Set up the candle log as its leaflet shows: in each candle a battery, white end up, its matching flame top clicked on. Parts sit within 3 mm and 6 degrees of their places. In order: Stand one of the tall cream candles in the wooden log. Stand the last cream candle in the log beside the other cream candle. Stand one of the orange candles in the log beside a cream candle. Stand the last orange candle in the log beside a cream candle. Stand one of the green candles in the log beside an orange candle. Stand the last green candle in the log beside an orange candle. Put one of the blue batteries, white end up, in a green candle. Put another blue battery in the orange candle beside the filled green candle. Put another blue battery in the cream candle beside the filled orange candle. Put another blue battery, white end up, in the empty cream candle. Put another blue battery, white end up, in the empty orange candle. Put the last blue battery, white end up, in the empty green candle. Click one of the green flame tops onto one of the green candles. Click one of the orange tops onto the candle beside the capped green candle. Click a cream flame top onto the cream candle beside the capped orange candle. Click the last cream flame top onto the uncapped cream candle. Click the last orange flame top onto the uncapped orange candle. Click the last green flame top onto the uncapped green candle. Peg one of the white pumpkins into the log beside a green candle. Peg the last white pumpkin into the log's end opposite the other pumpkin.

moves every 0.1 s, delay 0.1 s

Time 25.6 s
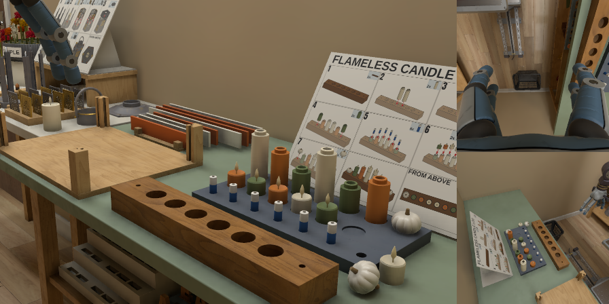C518 R437530407500600500573500568126t518426647i518574647m482574647r482426647e350431400

hold
B503500503
B510500512
B520500525
B530500539
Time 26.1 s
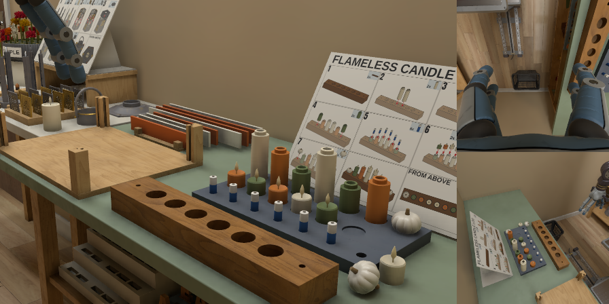C518 R441530409500600500571500570126t518426647i518574647m482574647r482426647e354431399

B540499551
B549496560
B556494568
B561491574
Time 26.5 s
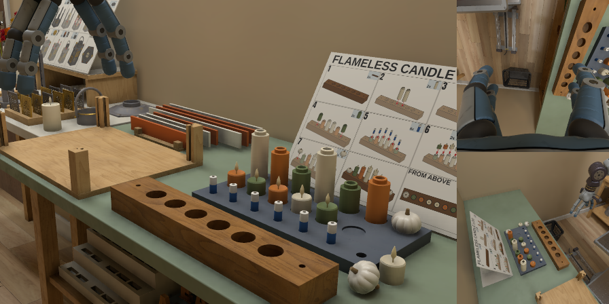C518 R458530419500600500558500581126t518426647i518574647m482574647r482426647e374431396

B563487579
B564483581
B563480580
B559477577
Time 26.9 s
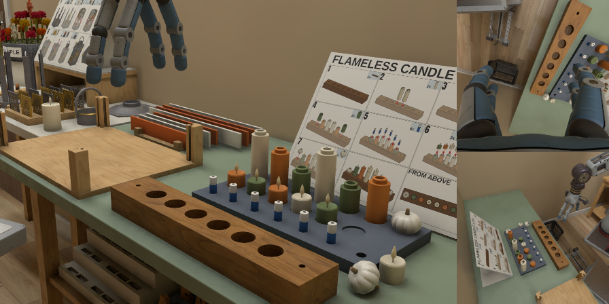C518 R474530433500600500541500591126t518426647i518574647m482574647r482426647e393431393

B554476572
B547476566
B539477557
B530480546
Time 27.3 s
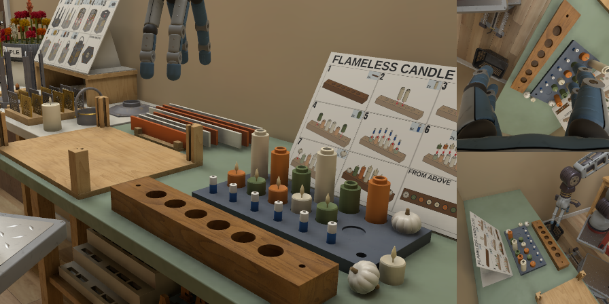C518 R484530445500600500522500598126t518426647i518574647m482574647r482426647e414431391

B521484534
B513490521
hold
hold
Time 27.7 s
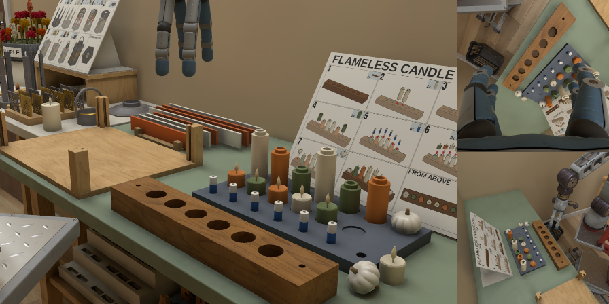C518 R487531451500600500513500599126t518426647i518574647m482574647r482426647e423431390

hold
hold
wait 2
R500499500
Re499506497
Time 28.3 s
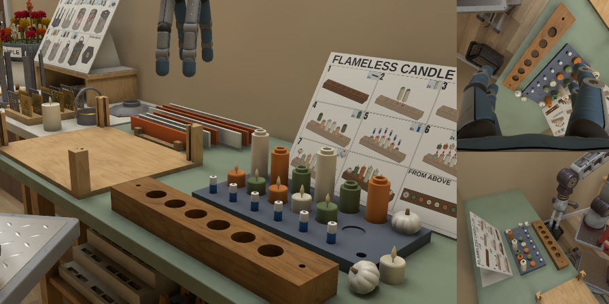C518 R486530451500600500513500599126t518426647i518574647m482574647r482426647e423431390

Re499511494
R500500500e499515493
Re499516492
Re499518492
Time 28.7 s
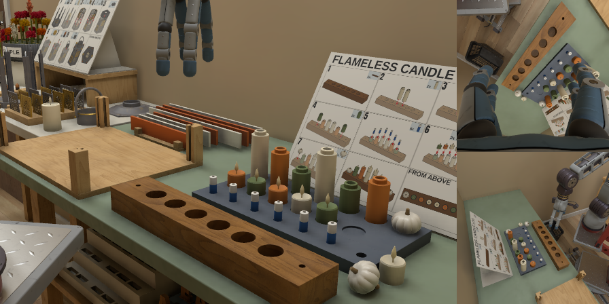C518 R486530451500600500513500599126t518426647i518574647m482574647r482426647e423436387

Re499520492
Re500521492
Re500520493
R500500500e500518494
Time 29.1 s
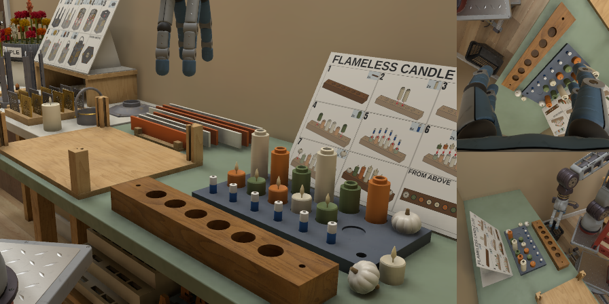C518 R486530450500600500513500599126t518426647i518574647m482574647r482426647e422445384

Re500515496
Re501512497
R500501500
Re501505499
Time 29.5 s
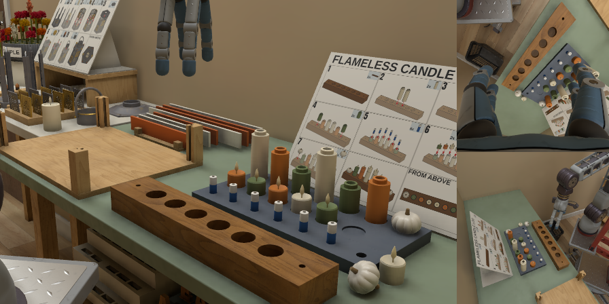C518 R486530451500600500513500599126t518426647i518574647m482574647r482426647e422450382

hold
hold
hold
hold
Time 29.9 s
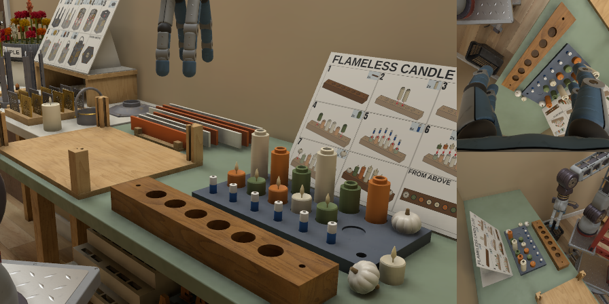C518 R486530451500600500513500599126t518426647i518574647m482574647r482426647e422450382

R504505508500502500500t500502500i500498500m500498500r500502500
R508509516500505500500t500506500i500494500m500494500r500506500
R513514524500508500500t500509500i500491500m500491500r500509500
R515516528500509500500t500510500i500490500m500490500r500510500
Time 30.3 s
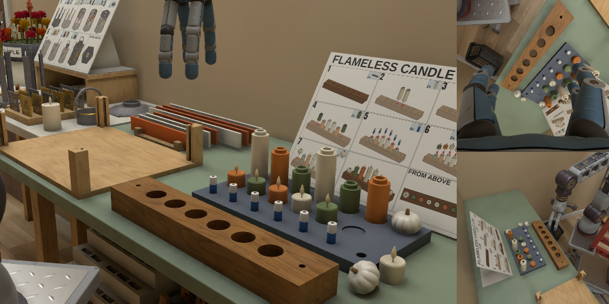C518 R488533455500600500518500598122t518431647i518569647m482569647r482431647e427451387

R516519532500510500500t500509500i500490500m500490500r500510500
R516518533500510500500t500507500i500490500m500490500r500510500
R516518533500510500500t500506500i500490500m500490500r500510500
R517519532501510500500t500505500i500489500m500489500r500511500
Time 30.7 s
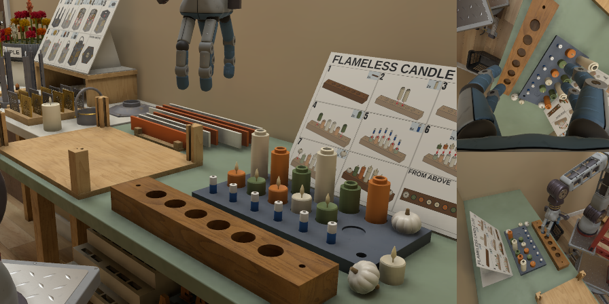C518 R495540468500600499532501595098t518442647i518556647m482556647r482444647e437453400

R516519532501510499500t500506500i500489500m500489500r500511500
R516519532501510499500t500507500i500489500m500489500r500511500
R516518533500510500500t500508500i500489500m500489500r500511500
R517518533500510500500t500508500i500489500m500489500r500511500
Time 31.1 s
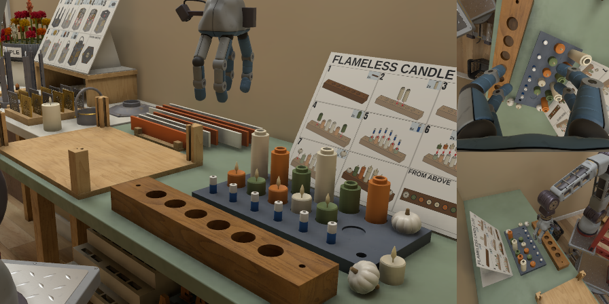C518 R502548481500600500545500589077t518450647i518543647m482543647r482457647e446458412

R517519533500511500500t500508500i500489500m500489500r500511500
R516519532501510499500t500509500i500489500m500489500r500512500
R517519532501510500500t500509500i500489500m500489500r500511500
R516518532501510500500t500510500i500494500m500494500r500506500
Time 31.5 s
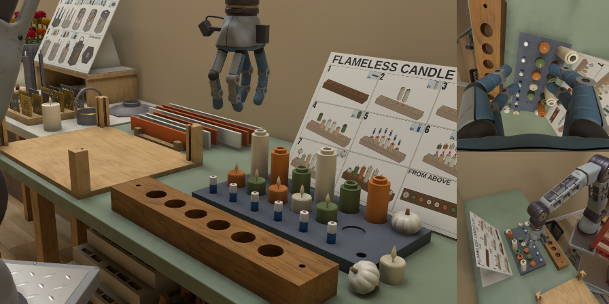C518 R509556495500600500558500582053t518461647i518530647m482530647r482470647e455465425

R517519533500510500500t500510500i500495500m500495500r500504500
R516518532500510499500t500510500
R515518530500510499500t500506500
R512516525501509500500t500502499i500497499m500497499r500503499
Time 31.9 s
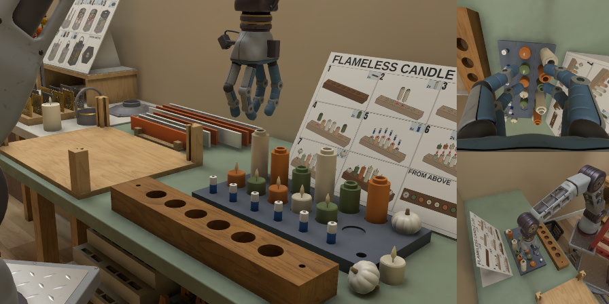C518 R516563508500600499569501572035t518473647i518524647m482524647r482476647e462475436

R509516517501506500500t500502500i500500499m500500499r500501500
R505515509t500502500
R502509504i500501500m500501500
hold
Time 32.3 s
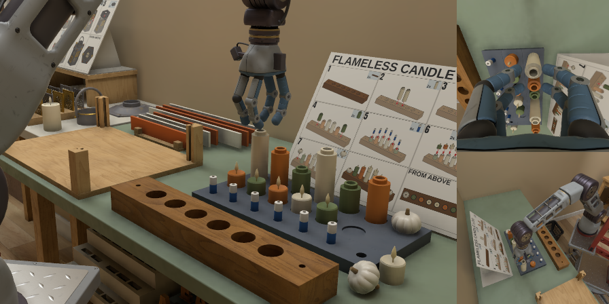C518 R519570514500600500574500567031t518476647i518523646m482523646r482477647e465480441

R500500500
hold
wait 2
R499510500t500504500i500497501m500497501r500504500
R498520499t500507500i500494501m500494501r500506500
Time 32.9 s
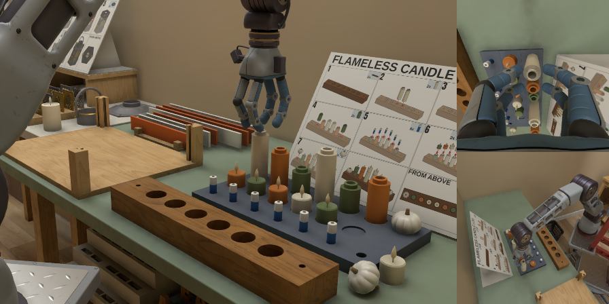C518 R519570514500600500574500567031t518477647i518524646m482524646r482477647e465480441

R499524499i500491500m500491500r500506500
R499520500t500506500i500494500m500494500r500506500
R500512500t500505500i500494500m500494500r500506500
Rt500504498i500494497m500494497r500507497
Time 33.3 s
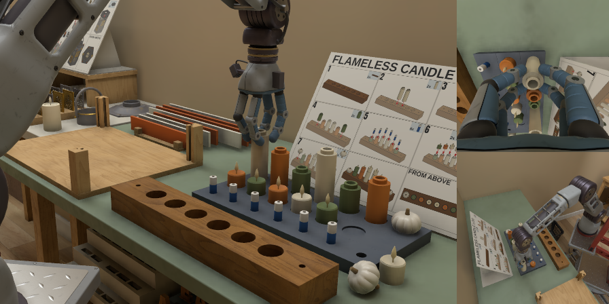C518 R518579514500600500574500567016t518484647i518516647m482517647r482483647e466482443

Rt500507497i500488495m500488495r500512495
R500501500t500509495i500485493m500485493r500515493
R500498500t500509496i500485494m500485494r500515494
R500486500t500510496i500484494m500485494r500516493
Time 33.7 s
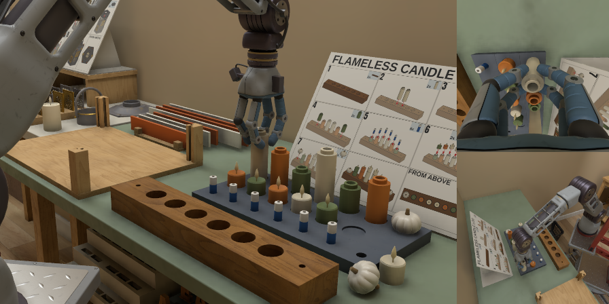C518 R518579514500600500574500567011t519487646i518514646m482513646r482485646e466482443

R500471499
R497458494
R494455487
R487464473
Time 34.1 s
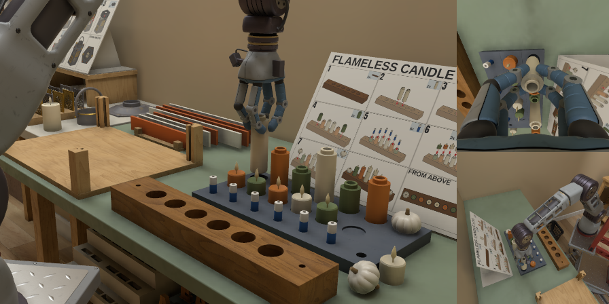C518 R517567513500600500574500567008t520488645i518512646m482512645r482486646e463476438

R481480460
R477493453
R477500451
R477503450
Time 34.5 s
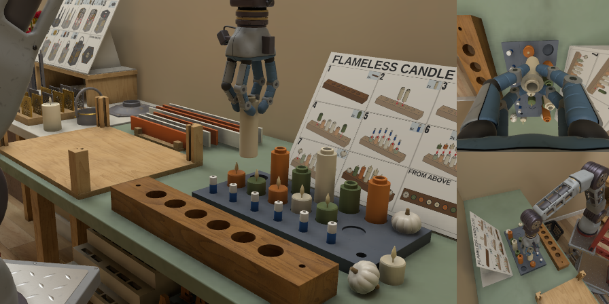C518 R510559496500600500574500567008t520488645i518512646m482512645r482486646e454464423

R477502450
R477503451
R477503451
R477503451
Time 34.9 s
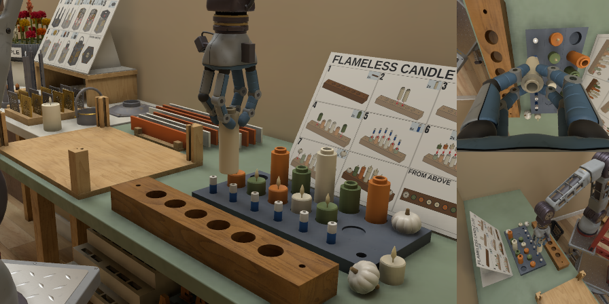C518 R500561476500600501574500567008t520488645i518512646m482512645r482486646e444456408

R477502452
R480504458
R484506466
R490511478
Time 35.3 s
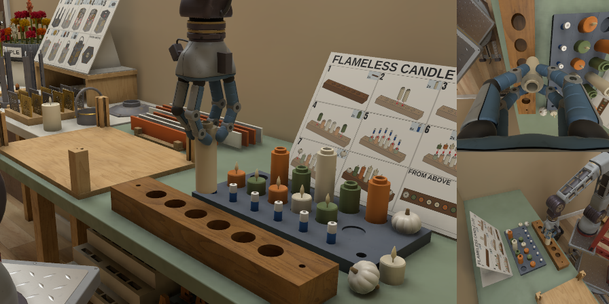C518 R491562457500600501574500567008t520488645i518512646m482512645r482486646e435452396

R494515487
R497512495
R499505499
hold
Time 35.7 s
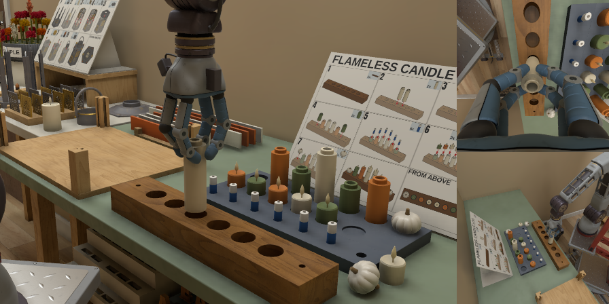C518 R489567452500600500574500567008t520488645i518512646m482511645r482486646e434452395

hold
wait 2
R500501500
R501503500501500501500
R501505500
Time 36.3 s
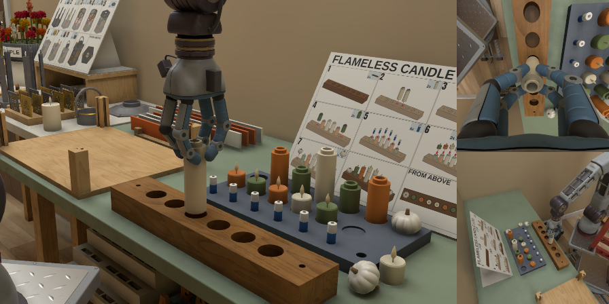C518 R489567453500600500574500567008t520488645i518512646m482511645r482486646e435452395

R501506500
R500506500
R500505500
R500505500
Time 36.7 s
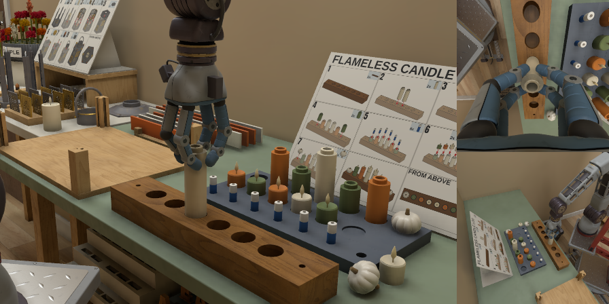C518 R489570453499600501574500567008t520488645i518512646m482511645r482486646e436452397

R500506500
R500506500
R500506500
R500506500
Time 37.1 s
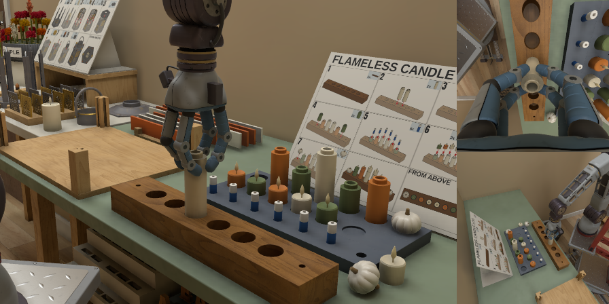C518 R489572453499600501574500567008t520488645i518512646m482511645r482486646e437453398

R500506500
R500505500
hold
hold
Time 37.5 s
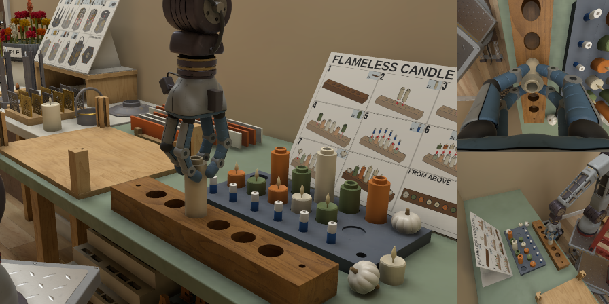C518 R489574453499600501574500567008t520488645i518512646m482511645r482487645e438453399

Rr500515494
R500501500t499505498i500491496m500492496r500510496
Rt499496500i500501499m500502499r500500499
Rt499490501i500510501m500511501r500491501
R500500500t499489501i500511501m500512502r500490501
R500499500t499490501i500511501m500512502r500490501
Ri500505501m500505501r500494501
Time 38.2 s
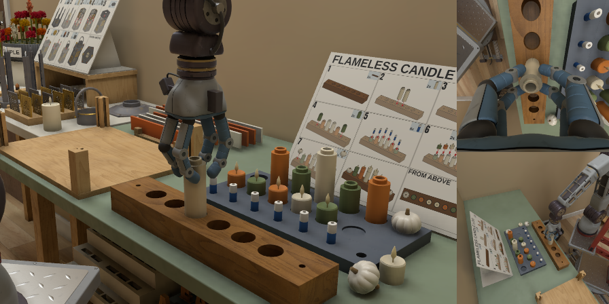C518 R489574453499600501574500567027t519478646i518521646m482521646r482479646e438453398

Rt500499500i500501500m500501500r500499500
Rt500501500
Rr500501500
R500497500t500501500
R500485500
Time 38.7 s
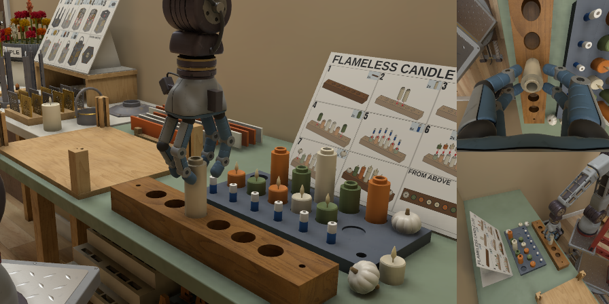C518 R489574453499600501574500567032t519476646i518524647m482524647r482476646e438453398

R502472501
R510466505
R521470511
R533484518
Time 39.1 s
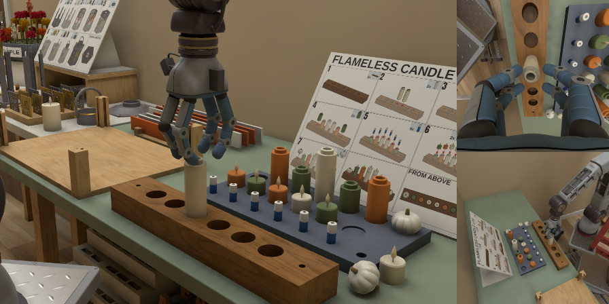C518 R492563454499600501574500567032t519476646i518524647m482524647r482476646e436452396

R542498523
R547506526
R548507526500500499500
R549507526
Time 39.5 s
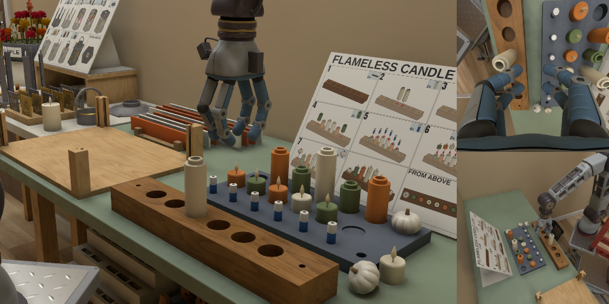C518 R509562463499600501574501567032t519476646i518524647m482524647r482476647e450457407

R548506526
R548507526500500499500
R548507526
R547507525
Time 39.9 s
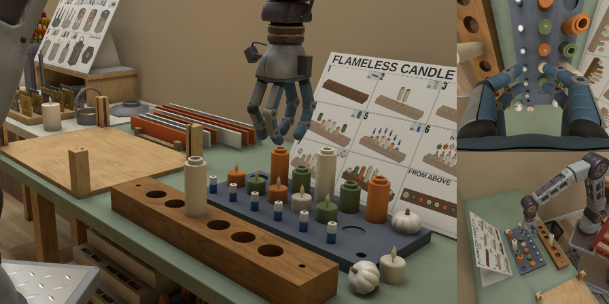C518 R529564474499600500574500567032t519476646i518524647m482524647r482476647e465467418

R544507524500500499500
R534511518
R522514512
R510509505
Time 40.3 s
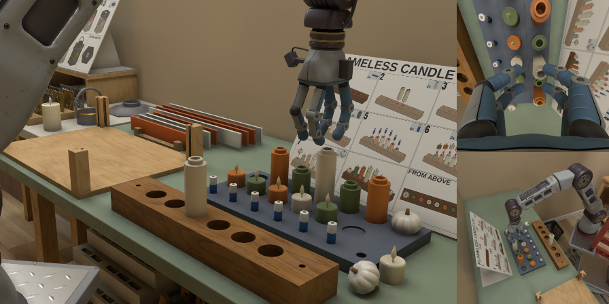C518 R545568482499600500574501567032t519476646i518524647m482524647r482476647e475475425

hold
hold
hold
hold
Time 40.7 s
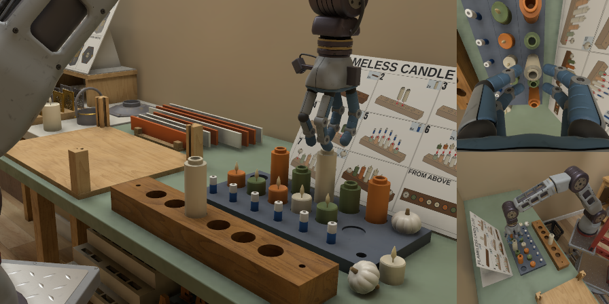C518 R547570483500600500574500567032t519476646i518524647m482524647r482476647e477477426

R500510501t500501500i500498500m500498500r500502500
R500520500t500505500i500495500m500495500r500505500
R500524500t500508500i500492500m500492500r500508500
R500519500t500509500i500495500m500495500r500505500
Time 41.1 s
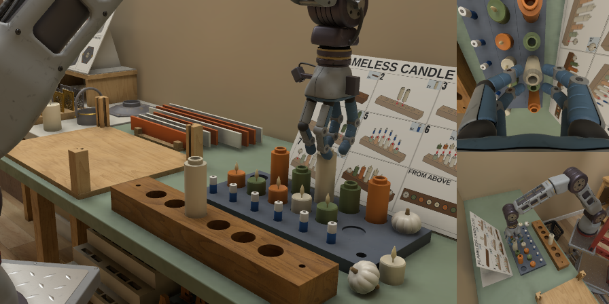C518 R547576483500600500574500567023t519481646i518520647m482520647r482480647e479479428

R500512500t500504500i500495500m500495500r500505500
Rt500499500i500495500m500499500r500502500
Rt500502499i500495498m500494498r500506498
Rt500508497i500489495m500488495r500512495
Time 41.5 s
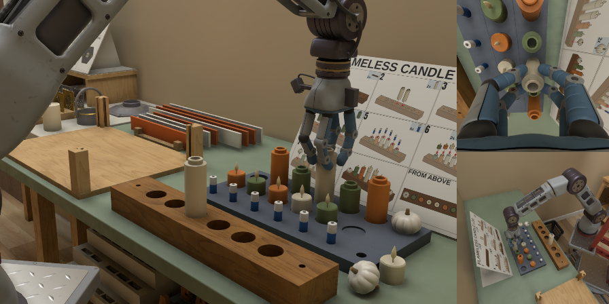C518 R547579483500600500574500567015t519484646i518515647m482517647r482483647e479480428

R500498500t500512496i500485493m500483493r500517493
R500484500
R499468500i500486495r500516494
R495454497t499509497i500486495m500486495
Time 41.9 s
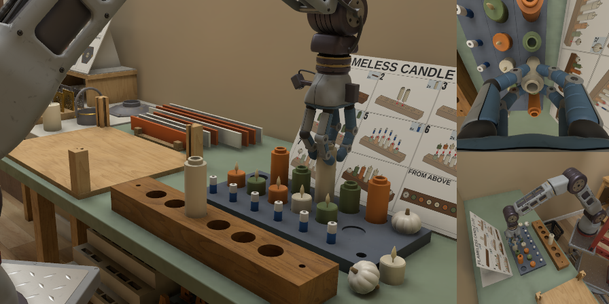C518 R547575483500600500574500567009t519489645i518513645m482513645r482486646e479479428

R490452491r500515494
R477463480t499509496i500485494r500516494
R465482470
R458496465
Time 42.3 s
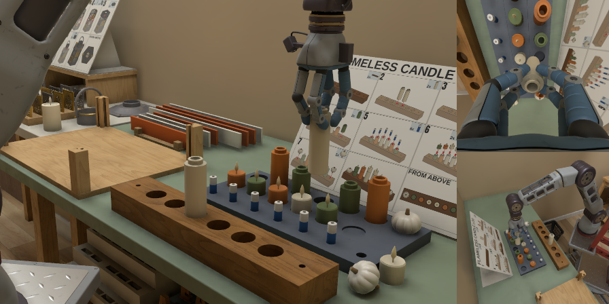C518 R540559478500600500574499567008t519489646i518513646m482512645r482486646e471471422

R457504463
R456507462
R456507462
R456507463
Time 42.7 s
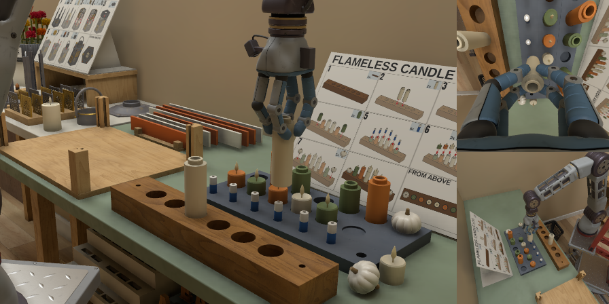C518 R522560463501600500574499567008t519489645i518513646m482513646r482487646e456460409

R457506464
R459506465
R462507467
R472510476
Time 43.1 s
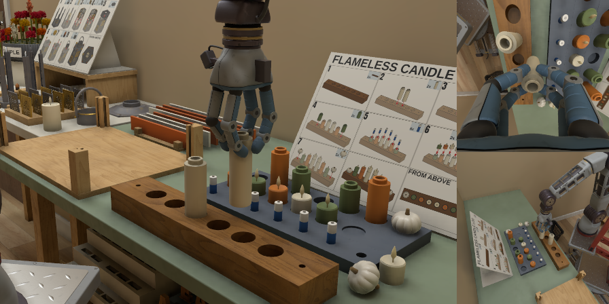C518 R505563448501600501574499567008t519489645i518513646m482513646r482487646e442453398

R483513486
R493510494
hold
hold
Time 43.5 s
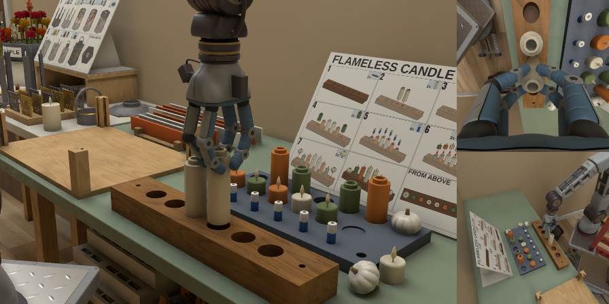C518 R499567442500600500574500567008t519489645i518513646m482513646r482487646e436452393

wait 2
R500501500
R500502499499500500500
R500504499
R500505500
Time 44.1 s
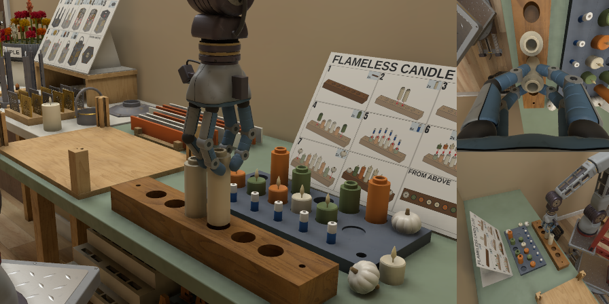C518 R499568442500600499574500567008t519489645i518513646m482513646r482487646e437452394

R500506500
R500505500
R501505500
R500506500
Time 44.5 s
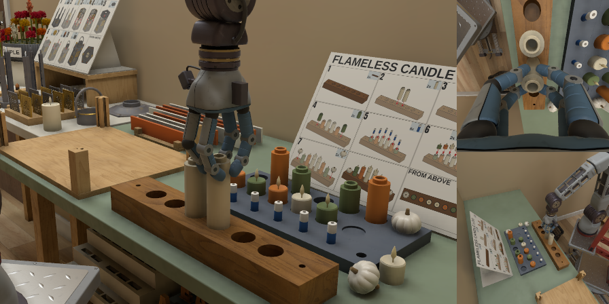C518 R499570442500600499574500567008t519489645i518513646m482513646r482487646e438452394

R500506500
R500506500
R500506500
R500506500
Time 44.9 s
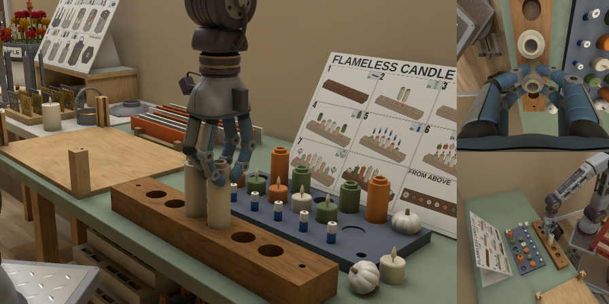C518 R499572442500600499574500567008t519489645i518513646m482513646r482487646e439453395

R500504500
R500502500
hold
hold
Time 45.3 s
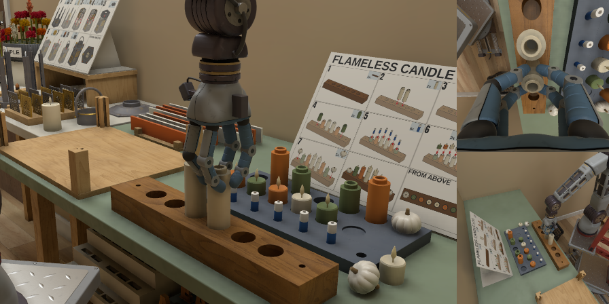C518 R499574442500600499574500567008t519489645i518513646m482513646r482487646e440453396

R500501500t499507497i500487495m500488495r500513495
Rt499499499i500496498m500497498r500504498
Rt499491501i500507500m500507500r500494500
R500500500t499488501i500510501m500511501r500490501
Rt499488502i500511502m500512502r500490501
R500499500t500494501i500509502m500510502
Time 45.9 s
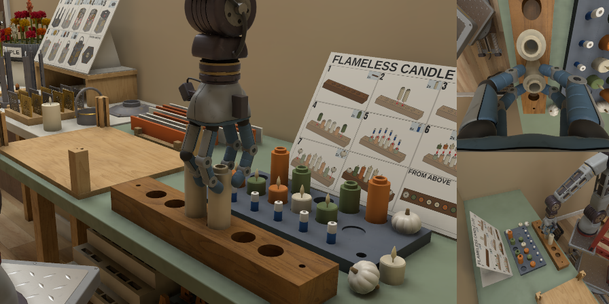C518 R499574442500600499574500567028t518477647i518521646m482521646r482478647e440453396

Rt500499500m500505500r500498500
R500499500i500501500m500500499
Ri500498500m500498500
Ri500498499m500498500
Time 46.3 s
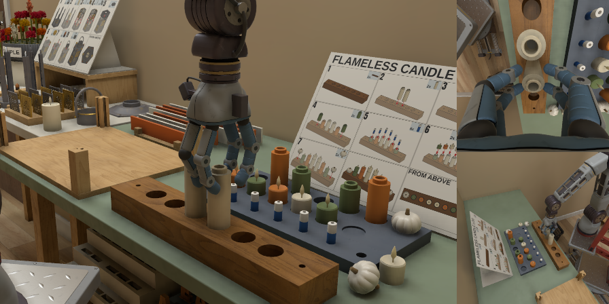C518 R499574442500600499574500567033t518476647i518525647m482525646r482476647e440453396

hold
hold
R500484500
R503468501
R514459504
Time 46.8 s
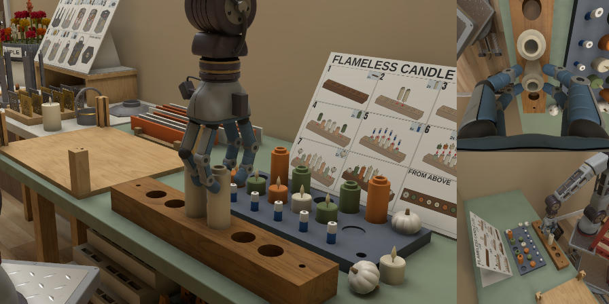C518 R499572442500600499574501567031t518476647i518523646m482524647r482476647e439453395

R528465509
R541482513
R550501516
R555513517
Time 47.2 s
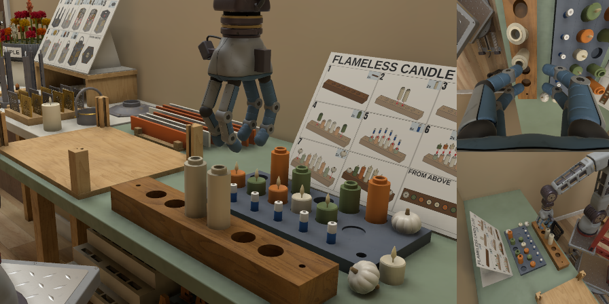C518 R511558446500600499574500567031t518476647i518523646m482524646r482476647e445454398

R555515517
R555515517
R555515517
R555516517
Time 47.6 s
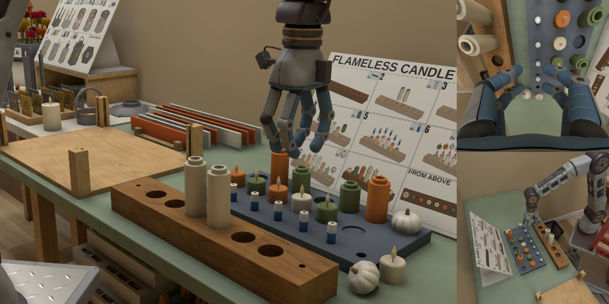C518 R534564453499600499574501567031t518476647i518523646m482524646r482476647e464463408

R555516517501500499500
R554515517
R551515516
R539517512
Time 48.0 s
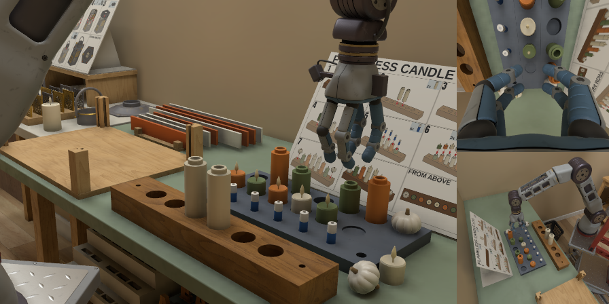C518 R554570459500600500574501567031t518476647i518523646m482524646r482476647e478473415

R525517508
R512511504
hold
R501500500
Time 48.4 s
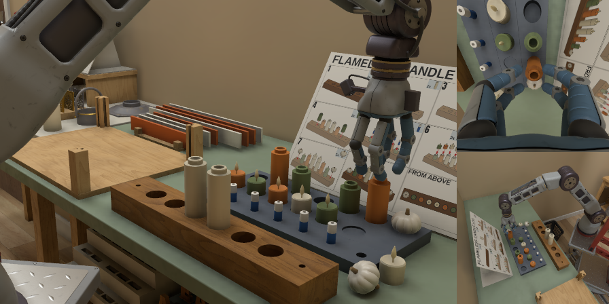C518 R566576463500600500574500567031t518476647i518523646m482524646r482476647e488482419

hold
hold
hold
R500510500t500503500i500497500m500497500r500503500
R500519500t500507500i500494500m500493500r500507500
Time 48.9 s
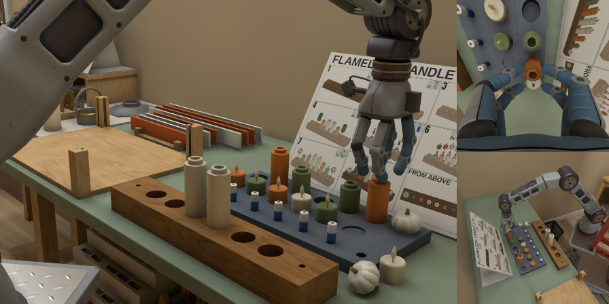C518 R566576463500600500574500567031t518476647i518523646m482524646r482476647e488482419

R500524500t500510500i500491500m500490500r500510500
R500519500t500502499i500497499m500497499r500503499
R500512500t500505498i500491497m500492497r500509497
Rt500508497i500487495m500487495r500513495
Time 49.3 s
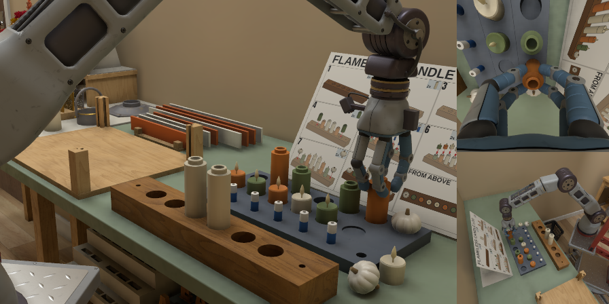C518 R566585463500600500574500567017t519484646i518517646m482517646r482483646e490485420

Rt500511496i500485494m500485494r500516494
Ri500486495
R500498500i500486495m500487495
R500486500
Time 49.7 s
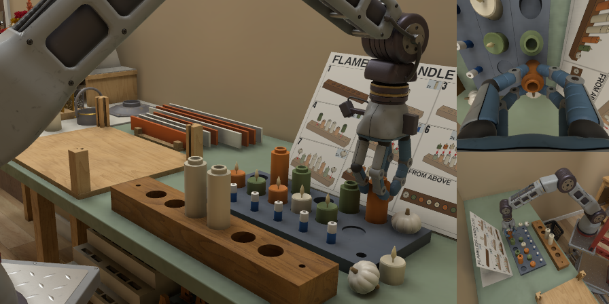C518 R566585463500600500574500567011t519487645i518514645m482512644r482487645e490485420

R498471499t499508497
R488463494r500514495
R476465487
R464478480
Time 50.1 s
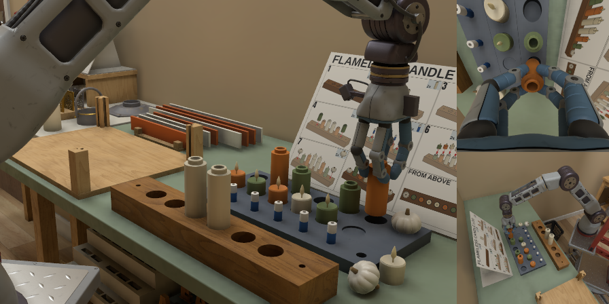C518 R563574461500600500574500567010t519487645i518513645m482512645r482487645e484477416

R456491476
R451499474
R450499474
R451499474
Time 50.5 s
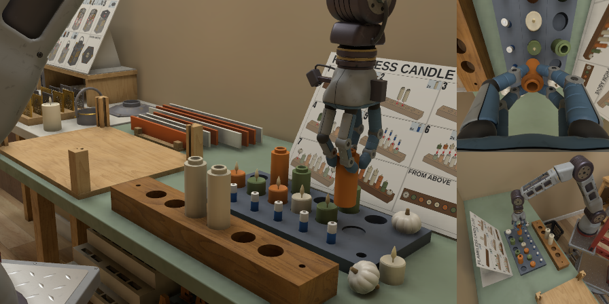C518 R545570451501600500574499567010t519487645i518513645m482512645r482487645e468465408

R451499474
R451500474
R451500474
R453499475
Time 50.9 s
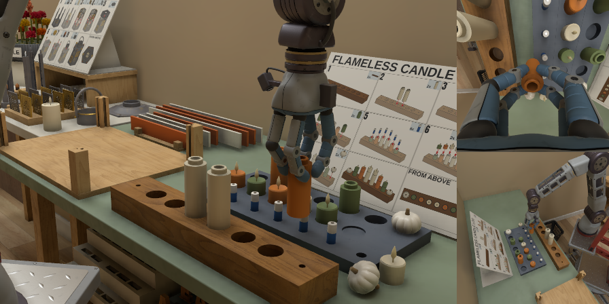C518 R527570442501600500574499567010t519487645i518513645m482512645r482487645e456458402

R457500478
R469505484
R481510490
R492508495
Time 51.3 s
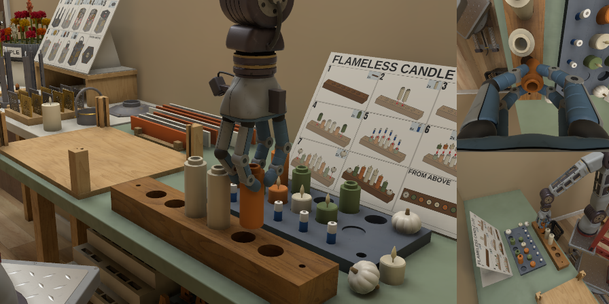C518 R509571433501600500574499567010t519487645i518513645m482512645r482487645e442453394

R497503498
hold
hold
hold
R501501500
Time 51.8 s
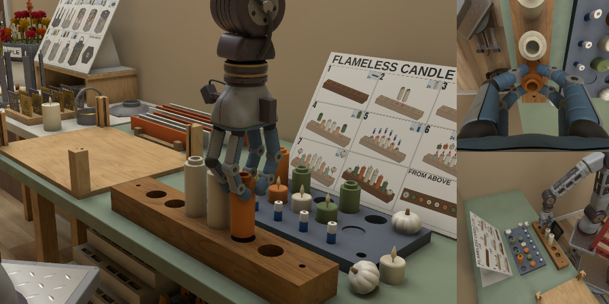C518 R508573432500600500574500567010t519487645i518513645m482512645r482487645e442453394

R502503500500500501500
R502505500
R501506500
R500506500
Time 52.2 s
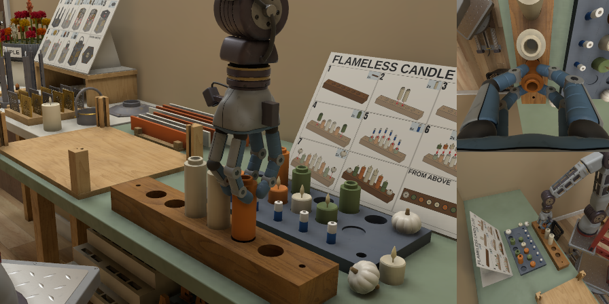C518 R508575432499600500574501567010t519487645i518513645m482512645r482487645e444453395

R500506500
R500505500
R500506500
R499506500
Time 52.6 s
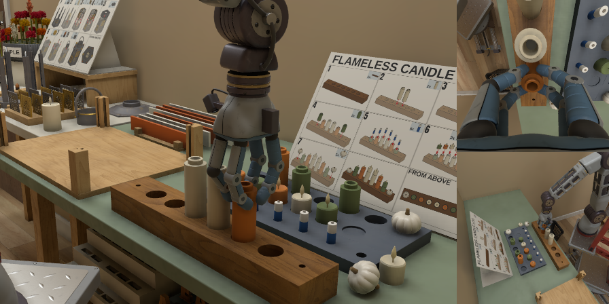C518 R508577432499600500574500567010t519487645i518513645m482512645r482487645e445454395

R499506500
R500505500
R501506500
R500505500
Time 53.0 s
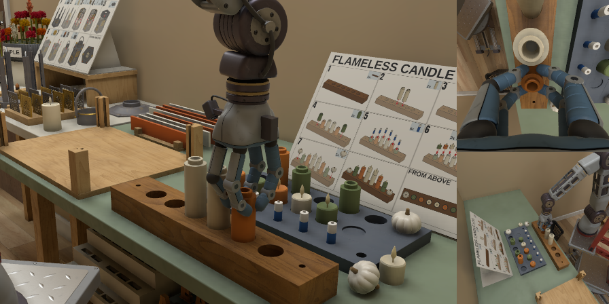C518 R508580432499600500574500567010t519487645i518513645m482512645r482487645e447454396

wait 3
R500501500t499507497i500488496m500490496r500512495
Rt499500499i500497498m500498499r500503498
Rt499492501i500507501m500508501r500493500
Rt499490501i500510501m500511502r500490501
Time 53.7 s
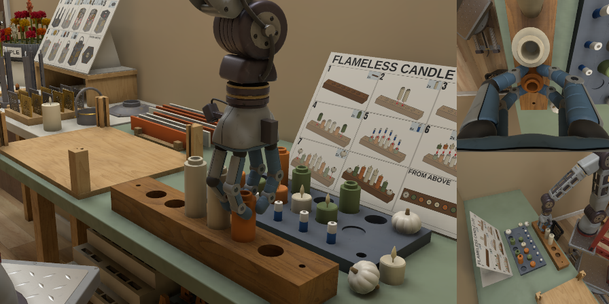C518 R508580432500600500574500567014t519485645i518515645m482513645r482485645e447454396

R500500500t500490502i500511502m500512502r500490502
R500499500t500493501i500506501m500507501r500492501
Rt500498500r500497500
Rt500501500m500501500r500501500
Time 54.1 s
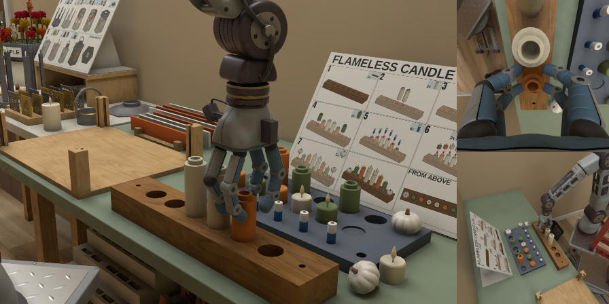C518 R508580432499600500574500567033t519475647i518524647m482524647r482476647e447454396

Rm500499500r500501500
Rm500499500
R500497500
R500485500
R500471501
R502459507
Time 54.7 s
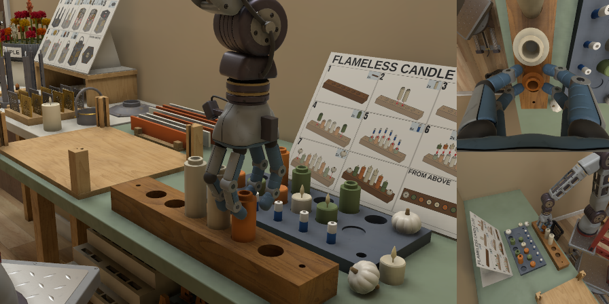C518 R508576432500600500574500567032t518476647i518524647m482523646r482476646e444453394

R504458515
R509474530
R513494544
R515507553
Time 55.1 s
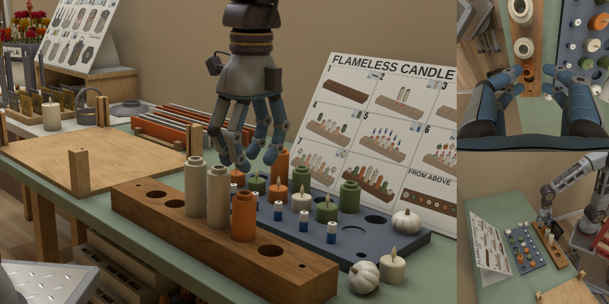C518 R510563438500600500574500567032t518476647i518524647m482523646r482476646e441453394

R514508553
R514509553
R514509553i500499500
R515510553
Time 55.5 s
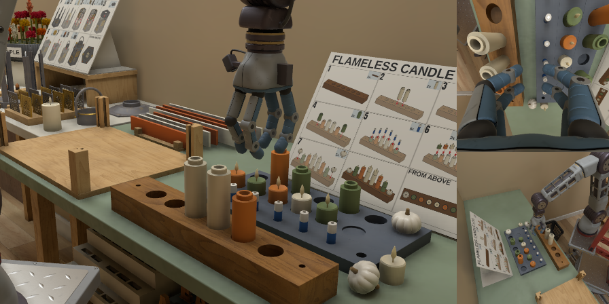C518 R517566463499600499574501567032t518476647i518524647m482523646r482476646e455460410

R515509553501500499500
R515509553
R514509553
R514510552
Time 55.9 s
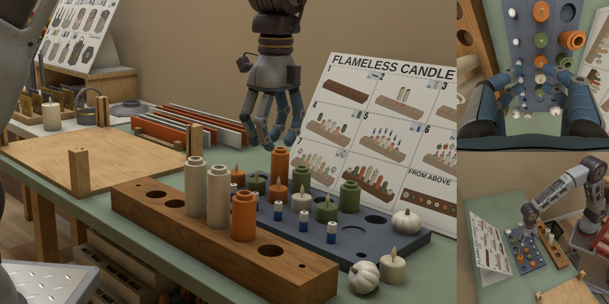C518 R523570485500600499574501567031t518476647i518523646m482523646r482476646e464469425

R513510549
R511512537
R507514524
R503510511
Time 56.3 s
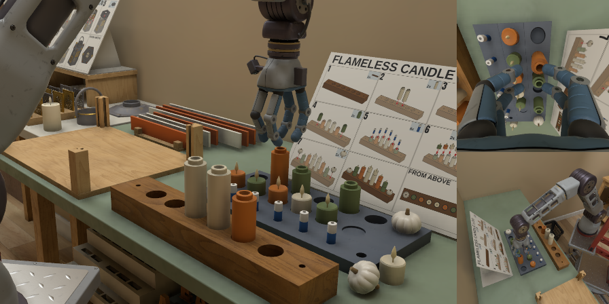C518 R528574502500600500574501567031t518476647i518523646m482523646r482476646e470479436

hold
R500500500
hold
hold
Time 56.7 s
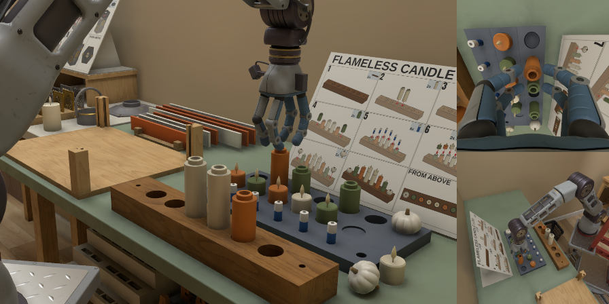C518 R528576504500600500574500567031t518476647i518523646m482523646r482476646e470480437

hold
R500509500t500504500i500497500m500497500r500503500
R500519500t500507500i500493500m500493500r500507500
R500523500t500507500i500490500m500490500r500510500
R500519500t500505500i500495500m500495500r500505500
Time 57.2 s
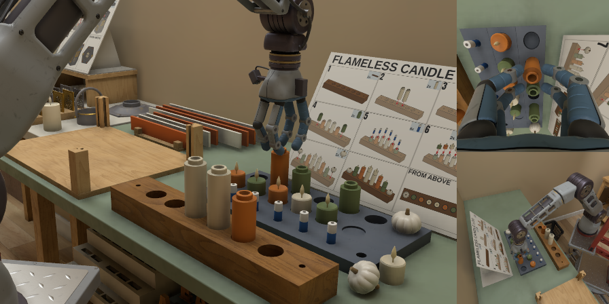C518 R528581504500600500574500567022t518481647i518519647m482519647r482480647e471481439

R500511500t500505500i500495500m500495500r500505500
R500505500t500504498i500495498m500495498r500505498
Rt500507497i500489496m500489496r500511496
R500502500t500510495i500484493m500484493r500516493
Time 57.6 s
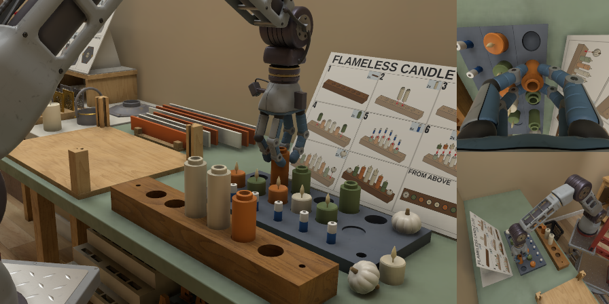C518 R528585504500600500574500567014t519485646i518515646m482515646r482484646e472482439

R500499500t500511495i500483493m500484493r500517493
R500487500t499510496i500485494
R499472500
R497458498
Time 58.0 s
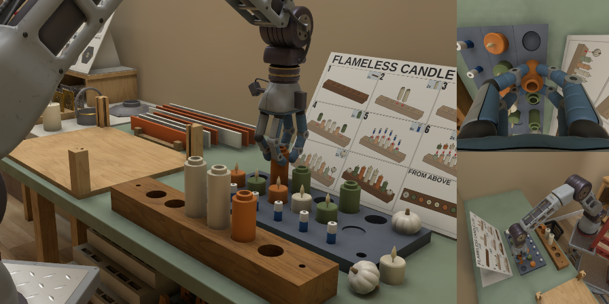C518 R528582504500600500574500567009t519487645i518512645m482512645r482486645e471481438

R493453494
R483461484
R471474475
R463489469
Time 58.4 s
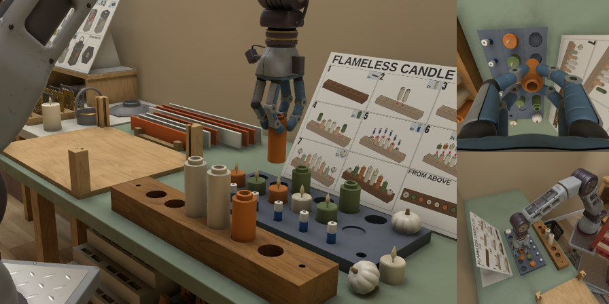C518 R523565500500600500574500567009t519488645i518512645m482512645r482486645e463471430

R461499467
R460504465
R459504465
R460504465
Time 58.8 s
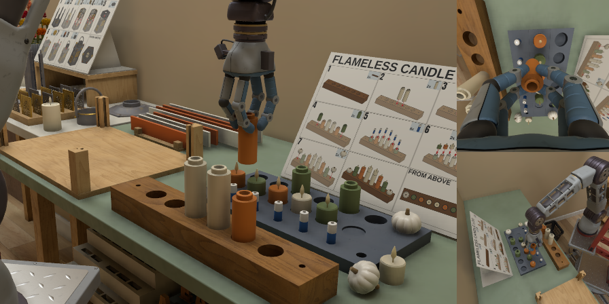C518 R507565486500600501574499567009t519488645i518512645m482512645r482486645e451461417

R460504465
R460504466
R461504467
R467506471
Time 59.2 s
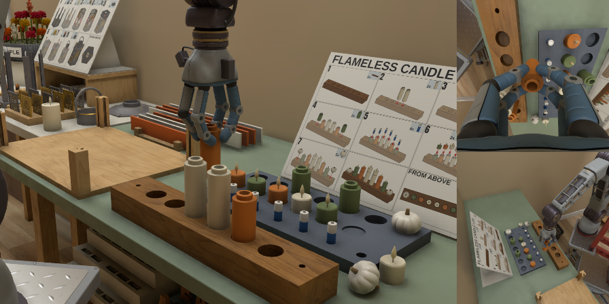C518 R490567472500600500574499567009t519488645i518512645m482512645r482486645e440454405

R474507477
R483512486
R490515492
R496512497
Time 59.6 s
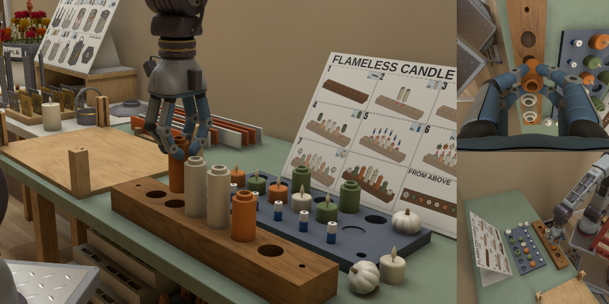C518 R481571464500600500574499567009t519488645i518512645m482512645r482486645e435453401

hold
hold
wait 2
R500501500
R500503500
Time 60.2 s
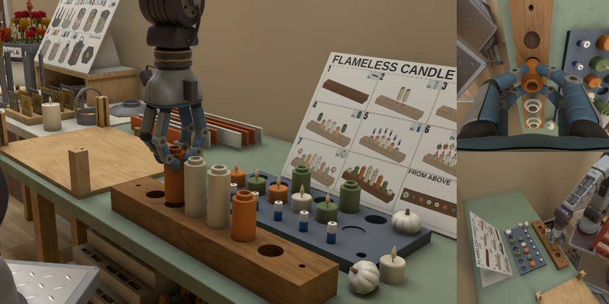C518 R480573463500600500574500567009t519488645i518512645m482512645r482486645e436453401

R500505500
R500506500
R500506500
R500506500501500500500
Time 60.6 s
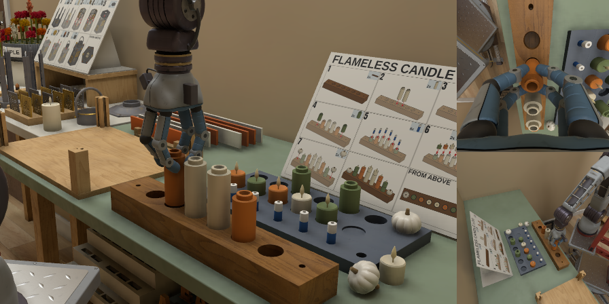C518 R480574463500600500574500567009t519488645i518512645m482512645r482486645e436453402

R500506500
R500506500
R500506500
R500506500
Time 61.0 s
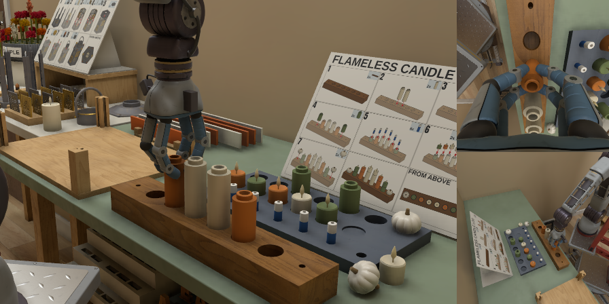C518 R480577463500600501574499567009t519488645i518512645m482512645r482486645e438454404

R500506500
R500506500
R500504500
R500502500
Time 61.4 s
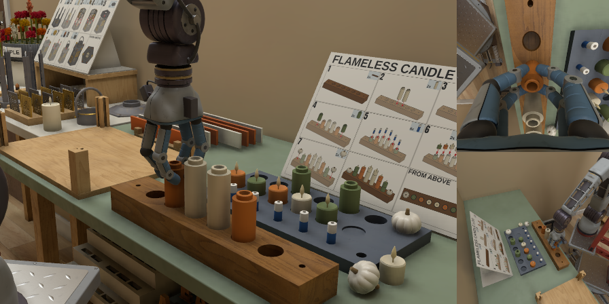C518 R480580463500600501574499567009t519488645i518512645m482512645r482486645e439454405

hold
hold
R500501500t499507497i500488495m500489495r500513495
Rt499500499i500497498m500498498r500504498
Rt499492501i500507501m500508501r500494501
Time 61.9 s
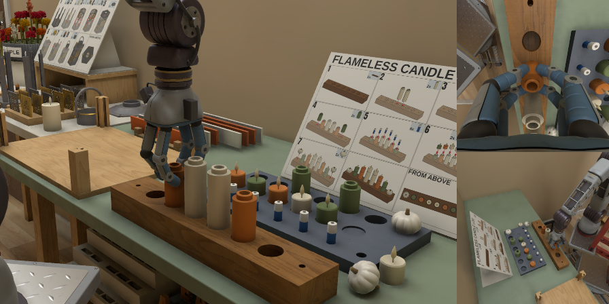C518 R480580463500600501574499567009t519487645i518513645m482512645r482486645e439454405

R500500500t499490501i500511501m500511501r500490501
R500499500t499489501i500511501m500512501r500490501
Rt500493501m500508501r500492501
Rt500498500i500502500m500502500r500497500
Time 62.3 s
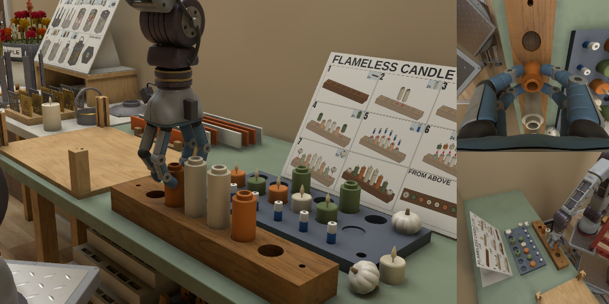C518 R480580463500600501574499567028t518478646i518522646m482521646r482478646e439454405

Rt500501500r500500501
Rm500499500r500501500
hold
R500497500
R500485500
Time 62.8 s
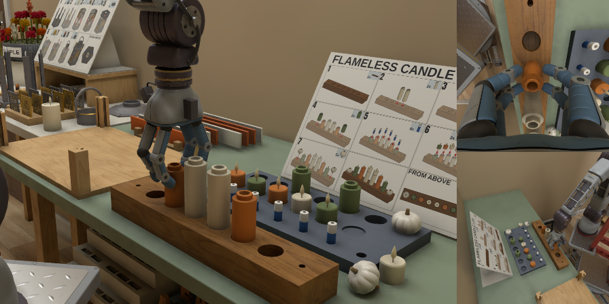C518 R480580463500600501574499567032t518476646i518524646m482524646r482476647e439454405

R501471501
R510463505
R521466511
R534484518
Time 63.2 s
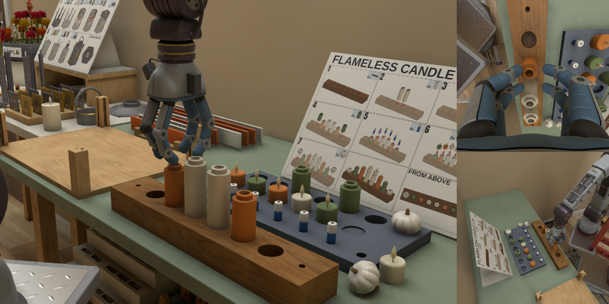C518 R483568464500600501574499567032t518476646i518524646m482524646r482476647e436453400

R542503523
R548514526499500500500
R548514526
R548515526
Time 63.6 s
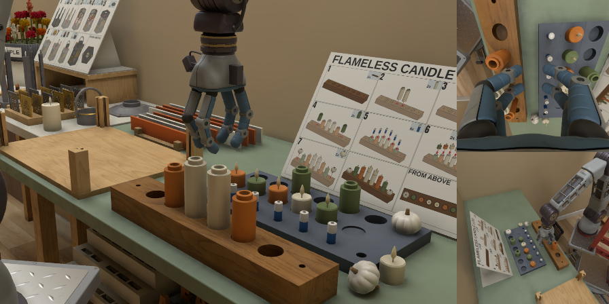C518 R500569474500600500574500567032t518476646i518524646m482524646r482476647e445457410

R548514525
R548514526500500500500
R548514526
R547515525
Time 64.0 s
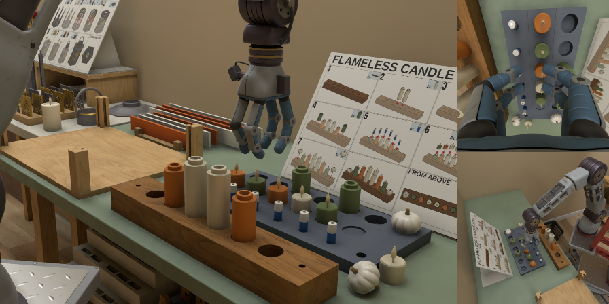C518 R520574484499600500574501567032t518476646i518524646m482523646r482476647e460466422

R544514523
R534516518
R522517512
R510511506
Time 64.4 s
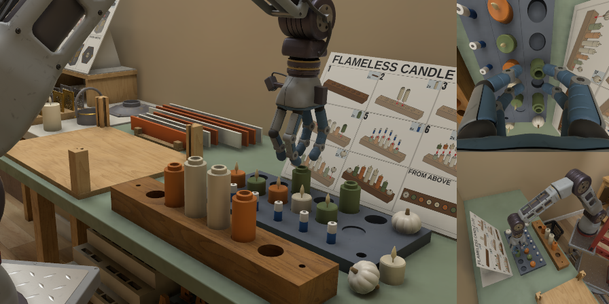C518 R536581493499600500574501567032t518476646i518524646m482524646r482476647e474478432

R503504502
hold
hold
hold
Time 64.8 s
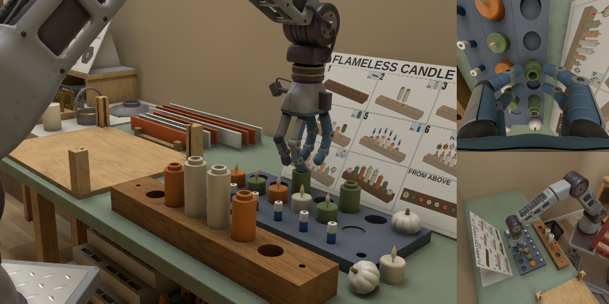C518 R538583494499600500574500567032t518476646i518524646m482523646r482476647e476481434

R500509500t500503500i500497500m500497500r500504500
R500518500t500506500i500493500m500494500r500507500
R499523500t500509500i500490500m500491500r500510500
R499519500t500504500i500495500m500496500r500505500
R500512500t500504500i500495500m500496500r500505500
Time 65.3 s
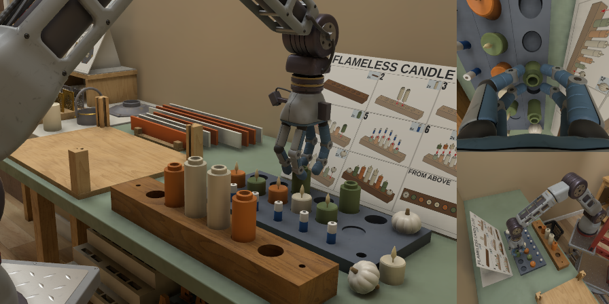C518 R537590494500600500574500567017t518483646i518517647m482517646r482483647e477483435

Rt500502499i500496499m500497499r500504498
Rt500506498i500490497m500490497r500511496
Rt500510496i500485493m500485494r500516493
R500498500t500511496i500483493m500484494r500517493
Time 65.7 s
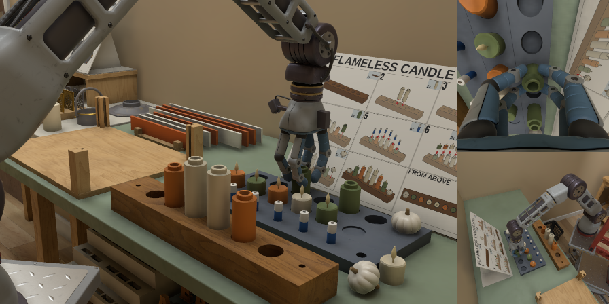C518 R538591494500600500574500567013t518486646i518515646m482515646r482485646e478484436

R500486500
R499471499r500516494
R491459497t499507497i500487495m500489496r500514495
R482457495t499506498i500490496m500492497r500511496
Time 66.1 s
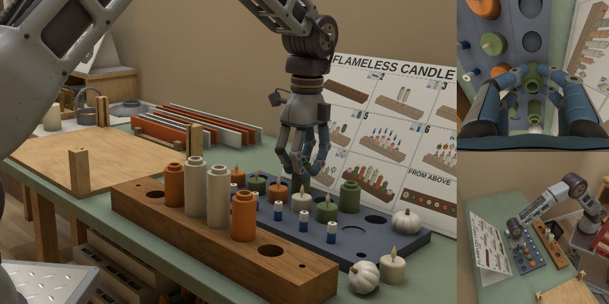C518 R537584493500600500574500567010t519488645i518513646m482512645r482487646e475480433

R468466491
R456481487m500491497
R449490484
R448495484i500488496m500490496r500513495
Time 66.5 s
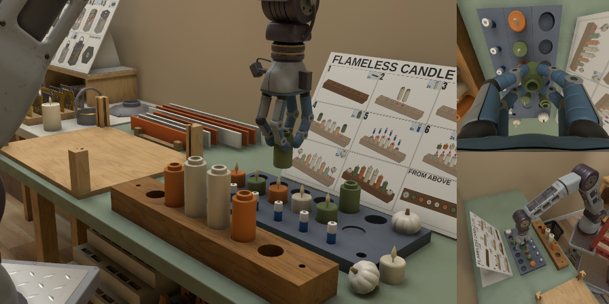C518 R523572489500600500574500567010t519487646i518513646m482513646r482487646e462468425

R448496484t499508497i500487495m500488495r500514494
R448496484t499509496i500485494m500486494r500516493
R448496484t499510496i500484493r500517493
R449497484m500486494
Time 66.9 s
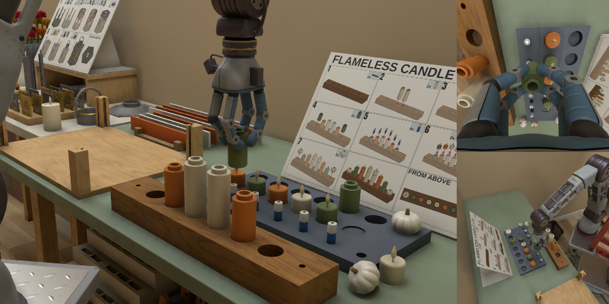C518 R504570484500600500574500567010t519488646i518513646m482513645r482487646e452461419

R449497484
R451498485
R458501487
R467505490
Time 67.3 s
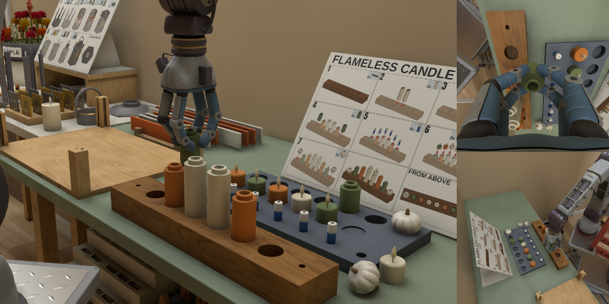C518 R483569477500600500574500567009t519488645i518513646m482513645r482487646e440455409

R476512493
R483517495
R490521497
R495520498
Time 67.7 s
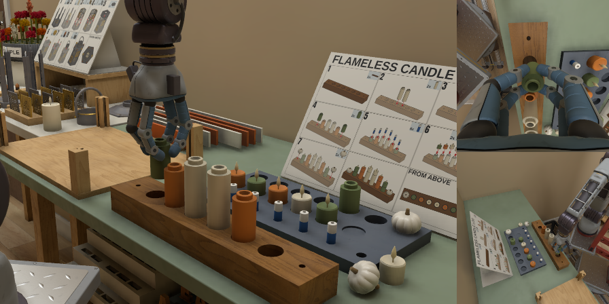C518 R471575474500600500574500567009t519488645i518513646m482513645r482487646e436454408

R498514499
hold
hold
hold
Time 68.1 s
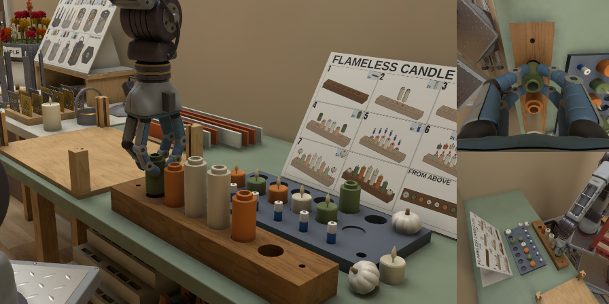C518 R470579473499600500574500567009t519488645i518513646m482513645r482487646e437455409

hold
R500501500
R500503500
R500504500
R500505500
R500506500
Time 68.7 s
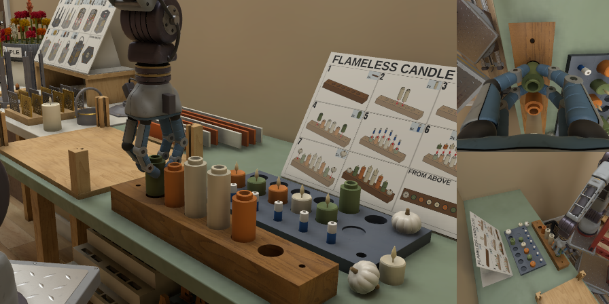C518 R470581473499600500574500567009t519488645i518513646m482513645r482487646e437455410

R500506500
R500506500
R500506500
R500506500
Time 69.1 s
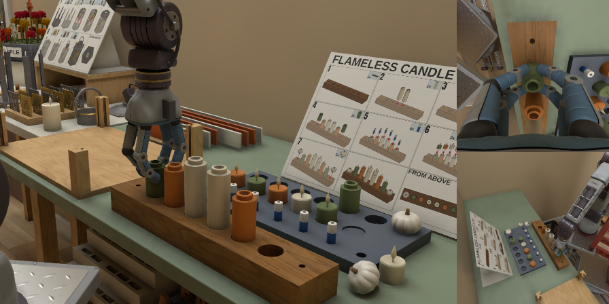C518 R470583473499600500574500567009t519488645i518513646m482513645r482487646e438456412

R500506500
R500506500
R500506500
R500504500
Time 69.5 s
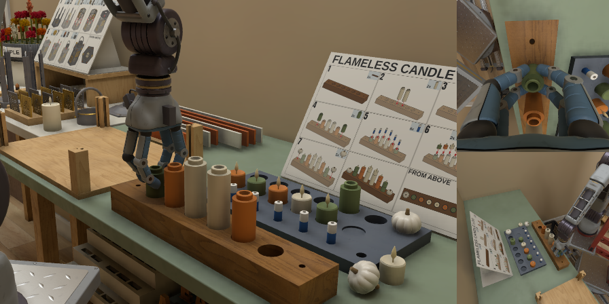C518 R470586473499600500574500567009t519488645i518513646m482513645r482487646e439457414

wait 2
R500501500
Rt499504498i500490496m500492497r500510496
Rt499495500i500501499m500502500r500498499
Rt499489501i500509501m500510501r500490501
R500500500t500489501i500510501m500511501r500489501
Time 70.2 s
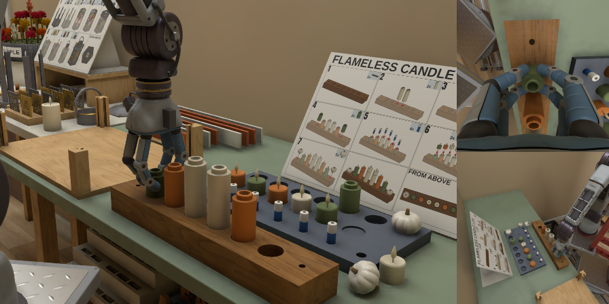C518 R470586473500600500574500567013t519486645i518514645m482514645r482485646e439457414

R500499500t500490501i500511501m500511501r500489501
Rt500497500i500505500m500505500r500496500
Ri500501500m500501500
Rt500502500r500501500
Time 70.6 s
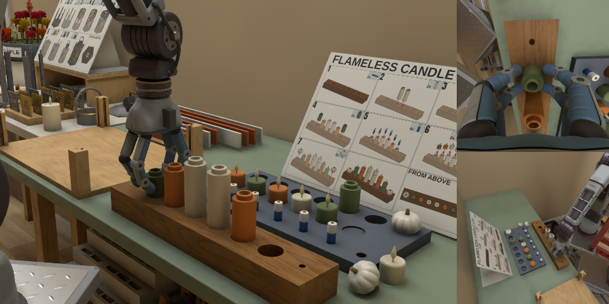C518 R470586473499600500574500567034t519475647i518524646m482524646r482475647e439457414

hold
R500497500
R500485500
R501471500
R506459500
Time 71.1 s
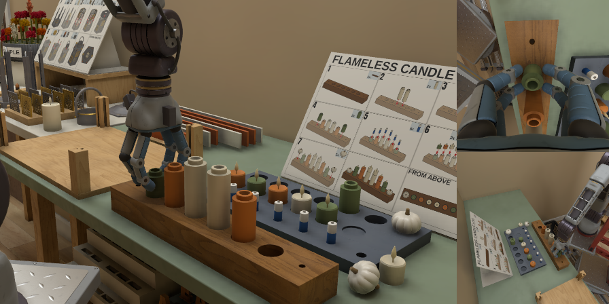C518 R470582473500600500574500567031t519477646i518524646m482524646r482476647e437455410

R515457500
R531473500
R546493500
R555506500
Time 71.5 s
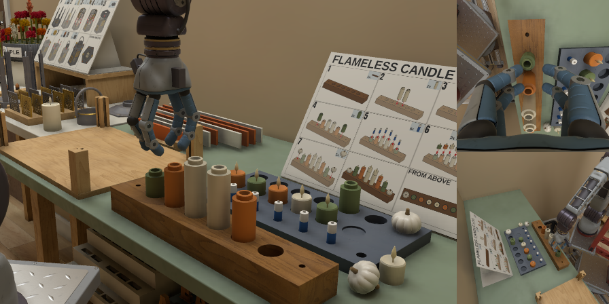C518 R479569473499600500574500567031t519477646i518524646m482524646r482476647e438455407

R555507500
R555508501
R555508500
R555509500
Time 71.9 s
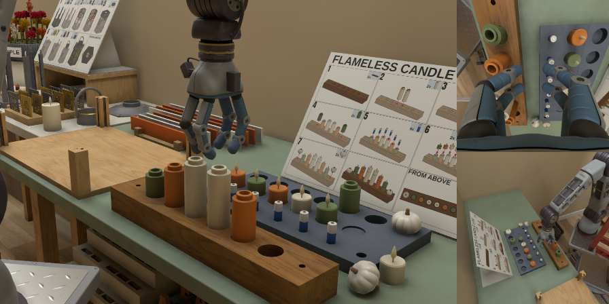C518 R499571473499600500574501567031t519477646i518524646m482524646r482476647e448458412

R555508500
R555508501
R555508500
R555508500
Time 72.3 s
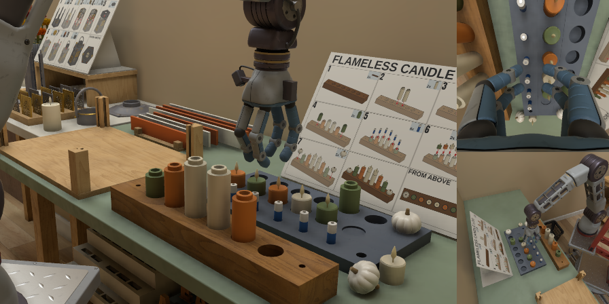C518 R522575473499600500574501567031t519477646i518524646m482524646r482476647e462465418

R554508500
R554508500
R551509500
R539512500
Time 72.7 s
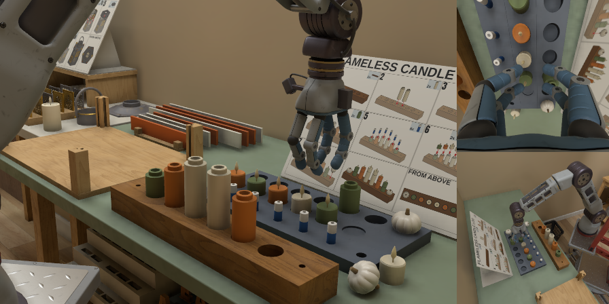C518 R547578473499600500574501567031t519477646i518524646m482524646r482476647e480477423

R525514500500500499500
R512509500
hold
hold
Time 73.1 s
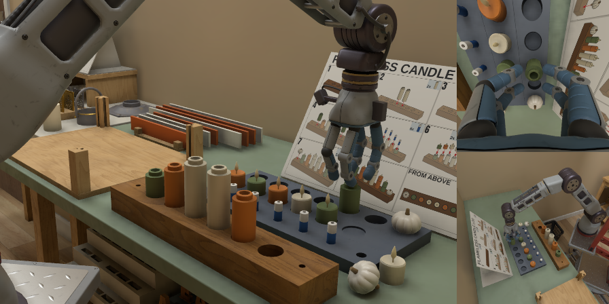C518 R557583473499600500574501567031t519477646i518524646m482524646r482476647e485482424

hold
hold
hold
R500510500t500501500i500499500m500499500r500502500
R500519500t500505500i500495500m500495500r500505500
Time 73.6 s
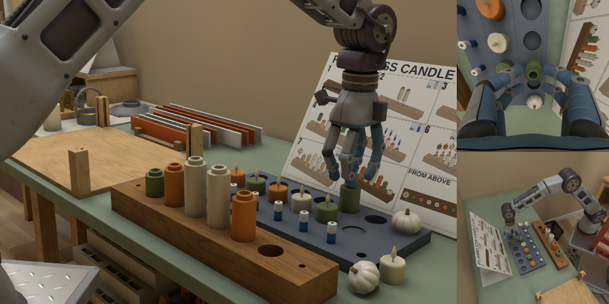C518 R557583473500600500574500567031t519477646i518524646m482524646r482476647e485482424

R500523500t500508500i500492500m500492500r500508500
R500519500t500505500i500490500m500490500r500505500
R500512500t500505500i500495500m500495500r500505500
Rt500501500m500499500
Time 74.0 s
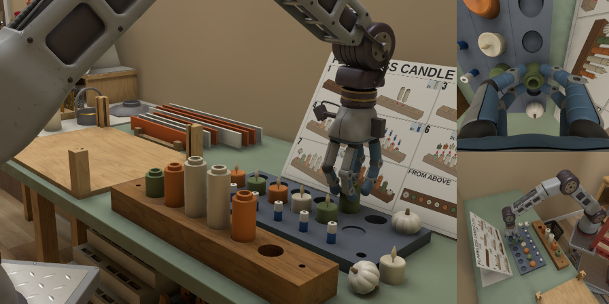C518 R557590473500600500574500567017t519483647i518517647m482517647r482483647e487485426

Rt500504499i500495498m500495498r500507498
Rt500508496i500489495m500489495r500512495
R500498500t500507497
R500486500t500507497i500489496m500489496r500512495
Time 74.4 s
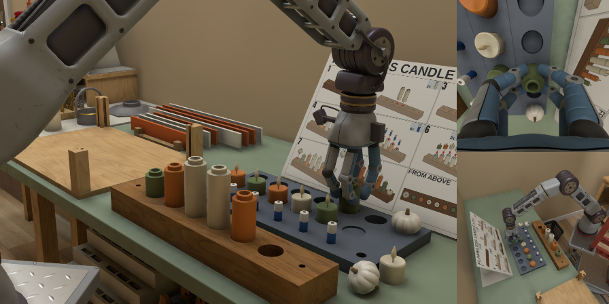C518 R557592473500600500574500567011t519487645i518514646m482514646r482485646e487485426

R499471500r500511496
R496458495
R491454488t499506498
R482464476
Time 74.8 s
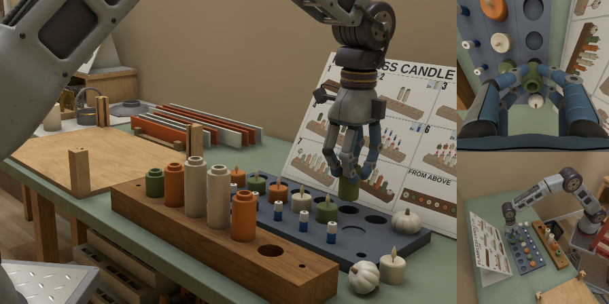C518 R555579472500600500574500567010t519487645i518513646m482513645r482486646e484481423

R473479466
R468492458
R467498456
R467502456t499507497i500488495m500489496r500512495
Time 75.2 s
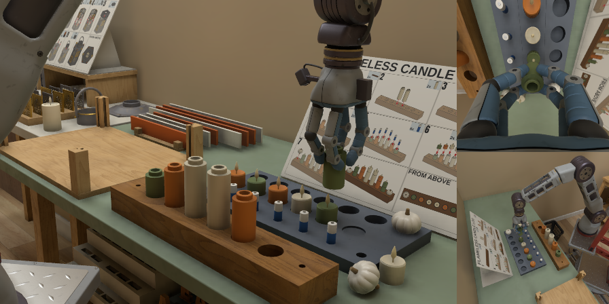C518 R543571455500600500574500567010t519487645i518513646m482513645r482486646e470466411

R467502457t499508497i500487495m500488495r500514495
R467502457t499509496i500485494m500486494r500516494
R467501457
R467501457
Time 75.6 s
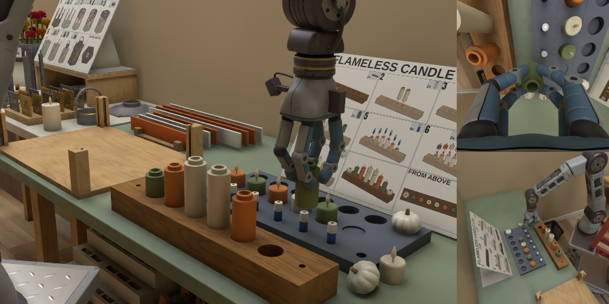C518 R529572437500600500574500567009t519488645i518513645m482513645r482486646e458458400

R469502460
R475506468
R482511476
R489516486t500507497i500488495m500489496r500513495
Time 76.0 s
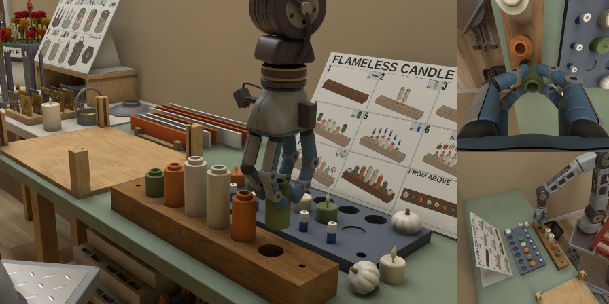C518 R519574424500600500574500567009t519488645i518513645m482513645r482486646e450455394

R495518492t500505498i500491497m500491497r500510496
R498513498
R499505499
Rt499506498i500490496
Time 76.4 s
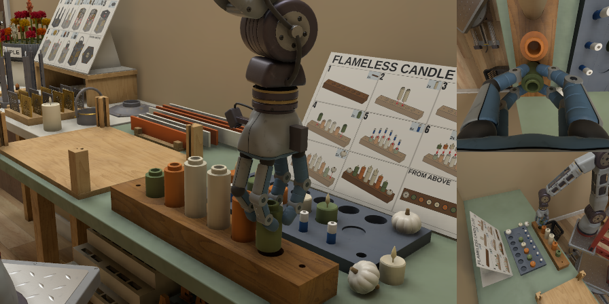C518 R517579421500600500574500567009t519488645i518513646m482513645r482486646e450455394

hold
hold
R501501500
R503502501
R503504501
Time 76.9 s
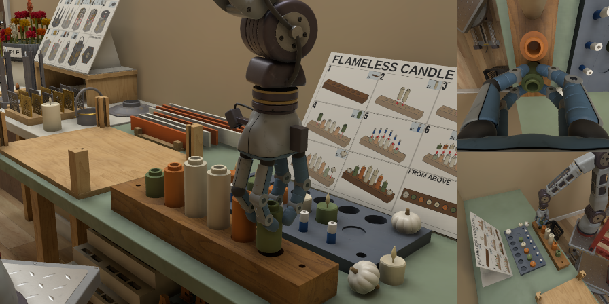C518 R517580421500600500574500567009t519488645i518513646m482513646r482486646e451455394

R501505500
R500506500
R500506500
R500506500
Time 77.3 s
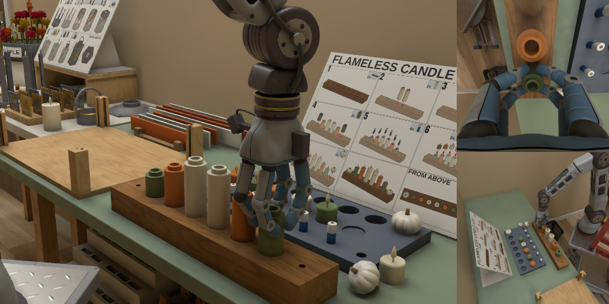C518 R518582421500600500574500567009t519488645i518513646m482513646r482486646e452456394

R500505500
R500506500
R500506500
R500506500
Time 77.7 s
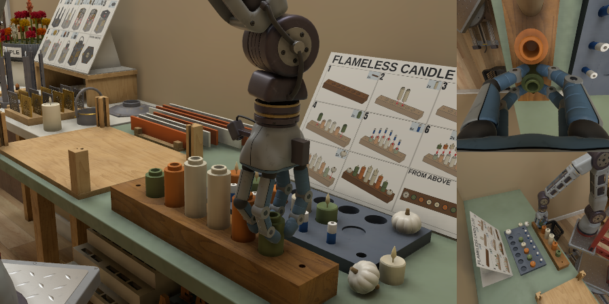C518 R518585421500600500574500567009t519488645i518513646m482513646r482486646e455456395

R500506500
R500505500
hold
hold
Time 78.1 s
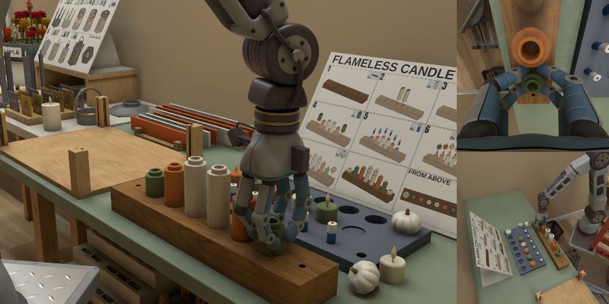C518 R518586421500600500574500567010t519488645i518513646m482513645r482486646e456457396

R500501500i500489496m500490496r500511496
Rt499502499i500494498m500495498r500506498
Rt499495501i500503500m500504500r500497500
R500500500t499490501i500510501m500510501r500491501
Rt499489501i500511501m500511501r500491501
R500499500t500491501i500510501m500510502r500491501
Rt500497500i500504500m500504500r500496500
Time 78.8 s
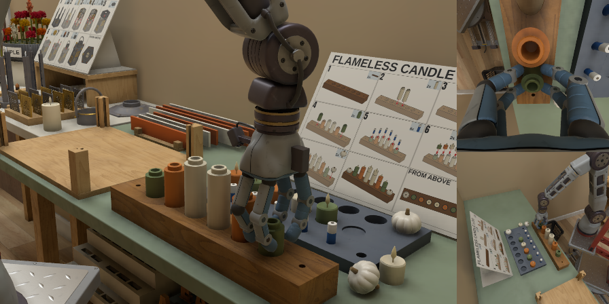C518 R518586421500600500574500567029t518477647i518522647m482522646r482478647e456457396

Ri500501500r500499500
Rt500501500i500499500m500499500
Rt500501500
R500498500
R500487500
R501475500t500502500i500498500m500498500r500502500
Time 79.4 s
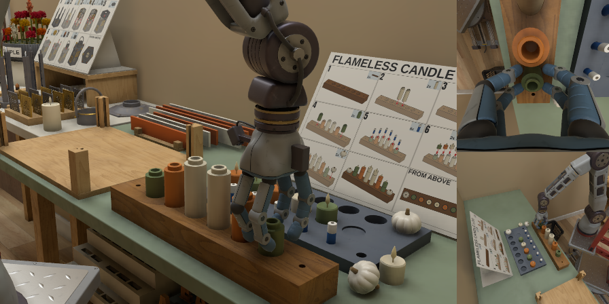C518 R518584421500600500574500567031t518476647i518524647m482524647r482476647e454456395

R506465503
R514465508t500504499i500494498m500493498r500506498
R525482515t500501500i500499500m500498500r500502500
R535504521t500501500i500499500m500499500r500501500
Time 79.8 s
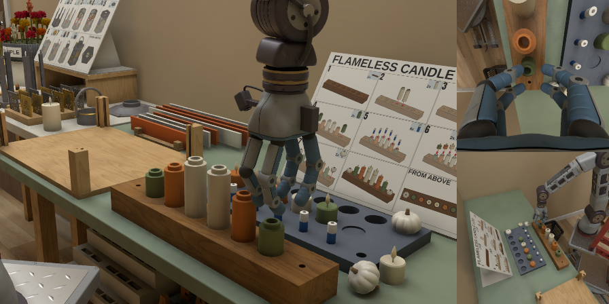C518 R523572425500600500574500567024t518480646i518520646m482519646r482480646e451455394

R541517524500500500500t500505498i500494498m500494498r500506498
R541518524t500501500i500500501m500499500r500501500
R537518522t500501500i500498500m500498500r500502500
R532519518t500504499i500493498m500493498r500507498
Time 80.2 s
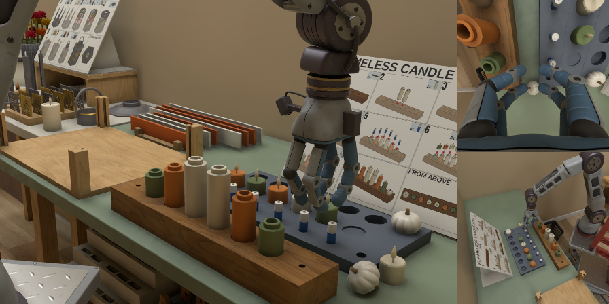C518 R539579434500600500574500567021t518481646i518519646m482517646r482482646e468463402

R521520512t500500501i500499500m500500501r500500501
R512521507i500503501m500503501r500497501
R504513503i500505502
hold
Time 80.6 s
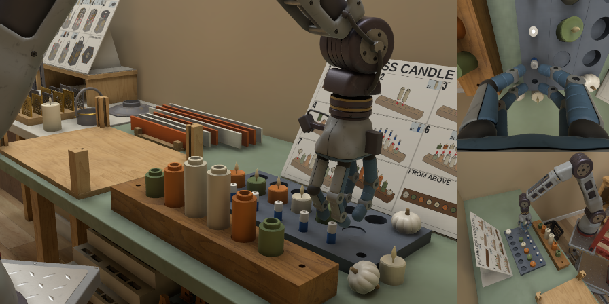C518 R546586438500600500574500567020t518482647i518517646m482517646r482483646e475468406

hold
R500500500
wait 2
R500505500
R501510500t500502500i500498500m500499500r500501500
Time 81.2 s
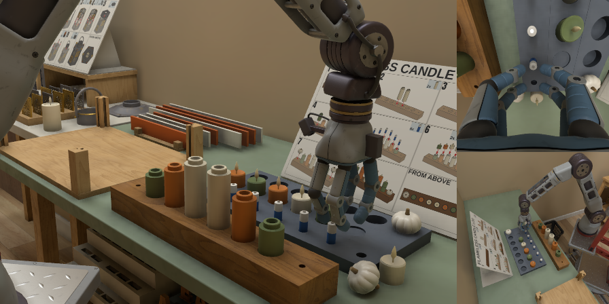C518 R546587438500600500574500567021t518481647i518519647m482519646r482481646e476468406

R501513500t500506500i500495500m500495500r500504500
R500511500i500495500
R500507500t500505500i500495500m500495500r500504500
Ri500496500m500496500r500505500
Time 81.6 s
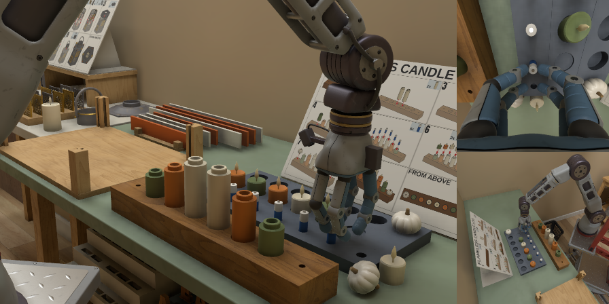C518 R546592438500600500574500567012t518487647i518515647m482514646r482485646e478470407

Ri500498499m500499500r500501500
Rt500506498i500492497m500494498r500506498
R500498500t500510495i500486494m500489495r500510495
R499484500t500510495i500485494m500489495r500511495
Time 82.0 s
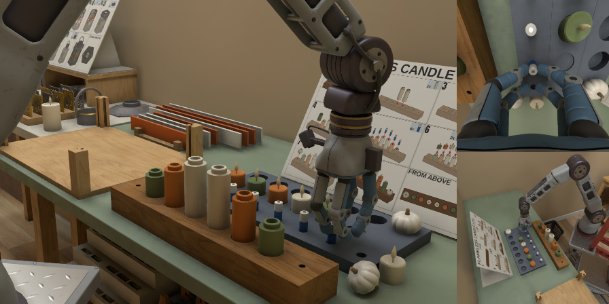C518 R546592438500600500574500567009t518488647i518514647m482508645r482491644e478470407

R497469498t500510496
R486461489i500484494m500494498r500506498
R473462478t500511496i500483493m500493497r500507497
R463465471i500484493
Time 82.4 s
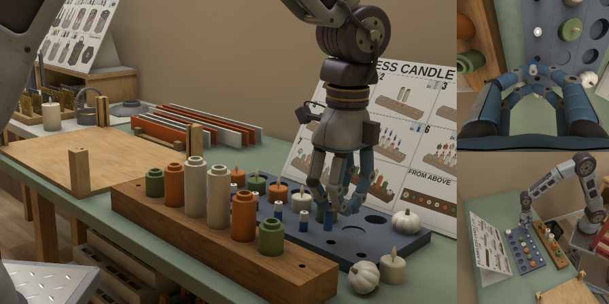C518 R540578433501600500574499567009t518488647i518513647m482505644r482493643e467463401

R460470469t500510496i500486494m500494498r500506498
R461474470t500509496i500487495m500496498r500504499
R465478472t500508497i500488496m500497499r500503499
R475492480i500489496m500498499r500502499
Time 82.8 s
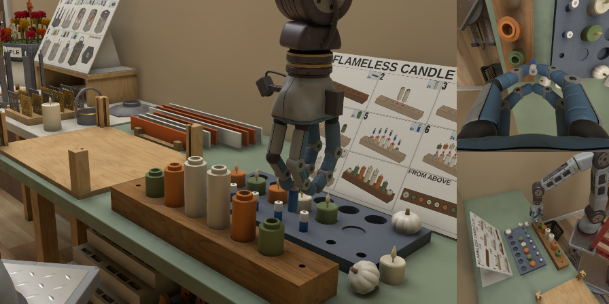C518 R526567423501600500574499567009t518489647i518513647m482506644r482493644e453456394

R485506488t500507497i500490496m500499499r500501499
R494510495t500506498i500491497m500499500r500501500
Rm500499500r500501500
hold
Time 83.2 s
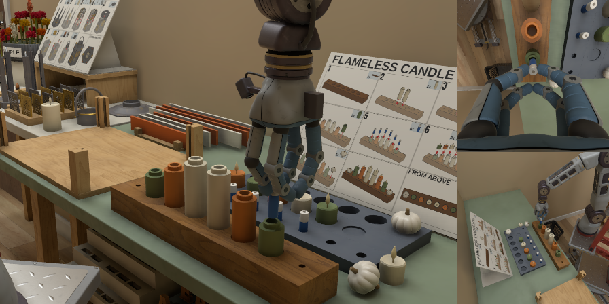C518 R521568418500600500574500567009t518488647i518514647m482506644r482492644e446453390

Ri500492497m500499500r500501500
Rt500505498i500493497m500501500r500499500
Rm500502500r500498500
Rt500504498i500494498
hold
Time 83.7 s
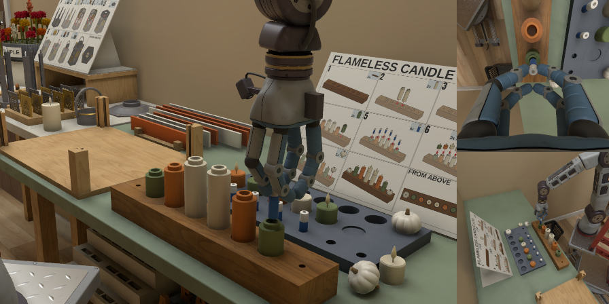C518 R521568418500600500574500567010t518488647i518514647m482508645r482491644e446453391

Rt500506497i500491496m500498499r500502499
R499502500500500499500t500508496i500488495m500495498r500505498
R498503500t500510496i500486494m500493497r500507497
R498505500t500511496i500485494m500492497r500507497
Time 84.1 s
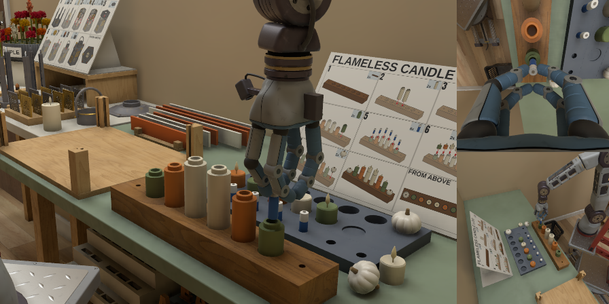C518 R520569418501600500574499567009t518488646i518513647m482506644r482493644e446453391

R500505500i500484493m500492497r500508497
R501506500m500493497r500507497
R500506500t500510496i500485494m500495498r500506498
R500506500t500509496i500487495m500496498r500504498
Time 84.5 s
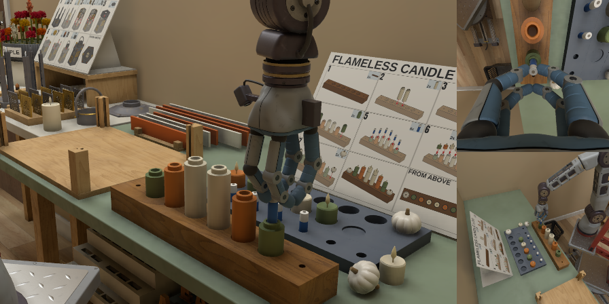C518 R520571418501600500574499567009t518489647i518513646m482505644r482493644e447454391

R500506500t500508497i500488496m500497499r500503499
R500506500t500507497i500489496m500498499r500502499
R500506500
R500506500i500490497m500499500r500501500
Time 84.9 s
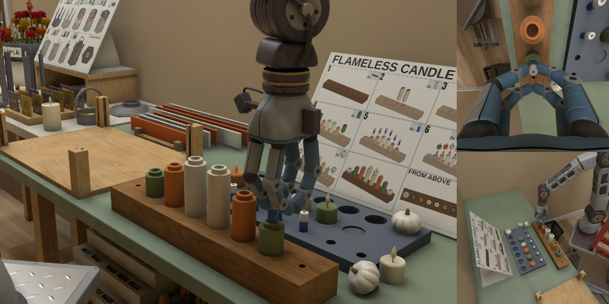C518 R520573418501600500574499567009t518489647i518514647m482506644r482493644e448454391

R500506500t500506498
R500506500
R500506500i500491497m500499500r500501500
R500506500t500505498i500492497m500501500r500499500
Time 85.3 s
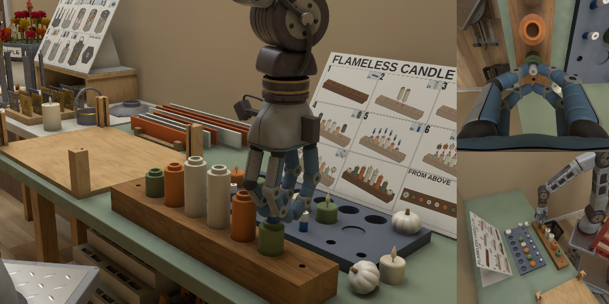C518 R520576418501600500574499567009t518488647i518514647m482506644r482492644e450454392

R500505500i500493497
R500505500t500504498i500495498m500503501r500498501
R500504500m500502501
Rt500505498i500493497m500501500r500500501
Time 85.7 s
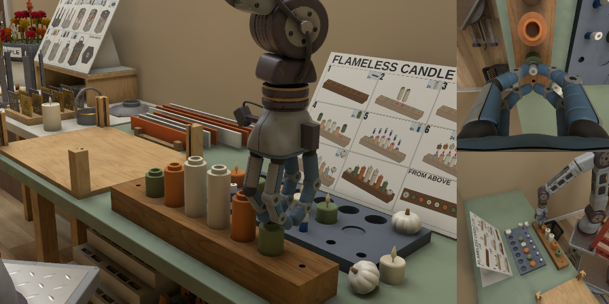C518 R520578418501600500574499567010t518488647i518514647m482508645r482491645e451455392

Rt500506498i500491497m500497499r500502499
Ri500490496r500503498
Ri500491497r500502499
R500501500t500503499i500496499m500501500r500500501
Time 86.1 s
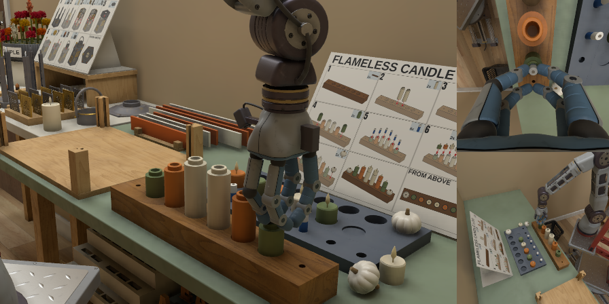C518 R520579418501600500574499567010t518488647i518514647m482507645r482492644e451455393

Rt500499500i500501500r500499501
Rm500502501r500498501
R500500500t500499500i500501500m500502500r500498500
R500499500t500499500i500501500m500503500r500497500
Rt500498500i500502500m500503500r500497500
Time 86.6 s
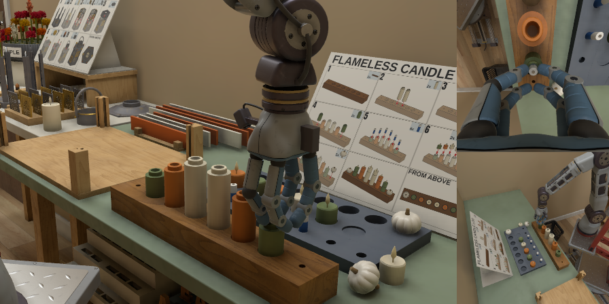C518 R520579418501600500574499567013t518486647i518516647m482509645r482490645e451455393

R500499500t500494500i500505500m500506501r500494501
Rt500495500i500503500m500507501r500494501
Rt500497499m500506501
Rm500504501r500497501
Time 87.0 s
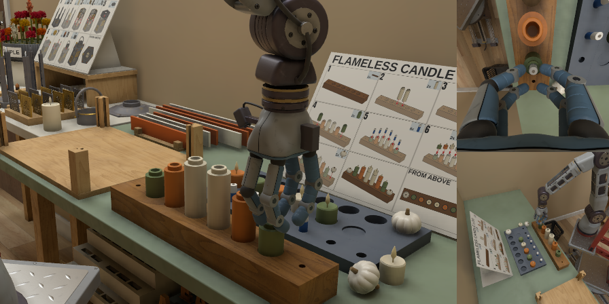C518 R520578418501600500574499567022t518481647i518519647m482515646r482484646e451455393

hold
R500489500
R500475501m500502500r500498500
R506477513
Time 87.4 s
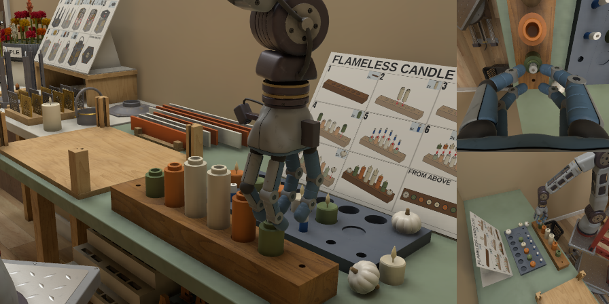C518 R520574418501600500574499567022t518481646i518519647m482518646r482482647e448454392

R515493529
R522511540
R524519544
R524524545i500500499
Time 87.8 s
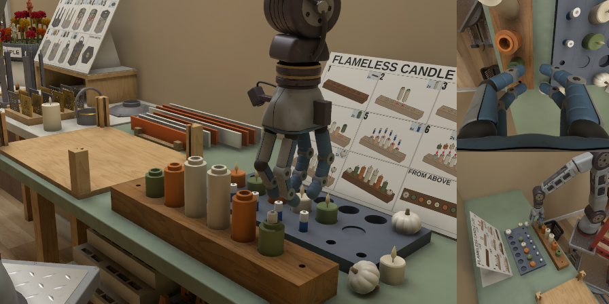C518 R527574430501600500574500567022t518481646i518519647m482519646r482481647e454456396

R523524544
R519523535
R513522523501500500500
R506515511
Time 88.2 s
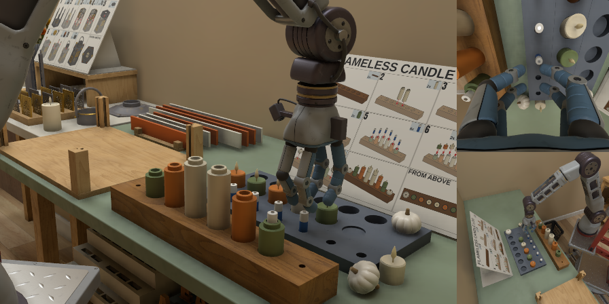C518 R536585447500600500574500567022t518481646i518519646m482519646r482481647e469466409

R502507504
R500501500500500500500
hold
R500500500
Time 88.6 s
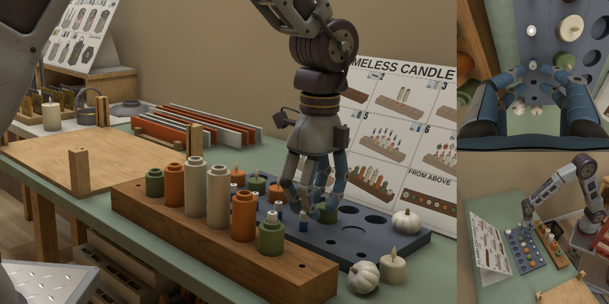C518 R536587448500600500574500567022t518481646i518519646m482519646r482481647e471466410

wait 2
R500505500
R500510500t500501500i500499500m500499500r500502500
R500513500t500504500i500496500m500496500r500505500
R500511500r500505500
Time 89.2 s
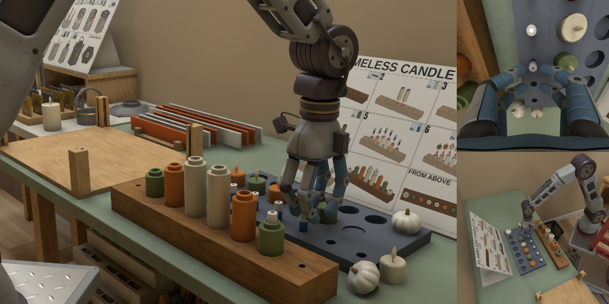C518 R536590448500600500574500567019t518483646i518518646m482518646r482482647e472468411

R500507500t500504500i500496500m500496500r500505500
Rt500504500i500496500m500495500r500505500
Rt500504500i500496500
Rt500503499i500495498m500495498r500506498
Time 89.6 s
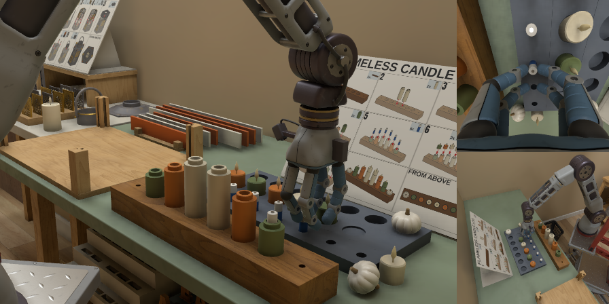C518 R536592448500600500574500567012t518487647i518515647m482513646r482488647e473468411

R500498500t500507497i500488495m500490496r500511495
R500487500t500510495i500484493m500487494r500514493
R499473499
R494460495t500511495i500484493m500490495r500510495
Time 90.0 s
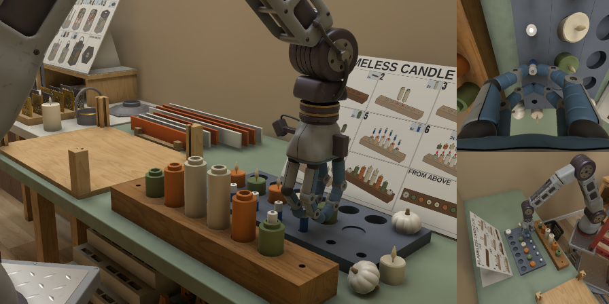C518 R536586448500600500574500567009t518488646i518513646m482507644r482495644e470466410

R488455490m500490496
R478458483
R471465478
R466470474
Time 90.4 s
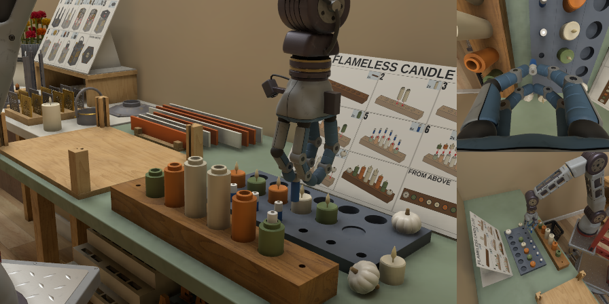C518 R530571443501600500574499567009t518488646i518513646m482506644r482495644e461460404

R465473472
R467477473
R471483477
R479496484
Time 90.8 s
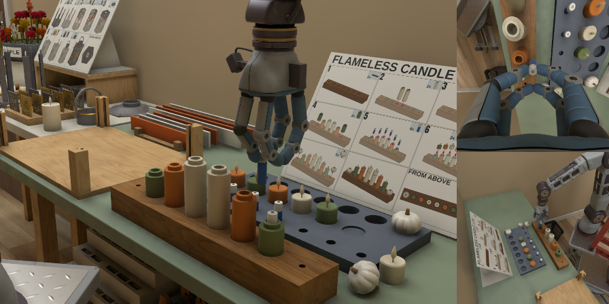C518 R516561432501600500574499567009t518488646i518513646m482506644r482495644e444453393

R487507490
R495509496
hold
hold
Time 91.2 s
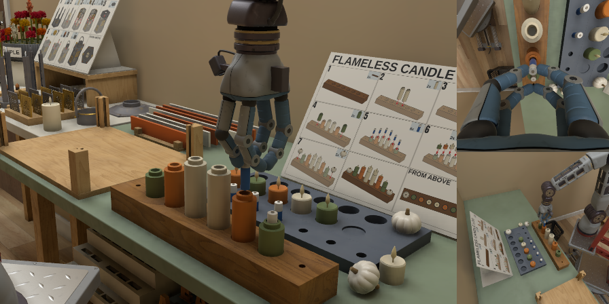C518 R511562428500600500574500567009t518488646i518513646m482506644r482495644e438452390

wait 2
R500501500
R500502501
R500504501
R500505500
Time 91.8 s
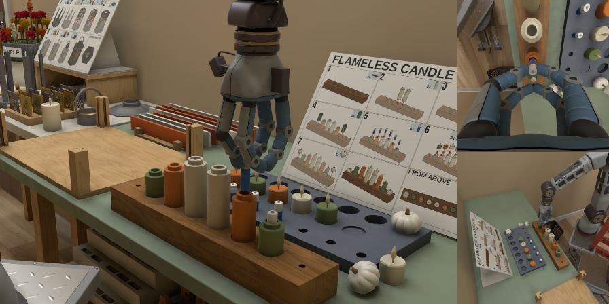C518 R511563429500600500574500567009t518488646i518513646m482506644r482495644e439452391

R500506500
R500506500
R500506500
R500506500
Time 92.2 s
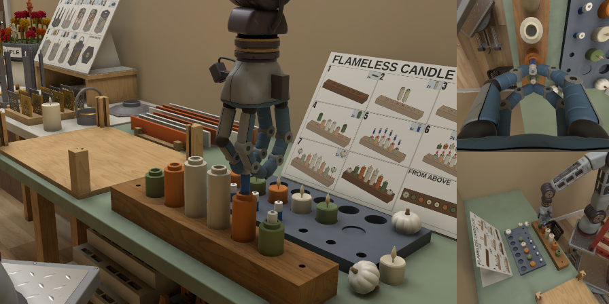C518 R511565429500600500574500567009t518488646i518513646m482506644r482495644e440452391

R500506500
R499506500
R500506500
R500506500
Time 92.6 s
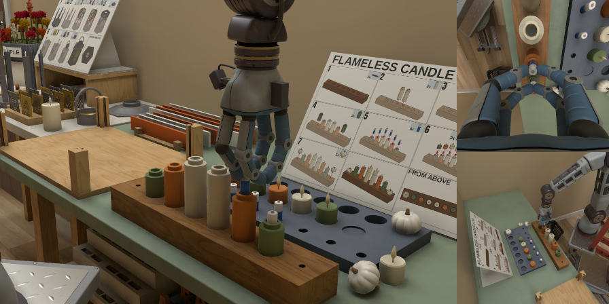C518 R511567429500600500574500567009t518488646i518513646m482506644r482495644e441452392

R500506500
R500506500
R500506500
R500505500
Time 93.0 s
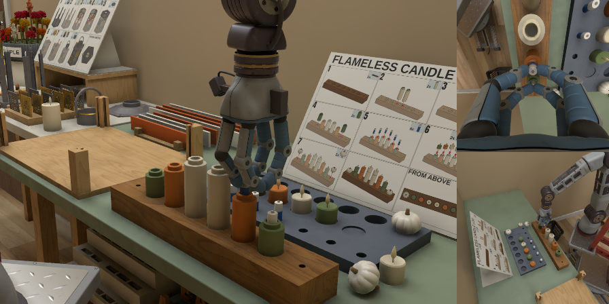C518 R511570429500600500574500567009t518488646i518513646m482506644r482495644e442453393

R500505500
R500506500
hold
hold
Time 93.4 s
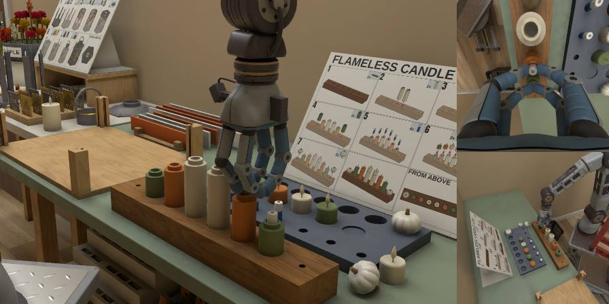C518 R511572429500600500574500567009t518488646i518513646m482506644r482495644e444453393

Rt500510496i500485494m500491496r500509496
R500501500t500505498i500493497m500496498r500505498
Rt500499500i500499500m500500501r500501500
Ri500501500m500501500r500499500
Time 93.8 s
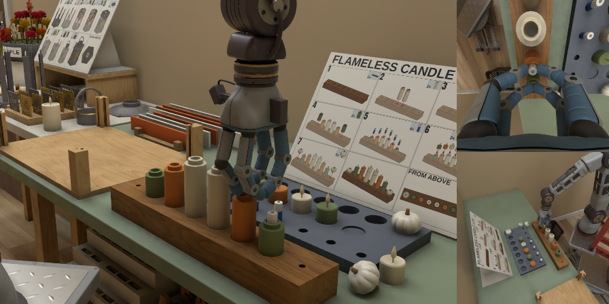C518 R511572429500600500574500567010t518487646i518513646m482507644r482495644e444453393

R500500500
Rt500500499i500502500m500501499r500499499
Rt500499500i500502500r500499500
Rt500496500i500504500m500503500r500497500
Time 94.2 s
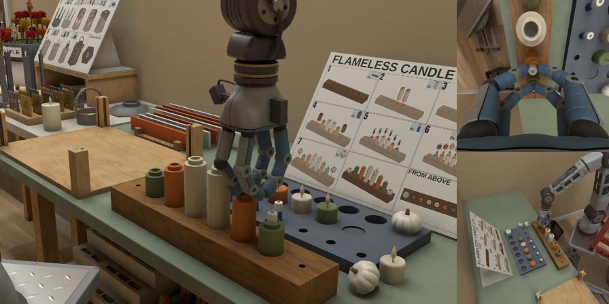C518 R511572429500600500574500567013t518486646i518515646m482508644r482493644e443453393

Rt500497500i500503500m500503500r500497500
Rt500498500m500506501r500493501
R500498500m500506502r500492502
R500486500i500500501m500506502r500493502
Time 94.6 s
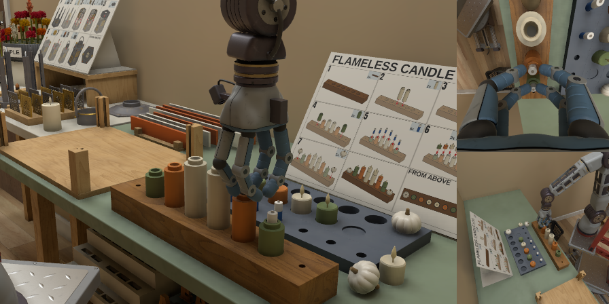C518 R511572429500600500574500567019t518483646i518518646m482513645r482488644e444453393

R501476502t500499501i500501501r500495502
R507481514m500503501r500497501
R515496528t500499500
R520511537
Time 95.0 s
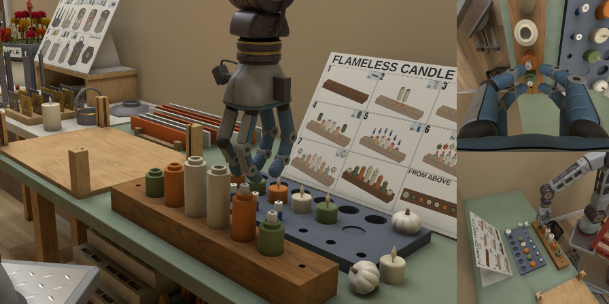C518 R514566434500600500574500567021t518482647i518519647m482518647r482482647e444453394

R521520539m500501500r500499500
R521525540
R520525540
R518525535
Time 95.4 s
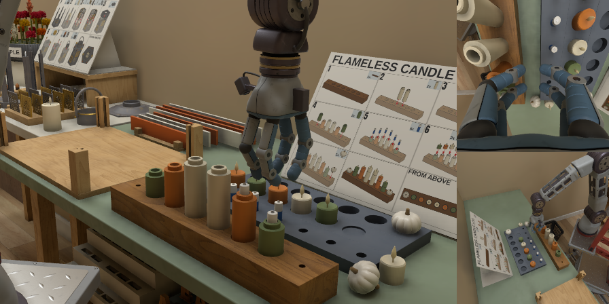C518 R523575450500600499574501567021t518481646i518519647m482519647r482481647e458459406

R515525527
R509525516
R503523507
R500515501
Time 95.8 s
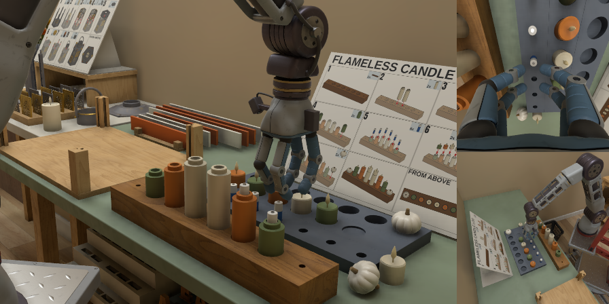C518 R527584458500600499574500567021t518481646i518519647m482519647r482481647e465464413

hold
hold
hold
hold
R500505500
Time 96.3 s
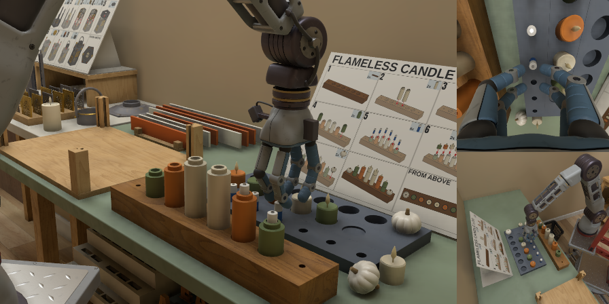C518 R527587458500600500574500567021t518481646i518519647m482519647r482481647e466466414

R500511500t500501500i500498500m500498500r500502500
R500514500t500504500i500494500m500495500r500505500
R500511500t500504500
R501506500t500504500i500494500m500495500r500505500
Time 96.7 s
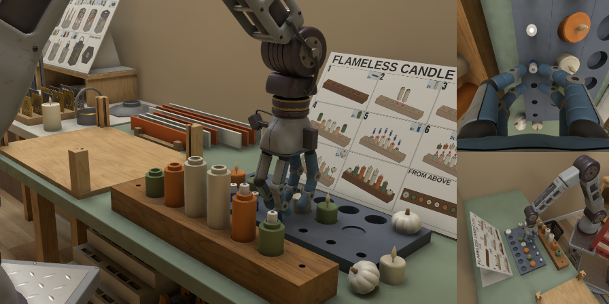C518 R527591458500600500574500567016t518484646i518516647m482516647r482484647e468467415

Rt500504500m500496500r500504500
Rt500502499i500495498m500496498r500504498
Rt500505497i500490495m500492496r500508496
R500498500t500509496i500485493m500488494r500512494
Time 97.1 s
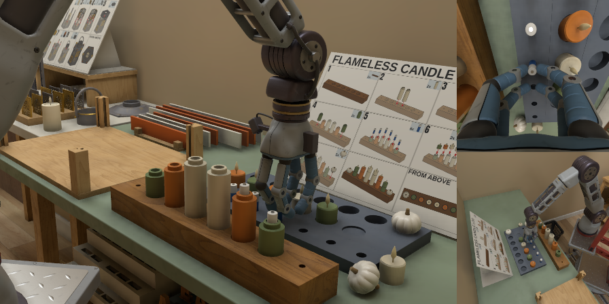C518 R527592458500600500574500567011t518486646i518513647m482511646r482489646e469467416

R499485500
R498468499t500510496i500486494m500492497r500508497
R493455495t500510496
R487450489i500485494m500492497
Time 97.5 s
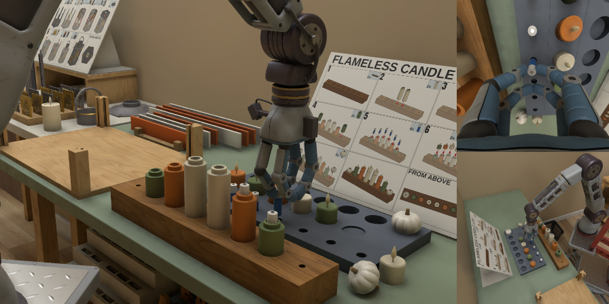C518 R526581457500600500574500567009t518487646i518511646m482506643r482494643e463463412

R477452482r500508497
R471457477t500510496r500508496
R467461474i500485493
R466463473
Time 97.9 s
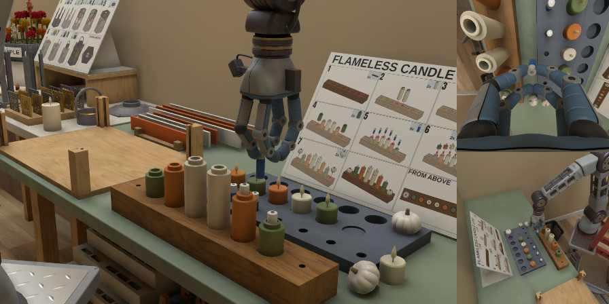C518 R516564450501600500574499567009t518487646i518511646m482506644r482494644e451457403

R467468474
R472476478
R480494485
R488510491
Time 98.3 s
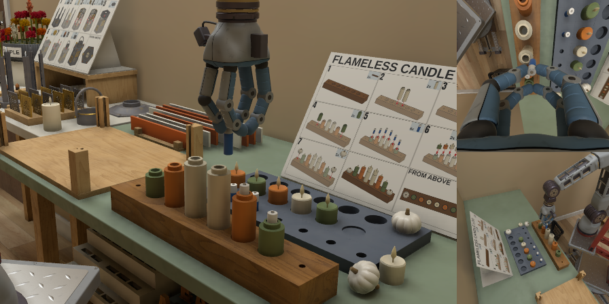C518 R503553440501600500574499567009t518487646i518511646m482506644r482494643e432451389

R495512496
hold
hold
hold
hold
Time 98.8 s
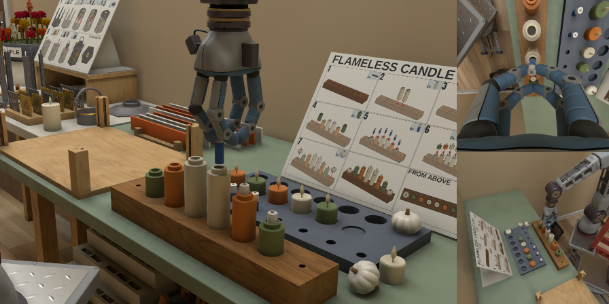C518 R502556439500600500574500567009t518487646i518511646m482506644r482494643e432451389

R500501501499500500500
R500502502497500501500
R500504502496500501500
R500505501
R500506500
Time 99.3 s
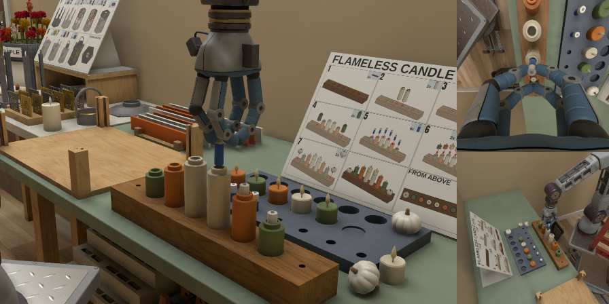C518 R502557439499600496574503567009t518487646i518511646m482506644r482494643e434451391

R500506500
R500506500
R500506500
R500506500
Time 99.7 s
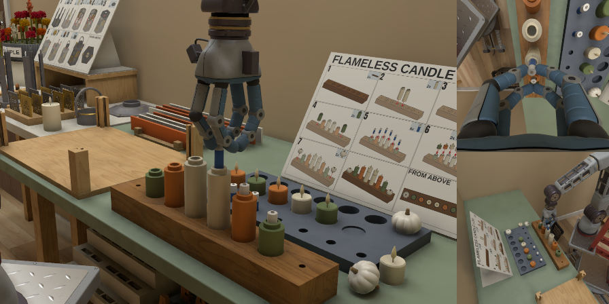C518 R502559439499600496574503567009t518487646i518511646m482506644r482494643e435452392

R500506500
R500506500
R500506500
R500506500
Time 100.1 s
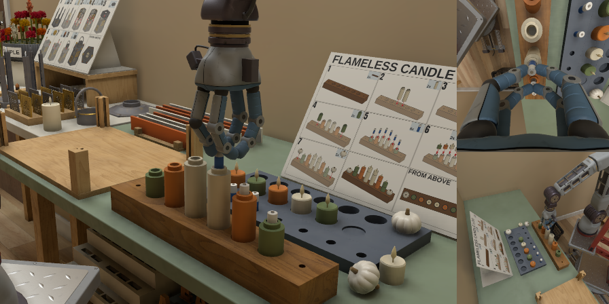C518 R502562439499600496574503567009t518487646i518511646m482506644r482494643e436452393

R500506500
R500506500
R500505500
R500506500
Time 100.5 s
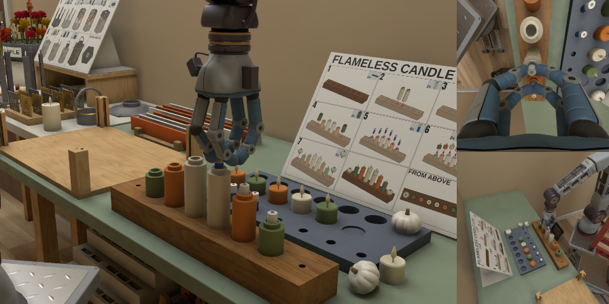C518 R502564439499600496574503567009t518487646i518511646m482506644r482494643e438452393

R500505500
hold
hold
Rt500508497i500489496m500494497r500506497
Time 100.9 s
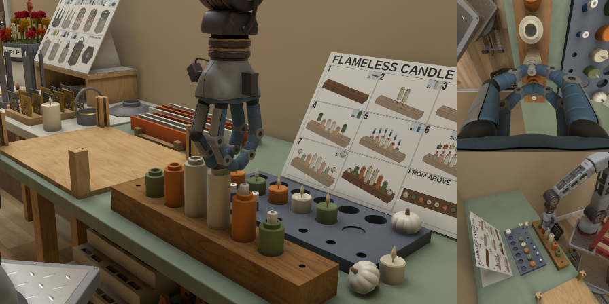C518 R502566439499600496574503567009t518486646i518511646m482506644r482494643e438452394

R500501500t500503499i500496499m500498499r500502499
Rt500499500i500501500m500501500r500499500
R500500500
Ri500501500m500501500r500499500
Rt500500499i500501500m500501500
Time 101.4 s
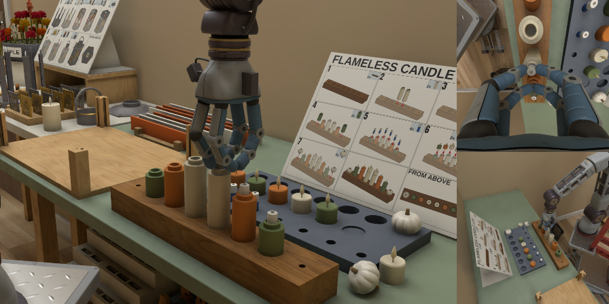C518 R502566439499600496574503567012t518484646i518512646m482507644r482493644e438452394

Rt500497500i500503500m500503500r500497500
Ri500503500
Ri500504500m500504501r500496501
R500497500i500503500m500506501r500494501
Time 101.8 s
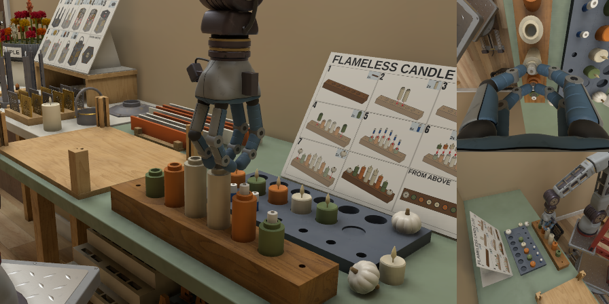C518 R502566439499600496574503567016t518482646i518515646m482510644r482491644e438452394

R500484501m500507502r500493502
R502473504i500502500m500506502r500494502
R509481517501500500500
R517500532501500500500m500502501r500497501
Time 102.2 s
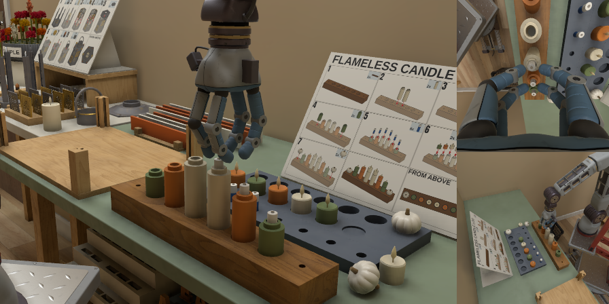C518 R502559440500600496574503567020t518482646i518518646m482517646r482483646e437452393

R522519541501500500500
R522528543502500499500t500499500m500501500
R522533542
R520533539502499500500
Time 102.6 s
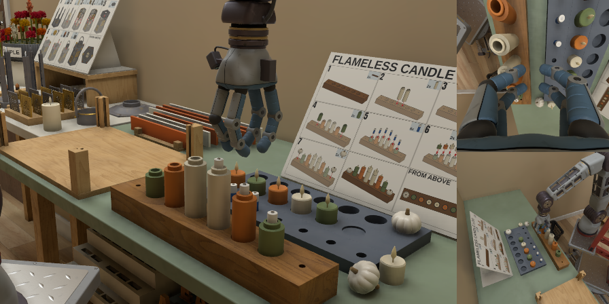C518 R510565455500600498574502567021t518481646i518519646m482518647r482481647e447455403

R516534530502499500500
R510533519
R505532510
R502529504
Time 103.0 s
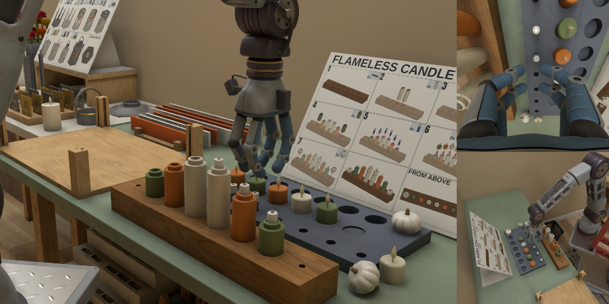C518 R517580468500600499574501568022t518481646i518519646m482519647r482481647e460464417

R501518501
hold
hold
hold
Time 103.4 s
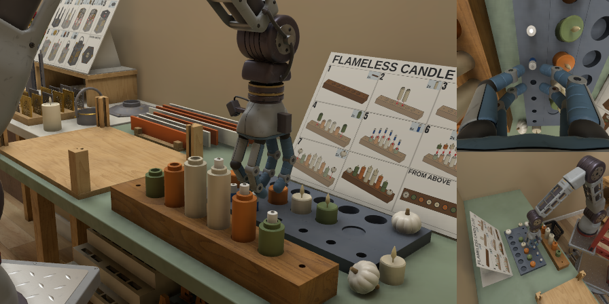C518 R517587469500600500574500568022t518481646i518519646m482519647r482481647e462465419

hold
R499505499
R499511499t500501500i500499500m500498500r500502500
R500513500t500504500i500496500m500495500r500505500
R500511500
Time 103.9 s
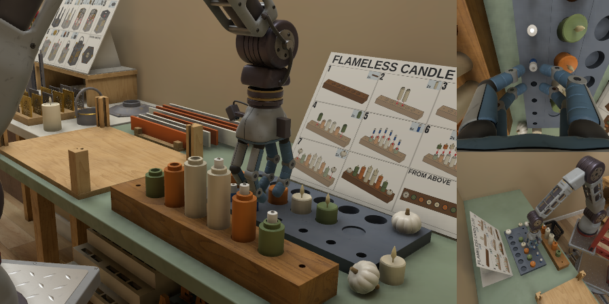C518 R517590469500600500574500568020t518482646i518518646m482517647r482483647e463466420

R500507500t500504500i500496500m500495500r500505500
Rt500504500i500496500m500496500r500504500
Rt500504500i500496500
Rt500503499i500495498m500494498r500506498
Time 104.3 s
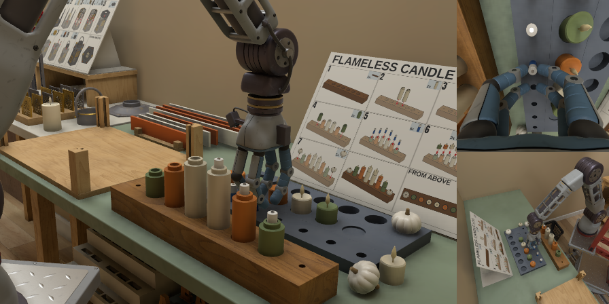C518 R517592469500600500574500568012t518486646i518514647m482512647r482488647e464467420

R500497500t500506497i500489495m500490495r500511495
R500484500t500508496i500486494m500488494r500513494
R498468499t500509496
R493455495t500510496i500486494m500490496r500509496
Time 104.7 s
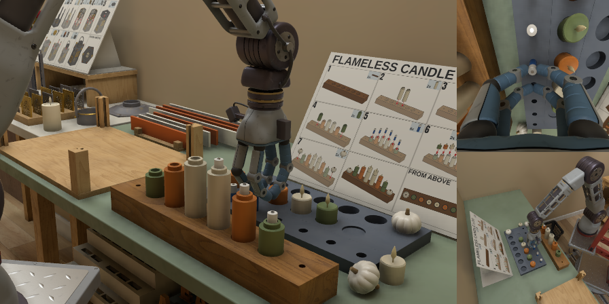C518 R517587468500600500574500568009t518487646i518512646m482506644r482494644e463466419

R486450489r500509496
R477452482
R471457477t500510496i500485494m500490496r500510496
R467461474m500490495r500510495
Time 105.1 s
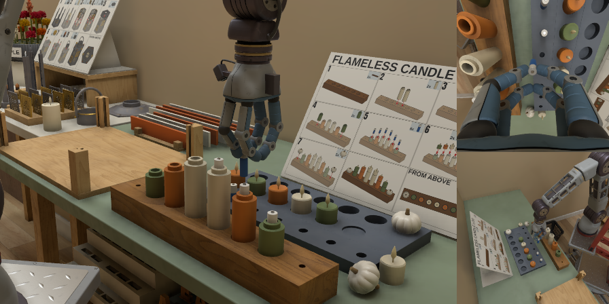C518 R508566462500600500574500568009t518488646i518512646m482506644r482494644e448456406

R465464473
R467469475
R472477478
R481494484
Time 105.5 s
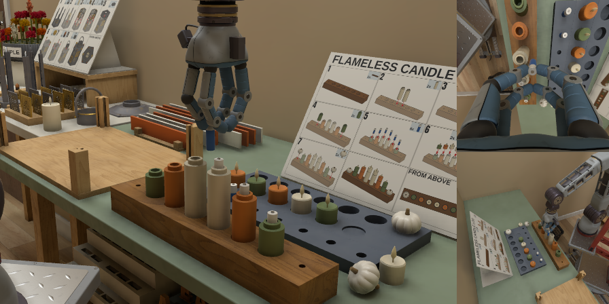C518 R495553452501600500574499568009t518487646i518512646m482506644r482494644e432451392

R488509491
R495512497
R498505499
hold
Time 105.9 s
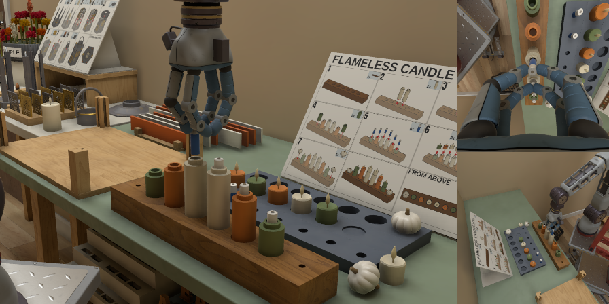C518 R492556449500600500574500568009t518487646i518512646m482506644r482494644e431451390

R500500500500501500500
hold
hold
hold
R501502500499500501500
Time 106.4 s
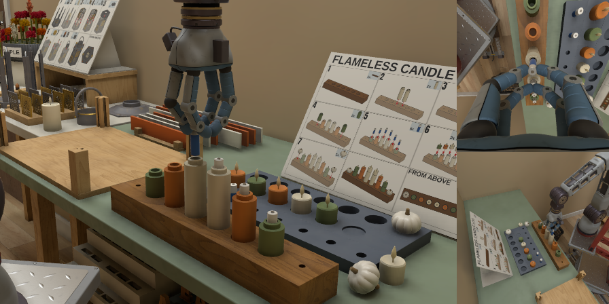C518 R492556449500600500574500567009t518487646i518512646m482506644r482494644e431451390

R501504501
R501505501499500501500
R500505500
R500506500
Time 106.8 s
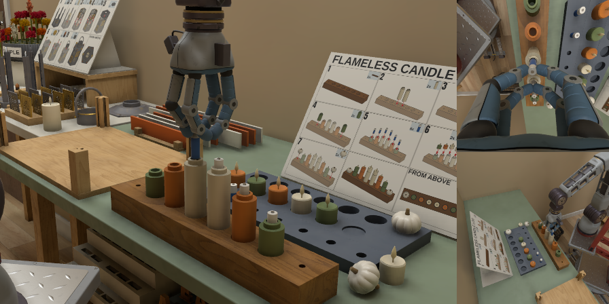C518 R492558449499600499574502567009t518487646i518512646m482506644r482494644e432451392

R500506500
R500506500
R500506500
R500506500
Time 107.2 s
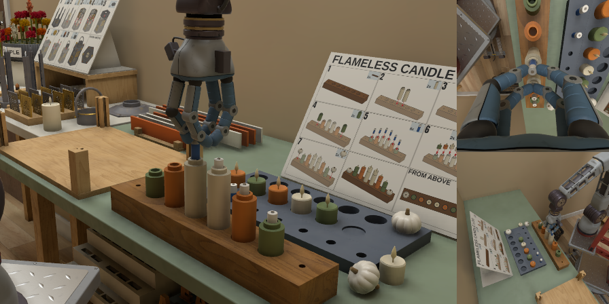C518 R492560449499600498574502567009t518487646i518512646m482506644r482494644e433451392

R500506500
R500506500
R500506500
R500506500
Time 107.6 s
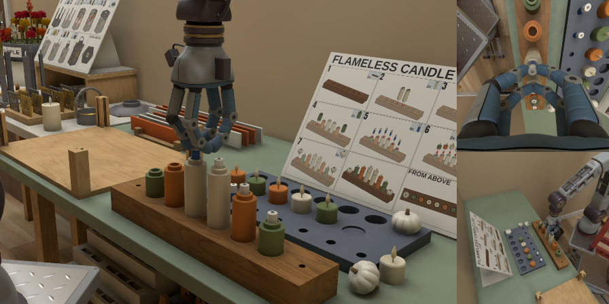C518 R492563449499600498574502567009t518487646i518512646m482506644r482494644e434452394

R500506500
R500506500
R500505500
R500505500
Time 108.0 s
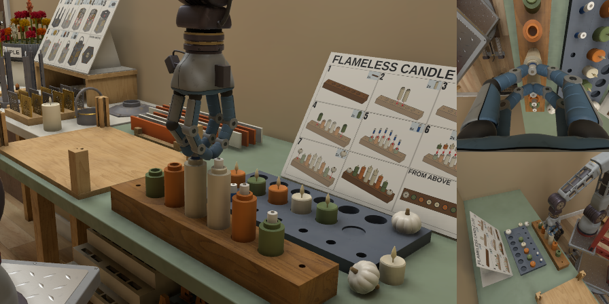C518 R492565449499600498574502567009t518487646i518512646m482506644r482494644e435452394

hold
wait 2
R500501500t500507497i500490496m500493497r500507497
Rt500502499i500498499m500498499r500502499
Rt500499500i500501500m500501500r500499500
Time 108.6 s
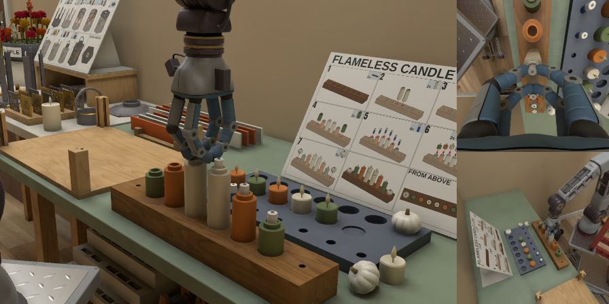C518 R492566449499600499574502567009t518487646i518512646m482506644r482494644e436452395

R500500500
Rt500499500i500501500m500501500r500499500
Ri500501500
Rt500496500i500504500m500503500r500497500
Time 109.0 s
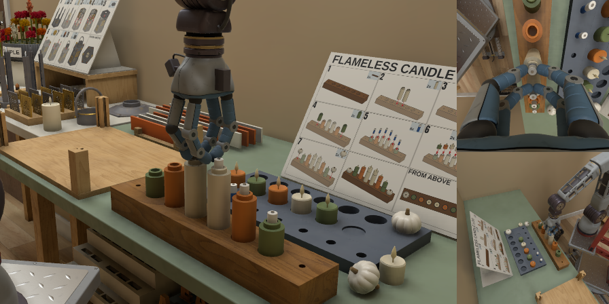C518 R492566449499600499574502567013t518485646i518514646m482507644r482492645e436452395

Rt500497500m500503500r500497500
R500499500m500506501r500494501
R500497500m500507501r500493501
R500483501m500507501r500494501
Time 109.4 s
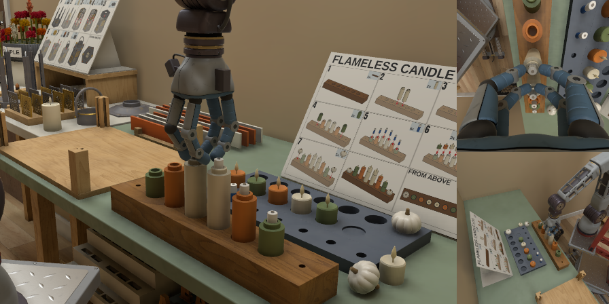C518 R492566449499600499574502567019t518482646i518518646m482511645r482489645e435452395

R501472505t500499500i500501500m500505501r500495501
R505481520m500503501
R510502537i500501501m500502501r500498501
R513520547500500500500
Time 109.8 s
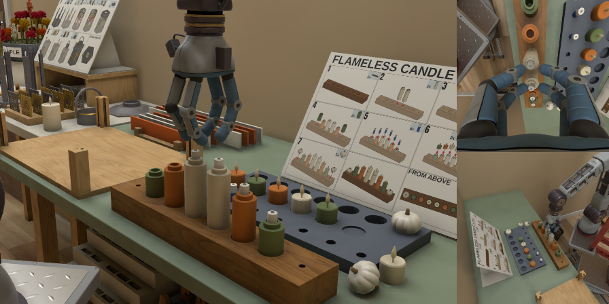C518 R493558452499600499574501567021t518482646i518518646m482517646r482483646e434452394

R513528549
R513532549501500499500
R512533547502500499500
R510533539
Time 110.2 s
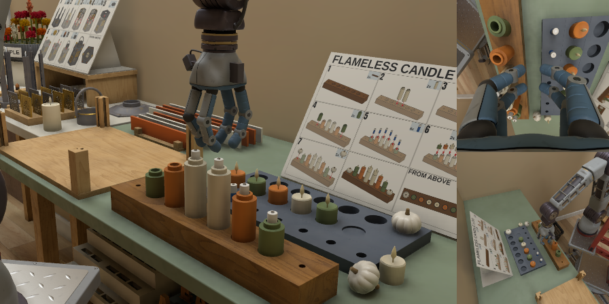C518 R499570475499600499574501567022t518481646i518519647m482518647r482481647e449459415

R507533529
R504531517
R502529508
R501518502
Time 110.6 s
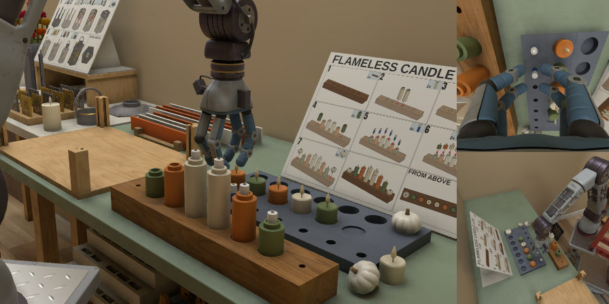C518 R501582485500600499574501567022t518481646i518519647m482518647r482481647e454464424

hold
R500500500
hold
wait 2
R500506499
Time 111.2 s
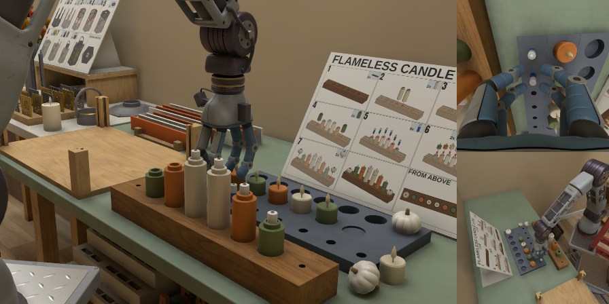C518 R501587486500600500574500567022t518481646i518519647m482518647r482481647e456466426

R499512499t500501500i500497500m500498500r500502500
R499514500t500504500i500494500m500495500r500505500
R500511500r500505500
R500507500t500504500i500494499m500495500r500505500
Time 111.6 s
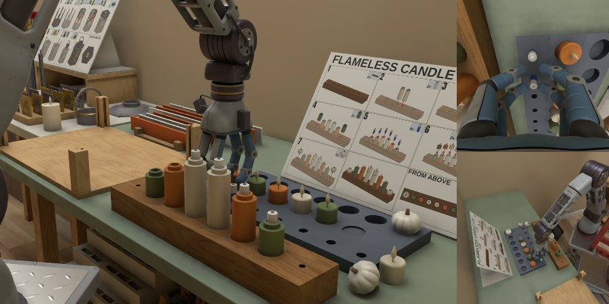C518 R501590486500600500574500567018t518483646i518517647m482517647r482483647e457467427

Rt500504501i500496500m500496500r500504500
Rt500501500i500497499m500497499r500503499
Rt500503498i500493497m500492496r500508496
R500498500t500506496i500488494m500487494r500514494
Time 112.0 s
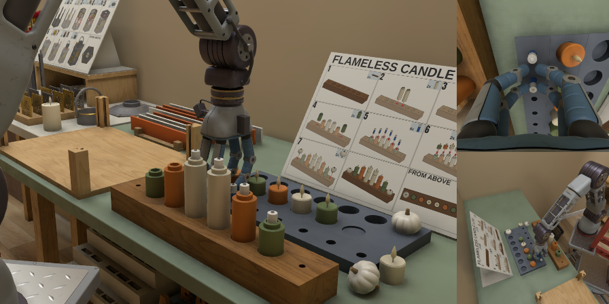C518 R501592486500600500574500567007t518487647i518511646m482514647r482487647e457468428

R500486500t500507496i500488494m500485493r500515493
R500472499t500506497i500491496m500485493r500515493
R496459496t500502499i500497499m500489495r500511495
R490454492t500496502i500505502m500497499r500503499
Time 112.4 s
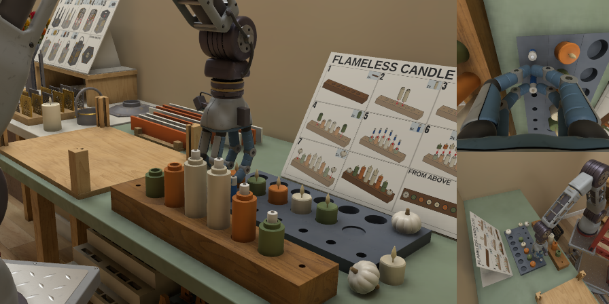C518 R501584485500600500574500567000t518491644i518503643m482512646r482488646e454464423

R480455485
R472462479m500496499r500504499
R466469474t500503498i500496498m500490496r500510496
R465474473t500508496i500489495m500484493r500516493
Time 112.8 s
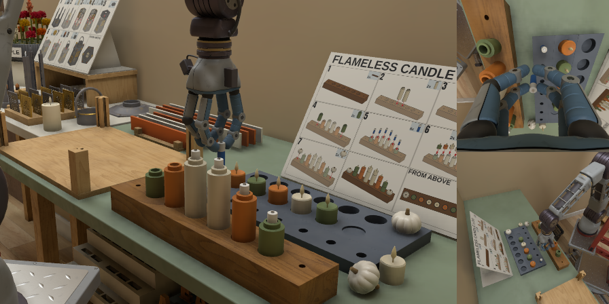C518 R494569480500600500574500567004t518488646i518507644m482513646r482487646e445458414

R466479473
R470484477t500505498i500493497
R479496484t500498501i500502501m500494498r500506498
R488508490t500497502i500505502m500497499r500503499
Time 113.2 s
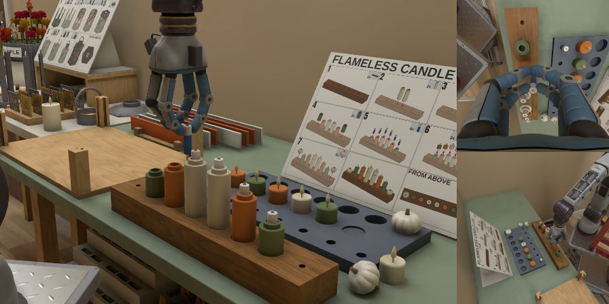C518 R479559468500600501574499567000t518491644i518503643m482513646r482488646e432452397

R495510495
Rt500500501i500501501m500493498r500507498
Rt500505498i500493497m500487495r500513495
Rt500508496i500489495m500484493r500516493
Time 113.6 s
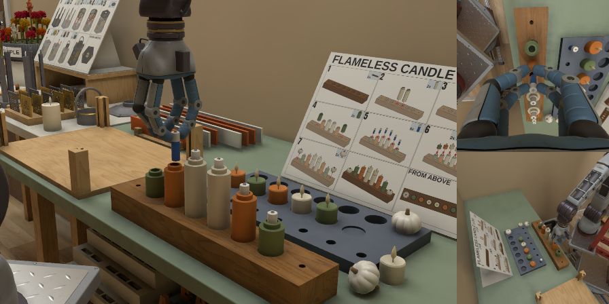C518 R477562466500600500574500567002t518489645i518507644m482513646r482487646e432452397

Rt500506497i500491496
Rt500502499i500497499m500489495r500511495
Rt500496501i500505502m500497499r500503499
Rt500496501i500505502
Rm500496499
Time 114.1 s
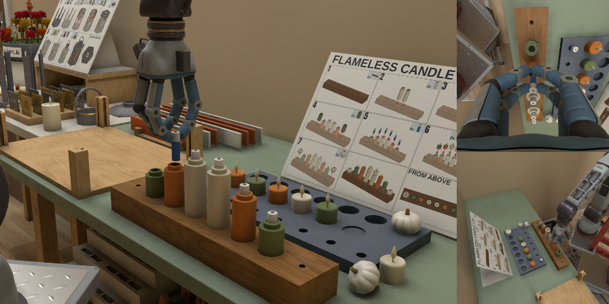C518 R477562466500600500574500567002t518488645i518506644m482513646r482487646e432452397

R499502501499500500500t500503499i500496498m500490496r500510496
R498504501498500500500t500508497i500489495m500484493r500516493
R498506501
R499506500
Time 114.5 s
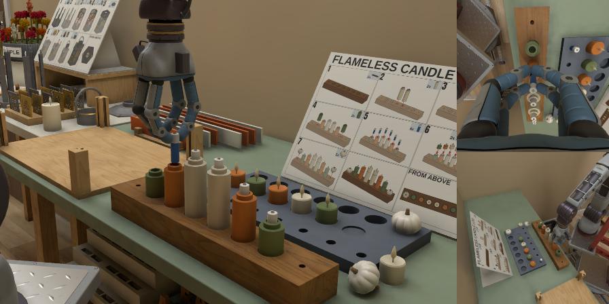C518 R476563467500600498574501567000t518491644i518503643m482512646r482488646e433452399

R500506500t500498501i500502501m500494498r500506498
R500506500t500496501i500506502m500497499r500503499
R500506500i500505502
R500506500t500501500i500501500m500493498r500506498
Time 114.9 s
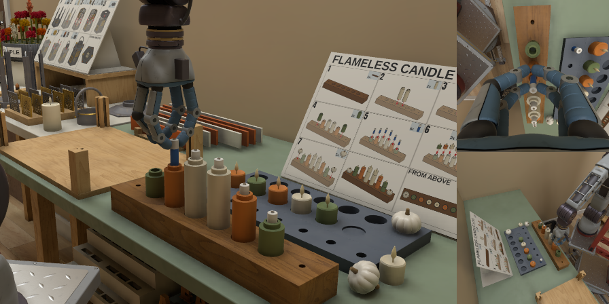C518 R476566467500600498574501567003t518488645i518507644m482513646r482487646e433453400

R500506500t500506498i500492497m500487495r500513495
R500506500t500508497i500489495m500484493r500516493
R500506500
R500506500t500502499i500497498m500489495r500511495
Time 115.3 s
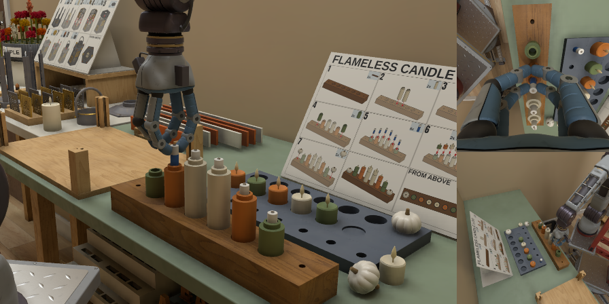C518 R476568467500600498574501567000t518491644i518503643m482512646r482488646e434453401

R500506500t500496502i500505502m500497499r500503499
R500506500t500496501
R500506500t500497501
R500506500t500503498i500496498m500490496r500510496
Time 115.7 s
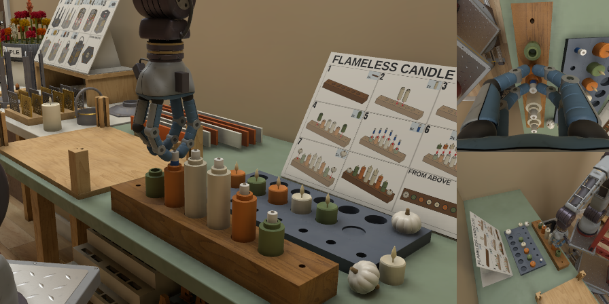C518 R476571467500600498574501567003t518488645i518507644m482513646r482487646e435453402

R500505500t500508497i500489495m500484493r500516493
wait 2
Rt500498501i500502501m500494498r500506498
R500501500t500497501i500504501m500495498r500505498
Rt500494501i500509502m500500499r500500499
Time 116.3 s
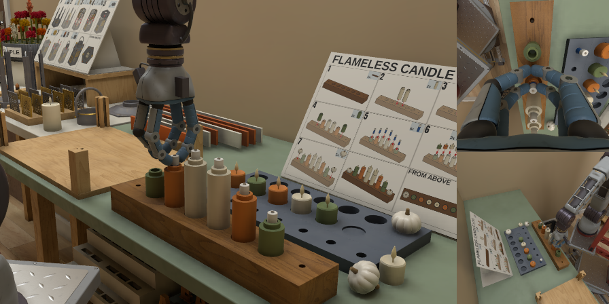C518 R476572467500600498574501567000t518491644i518504643m482512646r482488646e436453403

Rt500493502i500512503m500504500r500496500
Rt500494502i500511503m500506501r500495501
R500499500t500496501m500505501r500495501
hold
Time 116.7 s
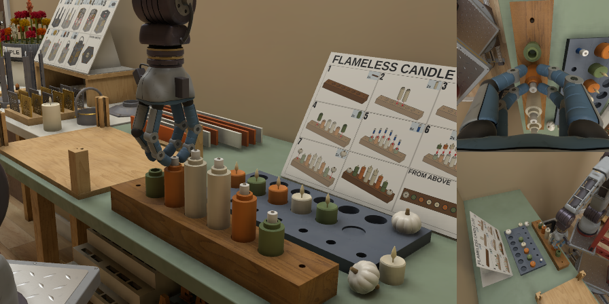C518 R476572467500600498574501567016t518483646i518515646m482516646r482484646e436453403

Rm500501500r500499500
hold
R501498500
R501487501
R502477504i500501500r500499500
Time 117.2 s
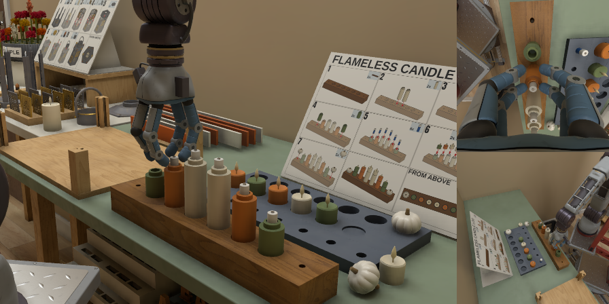C518 R476572467500600498574501567021t518481647i518518647m482519646r482481647e435453402

R509482517
R517497531
R521512540500500500500
R521519541
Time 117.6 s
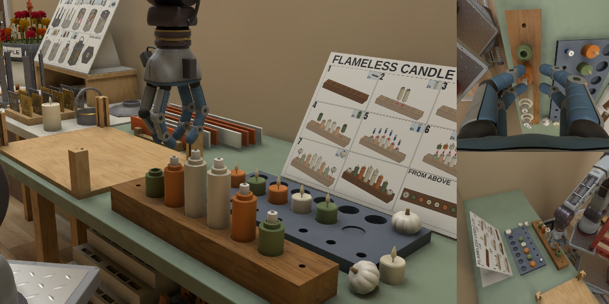C518 R481567475500600498574501567021t518481647i518519647m482519646r482481647e439456410

R522523540501499500500
R521523538
R516525530502500499500
R511526521
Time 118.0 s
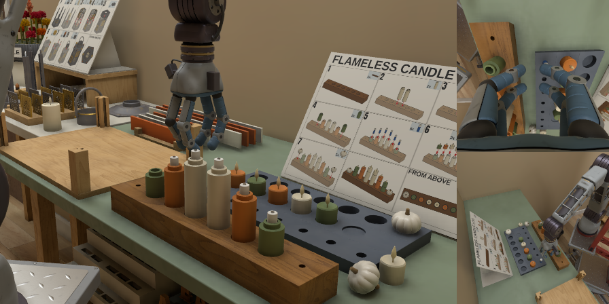C518 R490576492499600499574501568022t518481647i518519647m482519646r482481647e449463425

R506526511
R503524505
R500515501
hold
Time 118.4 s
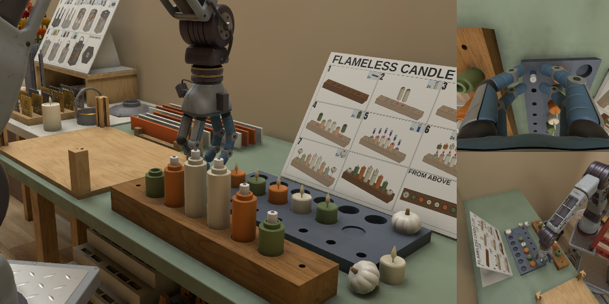C518 R492585496500600500574500567022t518481647i518519647m482519646r482481647e452467430

hold
R500500500
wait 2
R500505500
R500511500t500502500i500498500m500499500r500502500
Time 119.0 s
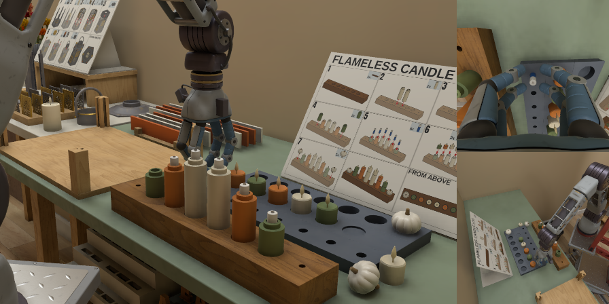C518 R492587496500600500574500567022t518481647i518519647m482519646r482481647e452467431

R500513500t500505500i500494500m500495500r500505500
R500511500r500505500
R500507500t500505500i500494500m500495500r500506500
Rt500501500i500498499m500499500r500502499
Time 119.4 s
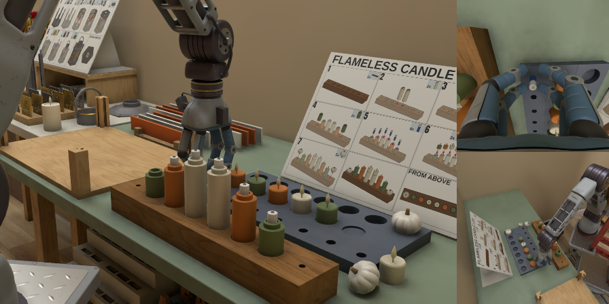C518 R492591496500600500574500567013t518486647i518515647m482515647r482484647e453469433

Rt500504498i500493497m500494497r500507497
Rt500507497i500489495m500488495r500512495
R500497500t500510495i500485493m500484493r500516493
R499484499t500507497i500489495
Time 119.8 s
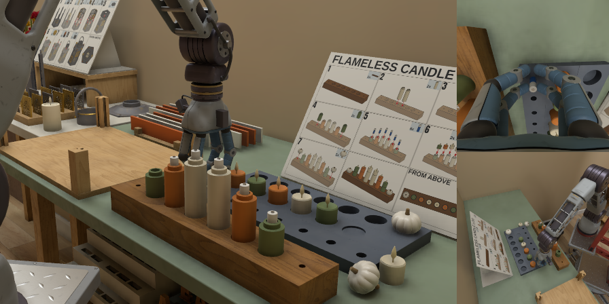C518 R492592496500600500574500567000t518492644i518506644m482513646r482487646e453469433

R497469498t500502499i500496499m500489496r500511496
R486461490t500497501i500504502m500497499r500503499
R474462480t500497501
R464465472
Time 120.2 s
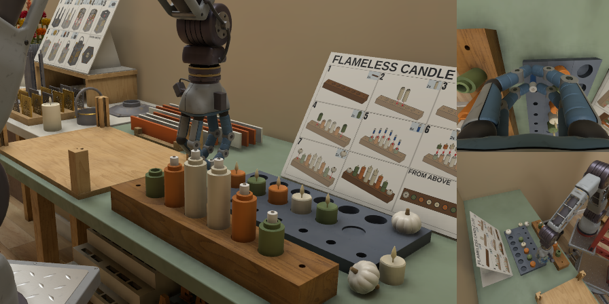C518 R490582494500600500574500567000t518491644i518505644m482513646r482487646e449465427

R461470469t500503499i500496498m500491496r500510496
R462474470t500508497i500489495m500485494r500516493
R466478473m500485494
R475493481t500503499i500496498m500489496r500511496
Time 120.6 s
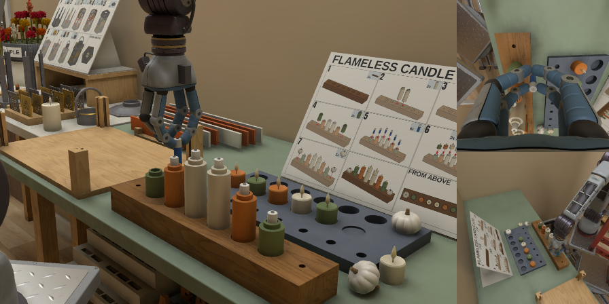C518 R473567481501600501574499567000t518492644i518505643m482513646r482488646e435454407

R485506488t500497501i500504501m500497499r500503499
R494510495t500496501
Rt500498501i500503501
Rt500503499i500496499m500491497r500510497
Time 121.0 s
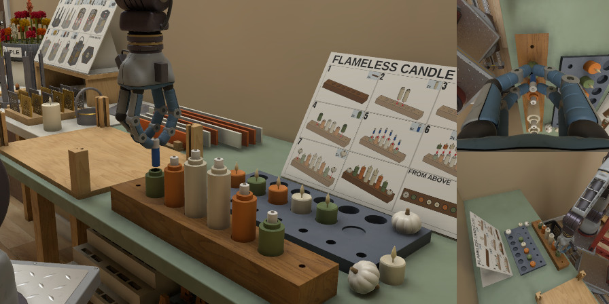C518 R467568477501600500574499567002t518490645i518508644m482513646r482487646e433453405

Rt500508497i500489496m500485494r500516494
Ri500489495m500484493r500516493
Rt500503499i500496498m500489496r500511495
Rt500497501i500504502m500497499r500503499
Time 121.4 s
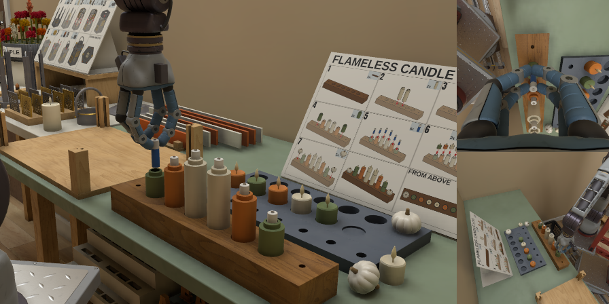C518 R467568477500600500574500567000t518492644i518504643m482513646r482488646e433453405

Ri500505502
hold
R500502500t500503499i500496498m500490497r500509496
R500504500499500501500t500508496i500489494m500484493r500515493
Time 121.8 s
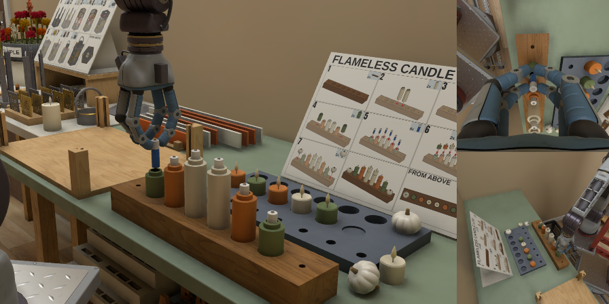C518 R467568477500600500574500567003t518490645i518508645m482514646r482487646e433453405

R499505500r500516493
R500506500t500503499i500496498m500489495r500511495
R500506499t500496501i500504502m500497499r500503499
R500506499
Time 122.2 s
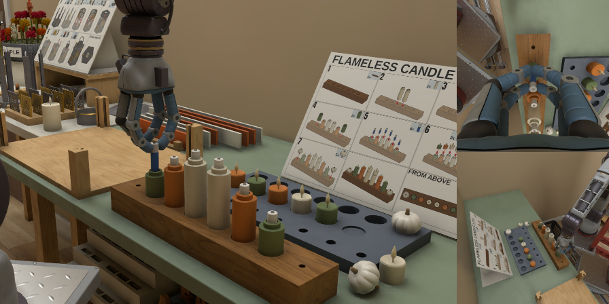C518 R467570477499600499574501567000t518493644i518505643m482513646r482488646e434454406

R499506500t500497501
R500506501t500503499i500496498m500491496r500510496
R500506500t500508497i500489495m500485493r500516493
R500506500t500508497
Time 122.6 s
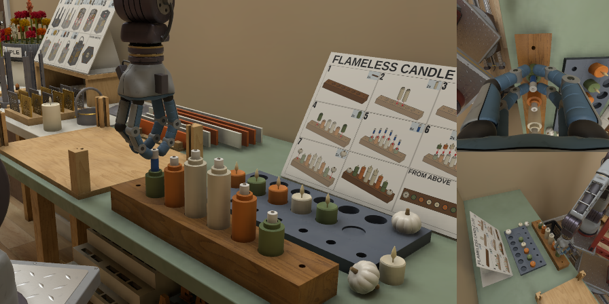C518 R467573476499600499574501567000t518491644i518506644m482513646r482487646e434454408

R500506500t500503499i500496499m500489496r500511496
R500506500t500497501i500504502m500497499r500503499
R500505500i500505501
R500506500t500498501i500503501
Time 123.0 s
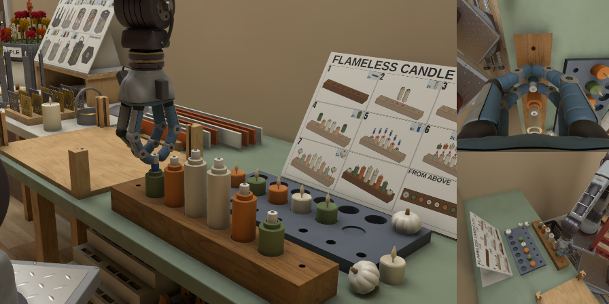C518 R467575476499600499574501567000t518491644i518505644m482513646r482487646e435455409

R500506500t500503499i500496498m500491497r500510496
R500506500t500508497i500489495m500485494r500516493
R500505500m500484494
R500503500t500505498i500493497m500486494r500514494
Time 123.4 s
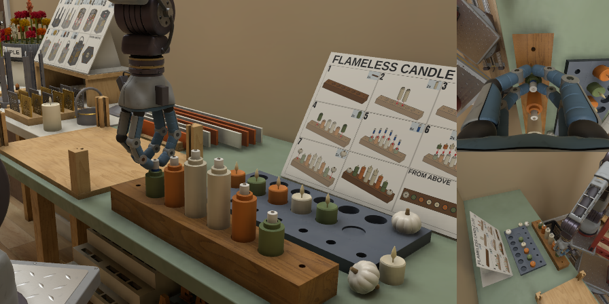C518 R467578476499600499574501567000t518492644i518505643m482513646r482488646e436455411

Rt500497501i500503502m500496499r500504499
Rt500496501i500504502m500497499r500503499
hold
Rt500502499i500498499m500492497r500508497
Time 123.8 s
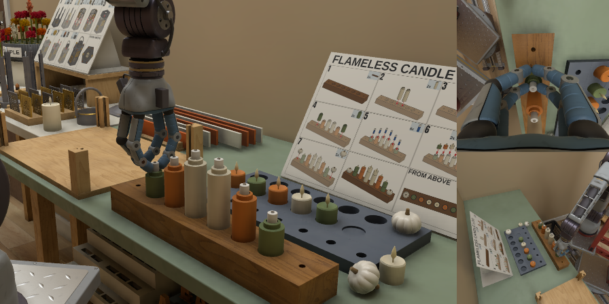C518 R467579476499600499574501567000t518490645i518506644m482513646r482487646e436455411

Rt500504499i500495498m500491497r500510496
R500501500t500501500i500500499m500495498r500505498
Rt500493502i500509502m500502500r500498500
Rt500490502i500513503m500505501r500495501
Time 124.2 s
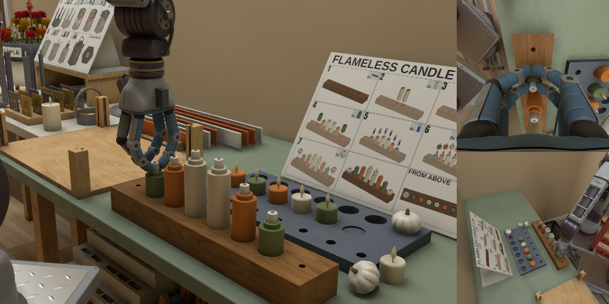C518 R467579476499600499574501567000t518491645i518506644m482513646r482487646e436455411

R500500500m500506501r500495500
Rm500505501r500496500
Rm500502500r500498500
hold
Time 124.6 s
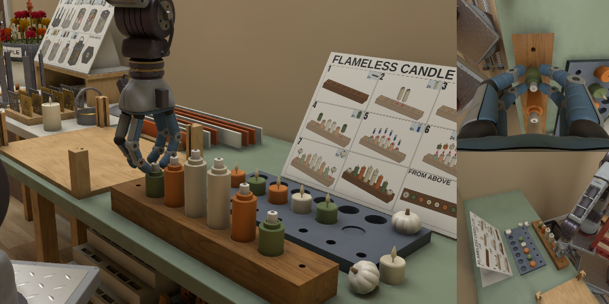C518 R467579476499600499574501567021t518481647i518518647m482519647r482481646e436455411

hold
R501486500
R505475502t500498500i500502500m500502500r500499500
R521479507t500495500i500505500m500505500r500495500
R538495513t500495500i500506500m500506500r500494500
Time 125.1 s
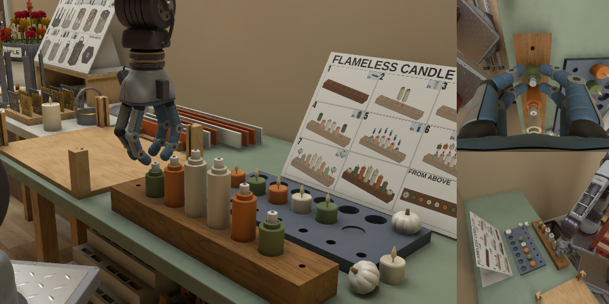C518 R469572477500600499574501567023t518480647i518519647m482519646r482481647e436455409

R548506516t500496500
R549510517m500502500r500498500
R550512517
R550512517501500499500
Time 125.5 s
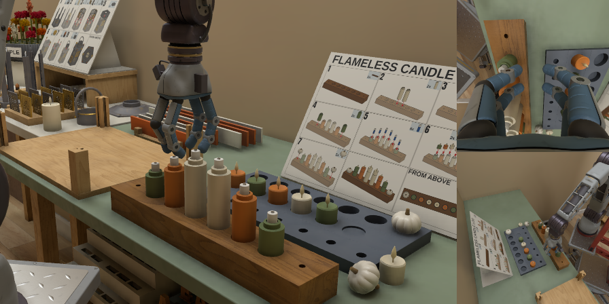C518 R488574483499600499574501567033t518475647i518524647m482524646r482476647e447460419

R549512516
R548512516
R543514515
R536516512
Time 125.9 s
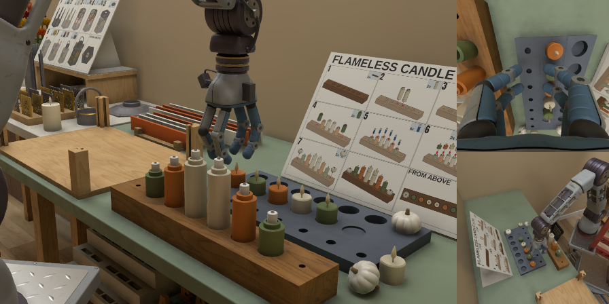C518 R506579489499600500574501567033t518475647i518525647m482524646r482476647e456466426

R521520507
R509522503
R502515501
R500506500
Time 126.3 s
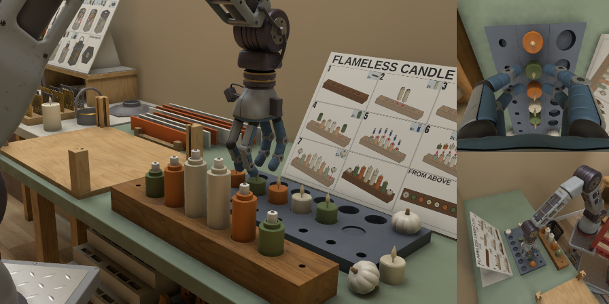C518 R516588493499600500574501567033t518475647i518525647m482524646r482476647e465473432

hold
hold
hold
R500508500t500504500i500496500m500497500r500503500
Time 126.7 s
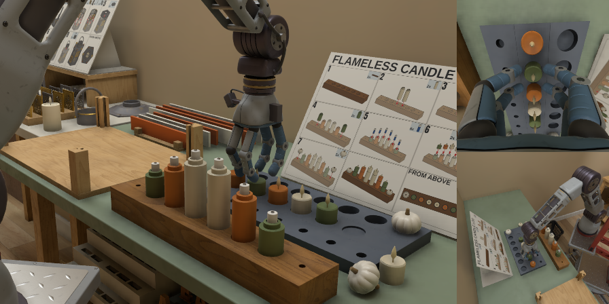C518 R516588493500600500574500567033t518475647i518525647m482524646r482476647e465473432

R500515500t500507500i500493500m500493500r500507500
R499518500t500510500i500490500m500490500r500510500
R499515500t500505500i500494500m500495500r500505500
R500509500t500505500i500494500m500495500r500505500
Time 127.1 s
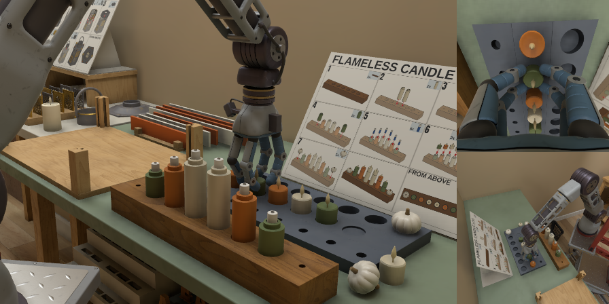C518 R516594493500600500574500567018t518484647i518517647m482517647r482483647e466475434

R500504500t500503498i500495498m500495498r500505498
Rt500509496i500487495m500487495r500513495
Rt500512495i500483493m500483493r500517493
R500498500
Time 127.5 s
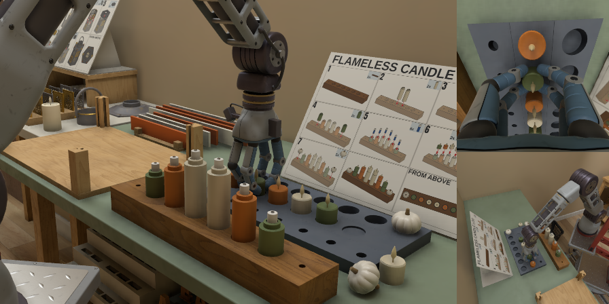C518 R516595493500600500574500567012t519486646i518514646m482515646r482485646e467476435

R500484500
R497470499i500485493
R482464493498500502500
R466468486496500504500
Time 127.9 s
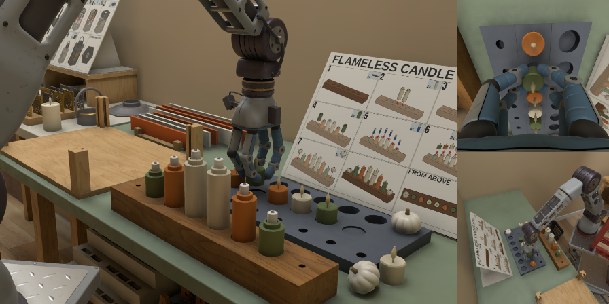C518 R515587492500600500574500567011t519487646i518514646m482514646r482486646e465473432

R455474482495500506500
R451479480494500507500t500511495i500483492m500483492r500517492
R449482479493500507500t500513494i500481491m500480491r500520491
R449482479493500507500t499515493i500479489m500478489r500522489
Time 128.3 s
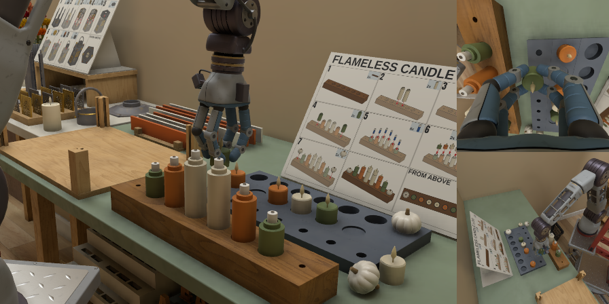C518 R493576484491599492573513567010t519487646i518513646m482514645r482486646e452464424

R451482480494500507500i500479490m500479490
R454484481494500507500
R465493485495500505500
R477502491497500504500
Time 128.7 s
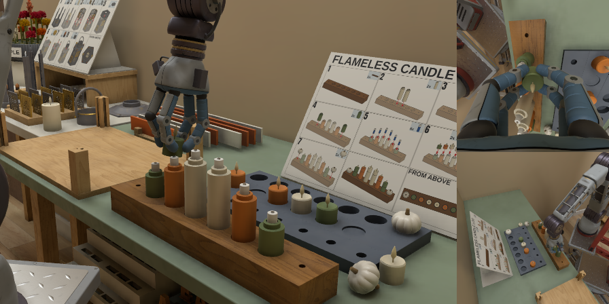C518 R475570476483597484572523566010t519487646i518513645m482513645r482486645e444459417

R488504496t499512495i500483492m500482492r500518492
Rt499509496i500486494m500486494r500515494
hold
hold
hold
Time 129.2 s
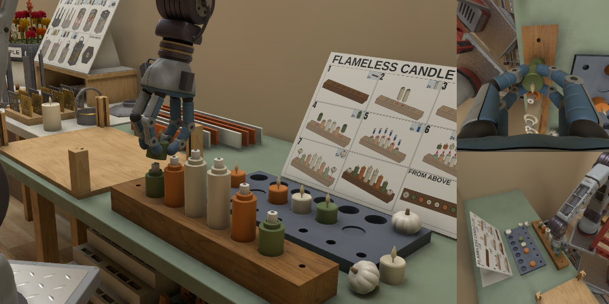C518 R472571475481597483571525565011t519487646i518513646m482514645r482486646e443459417

R500509499499500500500
R500517499
R499516498499500500500
R497508497500500499500
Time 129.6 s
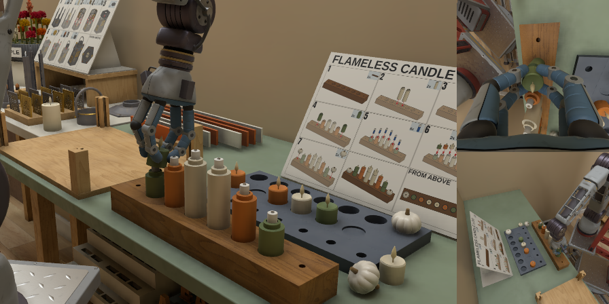C518 R471576474481596482571526565011t519487646i518513646m482514645r482486646e444460420

R496504496505500495500
R496503496510500490500
R496503496512500487500t500511496i501485494m501484494r501516493
R497505498511500487500t500510496i501486494m501486494r501515494
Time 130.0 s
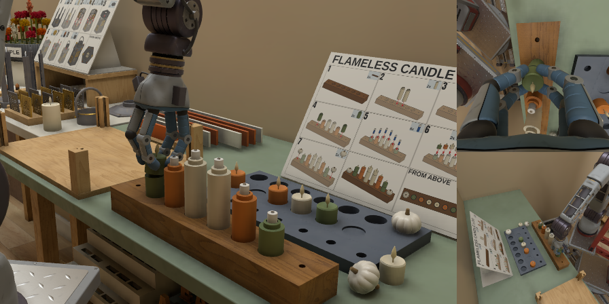C518 R470578473492599492574511567010t519487646i518513645m482514645r482486646e439456413

R498507499507500492500t499511495i501484493m501483493r501517492
R500510499503500497500t499513494i501481492m501481492r501520491
R500510500t499514493i501479490m501479490r501522489
R500508499r500521490
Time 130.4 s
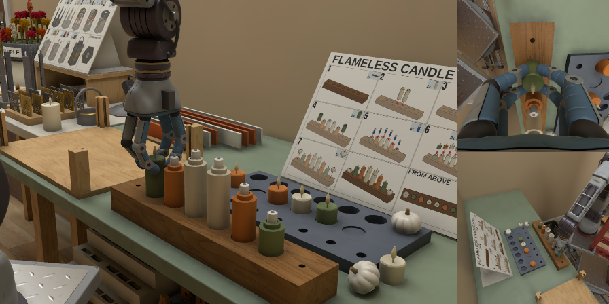C518 R470579473500600499574500567009t519488645i518513645m482513645r482487645e436455410

R500503499i500479490
R500499499
R500499500
hold
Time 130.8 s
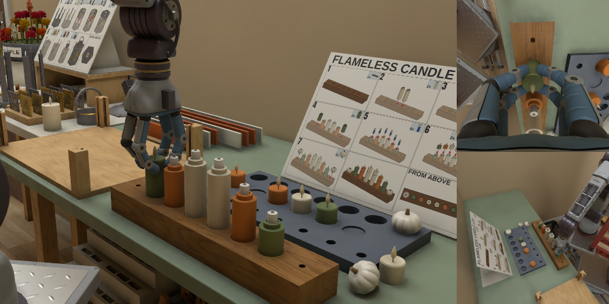C518 R470578473500600499574501567009t519487645i518513645m482513645r482486645e436455409

Rt500509496i500486494m500486494r500515494
hold
Rt499507498i500489496m500489496r500511496
Rt499503499i500496499m500496499r500504499
R500501500t499500500i500499500m500500499r500500499
Ri500500499m500500499
R500500500t500500499i500500499m500500499r500500499
Rt500499500i500501500m500501500
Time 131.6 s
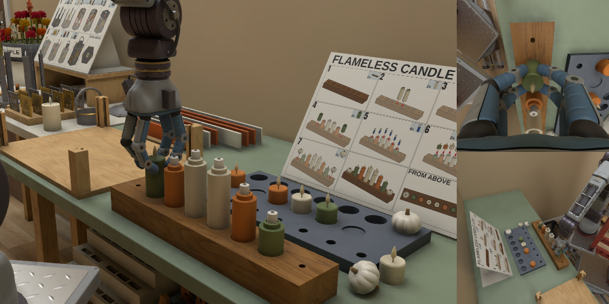C518 R470578473500600499574501567014t519485645i518515645m482516645r482484645e436455409

R500499500t500497499i500502500m500502500r500498500
Rt500492501i500508501m500508501r500492501
Rt500490501i500510501m500510501r500491501
Rt500494501m500507501
Ri500503501m500503501r500497501
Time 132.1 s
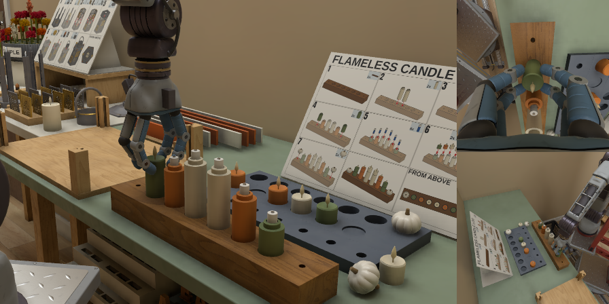C518 R470578473500600499574501567027t519478646i518521646m482522646r482478646e436455409

R500498500
R500486500
R501473501
R507466506
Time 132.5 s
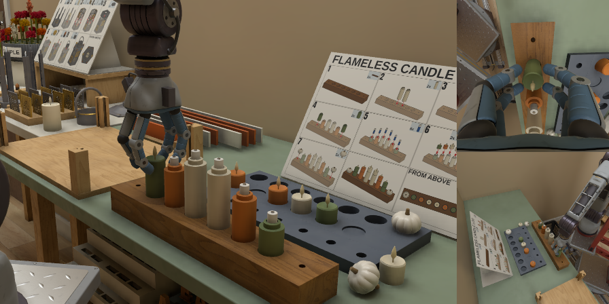C518 R470576473500600499574501567033t519476646i518525647m482525647r482475647e436455408

R516470513
R526489522
R533511528
R536524530
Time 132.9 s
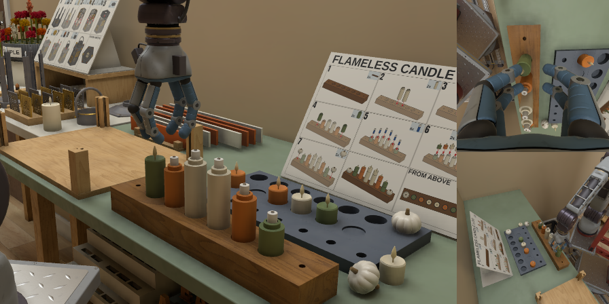C518 R478566480500600499574501567033t519476646i518524647m482525647r482475647e439456412

R537524530501500499500
R537525530
R537525531
R536524530
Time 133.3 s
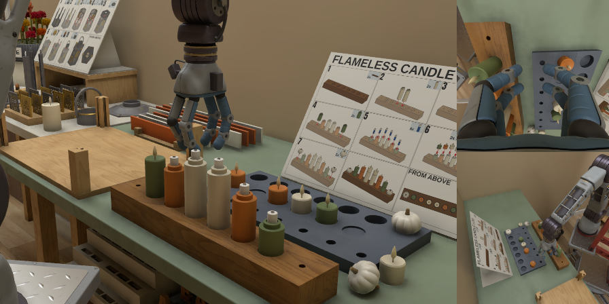C518 R493577492500600499574501567033t519476646i518524647m482525647r482475647e451465427

R533523528
R525523521
R516521513
R507512505
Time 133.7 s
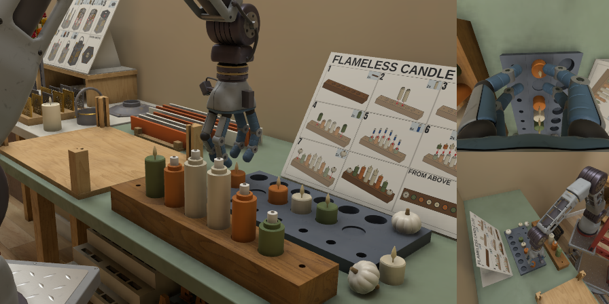C518 R505586502500600499574501567033t519476646i518524647m482525647r482475647e460474437

hold
R499500500
hold
hold
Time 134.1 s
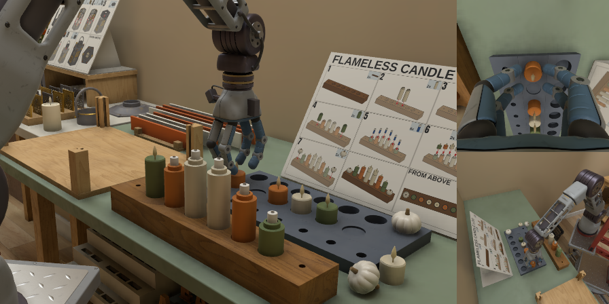C518 R506588503500600500574500567033t519476646i518524647m482525647r482475647e461475437

hold
R500507500t500503501i500496500m500496500r500504500
R500515500t500506501i500492500m500493500r500508500
R500518500t499509500i500489500m500490500r500510500
R500515500t499506500i500494500m500495500r500506500
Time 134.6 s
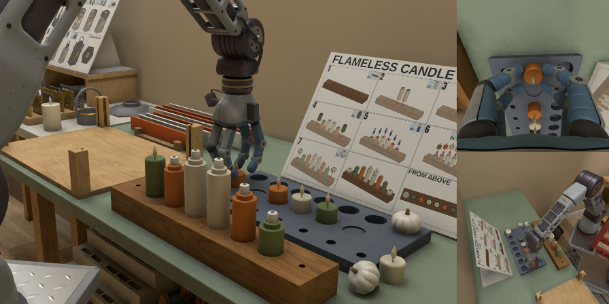C518 R506591503500600500574500567027t519479647i518521647m482522647r482478647e461476438

R500509500t500506500i500495500m500495500r500506500
Rt500504499i500494498m500495498r500506498
Rt500509495i500485493m500485494r500515493
R500501500t500514493i500477489m500478490r500522490
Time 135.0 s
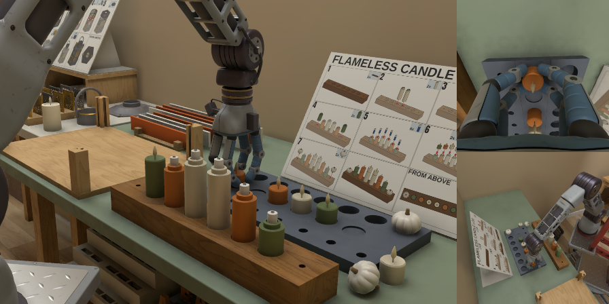C518 R506595503500600500574500567014t518485647i518515647m482516647r482484647e462477440

Rt500512495i500480491m500481492r500519492
Rt500513494i500478490m500479490r500521490
R499491500t500514493i500478489m500479490r500523489
R499476499
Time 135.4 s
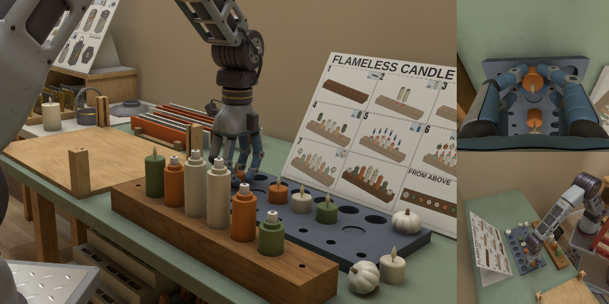C518 R506595503500600500574500567010t519487646i518513646m482514646r482486646e462477440

R495463492500500501500i500478489
R487459479498500503500m500479490
R479462467495500505500
R474470460494500506500
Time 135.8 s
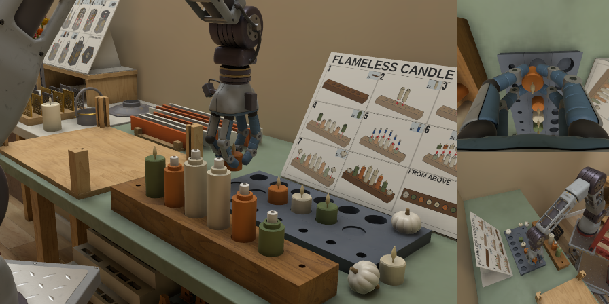C518 R502581497498600498574503567009t520488645i518512646m482514646r482486646e456468430

R472475456493500507500
R472476454493500507500
R472477454493500507500
R472477455494500507500
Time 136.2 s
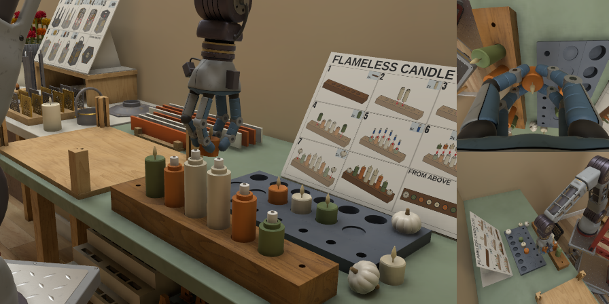C518 R491570479489599490573515567008t520488645i518512645m482513646r482486646e448460417

R476484462494501506500
R483495473495500504500
R490502484497500503500
hold
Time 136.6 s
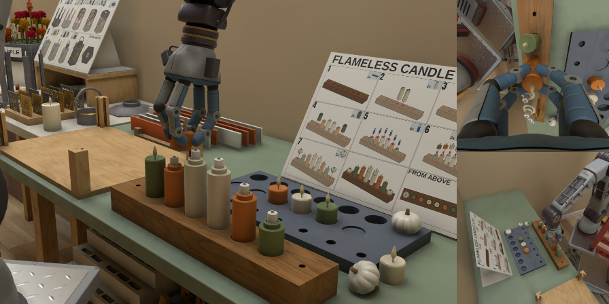C518 R482565465483597483572524565005t520490644i518512645m482513646r482486646e443456410

R499501498499500501500
hold
hold
hold
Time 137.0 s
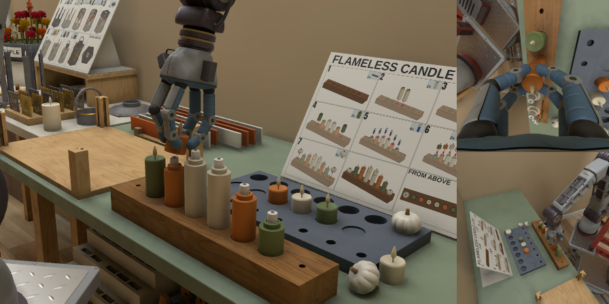C518 R481565464481597482571526565005t520490644i518512645m482513646r482486646e444456410

R500509501499500498500
R500517502498500496500
R498516500498499497500
R497508498500499498500
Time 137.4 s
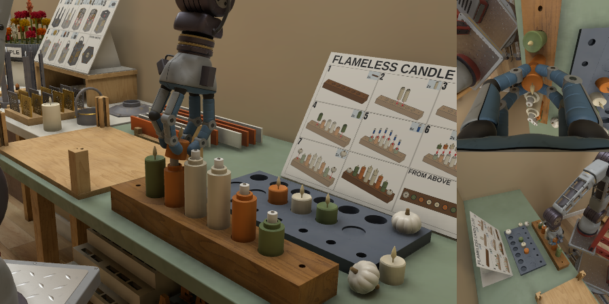C518 R481570465484597480572525565005t520490644i518512645m482513646r482486646e444457413

R496504496505500494500
R496503496509500490500
R496503496512500487500
R497505498512500487500
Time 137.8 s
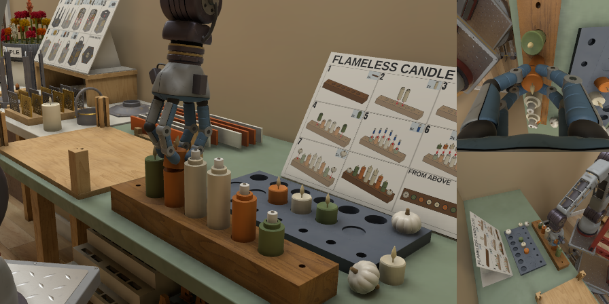C518 R480571463492599486573515566005t520490644i518512645m482513646r482486646e441455408

R498507498508500492500
R500511499
hold
hold
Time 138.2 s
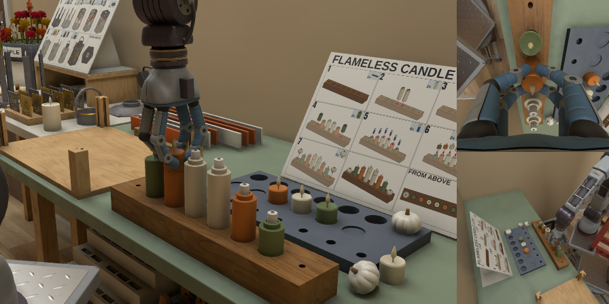C518 R480573463504600498574498567005t520491643i518511645m482513645r482485645e435453402

R500504500
R500500499
R500500500
R500500500
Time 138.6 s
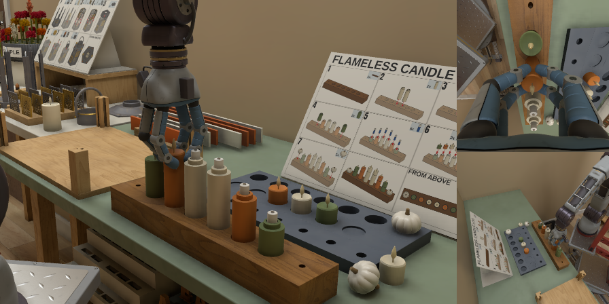C518 R480572463504600497574499567005t520490644i518511645m482513645r482485646e435453401

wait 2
R500501500r500523489
Rt499504498i500487494m500487494r500516493
Rt499494501i500502499m500501499r500502498
Rt499486503i500512502m500510502r500492501
R500500500t499486503i500514502m500512502r500490501
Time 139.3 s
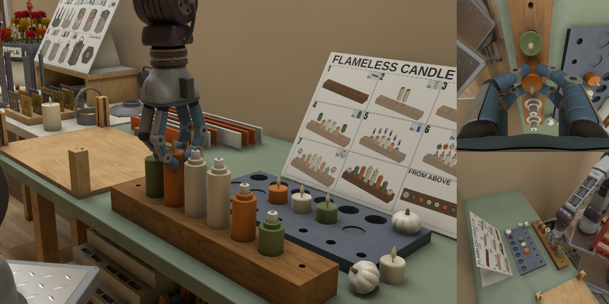C518 R480572463504600497574499567009t520487644i518513645m482515645r482484646e435453402

Rt499487502i500513502m500511501r500490501
Rt499496500i500505500m500505500r500495500
R501499500t499500500i500501500m500501500r500499500
hold
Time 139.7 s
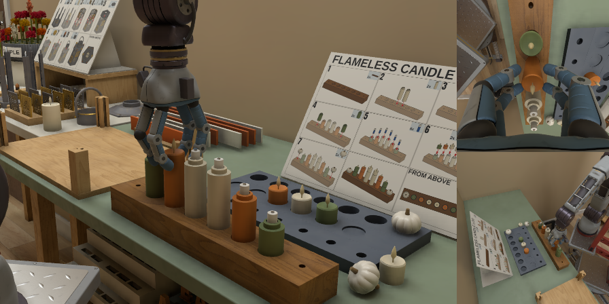C518 R480572463504600497574499567035t519474646i518525646m482525647r482475646e435453402

Rm500499500
R500498500
R500485500
R501470500
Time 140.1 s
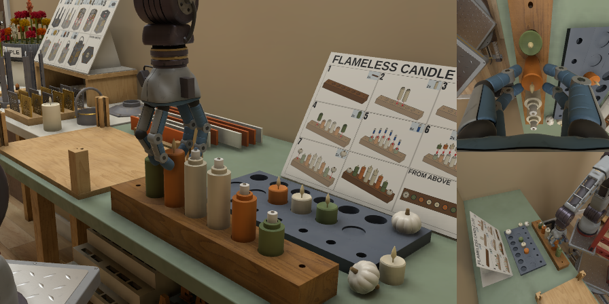C518 R480571463504600497574499567034t518475647i518525646m482525647r482475646e434453400

R509460502
R521462504
R536484506
R546509507500500501500
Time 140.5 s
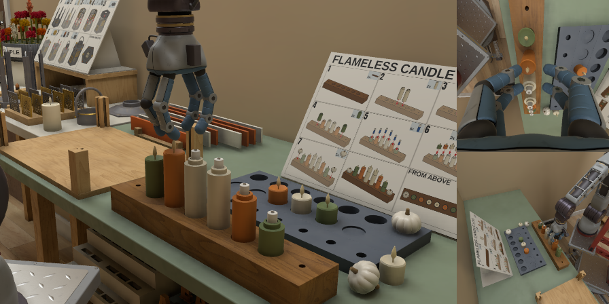C518 R485556464504600498574499567034t518475647i518525646m482525647r482475646e434452398

R551524508501500501500
R551526508501500501500
R551528509
R550528508501500500500
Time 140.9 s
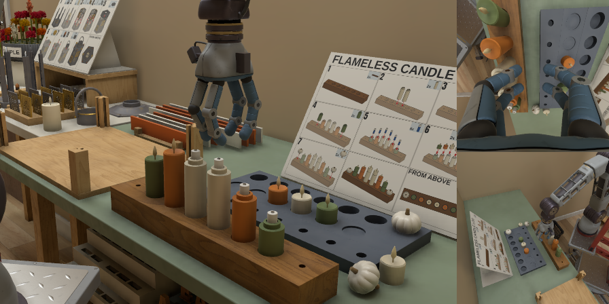C518 R506566467501600498574500567034t518475647i518525646m482525647r482475646e450458410

R549527508501500500500
R549527508501500500500
R543528507501500500500
R535527505501500500500
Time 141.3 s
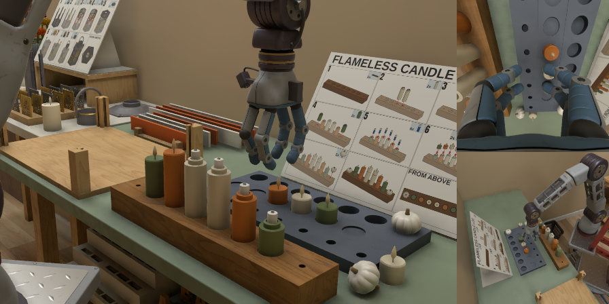C518 R527577471500600499574500567034t518475647i518525646m482525647r482475646e466467419

R522527504
R512526503
R504517501
hold
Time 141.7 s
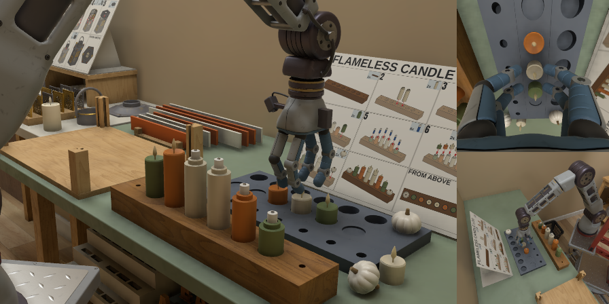C518 R535588472500600500574500567034t518475647i518525646m482525647r482475646e473473423

hold
hold
hold
R500507500t500503500i500497500m500496500r500503500
R501514500t500507500i500493500m500493500r500507500
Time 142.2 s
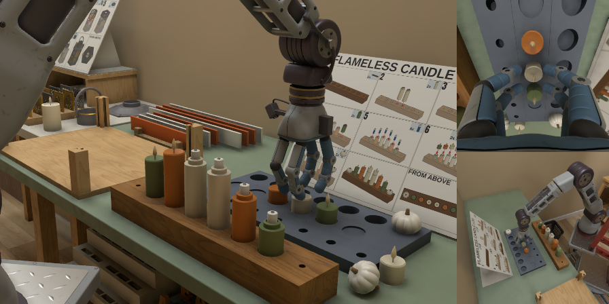C518 R535588472500600500574500567034t518475647i518525646m482525647r482475646e473473423

R501517500t500510500i500490500m500490500r500510500
R500515500t500505500i500493500m500495500r500507500
R500509500t500505500i500495500m500495500r500505500
Rt500503499i500496499m500496499r500503499
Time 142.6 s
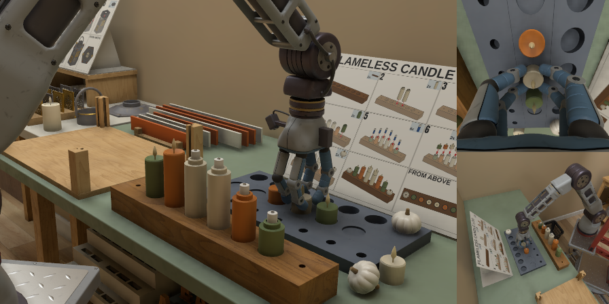C518 R535595472500600500574500567017t518484647i518517647m482517647r482484647e476475424

Rt500509496i500488495m500486494r500512495
Rt500515493i500479490m500478490r500521490
R500498500t500516493i500477489m500476489r500523489
R499485500m500478490
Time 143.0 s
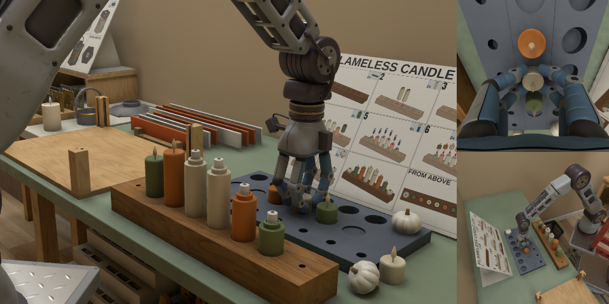C518 R535595472500600500574500567012t519486646i518514646m482514646r482486645e476475424

R496471498i500479490
R483463493498500502500
R470464488496500504500
R461466485495500505500
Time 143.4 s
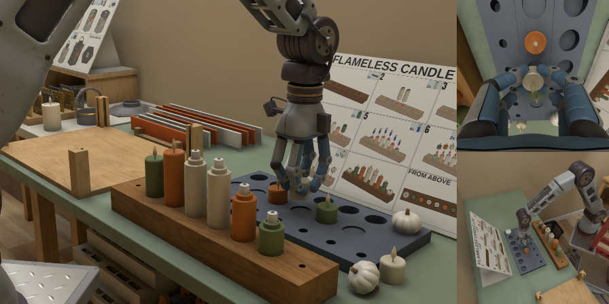C518 R532586471500600499574501567011t519487646i518514645m482513645r482486645e471471421

R458468483495500506500
R457469482495500506500
R457469482495500506500
R458469483494500506500
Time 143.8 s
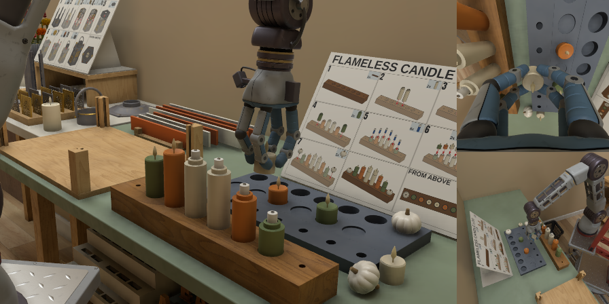C518 R515572464493599493574510567011t519487646i518514645m482513645r482486645e458462414

R458470483494500506500
R460472484494500506500
R466477486495500506500
R476492490
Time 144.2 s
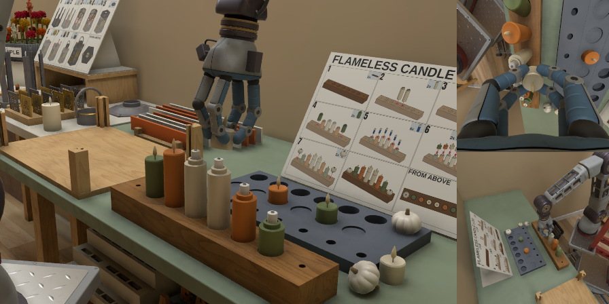C518 R498559457485598485573521566010t519487646i518514645m482513645r482486645e447456406

R485506494
R493509497499501501500
hold
R500501500500500501500
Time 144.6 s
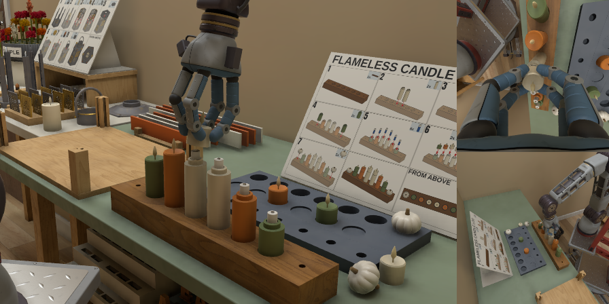C518 R491559454482597483572525565010t519487646i518514645m482513645r482486645e443455404

hold
R500500500
hold
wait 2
R500508501
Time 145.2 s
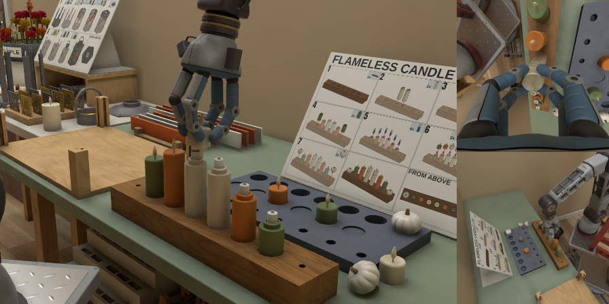C518 R491559454481597483572525565010t519487646i518514645m482513645r482486645e444455404

R500515501
R498514499
R497507497501500499500
R496503497505500494500
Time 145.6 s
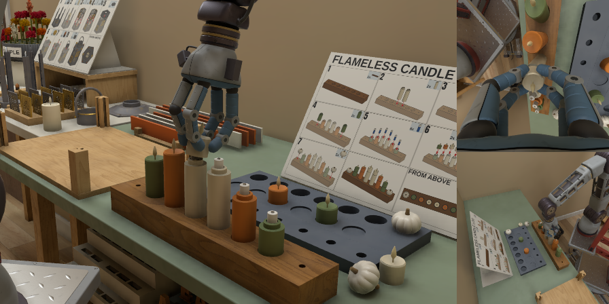C518 R490563454481597483572526565010t519487646i518514645m482513645r482486645e445455405

R496503496510500490500
R495503496512500487500
R497505497511500488500
R498507499507500492500
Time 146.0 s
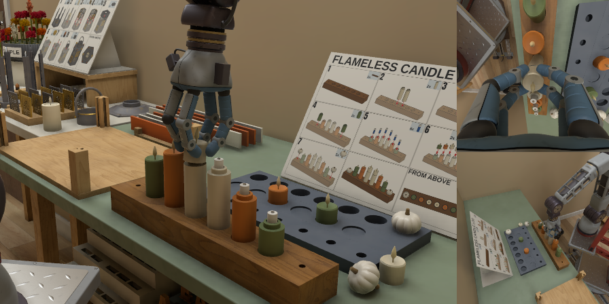C518 R489565453495600496574506567010t519487645i518514645m482513645r482487645e435452396

R500510500
R500509500501500499500
R500508500500500500500
R499503499
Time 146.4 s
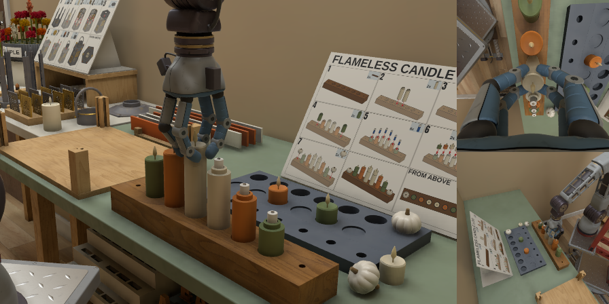C518 R489566453501600501574499567010t519487645i518513645m482513645r482487645e434452395

R499499500
R500499500
R500499500
hold
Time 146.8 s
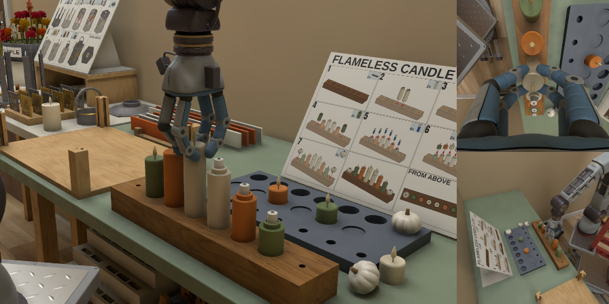C518 R489566453500600500574500567010t519487645i518513645m482513645r482487645e434452394

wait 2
R500500500t499511495i500484493m500484493r500516493
Rt500504499i500494498m500494498r500506498
Rt500499500i500501500m500501500r500499500
hold
R500499500t500499500
Ri500500499m500500499r500500499
Rt500497500i500502500m500502500r500498500
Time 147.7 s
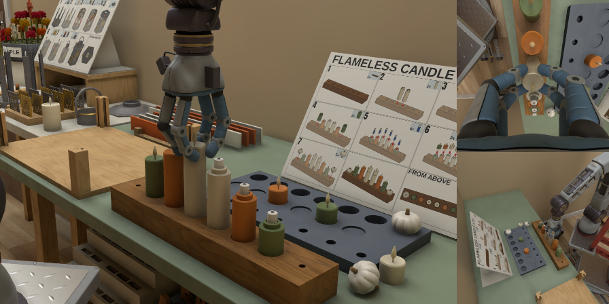C518 R489566452500600500574500567015t519485646i518516646m482515646r482484646e434452394

Rt499492500i500507500m500508500r500493500
Rt499490500i500510501m500511501r500490501
Rt499494500m500508501r500493501
Ri500503501m500503501
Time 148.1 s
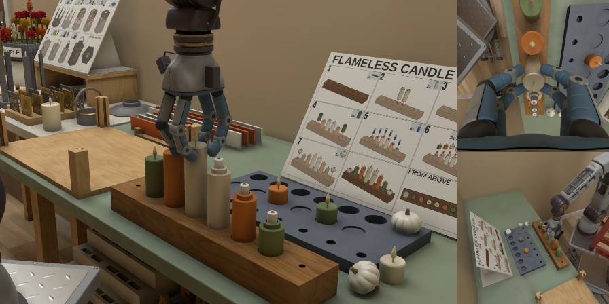C518 R489565452500600500574500567028t519478646i518521646m482521646r482479646e434452394

R500497500
R500484500
R502470500t500498501i500502500m500502500r500498500
R509461497500499501500t500495501i500505500m500505500r500495500
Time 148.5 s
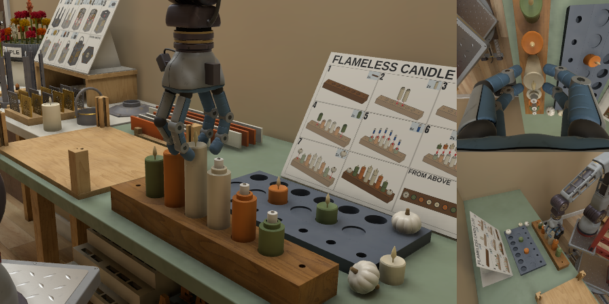C518 R489563452500600500574500567033t518475646i518525647m482525647r482475646e433451393

R519465493500498502500
R532486487500496503500t500497500
R542511482500495503500
R548525480500494504500
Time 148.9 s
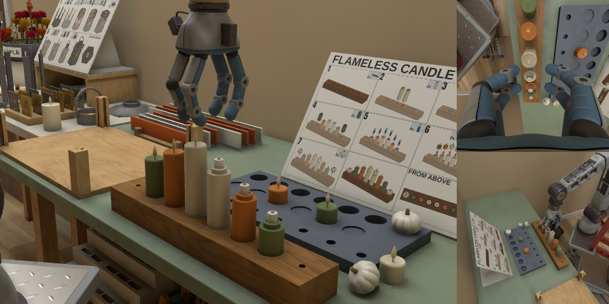C518 R496550450498600501572501569042t518471647i518529647m482529647r482471647e432451391

R549526480500494503500
R549527481501494503500
R548526480501494503500
R548526480502494503500
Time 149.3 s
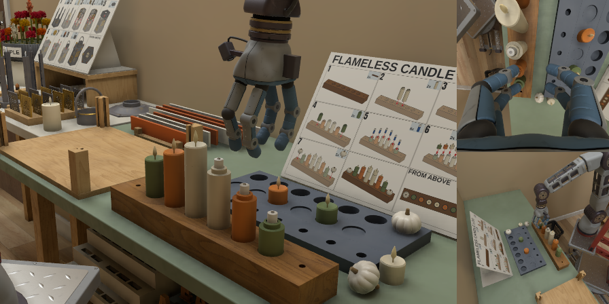C518 R518562440492600501565504576043t518470647i518530647m482530647r482470647e453456398

R548526480502494502500
R548526480503494502500
R548526480503494502500
R548526480503494502500
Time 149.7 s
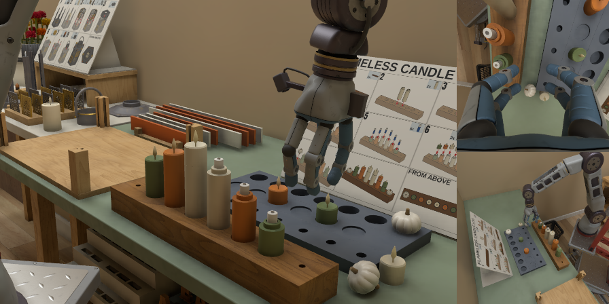C518 R536571433488599504559504581043t518470647i518530647m482530647r482470647e467462400

R548526481503495502500
R547526480504495502500
R544525481504495501500
R534524486503496500500
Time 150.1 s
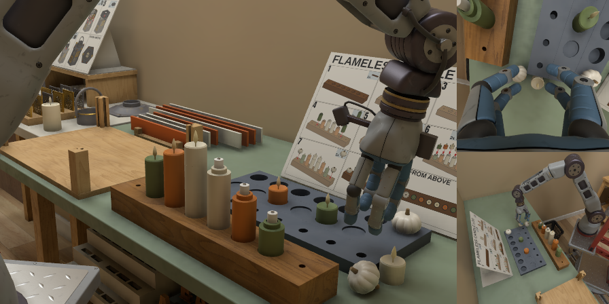C518 R555582425483598507552502585043t518470647i518530647m482530647r482470647e486474399

R522522492
R510514496501499500500
hold
hold
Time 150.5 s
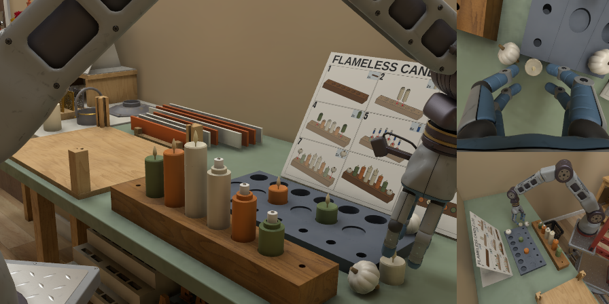C518 R565591421482598510549500587043t518470647i518530647m482530647r482470647e496482397

hold
hold
R501505500501501501500
R502511500501502502500
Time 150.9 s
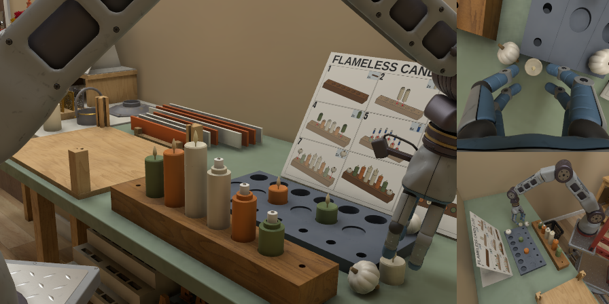C518 R566591421482598510549500587043t518470647i518530647m482530647r482470647e497482397

R502516500501502502500
R500516500
R500515500
R500512500
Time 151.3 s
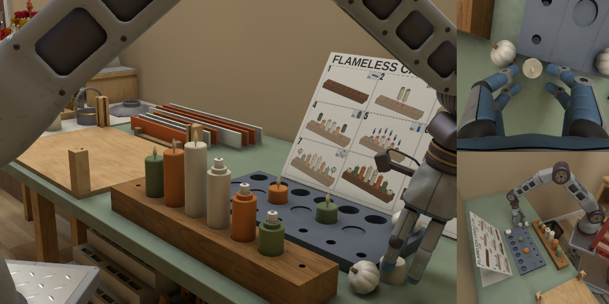C518 R566597421480597512550500586043t518470647i518530647m482530647r482470647e499485397

R500507500
hold
hold
Rt500502500i500498500m500498500r500502500
Rt500506500i500495500m500494500r500505500
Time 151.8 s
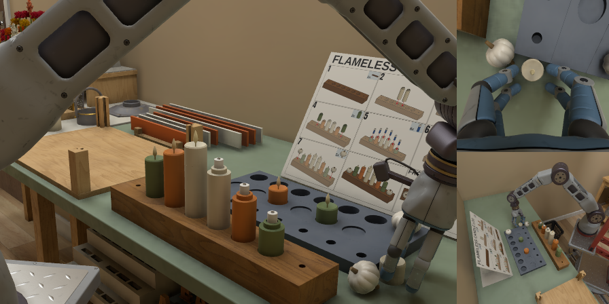C518 R566600421480597512550500586043t518470647i518530647m482530647r482470647e500487397

Ri500495500
Rt500506500i500495500m500494500r500505500
Rt500505500i500495500m500495500r500505500
Rt500501500i500499500r500505500
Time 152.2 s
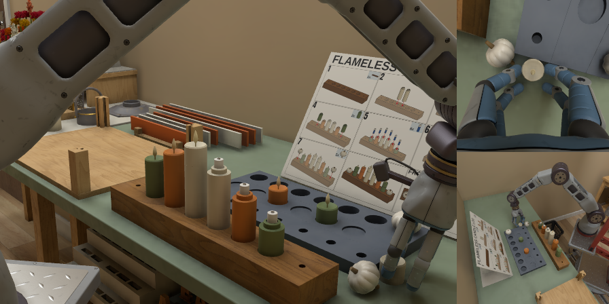C518 R566600421480597512550500586033t518477647i518525647m482522647r482477647e500487397

Rt500510497i500486496m500488496r500511497
Rt500518493i500474490m500478490r500521491
Rt500519492i500472488m500478489r500521490
Rt500515494i500477492m500490496r500510496
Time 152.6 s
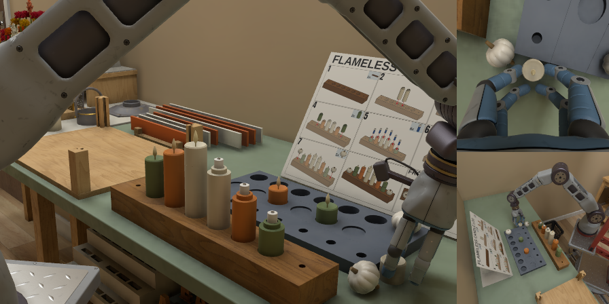C518 R566600421480597512550500586030t518478647i518524646m482505640r482493640e500487397

Rt500512496i500481494m500500501r500500501
Rt500511497i500484495m500503502r500497502
Rt500510497i500485496m500503502r500497502
Rt500508497i500488496m500505502r500495501
Rt500507498i500489497m500505502r500495502
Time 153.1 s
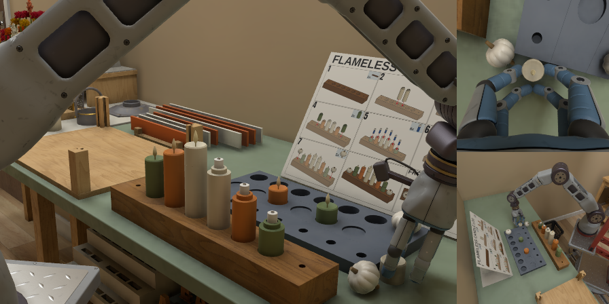C518 R566600421480597512550500586031t518477647i518524647m482508642r482490643e500487397

Ri500490497m500505501r500495501
Rt500508497i500488496m500501500r500499500
Rt500510497i500487496m500498499r500502499
Rt500511496i500484495m500495498r500505498
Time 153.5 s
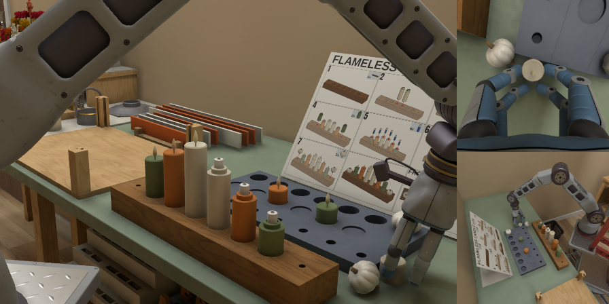C518 R566600421480597512550500586031t518477647i518524647m482512643r482486644e500487397

Rt500513496i500482494m500494498r500506498
R500498500
R501489499i500483495
R501478499t500511496i500484495m500501500r500499500
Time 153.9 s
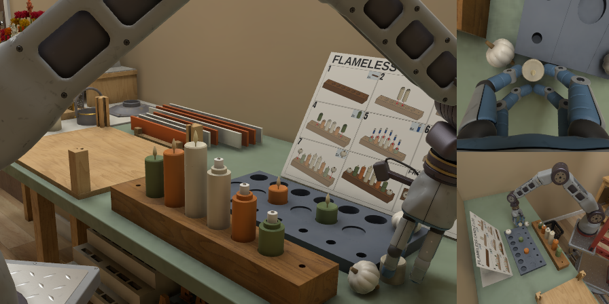C518 R566599421480597512550500586030t518478647i518524646m482507642r482491642e500486397

R493470502499501501500t500510497i500486496m500503501r500497501
R482467506498502502500t500509497i500487496m500504501r500496501
R468468510497504503500
R459471513496506503500i500486496m500501501r500499501
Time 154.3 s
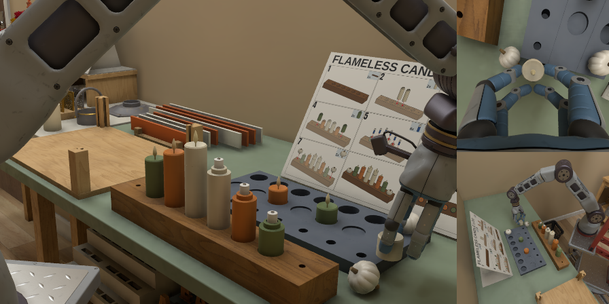C518 R563588421479597511552502586031t518477647i518524646m482509642r482489642e495481397

R454473515496507504500t500511496i500484495m500498499r500502499
R453474515496506504500t500512496i500483495m500496499r500504499
R453474514496506504500
R453474515495506504500
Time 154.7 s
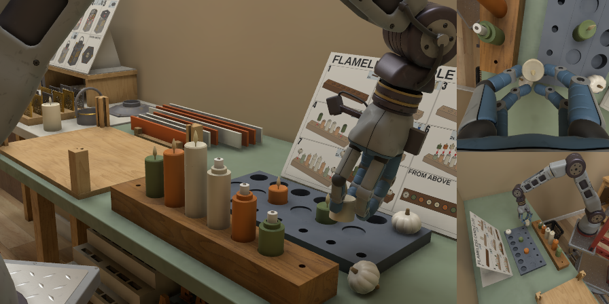C518 R542576428476597507559509580030t518478646i518524646m482508642r482491642e477467399

R453474515495507504500t500511496i500484495m500501500r500499500
R453474515496507504500t500510497i500485496m500502501r500498501
R453473514496507504500t500509497i500486496m500503501r500497501
R454474514496506505500
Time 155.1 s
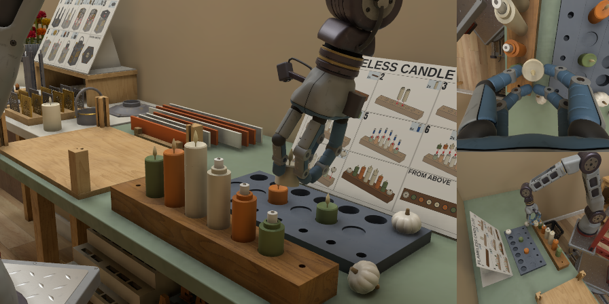C518 R523565434472596503566517573031t518478646i518524647m482508642r482490642e461459399

R458477513496506505500i500487496
R464482512496506504500i500486496
R474495509497504503500t500510497i500484495m500499500r500501500
R483507505t500511496m500498499r500502499
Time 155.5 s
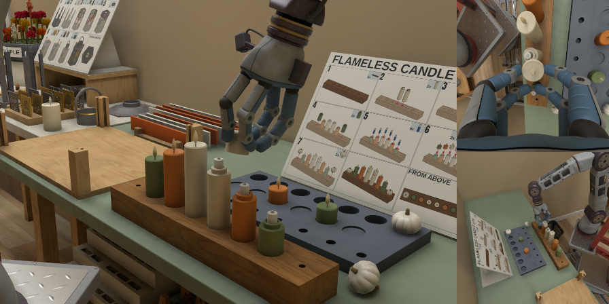C518 R508556439467595501571524566031t518478646i518524647m482510643r482489643e453456398

R493509502
hold
R500501500
hold
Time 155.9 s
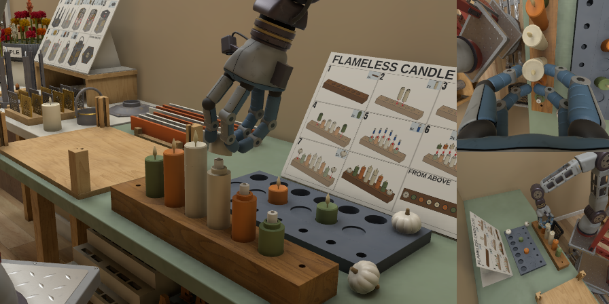C518 R503558440466594500571526565031t518478646i518524647m482508642r482490642e451456398

hold
hold
R501508500501500500500
R500516500
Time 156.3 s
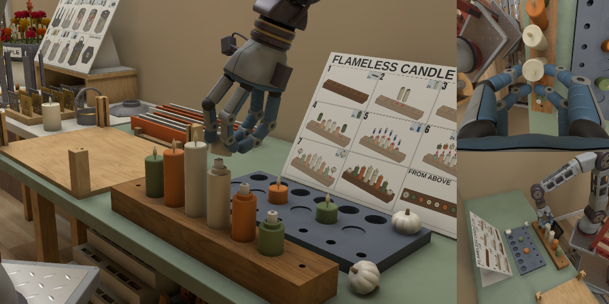C518 R503559440466594500571526565031t518478646i518524647m482508642r482490642e451456398

R498515499
R497508497501500498500
R496503496505500494500
R496503496510500489500
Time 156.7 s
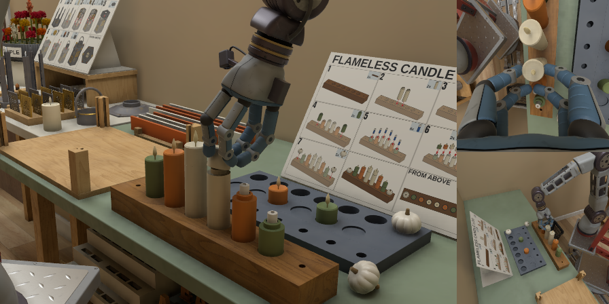C518 R502564439468595502572523566031t518478646i518524647m482508642r482490642e452456399

R496504497512500487500
R497505497511500487500
R498509498507500492500
R499512499503500497500
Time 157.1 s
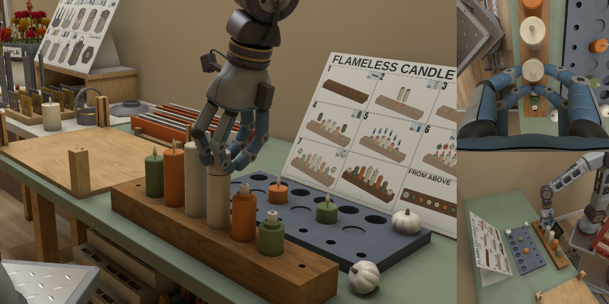C518 R501566438485597517574499567030t518478646i518524646m482508642r482490642e441452391

R500512500i499482495m500498500r500502500
R500506500t500512497i499481494m500497499r500503499
R500499500t500512497i499480494m500496499r500504499
R500494500i499481494m500498499r500502499
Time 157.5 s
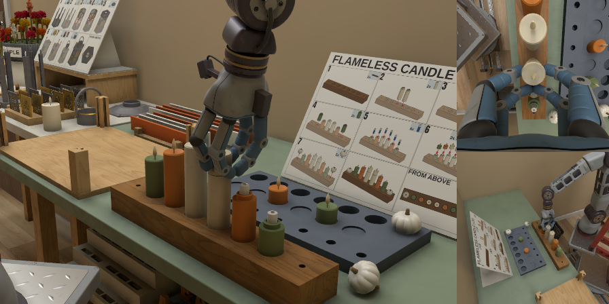C518 R502567439485597518574499568029t518478646i518523646m482506641r482492642e441453392

R500495500t500512496i499482494m500499499
R500497500t500507498i499490497m500506502r500494502
Rt500503499i499495499m500511504r500489504
Ri499496499
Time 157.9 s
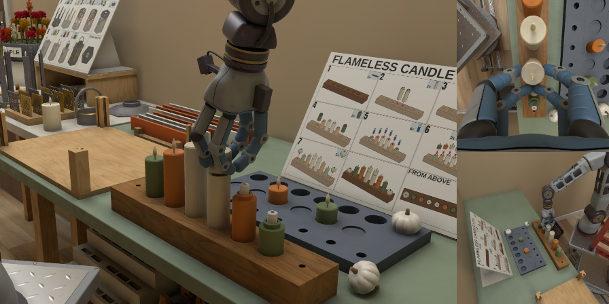C518 R501566438485597518574499568030t518478647i518523646m482509642r482490643e441452391

R500498500
R501492501498500502500t500506499i499493499m500501500r500499500
R502485503495500505500t500507498i499491498m500497499r500503499
R503484504490500510500i499490498
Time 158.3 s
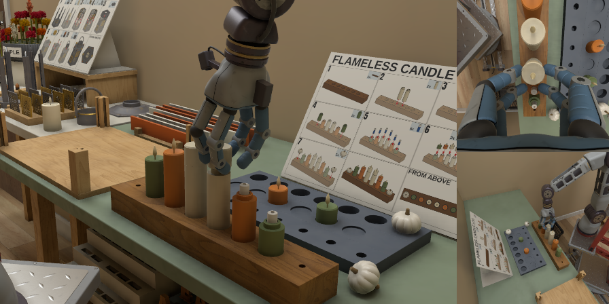C518 R502564439483597516574502568030t518478647i518524646m482516645r482482645e440452391

R503487505486500513500
R503496505488500512500i499490497
R502502504492500508500t500507498i499488497m500498499r500502499
R501504502t500505498i499491497m500501500r500499500
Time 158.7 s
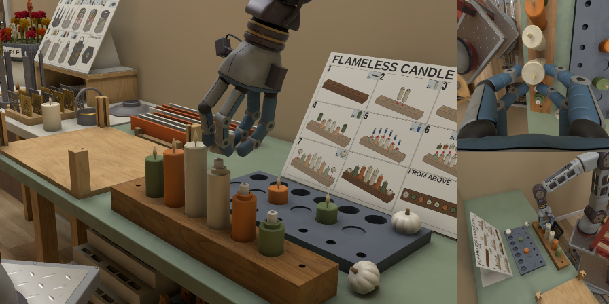C518 R502560440467594500572525565030t518478647i518524646m482513644r482485644e451456398

Rt500504499i499493498m500502501r500498501
Rm500503501r500497501
Rt500505498m500501500r500499500
Rt500506498
hold
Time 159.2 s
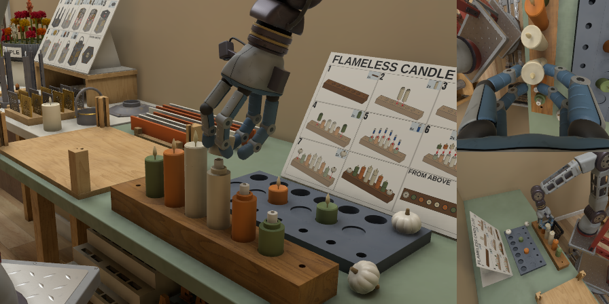C518 R502560440466594499571526565030t518477646i518524646m482515644r482483645e451456399

Rt500506498i500491497m500498499r500501499
Rt500507498i500490497r500502499
R500501500t500508498i500489497m500497499r500503499
R500508500t500509498i500489497m500497500r500503500
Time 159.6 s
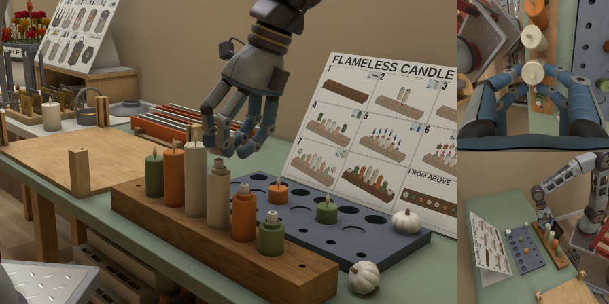C518 R502560440466594499571526565030t518478646i518523646m482513644r482485644e451456399

R500514499501500499500
R499513498t500508498m500499500r500501500
R497507497501500498500t500507498i500490498m500501501r500499501
R497504497505500494500t500506498i500492498m500503501r500497501
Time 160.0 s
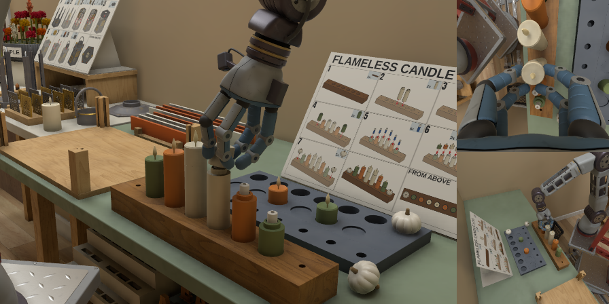C518 R502565440468595500572525565030t518478647i518524646m482511644r482487644e452456399

R496503497509500489500t500505498m500504501r500496501
R497503497512500487500i500492498
R497505498512500488500t500504499i500493499m500503501r500497501
R499509498507500492500t500505499i500492498m500501500r500499500
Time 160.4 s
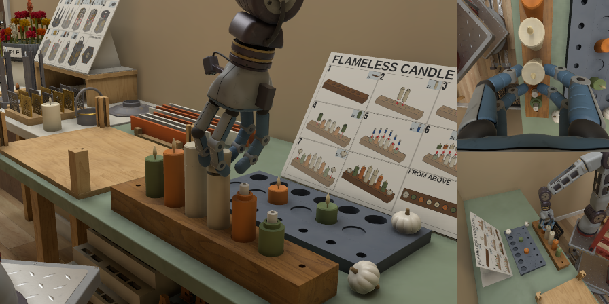C518 R501567439481597512574506567030t518478647i518524646m482515645r482484645e445454394

R500512499t500506499i500491498m500499500r500501500
R500511500t500508498i500489497m500496499r500504499
R500504500500500500500t500509497i500488497m500495498r500505498
R500496500m500495498r500505498
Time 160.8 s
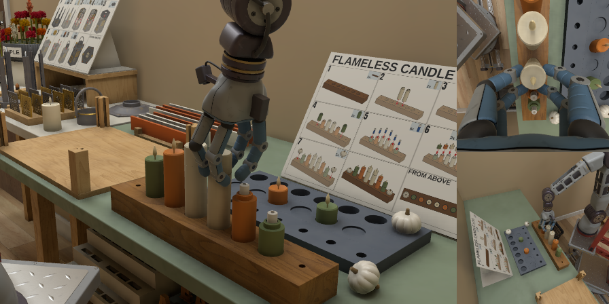C518 R501569439486598516574499567028t518479646i518523646m482512644r482486644e442453392

R500492500i500487497
R500492500t500507498i500489497m500501500r500499500
Rt500504499i500494499m500506502r500494502
Rt500503499
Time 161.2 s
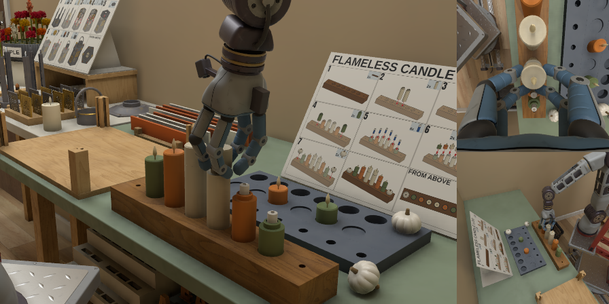C518 R501567439486598516574499567029t518478647i518523647m482512643r482486644e441452392

Ri500495499m500505502r500495502
R499502501
R498509503501500499500t500505499i500493498m500501500r500499500
R496516504m500499500r500501500
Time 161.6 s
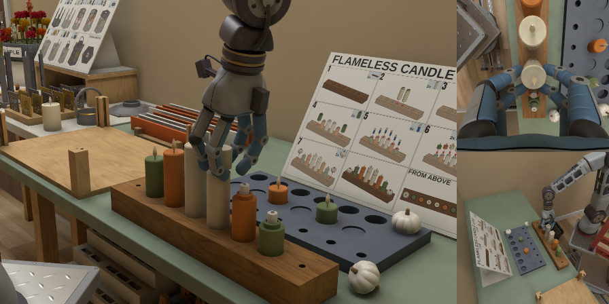C518 R501568440487598517574499567029t518478647i518523647m482516645r482482645e441453392

R497513503
R499505501t500505498i500493498m500497499r500503499
R500494500t500502499i500497499m500501500r500499500
R500488500
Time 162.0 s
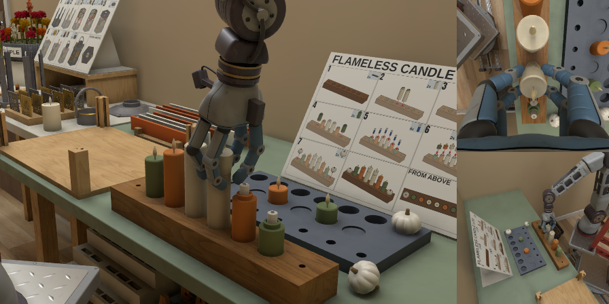C518 R500571440487598517574498567024t518480646i518521646m482515645r482484645e442453393

R500489500t500503499i500496499m500501500r500499500
Rt500498501i500501501m500504501r500497501
Ri500502502m500504502
Rt500498501
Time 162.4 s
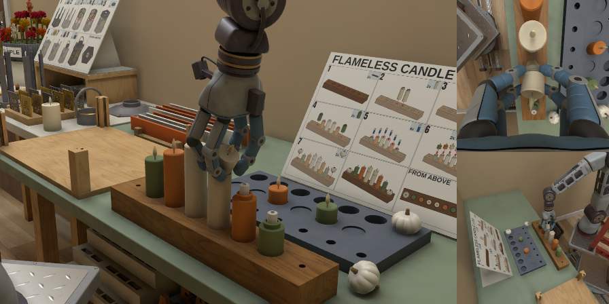C518 R500568440487598517574498567023t518480646i518519646m482518646r482481646e440452392

Rr500499501
hold
hold
R499499501
R498499502
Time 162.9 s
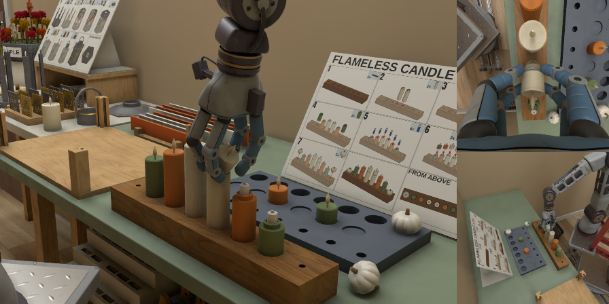C518 R500568440487598517574498567024t518480646i518520647m482520647r482480647e440452392

R497498503
R498498503
R498498503
R498499502
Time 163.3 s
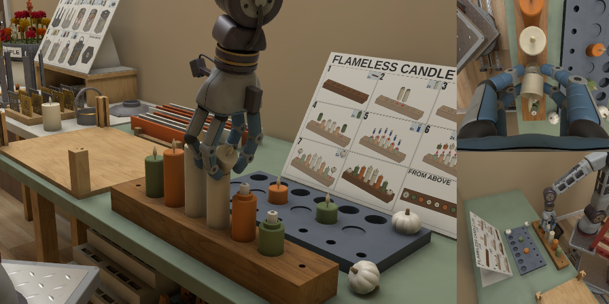C518 R499567442487598517574498567024t518480646i518520647m482520647r482480647e439452392

hold
hold
hold
hold
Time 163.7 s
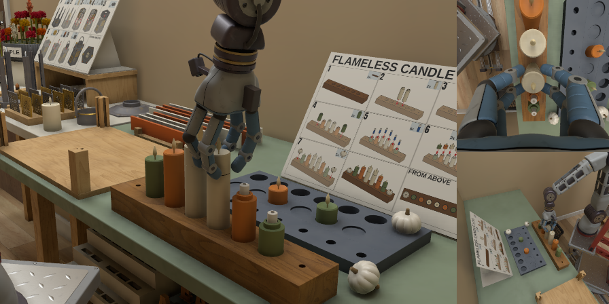C518 R499567442487598517574498567024t518480646i518520647m482520647r482480647e439452392

hold
R499498501495500496500t500498500i500502500m500503500r500498500
R499496502490500493500t500497500i500503500r500497500
R499495502488500491500
R499496501489500491500
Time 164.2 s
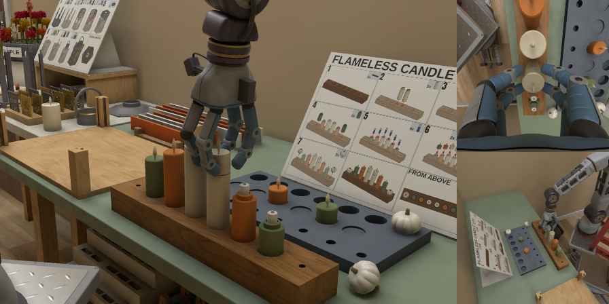C518 R499566442493599508574499567029t518478646i518522647m482522647r482478647e437452392

R499497501493500494500
hold
hold
Rt500501500i500497500m500497500r500502500
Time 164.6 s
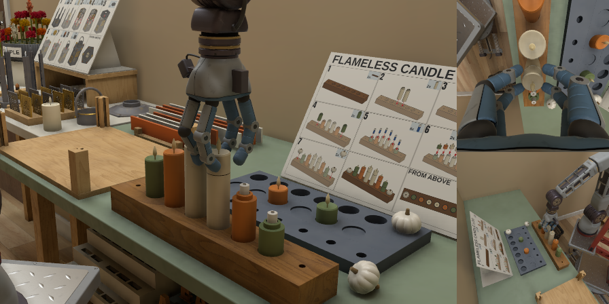C518 R499565442500600500574500567030t518477646i518523647m482523647r482477647e435452392

Rt500505500i500494500m500494500r500506500
Rt500508500r500509500
Rt500505500i500494500m500494500r500505500
Rt500505500i500494500m500494500r500506500
Rt500502499i500495498m500495498r500505498
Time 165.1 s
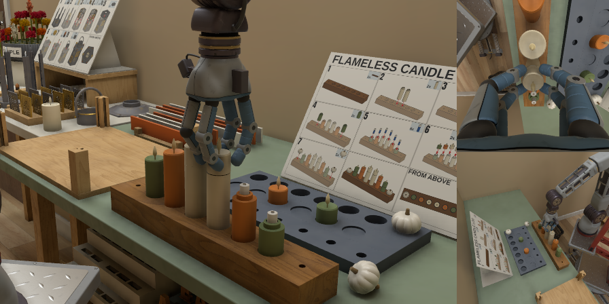C518 R499565442500600500574500567018t518483646i518517647m482517647r482484647e435452392

Rt500509496i500487494m500487494r500514494
Rt500515493i500479489m500479489r500522489
Rt500516493i500478489m500477489r500523489
Ri500479490m500479490
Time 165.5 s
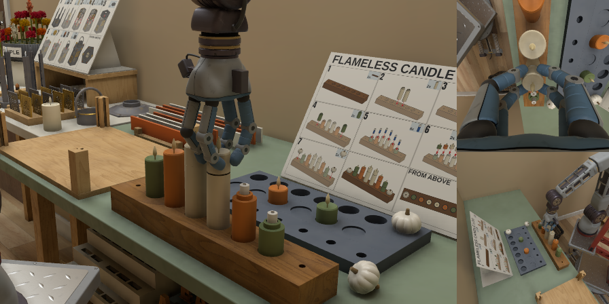C518 R499565442500600500574500567011t519486645i518513645m482513645r482486645e435452392

hold
hold
R500505500
R500510500
R500508500
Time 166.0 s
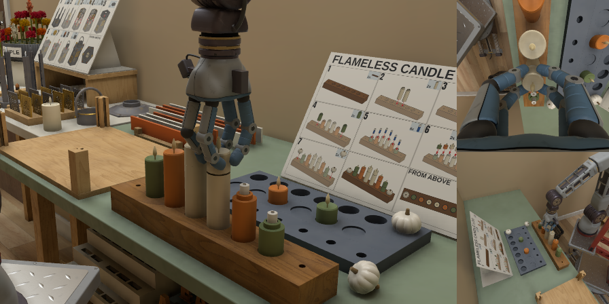C518 R499566442500600500574500567011t519487645i518513645m482513645r482487645e436452393

hold
R500502499
R500498499
R500497500
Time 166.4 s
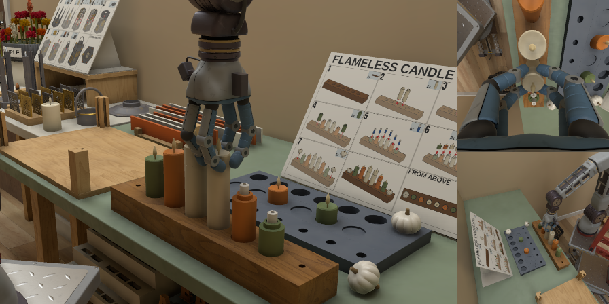C518 R499566442500600500574500567010t519487645i518513645m482513645r482487645e436452393

hold
hold
hold
R500500500t500507498i500489496m500489496r500511496
Rt500499500i500499500m500499500r500501500
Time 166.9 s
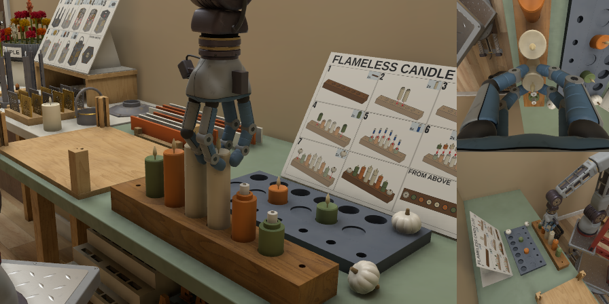C518 R499565442500600500574500567011t519486645i518514645m482513645r482487646e436452393

Ri500501500m500501500r500499500
hold
R500499500t500500499i500500499m500500499r500500499
R500498500i500500499m500501499r500500499
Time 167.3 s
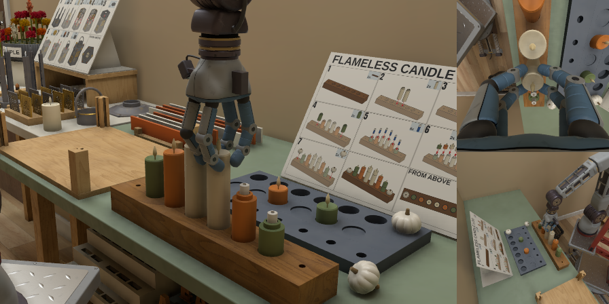C518 R499566442500600500574500567015t519485646i518516646m482515646r482485646e436452393

Rt500495500i500504500m500505500r500495500
Rt499491501i500509501m500509501r500491501
Rt499491501i500510501m500509501r500490501
Rt499496501i500506501m500505501r500495501
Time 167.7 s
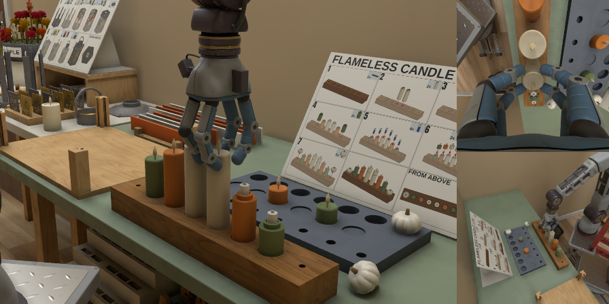C518 R499565442500600500574500567027t519478646i518521646m482521646r482479646e435452392

R500498500i500502500
R500485500
R501470501i500499500
R506461509
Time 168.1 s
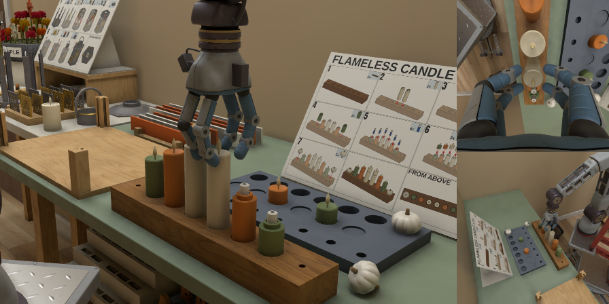C518 R499559442500600500574500567033t518476647i518525646m482525647r482475647e433451390

R512466518
R519489529
R524515536
R526531540
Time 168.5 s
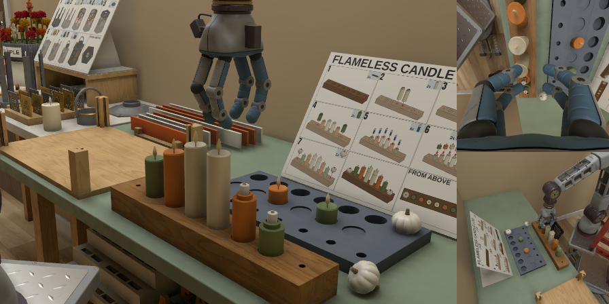C518 R504552451500600500574500567032t518476647i518524646m482525647r482475647e435452393

R526533539
R526535539
R526535538
R525534538
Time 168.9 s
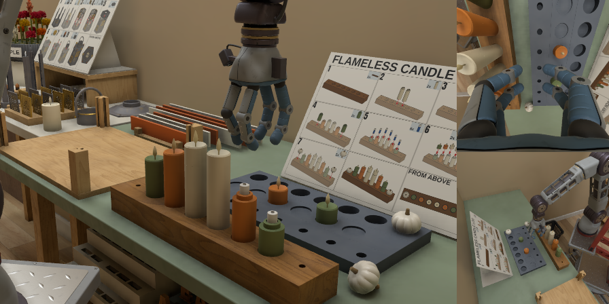C518 R515566467500600500574501567032t518476647i518524646m482525647r482475647e451458408

R523533536
R518532528
R513531520
R508530512
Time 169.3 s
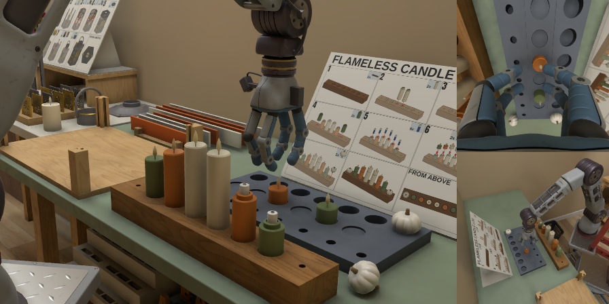C518 R524579480499600500574501567032t518476647i518524646m482525647r482475647e464468422

R504527506
R502516502
hold
R500500500
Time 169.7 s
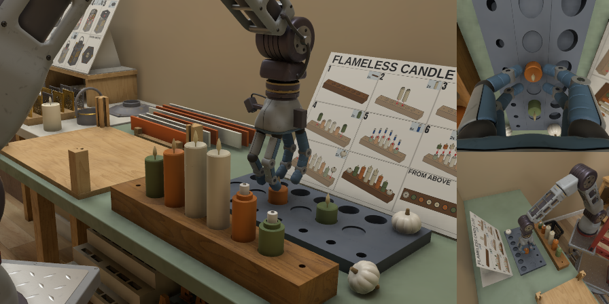C518 R525588482500600500574500567032t518476647i518524646m482525647r482475647e469473427

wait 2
R500508499t500503500i500497500m500496500r500504500
R500515499t500507500i500493500m500493500r500508500
R500518500t500510500i500490500m500490500r500510500
R500515500t500505500i500495500m500495500r500506500
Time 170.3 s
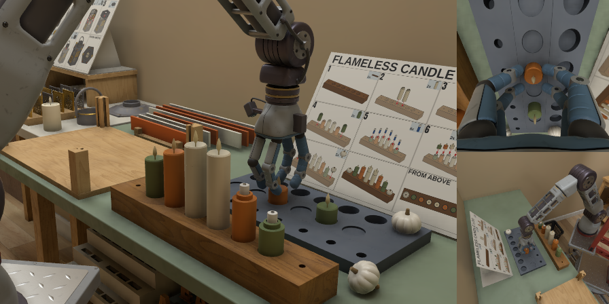C518 R525592482500600500574500567023t518481647i518520647m482520647r482480647e470474429

R500509500t500505500i500495500m500495500r500506500
Rt500503499i500496499m500495498r500505498
Rt500509496i500486494m500486494r500514494
Rt500515492i500478489m500478489r500522489
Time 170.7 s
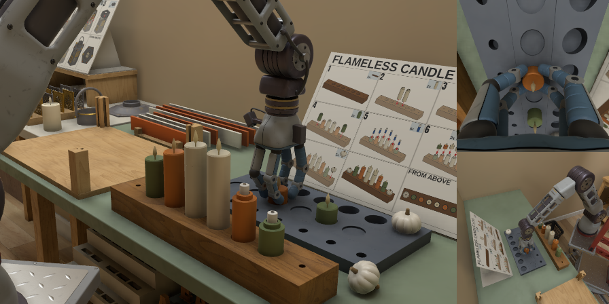C518 R525595482500600500574500567015t518485647i518516647m482516647r482485647e471475429

R500498500t500516493i500477489m500477489r500523489
R500486500
R500471498
R497459491
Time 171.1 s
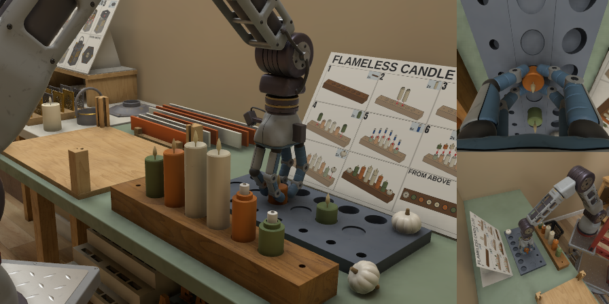C518 R525592482500600500574500567010t519487646i518514645m482514645r482487646e469473427

R494455482499501501500
R490460470497501503500
R488468460494500506500
R486475455494500507500
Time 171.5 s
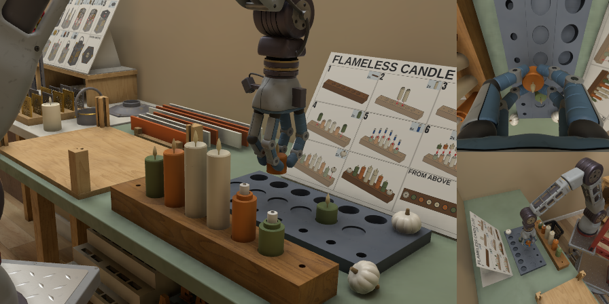C518 R523576475499600499574502567010t519487646i518514645m482514645r482487646e463466420

R485477453494500506500
R485478452494500506500
R485478452494500506500
R486480454494500506500
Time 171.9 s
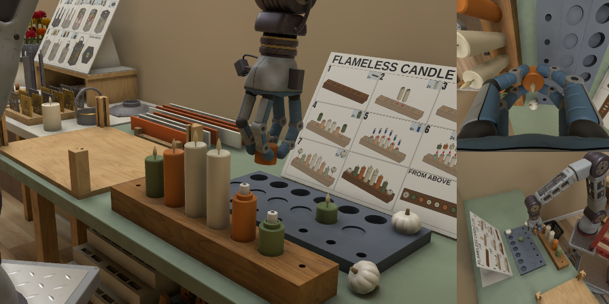C518 R516565453489599490573515566010t519487646i518514645m482514645r482487646e455459407

R486482456495500506500
R489492464495500505500
R491502473496500504500
R495514484
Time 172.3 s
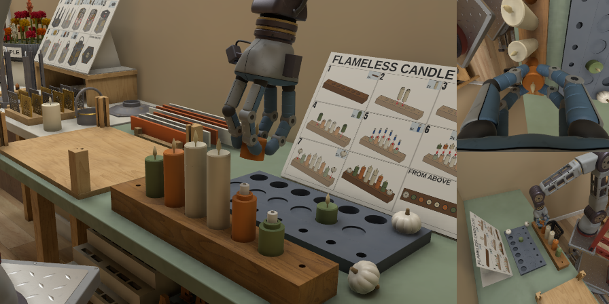C518 R511559437482597484572524565010t519487646i518514645m482514645r482487646e451456400

R498518491
R499514497
R499505499
hold
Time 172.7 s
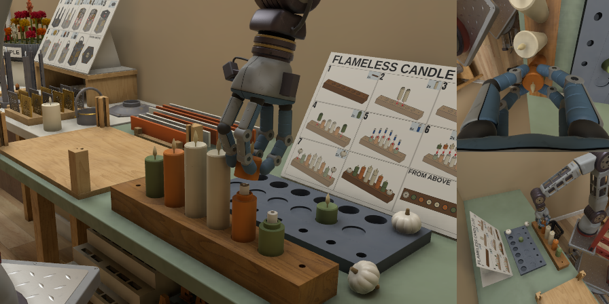C518 R509565433481597483572526565010t519487646i518514645m482514645r482487646e452456401

hold
hold
R501508500
R501516500500500501500
R499515499
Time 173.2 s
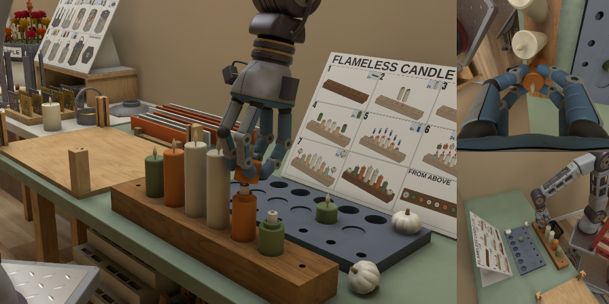C518 R510568433480596483572526565010t519487646i518514645m482514645r482487646e454457402

R497508497
R496503496504500495500
R496503496509500489500t499514493i501478490m501479491r501521490
R496503497512500486500
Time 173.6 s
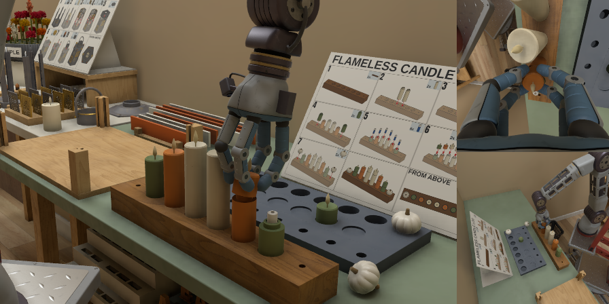C518 R508571432487598488573518566010t519487646i518514645m482514645r482487646e450455399

R497506498512500487500
R498508498508500492500
R499510499
R500510500i501479491m501479491r501521490
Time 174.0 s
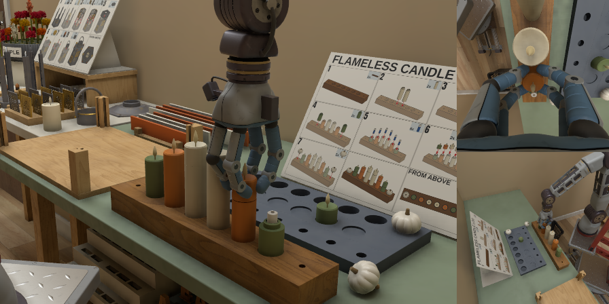C518 R508572432499600500574501567010t519488645i518514645m482514645r482487645e443453394

R500508500
R500503500
R499499500
R499499500t500514494i500479490m500478490r500522490
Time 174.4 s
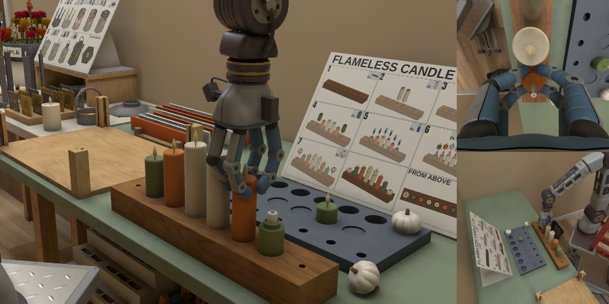C518 R508572432499600500574501567010t519488645i518514645m482514645r482487645e443453394

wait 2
Rt499511496i500483493m500483493r500517493
R500501500t500504499i500494498m500494498r500506498
R500500500t500500499i500501500m500501500r500500499
Rt500500499r500500499
R500500500t500499500r500500499
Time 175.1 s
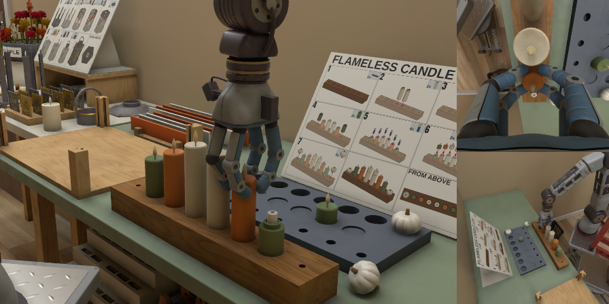C518 R508572432499600500574501567013t519486646i518515646m482515646r482485646e443453394

R500499500t500499500i500500499m500501500r500499500
Rt500497500i500503500m500503500r500498500
Rt499492500i500508500m500508500r500492500
Rt499491500i500510501m500510500r500490500
Rt499494501i500507501m500506501r500493501
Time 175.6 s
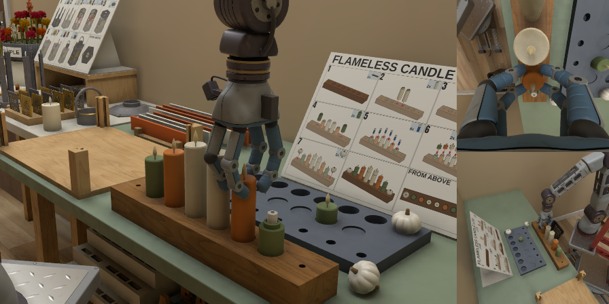C518 R508572432499600500574501567028t519478646i518522646m482522646r482478646e442453394

R500498500i500502501r500497501
R500486500
R502474501
R507466506
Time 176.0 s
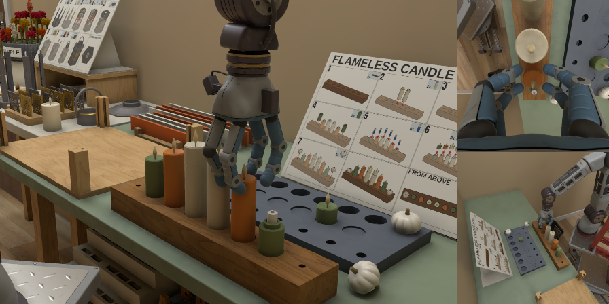C518 R508566432499600500574501567033t518476647i518524647m482525647r482475647e440452392

R515469513
R524488521
R532510526500500500500
R536523529
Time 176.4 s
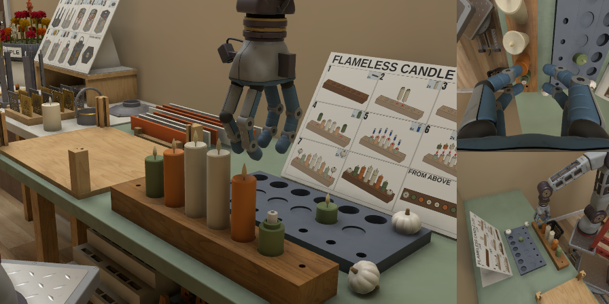C518 R517561439499600499574501567033t518476647i518524647m482525647r482475647e446454396

R537524530
R537525530
R536525530501500499500
R535524529
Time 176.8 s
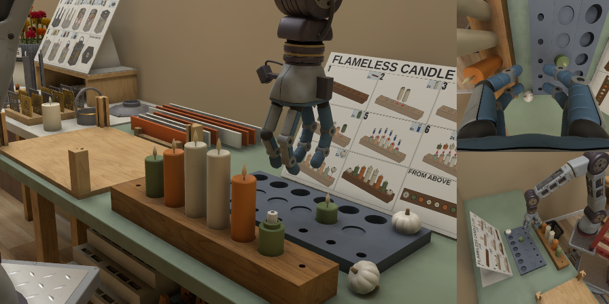C518 R532571452499600500574501567033t518476647i518524647m482525647r482475647e463462408

R533524527
R526526521500500499500
R518527515
R510526508
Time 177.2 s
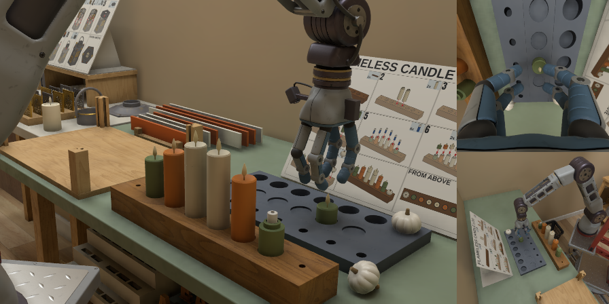C518 R543582461499600499574501567033t518476647i518524647m482525647r482475647e475471416

R505524504
R501515501
R500506500
hold
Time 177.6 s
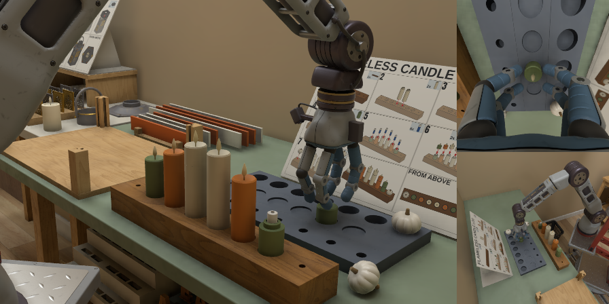C518 R545588462499600500574501567033t518476647i518524647m482525647r482475647e478474418

hold
hold
R500508500t500504500i500496500m500496500r500504500
R500515500t500507500i500493500m500493500r500507500
R500518500t500510500i500490500m500490500r500510500
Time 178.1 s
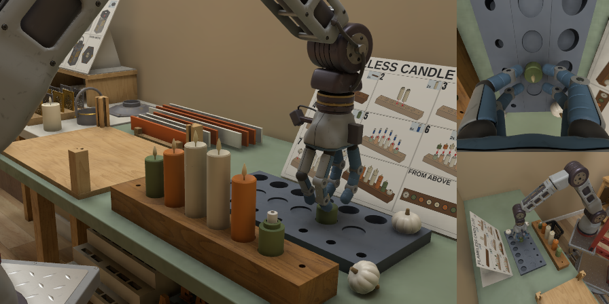C518 R545590462500600500574501567028t518478647i518522647m482523647r482477647e478474418

R500514500t500505500i500495500m500495500r500505500
R500510500t500505500i500495500m500494500r500506500
Rt500504498i500495498m500494498r500505498
Rt500510496i500486494m500485494r500514494
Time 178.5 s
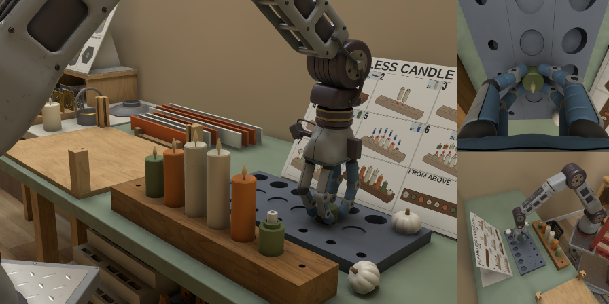C518 R545595462500600500574500567014t518485647i518516647m482516647r482484647e481477420

Rt500515493i500478489m500477489r500522489
R500498500t500510496i500484494m500484493r500515494
R500486500t500510496r500515494
R498472498i500486494
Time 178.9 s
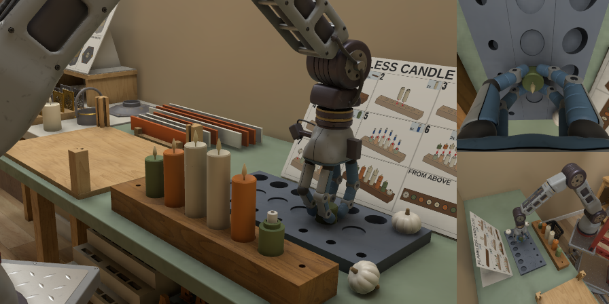C518 R545595462499600500574501567011t519487646i518514646m482514646r482486646e481477420

R493462490
R487461480498500501500
R481467470496500504500
R477476464494500507500t499511495i500484493m500484493r500516493
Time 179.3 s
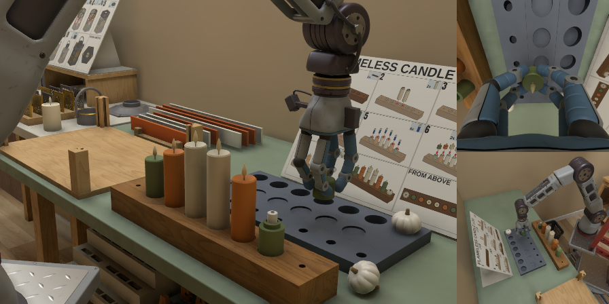C518 R540579454498600497574503567011t519487646i518513646m482514646r482486646e472468413

R475482460494500508500t499512495i500482492m500482492r500518492
R473484458494500507500t499514493i500480490m500479490r500521490
R473485457494500506500t500515493i500479490m500478490r500522490
R473486459493500506500
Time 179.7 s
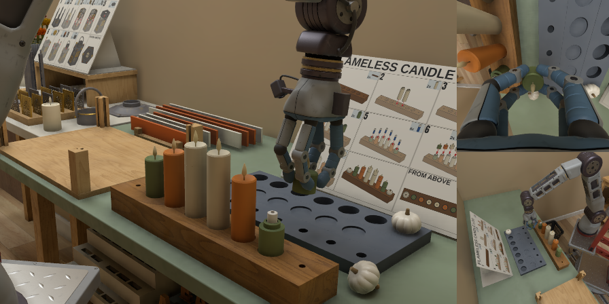C518 R530572439489599491574514566010t519487645i518513645m482514646r482486645e466463406

R476489463494499507500
R480493469495499506500
R486503478496500504500
R492511488t499511495i501482492m501482492r501518492
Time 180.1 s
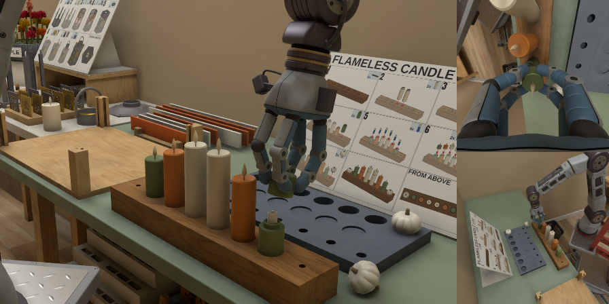C518 R520569424482597483572525565010t519488645i518513645m482514646r482486645e459458399

R497511495t499509496i501486494m501486494r501514494
Ri501486494m501486494r501514494
Ri501486494m501485494r501515494
Ri501486494m501485494r501515494
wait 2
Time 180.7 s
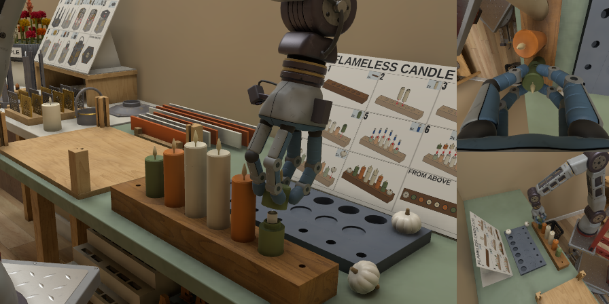C518 R519571423481597482571526565010t519487646i518513646m482514646r482486646e459459400

R500509500
R500516500
R499515499
R497507498501500498500
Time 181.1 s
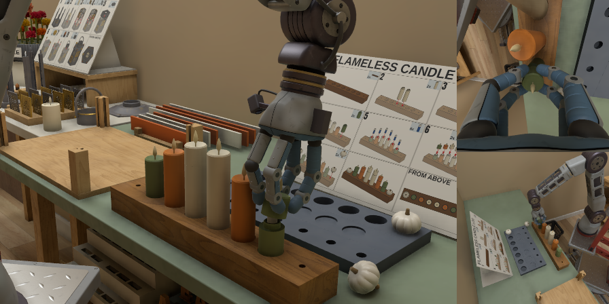C518 R519575423481596482571526565010t519487646i518513646m482514646r482486646e461460400

R496504496505500494500
R495503496510500489500
R496503496512500487500t499510496i501485494m501484493r501516494
R497505498512500488500t499512495i501482492m501482492r501518492
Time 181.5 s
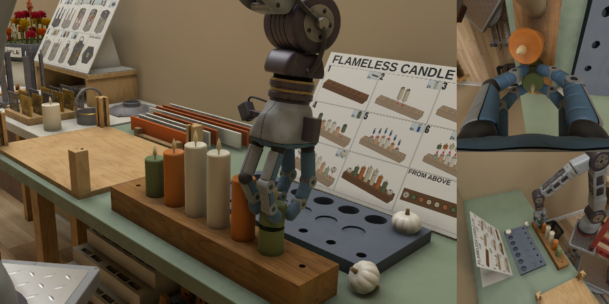C518 R518577422491599491573513567010t519487646i518513646m482514646r482486646e457457398

R499508499508500492500t499511495i501485493m501484493r501516493
R500510500t499510496i501486494m501485494r501515494
R500510500t499511495i501484493m501483493r501517493
R500508500t500513494i500481491m500481491r500520491
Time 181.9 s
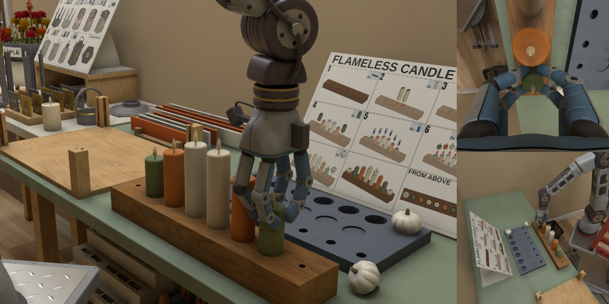C518 R518579421501600500574499567010t519487645i518513645m482513645r482486645e450455394

R500503500t500515494i500479491m500478490r500522490
R500499500
R500499500t499514494i500479490m500479490
hold
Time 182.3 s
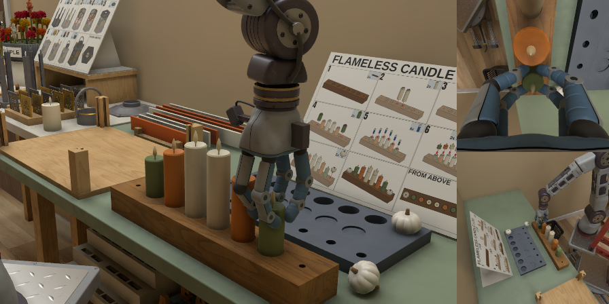C518 R518579421500600500574500567009t519488645i518513645m482513645r482486645e450455393

Rt499511495i500482492m500482492r500518492
hold
Rt499509496i500486494m500486494r500514494
Rt500503498i500495498m500495498r500505498
Rt501500500i500501500m500501500r500501500
Rt500499500r500499500
hold
R500499501i500500499m500500499
Rt500498500i500502500m500502500r500498500
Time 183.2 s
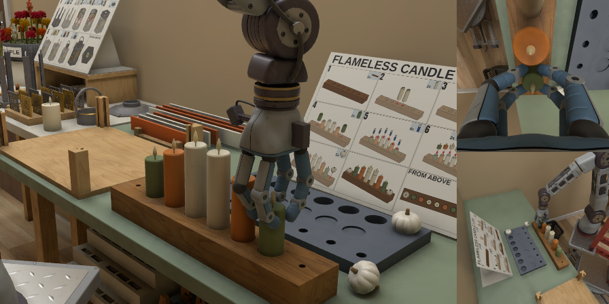C518 R518578421500600500574500567014t519485646i518515646m482516646r482484646e450455393

R500499500t500492500i500508500m500507500r500493500
Rt499489501i500510501m500510501r500490501
Rt499492501m500507501r500492501
Rt499497501i500503501r500497501
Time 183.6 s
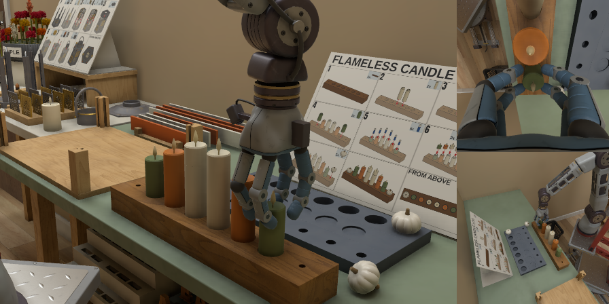C518 R518578421500600500574500567031t519476646i518523646m482523646r482477646e450455393

R500498500
R500486500t500501500r500501500
R501472500t500499500i500501500m500502500r500499500
R506463498500499500500t500495500i500505500m500505500r500495500
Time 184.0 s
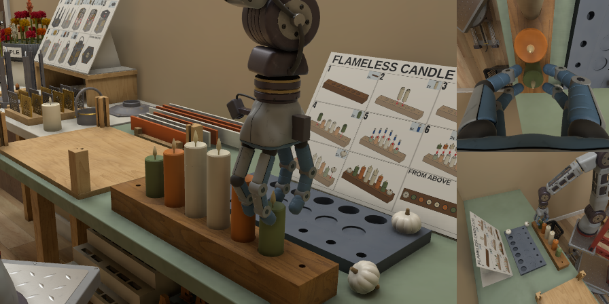C518 R518574421500600500574500567033t518475647i518525647m482525647r482475647e449454393

R512464496502496500500t500492500i500509500m500508500r500492500
R516479494505487500500t500491500i500509500m500509500r500491500
R517498493509479501500
R521515492511474501500
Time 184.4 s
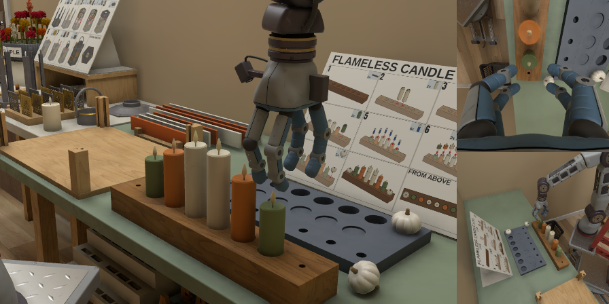C518 R523564420499600507562495579052t518466647i518534647m482534647r482466647e446453390

R525523490511473500500i500502500
R528528489511473500500
R528528489511473500500
R529529490511473500500
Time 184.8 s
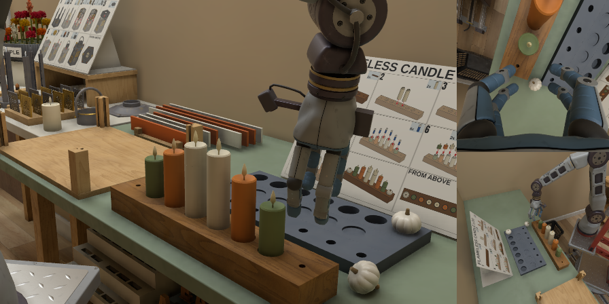C518 R533572416494598520533483593055t518465647i518535647m482535647r482465647e457457389

R528528491511474500500
R523525492510476500500
R517521494508480500500
R511521496505488500500
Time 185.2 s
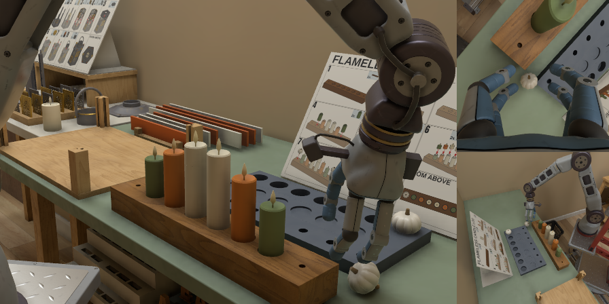C518 R543583413485594530499469595055t518465647i518535647m482535647r482465647e476465387

R507522497
R503515499
hold
hold
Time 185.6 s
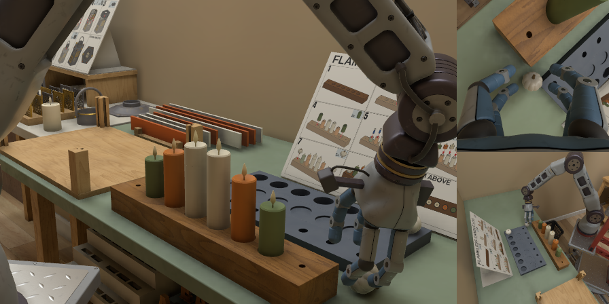C518 R545591412482593532492466594055t518465647i518535647m482535647r482465647e484471386

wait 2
R500506501
R500513503
R500516505
R500515505
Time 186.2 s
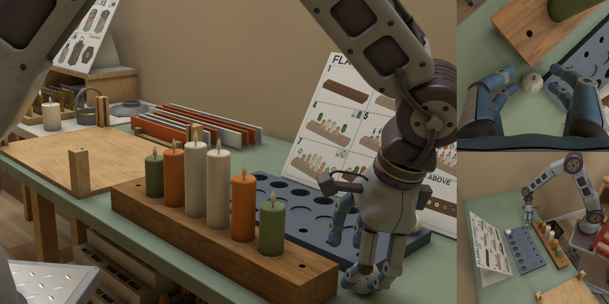C518 R545593412482593532492466594055t518465647i518535647m482535647r482465647e485472387

R499512504
R499509503
R500505502
hold
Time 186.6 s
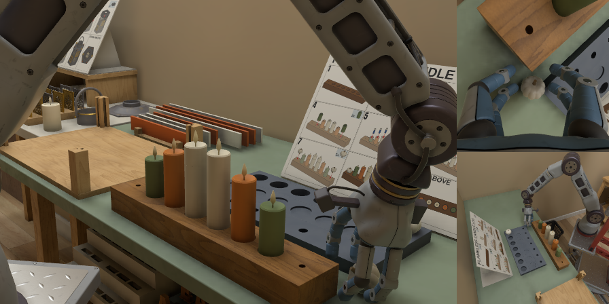C518 R545598414482593532492466594055t518465647i518535647m482535647r482465647e488474388

hold
Rt500502500i500498500m500498500r500502500
Rt500506500i500495500m500495500r500505500
Ri500495500r500505500
Rt500506500i500495500m500495500r500505500
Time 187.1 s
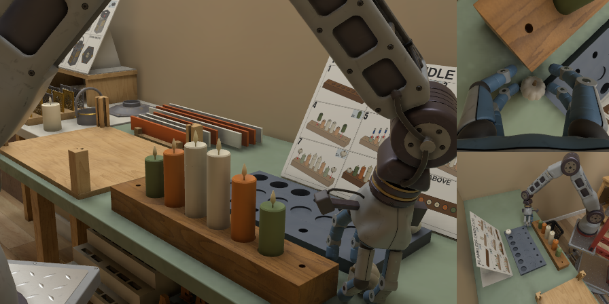C518 R545598414482593532492466594047t518469647i518532647m482532647r482468647e488474388

Rt500503499i500497499r500504499
Rt500507498i500490498m500490498r500511498
Rt500511496i500483495m500483495r500518495
Rt500510497m500483495
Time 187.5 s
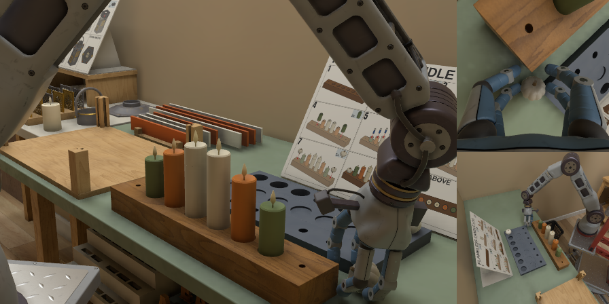C518 R545598414482593532492466594034t518475646i518525645m482529647r482471646e488474388

Rt500495502i500506502m500498500r500501500
hold
Rm500497500
hold
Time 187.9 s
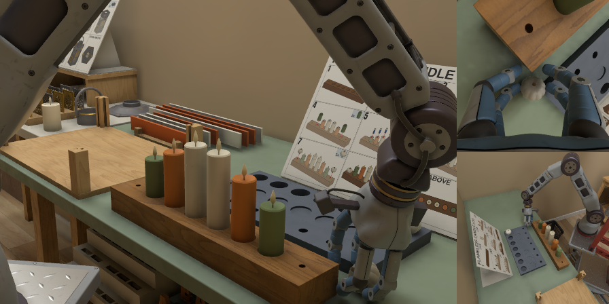C518 R545598414482593532492466594035t518474647i518525646m482530647r482471647e488474388

R500498500m500496500r500503500
R500490497
R499479494m500495500r500504500
R497468495m500495499
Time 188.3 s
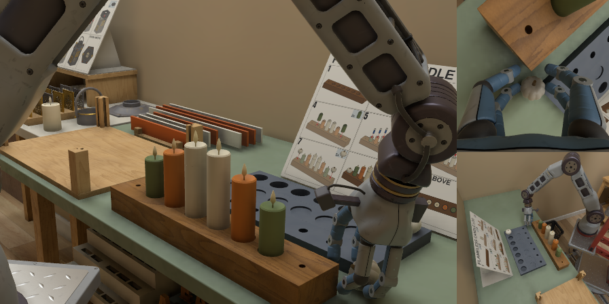C518 R545594413482593532492466594038t518473647i518527647m482529647r482470647e486472387

R494464497500501503500r500505499
R492472498501505512500m500495499r500506499
R490483498501508521500m500495499
R487490498501510526500
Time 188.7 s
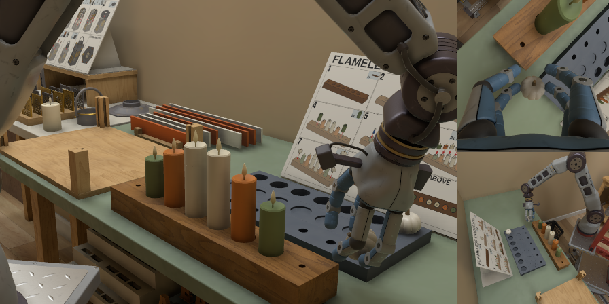C518 R542583412471589534503465594038t518473647i518527647m482529647r482470647e484470386

R484491498501510528500r500507498
R483491497502510528500m500494498
R483491497502510527500r500508498
R483492497502510527500
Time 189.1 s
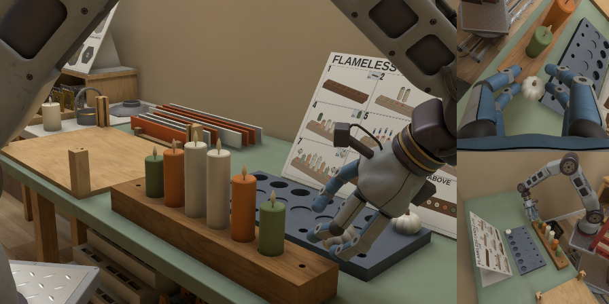C518 R534578411445572542530470591038t518473647i518527647m482529647r482471647e492477383

R484494498501510527500
R488496498501509524500m500493498
R492500498501507520500r500508498
R493507499501504512500m500492499
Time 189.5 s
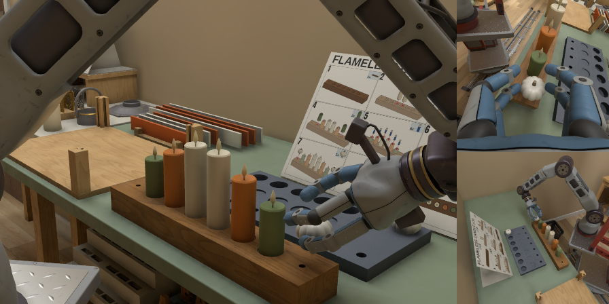C518 R528576411431552550548481586038t518473647i518527647m482529646r482471647e498482381

R492512499m500492499
R494509500r500508498
Rm500491498
Rr500508498
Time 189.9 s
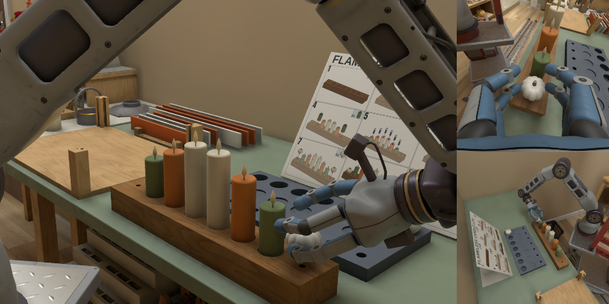C518 R526579411429547552551484584038t518473647i518527647m482529647r482472646e501485380

Rm500490498r500509498
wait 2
R500501499m500490498
R500503499m500489498
R500505499
R500506499499500501500m500489497
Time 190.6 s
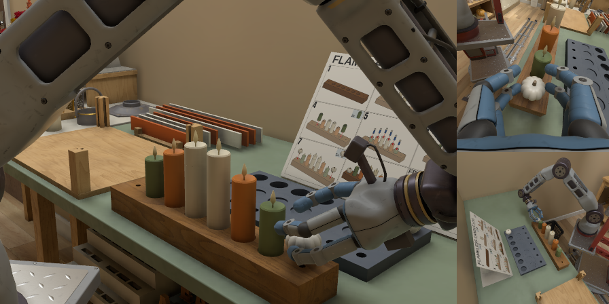C518 R526580410429547552551484584038t518473647i518527647m482529647r482472646e501486379

R500506499r500510498
R500506500500500500500
R500506500m500489497
R500506500
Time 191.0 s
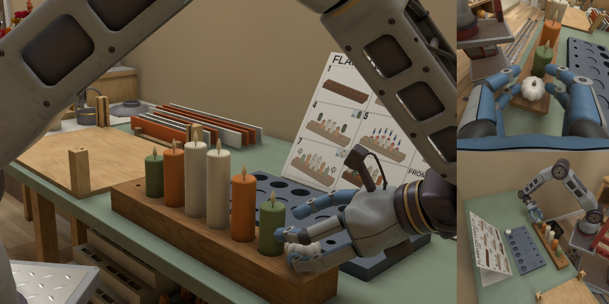C518 R526583410429547552551484584038t518473647i518527647m482528647r482471647e502487379

R500506500m500488497r500511498
R500506500
R500505500
Rr500512498
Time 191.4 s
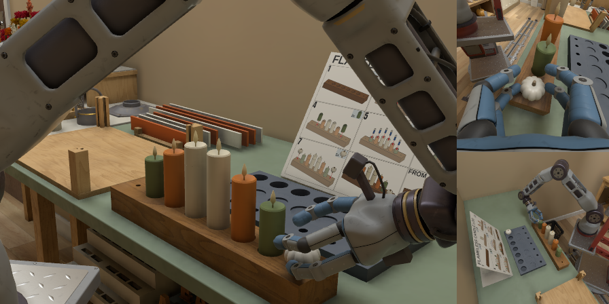C518 R526585410429547552551484584038t518473647i518527647m482528647r482471647e504489379

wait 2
Rt500498500i500502500m500490498r500510498
R500501500t500494500i500505500m500494498r500506498
Rt500491500i500509500m500498499r500502498
R500500500m500500499r500500498
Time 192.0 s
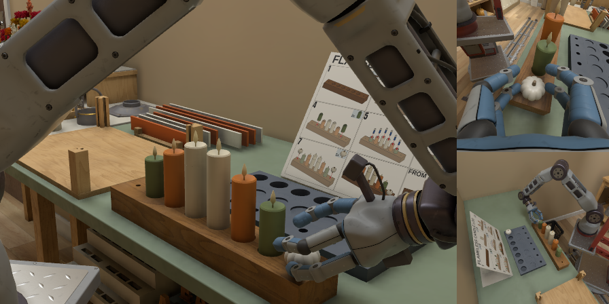C518 R526585410429547552551484584043t518471647i518529647m482529647r482471647e504489379

R500499500m500501499r500499499
R500498500m500502499r500498500
Rm500503500r500497500
Rm500505501r500495501
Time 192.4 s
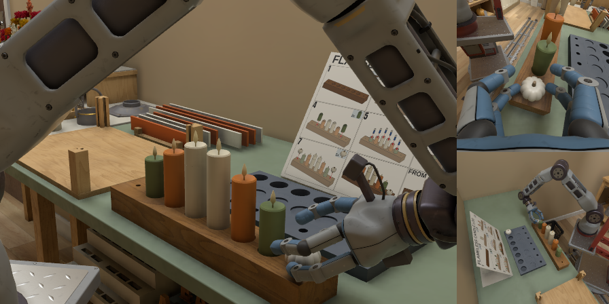C518 R526585410429547552551484584057t518464647i518536647m482531645r482469646e504488379

Rm500505501r500495501
hold
R500498500
R501486500
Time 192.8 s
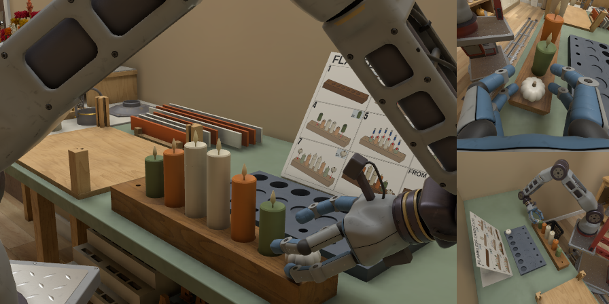C518 R526585410429547552551484584057t518464647i518536647m482535646r482465647e504488379

R502473502499500499500t500502500i500498500m500498500r500502500
R510470509495502496500t500501500i500499500m500499500r500501500
R519477518491504492500t500506499i500492499m500492499r500508499
R529491527486506487500t500502500i500499500m500499500r500501500
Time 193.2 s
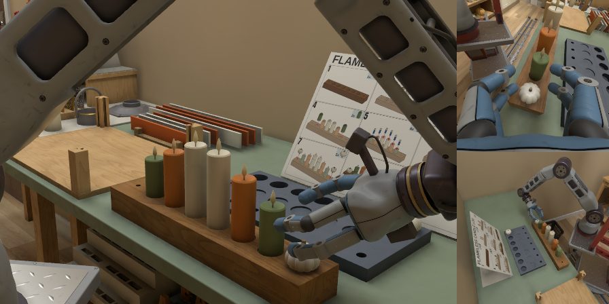C518 R528577412430550551552486584055t518465647i518536647m482535647r482465647e499484380

R536502533483508483500t500502500i500498500m500498500r500502500
R540508536481509482500
R540509536481509481500
R540510537481508481500
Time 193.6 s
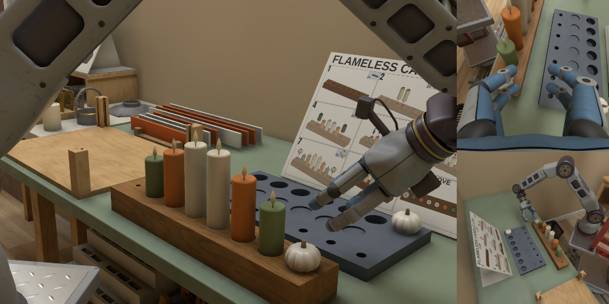C518 R542576424448574543558493581049t518468647i518532646m482532646r482468646e495479389

R540509537480508481500
R541510537480509481500
R540510537481509481500
R539511536481509481500
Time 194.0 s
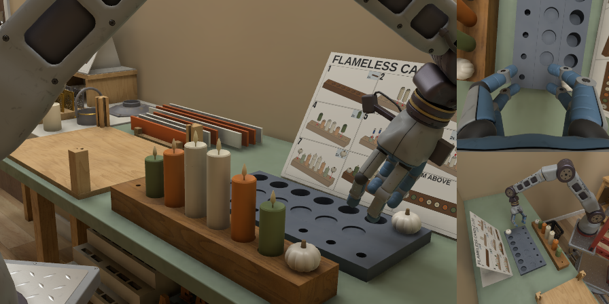C518 R559580438474594524566499575048t518468647i518532646m482532646r482468646e493480401

R536511534482508482500
R526513524487505487500
R515516513493503493500
R506511505497501496500
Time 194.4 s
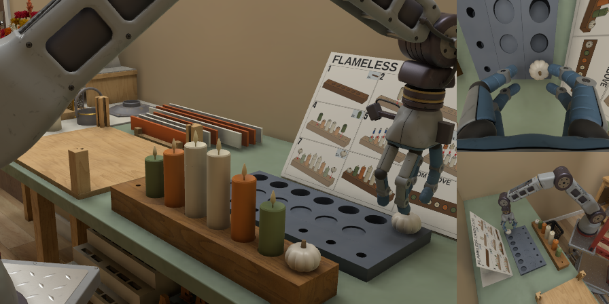C518 R575586451498600501574500568048t518468647i518532646m482532646r482468646e496488415

R502505502
R500500500
hold
hold
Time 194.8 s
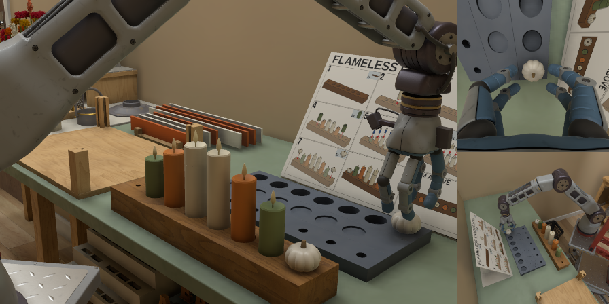C518 R576588452500600500574500567048t518468647i518532646m482532646r482468646e496488416

hold
R500509501t500502500i500499500m500499500r500501500
R500517501t500505500i500495500m500495500r500505500
R500520501t500508500i500492500m500492500r500508500
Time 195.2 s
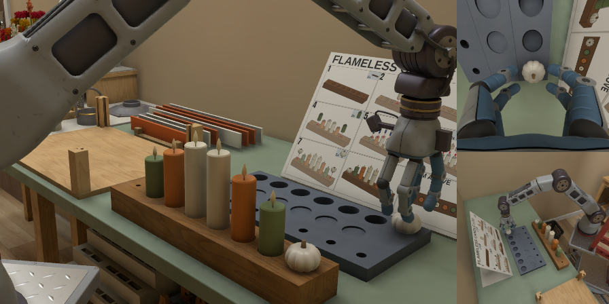C518 R576591452500600500574500567045t518470647i518531646m482530646r482470646e497490416

R500516500t500510500i500489500m500490500r500511500
R500510500t500502500i500498500m500498500r500502500
Rt500506498i500492498m500492498r500508498
R500500500t500509497i500487496m500487496r500513496
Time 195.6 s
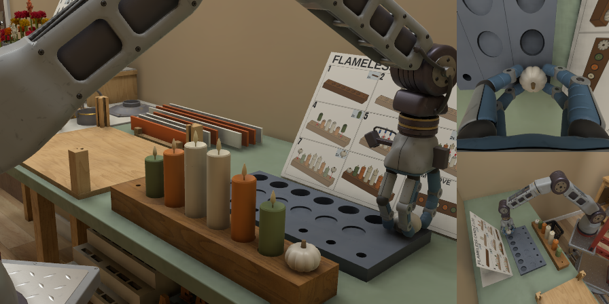C518 R576596452500600500574500567030t518477646i518523646m482523646r482477646e498491417

Rt500512497i500484495m500484495r500516495
R500497500t500506498i500491497m500491497r500509497
R500484500
R499469501
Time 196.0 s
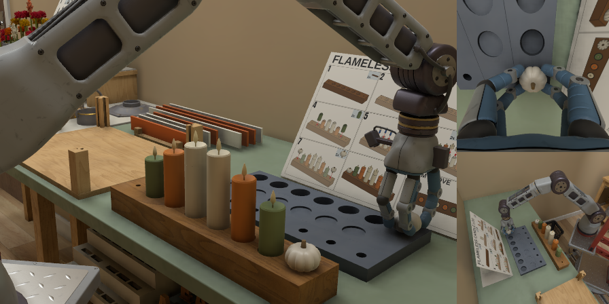C518 R576594452500600500574500567026t518479646i518521646m482521646r482479646e498490416

R490458503
R480455506
R465463509
R454477512
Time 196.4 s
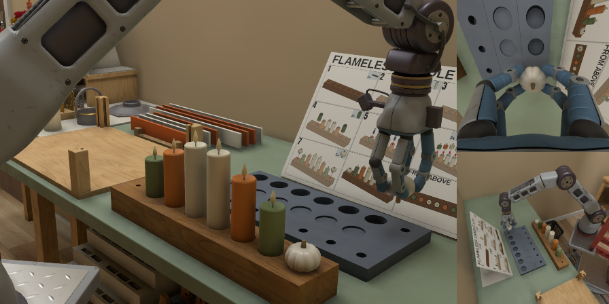C518 R568577455501600500574499567026t518479646i518521645m482521645r482479646e488480415

R446486514500500501500
R445490514
R445491514
R446492515
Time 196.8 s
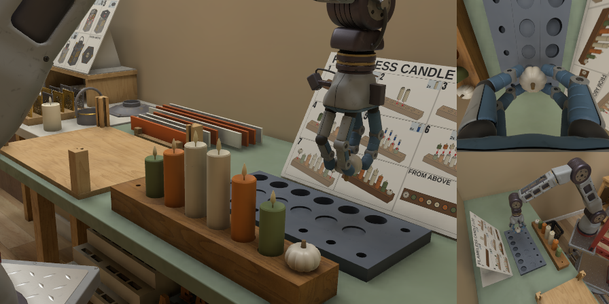C518 R548572460501600500574500567026t518479646i518521645m482521645r482479646e477471414

R446491515t500507498i500490497m500490497r500511497
R445491515t500509497i500488496m500488496r500512496
R445491515t500510497i500486496m500486496r500514495
R445492515
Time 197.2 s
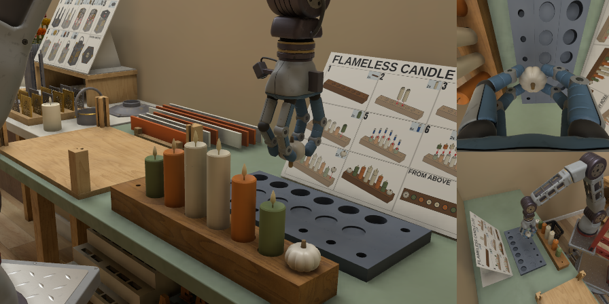C518 R523568467501600500574500567025t519480646i518521645m482521645r482480646e458462412

R446492515t500507498i500489497m500489497r500511497
R446491514t500506498i500491497m500491497r500509497
R446491514t499507498i500489497m500489497r500511497
R445491514t499509497i500487496m500488496r500513496
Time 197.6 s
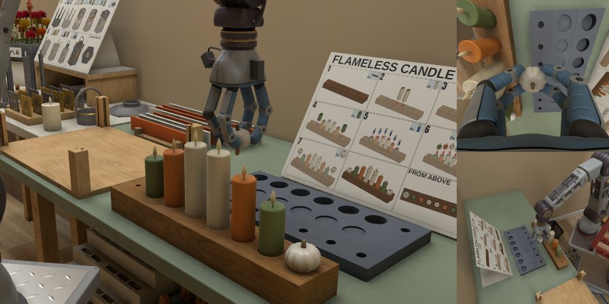C518 R500565473501600500574500567026t519479646i518521646m482520646r482479646e446457410

R445491515m500487496r500514496
R446491515r500514495
R447492515
R449494514
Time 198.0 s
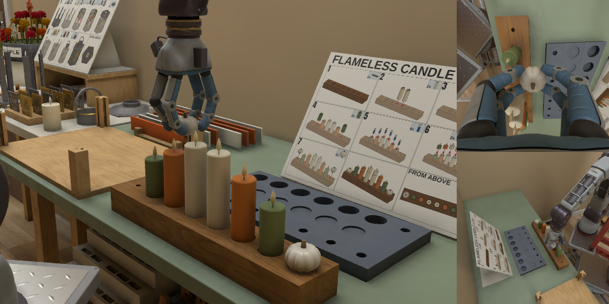C518 R478561479501600500574500567025t518479646i518521646m482521646r482480646e436454406

R457499511
R468506509
R478514506
R484521504t500506498i500492497m500492497r500508497
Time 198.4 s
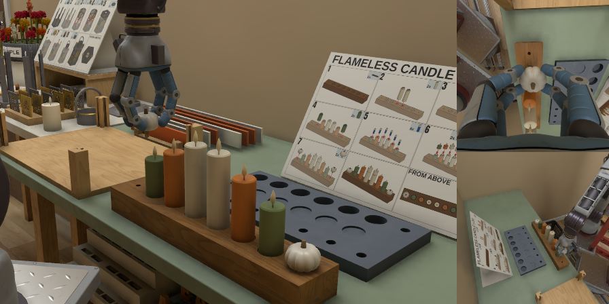C518 R464562483500600500574500567025t518479646i518521646m482521646r482480646e432454406

R491525503500500500500
R496527501
R499527500
R500527500
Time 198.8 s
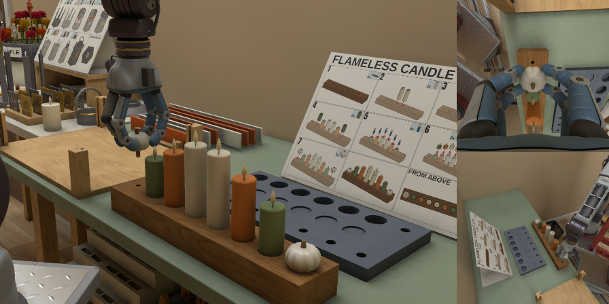C518 R461574484500600500574500567026t519479646i518521646m482521645r482479645e433455412

R500527500
R500524500
R500514500
R500505500
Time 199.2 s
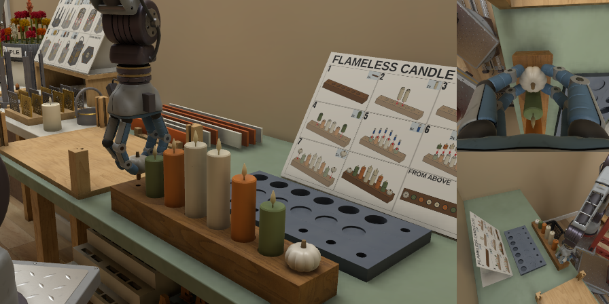C518 R461583484500600500574500567026t519479646i518521646m482521645r482479645e436458418

hold
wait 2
R500501500
R499503501
R499505501
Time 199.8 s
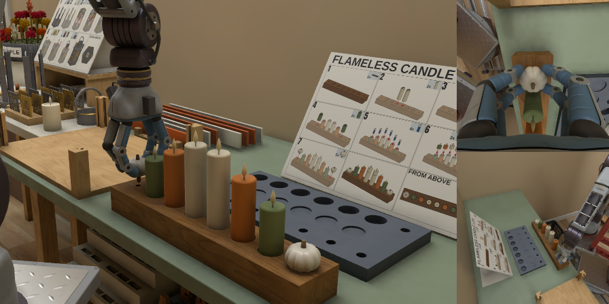C518 R461584484500600500574500567026t519479646i518521646m482521645r482479645e436458418

R500505501
R500505500
R500506500
R500506500
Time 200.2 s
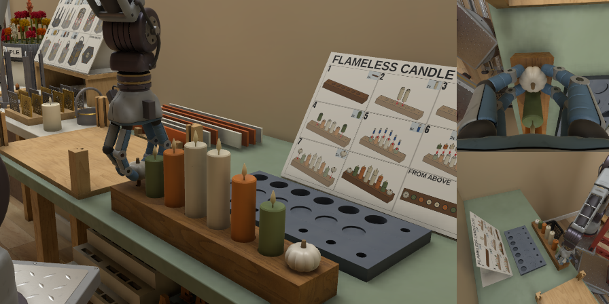C518 R460586484500600500574500567026t519479646i518521646m482521645r482479645e436458420

R500506500
R500506500
R500506500
R500504500
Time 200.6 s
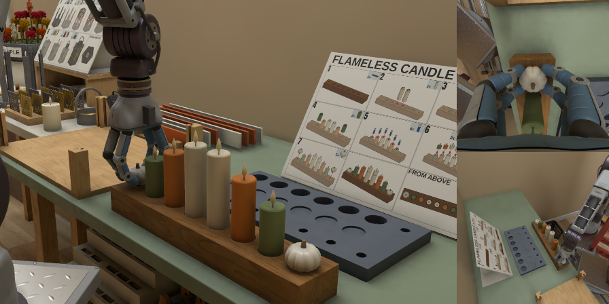C518 R460589484500600500574500567026t519479646i518521646m482521645r482479645e437459421

hold
hold
Rt500505498i501493498m501493498r501507498
R500501500t500502499i500497499m500497499r500503499
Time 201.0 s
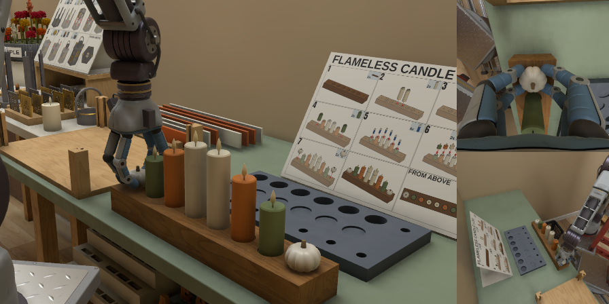C518 R460589484500600500574500567026t519479646i518521646m482521645r482479645e437459422

Rt500499500i500501500m500501500r500499500
R500500500
R500499500t500499500i500501500m500501500r500499500
R500499500t500499500i500501500m500501500r500499500
Rt500497500i500503500m500503500r500497500
Rt500492500i500507500m500507500r500493500
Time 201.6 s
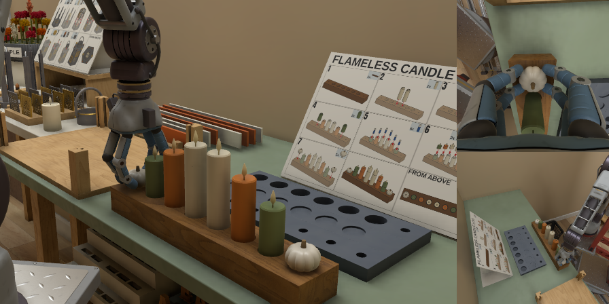C518 R460589484500600500574500567030t519477646i518524646m482523646r482477646e437459421

Ri500508501m500508501r500492501
Ri500505501m500505501
R500498500t500498501
R500488499m500501500r500499500
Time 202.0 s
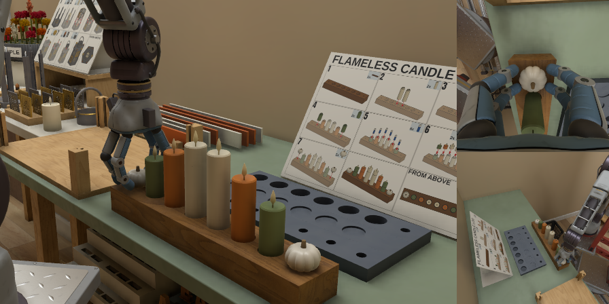C518 R460589484500600500574500567045t519470646i518531646m482530646r482470646e437459421

R499476498t500498500i500502500m500503500r500498500
R498464496t500495500i500506500m500506500r500494500
R497457493t500492500i500509500m500509500r500491500
R496454488t500490500i500511500m500511500r500489500
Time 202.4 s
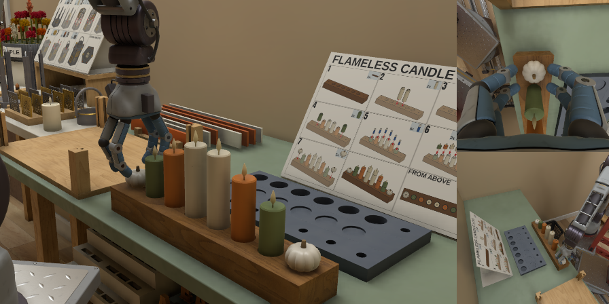C518 R460578483500600500574500567053t519466647i518534647m482534647r482466647e433455412

R495456485t500490500i500510500m500510500r500490500
R493458482
R493460482
R494467484
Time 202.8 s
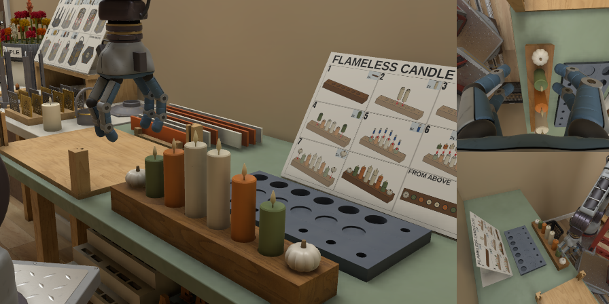C518 R457560476500600500574499567074t519455647i518545647m482545647r482455647e427451396

R496477489
R498488494
hold
hold
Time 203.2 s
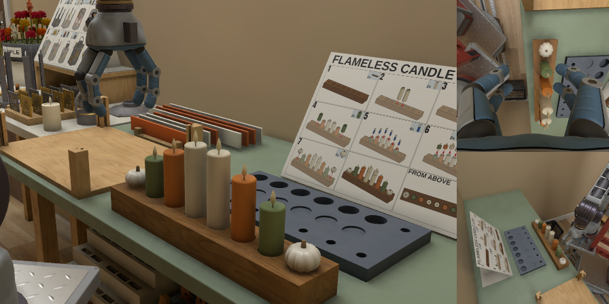C518 R456551472500600500574500567075t519454647i518545647m482545647r482455647e425451391

hold
hold
hold
hold
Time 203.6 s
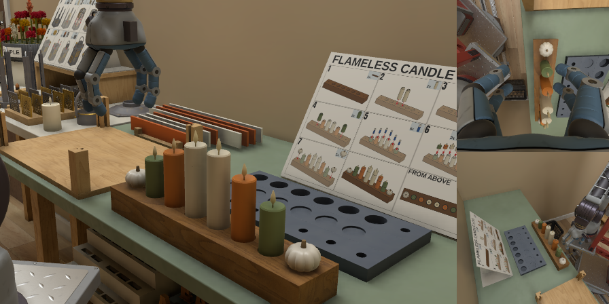C518 R456551472500600500574500567075t519454647i518545647m482545647r482455647e425451391

hold
hold
hold
hold
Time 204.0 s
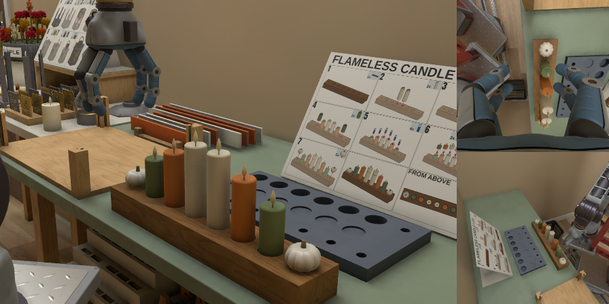C518 R456551472500600500574500567075t519454647i518545647m482545647r482455647e425451391

done
